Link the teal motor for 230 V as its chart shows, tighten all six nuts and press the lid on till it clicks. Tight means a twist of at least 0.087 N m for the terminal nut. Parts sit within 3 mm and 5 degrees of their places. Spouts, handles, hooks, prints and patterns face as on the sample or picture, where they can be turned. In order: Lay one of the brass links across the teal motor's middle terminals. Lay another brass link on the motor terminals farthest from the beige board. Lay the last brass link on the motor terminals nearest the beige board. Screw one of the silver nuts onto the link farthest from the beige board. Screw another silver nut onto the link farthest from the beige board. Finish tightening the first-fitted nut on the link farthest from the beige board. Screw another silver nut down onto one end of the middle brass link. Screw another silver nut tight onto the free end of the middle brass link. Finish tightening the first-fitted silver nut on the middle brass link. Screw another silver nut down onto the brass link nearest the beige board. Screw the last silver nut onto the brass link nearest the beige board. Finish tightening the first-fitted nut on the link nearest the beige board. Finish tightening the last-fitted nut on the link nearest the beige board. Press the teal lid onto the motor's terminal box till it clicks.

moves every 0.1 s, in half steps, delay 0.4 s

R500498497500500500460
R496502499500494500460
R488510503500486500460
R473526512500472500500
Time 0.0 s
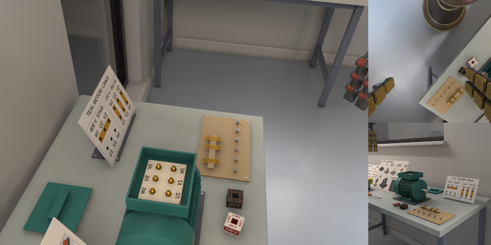C542 R597598387500600500414500448132e607481294

R455542518500456500500
R443554523502444501500
R437562524502436501460
R434564524502432501460
R433564526500432503460
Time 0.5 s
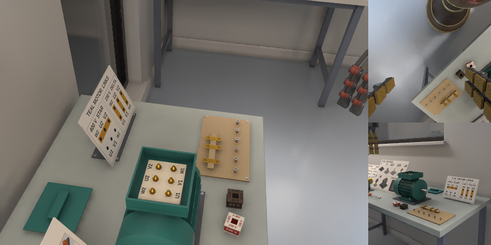C542 R593602389501600500424500435129e606482297

R433564526500432503460
R433564526502430501464
R433564526503430502500
R433564526502432504500
R433564526500432503500
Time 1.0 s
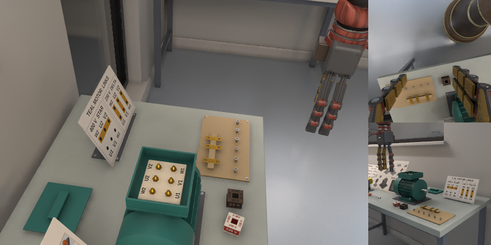C542 R575620396501600499475499403092e598489313

R434564529502430501500
R434566529502430501500
R435564527502432501500
R435564527502432504500
R432564528502430504500
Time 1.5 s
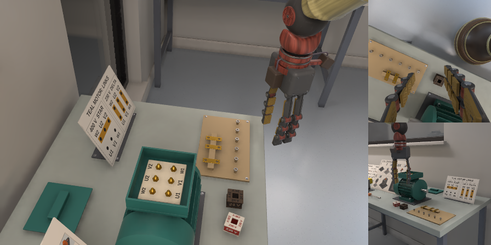C542 R557639404501600499539499408057e587500328

R435562527502432501500
R438558527502436501500
R450548521502446504500
R465536515502460504500
R478520511502474501500
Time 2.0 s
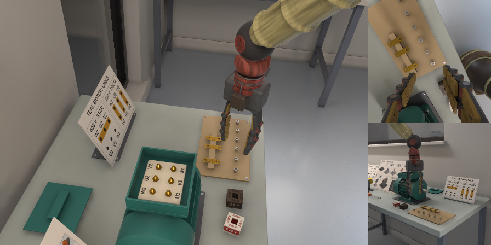C542 R538657412501600499587499451056e574516341

R488508506502486501500
R496502502502494501500
hold
hold
hold
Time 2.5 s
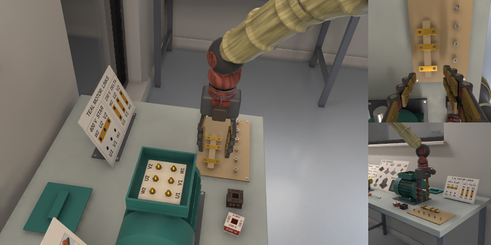C542 R527668417501600499599499488056e566529348

hold
hold
R504494498
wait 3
R502508501
R502520501499502502500
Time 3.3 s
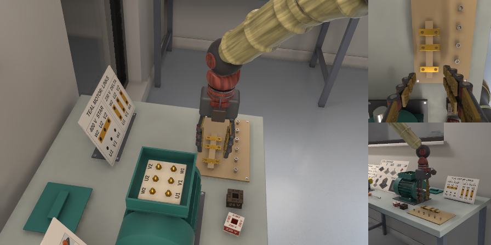C542 R527669417500600500599500489056e565529348

R502534501499504502500
R502540501500504500500
R501536498
R501522498502500501482
R502510497502500501500
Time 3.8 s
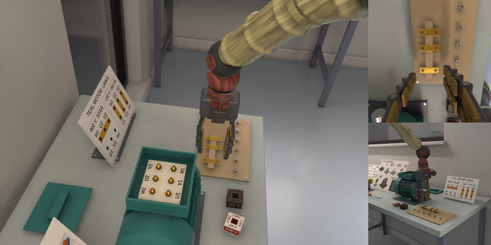C542 R527671417500600500599500489056e565531349

hold
hold
hold
hold
hold
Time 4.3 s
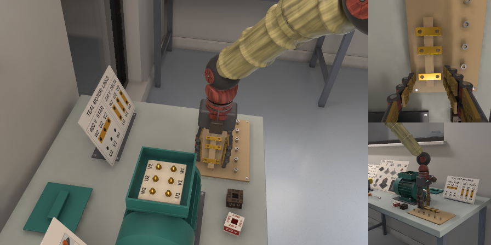C542 R526679418500600500599500487057e564536352

hold
hold
R503486500
R501472498
R500450497
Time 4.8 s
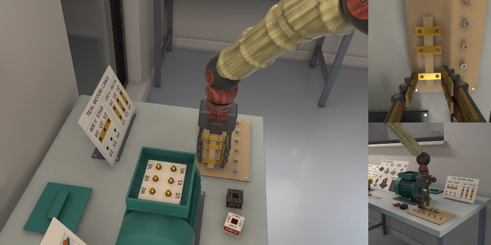C542 R526679418500600500599500487047e564536352

R499434492
R496416489
R494404485
R492396484
R494396482
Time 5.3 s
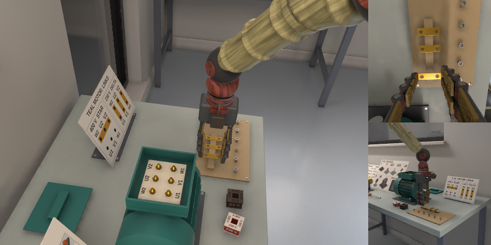C542 R526672417500600500599500487047e564533350

R492396484
R491400480
R483408466
R474422449
R464448430
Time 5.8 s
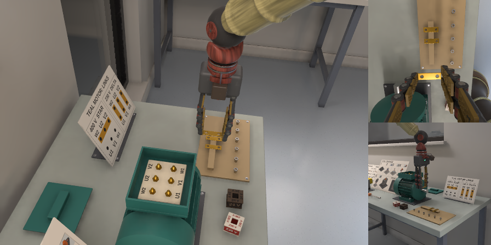C542 R524646413500600501599500487047e568517340

R454472417
R450488412
R452492413
R453492411
R455490413
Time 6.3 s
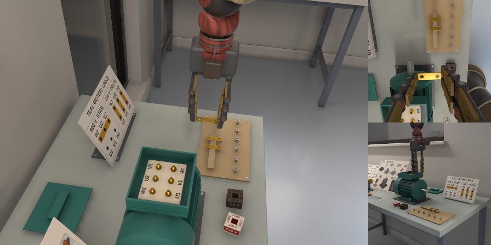C542 R517627400500600500599500487047e570504327

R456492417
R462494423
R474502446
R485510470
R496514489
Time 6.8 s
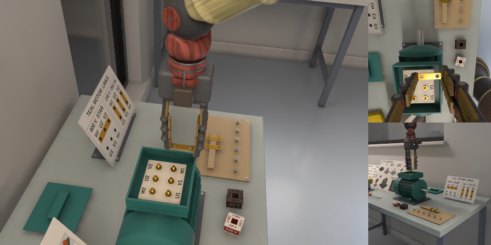C542 R503625376500600501599500487047e566499314

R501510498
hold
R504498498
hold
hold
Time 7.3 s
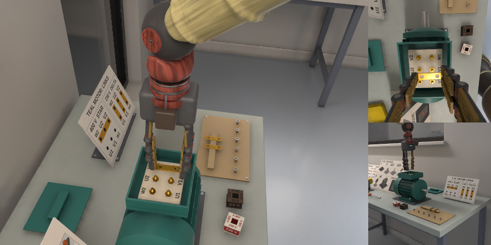C542 R497628366500600500599500487047e563499310

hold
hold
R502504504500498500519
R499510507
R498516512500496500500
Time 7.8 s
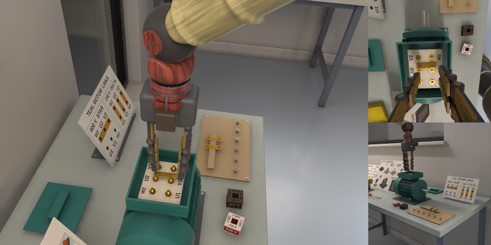C542 R497628366500600500599500487038e563499310

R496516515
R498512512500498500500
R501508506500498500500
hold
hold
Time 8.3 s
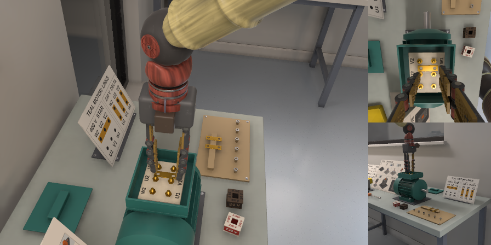C542 R496632368500600500599500489040e561501312

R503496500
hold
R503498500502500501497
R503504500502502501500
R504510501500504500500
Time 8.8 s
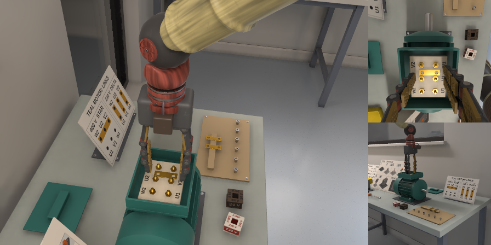C542 R496634369500600500600500490057e560502313

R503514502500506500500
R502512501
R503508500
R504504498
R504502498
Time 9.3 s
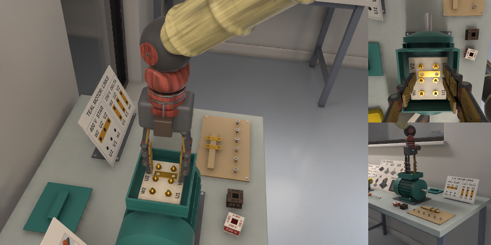C542 R496636370500600500599500487054e559504314

hold
hold
R504502498500500500490
hold
hold
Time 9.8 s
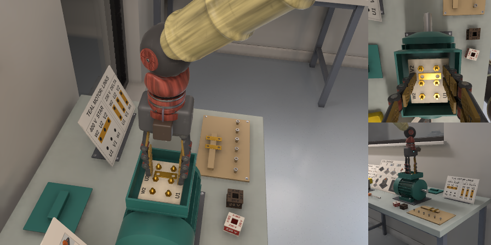C542 R496638370500600500599500487054e558504314

hold
hold
R504502498500500500494
hold
hold
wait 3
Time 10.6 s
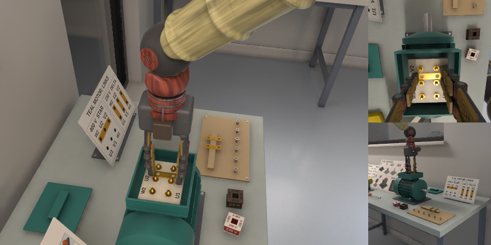C542 R496637370500600501599500487045e558504314

hold
R504500498
R504498498500500500505
hold
hold
hold
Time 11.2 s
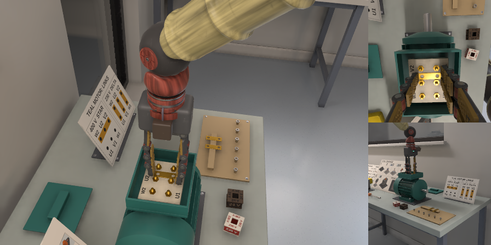C542 R496637370500600501599500487045e558504315

hold
hold
R504498498
hold
R503498500
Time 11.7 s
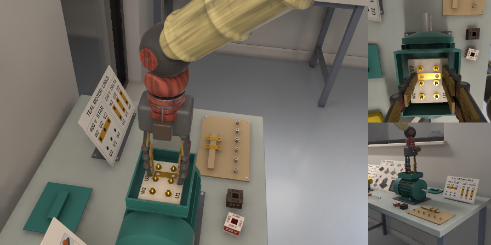C542 R496637370500600500599500487051e558504314

R503498500500500500496
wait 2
R503492500
R503488500
R501490496
R501494493
R502496494
hold
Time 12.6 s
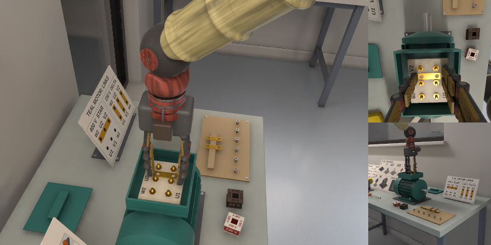C542 R496637370500600500599500487047e559504314

hold
hold
R504496501499500502505
hold
R506498502
hold
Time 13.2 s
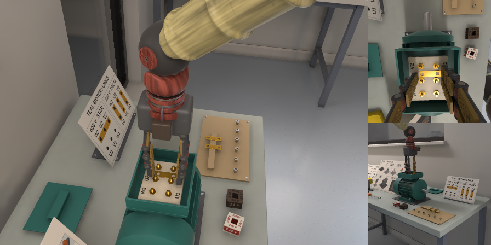C542 R495636369500600501599500487047e559503314

R504498501
R502500501
R503500500
R503500500
R503500500
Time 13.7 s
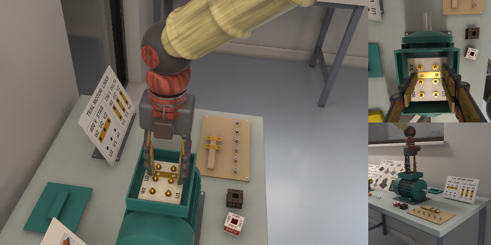C542 R496637369500600500599500487052e559504314

hold
hold
hold
R504498498500500500495
hold
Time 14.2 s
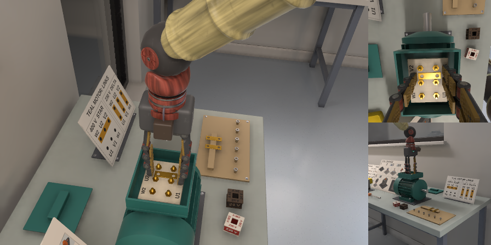C542 R496637370500600500599500487052e559504314

hold
R503498500500500500492
R503498500
hold
R504500498500500500503
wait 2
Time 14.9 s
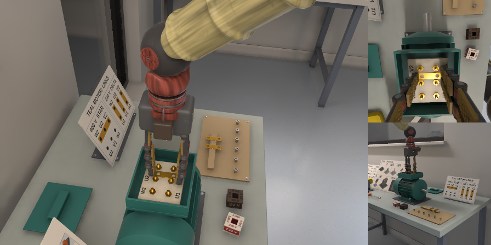C542 R496637370500600500599500487044e559504314

hold
R504498498
R504492498
R502490497
R502490494
R502494494
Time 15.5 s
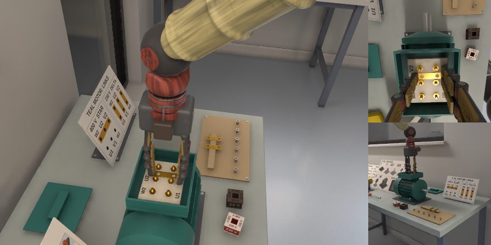C542 R496637370500600500599500487047e559504314

hold
hold
hold
R502496501500502497500
R500498503499502494500
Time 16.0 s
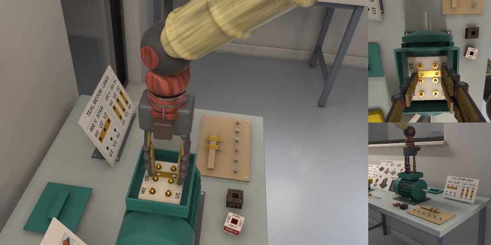C542 R496636369500600500599500487047e559503314

R499500504499500494500
R501500506499500494500
R503498502
R506500499500500500488
R507498498500500500500
R510496497
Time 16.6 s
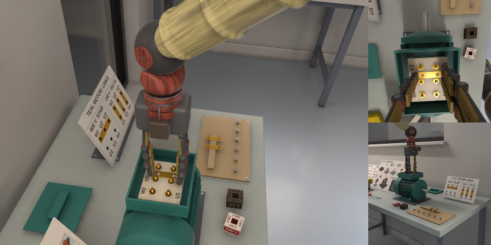C542 R495637370503600500599497486047e557505315

R511496499
R512498497
R512500497
R512500497
R512500497
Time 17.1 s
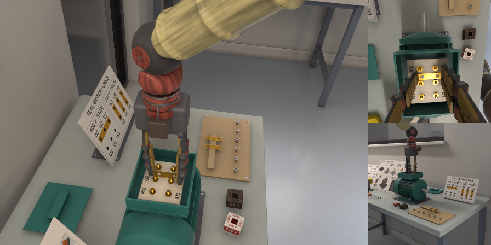C542 R496637370505600500599495486045e557505315

R512500497
R514500498
R514500498
R512500497
R511500496
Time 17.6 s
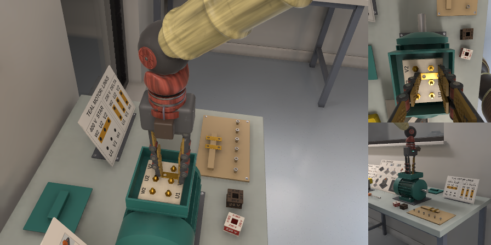C542 R498637370504600500599496486035e558504315

hold
hold
R506498499
hold
hold
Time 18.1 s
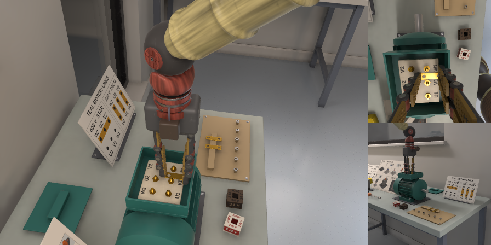C542 R500637369504600500599496486035e560503314

R506500499500500500496
hold
R508498499
hold
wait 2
R506498499
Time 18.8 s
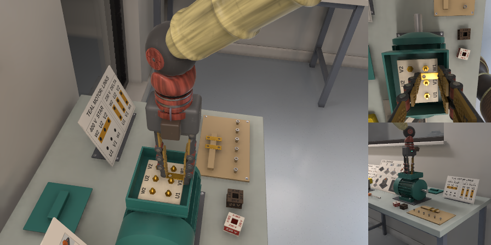C542 R501637369504600500599496486035e560503314

hold
R503496500
R503496500500500500505
R501496498500500503500
R501496498501500506500
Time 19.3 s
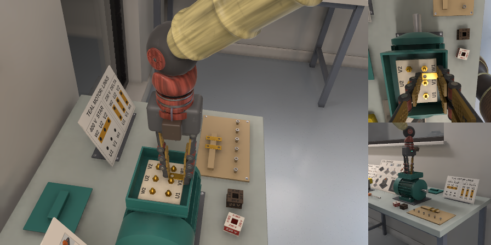C542 R501637369505600500599495486031e560503314

R501496498502500507500
R503496500502500507500
R504496498501500506500
R504498498
hold
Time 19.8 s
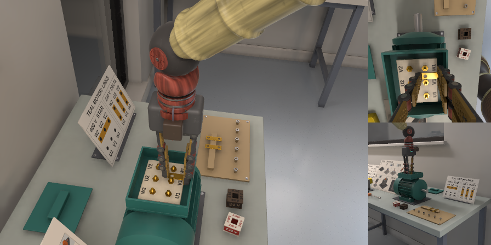C542 R501637369502600500599498486034e561503314

R504498498
hold
hold
R507498498500500503500
hold
R507500498500500503500
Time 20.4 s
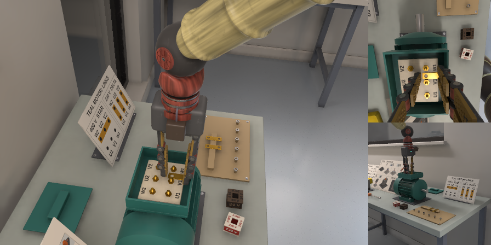C542 R501637369499600501599501486035e562502313

hold
hold
R504500498
R504502498
hold
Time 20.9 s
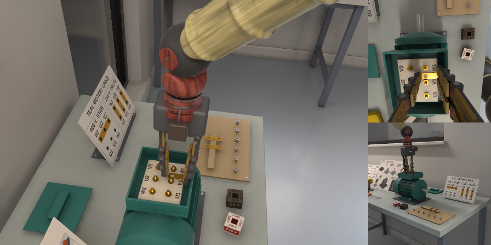C542 R501637369497600501599503486035e563501313

hold
R503500500
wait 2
R501492498
R501484498500500500500
R501476498500500497500
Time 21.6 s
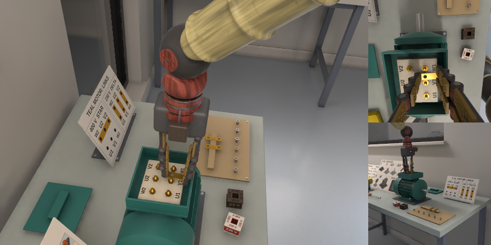C542 R501637369498600501599503486035e563501313

R501474498
R504478498
R508484499498500499500
R518490499
R525494497
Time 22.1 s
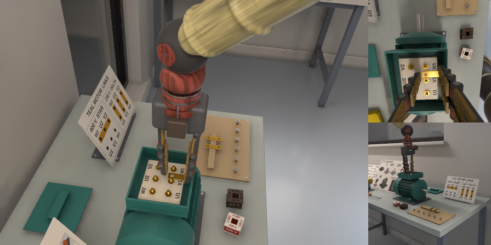C542 R501634369499600500599501486036e563500312

R532498495
R535502495
R534508496
R529512495
R524512496
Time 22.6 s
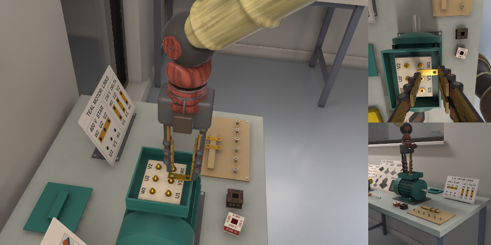C542 R505632368500600500599500486036e565499311

R521510496
R514508498
R508504499
R504502498
R504502498
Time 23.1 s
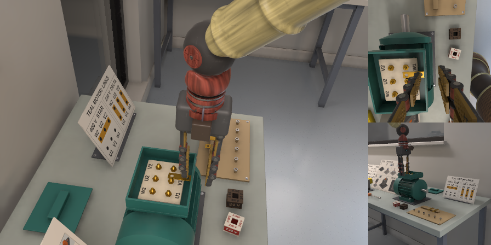C542 R512635367500600500599500486036e569498311

hold
R503500500
hold
R503500500
hold
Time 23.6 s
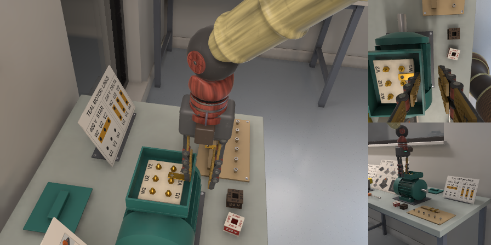C542 R513637367500600500599500486036e569498311

hold
hold
hold
hold
R501500498
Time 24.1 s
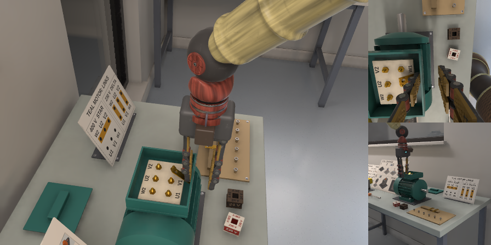C542 R513638367500600500599500486036e568499311

R501500496
R503500493
R503500490
R502500488
R502500488
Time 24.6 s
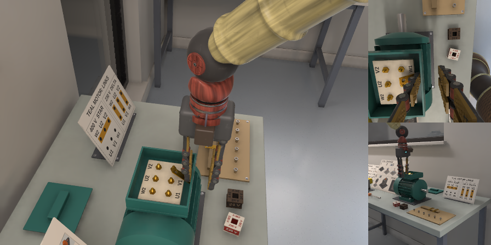C542 R513638367500600500599500486036e568499311

R503500490
hold
hold
hold
R502498494
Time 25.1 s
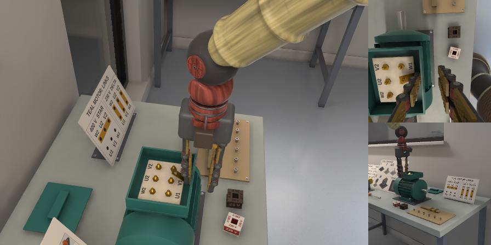C542 R513638366499600500599501486036e568498311

R503498490
R502500488
R502498488
hold
hold
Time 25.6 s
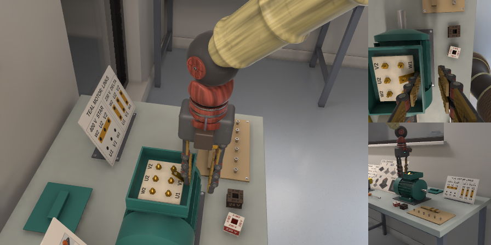C542 R513638365499600500599501486036e568498310

R503496500
R503492502
R503482502
R503470500500502500488
R501462498496514502500
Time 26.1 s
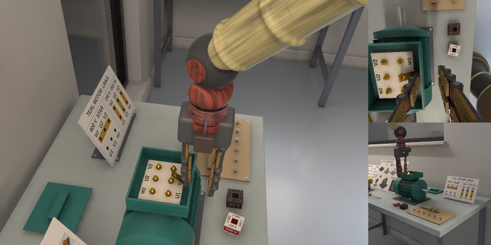C542 R513638363500600500599500486036e569498309

R498464499490526503500
R497476500485540503500
R496490502482550506500
R497498500481552511500
R497496500483552512500
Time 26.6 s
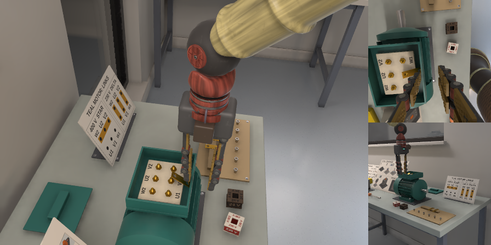C542 R513632363499600498598501479035e570496308

R497496500483554512500
R496496499483554515500
R494496501486554517500
R496496502489554517500
R496496502491552518500
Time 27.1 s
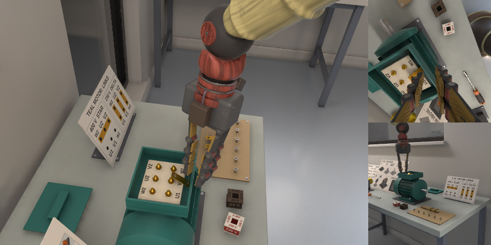C542 R511630364487598484578500437024e573496312

R496496502492552519500
R496496502494552521500
R496496502495552522500
R496496502499550520500
R498496503501546518500
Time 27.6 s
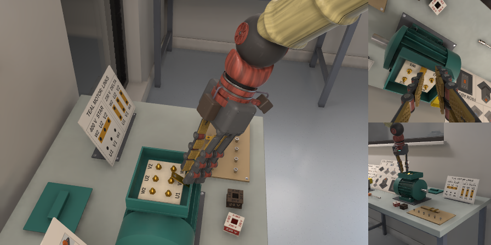C542 R508630364461591487533500405024e580495311

R499496502500534513500
R502496501499520507500
R503496500500510503500
R503496500
hold
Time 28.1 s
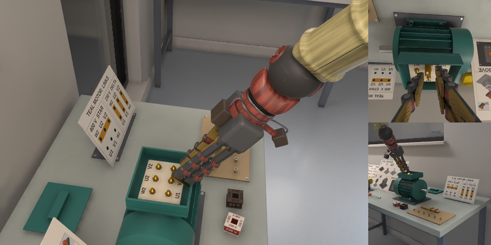C542 R507630365445583505492500400024e585494305

hold
R497504500501498498497
R490512503501498496500
R486516504499500494500
R488514503498500496500
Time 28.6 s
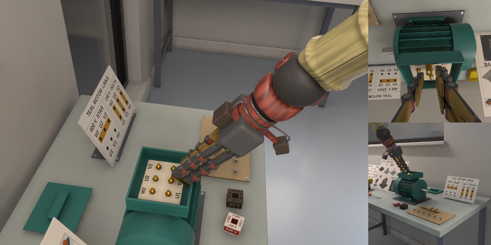C542 R507630365444582508485500401024e586494303

R490512500500498497500
R496508499
R498504499
R500504500
R500502500
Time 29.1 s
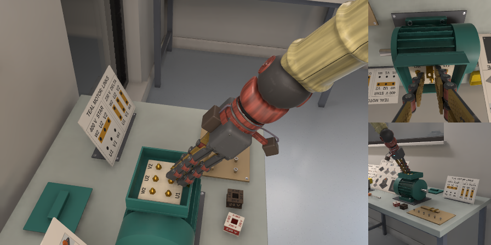C542 R503634366447584507486500401021e582496306

hold
hold
R502500501500500500487
hold
hold
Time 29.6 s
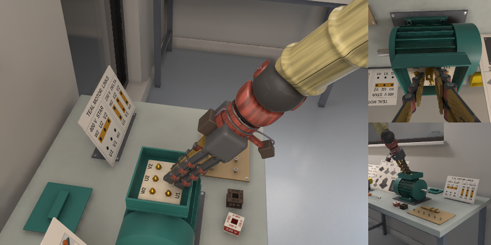C542 R502635366447584507487500401021e580497307

hold
hold
R503498500
hold
hold
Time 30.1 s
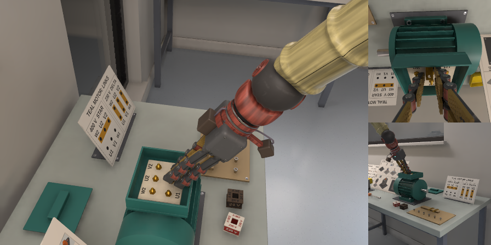C542 R502636366447585507487500401015e580497308

hold
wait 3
R498492499498500493500
R493486499497500485500
R487484500497500475500
R483484499495500471500
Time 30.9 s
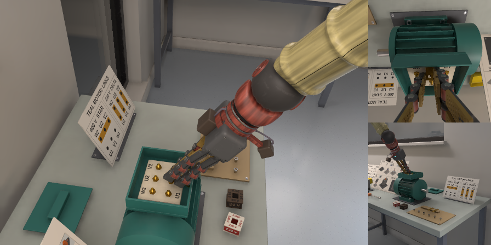C542 R502636366447585507487500401015e580497308

R480488499495500468500
R482492501496500466500
R482496501496500466500
R482496501497500469500
R482500501497502472500
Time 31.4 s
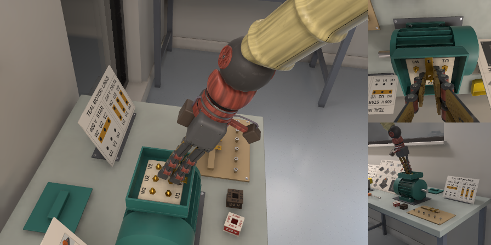C542 R498633366465593504487499401015e574493309

R482500501499502476500
R487500500498500483500
R493498499499500492500
R498498499500500497500
hold
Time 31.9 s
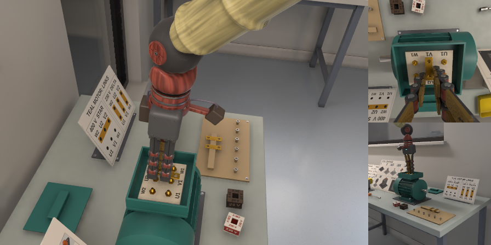C542 R493633367493600501486500401015e561497312

R504496498
hold
hold
R501504498
R503510500500502500500
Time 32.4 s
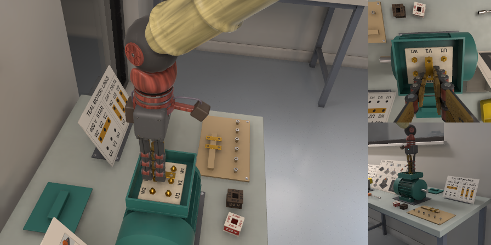C542 R491633367500600501486500401015e556501313

R503512500
R503510500
R503508500
R503506500
hold
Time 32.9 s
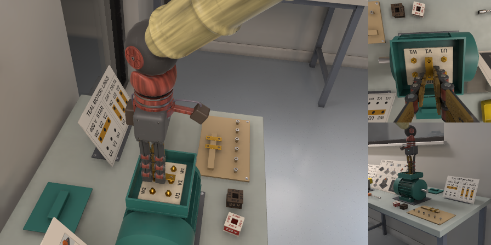C542 R490635367500600500485500401015e555501314

hold
R504498498499500502510
R504498498499500502505
R504500498500500500500
hold
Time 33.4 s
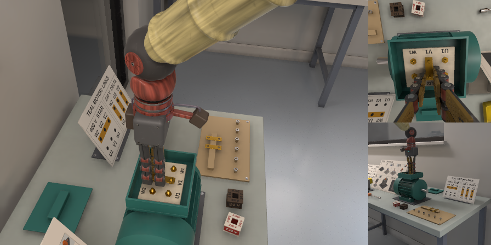C542 R490637367500600500485500401015e554502315

hold
R503496500
hold
hold
R503490500
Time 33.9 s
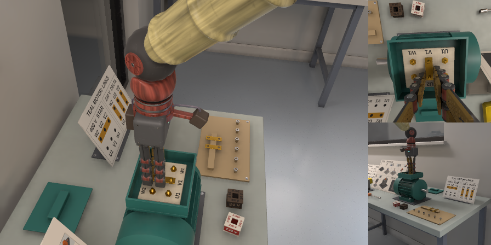C542 R491638367500600500485500401018e554503315

R503478500
R505460504500496500536
R510442513500492500500
R525448536500482500500
R544474563500466500500
R558496585499456502500
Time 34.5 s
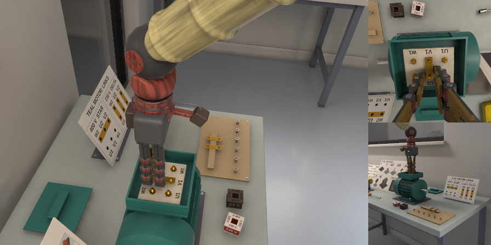C542 R490636367500600500485500401020e555502314

R560502591499454502500
R559500590500452500500
R558498587503452500500
R558500587503452500500
R559508586503450500500
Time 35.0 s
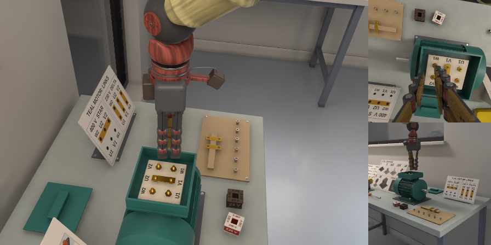C542 R499627380500600500509500400022e561500318

R555526582502448501500
R545552572500448500500
R537574560501448498500
R528588548503450500500
R526592541503452502500
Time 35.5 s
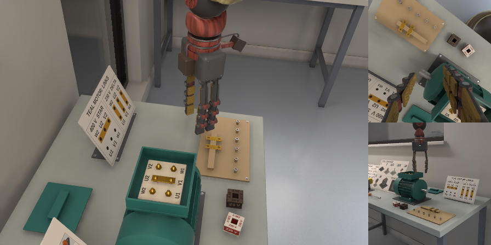C542 R514629404500600500552500414056e566505331

R526592538502452501500
R524590537503454500500
R523588536502456501500
R519572531502464501500
R514552521502474501500
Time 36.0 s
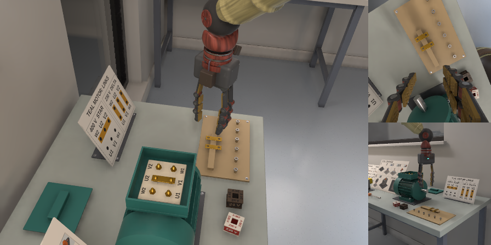C542 R524651422500600499588500452056e566523349

R508530512503482500500
R506516505503490500500
R503506502502496501500
hold
hold
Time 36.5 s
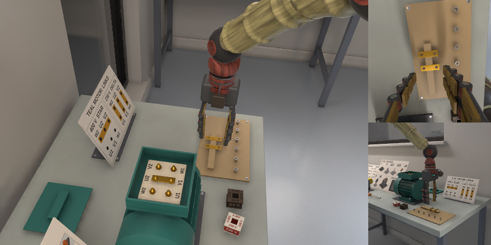C542 R528670430500600499598500482056e566535357

hold
hold
hold
R500496497
hold
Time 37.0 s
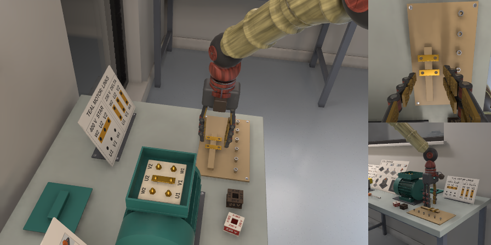C542 R529673431500600500599500486056e566537358

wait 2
R502504497
R502512497
R502520497
R501520498
R501518498
R501514498502500501482
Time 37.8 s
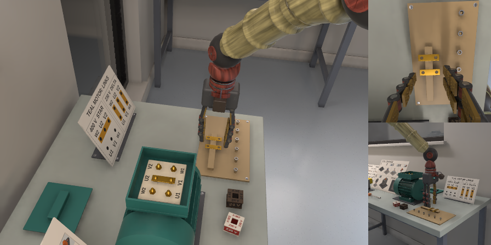C542 R529673431500600500599500486056e566538358

R502508497
hold
hold
hold
hold
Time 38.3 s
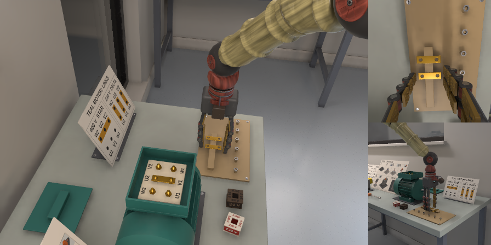C542 R529680431500600500599500486056e565541359

hold
hold
hold
R501486498
R500470497
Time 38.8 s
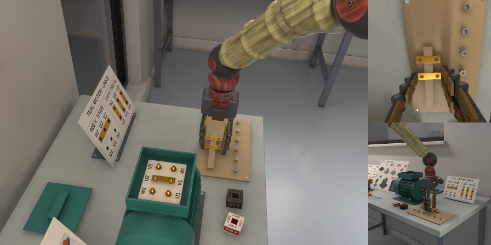C542 R529680431500600500599500486047e565541359

R496448489
R492434478
R485416470
R482408462
R480402458498500499500
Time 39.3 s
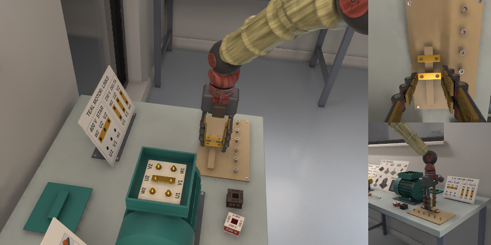C542 R528676430500600500599501486047e565539359

R480404458
R478402460
R480404458
R476410450
R472420439
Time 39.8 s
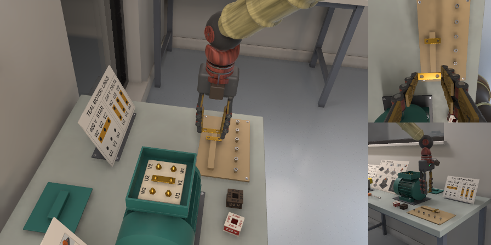C542 R524653421500600501599500486047e566523348

R466444424
R460466412
R457486407
R457492407
R458496405
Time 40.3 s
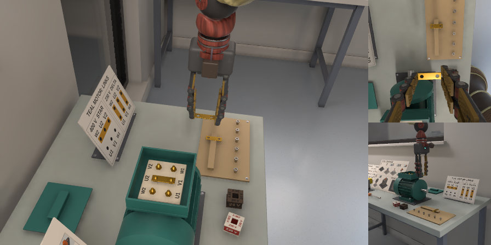C542 R517630407500600501599500486047e567507334

R459494404
R459494404
R460494406
R462496413
R469504424
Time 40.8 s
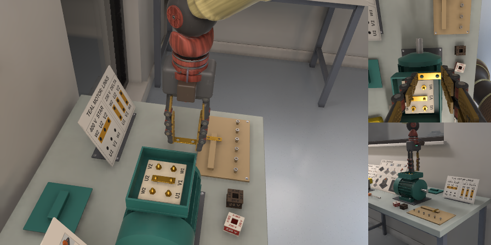C542 R503628379500600501599500486047e564499317

R481516454
R493528479
R501526496
R503514500
R503502500
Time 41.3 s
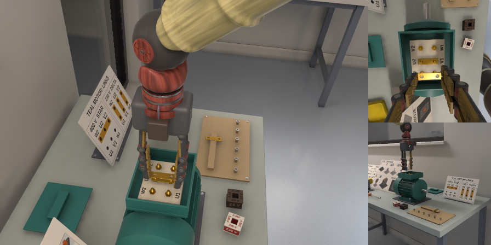C542 R494628359500600501599500486047e561496308

R504498498
hold
hold
hold
hold
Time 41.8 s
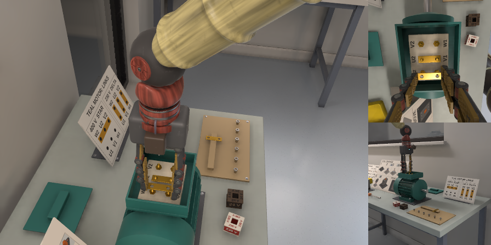C542 R493634358500600500599500486047e558498308

R504496501
hold
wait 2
R503502500500502500500
R503508500
R503510500
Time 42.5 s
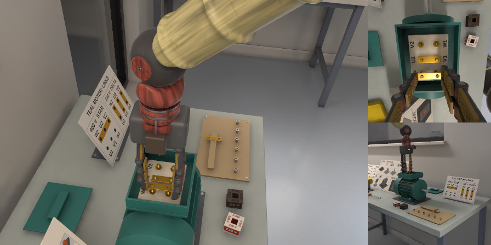C542 R493634358500600500599500486047e559498309

R503510500
R504508498
R504506498
hold
hold
R503498500
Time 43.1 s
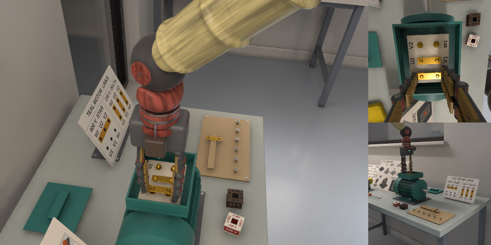C542 R493637358500600500599500485047e557500310

hold
hold
hold
R503498500500500500510
R503498500500500500509
Re488496508
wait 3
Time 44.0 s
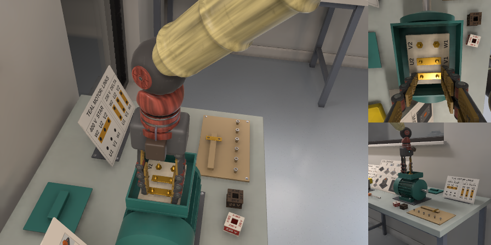C542 R493637358500600500599500485047e557500310

R504490498
R504478498
R505460504
R509444515
R520448539
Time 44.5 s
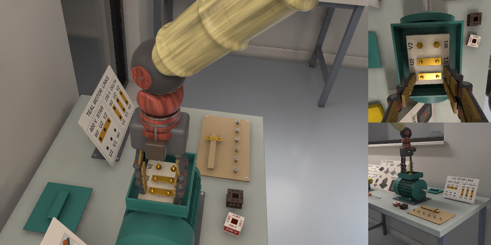C542 R493638358500600500599500485056e557499310

R533472570
R541496589
R542502598
R544500596
R545498595
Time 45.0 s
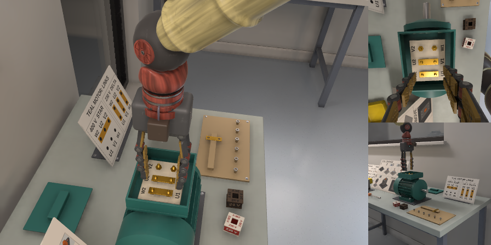C542 R495628362500600500599500486056e561496309

R546498593
R545498595
R543508593
R542522592
R539542582
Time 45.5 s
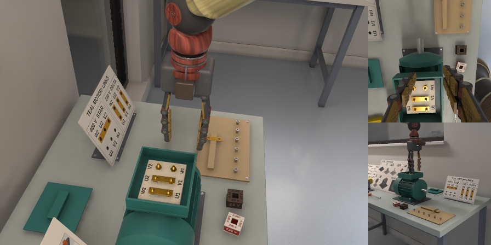C542 R506628388500600499599500485056e564501322

R535562569
R531576558
R529582554
R527582552
R530584552
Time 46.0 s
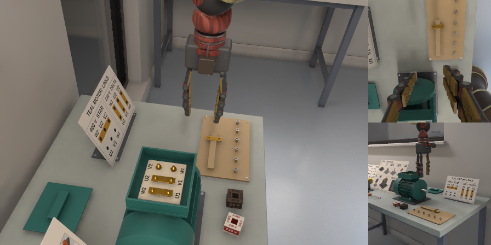C542 R517633413500600499599500486056e566510337

R528582551
R527578547
R520564539
R516548528
R510528516
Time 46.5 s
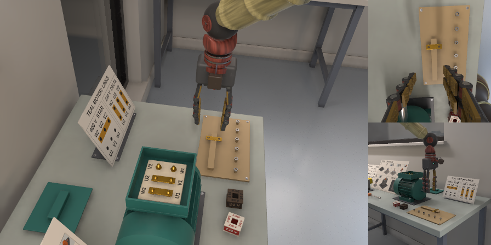C542 R525655429500600499599499486056e566528352

R507514508
R503506502
hold
hold
hold
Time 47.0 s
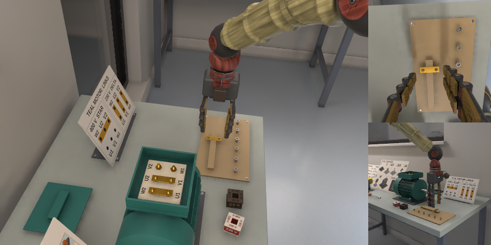C542 R530672439500600499599500485056e567542361

hold
hold
hold
R500496497
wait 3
R502504497
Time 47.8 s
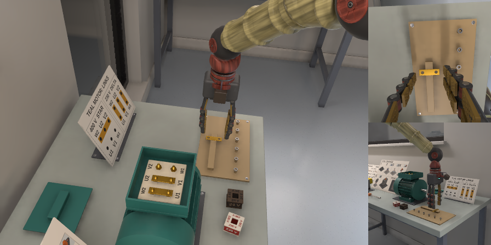C542 R530673440500600500599500485056e567543362

R502512497
R501520498
R501522498
R502520497
R501512498502498501482
R503504500
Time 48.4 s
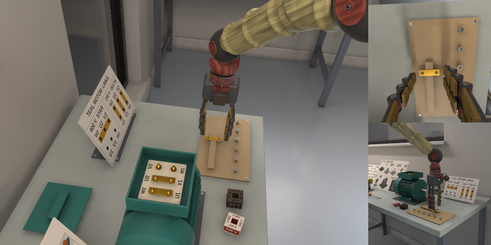C542 R530675440500600500599500485056e566544362

R502500497500500500500
R501498498
hold
hold
hold
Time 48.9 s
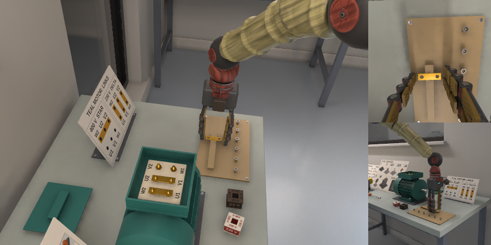C542 R530680440500600500599500486054e566547363

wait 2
R502484497
R501470496
R496450486
R488436473
R481422459
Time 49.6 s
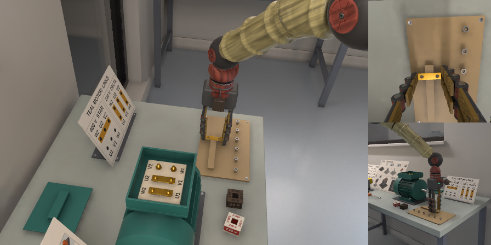C542 R530680440500600500599500486047e566547363

R477414448
R477410446
R476408447
R476410447
R475412444
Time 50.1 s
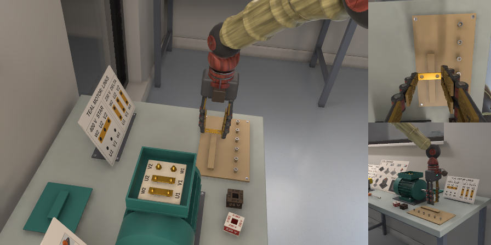C542 R527667434500600501599500486047e566535357

R475412442
R472416439
R467432430
R460452419
R455474413
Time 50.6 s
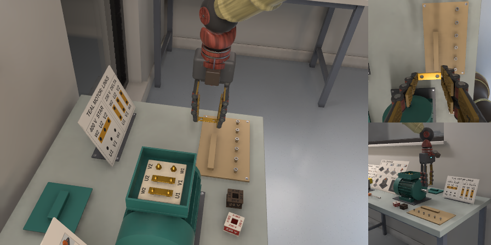C542 R520643420500600501599500486047e566517343

R451488410
R451494407
R453494409
R456496414
R462500426
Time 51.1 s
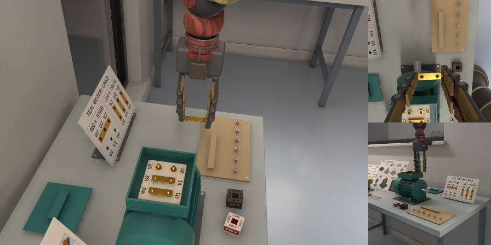C542 R509628397500600501599500486047e564503325

R479516453
R492528481
R501528496
R503514500
R504502498
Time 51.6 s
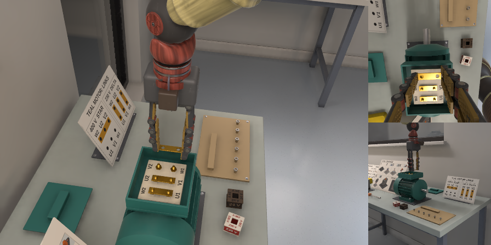C542 R497628376500600501599500486047e560500316

hold
hold
hold
hold
hold
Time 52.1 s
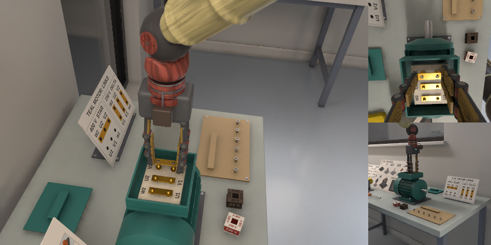C542 R496634374500600500599500486047e558502317

R504498501
hold
R504496501
hold
hold
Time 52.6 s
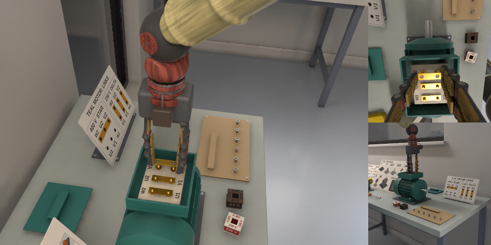C542 R495634374500600500599500486047e558502317

hold
R504502498
R504508498
R504512498
R503510500
R503508500
R503508500
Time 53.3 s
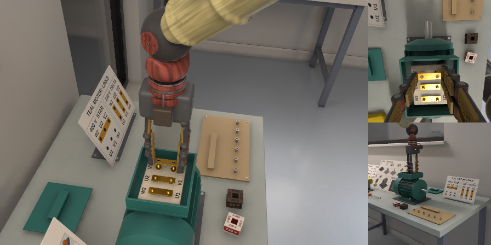C542 R496634374500600500599500486047e558502317

hold
hold
R503498500500500500510
R503498500500500500509
hold
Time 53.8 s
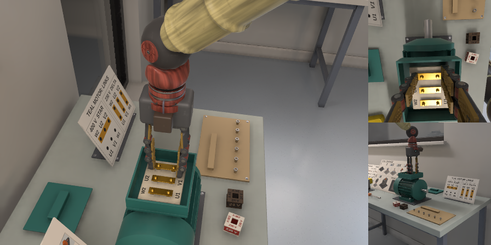C542 R496637374500600500599500486047e557504318

hold
hold
hold
R504496498
R504486498
R503472500500500500462
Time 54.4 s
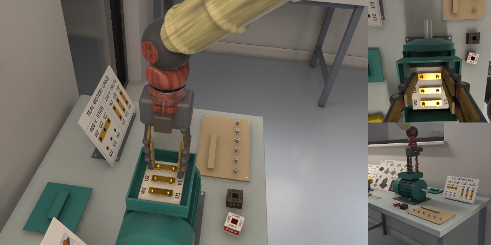C542 R496638374500600500599500486054e557504318

R509452505500502500500
R521442512500504500500
R546458532500508500500
R571482549500512500500
R583498559500516500500
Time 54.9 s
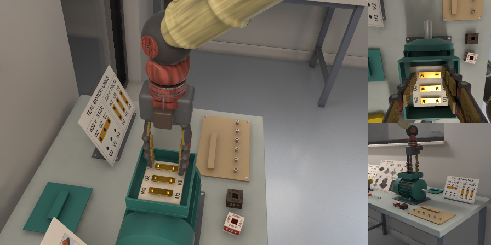C542 R496633375500600500599500485046e559501316

R584500562500516500500
R585500560500516500500
R583500559501516498500
R583502559501516498500
R580512556501516498500
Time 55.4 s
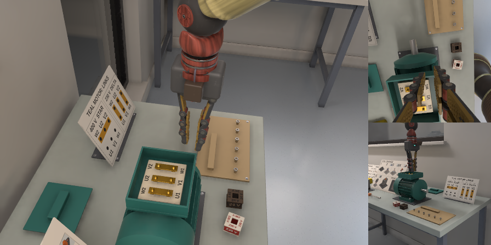C542 R514628387500600500597500474018e569499320

R571536549501518498500
R556564539501518498500
R537586524500518500500
R520594513503516500500
R512598507503516500500
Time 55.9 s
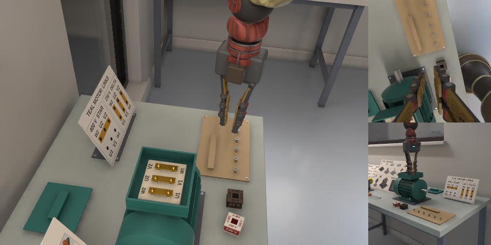C542 R533630402500600500592500461018e576500327

R512596507501516498500
R512592507500514500500
R512584507502512501500
R509564505503510500500
R507542501503508500500
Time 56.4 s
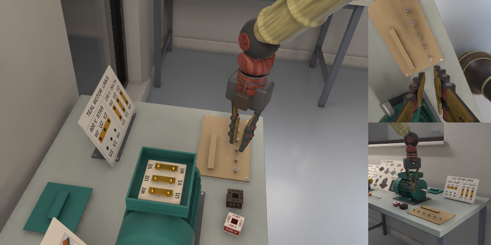C542 R541655408500600499585500447018e575511339

R503522500
R503512500502502501500
hold
Re491502521
hold
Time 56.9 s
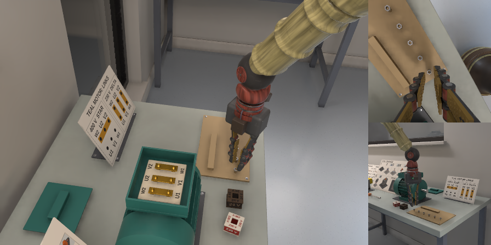C542 R543673410500600500579500439018e572523348

hold
R500508497
R498520499
R500524497
R501520498500500500482
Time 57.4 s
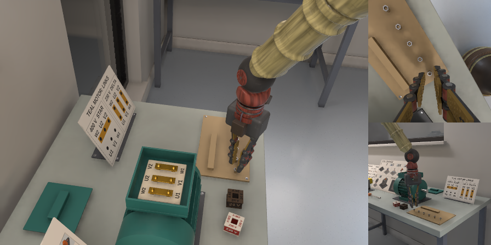C542 R543674410500600500579500438018e572524349

R501510498
R501504498
hold
hold
hold
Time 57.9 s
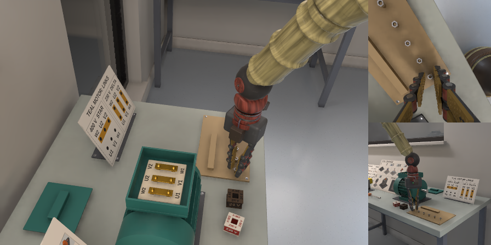C542 R543680410500600500579500438018e571528351

hold
hold
hold
hold
hold
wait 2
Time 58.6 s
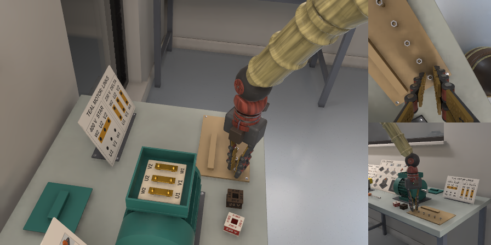C542 R543680410500600500579500438009e571528352

R501496498
R500496497
hold
hold
hold
R501484498
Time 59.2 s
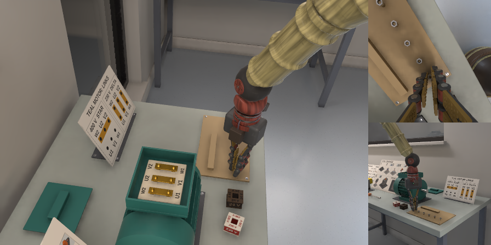C542 R542680410500600500579500438007e571528352

R501470498
R500448497500492500500
R498432493500484500500
R493412492500476500500
R490402490498468499500
R490394490498464499500
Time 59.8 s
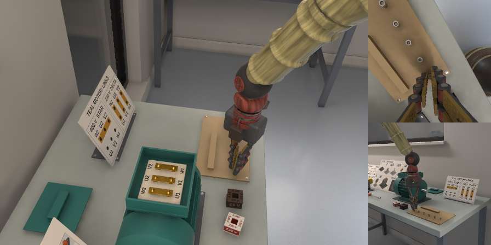C542 R542678410500600500579500438007e571526350

R490394490497464500500
R489394488499464502500
R487396484500462500500
R474410469498460499500
R457428451498458499500
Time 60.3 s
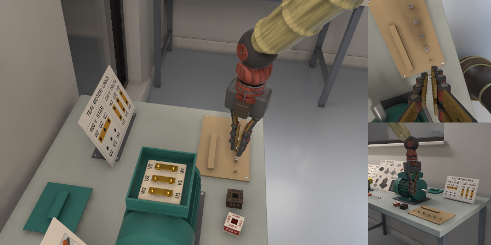C542 R540655408500600501591500459007e574512340

R444456435498458499500
R437480424499462502500
R436494420499464502500
R437496419499464502500
R437496419499464502500
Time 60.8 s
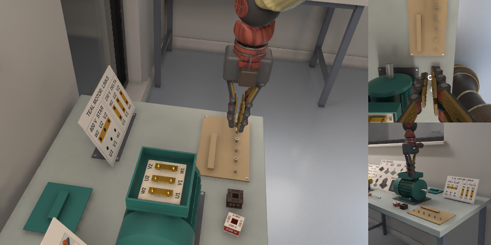C542 R532629399500600501600500499007e575498324

R436494420499464502500
R436494420499464502500
R437496422499464502500
R443498427499468502500
R452504436497472500500
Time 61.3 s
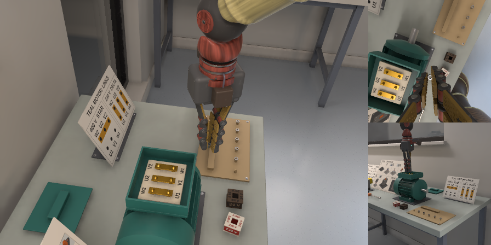C542 R514628377500600501594499533007e569495313

R470518461497482500500
R490528484
R501526498
R504514501500500503500
Re484498513
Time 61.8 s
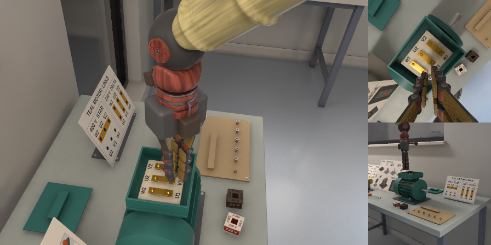C542 R498629358501600501580499559007e562496306

hold
Re484500510
hold
hold
R503498500
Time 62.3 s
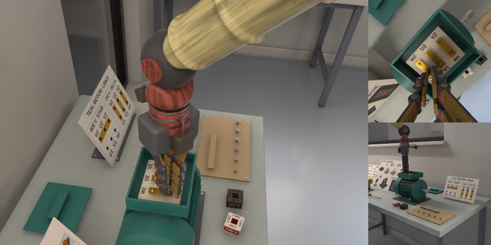C542 R497634357500600500580500560007e561497308

R503498500
R504498501
hold
hold
hold
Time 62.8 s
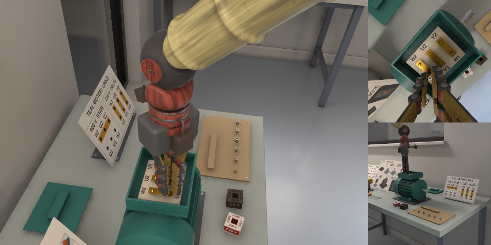C542 R497634357500600500580500560007e561497308

R503502500
R503508500
R504510498
R504506498500508500500
R503502500500544500500
R503498500500582500500
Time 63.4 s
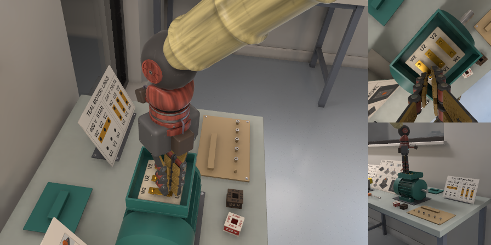C542 R497635358500600500580500560007e560497308

R503498500500600500500
R503498500500602500500
R503498500500602500500
R503498500500604500500
R504498501500604500500
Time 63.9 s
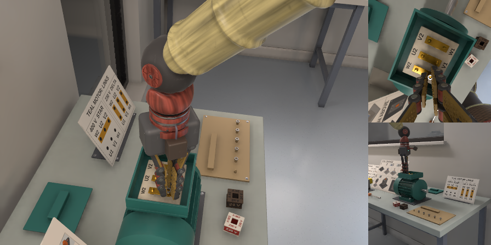C542 R497636358500600500597500523007e560498309

R504498501500604500500
R506498499500604500500
R504498498500604500500
R504498498498604499500
R504500498498602499500
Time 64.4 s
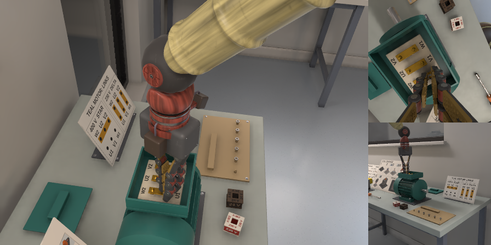C542 R497636358499600500574500433007e560498309

R504498498500602500500
R504498498500604500500
R504498498500604500500
R504498498500604500500
R504498498500604500500
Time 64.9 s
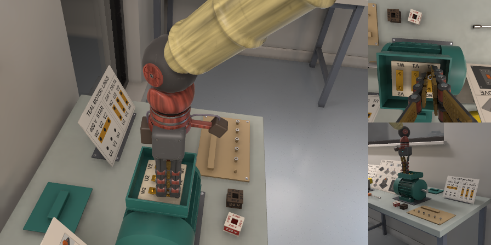C542 R497636358500600500487500401007e560498309

R504498498500604500500
R504498498500604500500
R504498498500604500500
R504498498500604500500
R502498497500604500500
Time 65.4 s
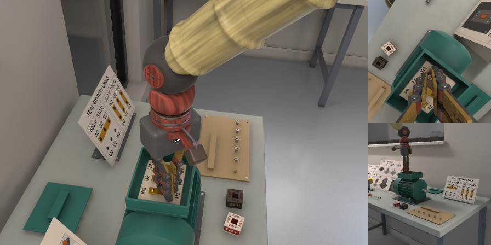C542 R498636358500600500407500464007e560498308

R502498497500602500500
R502498497500602500500
R502498497500604500500
R502498497500604500500
R501498498500604500500
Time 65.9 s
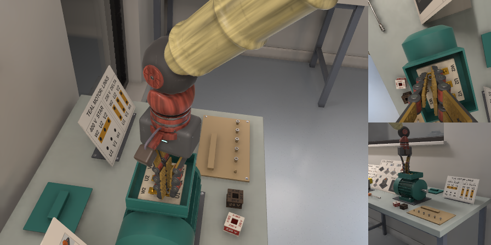C542 R498636358500600500413500549007e560498308

R501498498500596500500
R503498500500560500500
R504498498500522500500
hold
hold
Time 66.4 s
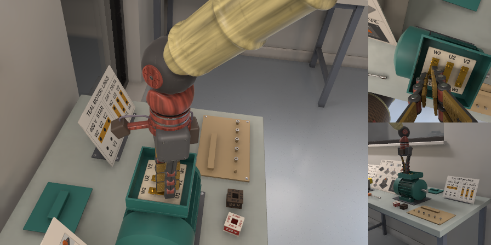C542 R497636357500600500491500600007e560498308

R504498498500500500510
R504498498500500500508
hold
hold
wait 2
R503496500500496500500
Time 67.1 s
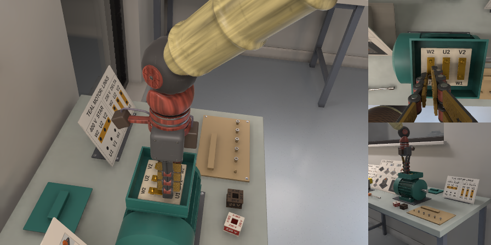C542 R497636357500600500509500600007e560498308

R502490501500482500500
R502484501500464500500
R503484500502432501500
R504492498499404502500
R504496498499392502500
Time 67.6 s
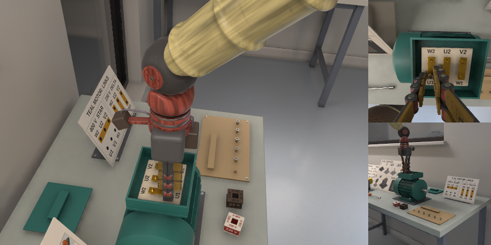C542 R498636357500600500503500600015e560498308

R503498502500390500500
R503498502500388500500
R503496500500388500500
R503496500499390502500
R503496500499390502500
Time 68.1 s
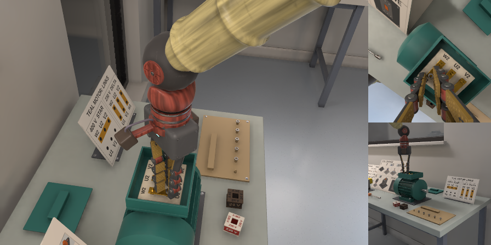C542 R498635357500600500435500576015e561498308

R504498501500388500500
R504498501500388500500
R503496500500390500500
R503496500500390500500
R501496498499388502500
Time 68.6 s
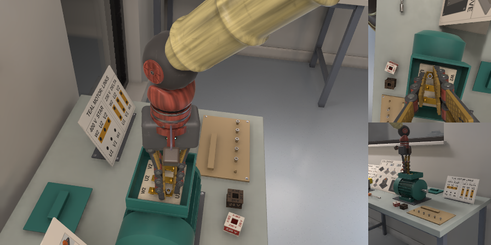C542 R498635358500600500402500482015e561498308

R500496500499388502500
R502496501500390500500
R503498500500390500500
R501498498499388502500
R501496498500388503500
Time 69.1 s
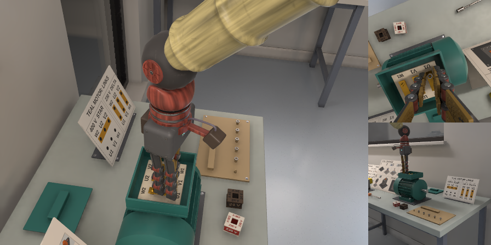C542 R497635358500600500466500406015e561498308

R501496498502390501500
R502496497500390500500
R501498498500388500500
R503498500499388502500
R504500498499390502500
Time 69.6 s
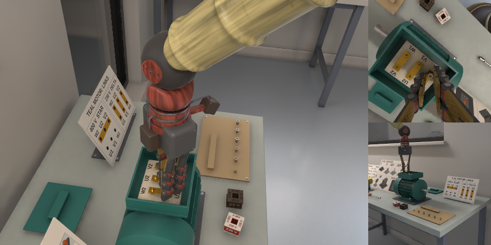C542 R497635358500600500564500423015e561498308

R504500498502396501485
R502500497502424501500
R501500498500458500500
R503500500
R503498500500502500500
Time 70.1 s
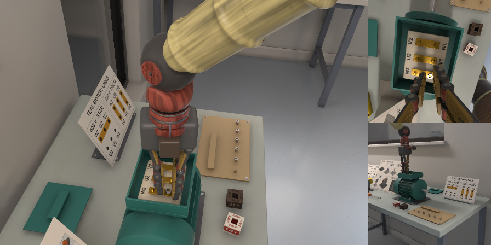C542 R497636358500600500599500516015e561499308

R503498500500518500500
R503498500500534500500
R503496500500564500500
R503496500500594500500
R503496500502608501500
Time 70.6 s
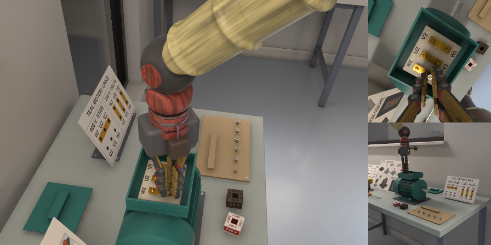C542 R497636358500600500592500540007e560499308

R503496500502610501500
R503496500500610500500
R504496501500610500500
R504496501500610500500
R506496499500610500500
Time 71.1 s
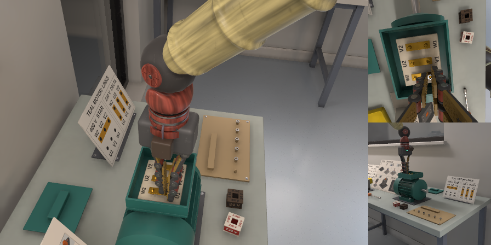C542 R497636358500600500594500466007e560499308

R504496498500610500500
R504496498500610500500
R504496498500608500500
R504496498500610500500
R504496498500610500500
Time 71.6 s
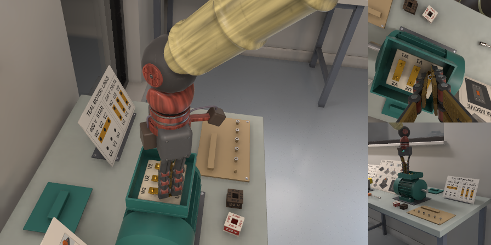C542 R497636358500600500519500402007e561499308

R504496498500610500500
R504496498500610500500
R504496498500610500500
R504496498500610500500
R504496498500610500500
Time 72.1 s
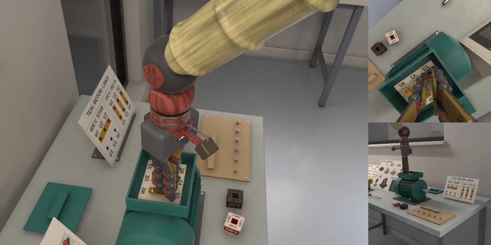C542 R498636358500600500426500433007e561499308

R502496497500610500500
R502496497500610500500
R502496497500610500500
R502496497500610500500
R502496497500610500500
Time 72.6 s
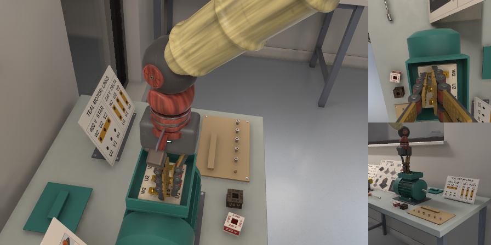C542 R498636358500600500408500539007e561499308

R501496498500604500510
R501496498500580500508
R503496500500552500500
R504496498500524500500
hold
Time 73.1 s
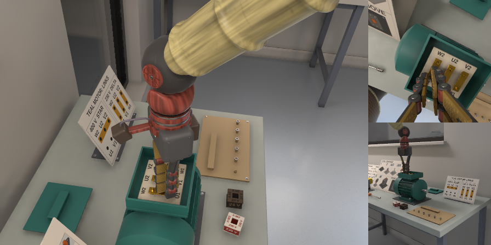C542 R497636357500600500484500599007e561499308

R503498500502500501500
Re485500509
R503496500500500500500
hold
hold
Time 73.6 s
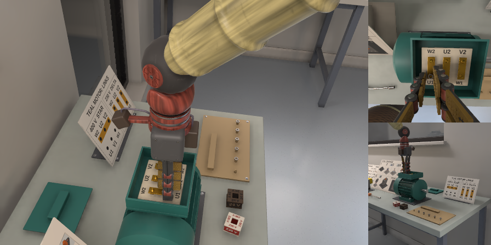C542 R497636357500600500508500600015e561499308

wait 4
R502494497
hold
R503496500
hold
R503496500500498500500
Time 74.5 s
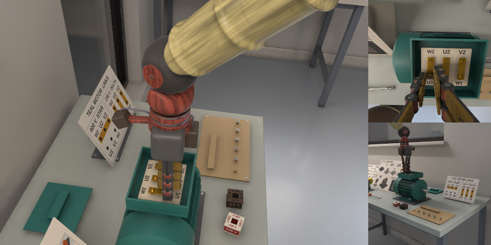C542 R497636357500600500508500600015e561499308

R503490500500484500500
R504486498500464500500
R504488498500432500500
R503494500500404500500
R504496501499392502500
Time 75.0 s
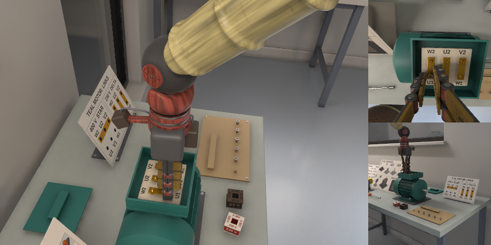C542 R497636357500600500503500600015e561498308

R504498501499390502500
R504496501500390500500
R503496500500388500500
R503496500499388502500
R503496500499388502500
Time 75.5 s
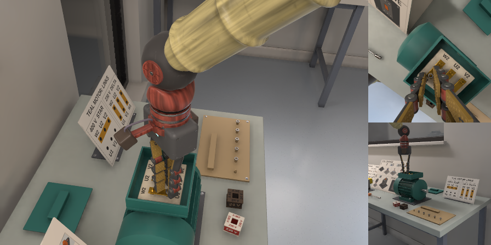C542 R498635357500600500427500569015e561498308

R503496502500390500500
R503498502500390500500
R503498500500388500500
R501496498499388502500
R501496498499390502500
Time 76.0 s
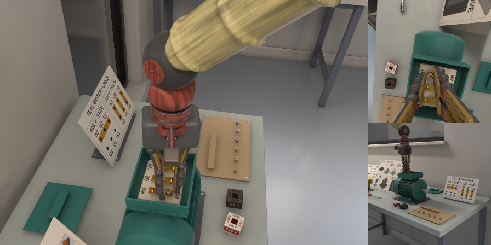C542 R498634358500600500402500482015e561498308

R503496500500390500500
R503498500500388500500
R501496498500388500500
R503496500499390502500
R501496498499390502500
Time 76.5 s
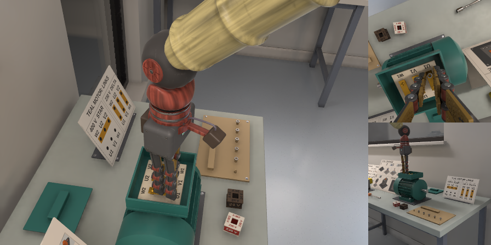C542 R497635358500600500466500406015e561498308

R504498498502388501500
R502498497502388501500
R502496497500390500500
R501496498500390500500
R501498498499388502500
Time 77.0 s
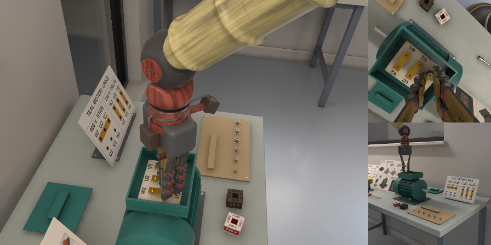C542 R497634358500600500564500423015e561499308

R504500498499394502485
R504502498500424500500
R504504498500460500500
R503504500
R503500500500502500500
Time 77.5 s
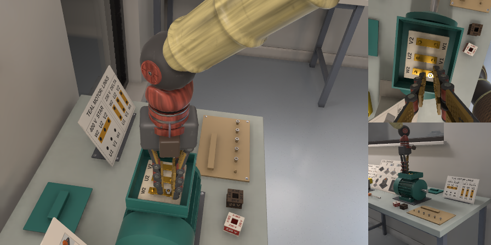C542 R497635357500600500599500516015e561499307

R501496498502516501500
R501496498502532501500
R500496500500564500500
R502496501500594500500
R502496501500608500500
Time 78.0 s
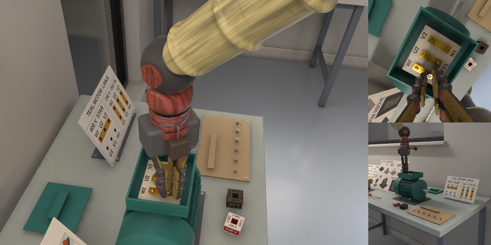C542 R497636357501600500592499540010e560499308

R502496501502610501500
R504496501502610501500
R504496501500610500500
R504496498500610500500
R504496498500610500500
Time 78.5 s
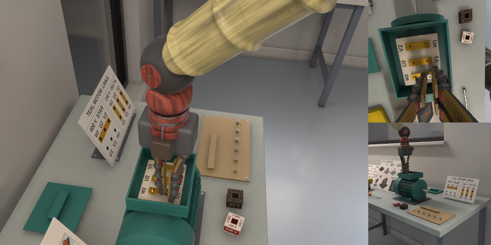C542 R497636358500600500594500467009e560499308

R504496498500610500500
R504496498500610500500
R504496498500610500500
R504496498500610500500
R504496498500610500500
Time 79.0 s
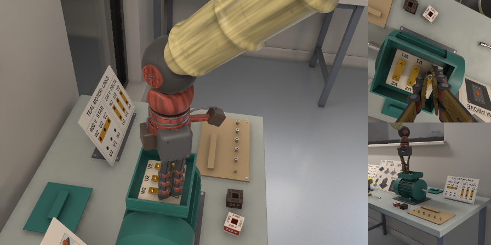C542 R497636358500600500520500402008e561499308

R504496498500610500500
R504496498500610500500
R504496498500610500500
R505496497500610500500
R505496497500610500500
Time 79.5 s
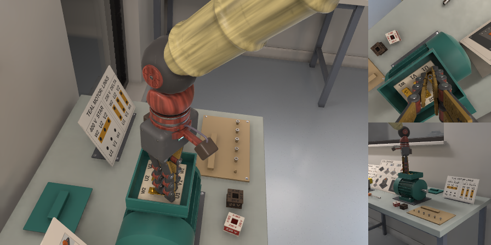C542 R498636358500600500420501441008e561499308

R504496495500610500500
R502496497500610500500
R502496497500610500500
R502496497500610500500
R502496497500610500500
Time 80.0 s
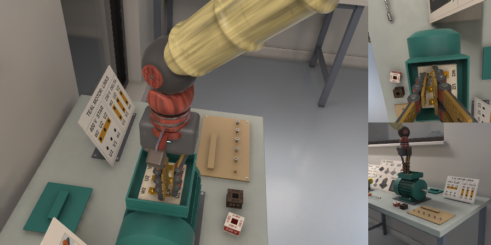C542 R498636358500600500404500529008e561499308

R502496497500606500510
R502496497500580500506
R502494497500550500500
R504494498500524500500
R504496498500508500500
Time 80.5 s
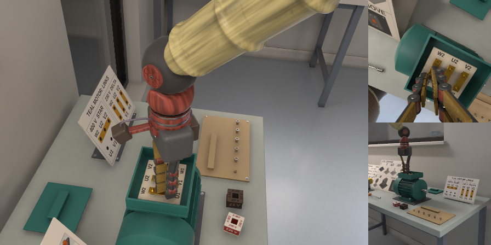C542 R497636357500600500475500597008e561499308

hold
hold
hold
hold
hold
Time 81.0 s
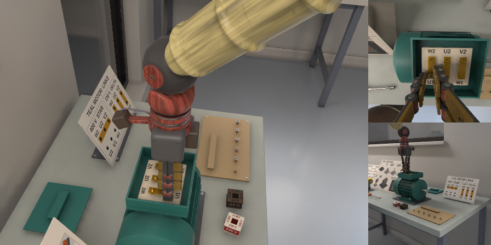C542 R498636357500600500509500600014e561499308

R503488500500484500500
R503484500500462500500
R503486500502432501500
R504494498500404500500
R504496498500392500500
R504498501499390502500
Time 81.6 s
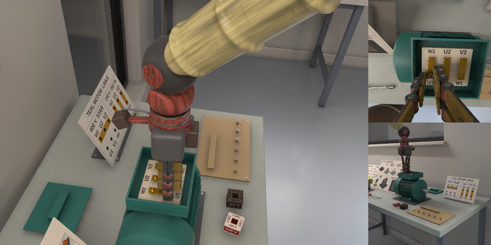C542 R497636357500600500504500600014e561499307

R504496501499388502500
R504496501500388500500
R503496500500390500500
R503496500500390500500
R502496501500388500500
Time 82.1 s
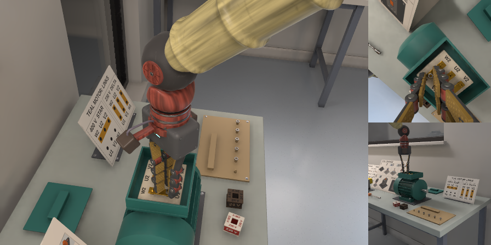C542 R498635357500600500427500569014e562499307

R502496501499388502500
R503498500499390502500
R504498501500390500500
R503496500500388500500
R501496498500388500500
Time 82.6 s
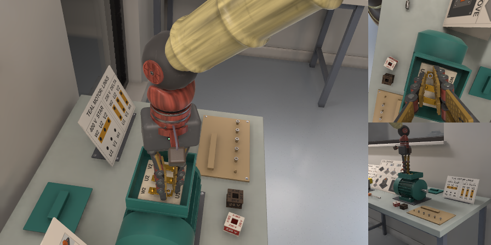C542 R498634358500600500404500472014e562499307

R501496498500390500500
R503496500499390502500
R503496500499388502500
R503496500502388501500
R501496498502388501500
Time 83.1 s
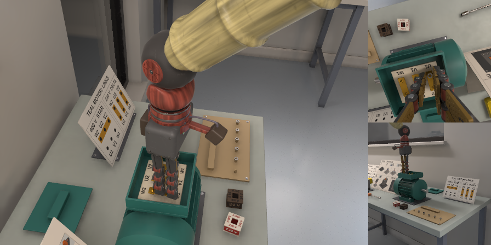C542 R497635358500600500476500403014e562499307

R502498497500390500500
R502498497500390500500
R501498498500388500500
R501498498499388502500
R504500498499396502486
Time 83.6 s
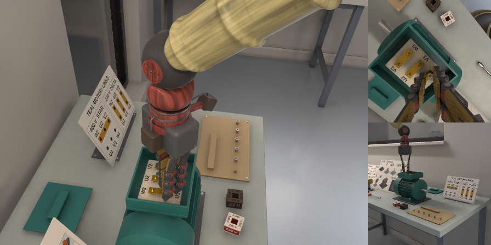C542 R497634358500600500572500431014e562499307

R504504498500426500500
R504506498500458500500
hold
R503498500500502500500
R503496500500518500500
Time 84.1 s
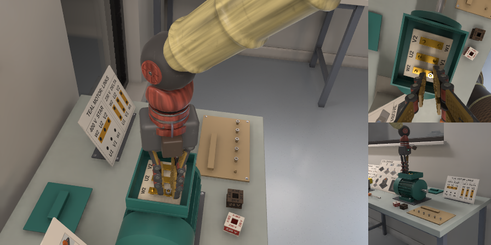C542 R497635358500600500597500525014e561499307

R503496500500534500500
R503496500502564501500
R503496500502594501500
R503496500500608500500
R503496500500610500500
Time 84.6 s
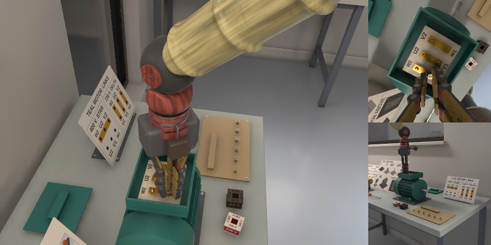C542 R497636358500600500593500537009e561500308

R503496500500610500500
R504496501500610500500
R504496501500610500500
R506496499500610500500
R506496499500610500500
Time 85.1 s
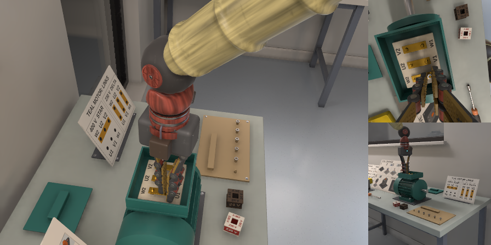C542 R497636358500600500590500457008e561500308

R506496499498610499500
R506496499498608499500
R505496497500610500500
R505496497500610500500
R505496497500610500500
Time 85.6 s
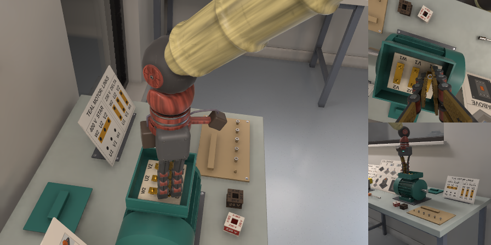C542 R497636358500600500509501400008e561500308

R505496497500610500500
R505496497498610499500
R505496497498610499500
R504496495500610500500
R504496495500610500500
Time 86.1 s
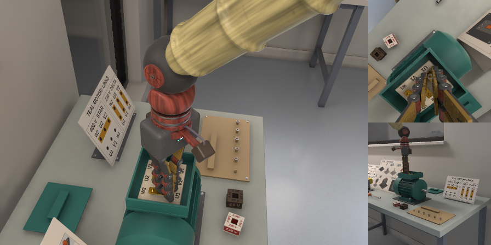C542 R498636358500600500419500441008e562500307

R504496495500610500500
R502496497500610500500
R502496497500610500500
R502496497500610500500
R502496497500604500510
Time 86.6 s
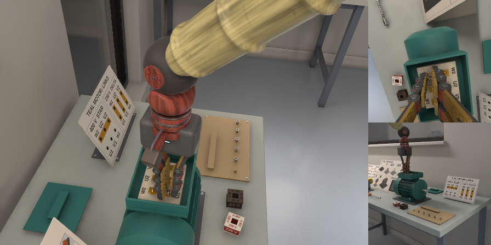C542 R498636358500600500412500548008e562500307

R502496497500580500506
R502496497500550500500
R502496497500524500500
Re482496516
Re482496516
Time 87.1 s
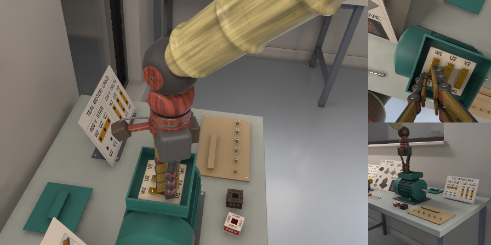C542 R497636357500600501485499599008e561500307

Re485498516
hold
Re487500513
hold
hold
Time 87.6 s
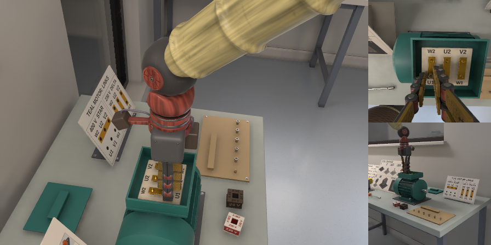C542 R497636357500600501508499600014e561499307

R504490498500484500500
R503484500500464500500
R503486500499432502500
R504492501499404502500
R504496501500392500500
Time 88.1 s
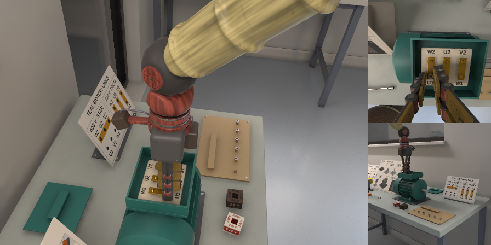C542 R497636357500600501507499600014e561499307

R504496501500390500500
R503496500500388500500
R503496500500388500500
R504496501500388500500
R504496501499390502500
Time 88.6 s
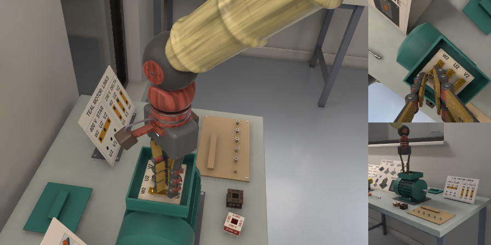C542 R498635357500600500427500569014e562498307

R503496500499390502500
R503498500500388500500
R503498500500388500500
R502496501500390500500
R502496501500390500500
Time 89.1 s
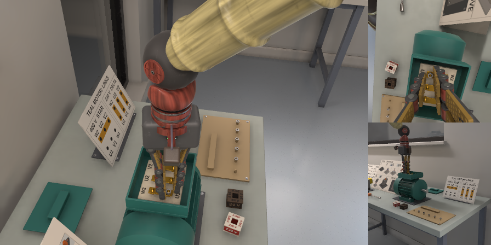C542 R498634358500600500402500482014e562499307

R503496500500388500500
R501496498499388502500
R501496498499390502500
R503498500500390500500
R503498500502388501500
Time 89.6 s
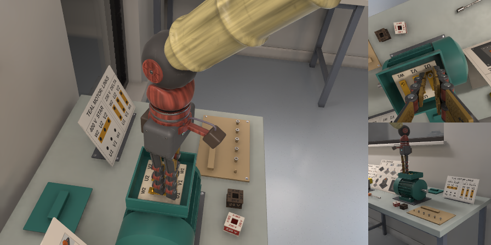C542 R498635358500600500476500403014e561499307

R501496498500388503500
R502494497500390500500
R501496498500390500500
R501496498500388500500
R502498497499388502500
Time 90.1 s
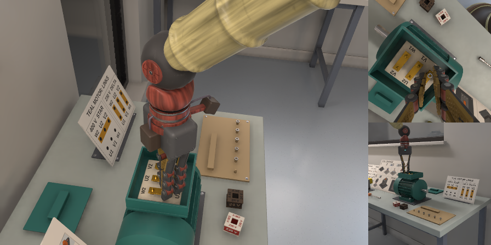C542 R497635358500600500564500423014e561499307

R502500497499396502486
R504506498500426500500
R503508500502458501500
R503506500
R503500500500502500500
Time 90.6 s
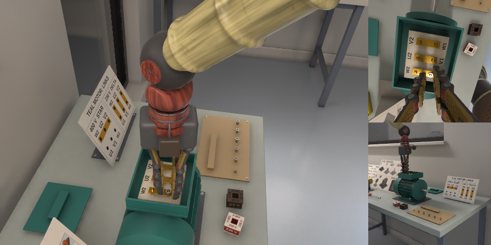C542 R497635357500600500599500516014e561499307

R503496500500518500500
R503496500500534500500
R503496500500564500500
R503496500500592500500
R503496500500604500500
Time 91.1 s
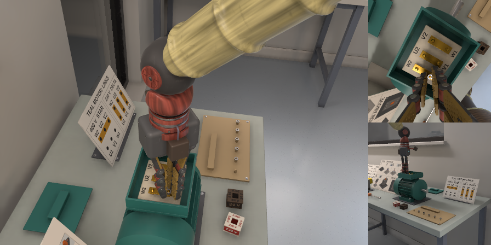C542 R497637358500600500592500540009e561500308

R503496500500608500500
R503496500500608500500
R503496500500608500500
R506496499500608500500
R506496499500608500500
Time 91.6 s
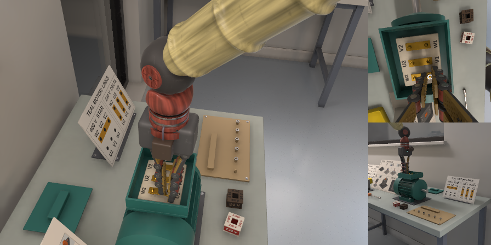C542 R497637358500600500595500468008e561500308

R506496499500608500500
R506496499498608499500
R504496498498608499500
R504496498500608500500
R505496497500608500500
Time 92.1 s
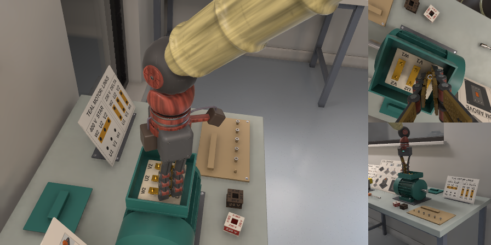C542 R497637358499600500523500403008e561500308

R505496497500608500500
R505496497498608499500
R505496497498608499500
R505496497498608499500
R505496497500608500500
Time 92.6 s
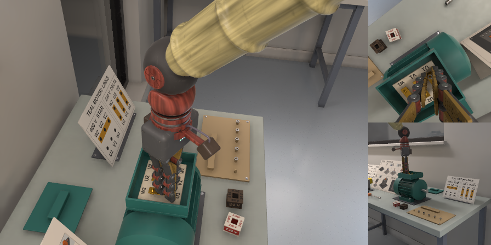C542 R498637358499600501423500437008e561500308

R504496495500608500500
R502496497500600500500
R502496497498562499500
R504496498498524499500
hold
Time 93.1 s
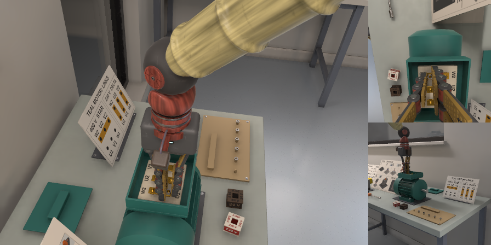C542 R498637358499600501405499532008e561500307

R504496498500500500500
R504496498500498500510
R504496498500498500504
hold
hold
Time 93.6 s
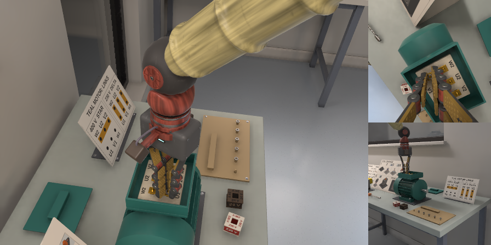C542 R498637358500600500418500558008e561500308

R503496500500496500500
R501498498500474500500
R503496500500452500500
R503496500500442500500
R503496500499444502488
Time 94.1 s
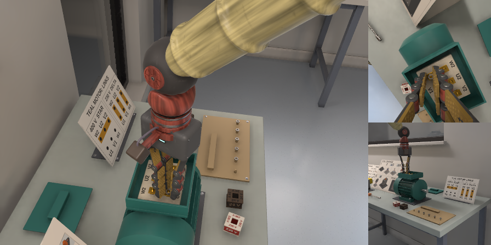C542 R498637357500600500417500556012e561500308

R503496500499464502500
R503496500500486500500
R503496500500500500500
R503498500500508500500
R504498498500518500500
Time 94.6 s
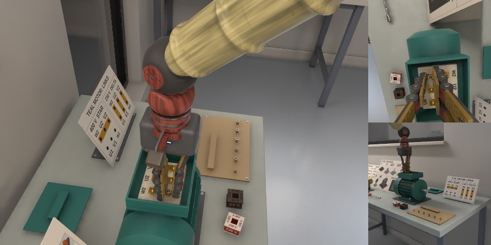C542 R498637357500600500402500517012e561500308

R504498498500532500500
R504498498500558500500
R502498497500574500500
R502498497500552500500
R504498498500520500500
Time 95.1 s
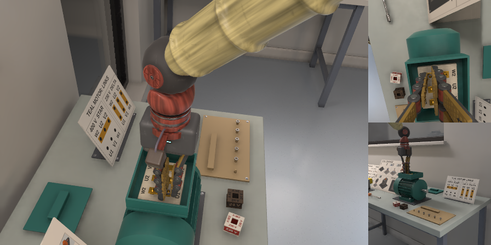C542 R498637358500600500403500524008e561500308

Re488492511
hold
hold
R504496498500498500510
R504496498500496500505
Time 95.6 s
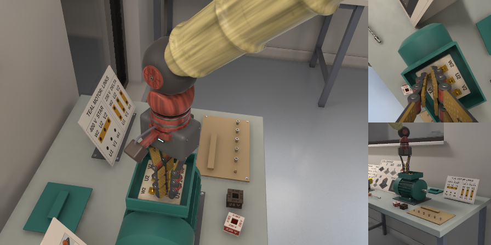C542 R498637357500600500420500560008e561499308

R504496498500494500500
R504494498500492500500
R503484500
R503472502500496500500
R508456512500492500500
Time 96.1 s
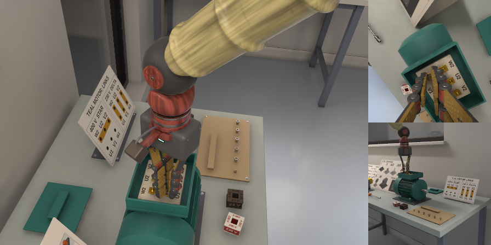C542 R498637357500600500419500558011e561499308

R520448526500484500505
R538464551500468500500
R555486572500454500500
R562500583500448500500
R562500586500446500500
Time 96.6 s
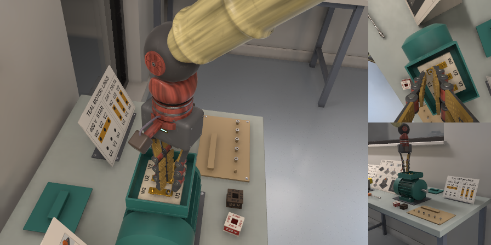C542 R499630359500600500415500552013e563497307

R562498583500444500500
R563498581500446500500
R563500581503446500500
R563500584503444500500
R562506583501444498500
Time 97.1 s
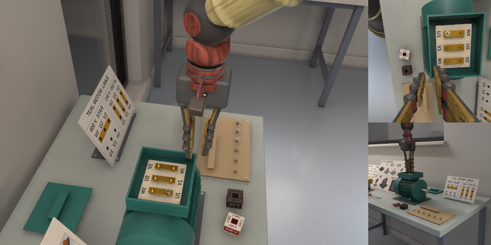C542 R515628382500600499400500505018e570498316

R560516579500442500500
R551544564502440501500
R543568549503438500500
R532586533503440500500
R526592526503444500500
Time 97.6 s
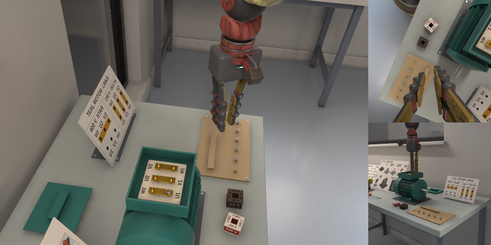C542 R531630404500600499411499454018e575503329

R523596519503446500500
R522594520502446501500
R522590517502450501500
R520582516502454501500
R514560511503464500500
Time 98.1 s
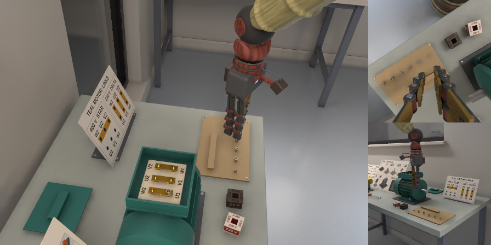C542 R539650414500600499443500418018e575513340

R509540507503476500500
R506522502502486501500
R504510498502492501500
R503502500
hold
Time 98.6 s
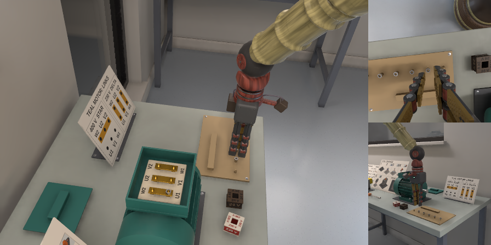C542 R544672419500600500481500402018e574527351

hold
Re493506515
hold
hold
R501508498
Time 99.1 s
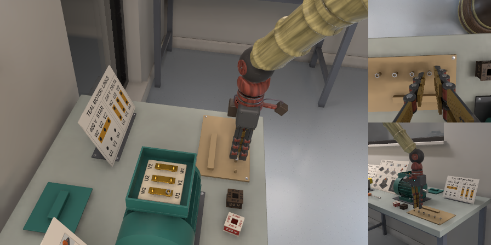C542 R545674420500600500486500401018e574529352

R500518500
R500524500
R500520500500500500482
R501510498
hold
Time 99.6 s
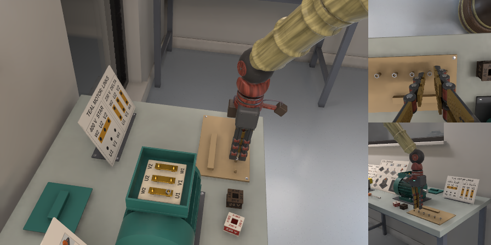C542 R544677420500600500486500401018e573531354

R501496498
hold
R501498498
hold
hold
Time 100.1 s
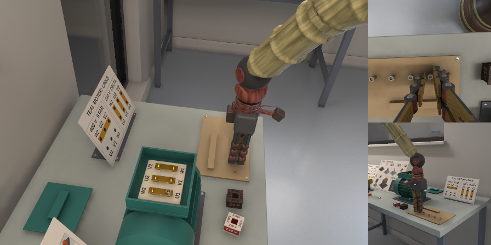C542 R544680420500600500486500401014e573533355

hold
hold
hold
R500498497
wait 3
R500488497
R500472497500498500500
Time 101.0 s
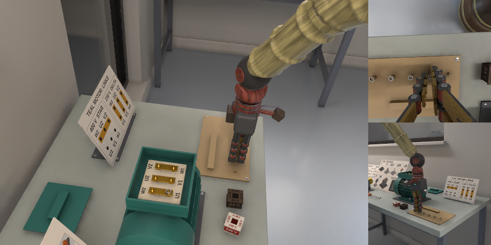C542 R544680420500600500486500401007e573533355

R497452495500488500500
R492434488500474500500
R487418482500458500500
R482406478500446500500
R480402477500442500500
R479400475497440500500
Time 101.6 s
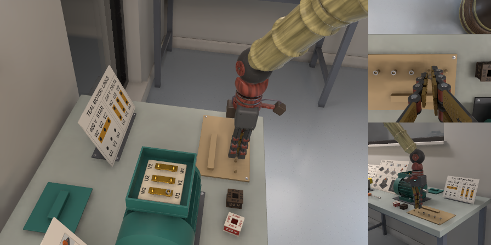C542 R543671419500600500495500400007e573527351

R479400475497440500500
R479400475498438499500
R474410469498438499500
R464420461499436502500
R454446448499436502500
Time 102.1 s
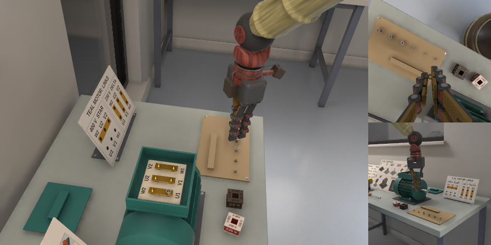C542 R537646413500600501547501412007e575511339

R444468435500436500500
R437486424498438499500
R434492422497440500500
R436496423499440502500
R436494423499440502500
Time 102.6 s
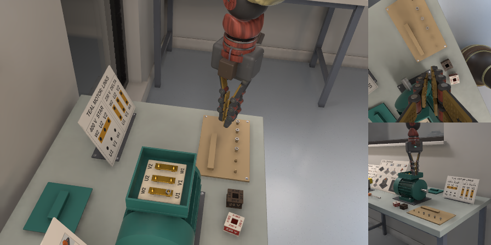C542 R528629402500600500586500449007e575502328

R436494423499440502500
R435494425499440502500
R435494425499440502500
R437496424499440502500
R442498431499446502500
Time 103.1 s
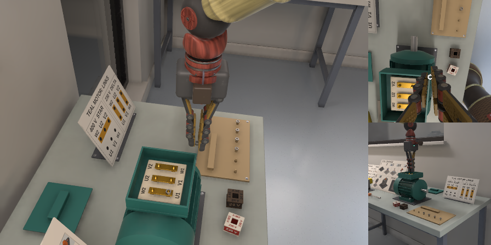C542 R510628381501600500600499504007e568499318

R451504440499454502500
R470516463499470502500
R491528485
R501524498499498502500
R504512501
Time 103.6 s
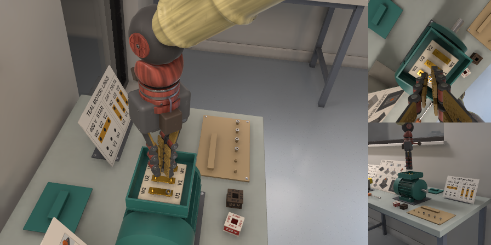C542 R492628362501600501584499555007e561498309

R503502500
hold
hold
hold
hold
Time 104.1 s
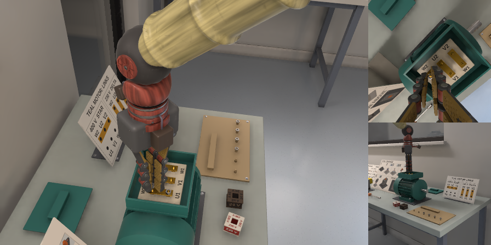C542 R489633358500600500578500563007e557501308

hold
R504496501
hold
R506496499
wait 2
R503496500
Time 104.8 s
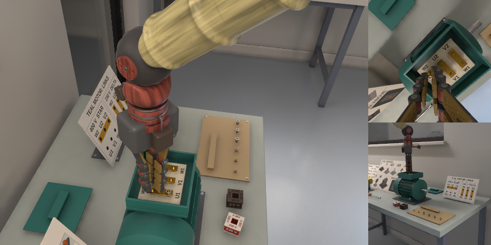C542 R489634359500600500578500563007e557501308

R503500500
R503504500
R503508500
R503508500
R503504500500524500500
R503500500500564500500
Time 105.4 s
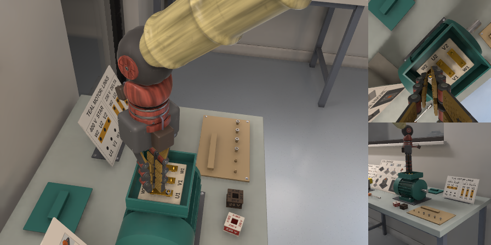C542 R489634359500600500578500563007e557501309

R503498500500594500500
R503498500500604500500
R503498500500604500500
R504498501500604500500
R504498501500604500500
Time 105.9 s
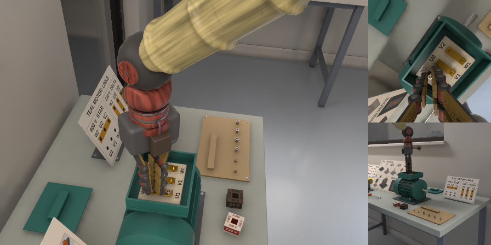C542 R489636359500600500590500544007e556502309

R504498501501604498500
R504498501501604498500
R504498501500604500500
R506498499500604500500
R506498499501604498500
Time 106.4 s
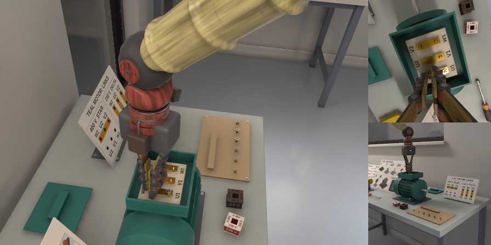C542 R489636359500600500587500450007e556502310

R504498498501604498500
R504498498500604500500
R504498498500602500500
R504498498500604500500
R504498498500604500500
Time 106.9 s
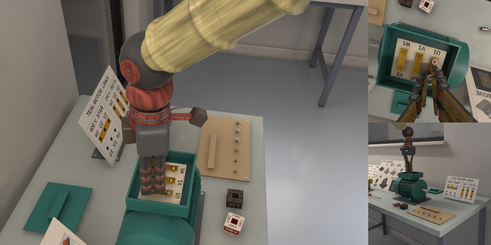C542 R489636359500600500508500400007e556502309

R504498498500604500500
R504498498500604500500
R504498498500604500500
R504498498500604500500
R504498498500604500500
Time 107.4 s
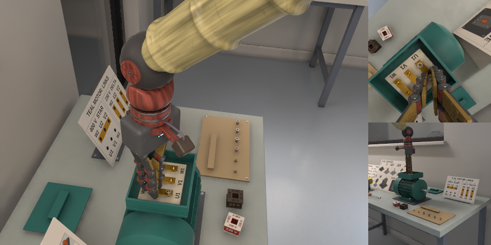C542 R490636359500600500422500438007e556502309

R504498498501604498500
R502498497501604498500
R501498498500604500500
R503498500500604500500
R503498500500604500500
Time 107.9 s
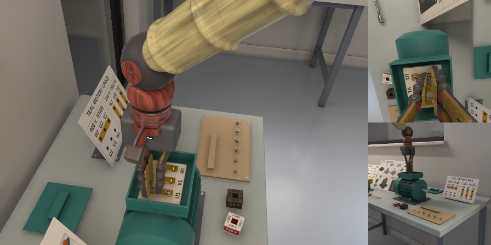C542 R490636359500600500408500539007e557502309

R503498500500604500500
R503498500500580500500
R503498500500538500500
hold
hold
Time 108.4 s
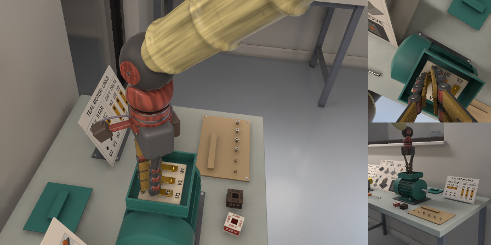C542 R489636359500600500481500598007e556502309

R503498500501500498510
R503498500501500498508e488498508
Re489500507
hold
hold
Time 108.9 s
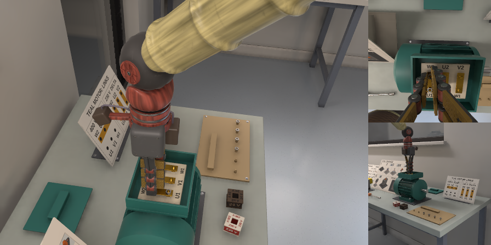C542 R489636359500600500508500600007e556502309

hold
R504494498502496501500
R504490498500484503500
R503484500499464502500
R503486500500432500500
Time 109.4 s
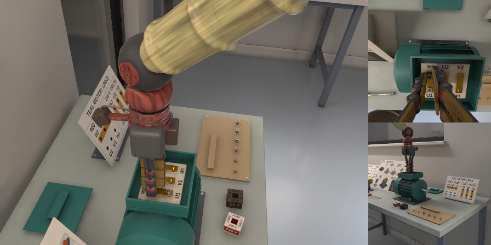C542 R489636359501600500508500600015e556502310

R503494500500404500500
R504498498500392500500
R504496501500390500500
R504496501500388500500
R504496501500388500500
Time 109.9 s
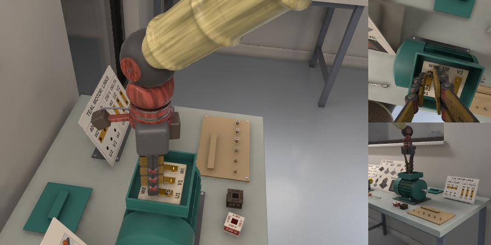C542 R490634359500600500479500598015e557501309

R503496500499390502500
R502496501499390502500
R503498502500388500500
R503498500500388500500
R503496500500390500500
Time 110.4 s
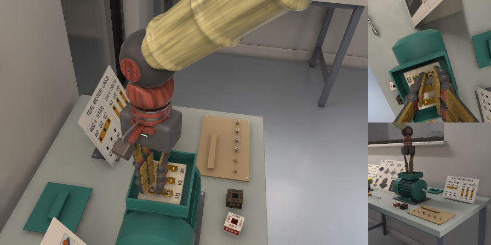C542 R490635359500600500405500532015e557501309

R503496500500390500500
R503496500500388500500
R501496498499388502500
R500496500499390502500
R502496501500390500500
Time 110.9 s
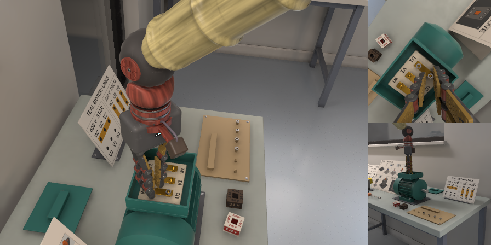C542 R490635359500600500424500435015e557501309

R503496500500388500500
R501496498500388500500
R502496497500390503500
R502498497499390502500
R502498497500388500500
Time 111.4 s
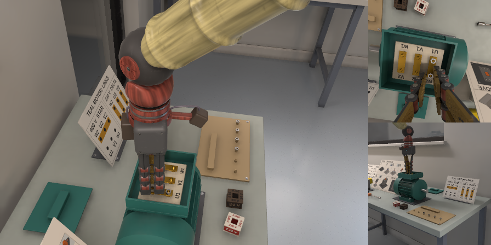C542 R489635359500600500518500402015e556501309

R501500498500388500500
R502500497499390502500
R504502498499396502485
R506500499502424501500
R504500498502458501500
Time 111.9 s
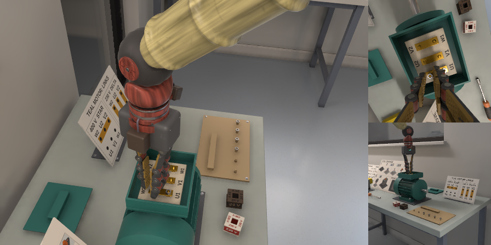C542 R489635359500600500594500466015e556502309

hold
R503498500500502500500
R503498500500518500500
R503498500500534500500
R503498500500564500500
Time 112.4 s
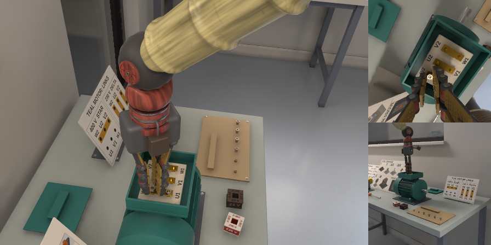C542 R489636359500600500590500543008e556502309

R503498500500594500500
R504498501500608500500
R504498501500610500500
R504498501500610500500
R504498501500610500500
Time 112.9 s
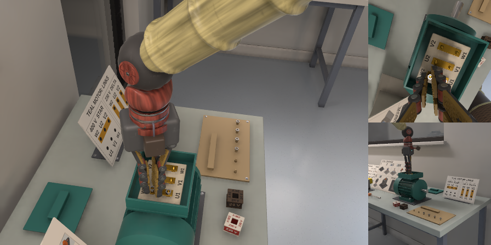C542 R489636359500600500599500517007e556502309

R504498501500610500500
R504498501500608500500
R504498501500608500500
R504498501500610500500
R506498499501610498500
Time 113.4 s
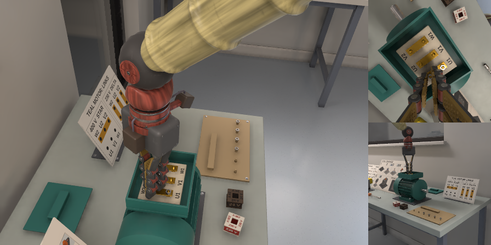C542 R489636359500600500566500425007e556502309

R506498499501610498500
R504498498500610500500
R504498498500610500500
R504498498500610500500
R504498498500610500500
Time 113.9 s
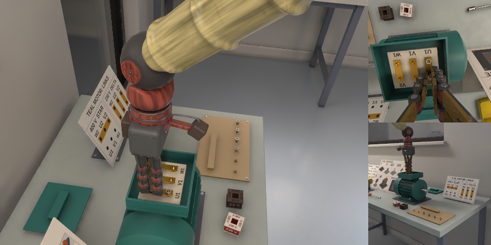C542 R490636359500600500470500405007e556502309

R504498498500610500500
R504498498500610500500
R504498498500610500500
R503498500500610500500
R503498500501610498500
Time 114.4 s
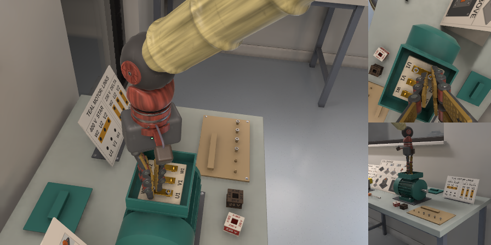C542 R490636359500600500403500477007e556502309

R503498500501610498500
R503498500500610500500
R503498500500606500510
R503496500500580500508
R503496500501550498500
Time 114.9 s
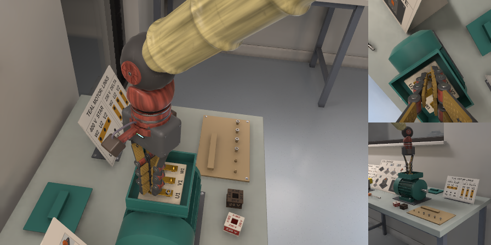C542 R490636359500600500430500572007e556502309

R503496500501524498500
R501496498500508500500
Re491496508
hold
hold
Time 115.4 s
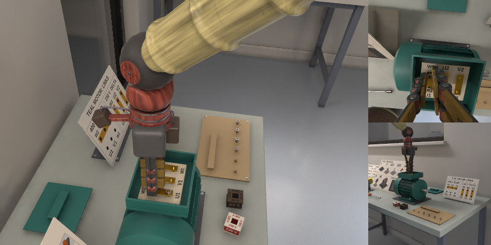C542 R490636359500600500504500600013e556502309

hold
hold
R504490498502484501500
R504486498502462501500
R503488500500430500500
R504494501500404500500
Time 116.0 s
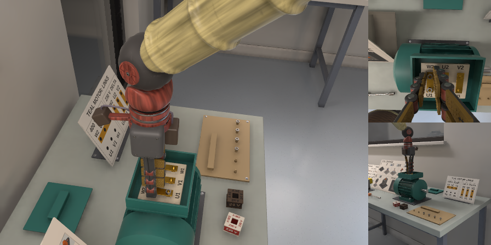C542 R489636359500600500508500600015e556502309

R504498501500392500500
R504498498500390500500
R503496500499390502500
R504496501499388502500
R504496501500388500500
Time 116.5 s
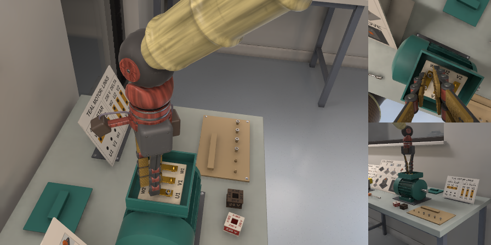C542 R490634359500600501460500592015e557501309

R503496500500390500500
R503496500500390500500
R503498500500388500500
R502496501500388500500
R502496501500390500500
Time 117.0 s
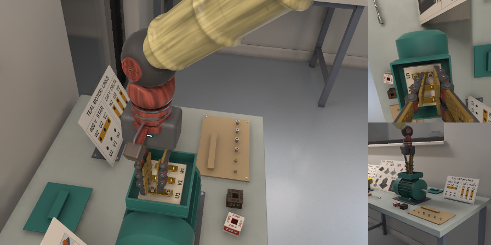C542 R490635359500600500401500512015e557501309

R503496500500390500500
R503498500500388500500
R501496498499388502500
R501496498499390502500
R503496500500390500500
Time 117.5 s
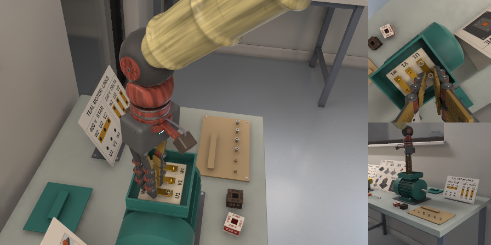C542 R490635359500600500448500415015e557501309

R503496500500388500500
R501498498500388500500
R502498497500390500500
R502496497499390502500
R502496497499388502500
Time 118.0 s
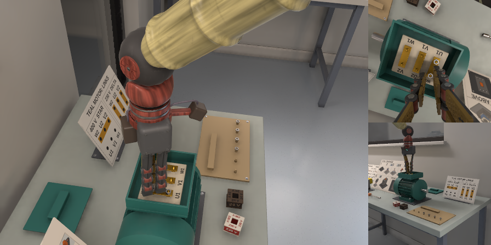C542 R489634359500600500547500412015e556502309

R504498498500388503500
R504500498502394501485
R503502500500426500500
R501504498500460500500
hold
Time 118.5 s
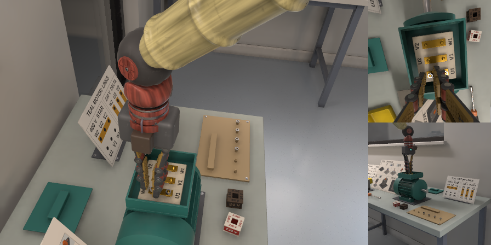C542 R489635359500600500599500486015e556502309

R504498498500502500500
R503496500500516500500
R503496500500532500500
R503496500502564501500
R503496500502594501500
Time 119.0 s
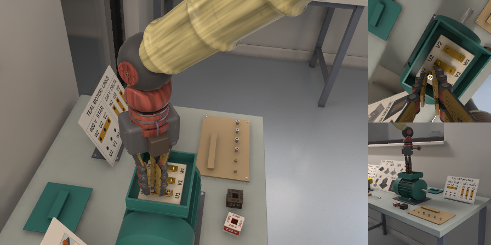C542 R489636359500600500590500543008e556502309

R504496501500608500500
R504496501500610500500
R504496501500610500500
R504496501500610500500
R504496501500610500500
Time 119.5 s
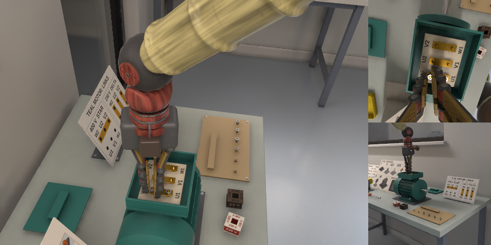C542 R489636359500600501600500498007e556502309

R504496501500610500500
R504496501500610500500
R504496501500610500500
R506496499500610500500
R506496499500610500500
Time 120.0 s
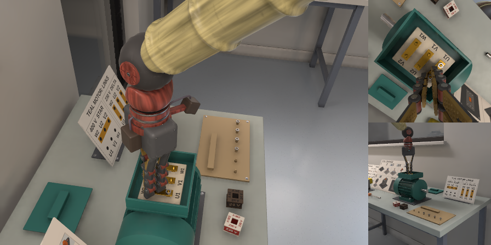C542 R489636359500600500540500408007e556502309

R504496498500610500500
R504496498500610500500
R504496498500610500500
R504496498500610500500
R504496498500610500500
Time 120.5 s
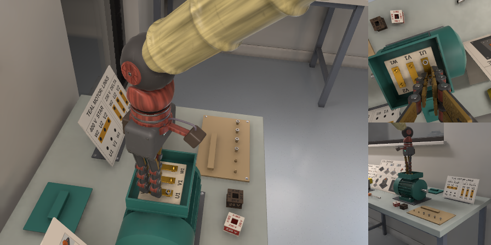C542 R490636359500600500451500413007e556502309

R504496498500610500500
R503496500500610500500
R503496500500610500500
R503496500501610498500
R503496500501610498500
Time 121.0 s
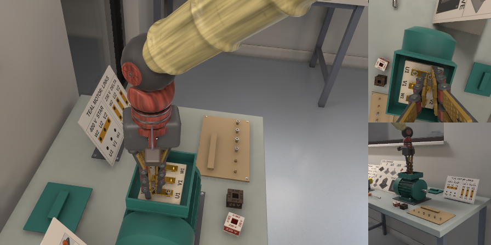C542 R490636359500600500400500498007e557502309

R503496500500610500500
R503496500500604500510
R503496500500580500508
R503496500500552500500
R503496500500524500500
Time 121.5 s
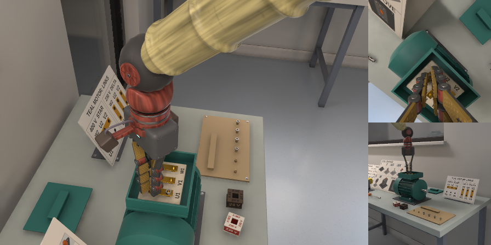C542 R490636359500600500447500585007e556502309

hold
hold
R501496498502500501500
hold
hold
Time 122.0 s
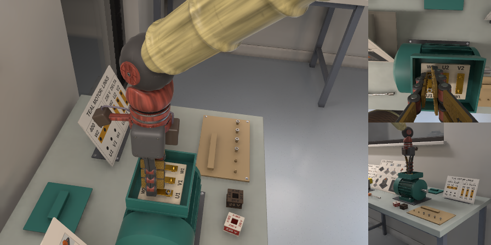C542 R489636359500600499507501600013e556503309

hold
R504490498500484500500
R504484498500462500500
R504486501500432500500
R506494499500404500500
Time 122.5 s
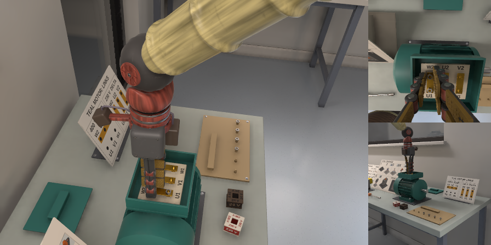C542 R489636359500600500507500600015e556502309

R506498499500392500500
R503496500500390500500
R503496500500388500500
R503496500500388500500
R504496501500390500500
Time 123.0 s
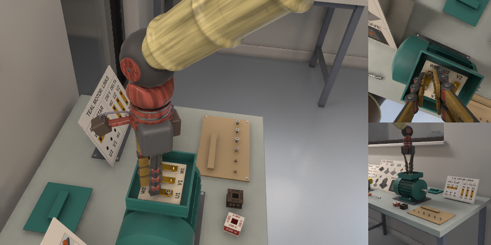C542 R490635359500600500460500592015e557502309

R504496501499390502500
R504496501499388502500
R502496501500388500500
R502496501500390500500
R501498498500390500500
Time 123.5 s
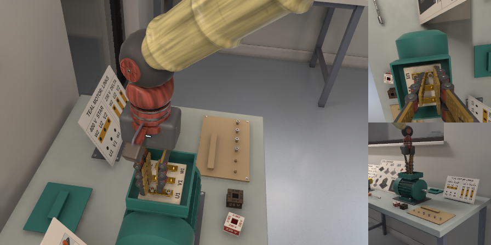C542 R490635359500600501401500512015e557502308

R501496498500388500500
R501496498500388500500
R502496501500390500500
R502496501499390502500
R503496500499388502500
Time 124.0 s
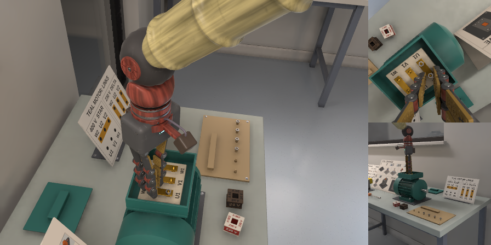C542 R490635359500600500439500421015e557502309

R501496498502388501500
R501496498502390501500
R502496497500390500500
R502498497500388500500
R501498498499388502500
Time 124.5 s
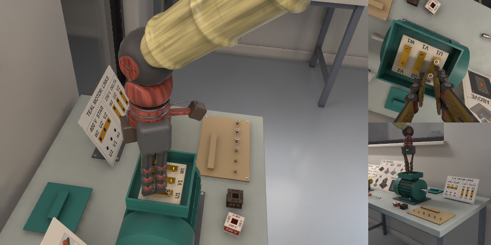C542 R489635359500600500548500412015e557502309

R504498498499390502500
R504498498500396500485
R504504498500424500500
R501506498500458500500
R503504500
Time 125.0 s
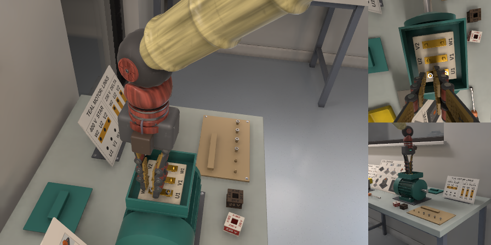C542 R489635359500600500599500487015e557502309

R503498500500502500500
R503498500502518501500
R503496500502534501500
R503496500500564500500
R504496501500594500500
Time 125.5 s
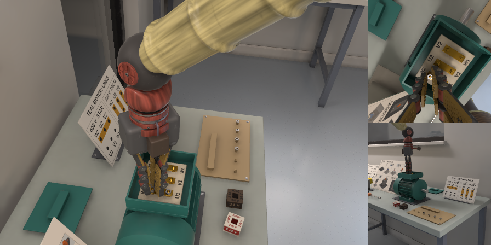C542 R489636359500600500590500543008e556503309

R504496501500608500500
R504496501500610500500
R504496501500610500500
R504496501500610500500
R504496501500610500500
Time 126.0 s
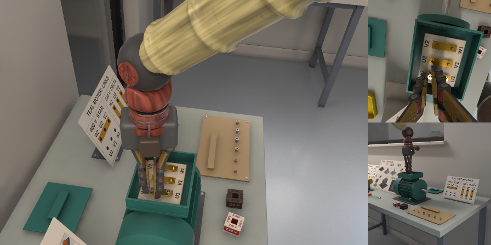C542 R489636359500600500600500497007e556503309

R504496501501610498500
R504496501501610498500
R504496501500608500500
R506496499500610500500
R506496499500610500500
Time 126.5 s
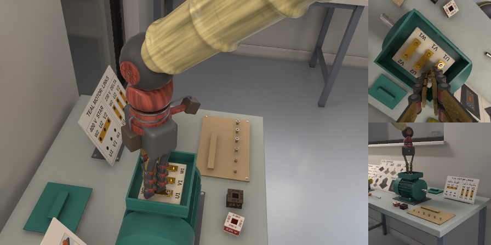C542 R489636359500600500549500413007e556503309

R504496498501610498500
R504496498501610498500
R504496498500610500500
R504496498500610500500
R504496498500610500500
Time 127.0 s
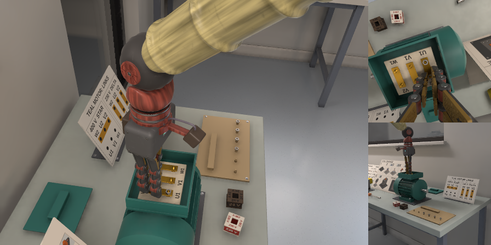C542 R490636359500600500451500413007e557503309

R504496498500610500500
R504496498500610500500
R503496500501610498500
R503496500501610498500
R503496500501610498500
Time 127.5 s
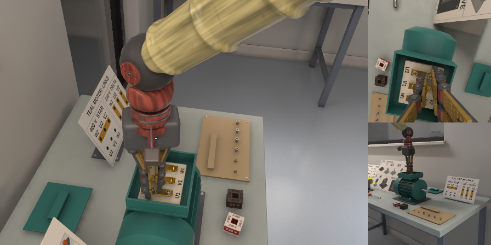C542 R490636359500600500400500498007e557503309

R503496500502610501500
R503496500502604501510
R503496500500580500508
R503496500501550498500
R503496500501524498500
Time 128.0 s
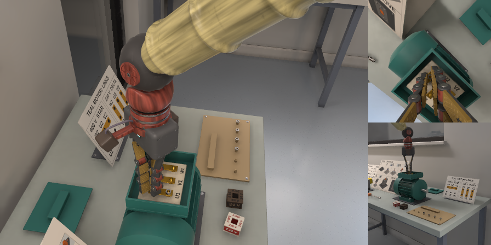C542 R490636359500600500447500585007e556503309

R503496500500508500500
hold
hold
hold
Re487492510
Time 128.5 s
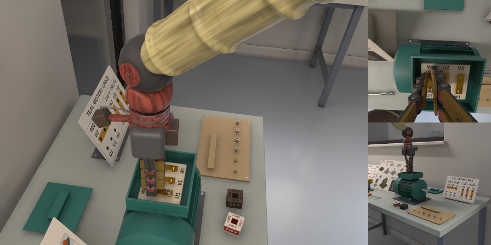C542 R489636359500600500507500600008e556503309

hold
hold
hold
R504488498500484500500
R504482498500462500500
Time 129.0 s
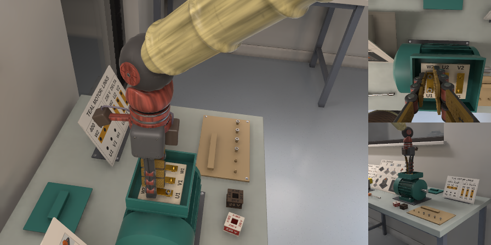C542 R489636359500600500508500600015e556502309

R503486500502432501500
R504494501500404500500
R504496501500392500500
R503496500499390502500
R504496498499388502500
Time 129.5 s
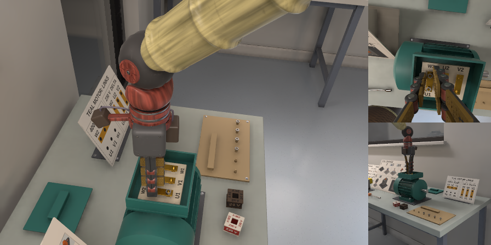C542 R489635359500600500488500599015e557501309

R504496501500388500500
R504496501500390500500
R503496500500390500500
R503496500500388500500
R502496501500388500500
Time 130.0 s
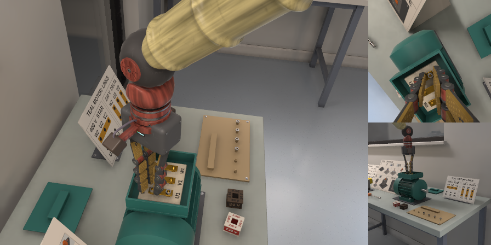C542 R490635359500600500414500551015e557501309

R502498501499390502500
R503498500499390502500
R503496500500388500500
R503496500500388500500
R501496498500388500500
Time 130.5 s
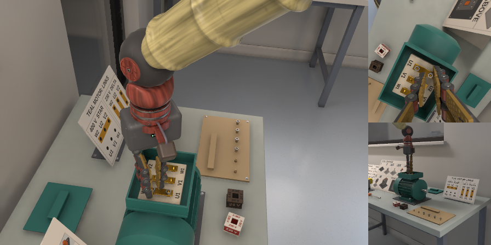C542 R490634359500600500412500452015e557501309

R501496498500390500500
R501496498499390502500
R503496500499388502500
R503496500502388501500
R501496498502390501500
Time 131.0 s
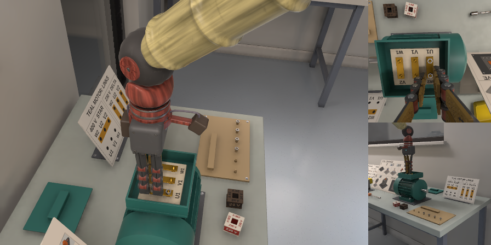C542 R490635359500600500498500400015e557502309

R502496497500390500500
R502498497500388500500
R502498497499388502500
R504500498499396502485
R503504500500426500500
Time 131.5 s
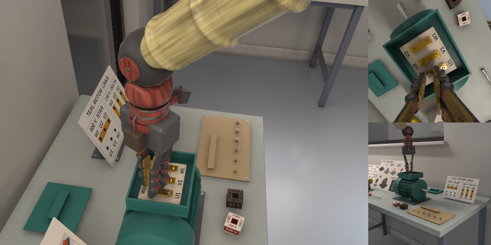C542 R489634359500600500590500456015e557502309

R503508500500458500500
R503506500
R504500498500502500500
R503496500502518501500
R503496500502534501500
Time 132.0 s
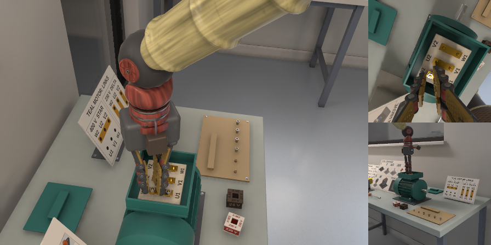C542 R489635359500600500593500537015e556502309

R503496500500564500500
R503496500500592500500
R504496501500604500500
R504496501500606500500
R504496501500608500500
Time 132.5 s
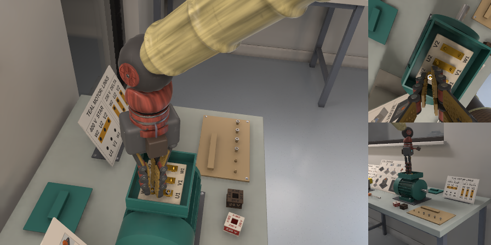C542 R489637359500600500597500526007e556503309

R504496501500608500500
R504496501500608500500
R504496501501608498500
R504496501501606498500
R504496501500606500500
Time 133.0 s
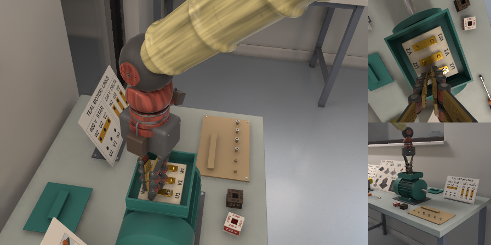C542 R489637359500600500581500442007e556503309

R506496499500608500500
R506496499500608500500
R504496498500608500500
R504496498500608500500
R504496498500606500500
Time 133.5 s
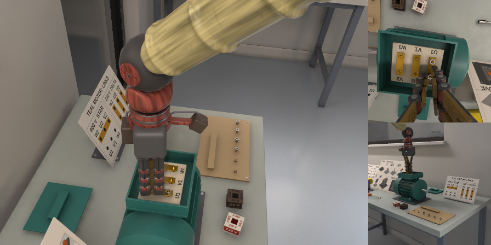C542 R489637359500600500495500400007e556503309

R504496498500606500500
R504496498500608500500
R504496498500608500500
R504496498500608500500
R503496500500600500500
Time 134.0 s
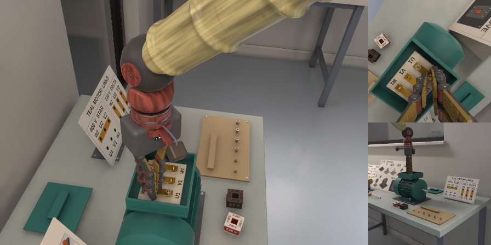C542 R490637359500600500408500460007e556503309

R503496500500562500500
R503496500500524500500
hold
hold
R503496500500500500510
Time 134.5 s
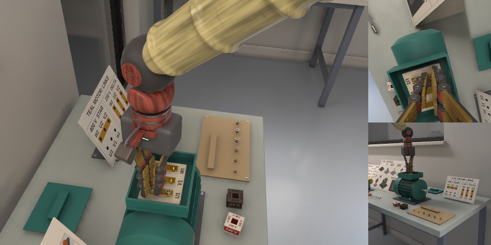C542 R490637359500600500411500546007e557503309

R503496500500500500506
hold
hold
R503496500500498500503
R503490500500488500500
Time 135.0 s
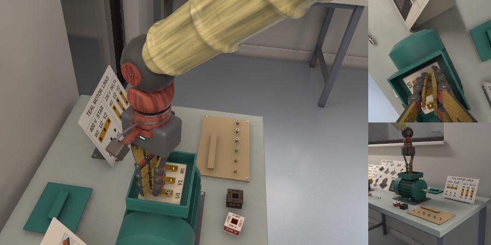C542 R490637359500600499417500555007e556503309

R503482500500472500500
R504482498502444501500
R504490498502418501500
R503496500500406500500
R502498501500404500500
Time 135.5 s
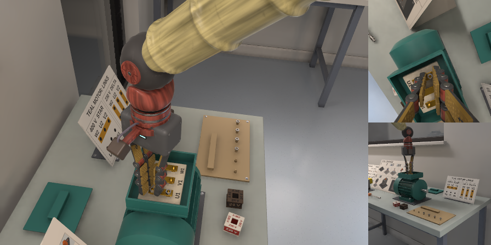C542 R490636359500600500413500550013e557503309

R502498501500402500500
R503496500500402500500
R503496500500402500500
R503496500500402500500
R503496500500402500500
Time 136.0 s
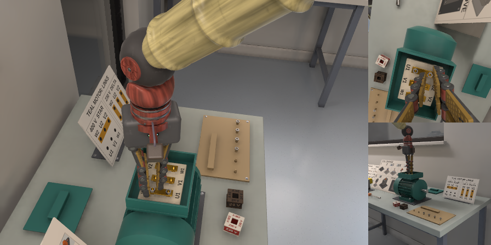C542 R490634359500600500404500473014e557502309

R503496500500404500500
R503498500500414500500
R503502500500428500500
R503508500499458502500
R503512500499486502486
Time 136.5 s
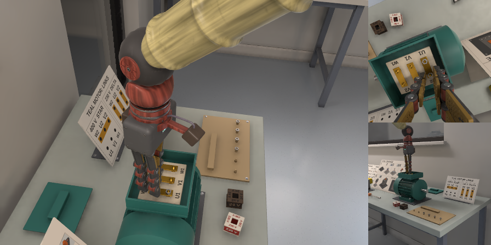C542 R490634359500600500463500407014e557502309

R503508500500498500500
hold
hold
R503500500500506500500
R504498501500518500500
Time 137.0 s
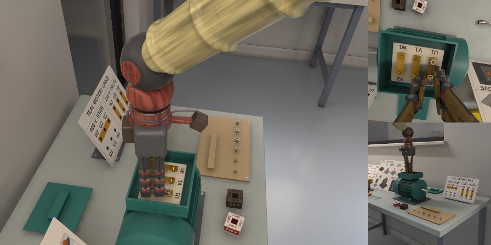C542 R490637359500600500505500400014e556503310

R504498501500532500500
R504498501502556501500
R506498499502580501500
R504498498500592500500
R504498498500594500500
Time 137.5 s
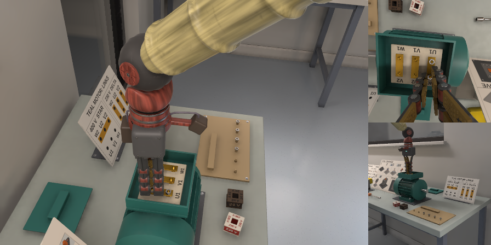C542 R489637359500600500497500400007e556503310

R504498498500592500500
R504498498500592500500
R504498498500592500500
R504498498500592500500
R503500500500592500500
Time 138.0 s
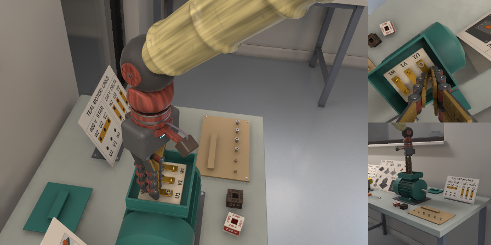C542 R490637359500600500429500429007e556503309

R503500500500586500500
R504500501500556500500
R504500501
hold
hold
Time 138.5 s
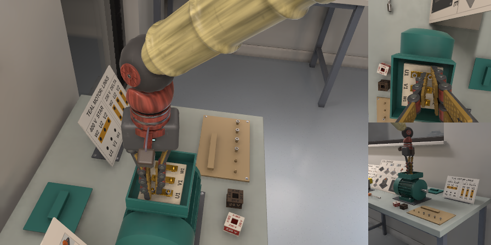C542 R490637359500600500400500506009e556503309

R504500501500500500510
R504500501500500500504
R506494502502498501505
R506486502502494501500
R514482501500492500500
R530482498
R541488494
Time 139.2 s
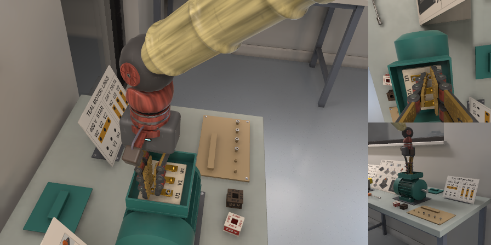C542 R490637359500600499403500523009e556503309

R539496493
R525504494
R512512497
R503512500501498498486
hold
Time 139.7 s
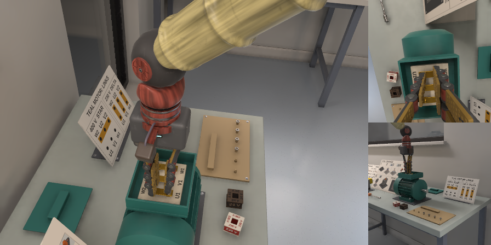C542 R495634358500600500402500519014e560500308

R503500500
R506500499499504502500
R506500499500512500500
R504498498500522500500
R504498498500542500500
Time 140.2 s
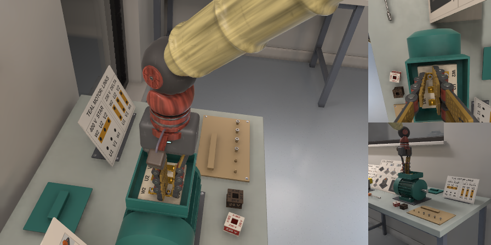C542 R498637358500600500402500518014e561500308

R504498498500570500500
R504498498500586500500
R503498500500588500500
R503498500500590500500
R503498500501590498500
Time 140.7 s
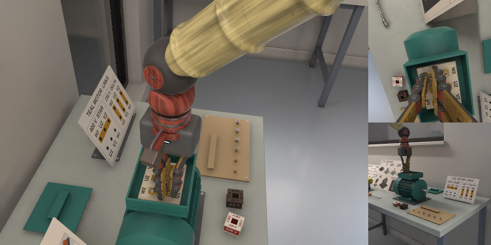C542 R498637358500600500409500542007e561500308

R503498500501590498500
R503498500500590500500
R503498500500592500500
R503498500500592500500
R503498500501570498500
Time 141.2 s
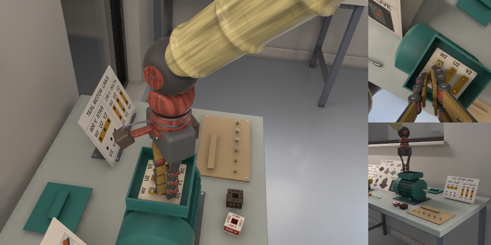C542 R497637357500600500471500596007e561500308

R503498500501534498500
R503498500500510500500
hold
hold
R503498500500500500510
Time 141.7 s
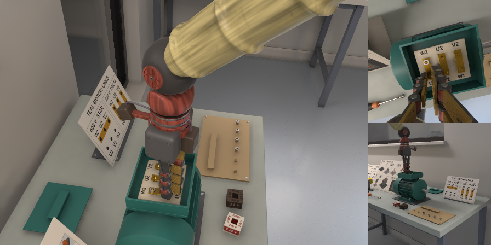C542 R497637357500600500539500592007e561500308

R503498500500500500506
hold
hold
R504500498
R504500498500500500495
R504500498500500500493
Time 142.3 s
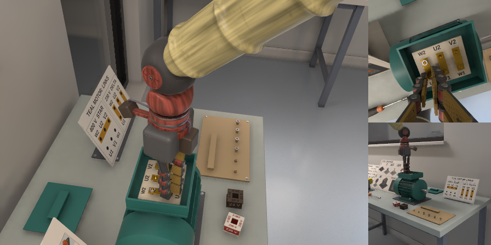C542 R497637357500600500543500590008e561500308

hold
R504494498500492500505
R504486498500482500500
R501480498500462500500
R497480500500434500500
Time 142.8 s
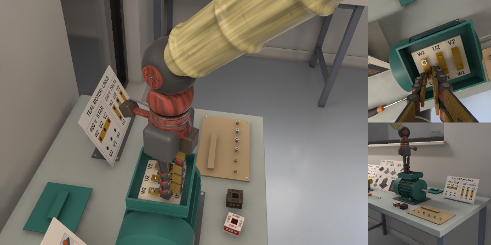C542 R497637358500600500544500590010e561500308

R494482501500412503500
R492496501499404502500
R490498503500402500500
R490498503500402500500
R492496501500404500500
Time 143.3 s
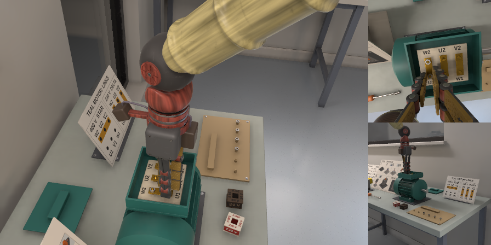C542 R497635358500600500517500599014e561499307

R493496502500404500500
R493496502499402502500
R494496501499402502500
R494498501500404500500
R492498501500404500500
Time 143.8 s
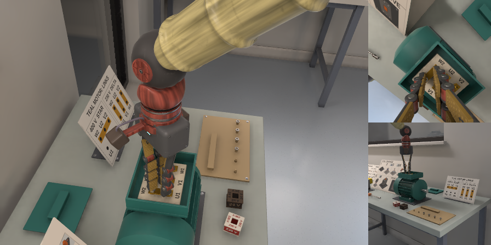C542 R493634358501600500426500567015e559501308

R492498501499408502500
R494498501499420502500
R499502502502444501500
R502510501502474501500
R504512498500494500485
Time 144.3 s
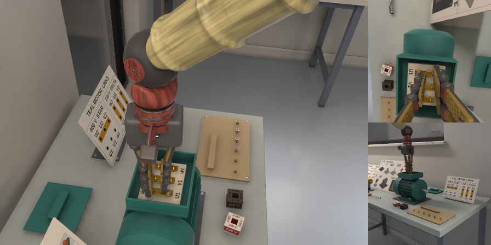C542 R491635359500600500401500483015e558502309

R504506498500498500500
R503500500500500500500
R503500500500504500500
R503500500499512502500
R504500501500524500500
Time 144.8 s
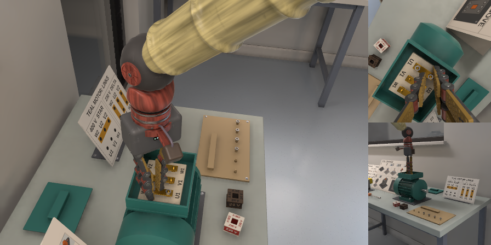C542 R490637359500600500413500451015e557503309

R504498498500544500500
R504498498500568500500
R504498498500584500500
R504500498500590500500
R503500500500572500500
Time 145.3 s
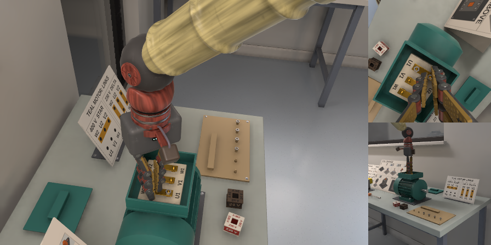C542 R490637359500600500407500462007e556503309

R503500500500536500500
hold
hold
R504500501500500500510
R504498501502496501504
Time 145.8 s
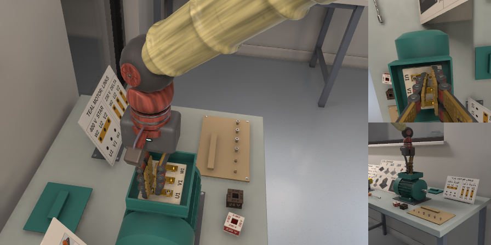C542 R490637359500600500403500525008e556503309

R504498501502494501500
R504496501500492500500
R504484501
R506470502500498500509
R513452513502494501500
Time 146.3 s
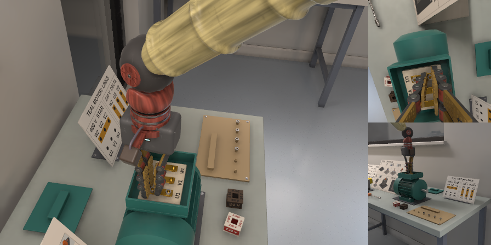C542 R490637359500600500404500527008e556503309

R526446526502486501500
R544460551500472500500
R559486573500460500500
R567500586500456500500
R569502586500456500500
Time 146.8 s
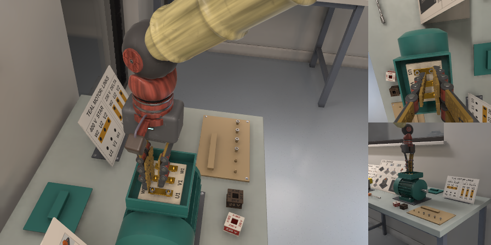C542 R491630361500600500402500521016e559501308

R569498583500456500500
R570496582501456498500
R569498583503454500500
R569502583503454500500
R568508582501454498500
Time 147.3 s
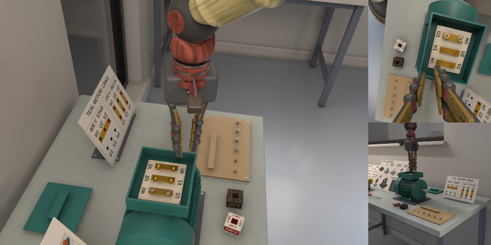C542 R507628381499600499401499484018e566500316

R567520579500452500500
R558544569502452501500
R549566557503452500500
R542584546503454500500
R536590542503454500500
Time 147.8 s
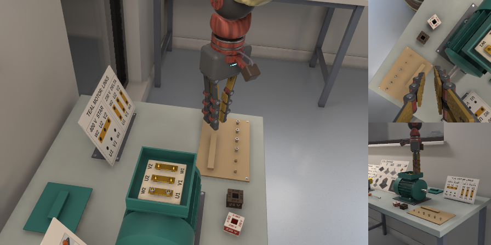C542 R525629404500600499417500444018e572504327

R534592537503454500500
R534592537503456500500
R533588536502458501500
R531580532502462501500
R524562524503470500500
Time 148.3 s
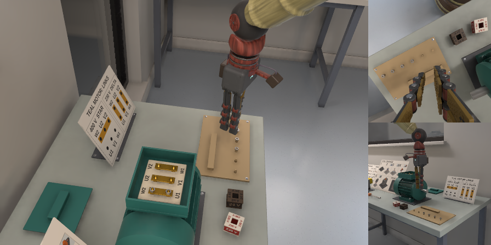C542 R537650419500600499449499414018e574516342

R516542518503478500500
R508522509502486501500
R503512502502492501500
hold
hold
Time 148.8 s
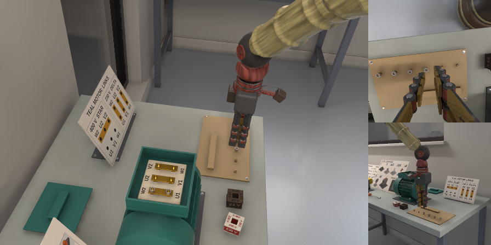C542 R545672429500600499481499402018e575532354

R501496498
hold
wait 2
R500498497
R498498496
hold
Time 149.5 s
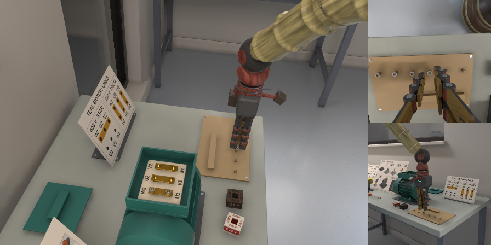C542 R546674430500600500486500401018e575535356

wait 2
R501506498
R502518501
R502524501
R502520501500500500482
R501510498
hold
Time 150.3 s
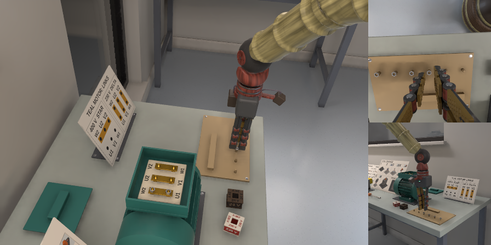C542 R545675430500600500486500401018e575536356

hold
hold
R501498498
hold
hold
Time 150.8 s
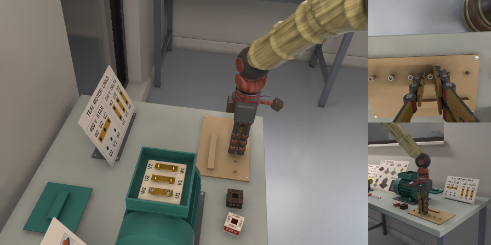C542 R545680430500600500486500401018e574539358

hold
R500486497
R499470494500498500500
R493450489500486500500
R487436482500472500500
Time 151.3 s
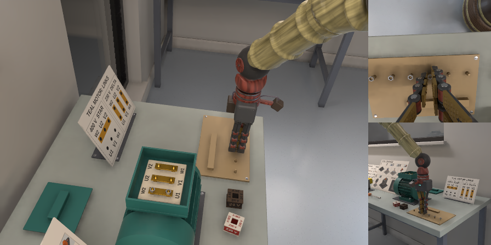C542 R546680430500600500486500401007e574539358

R478422470500454500500
R472412462500442500500
R468406459500436500500
R468404459498434499500
R468406459498436499500
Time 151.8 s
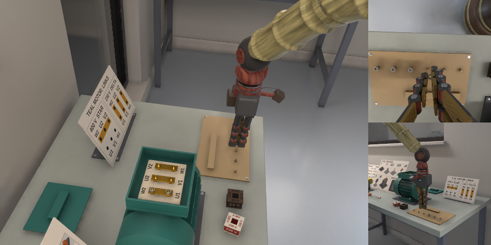C542 R544671428500600500496500400007e575532354

R468406459497436500500
R468410457497434500500
R463416453499434502500
R459438442500434500500
R452458431500434500500
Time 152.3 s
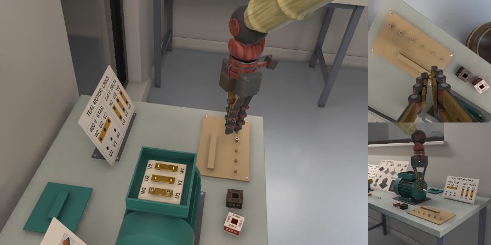C542 R536647417500600501552501415007e574515341

R447478422497434500500
R444488417497436500500
R442496415499436502500
R442494413499436502500
R443494414499434502500
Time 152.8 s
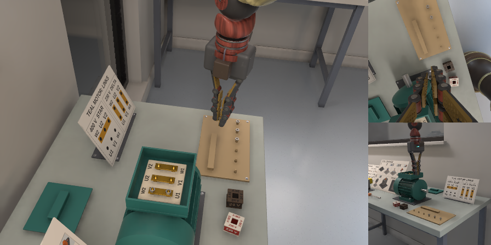C542 R523628401500600501594500467007e572503325

R445494415499436502500
R448498420497440500500
R454502433499448502500
R474516459499468502500
R491528483499488502500
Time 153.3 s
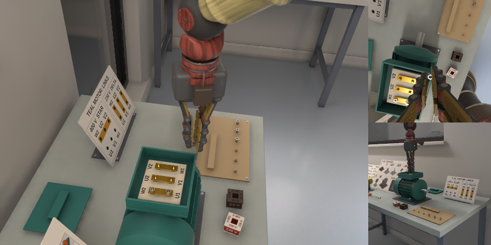C542 R507627377500600501596500528007e566499313

R501526496
R502512501
R503502500500500500500
R504498498
hold
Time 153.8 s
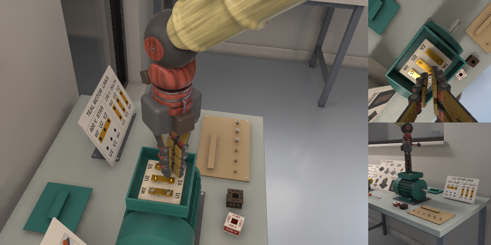C542 R498631365500600500583500556007e562500310

hold
hold
hold
R504496501
hold
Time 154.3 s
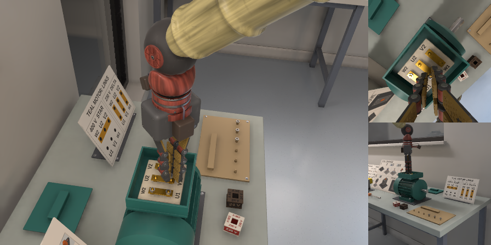C542 R498633365500600500583500557007e562501311

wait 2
R506502499
R506508499
R504510501
R503508500500508500500
R503502500500546500500
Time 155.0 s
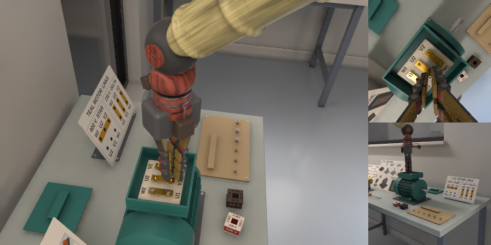C542 R498633365500600500583500556007e562501311

R503498500500586500500
R504498501502606501500
R504498501501610498500
R504498501501610498500
R504498501500610500500
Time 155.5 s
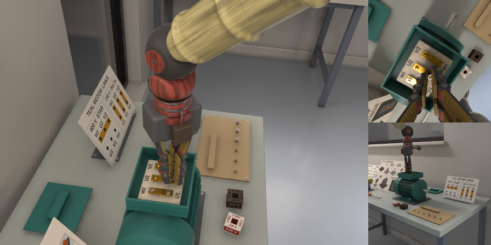C542 R498636366500600500593500536007e561502311

R504498501500610500500
R504498501500610500500
R504498501501610498500
R504498501501612498500
R506498499500612500500
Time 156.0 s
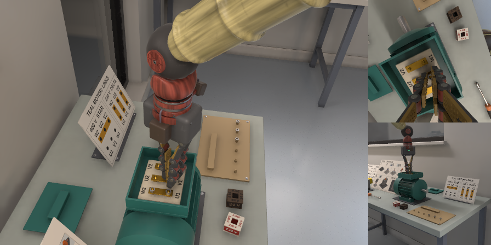C542 R498636366500600500579500438007e561502312

R506498499500610500500
R506498499500610500500
R506498499500610500500
R506498499500610500500
R506498499500610500500
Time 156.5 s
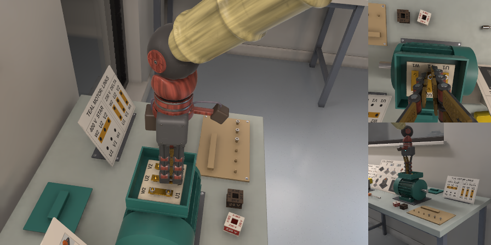C542 R499636366500600500487500401007e561502312

R504498498500610500500
R504498498501612498500
R504498498498612499500
R504498498500610500500
R504498498500610500500
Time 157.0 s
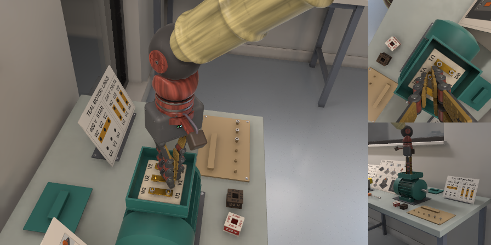C542 R499636366499600500408499461007e562502311

R504498498501610498500
R503498500501610498500
R503498500500610500500
R503498500500612500500
R503498500500604500500
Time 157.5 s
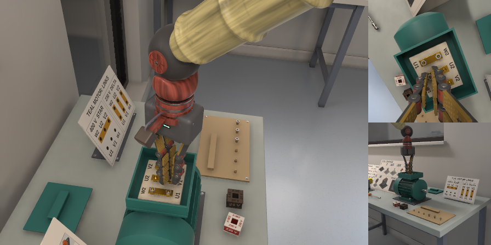C542 R499636365500600500420500559007e562502311

R503498500501564498500
R503498500501522498500
hold
hold
R504498501500500500510
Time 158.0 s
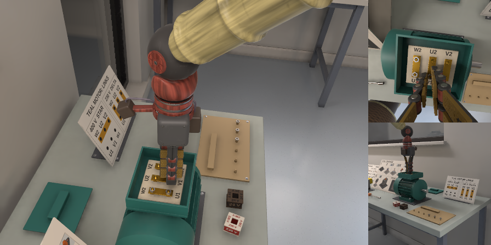C542 R499636365500600500504500600007e561502311

R504498501500500500508
hold
hold
hold
hold
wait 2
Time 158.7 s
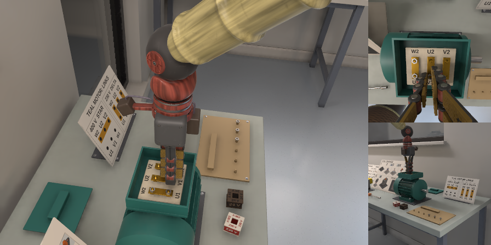C542 R498636365500600500508500600007e561502311

R502492497502490501500
R502488497500476500500
R503486500499450502500
R503490500499416502500
R504496501500396500500
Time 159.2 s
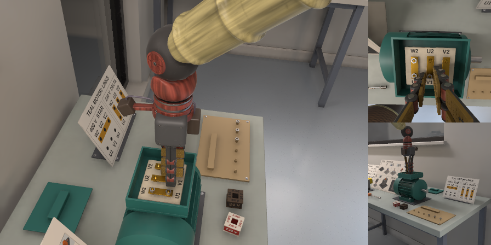C542 R499636366500600500507500600015e561502311

R504498501500390500500
R503496500500388500500
R504496498499388502500
R504496498499390502500
R504496501500390500500
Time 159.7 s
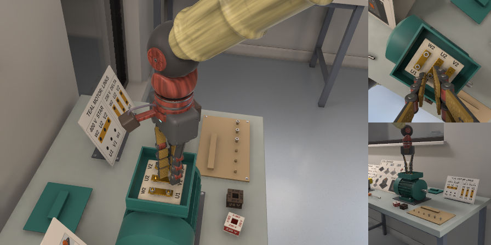C542 R499635366500600500435500576015e562501311

R503496502500388500500
R502496501500388500500
R502496501499390502500
R503496500499390502500
R503498500500388500500
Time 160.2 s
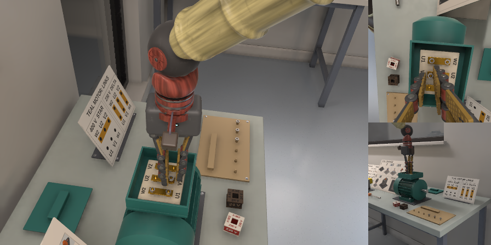C542 R499635366500600500400500492015e562501311

R503498500502388501500
R501496498500390500500
R501496498500390500500
R500496500499388502500
R503498500499388502500
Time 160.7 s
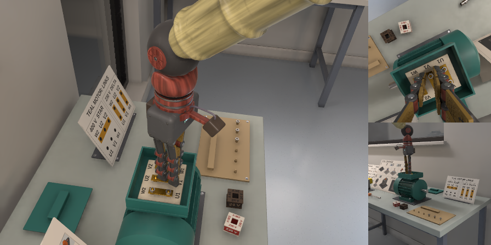C542 R499635366500600500467500406015e562502311

R503496500500390500500
R502496497500390500500
R502496497502388501500
R502500497500388503500
R502500497499390502500
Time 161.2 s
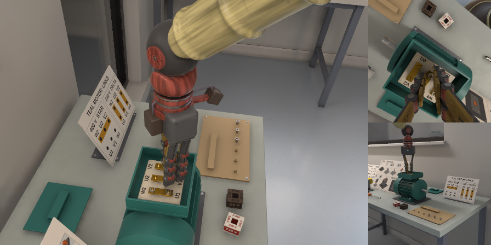C542 R498635366500600500556500417015e562502311

R503500500500390500500
R503500500500408500485
R502502497500442500500
R502500497500474500500
R503498500500494500500
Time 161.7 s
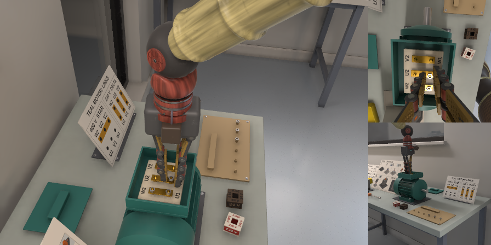C542 R498635366500600500599500517015e561502311

R503496500500510500500
R503496500500524500500
R503496500502548501500
R503496500502580501500
R504496501500602500500
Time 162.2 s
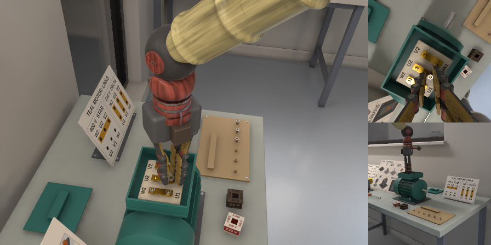C542 R498636366500600500591500542011e561502311

R504496501500610500500
R504496501500610500500
R504496501500610500500
R504496501500610500500
R504496501500610500500
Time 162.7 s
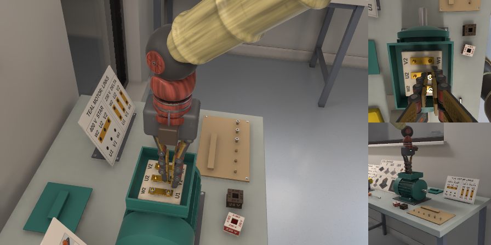C542 R498636366500600500594500467007e561502311

R504496501500610500500
R504496501500610500500
R506496499500610500500
R506496499500610500500
R506496499500610500500
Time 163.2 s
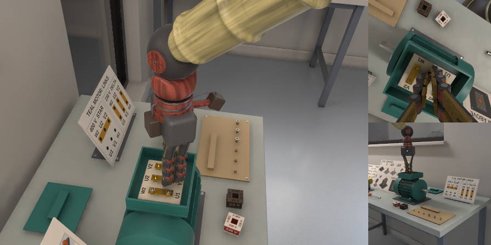C542 R498636366500600500530500405007e561502311

R504496498501610498500
R504496498501608498500
R504496498500608500500
R504496498500610500500
R504496498500610500500
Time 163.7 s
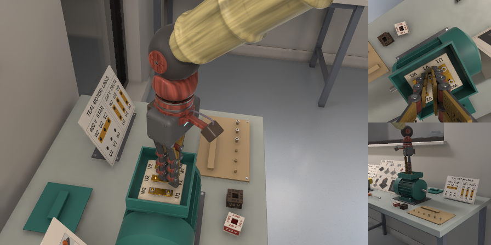C542 R499636366500600500433500426007e562502311

R504496498500610500500
R504496498500610500500
R503496500500610500500
R503496500500610500500
R503496500500610500500
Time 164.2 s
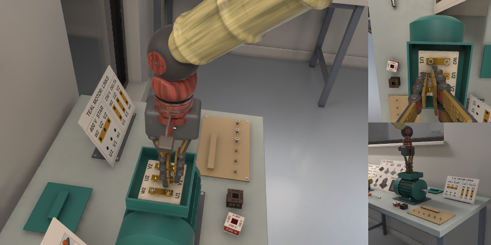C542 R499636366500600500404500528007e562502311

R503496500501610498500
R503496500501594498510
R503496500500566500508
R503496500502538501500
hold
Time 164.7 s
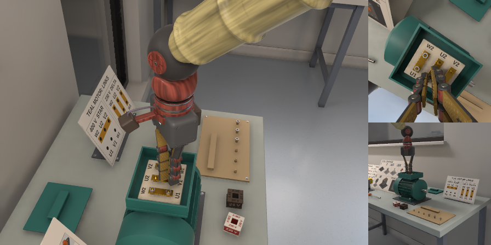C542 R499636365500600500465500594007e562502311

hold
R501496498500500500500
hold
hold
hold
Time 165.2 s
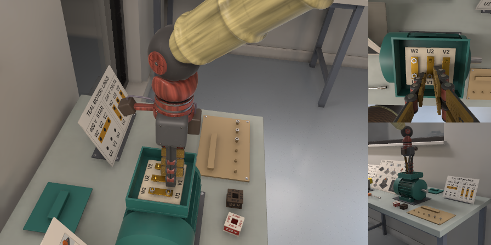C542 R499636366500600500508500600016e562502311

R504490498500484500500
R504486498500462500500
R503488500500430500500
R504494501500404500500
R504496501500392500500
R506496499499390502500
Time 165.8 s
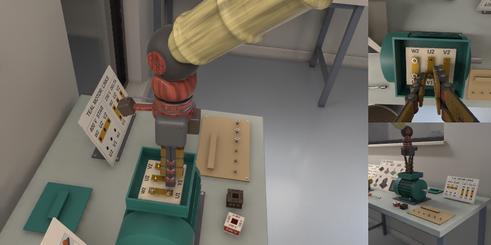C542 R499636365500600500503500600015e562502311

R504496498499390502500
R503496500500388500500
R503496500500388500500
R504498501500390500500
R503498502500390500500
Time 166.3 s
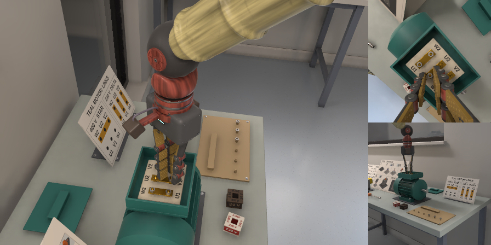C542 R499635365500600500420500560015e562501311

R502496501500388500500
R502496501499388502500
R503496500499390502500
R503496500500390500500
R501496498500388500500
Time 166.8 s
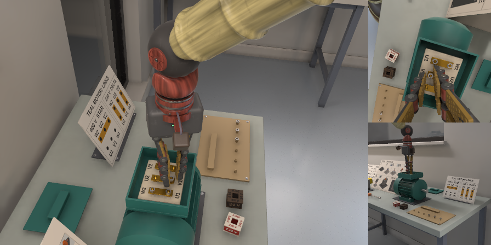C542 R499635366500600500404500472015e562502311

R501496498500388500500
R501498498500390500500
R501498498499390502500
R503496500499388502500
R503496500502388501500
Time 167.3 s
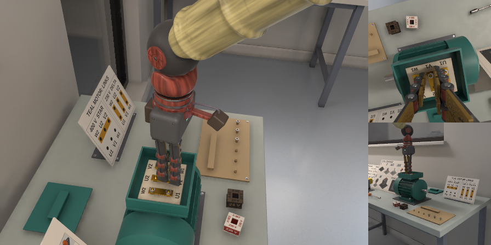C542 R499635366500600500477500403015e562502311

R502496497502390501500
R502496497500390500500
R501496498499388502500
R501498498499388502500
R504500498500396500485
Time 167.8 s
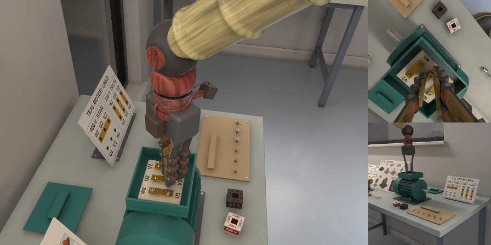C542 R498635366500600500572500431015e562502311

R504504498500424500500
R504506498500458500500
hold
R504498498500502500500
R504496498500518500500
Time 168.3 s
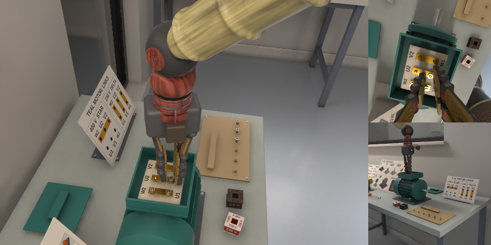C542 R498635366500600500597500525015e561502311

R503496500502534501500
R503496500502564501500
R503496500500594500500
R504496501500608500500
R504496501500610500500
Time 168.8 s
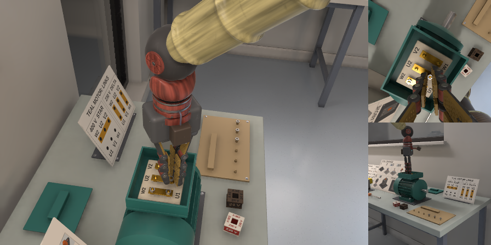C542 R498636366500600500593500538008e561502311

R504496501500610500500
R504496501500610500500
R504496501500610500500
R504496501500610500500
R504496501500610500500
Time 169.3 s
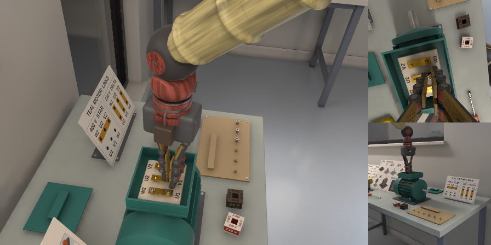C542 R498636366500600500590500457007e561502311

R504496501500610500500
R506496499500610500500
R506496499500610500500
R506496499500610500500
R504496498500608500500
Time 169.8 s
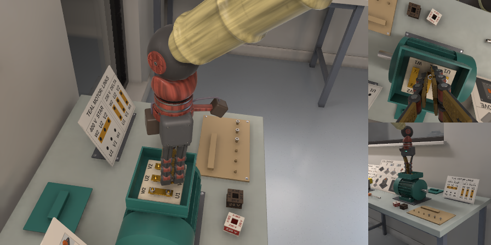C542 R498636366500600500510500400007e561502311

R504496498500608500500
R504496498500610500500
R504496498500610500500
R504496498500610500500
R504496498500610500500
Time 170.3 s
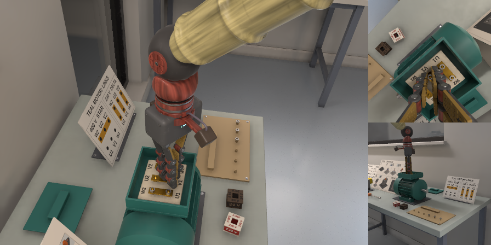C542 R499636366500600500420500440007e562502311

R504496498500610500500
R503496500498610499500
R503496500498610499500
R503496500501610498500
R503496500503606500510
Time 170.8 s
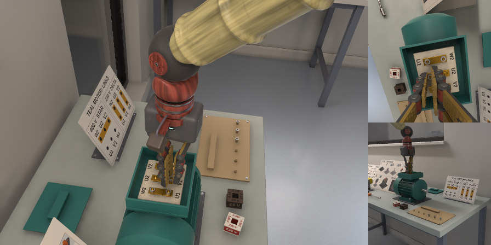C542 R499636365500600500412499547007e562502311

R503496500500580500508
R503496500500550500500
R503496500501524498500
R503496500501508498500
hold
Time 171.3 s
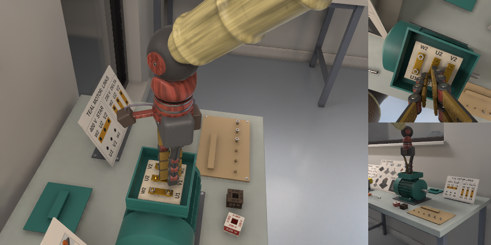C542 R499637365500600500484500599007e561502311

hold
hold
hold
hold
R504490498500484503500
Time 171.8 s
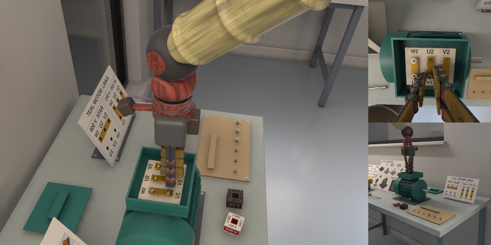C542 R499636366500600500508500600015e561502311

R504484498500462503500
R504486501500432500500
R504492501500404500500
R503498500500392500500
R503496500500390500500
R503496500500388500500
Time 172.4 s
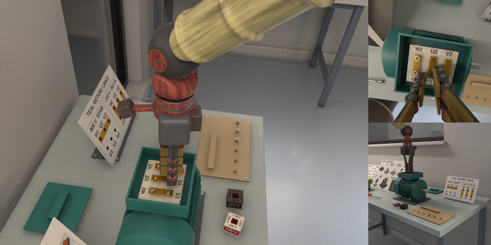C542 R499635365500600500488500599015e562502311

R504496501499388502500
R504496501499390502500
R504496501500390500500
R503496500500388500500
R503498500500388500500
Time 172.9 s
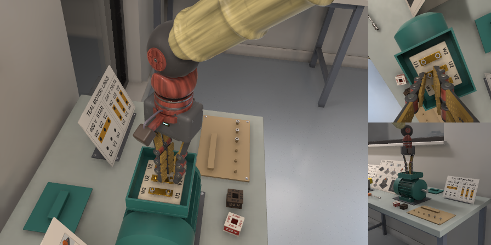C542 R499635366500600500409500542015e562502311

R503496500500390500500
R503496500500390500500
R500496500499388502500
R500498500499388502500
R503496500500390500500
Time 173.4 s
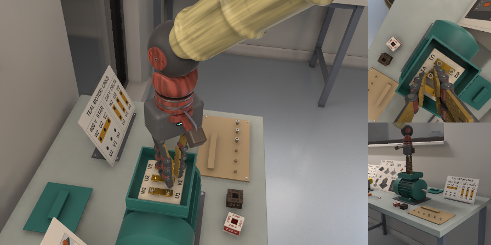C542 R499635366500600500418500443015e562502311

R503496500502390501500
R501496498502388501500
R502496497500388500500
R501496498500388500500
R501498498499390502500
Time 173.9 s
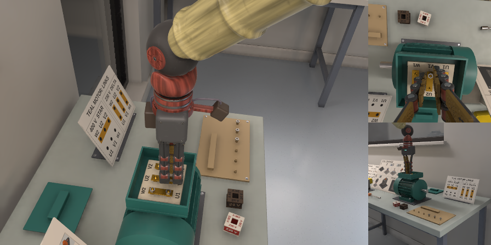C542 R499635366500600500507500400015e562502311

R502498497499390502500
R504496498500388500500
R504496498500388500500
R502500497500396500485
R501504498500426500500
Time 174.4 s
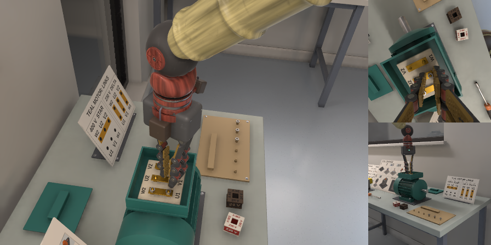C542 R498635366500600500594500466015e562502311

R503506500500458500500
R503504500
R504500498500502503500
R504496498500518503500
R503496500500534500500
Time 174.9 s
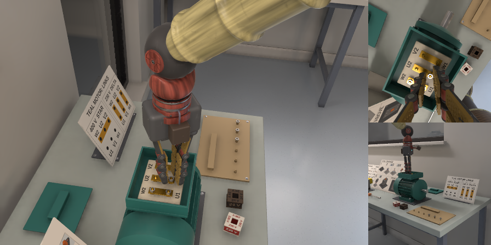C542 R498636366501600500592499539015e561502311

R503496500500564500500
R503496500500594500500
R504496501500608500500
R504496501500610500500
R504496501500610500500
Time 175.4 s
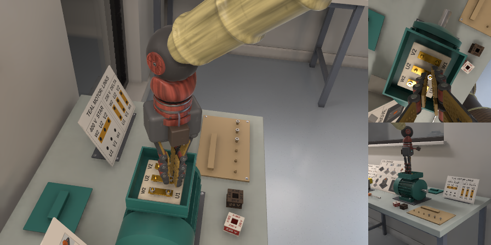C542 R498637366500600500597500525007e561503311

R504496501498610499500
R504496501498610499500
R504496501501610498500
R506496499501610498500
R506496499500610500500
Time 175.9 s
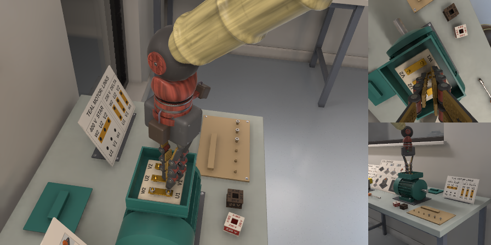C542 R498637366499600500566500425007e561503312

R506496499500610500500
R506496499500608500500
R506496499500608500500
R504496498500610500500
R504496498500610500500
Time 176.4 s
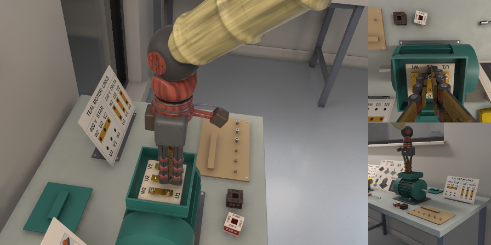C542 R499637366500600500479500402007e561502312

R504496498500610500500
R504496498500610500500
R504496498500610500500
R504496498500610500500
R503496500500610500500
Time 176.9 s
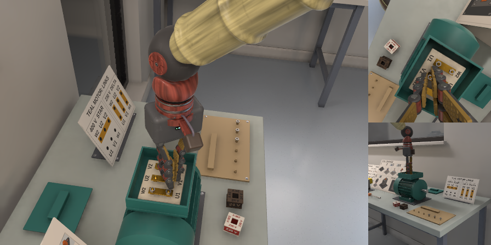C542 R499637366500600500405500467007e562502311

R503496500500610500500
R503496500500610500500
R503496500501610498500
R503496500501606498510
R503496500500580500508
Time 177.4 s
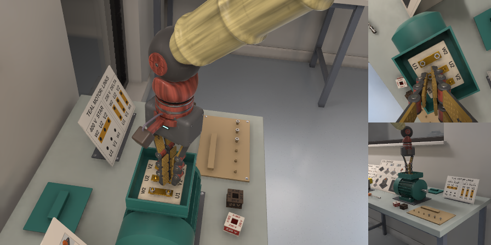C542 R499637365500600500424500564007e562502311

R503496500500550500500
R503496500500526500500
hold
hold
hold
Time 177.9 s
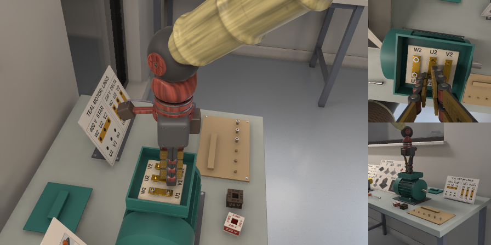C542 R499637365500600500501500600009e561502311

hold
hold
hold
hold
hold
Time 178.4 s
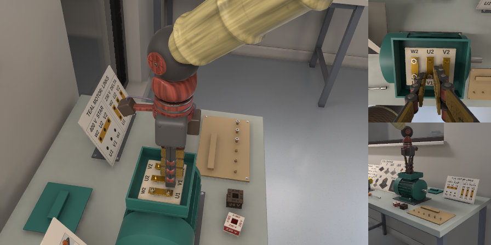C542 R499637366500600500508500600015e561502311

R502498497
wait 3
R504490498500484500500
R504484498500462500500
R503484500500430500500
R504492501500404500500
R504496501500392500500
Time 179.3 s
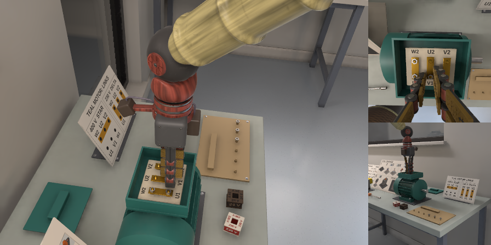C542 R498637365500600500508500600015e561502311

R504498501499390502500
R503496500499388502500
R503496500500388500500
R503496500500390500500
R503496500500390500500
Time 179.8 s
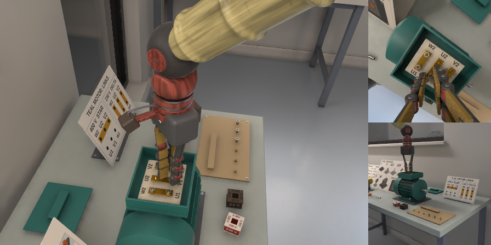C542 R499635365500600500443500582015e562502311

R504496501500388500500
R504496501500388500500
R503496500499390502500
R502496501499390502500
R502498501500388500500
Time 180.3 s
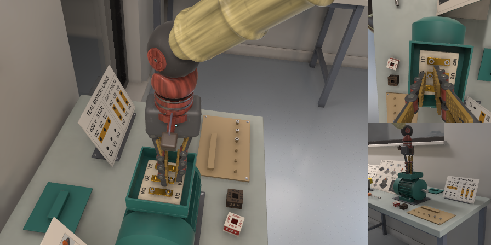C542 R499635365500600500400500492015e562502311

R503498500500388500500
R501496498500390500500
R501496498500390500500
R501496498499388502500
R501496498499388502500
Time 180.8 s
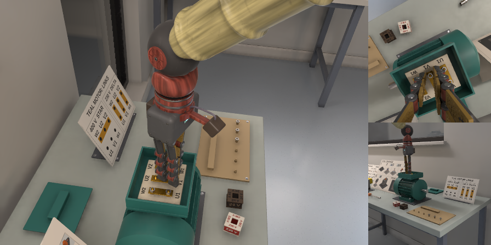C542 R499635366500600500467500406015e562502311

R501496498500390503500
R501496498502390501500
R504496498500388500500
R502496497500388500500
R502498497500390500500
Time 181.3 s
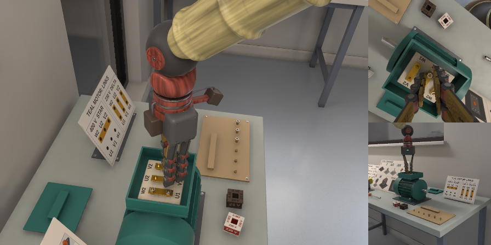C542 R498635366500600500565500424015e562502311

R504500498499396502485
R504506498499424502500
R503510500500458500500
hold
R501500498502502501500
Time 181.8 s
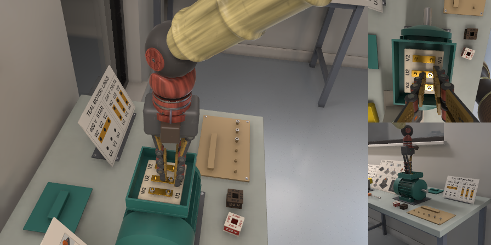C542 R498635365500600500600500507015e562502311

R504500498500518500500
R504498498499534502500
R503498500499564502500
R503498500500594500500
R503498500501608498500
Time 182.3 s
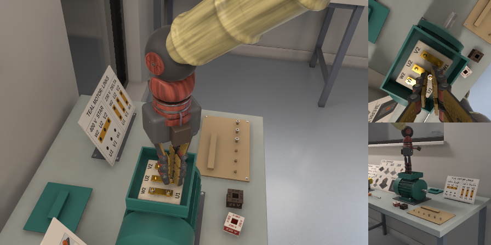C542 R498637366500600500591500542008e561503311

R503498500501610498500
R503498500500608500500
R504498498500608500500
R504498498500610500500
R504498498500610500500
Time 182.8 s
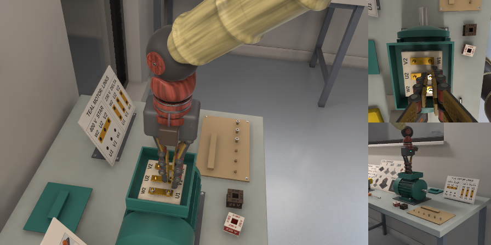C542 R498637366500600500597500477007e561503311

R504498498500610500500
R504498498500610500500
R504498498500608500500
R504498498500608500500
R504498498500610500500
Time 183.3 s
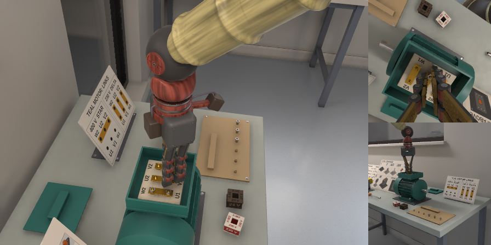C542 R498637366500600500521500402007e561503311

R504498498500610500500
R504498498500610500500
R504498498500610500500
R502498497500608500500
R502498497500608500500
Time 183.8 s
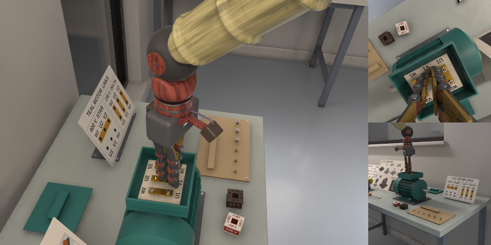C542 R499637366500600500435500424007e561503311

R502498497500610500500
R502498497500602500500
R502498497500564500500
R504498498500524500500
hold
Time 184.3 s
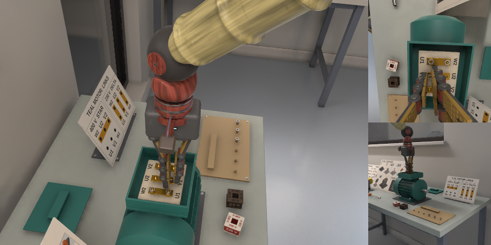C542 R499637366500600500403500526007e561503311

hold
R504498498500498500510
R504498498500496500506
R504498498500494500500
R504496498500494500500
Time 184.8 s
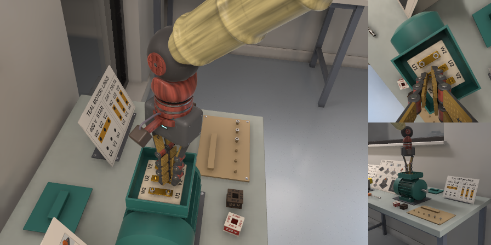C542 R499637365500600500420500561007e561502311

R504486498500494500500
R503472502500496500505
R507454513500492500500
R517444527500484500500
R536462551499468502500
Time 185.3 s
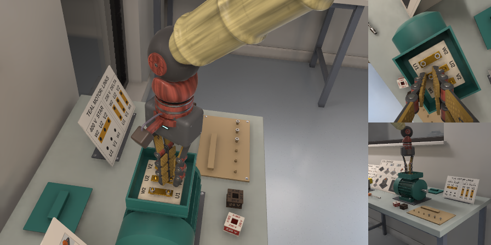C542 R499636365500600500418500557015e561502311

R550488576499452502500
R557502589500446500500
R556500591502446501500
R555498588502444501500
R557498586503444500500
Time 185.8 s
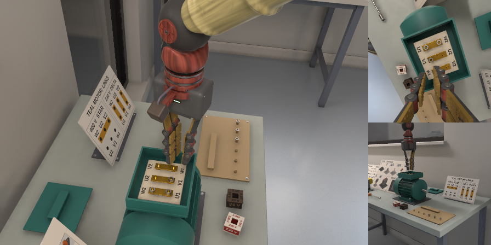C542 R504627373500600500409500541018e566499311

R559504586503444500500
R558512585501442498500
R554530579501442498500
R548548571502442501500
R545566559502442501500
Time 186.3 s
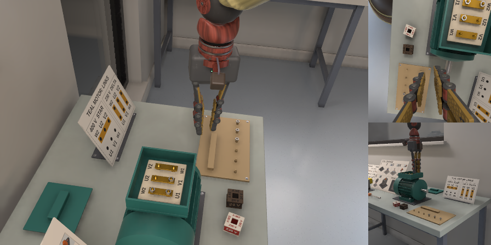C542 R520628400499600500401499485018e571504326

R542574554503444500500
R540580550503444500500
R540580550503444500500
R540580550502444501500
R538578548502446501500
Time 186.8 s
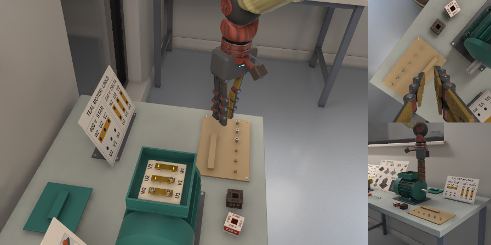C542 R533643419500600499423499436018e573516341

R537574547503448500500
R533566542503454500500
R525548530502464501500
R516532518502476501500
R510516510503486500500
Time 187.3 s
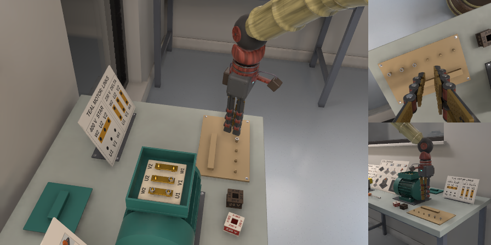C542 R542663432500600499460499408018e575530353

R505508504503492500500
R502502501
hold
hold
R500496497
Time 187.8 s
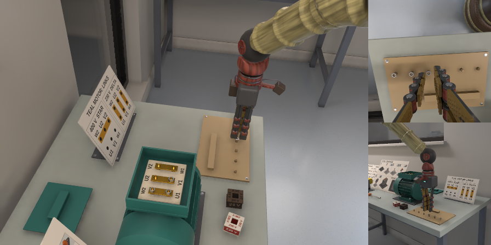C542 R547674439500600500484500401018e576541360

R500496497500498500500
hold
R498502499
R500512500
R500520500
R500522500
R500516497500500500482
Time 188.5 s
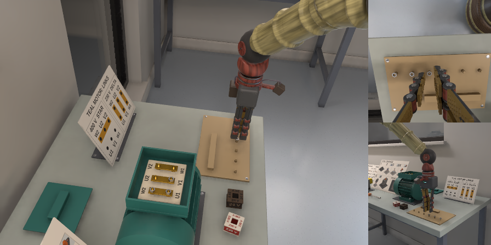C542 R547675440500600500486500401018e576542361

R500506497
hold
hold
hold
R501498498
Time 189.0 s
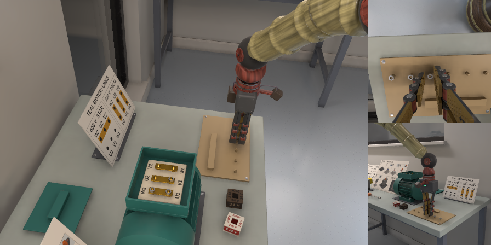C542 R547680440500600499486500401018e576545362

hold
hold
hold
hold
R501484496
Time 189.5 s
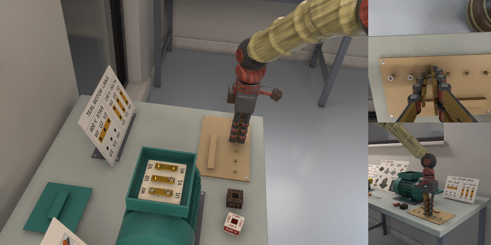C542 R547680440500600500486500401008e576545362

R499468494500498500500
R491448485502484501500
R482436471500468500500
R471422456500454500500
R463412447500442500500
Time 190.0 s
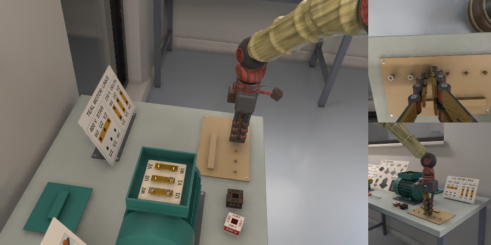C542 R547678440500600500486500401007e576545362

R461410443498436499500
R461410443498436499500
R461412443497436500500
R461412443497434500500
R459412442497434500500
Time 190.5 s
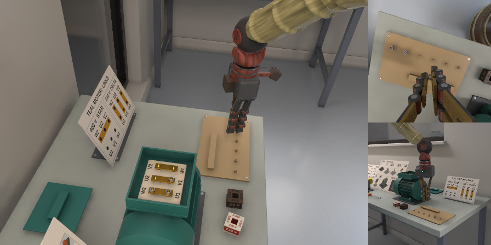C542 R540659430500600501525501403007e575529353

R458416441497434500500
R451432433498432499500
R443452424500432500500
R438474417499434502500
R435486415497434500500
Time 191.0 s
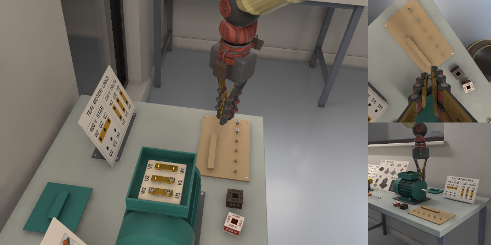C542 R528634413500600501580500440007e573510334

R432494415497434500500
R432496415499436502500
R435496415499436502500
R438494414499438502500
R440496419499440502500
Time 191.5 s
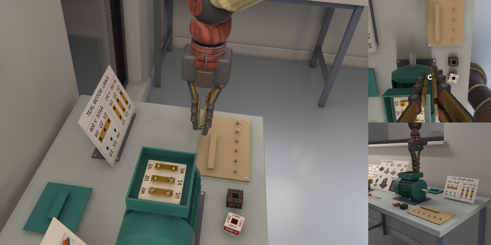C542 R512628393501600501600499493007e569504323

R445498431499446502500
R465514454499466502500
R486528479499486502500
R498528496499496502500
R504516501
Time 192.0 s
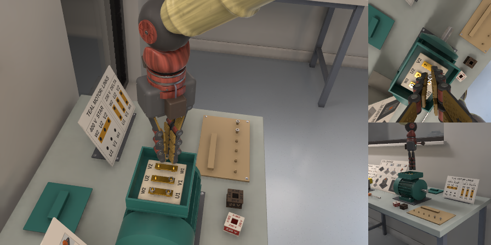C542 R493628369500600501585499553007e560502311

hold
R504498498
hold
Re487504513
hold
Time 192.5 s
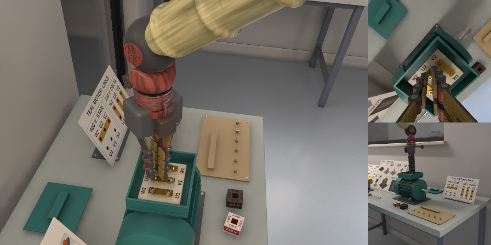C542 R490634367500600500581500559007e558504312

hold
hold
hold
R504494498
hold
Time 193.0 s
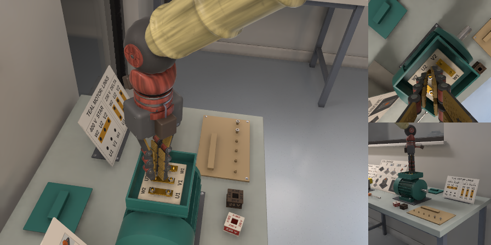C542 R490634367500600500581500559007e557504312

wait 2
R503502500
R502506501
R503508500
R503506500500508500500
R503504500500546500500
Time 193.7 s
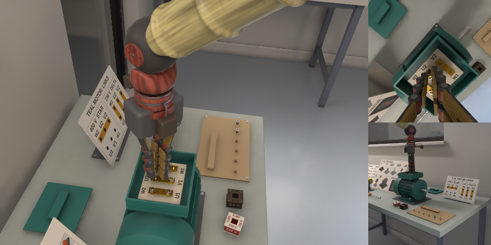C542 R491634366500600500581500559007e558504312

R503498500500586500500
R503498500500606500500
R503498500500610500500
R503498500500612500500
R503498500500612500500
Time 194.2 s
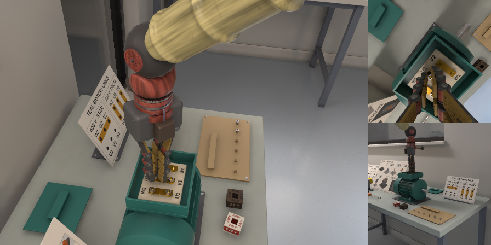C542 R490636367500600500592500538007e557505313

R503498500500610500500
R504498501500610500500
R506498499500612500500
R506498499500612500500
R504498498500610500500
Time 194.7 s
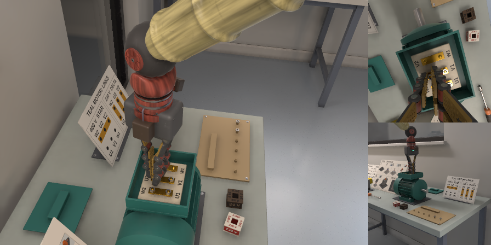C542 R490636367500600500580500440007e557505313

R504498498500610500500
R504498498500612500500
R504498498500612500500
R504498498498610499500
R504498498498610499500
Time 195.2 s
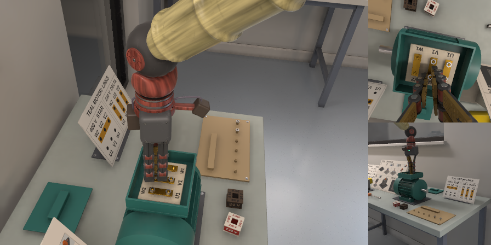C542 R491636367500600500489500401007e557505313

R504498498500610500500
R504498498500612500500
R504498498500612500500
R502498497500610500500
R502498497500610500500
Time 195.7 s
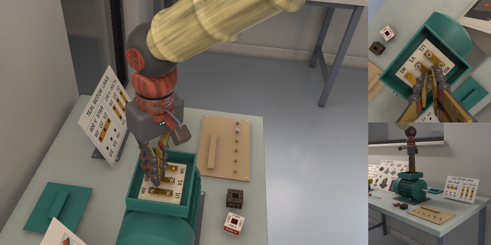C542 R491636367500600500413500450007e557505313

R502498497500612500500
R502498497500612500500
R501498498500610500500
R501498498500610500500
R501498498500604500500
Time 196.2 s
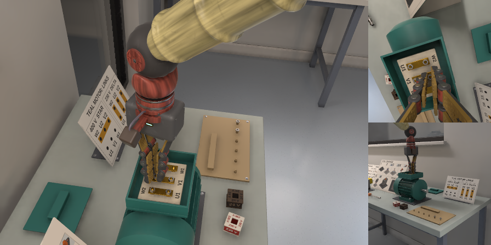C542 R491636367500600500413500549007e557505313

R503498500500566500500
hold
hold
hold
R504498498500500500510
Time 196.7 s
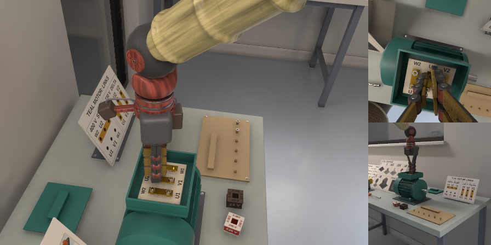C542 R491636366500600500497500600007e557505313

R504498498500500500508
hold
hold
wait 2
R502492501500490500500
R502486501500474500500
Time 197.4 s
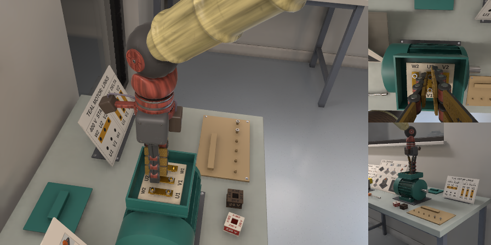C542 R491636366500600500508500600010e557505313

R503484500500448500500
R504490498500416500500
R504496498500396500500
R504496498500390500500
R503496500499390502500
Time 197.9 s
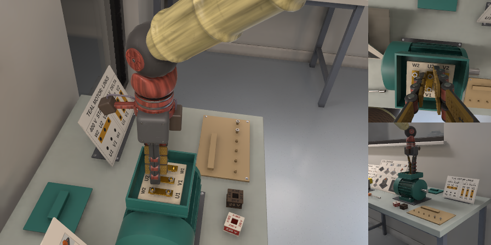C542 R491635367500600500498500600015e557505313

R504496501499390502500
R504496501500390500500
R504496501500388500500
R503496500499388502500
R502496501499390502500
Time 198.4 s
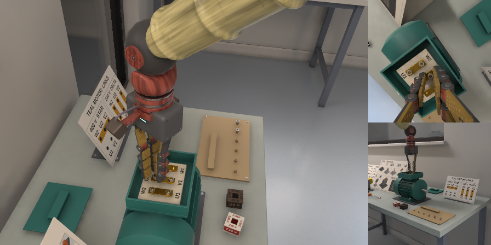C542 R491635366500600500420500559015e557504312

R502496501500390500500
R503498500500388500500
R503498500500388500500
R503496500500390503500
R501496498499390502500
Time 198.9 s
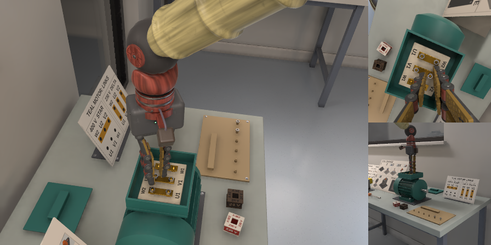C542 R491634367500600500408500461015e557504312

R501496498500388500500
R500496500500388500500
R501496498500390500500
R503496500502390501500
R504496498500388503500
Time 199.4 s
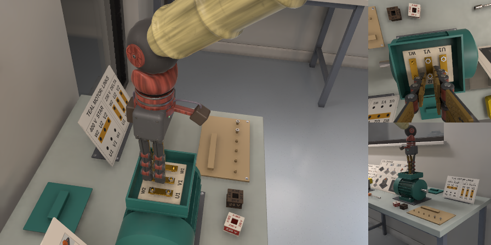C542 R491635367500600500487500401015e557504313

R502498497499388502500
R502500497500390500500
R501500498500390500500
R502500497500388500500
R504500498500408500485
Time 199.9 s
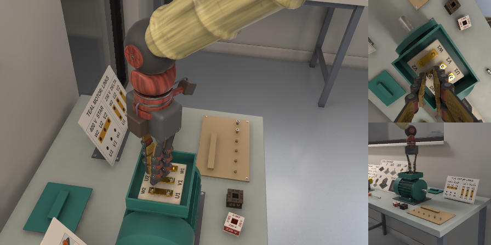C542 R490634367500600500585500448015e557504312

R504500498500442500500
R503500500499474502500
hold
R503498500500510500500
R501496498500524500500
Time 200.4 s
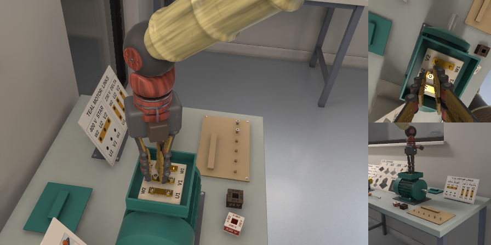C542 R490635367500600500594500533015e557505312

R503496500500548500500
R503496500502580501500
R503496500502602501500
R503496500500610500500
R503496500500610500500
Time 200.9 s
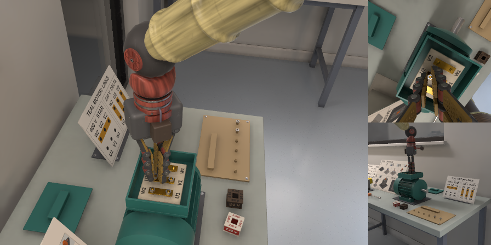C542 R490636367500600500593500536007e556505313

R503496500500610500500
R503496500500610500500
R504496498500610500500
R504496498500610500500
R504496498500610500500
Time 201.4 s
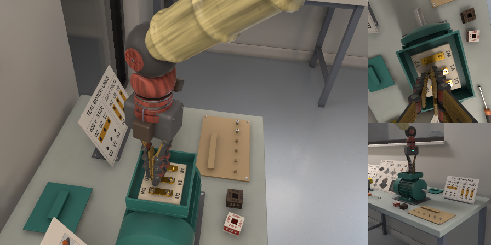C542 R490636367500600500581500441007e557505313

R504496498500610500500
R504496498500610500500
R504496498500610500500
R504496498500610500500
R504496498500610500500
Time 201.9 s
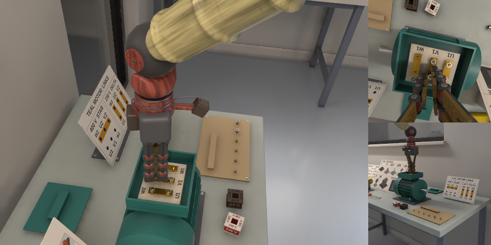C542 R491636367500600501490501400007e557505313

R504496498500610500500
R504496498500610500500
R502496497500610500500
R502496497500610500500
R502496497502610501500
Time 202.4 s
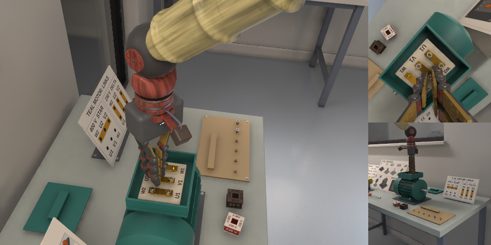C542 R491636367500600500410501457007e557505313

R502496497502610501500
R502496497500610500500
R502496497500610500500
R501496498500610500500
R501496498500594500510
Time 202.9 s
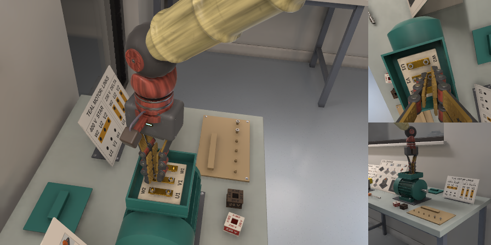C542 R491636367500600500412500547007e557505313

R501496498500566500508
R504496498500536500500
R504496498500514500500
hold
hold
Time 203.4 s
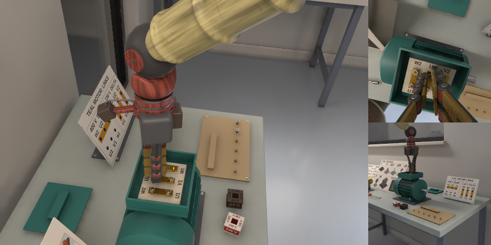C542 R491636366500600500490500600007e557505313

R503496500
hold
hold
hold
R503490500502484501500
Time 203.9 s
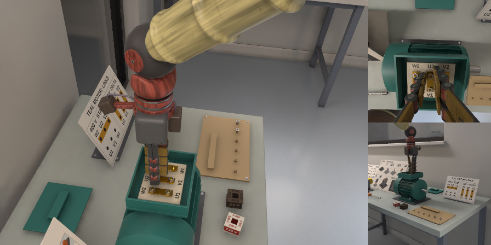C542 R491636366500600500507500600015e557505312

R503486500502462501500
R504488498500432500500
R504494498499404502500
R504496501499392502500
R504496501500390500500
R504496501500388500500
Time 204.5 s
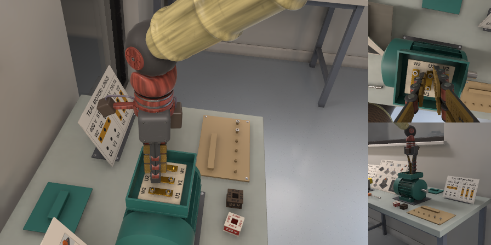C542 R491635366500600501487499599015e557504312

R503496500500388500500
R503496500500390500500
R503498500500390500500
R504498501500388500500
R504496501499388502500
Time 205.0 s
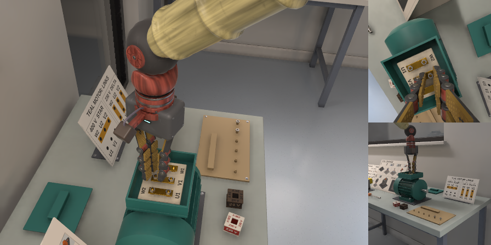C542 R491635367500600500409500541015e558504312

R503496500499390502500
R502496501500390500500
R500496500500388500500
R501496498500388500500
R501496498500390500500
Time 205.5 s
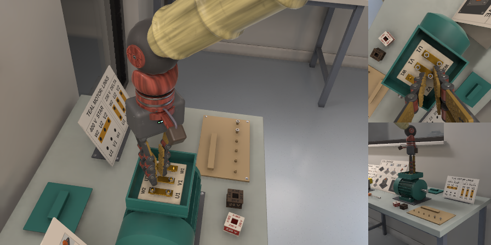C542 R491635367500600500418500442015e558504312

R503496500500390500500
R503496500499388502500
R501496498499388502500
R501496498500390503500
R501496498502390501500
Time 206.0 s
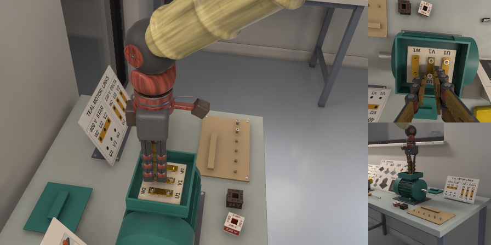C542 R491635367501600500519500402015e557505312

R502496497500388500500
R502498497500388500500
R503498500499390502500
R504500498499396502485
R504502498500424500500
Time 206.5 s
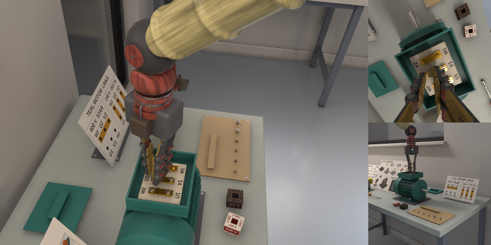C542 R490634367500600500590500457015e557505312

R502506497500458500500
hold
R503498500502502501500
R504496501502518501500
R503496500500534500500
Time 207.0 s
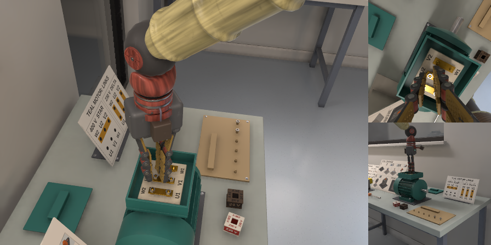C542 R490636367500600500591500541015e557505312

R503496500500564500500
R503496500500594500500
R503496500500608500500
R503496500500610500500
R503496500500610500500
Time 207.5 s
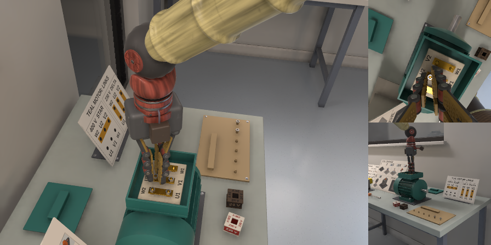C542 R490636367500600500597500526007e557505313

R503496500500608500500
R504496498500608500500
R504496498500610500500
R504496498500610500500
R504496498500610500500
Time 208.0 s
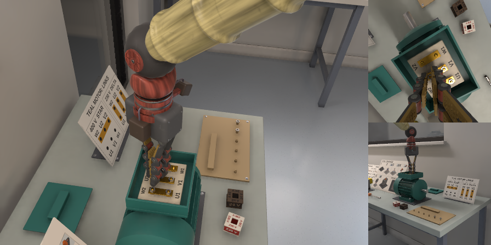C542 R490636367500600500567500425007e557505313

R504496498500610500500
R504496498500610500500
R504496498500610500500
R504496498500610500500
R504496498500610500500
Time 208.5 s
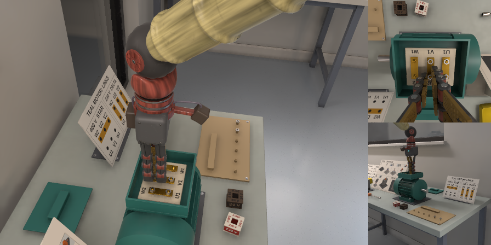C542 R491636367500600501480500402007e557505313

R504496498500610500500
R504496498500610500500
R502496497500610500500
R502496497500610500500
R502496497502610501500
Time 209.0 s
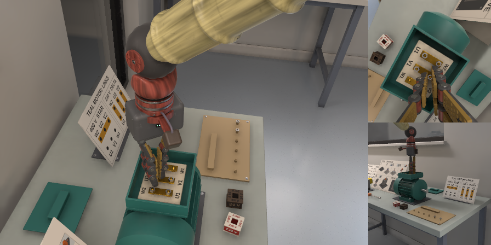C542 R491636367500600500406500466007e557505313

R502496497502610501500
R502496497500610500500
R501496498500610500500
R501496498500606500510
R501496498500580500508
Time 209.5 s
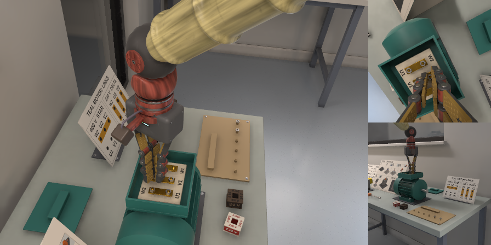C542 R491636367500600500423500564007e557505313

R504494498500550500500
R504494498500524500500
R503496500500508500500
hold
hold
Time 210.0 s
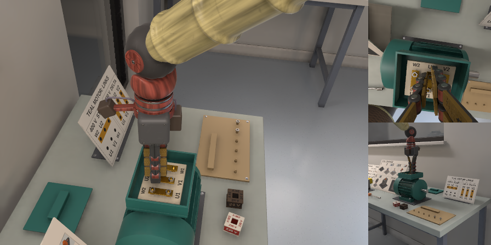C542 R491636366500600500500500600009e557505313

hold
hold
R504490498502484501500
R504484498502462501500
R504486498500432500500
R503494500500404500500
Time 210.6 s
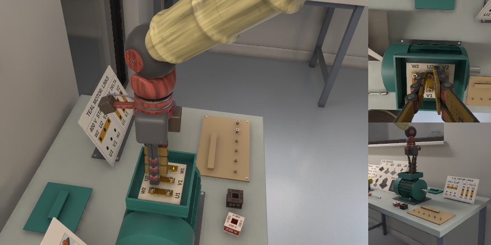C542 R491636366500600500507500600015e557505313

R503498500500392500500
R504498501500390500500
R506496499499388502500
R504496501499388502500
R504496501500390500500
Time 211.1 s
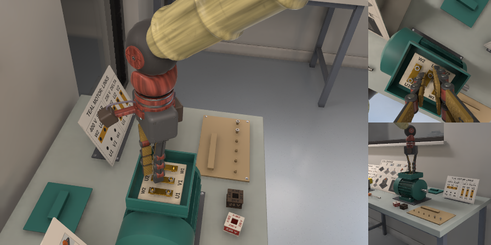C542 R491635366500600501450499587015e557504312

R503496500500390500500
R503496500500388500500
R502496501500388500500
R503498500500390500500
R503498500500390500500
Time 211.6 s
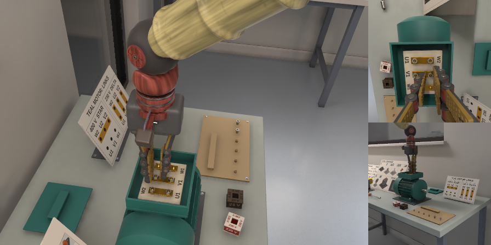C542 R491635367500600500400500501015e558504312

R503496500500388500500
R500494500500388500500
R500496500499390502500
R501496498499390502500
R503496500500388500500
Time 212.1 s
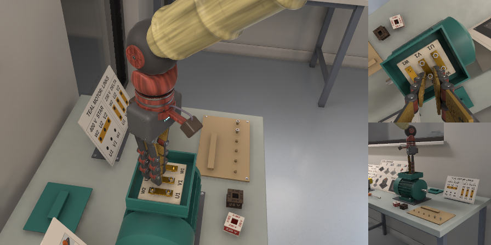C542 R491635367500600500448500414015e557505312

R503496500502388501500
R501496498500390503500
R502496497500390500500
R502496497500388500500
R501498498500388500500
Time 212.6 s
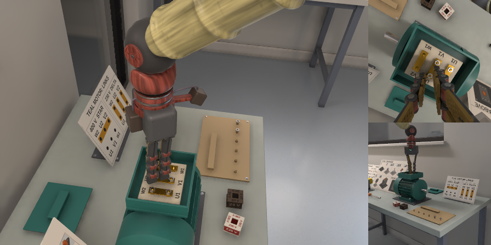C542 R491635367500600500548500412015e557505312

R503498500500390500500
R504500498499396502485
R502504497499424502500
R504506498500458500500
hold
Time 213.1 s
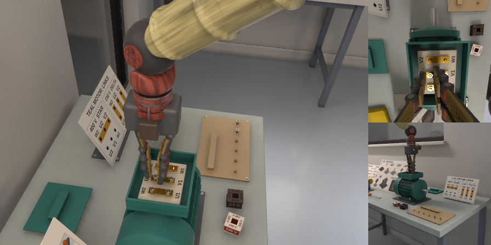C542 R490635367500600500600500497015e557505312

R503498500500502500500
R502498497500518500500
R504498498502534501500
R503498500500564500500
R503496500500594500500
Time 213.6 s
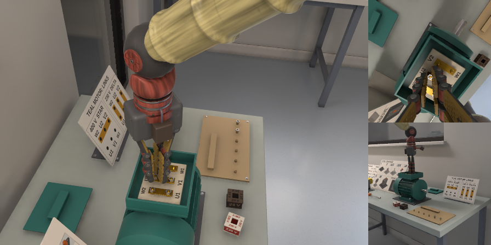C542 R490636367501600500590500543008e556505313

R503496500500608500500
R503496500500610500500
R503496500500610500500
R503496500500610500500
R504496498500610500500
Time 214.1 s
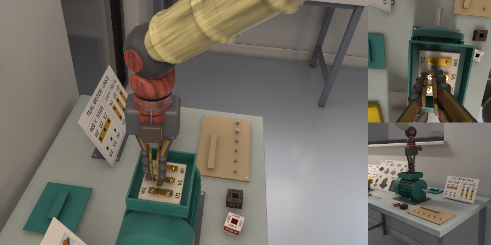C542 R490636367500600500599500488007e557505313

R504496498500610500500
R504496498500610500500
R504496498500610500500
R504496498500610500500
R504496498500610500500
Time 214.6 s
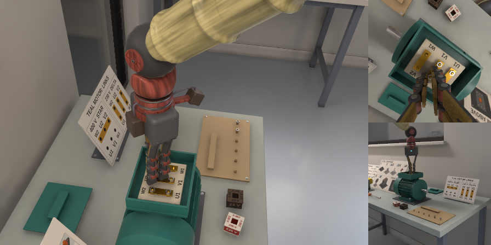C542 R490636367500600500540500409007e557505313

R504496498500610500500
R504496498500610500500
R504496498500610500500
R504496498500610500500
R502496497500610500500
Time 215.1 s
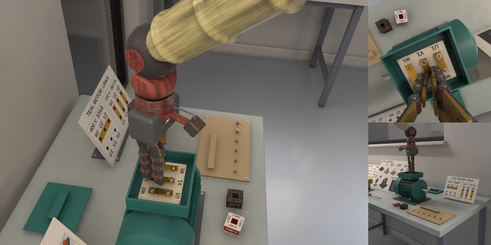C542 R491636367500600500442500418007e557505313

R502496497500608500500
R502496497500608500500
R502496497500610500500
R502496497500610500500
R502496497500610500500
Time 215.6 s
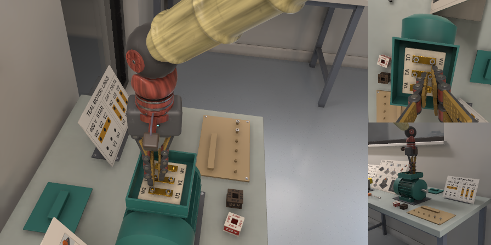C542 R491636367500600500400500508007e557505313

R502496497500610500500
R501496498500606500510
R501496498501580498508
R501496498501550498500
R504496498500524500500
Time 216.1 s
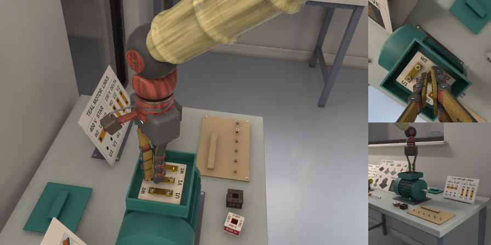C542 R491636367500600500455500589007e557505313

hold
hold
R503498500500500500500
hold
R501496498
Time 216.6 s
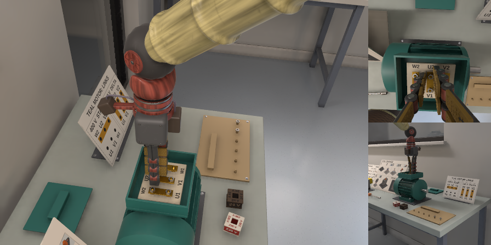C542 R491636366500600500507500600015e557505313

hold
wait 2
R503490500502484501500
R503482500502462501500
R504484498499432502500
R506492499499406502500
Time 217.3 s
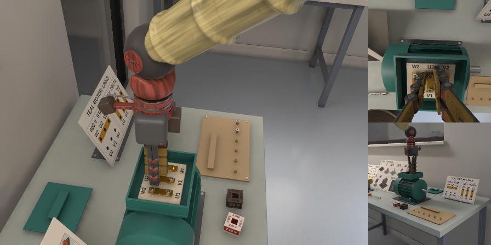C542 R490636366500600500507500600015e557505313

R504498501500392500500
R504498501500388500500
R504498498500388500500
R506496499500390500500
R504496501500390500500
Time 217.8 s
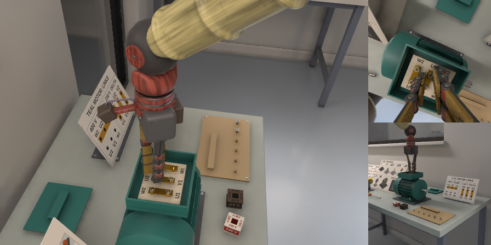C542 R491634366499600500451500587015e558504312

R502496501500388500500
R502498501500388500500
R503496500500390500500
R503496500499390502500
R503496500499388502500
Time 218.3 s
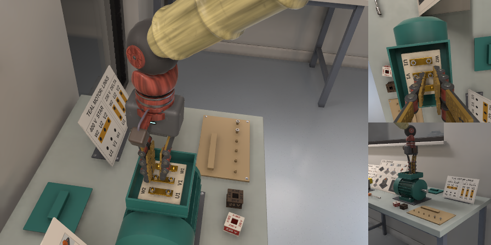C542 R491634367500600500401500512015e558504312

R503496500500388500500
R502496501500390500500
R500496500500390500500
R501496498500388500500
R501496498500388500500
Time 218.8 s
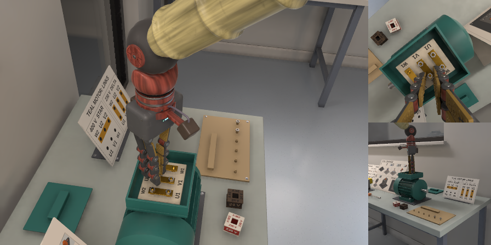C542 R491635367500600500449500414015e557505312

R501496498499390502500
R501496498499390502500
R503496500500388503500
R503496500502388501500
R502496497500390500500
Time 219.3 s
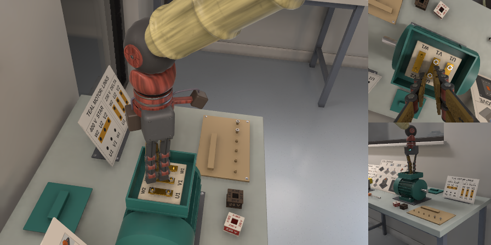C542 R490635367501600500539500408015e557505312

R502498497500390500500
R502502497499394502485
R504506498499424502500
R504508498500458500500
R504504498
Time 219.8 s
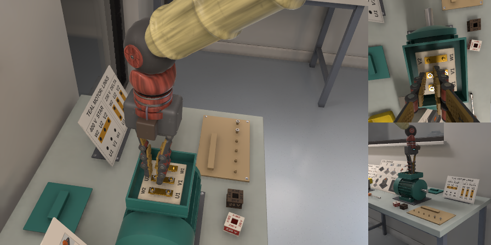C542 R490634367500600500599500487015e557505312

R501500498500502500500
R501500498500518500500
R504498498500534500500
R503498500500564500500
R503498500500594500500
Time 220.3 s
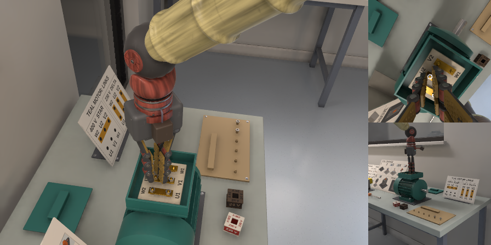C542 R490636367500600500590500544008e556506313

R503498500500608500500
R503498500500610500500
R503498500500608500500
R503498500500608500500
R504498498500608500500
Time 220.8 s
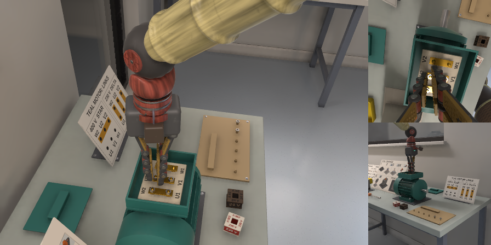C542 R490636367500600500600500499007e556506313

R504498498500610500500
R504498498500610500500
R504498498500608500500
R504498498500608500500
R504498498500608500500
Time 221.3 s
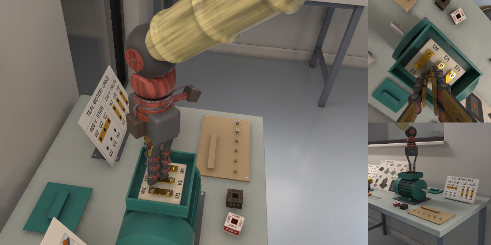C542 R490636367500600500551500414007e557506313

R504498498500608500500
R504498498500610500500
R504498498500610500500
R504498498500608500500
R502498497500608500500
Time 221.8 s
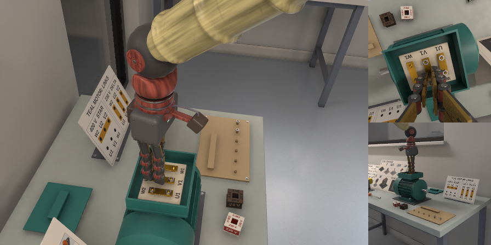C542 R491636367500600500445500417007e557505313

R502498497500610500500
R502498497500610500500
R502498497500602500500
R502498497500564500500
hold
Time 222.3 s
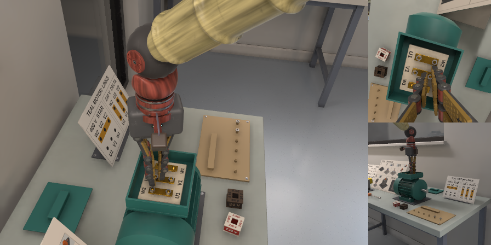C542 R491637367500600500400500493007e557505313

hold
hold
R504498498500500500510
R504498498500500500506
hold
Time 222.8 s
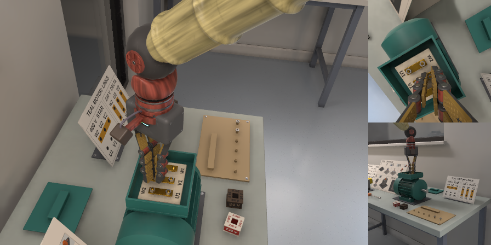C542 R491637367500600500419500558007e557505313

hold
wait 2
R502498501500486500500
R502500501499460502500
R503500500499456502487
R504500501500474500500
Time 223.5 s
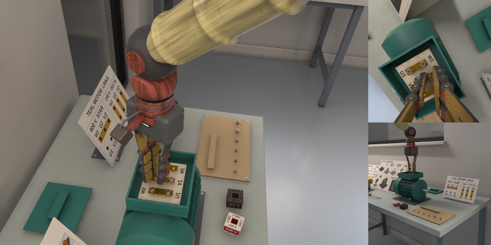C542 R491637366500600500419500559013e557505312

hold
R503500500500502500500
R503500500500512500500
R504500498500522500500
R504500498500546500500
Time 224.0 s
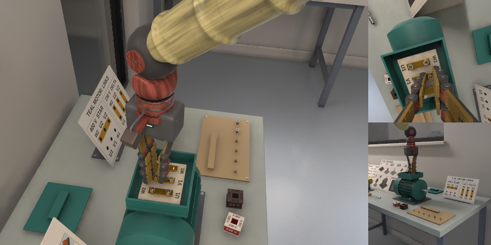C542 R491637367500600500407500537013e557505313

R502500497500576500500
R502500497500596500500
R502500497500602500500
R502498497500602500500
R501498498500602500500
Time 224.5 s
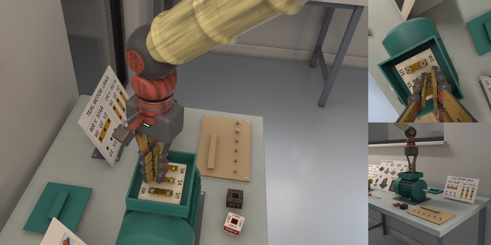C542 R491637367500600500420500560007e557506313

R501498498500604500500
R501498498501604498500
R503500500500580500500
R504500498500540500500
hold
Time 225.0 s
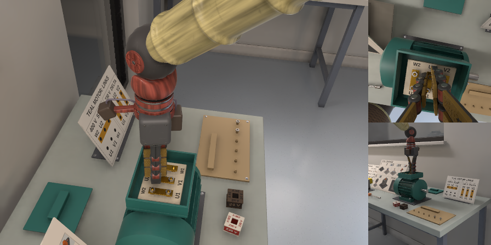C542 R491637366500600500501500600007e557506313

hold
R505500497500500500510
R505500497500500500504
R505498497500498500506
R505490497499488502500
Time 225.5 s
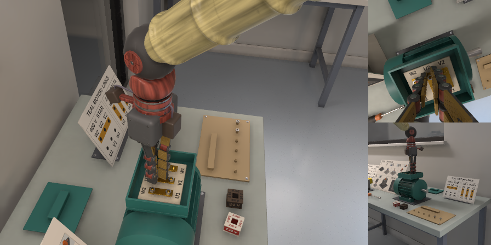C542 R490637367500600500545500589009e556506313

R504482498499474502500
R506480499500444500500
R506484499500416500500
R504494498500404500500
R502498501500400500500
R502498501500398500500
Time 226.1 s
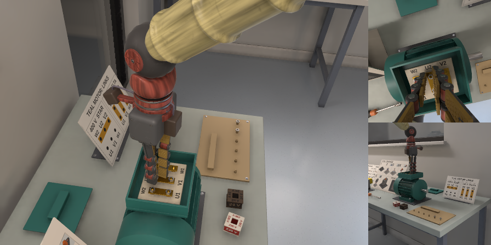C542 R490635366500600500532500595014e557505312

R502498501500400500500
R503496500499400502500
R504494498499400502500
R503496500500400500500
R503496500500398500500
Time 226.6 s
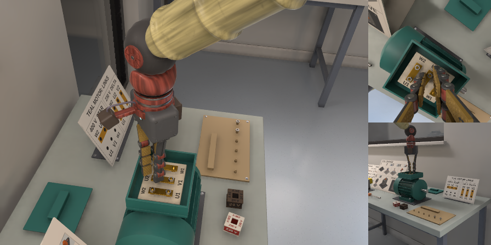C542 R490635367500600500445500583015e557505312

R503498500500398500500
R504496501500400500500
R503496500500400500500
R503496500499398502500
R503496500499398502500
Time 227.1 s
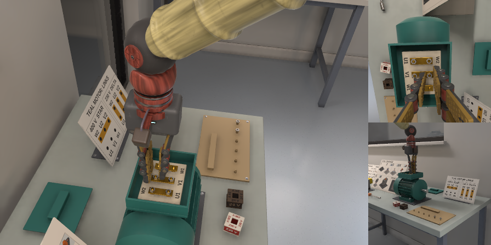C542 R490634367500600500400500504015e557505312

R503496500500400500500
R503496500500400500500
R503498500500402500500
R503498500500412500500
R503500500499430502500
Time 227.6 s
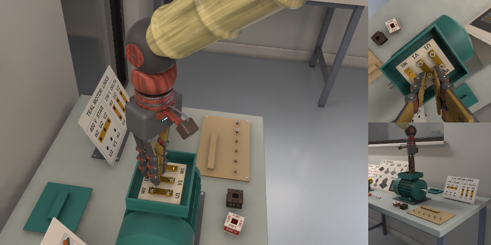C542 R491634367500600500439500421015e557505312

R503508500499460502500
R504514501502486501485
R503510500
R504502498500500500500
R503502500500502500500
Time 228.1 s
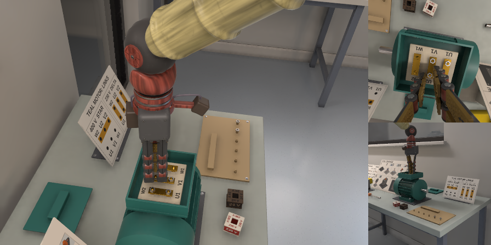C542 R490635367500600500512500401015e557505313

R502502501500506500500
R503500500500518500500
R504500498500532500500
R504500498502562501500
R504500498500590500500
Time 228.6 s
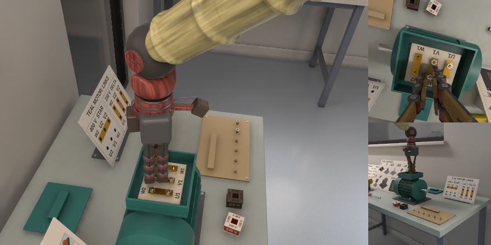C542 R491637367500600500513500401008e556506313

R504500498500604500500
R504500498500606500500
R504500498500606500500
R504502498500608500500
R503502500500608500500
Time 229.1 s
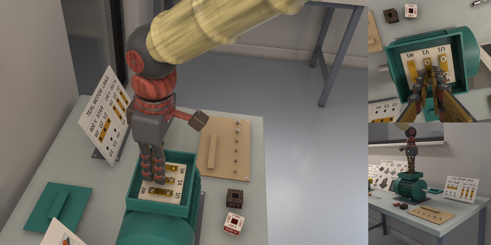C542 R491637367500600500462500408008e556506313

R504502501500600500500
R504502501500564500500
hold
hold
hold
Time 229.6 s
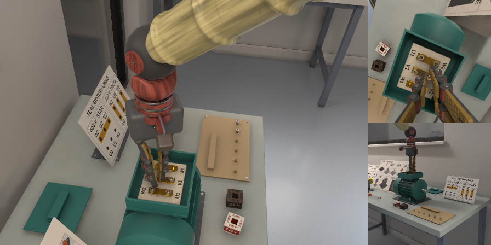C542 R491637366500600500402500479010e556506313

R504502501502502501510
R504502501502502501504
hold
hold
hold
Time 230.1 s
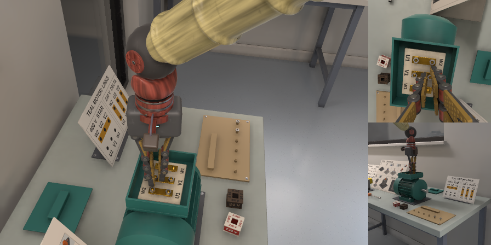C542 R491637367500600500400500498008e557506313

R503502500
R503496500500496500500
R503488500500486500500
R506482499500466500500
R512482497500440500503
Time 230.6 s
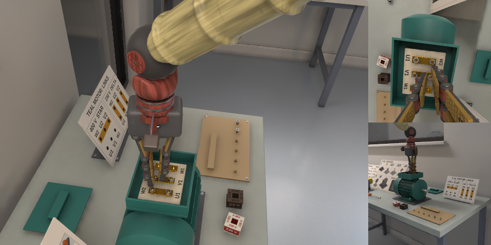C542 R491637367500600500400500498012e557506313

R518488497500420500500
R518494497500410500500
R517498498499406502500
R517498498499404502503
R518496499500404500500
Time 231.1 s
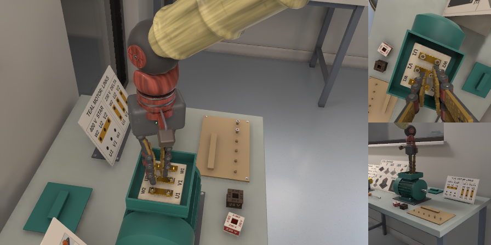C542 R492634367500600500406500465013e558504312

R520494498500404500500
R518496497500412500500
R514500498502424501500
R510504497500448500500
R507510498500476500500
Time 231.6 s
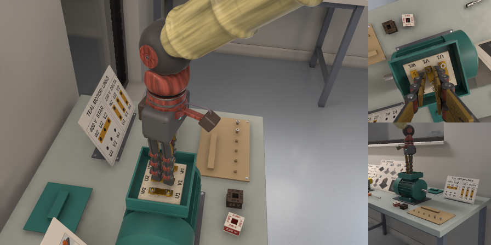C542 R496634366500600500468500405016e560503311

R504512498500494500484
R503506500
hold
R503498500500504500500
R503498500500512500500
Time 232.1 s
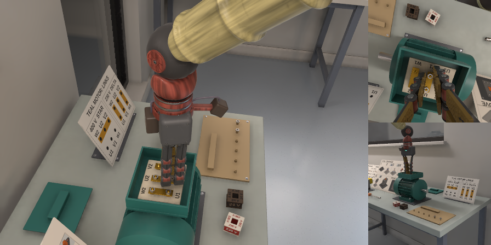C542 R499636366500600500517500401015e561502311

R503498500500522500500
R504498498500544500500
R504498498500570500500
R504498498500588500500
R504498498500592500500
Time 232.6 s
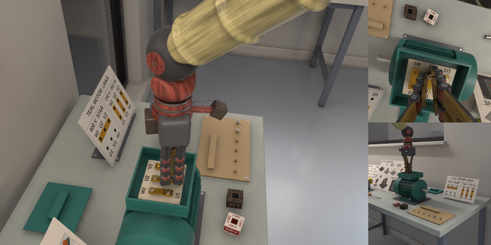C542 R498637366500600500511500401007e561503312

R504498498500592500500
R504498498500594500500
R504498498500594500500
R504498498500594500500
R504498498500594500500
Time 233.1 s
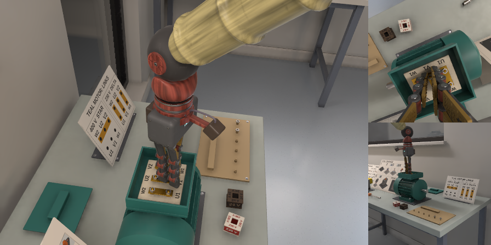C542 R499637366500600500443500418007e561503312

R504498498500594500500
R504498498500572500500
R503498500500536500500
hold
hold
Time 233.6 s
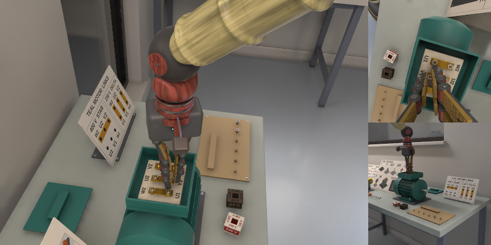C542 R499637366500600500400500490007e561503311

R503498500500498500510
R503498500500496500505
R503498500500494500500
R503496500500492500500
R503486500
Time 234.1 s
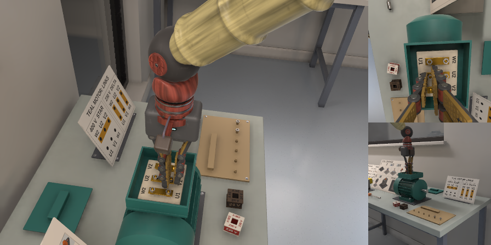C542 R499637366500600500401500514008e561503311

R503470502500496500506
R508452512500492500500
R519444528500486500500
R535462559500476500500
R549486583500464500500
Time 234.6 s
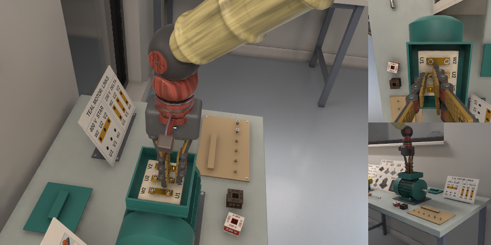C542 R499635366500600500401500510013e562502311

R555502595500460500500
R554502596500458500500
R553500594500458500500
R556500591502460501500
R556508591503458500500
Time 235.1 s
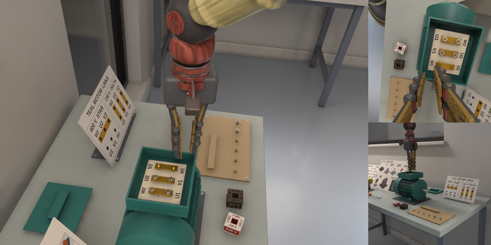C542 R507627380500600500401500488019e567500314

R554518589503456500500
R552538582503458500500
R550556576503458500500
R546568567502458501500
R544572563502458501500
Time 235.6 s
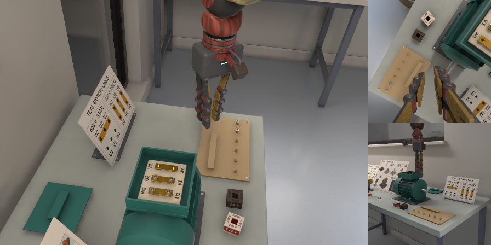C542 R521629406500600499413500451019e570506328

R545574562503458500500
R545574562503460500500
R543574562503460500500
R543574562503460500500
R539570560502460501500
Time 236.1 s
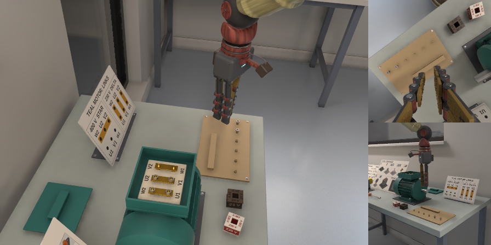C542 R533646426500600499439499421019e573519344

R536564554502464501500
R529550541503472500500
R520536526503480500500
R512518514503488500500
R505508507503492500500
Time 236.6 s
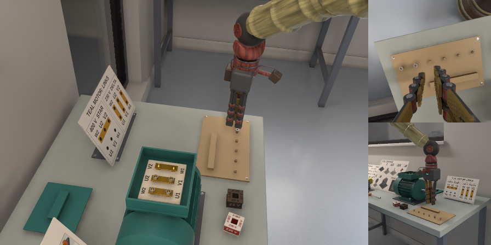C542 R545666443500600499472499404019e576538359

R502502501
hold
hold
hold
hold
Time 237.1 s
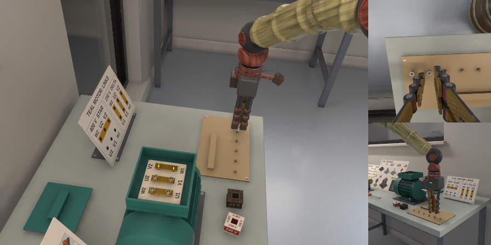C542 R549674449500600500486500401019e577548365

hold
R497496498
R495496496
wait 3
R503502500
R503508500
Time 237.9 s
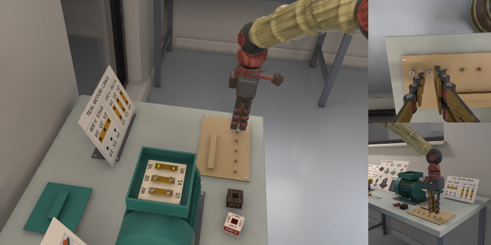C542 R548674449500600500486500401019e577548365

R503516500
R503518500
R503516500
R501510498500500500482
R500504497
R501502496
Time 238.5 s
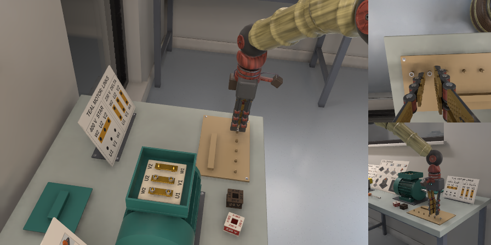C542 R549676450500600500486500401019e577550366

hold
hold
hold
R500496497
hold
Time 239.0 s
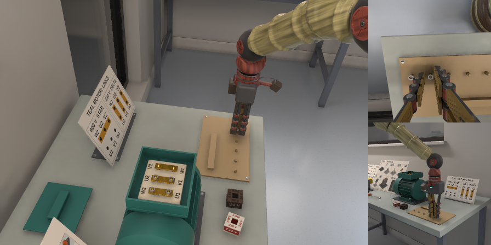C542 R549680450500600500486500401017e577552367

hold
R500484497
R499468494500498500500
R491452483502486501500
R479442468500470500500
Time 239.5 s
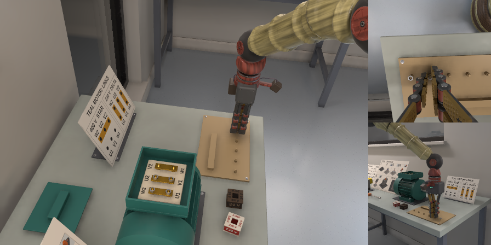C542 R549680450500600500486500401007e577552367

R469430452500454500500
R463424440500444500500
R460422435498438499500
R460420435498436499500
R457422435497436500500
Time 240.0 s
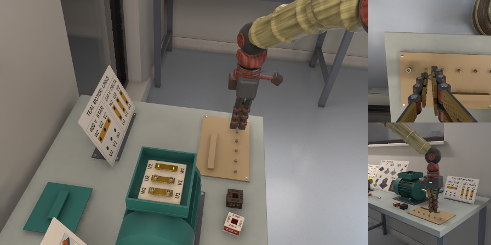C542 R547672447500600500497500400007e576544363

R460422435497436500500
R460422435497436500500
R460422435497436500500
R458424434499436502500
R455430431499436502500
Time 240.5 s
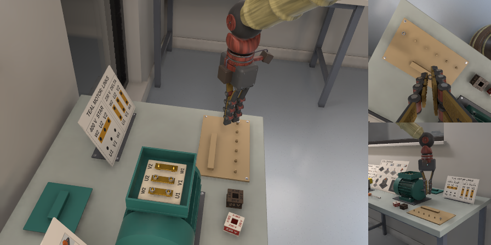C542 R535650428500600501556501417007e573521346

R452448423498434499500
R447466416498434499500
R445482412497436500500
R445488412499436502500
R446494411499436502500
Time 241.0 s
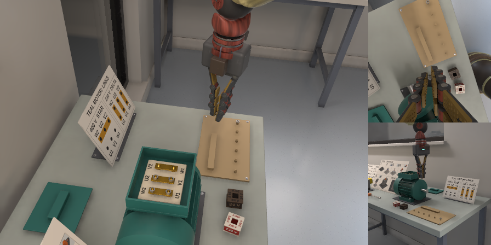C542 R523631410500600501593501464007e571508330

R446494411499438502500
R451496417499442502500
R457502429499450502500
R474516456499470502500
R492530481497488500500
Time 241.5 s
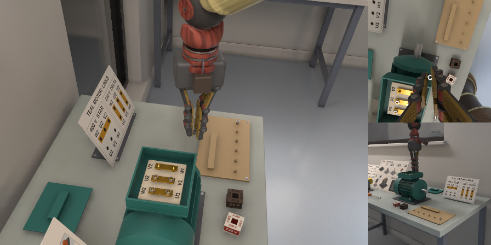C542 R509628388500600501598499519007e567503320

R502528497
R503516502
R503502500502500501500
hold
hold
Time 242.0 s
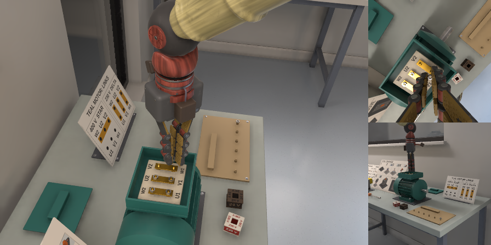C542 R499631373500600500585500553007e562503314

hold
hold
hold
R504498501
R506498502
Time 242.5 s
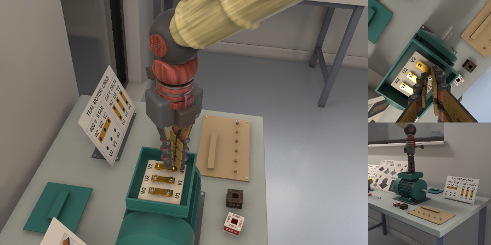C542 R499634373500600500585500553007e562503314

hold
hold
hold
R504502498
R504506498
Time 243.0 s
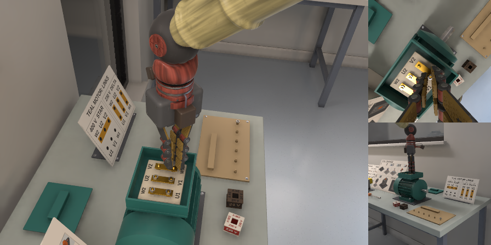C542 R499634373500600500585500553007e562504315

R504508498
R503506500500508500500
R503502500500544500500
R503498500500584500500
R503498500500604500500
R503498500500606500500
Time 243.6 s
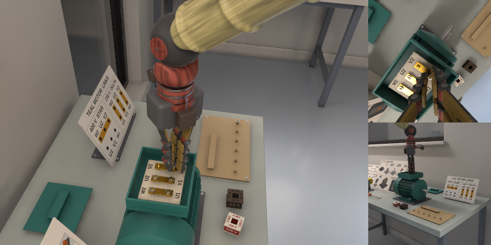C542 R499636373500600500585500553007e561504315

R503498500500606500500
R503498500500606500500
R504498501501608498500
R504498501501608498500
R504498501500606500500
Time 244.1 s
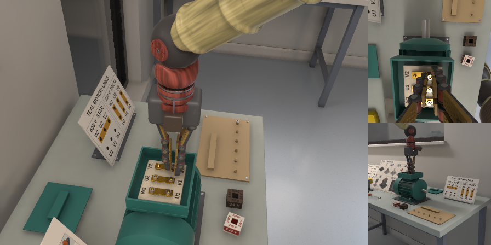C542 R499636374500600500596500474007e561504315

R504498501500606500500
R503498500500608500500
R504498498500608500500
R504498498500606500500
R504498498500606500500
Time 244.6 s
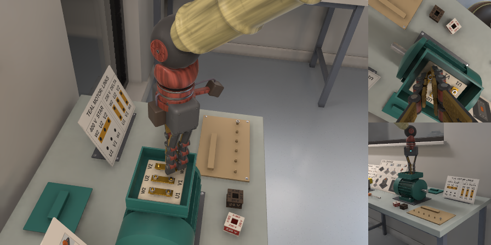C542 R500636374500600500539500408007e561505315

R504498498500608500500
R504498498500608500500
R504498498500606500500
R504498498500606500500
R504498498500608500500
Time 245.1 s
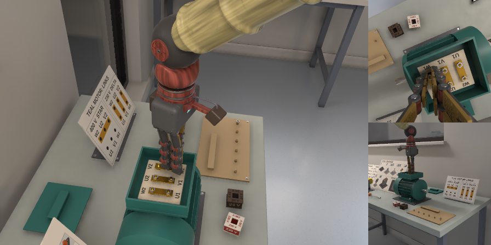C542 R500636374500600500443500418007e561504316

R502498497500608500500
R502498497500606500500
R501498498500606500500
R501498498500606500500
R501498498501608498500
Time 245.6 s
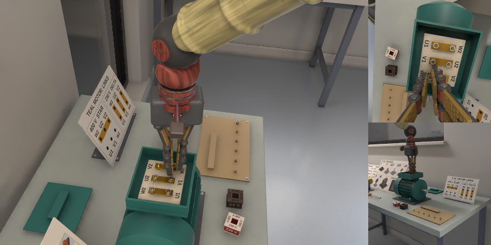C542 R500636374500600500400500504007e561504315

R501498498501608498500
R501498498500600500500
R503498500502562501500
R503498500502522501500
hold
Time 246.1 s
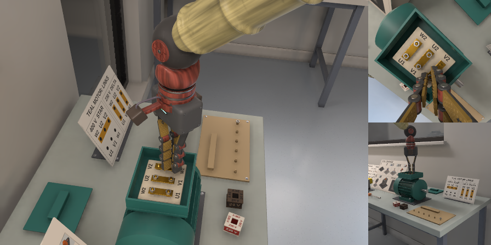C542 R500636373500600500450500586007e561504315

hold
R503498500500500500510
R503498500500500500508
hold
hold
hold
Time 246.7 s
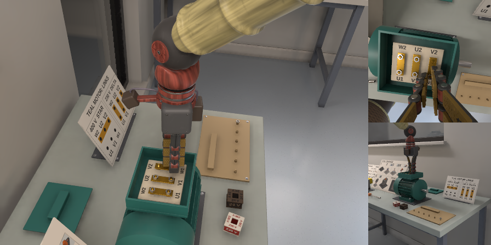C542 R500636373500600500495500600007e561504315

hold
hold
hold
R504492498500490500500
R504486498500474500500
R503484500500448500500
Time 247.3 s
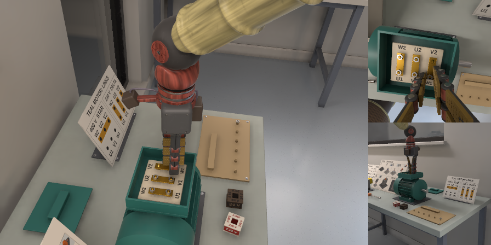C542 R500637373500600500495500600015e561504315

R503488500500418500500
R503494500499396502500
R504496501499390502500
R504498501500390500500
R504496501500388500500
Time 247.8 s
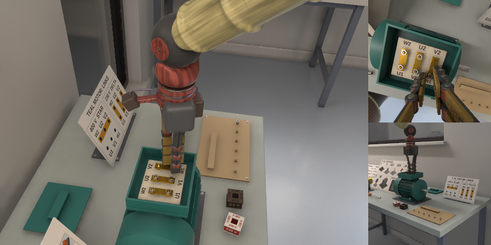C542 R500635373500600500467500594015e562504315

R503496500500388500500
R503496500499390502500
R503498500499390502500
R503496502500388500500
R502496501500388500500
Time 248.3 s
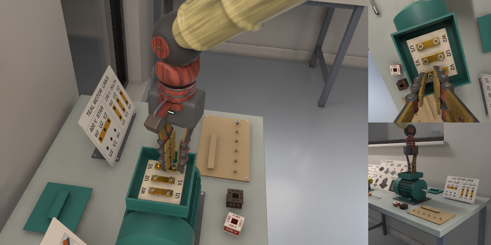C542 R500635373500600500405500530015e562504315

R502496501500390500500
R503498500500390500500
R501496498499388502500
R501496498499388502500
R503496500502390501500
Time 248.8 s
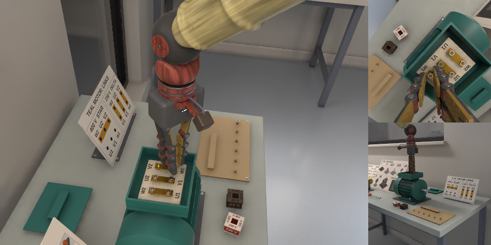C542 R500635374500600500426500433015e562504315

R503498500502390501500
R501496498500388500500
R501496498500388500500
R502496497499390502500
R502498497499390502500
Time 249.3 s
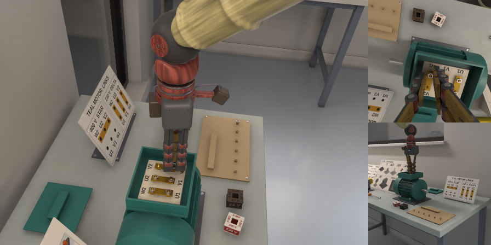C542 R500635374500600500520500402015e562504315

R504498498500388500500
R504500498500388500500
R502502497500390500500
R501502498499408502485
R501500498499442502500
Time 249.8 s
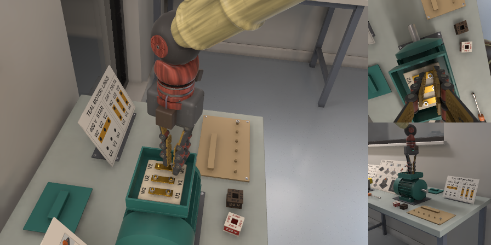C542 R499635374500600500598500478015e561504315

R503500500502474501500
R504498498502494501500
R504496498500510500500
R503496500500524500500
R503496500500548500500
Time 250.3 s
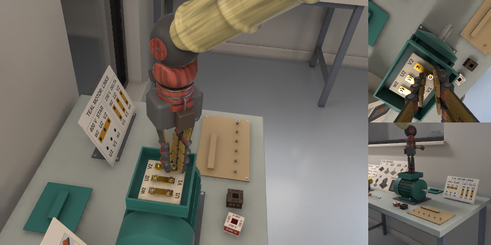C542 R499636374500600500586500551015e561504315

R503496500500580500500
R503496500500602500500
R503496500500610500500
R504496501500610500500
R504496501500610500500
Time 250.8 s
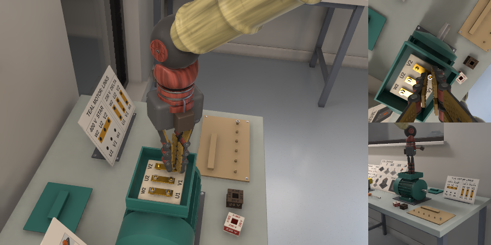C542 R499636373500600500593500537007e561504315

R504496501500610500500
R504496501501610498500
R504496501501610498500
R504496501500610500500
R504496501500610500500
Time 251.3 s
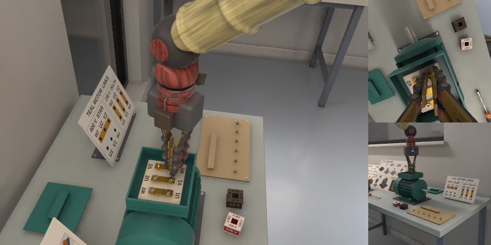C542 R499636374500600500575500434007e561504315

R504496498500610500500
R504496498500610500500
R504496498500610500500
R504496498500610500500
R504496498500610500500
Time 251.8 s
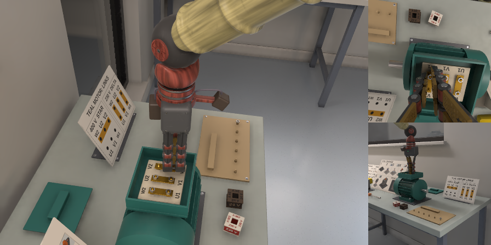C542 R500636374500600500482500402007e561504315

R504496498500610500500
R504496498500610500500
R504496498500610500500
R504496498500610500500
R501496498500610500500
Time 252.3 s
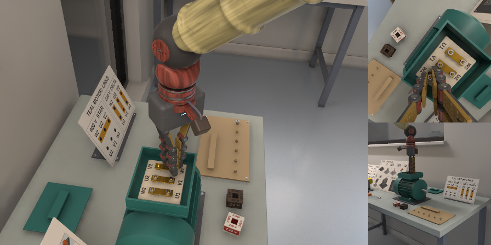C542 R500636374500600500410500456007e561504315

R501496498500610500500
R501496498500610500500
R501496498501610498500
R503496500501594498510
R503496500500564500508
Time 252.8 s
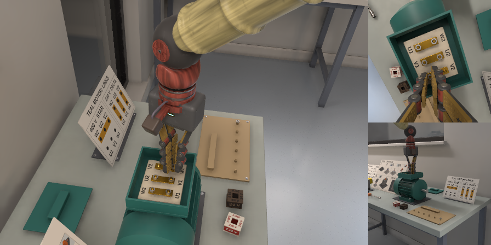C542 R500636373500600500416500554007e562504315

R503496500500536500500
R503496500500516500500
hold
hold
hold
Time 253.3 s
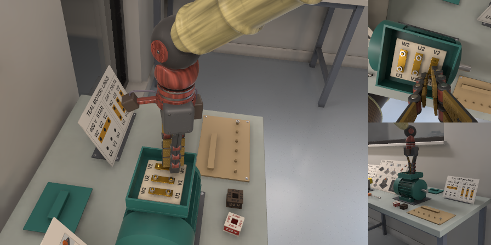C542 R500636373500600500488500599007e561504315

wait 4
R504496498
hold
Re492498507
hold
hold
R504492498500484500500
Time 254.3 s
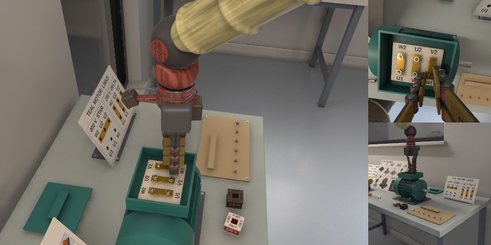C542 R500636373500600500495500600015e561504315

R504486498500462500500
R504486498502430501500
R504492498499404502500
R503496500499392502500
R503498502500390500500
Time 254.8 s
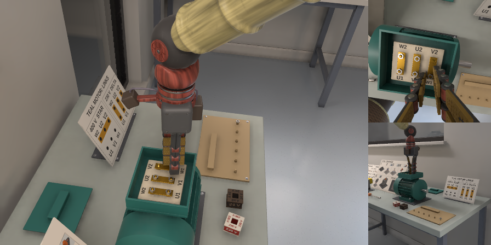C542 R500636373500600500487500599015e561503315

R504498501500390500500
R503496500500388500500
R503496500499388502500
R503496500499390502500
R504496501500390500500
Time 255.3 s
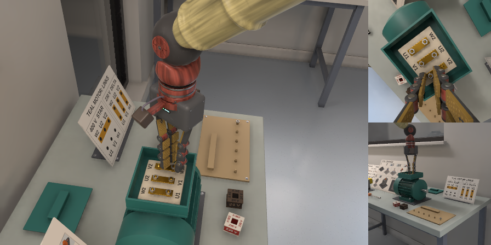C542 R500635373500600500413500550015e562503315

R503496502500388500500
R502496501500388500500
R501498498499390502500
R501498498499390502500
R503496500502388501500
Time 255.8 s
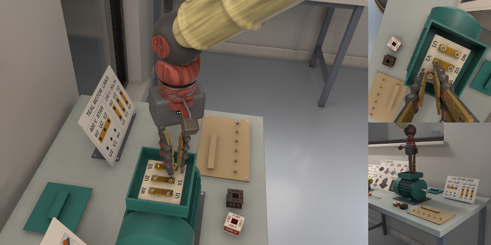C542 R500635374500600500409500459015e562503315

R503496500502388501500
R501496498500390500500
R501498498500390500500
R501496498500388500500
R502496497499388502500
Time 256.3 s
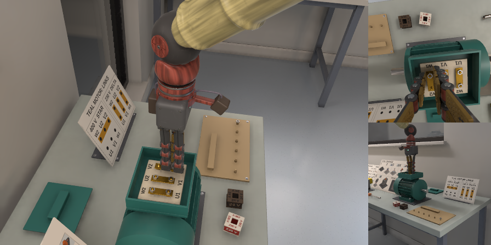C542 R500635374500600500489500401015e562503315

R501496498499390502500
R504496498500390500500
R504496498500388500500
R502498497499388502500
R502500497499396502485
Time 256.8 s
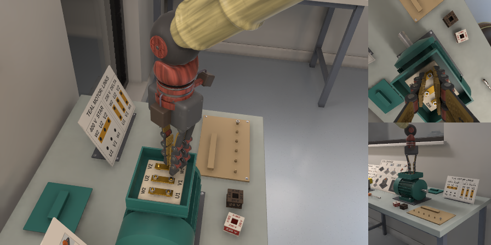C542 R499635374500600500581500441015e561503315

R503504500502426501500
R503506500502458501500
hold
R504498498500502500500
R504496498500518500500
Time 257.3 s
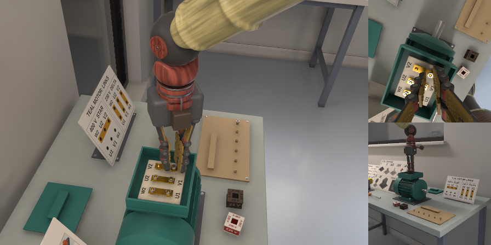C542 R499635373500600500593500538015e561504315

R502496497500534500500
R503496500500564500500
R503496500500594500500
R503496500500608500500
R503496500500610500500
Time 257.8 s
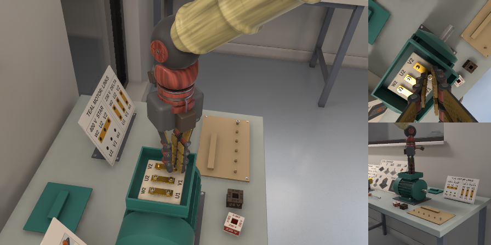C542 R499636373500600500587500549008e561504315

R503496500500610500500
R504496498500610500500
R504496498500610500500
R504496498500610500500
R504496498500610500500
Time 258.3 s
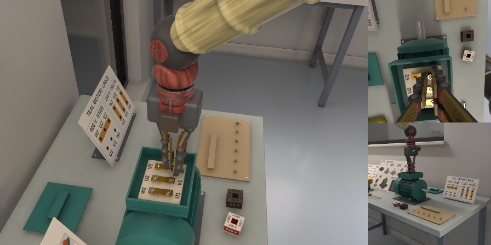C542 R499636374500600500591500460007e561504315

R504496498500610500500
R504496498500610500500
R504496498500610500500
R504496498500610500500
R505496497500610500500
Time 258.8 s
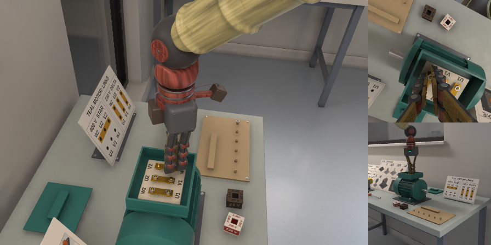C542 R500636374500600500522500403007e561504315

R505496497499610502500
R505496497499610502500
R504496498500610500500
R502496497500610500500
R502496497500610500500
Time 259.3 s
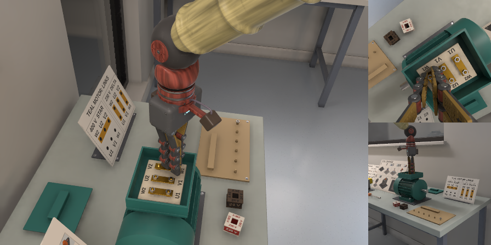C542 R500636374500600500421501438007e561504315

R502496497500610500500
R502496497500610500500
R502496497500610500500
R502496497500610500500
R502496497500604500510
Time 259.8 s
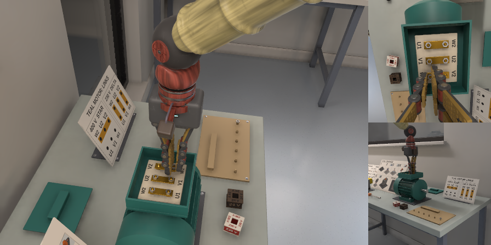C542 R500636373500600500404500526007e561504315

R502496497500580500508
R502496497500550500500
R504496498500524500500
hold
hold
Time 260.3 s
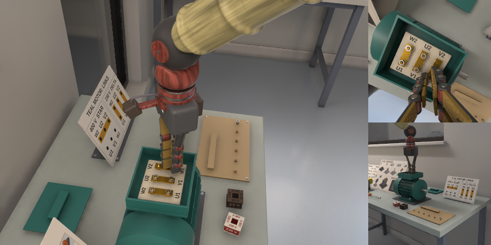C542 R500636373500600500471500596007e561504315

R503496500500500500500
hold
hold
R503490500500484500500
R503486500500462500500
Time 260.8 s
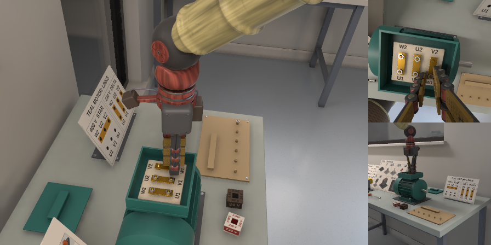C542 R500636373500600500495500600015e561504315

R503488500499430502500
R504494498499404502500
R504496501502392501500
R504496501502390501500
R503496500500390500500
R503496500500388500500
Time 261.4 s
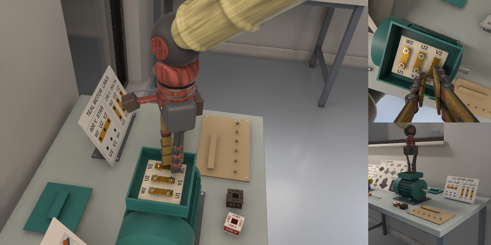C542 R500635373500600500467500594015e562503315

R504496501500388500500
R504496501500390500500
R503496500499390502500
R502496501499388502500
R502496501500388500500
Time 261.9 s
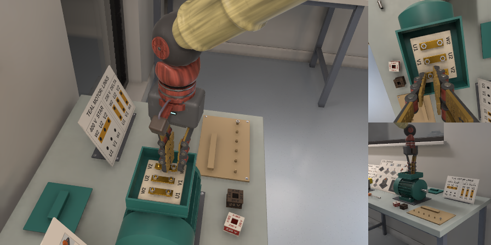C542 R500635373500600500402500520015e562503315

R502496501500390500500
R501498498500390500500
R503498500500388500500
R503496500500388500500
R501496498500390500500
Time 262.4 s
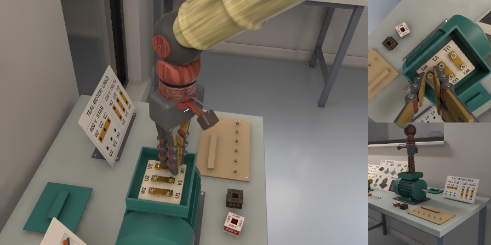C542 R500635374500600500433500426015e562503315

R501496498499390502500
R501496498499388502500
R501496498502388501500
R502498497502390501500
R502496497500390500500
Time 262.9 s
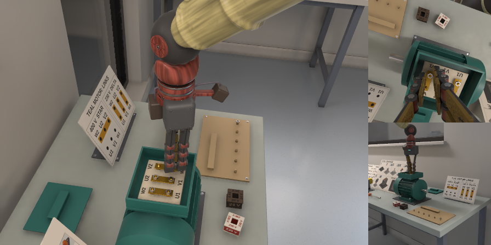C542 R500635374500600500530500405015e561504315

R504496498499388502500
R503498500499388502500
R504500498500396500485
R502504497500424500500
R502506497500458500500
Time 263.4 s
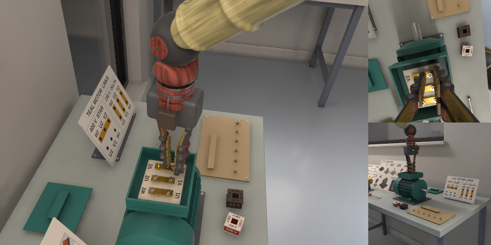C542 R499635373500600500599500488015e562504315

R503504500
R503500500502502501500
R501498498500518503500
R501496498499534502500
R503496500498564499500
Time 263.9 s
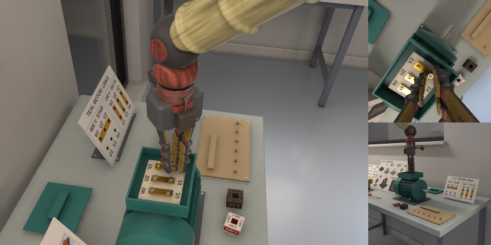C542 R499636373500600500585500553014e561504315

R503496500500594500500
R503496500500608500500
R503496500500610500500
R503496500500610500500
R503496500500610500500
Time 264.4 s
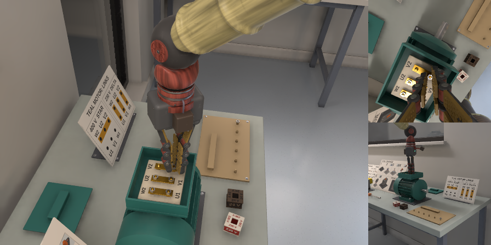C542 R499636374500600500596500530008e561504315

R504496498500610500500
R504496498500610500500
R504496498500610500500
R504496498500610500500
R504496498498610499500
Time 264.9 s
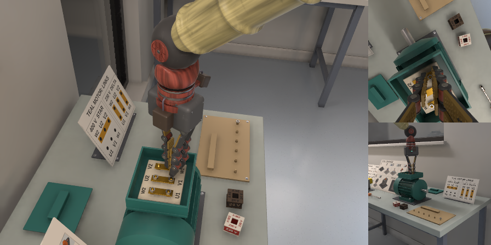C542 R500636374500600500568500427008e561504315

R504496498498610499500
R504496498500610500500
R504496498500610500500
R504496498500610500500
R504496498500610500500
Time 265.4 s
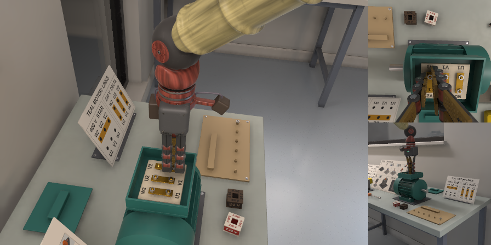C542 R500637374500600500472500404008e561504316

R504496498500610500500
R504496498500612500500
R502496497500610500500
R502496497500610500500
R502496497500610500500
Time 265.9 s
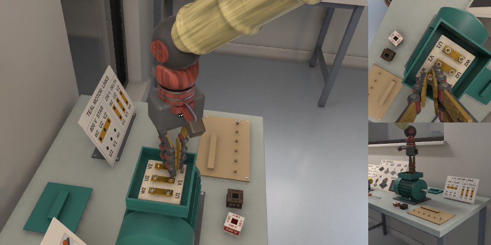C542 R500637374500600500407500465008e561504315

R502496497500610500500
R502496497501610498500
R502496497501604498510
R502496497500580500506
R504496498500552500500
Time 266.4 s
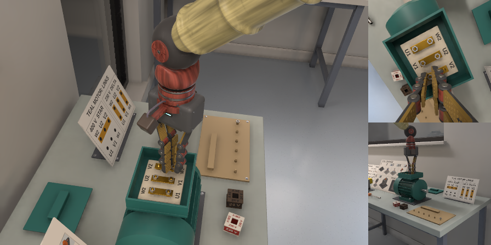C542 R500637373500600500422500563008e561504315

R504496498500524500500
hold
hold
R503498500500500500500
hold
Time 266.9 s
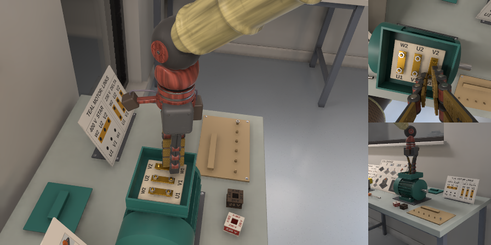C542 R500637373500600500492500600009e561504315

hold
hold
hold
R503490500500484500500
R503484500500462500500
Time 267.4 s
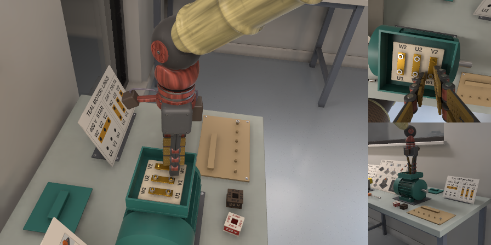C542 R500637373500600500495500600015e561504315

R503484500500432503500
R504492498499404502500
R506496499500392500500
R504496501500390500500
R503496500500388500500
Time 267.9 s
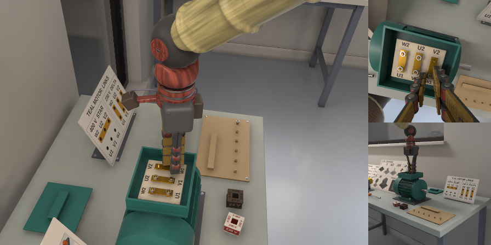C542 R500635373500600500482500598014e561504315

R502496501499388502500
R503496500499390502500
R504496501500390500500
R504498501500388500500
R502498501499388502500
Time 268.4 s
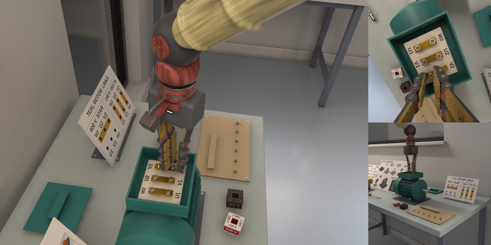C542 R500635373500600500408500540014e562503315

R502496501499390502500
R502496501502390501500
R503496500502388501500
R502496497500388500500
R501496498500390500500
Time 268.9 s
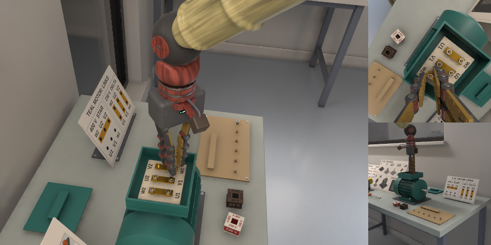C542 R500635374500600500419500441014e562504315

R500496500500390500500
R501496498499388502500
R501498498499388502500
R504498498500390500500
R504496498502390501500
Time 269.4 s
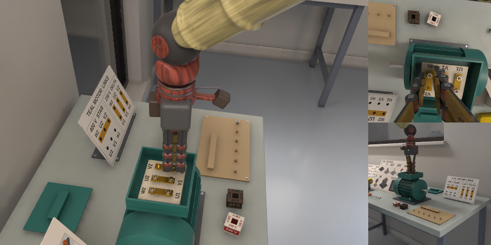C542 R500635374500600500510500400014e562504315

R502496497502388501500
R501496498500388500500
R501498498500390500500
R503500500499396502486
R504506498499424502500
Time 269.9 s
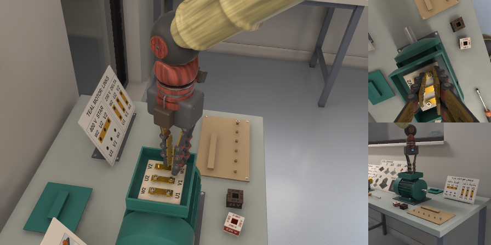C542 R500635374500600500591500458014e562504315

R504508498500458500500
hold
R501498498500502500500
R501498498500518500500
R503498500500534500500
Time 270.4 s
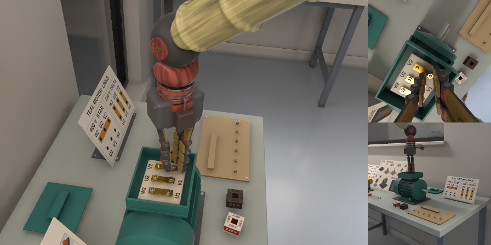C542 R499636373500600500588500548014e561504315

R503498500500562500500
R503498500500588500500
R503498500500600500500
R503498500500604500500
R503498500500604500500
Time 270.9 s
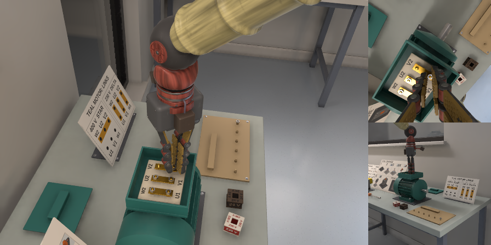C542 R499637373500600500590500543008e561505315

R503498500500604500500
R504498501500604500500
R506498499500602500500
R504498498501604498500
R504498498501604498500
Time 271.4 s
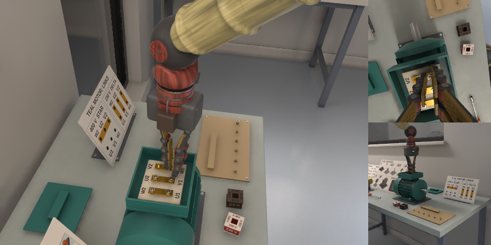C542 R499637374500600500585500447008e561505316

R504498498500604500500
R504498498499604502500
R504498498500604500500
R504498498500604500500
R504498498500604500500
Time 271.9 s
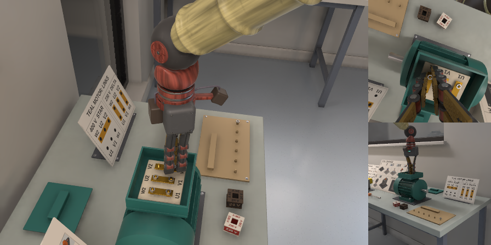C542 R500637374500600501514501401008e561504315

R504498498500604500500
R504498498500602500500
R504498498500602500500
R504498498500606500500
R502498497500606500500
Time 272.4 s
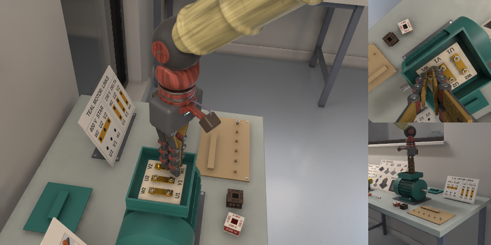C542 R500637374500600501420500441008e561504315

R502498497500604500500
R502498497500596500500
R504498498500560500500
R504498498500522500500
hold
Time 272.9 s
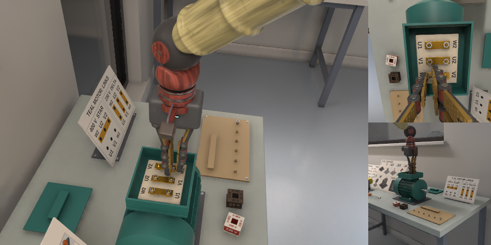C542 R500637373500600501403500523008e561504315

hold
R504498498500500500510
R504498498500500500504
hold
hold
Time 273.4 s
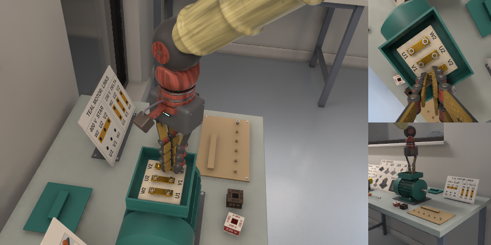C542 R500637373500600501423499564008e561504315

hold
hold
R503498500500496500500
R503498500500474500500
R503498500500452500500
R503498500500442500500
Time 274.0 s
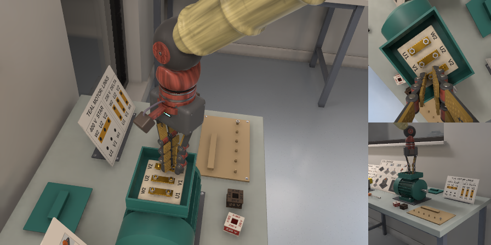C542 R500637373500600501424500564012e561504315

R503498500500444500488
R503498500498462499500
hold
R501498498500500500500
R501498498500506500500
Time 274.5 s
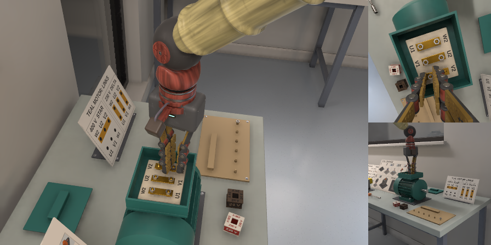C542 R500637373500600501406500535012e561504315

R504498498500516500500
R504498498500532500500
R504498498500558500500
R502498497500574500500
R502498497500554500500
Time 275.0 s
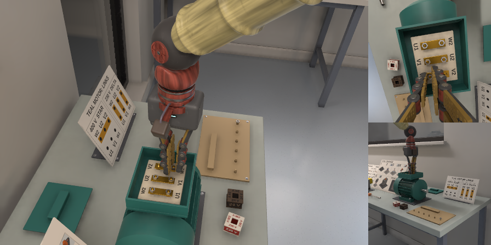C542 R500637373500600500404500527008e561504315

hold
hold
hold
R504496498499498502510
R504496498499496502505
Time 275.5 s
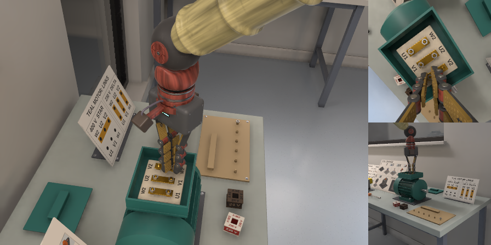C542 R500637373500600500426500567008e561504315

R504496498500494500500
R504494498500494500500
R504482498500494500500
R504468501500496500510
R513446513500490500500
R523440532502480501500
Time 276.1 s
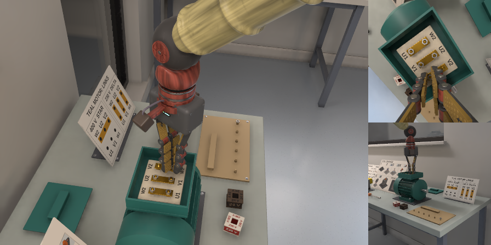C542 R500637373500600500424500565008e561504315

R538466561500466500500
R547492586498452499500
R552504595498444499500
R555504595500442500500
R556502591502442501500
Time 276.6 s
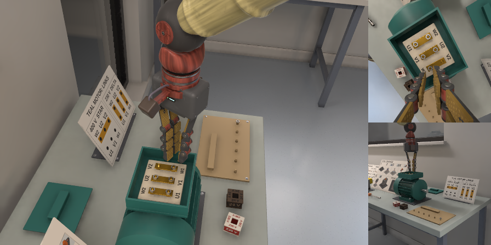C542 R503627378500600501416499554018e566501316

R557506589502442501500
R555522585502442501500
R552540582503440500500
R548554577503440500500
R545562575502442501500
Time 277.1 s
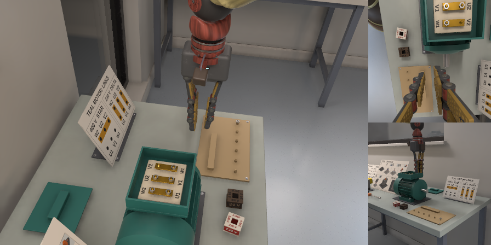C542 R516629401500600499401500511018e569506327

R545566572502444501500
R546566570503444500500
R545564569503442500500
R545566569503442500500
R545566569502444501500
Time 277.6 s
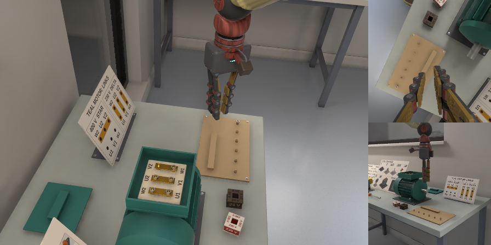C542 R529640423500600499410499457018e571518343

R545566569502444501500
R542562566504446501500
R537556560504450501500
R528542545503460500500
R520530529503472500500
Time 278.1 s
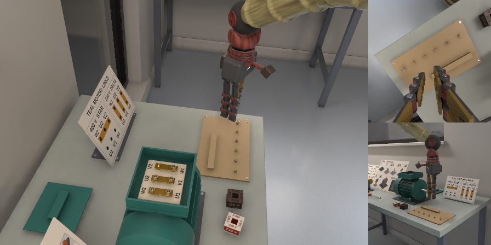C542 R541659443500600499444499417018e575537359

R510514516503484500500
R505506507502492501500
R500500503
hold
hold
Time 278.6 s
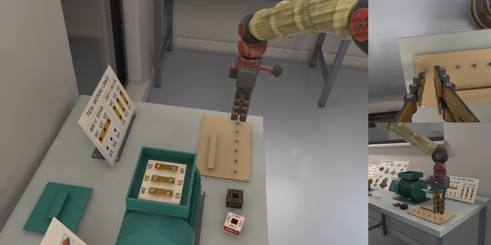C542 R550673458500600499482499402018e578555369

hold
hold
hold
R497494495
hold
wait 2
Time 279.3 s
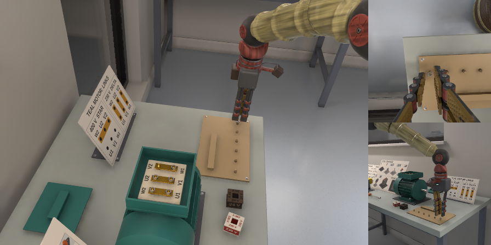C542 R551675460500600500485500401018e579557370

R501508498
R500518500
R498524499
R500520497501500498482
R500510497
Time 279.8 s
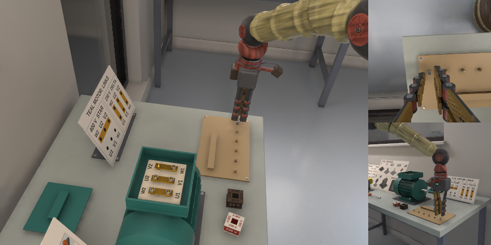C542 R550674459500600500485500401018e578557370

R501502496
hold
hold
hold
R500496497
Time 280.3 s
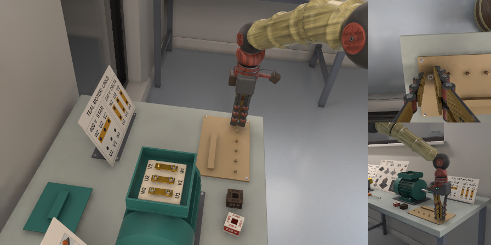C542 R550680460500600500485500401018e578560371

hold
hold
R500484497
R499470494500496500500
R491454480500486500500
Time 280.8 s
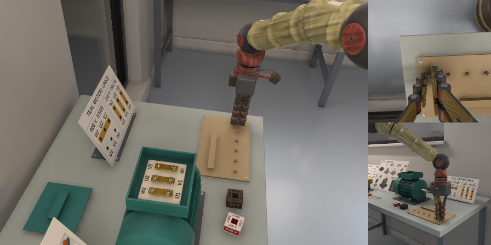C542 R550680460500600500485500401007e578560371

R480444464500474500500
R468434447500458500500
R461432433499446502500
R458430428499442502500
R458430428498442499500
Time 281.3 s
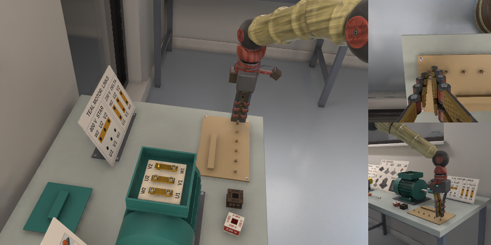C542 R549675458500600500490500401007e578556369

R458430428498442499500
R458430428497442500500
R459430426497442500500
R459430426497442500500
R459428429498442499500
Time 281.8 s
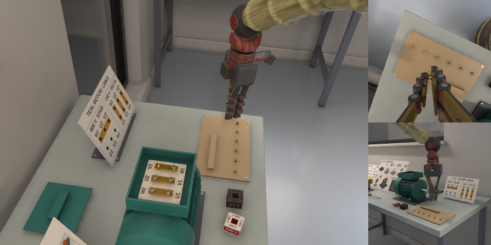C542 R539658442500600501537501407007e574534357

R459430429498442499500
R455438425497440500500
R450448422497440500500
R446462421499440502500
R440476419499440502500
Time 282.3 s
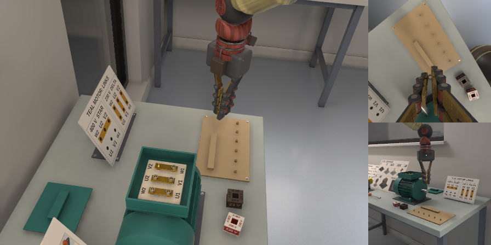C542 R528640422500600501580500440007e571517341

R437488419497442500500
R435494418498442499500
R435494418499442502500
R437494419499444502500
R443496427499448502500
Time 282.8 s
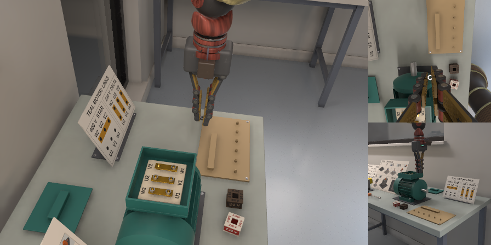C542 R512628399500600501600500497007e566506325

R452504436499454502500
R471518459499470502500
R490528484499488502500
R501526498
R504514501
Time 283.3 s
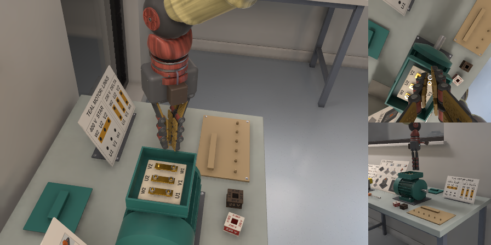C542 R495627379501600501590499543007e560504316

R504502498
hold
hold
hold
hold
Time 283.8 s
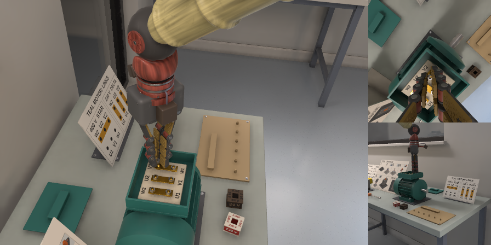C542 R491634374500600500583500555007e557506316

hold
R504496501
R506496502
hold
R504498501
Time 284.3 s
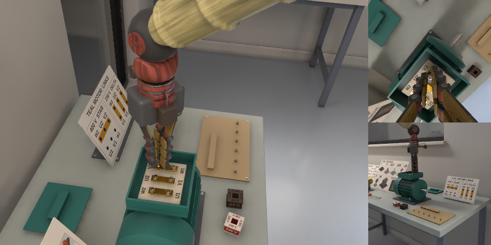C542 R491634374500600500583500555007e557506316

hold
hold
R503500500
R504506498
R504510498
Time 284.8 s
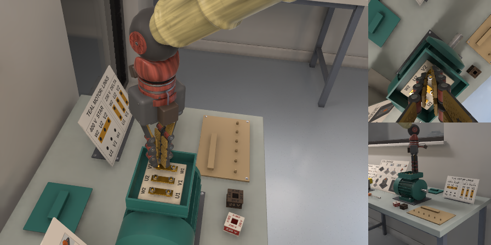C542 R491634374500600500583500555007e557506316

R503508500500508500500
R503502500500546500500
R503498500500586500500
R503498500500606500500
R503498500500608500500
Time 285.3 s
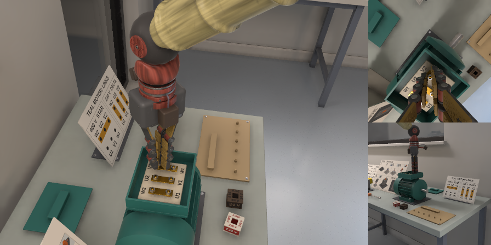C542 R492636374500600500583500555007e557507316

R503498500500610500500
R504498501500610500500
R504498501501610498500
R504498501501610498500
R506498499500610500500
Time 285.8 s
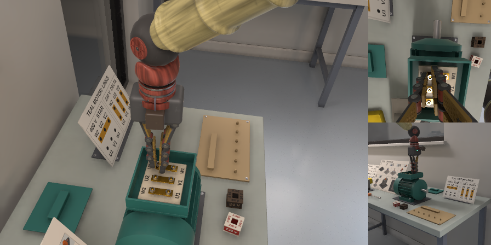C542 R491636375500600500599500484007e557507317

R506498499500610500500
R506498499500610500500
R504498498500610500500
R504498498500610500500
R504498498500610500500
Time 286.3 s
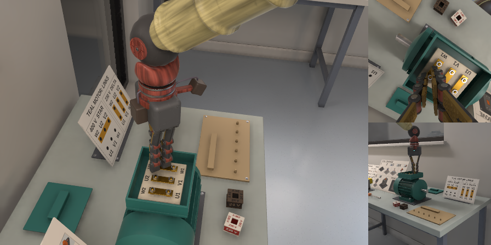C542 R492636375500600500527500404007e557507317

R504498498500610500500
R504498498500610500500
R504498498500608500500
R504498498500608500500
R504498498500610500500
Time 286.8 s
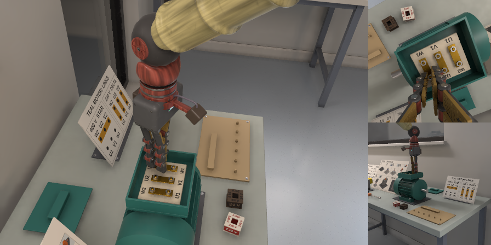C542 R492636375500600500439500420007e557507317

R504498498500610500500
R502498497500610500500
R502498497500610500500
R502498497500610500500
R501498498500610500500
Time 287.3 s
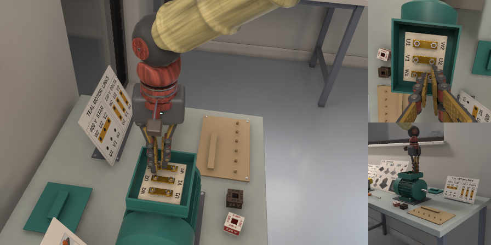C542 R492636375500600500401500511007e557507317

R501498498500610500500
R503498500500602500500
R503498500500564500500
R503498500500524500500
hold
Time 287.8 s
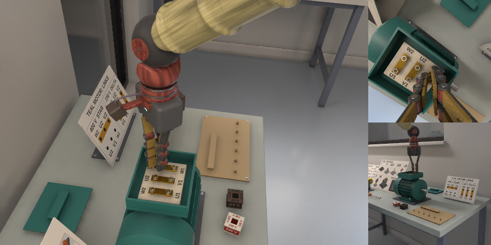C542 R492636374500600500458500591007e557507317

hold
R504498498500498500510
R504498498500498500508
hold
hold
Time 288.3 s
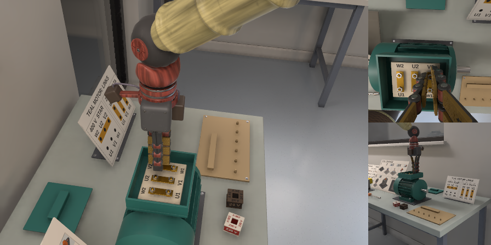C542 R492636374500600500506500600007e557507317

hold
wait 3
R503494500500498500500
R502490501500484500500
R502484501500464500500
R503486500500432500500
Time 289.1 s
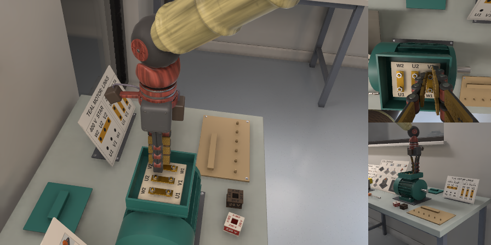C542 R492637374500600500506500600014e557507317

R504490498500404500500
R504494498499392502500
R503496500499388502500
R503498502500388500500
R504496501500390500500
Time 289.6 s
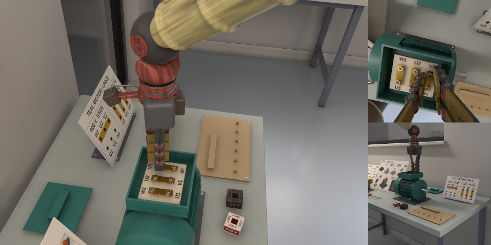C542 R492635374500600500469500595015e557507316

R503496500499390502500
R504496501499388502500
R504496501500388500500
R503496500500390500500
R500496500500390500500
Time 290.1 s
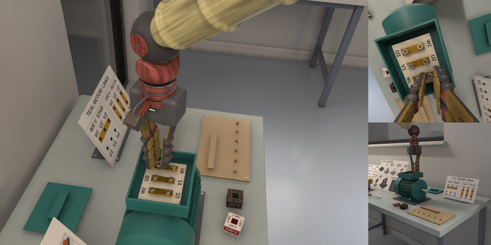C542 R492635375500600500405500531015e557507316

R502498501499388502500
R503498500499388502500
R503496500502390501500
R501496498502390501500
R501496498500388500500
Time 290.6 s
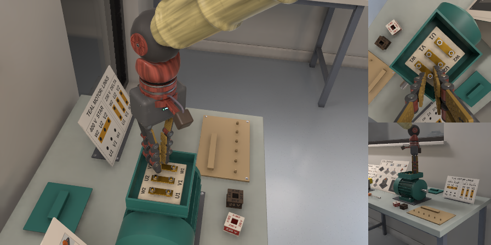C542 R492635375500600500433500426015e557507317

R501496498500388500500
R501496498499390502500
R504496498499390502500
R503496500500388500500
R501498498500388500500
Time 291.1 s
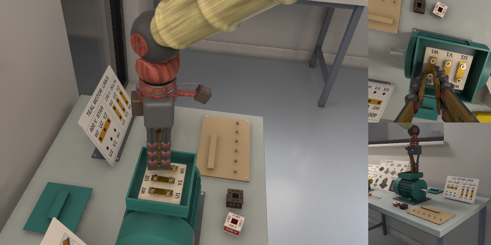C542 R492635375500600500520500402015e557507317

R502500497500390500500
R502502497502390501500
R504500498500394503485
R504500498499424502500
R503500500500458500500
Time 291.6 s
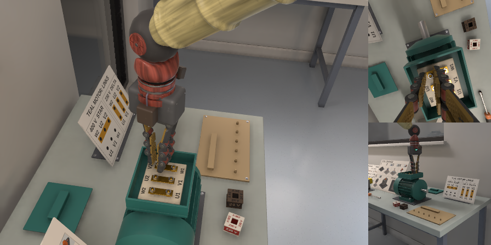C542 R491635375500600500595500468015e557507317

hold
R503498500500502500500
R504496498500518500500
R503496500500534500500
R503496500500564500500
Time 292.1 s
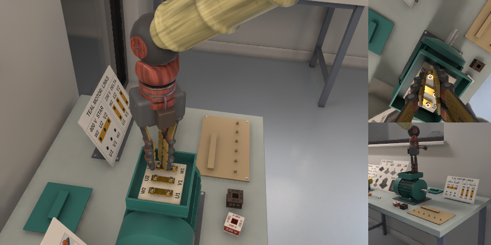C542 R491636375500600500590500544014e557507317

R503496500502594501500
R503496500502608501500
R503496500500610500500
R503496500500610500500
R503496500500610500500
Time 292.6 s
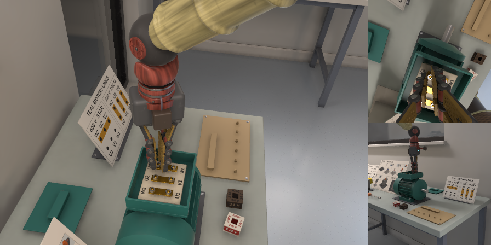C542 R491636375500600500598500519007e556507317

R504496501500610500500
R504496501500610500500
R504496501500610500500
R504496498500610500500
R504496498500610500500
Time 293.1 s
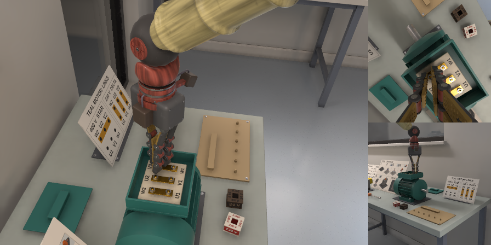C542 R492636375500600500559500419007e557507317

R504496498500610500500
R504496498500610500500
R504496498500610500500
R504496498500610500500
R504496498500610500500
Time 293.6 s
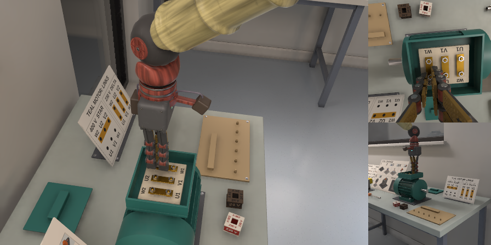C542 R492636375500600500461500408007e557507317

R504496498500610500500
R502496497500610500500
R502496497500610500500
R502496497500610500500
R502496497500610500500
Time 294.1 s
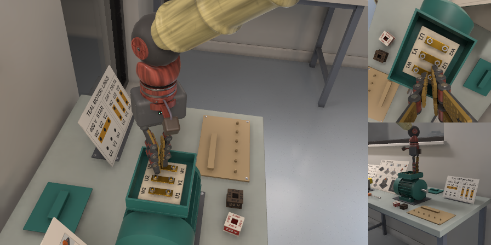C542 R492636375500600500403500476007e557507317

R501496498500610500500
R501496498500610500500
R501496498500604500510
R501496498500580500508
R503496500500552500500
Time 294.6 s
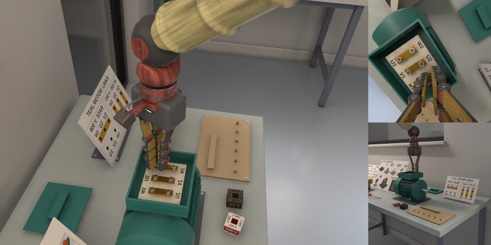C542 R492636375500600500429500571007e557507317

R503496500500524500500
hold
hold
R504496498500500500500
hold
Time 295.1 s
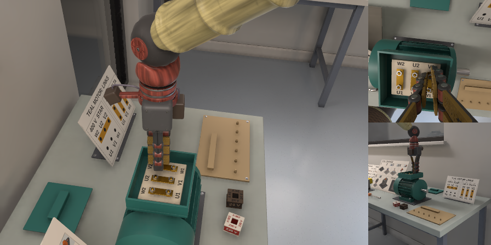C542 R492636374500600500505500600010e557507317

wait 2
R503490500502484501500
R503486500502462501500
R503488500500432500500
R503494500500404500500
R503496500500392500500
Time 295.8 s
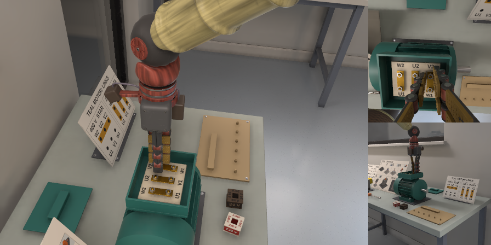C542 R492636374500600500506500600015e557507317

R506496499500390500500
R504496501499388502500
R504496501499388502500
R504496501500390500500
R503496500500390500500
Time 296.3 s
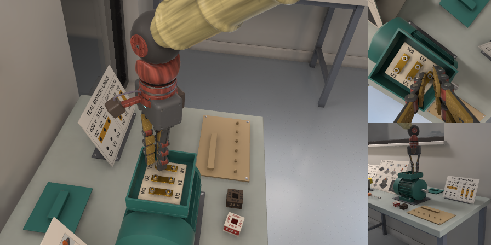C542 R492635374500600500441500581015e557507316

R503496500500388500500
R503496500500388500500
R503496500500390500500
R502496501499390502500
R502496501499388502500
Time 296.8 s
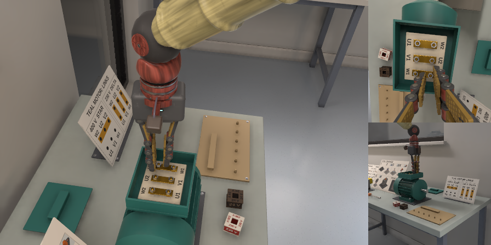C542 R492635375500600500400500490015e557507316

R503498500500388500500
R501498498500390500500
R501496498500390500500
R501496498500388503500
R501496498499388502500
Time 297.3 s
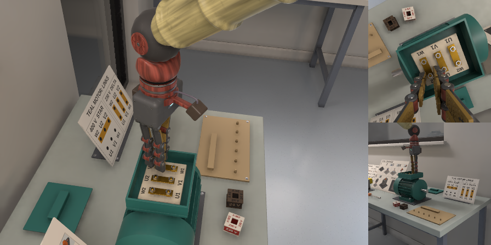C542 R492635375500600500459500409015e557507317

R504496498500390500500
R501496498502390501500
R502498497500388500500
R502496497500388500500
R504498498499390502500
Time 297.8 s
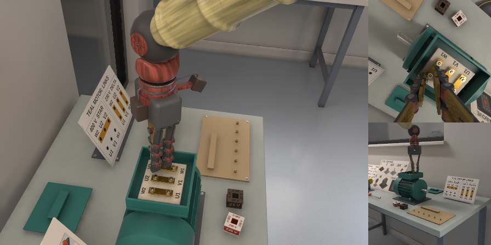C542 R492635375500600500558500418015e557507317

R504500498499396502485
R504504498500424500500
R501504498502458501500
R501502498
R503498500500502500500
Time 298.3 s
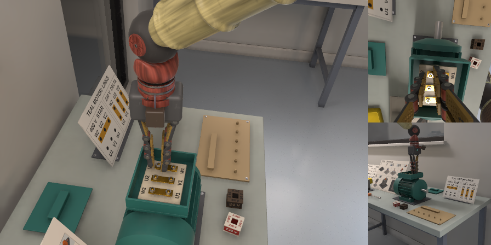C542 R492635375500600500598500518015e557507317

R503496500500518500500
R503496500500534500500
R503496500500564500500
R503496500500594500500
R503496500500608500500
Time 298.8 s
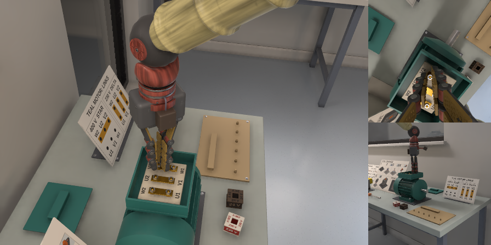C542 R492636375500600500590500544008e556507317

R503496500500610500500
R503496500500610500500
R503496500500610500500
R504496501500610500500
R504496501500610500500
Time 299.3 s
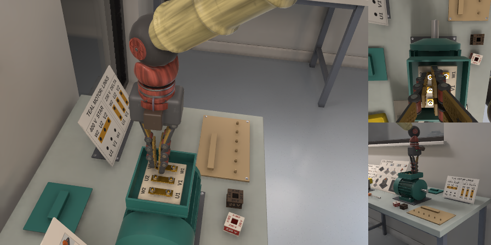C542 R491636375500600500598500478007e556508317

R503496500500610500500
R504496498501610498500
R504496498501610498500
R504496498500608500500
R504496498500610500500
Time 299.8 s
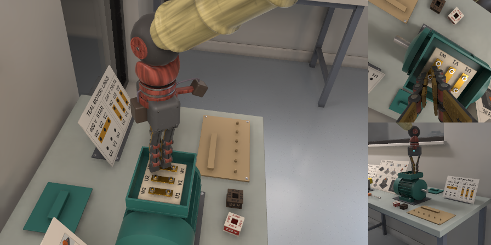C542 R492636375500600500532500405007e557508317

R504496498500610500500
R504496498500610500500
R504496498502610501500
R504496498500610500500
R502496497500610500500
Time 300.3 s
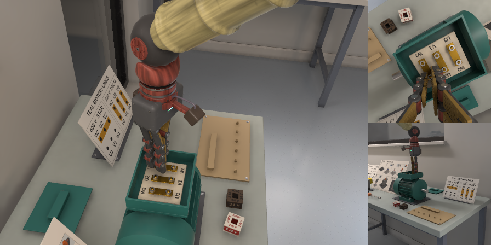C542 R492636375500600500435500424007e557508317

R502496497500610500500
R502496497500610500500
R502496497500610500500
R501496498500610500500
R501496498500610500500
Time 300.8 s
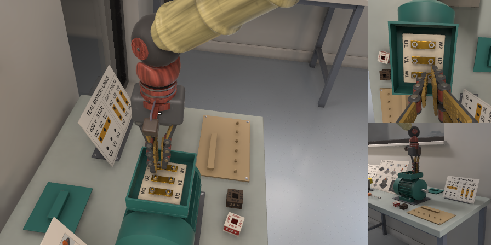C542 R492636375500600500404500527007e557507317

R501496498501604498510
R501496498501580498508
R503496500502552501500
R503496500502526501500
hold
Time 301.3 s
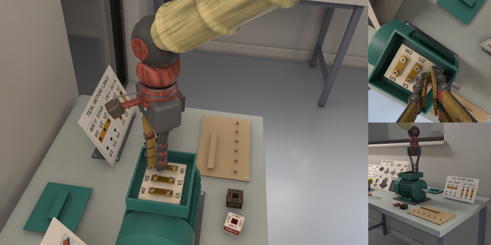C542 R492636374500600500464500593007e557507317

hold
hold
hold
hold
R504488498499484502500
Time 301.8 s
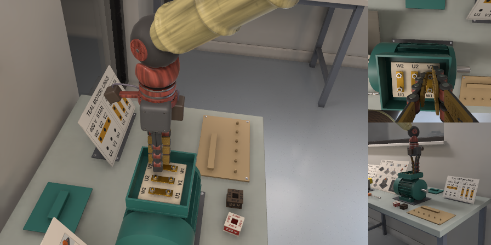C542 R492636374500600500507500600014e557507317

R504484498499462502500
R503486500500430500500
R503494500500404500500
R503496500500392500500
R506496499500390500500
R506496499500388500500
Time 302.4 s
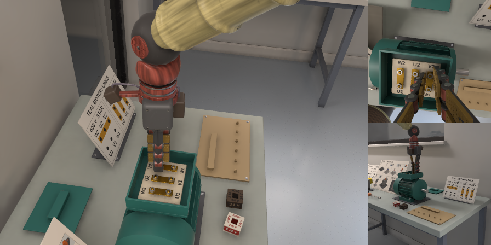C542 R492635374500600500493500600015e557507316

R504496501499388502500
R502496501499390502500
R502496501500390500500
R503496500500388500500
R503496500500388500500
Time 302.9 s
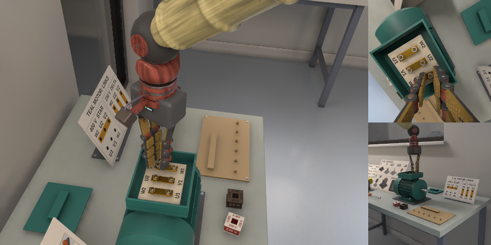C542 R492635374500600500413500550015e557506316

R504496501500390500500
R503496500499390502500
R503496500499388502500
R503498500500388500500
R501498498500390500500
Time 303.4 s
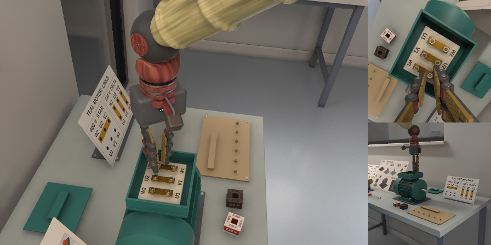C542 R492635375500600500413500450015e557507316

R501496498500390500500
R501496498500388503500
R501496498499388502500
R503496500500390500500
R501496498502390501500
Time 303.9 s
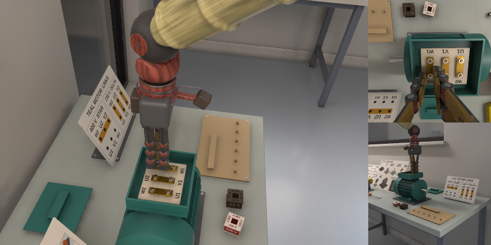C542 R492635375500600500499500400015e557507317

R502498497500388500500
R502496497500388500500
R503498500499390502500
R504500498499396502485
R504504498500424500500
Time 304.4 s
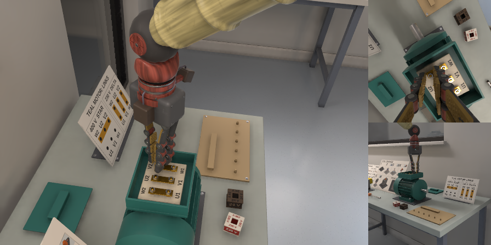C542 R491635375500600500591500458015e557507316

R502506497500458500500
hold
R503500500502502501500
R504496501502518501500
R503496500500534500500
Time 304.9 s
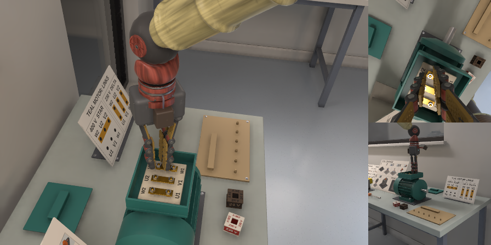C542 R492635375500600500592500538015e557507317

R503496500500564500500
R503496500500594500500
R503496500500608500500
R503496500500610500500
R503496500500610500500
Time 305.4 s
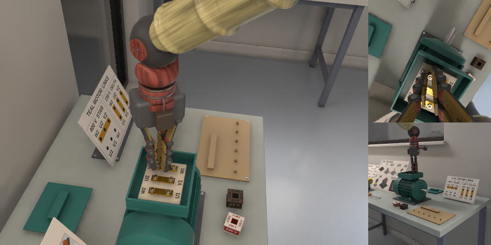C542 R491636375500600500595500533007e556508317

R503496500500610500500
R503496500500610500500
R503496500500610500500
R503496500500610500500
R504496498500610500500
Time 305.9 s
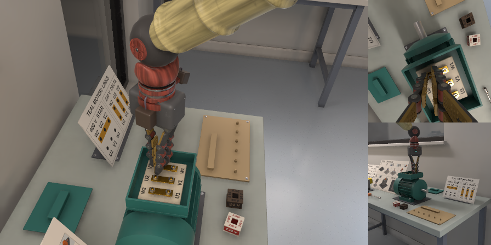C542 R492637375500600500581500441007e556508317

R504496498500610500500
R504496498500610500500
R504496498500610500500
R504496498500610500500
R504496498500610500500
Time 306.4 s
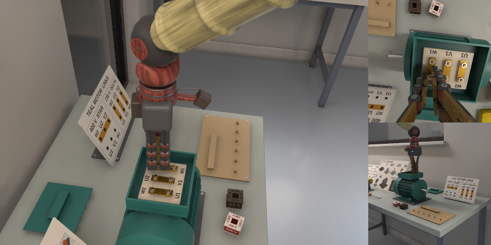C542 R492637375500600500491500400007e557508317

R504496498500610500500
R504496498500610500500
R502496497500610500500
R502496497500610500500
R502496497500608500500
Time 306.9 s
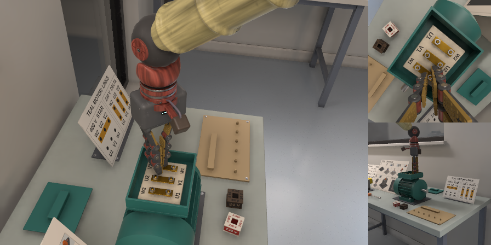C542 R492637375500600500406500466007e557507317

R502496497500608500500
R501496498500610500500
R501496498500610500500
R501496498500606500510
R501496498500580500508
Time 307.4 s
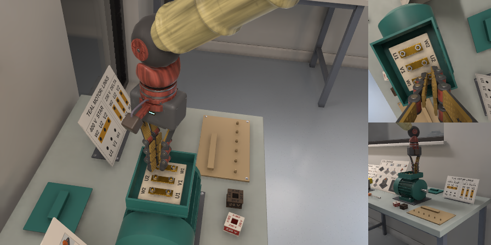C542 R492637375500600500422500563007e557507317

R503496500500550500500
R503496500500526500500
hold
hold
hold
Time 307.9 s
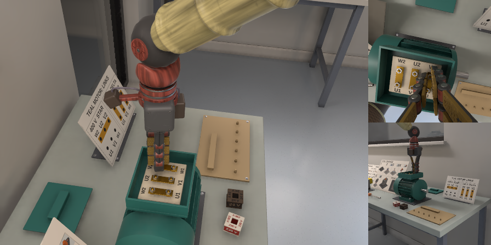C542 R492637374500600500499500600007e557507317

hold
hold
R504490498500484500500
R504484498500462500500
R503484500502430501500
R504490498502404501500
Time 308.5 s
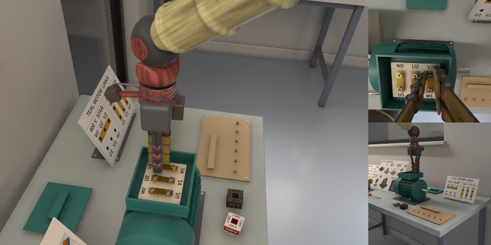C542 R492637374500600500506500600015e557507317

R504496498500392500500
R503496500500390500500
R503496502500388500500
R503496502499388502500
R504496501499390502500
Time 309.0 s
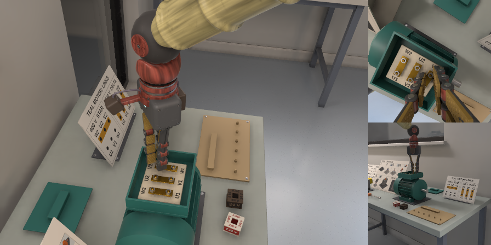C542 R492635374500600500450500586015e557506316

R503496500500390500500
R503496500500388500500
R503496500500388500500
R503496500500390500500
R503496500500390500500
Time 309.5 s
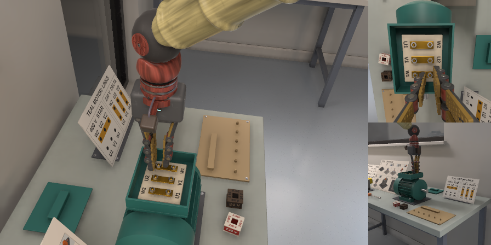C542 R492635375500600500400500490015e557507316

R503498500499388502500
R503498500499388502500
R502496501500390500500
R500496500500390500500
R501496498500388500500
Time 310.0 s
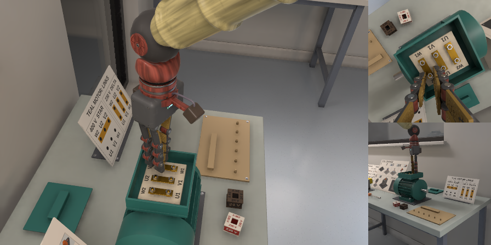C542 R492635375500600500449500414015e557507316

R502496497500388503500
R502496497500390503500
R504496498500390500500
R501496498500388500500
R501498498500388500500
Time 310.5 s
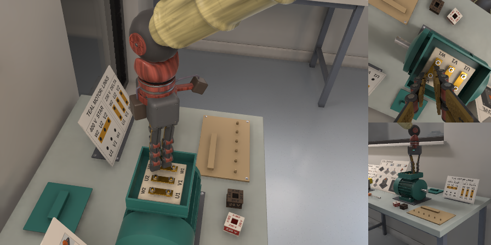C542 R492635375500600500549500413015e557507317

R502498497500390500500
R504500498499396502485
R504504498499424502500
R504508498500458500500
R503506500
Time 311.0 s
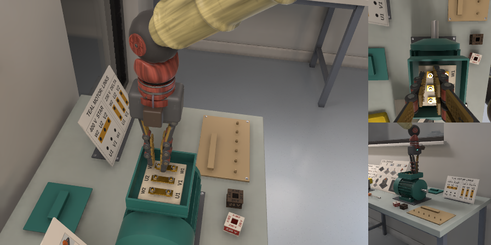C542 R491635375500600500600500509015e557507316

R503500500502502501500
R503498500502518501500
R503496500500534500500
R503496500500564500500
R503496500500594500500
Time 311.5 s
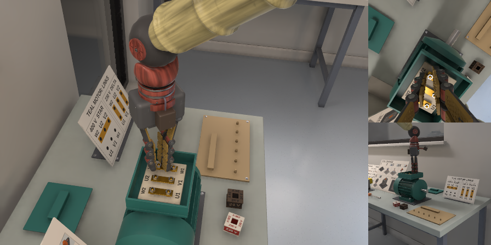C542 R491637375500600500590500544011e556508317

R503496500500608500500
R503496500500610500500
R503496500500610500500
R503496500500610500500
R504496501500610500500
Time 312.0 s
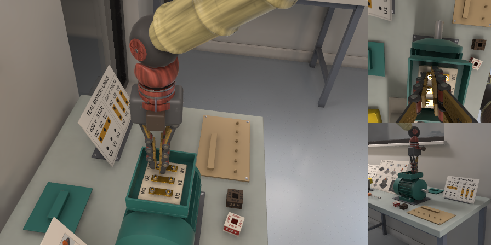C542 R491637375500600500599500489007e556508317

R504496501500610500500
R503496500500610500500
R504496498500612500500
R504496498500612500500
R504496498500610500500
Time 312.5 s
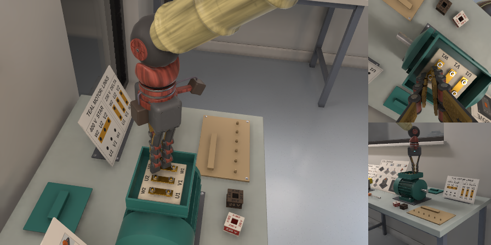C542 R492637375500600500542500409007e556508317

R504496498500610500500
R504496498500610500500
R504496498500610500500
R504496498500610500500
R504496498500612500500
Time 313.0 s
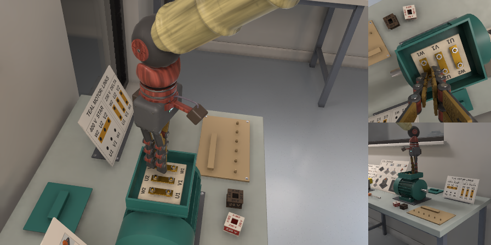C542 R492637375500600501443500418007e557508317

R502498497500612500500
R502498497500610500500
R502498497500602500500
R503498500500566500500
R503498500
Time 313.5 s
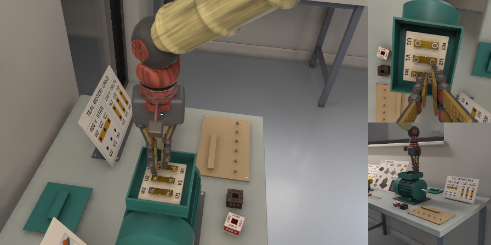C542 R492637375500600500400500507007e557507317

hold
hold
R503498500499502502510
R503498500500502500505
hold
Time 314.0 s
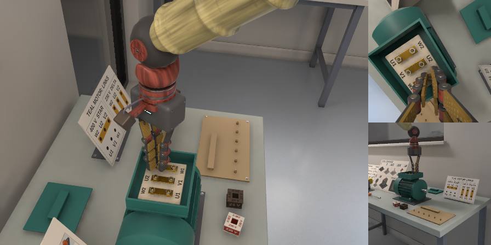C542 R492637374501600500421500562008e556508317

hold
hold
hold
R504494501500494503500
R504488501500484503500
R514484498500472500500
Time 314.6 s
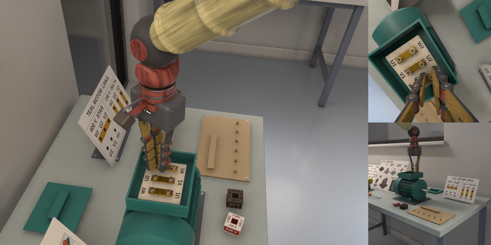C542 R492637374501600500422500562012e556508317

R529484495500460500500
R539490493500458500500
R543498494500462500500
R529504495500474500500
R512512497
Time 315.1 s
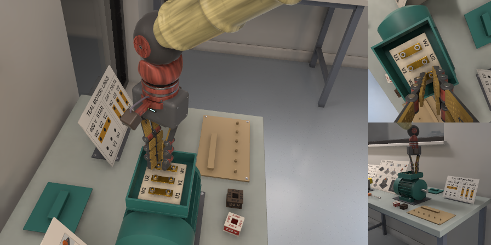C542 R493635374500600500413500550014e558507316

R502510501501498498487
R503508500501498498500
R503500500500500500500
R504500498500504500500
R503500500500512500500
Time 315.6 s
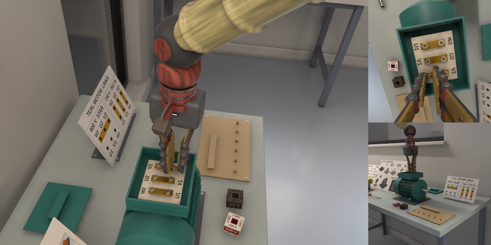C542 R500636373500600500404500528013e562504315

R504500498500524500500
R504500498500544500500
R504500498500570500500
R502500497500586500500
R502500497500590500500
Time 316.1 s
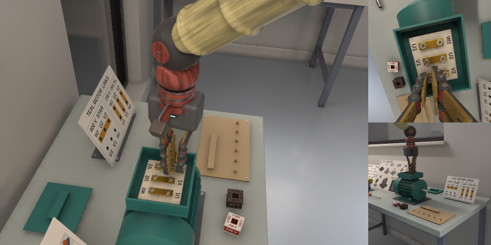C542 R500637374500600500406500533008e561505315

R501500498500592500500
R501500498500592500500
R503500500500592500500
R503500500500594500500
R503500500500594500500
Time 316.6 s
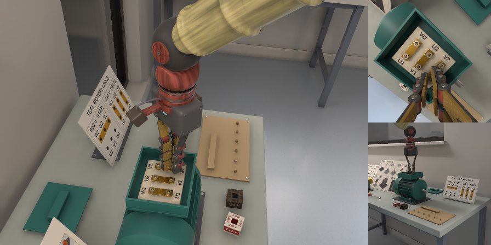C542 R500637373500600500448500585007e561504315

R503500500500592500500
R503500500500572500500
R504500498500538500500
R504500498
hold
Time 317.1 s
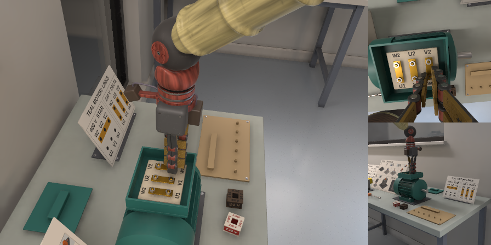C542 R500637373500600500537500593008e561505315

hold
R504500498500502500510
R504500498500502500504
hold
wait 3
R504496498498494499500
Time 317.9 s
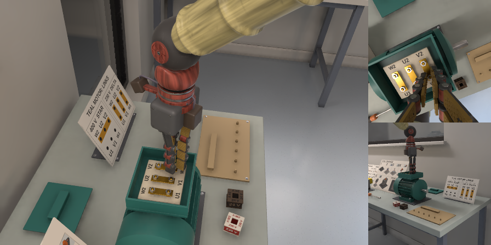C542 R499637373500600500551500586008e561505315

R504486498498484499500
R500482500500462500496
R494484501502432501500
R490492500500412500500
R489496501500404500500
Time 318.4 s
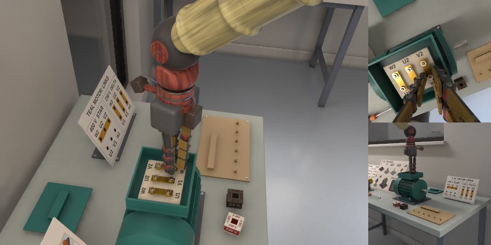C542 R500637373500600500548500587016e561504315

R488498503499402502500
R489496501499400502500
R489494501500400500500
R489496501500400500500
R489498501499408502500
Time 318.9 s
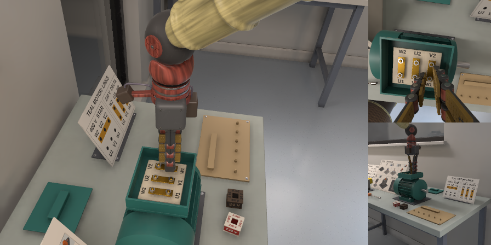C542 R497634374500600500488500599014e560505315

R492500501499418502500
R496502502502442501500
R500510500502472501500
R501510498500492500486
R503506500
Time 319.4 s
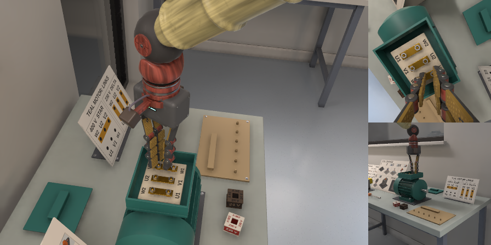C542 R493635374500600500414500551014e558506316

hold
R503502500500504500500
R504500498500512500500
R504500498500524500500
R504500498500544500500
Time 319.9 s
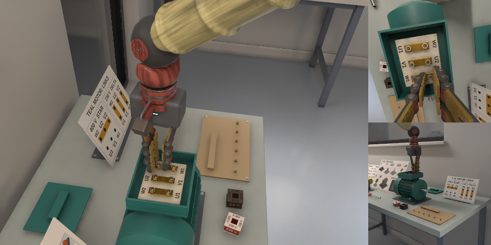C542 R492637375500600500403500526014e557507317

R504500498500568500500
R502500497500586500500
R502500497500590500500
R501500498500590500500
R501500498500592500500
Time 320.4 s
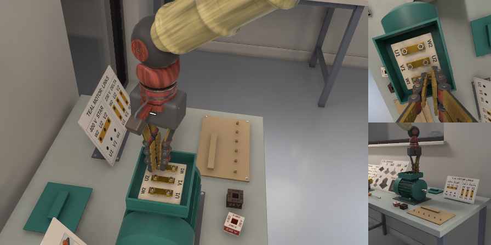C542 R492637375500600500410500543007e557508317

R501500498500592500500
R501500498500592500500
R501500498500592500500
R501500498500592500500
R503500500500572500500
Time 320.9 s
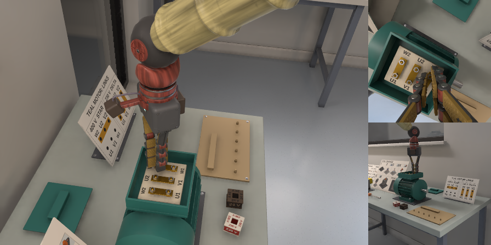C542 R492637374500600500469500595007e556508317

R503500500500536500500
R503500500500512500500
hold
hold
R504500498502500501510
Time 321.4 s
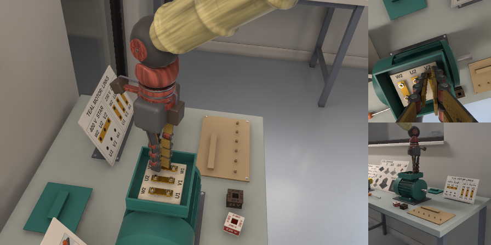C542 R492637374500600500544500590008e556508317

R504500498502498501505
R504500498500496500500
R503496500500494500500
R503486500
R501472498500498500538
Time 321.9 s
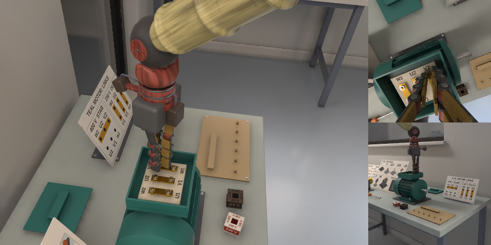C542 R492637374500600500548500588008e556508317

R491448498500492500500
R475432496502482501500
R447460493500462500500
R420492495500444500500
R406508496498436499500
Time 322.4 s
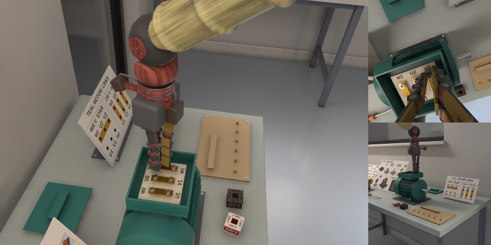C542 R491634375500600500544500590012e557507316

R407510495499434502500
R416514497500434503500
R426524497500434503500
R433542500499436502500
R438560507500436503500
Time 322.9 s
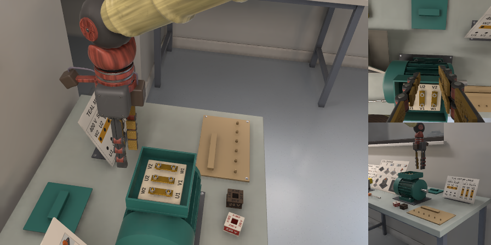C542 R472628373501600500500500600043e549511316

R443570511500434503500
R446572510500434503500
R446572510500436503500
R447572509500436503500
R448568510500438503500
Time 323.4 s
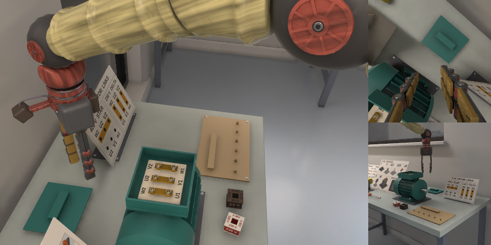C542 R452640374501600500442500582046e534527320

R455562508500444503500
R467546507500458503500
R479530504502470501500
R488516503503482502500
R494508501500490503500
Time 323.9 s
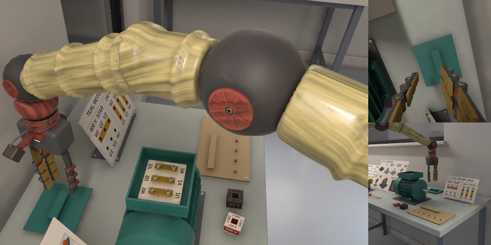C542 R435661377501600499405501530046e519556325

hold
hold
hold
hold
hold
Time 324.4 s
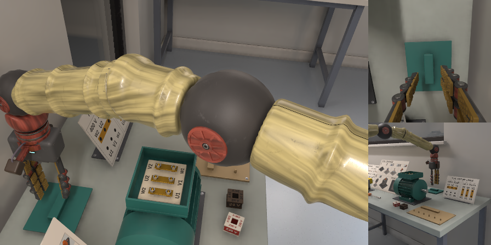C542 R430667378500600500401500514046e517564326

hold
R505496497
hold
R505494497
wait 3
R504504498
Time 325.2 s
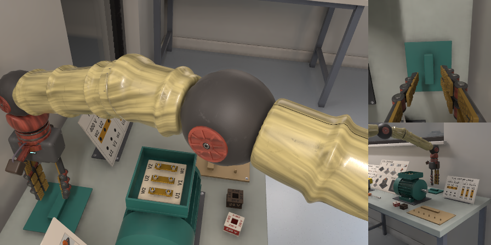C542 R431667378500600500401500514046e517564326

R504514498
R506528499
R506536499
R506536499
R507530498
R505520497
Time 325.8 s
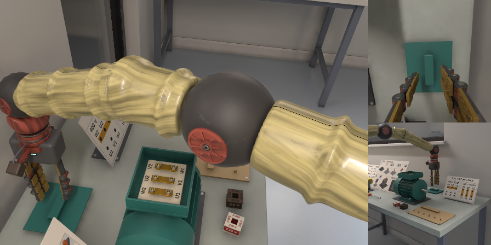C542 R431669378500600500401500514046e517565326

R504512498502500501465
R504506498
hold
hold
hold
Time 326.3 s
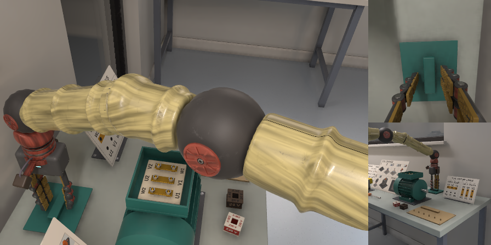C542 R431678378500600500401500514046e516571327

hold
hold
R504496498
hold
hold
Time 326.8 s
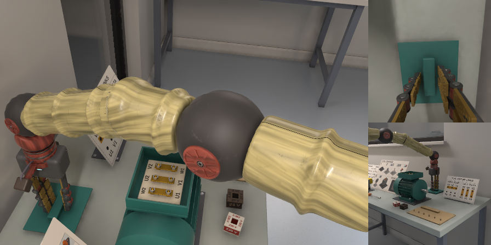C542 R431680378500600500401500514031e516572326

R504484498
R505470497
R510448497
R515430497
R521410496
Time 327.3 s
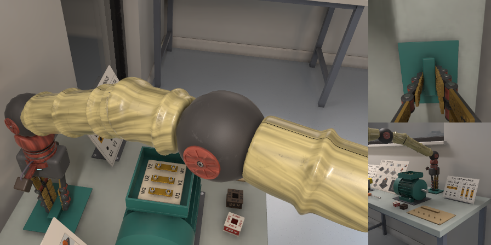C542 R431680378500600500401500514024e516572326

R528400494
R533396493
R533394493
R532394492
R533396493
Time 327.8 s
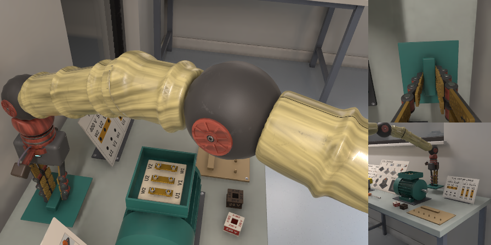C542 R433666377499600500401499514024e519559325

R543402491
R558412488
R578434486
R596460482
R605480481
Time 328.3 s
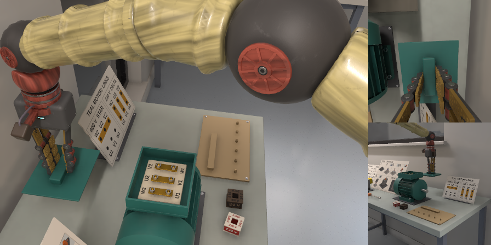C542 R442639376499600501401499514024e527536322

R605486481
R605490481
R603490480
R600490480
R593492482
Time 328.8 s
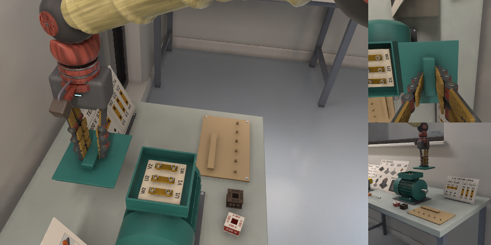C542 R463625372499600501401499514024e543514316

R568502488
R540510491
R518512497
R506508499
R503504500
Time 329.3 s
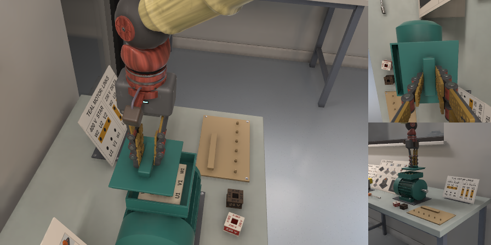C542 R490624367499600501401499514024e561501309

hold
hold
hold
R503500500
R503508500
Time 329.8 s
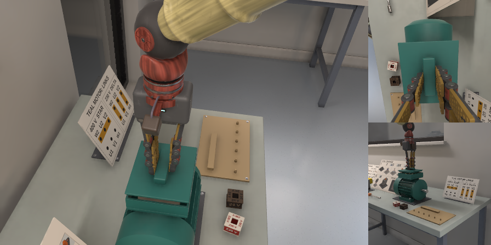C542 R494627366500600500401500514024e562500309

R503512500
R503512500
R503512500
R504518498
R502520497
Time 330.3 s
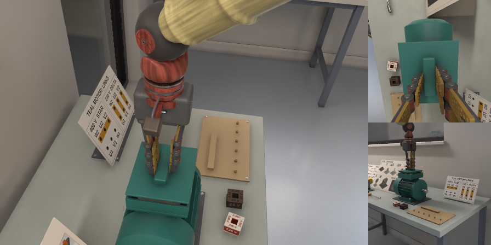C542 R495629366500600500401500514024e562501310

R502528497
R504538498
R504542498
R504546498
R502550497
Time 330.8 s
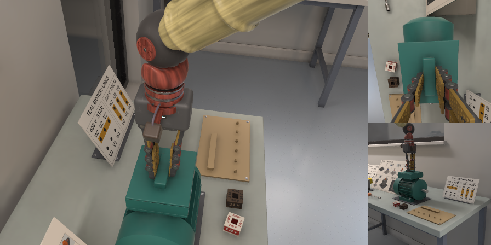C542 R495631366499600501401499514024e561502311

hold
hold
R504540498
R504530498
R504516498
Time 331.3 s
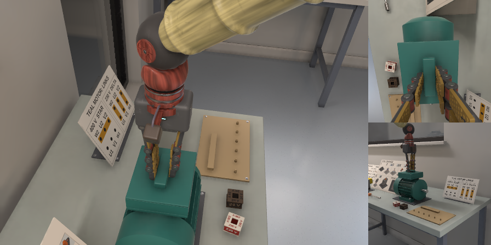C542 R495632366499600501401499514024e559503312

R504504498
R504496498
R504490498
hold
hold
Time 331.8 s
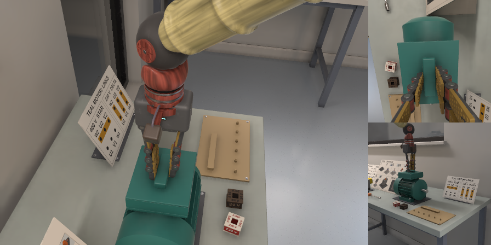C542 R495632366500600500401500514024e560503311

R504490498500500500522
hold
hold
hold
hold
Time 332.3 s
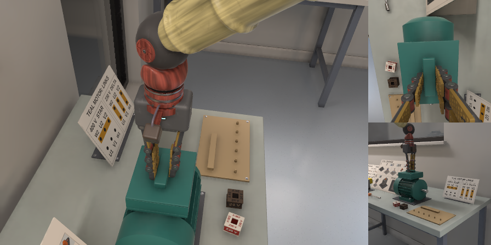C542 R495632366500600500401500514024e561502311

hold
hold
hold
R504492498
R504480498
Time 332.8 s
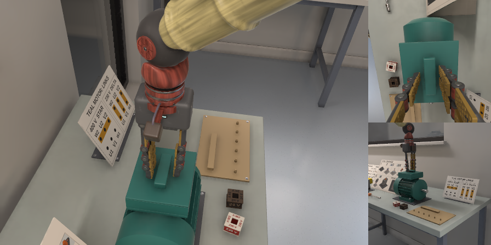C542 R495631366500600500401500514043e561501310

R503458500
R503432500
R503416500
R503410500
R501420498
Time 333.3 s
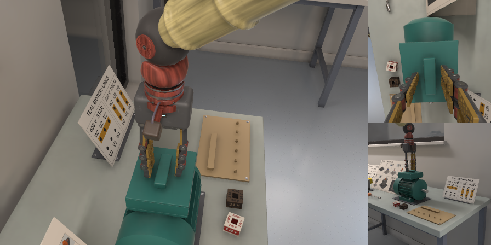C542 R495629366500600500401500514046e562501310

R501440498
R503460500
R503476500
R503486500
hold
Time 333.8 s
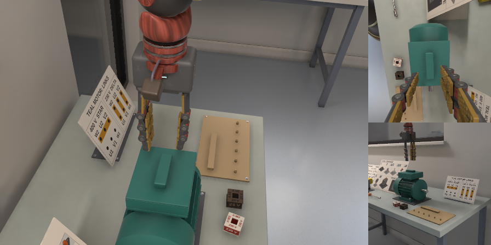C542 R495609366499600501401499514046e568494305

hold
hold
hold
hold
R503498500
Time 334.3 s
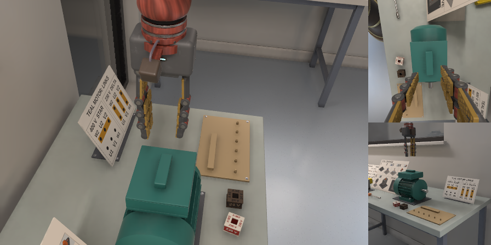C542 R495603366500600500401500514046e569493304

hold
hold
hold
hold
hold
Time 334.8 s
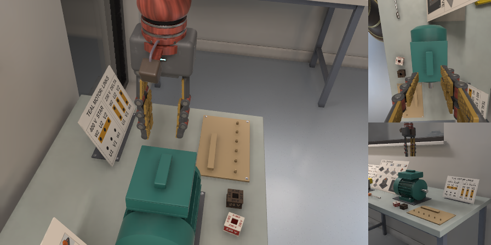C542 R495604366500600500401500514046e569493304

hold
hold
hold
hold
hold
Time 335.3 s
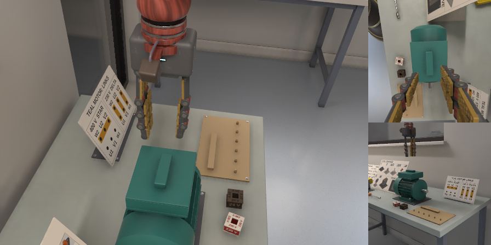C542 R495604366500600500401500514046e569493304

done
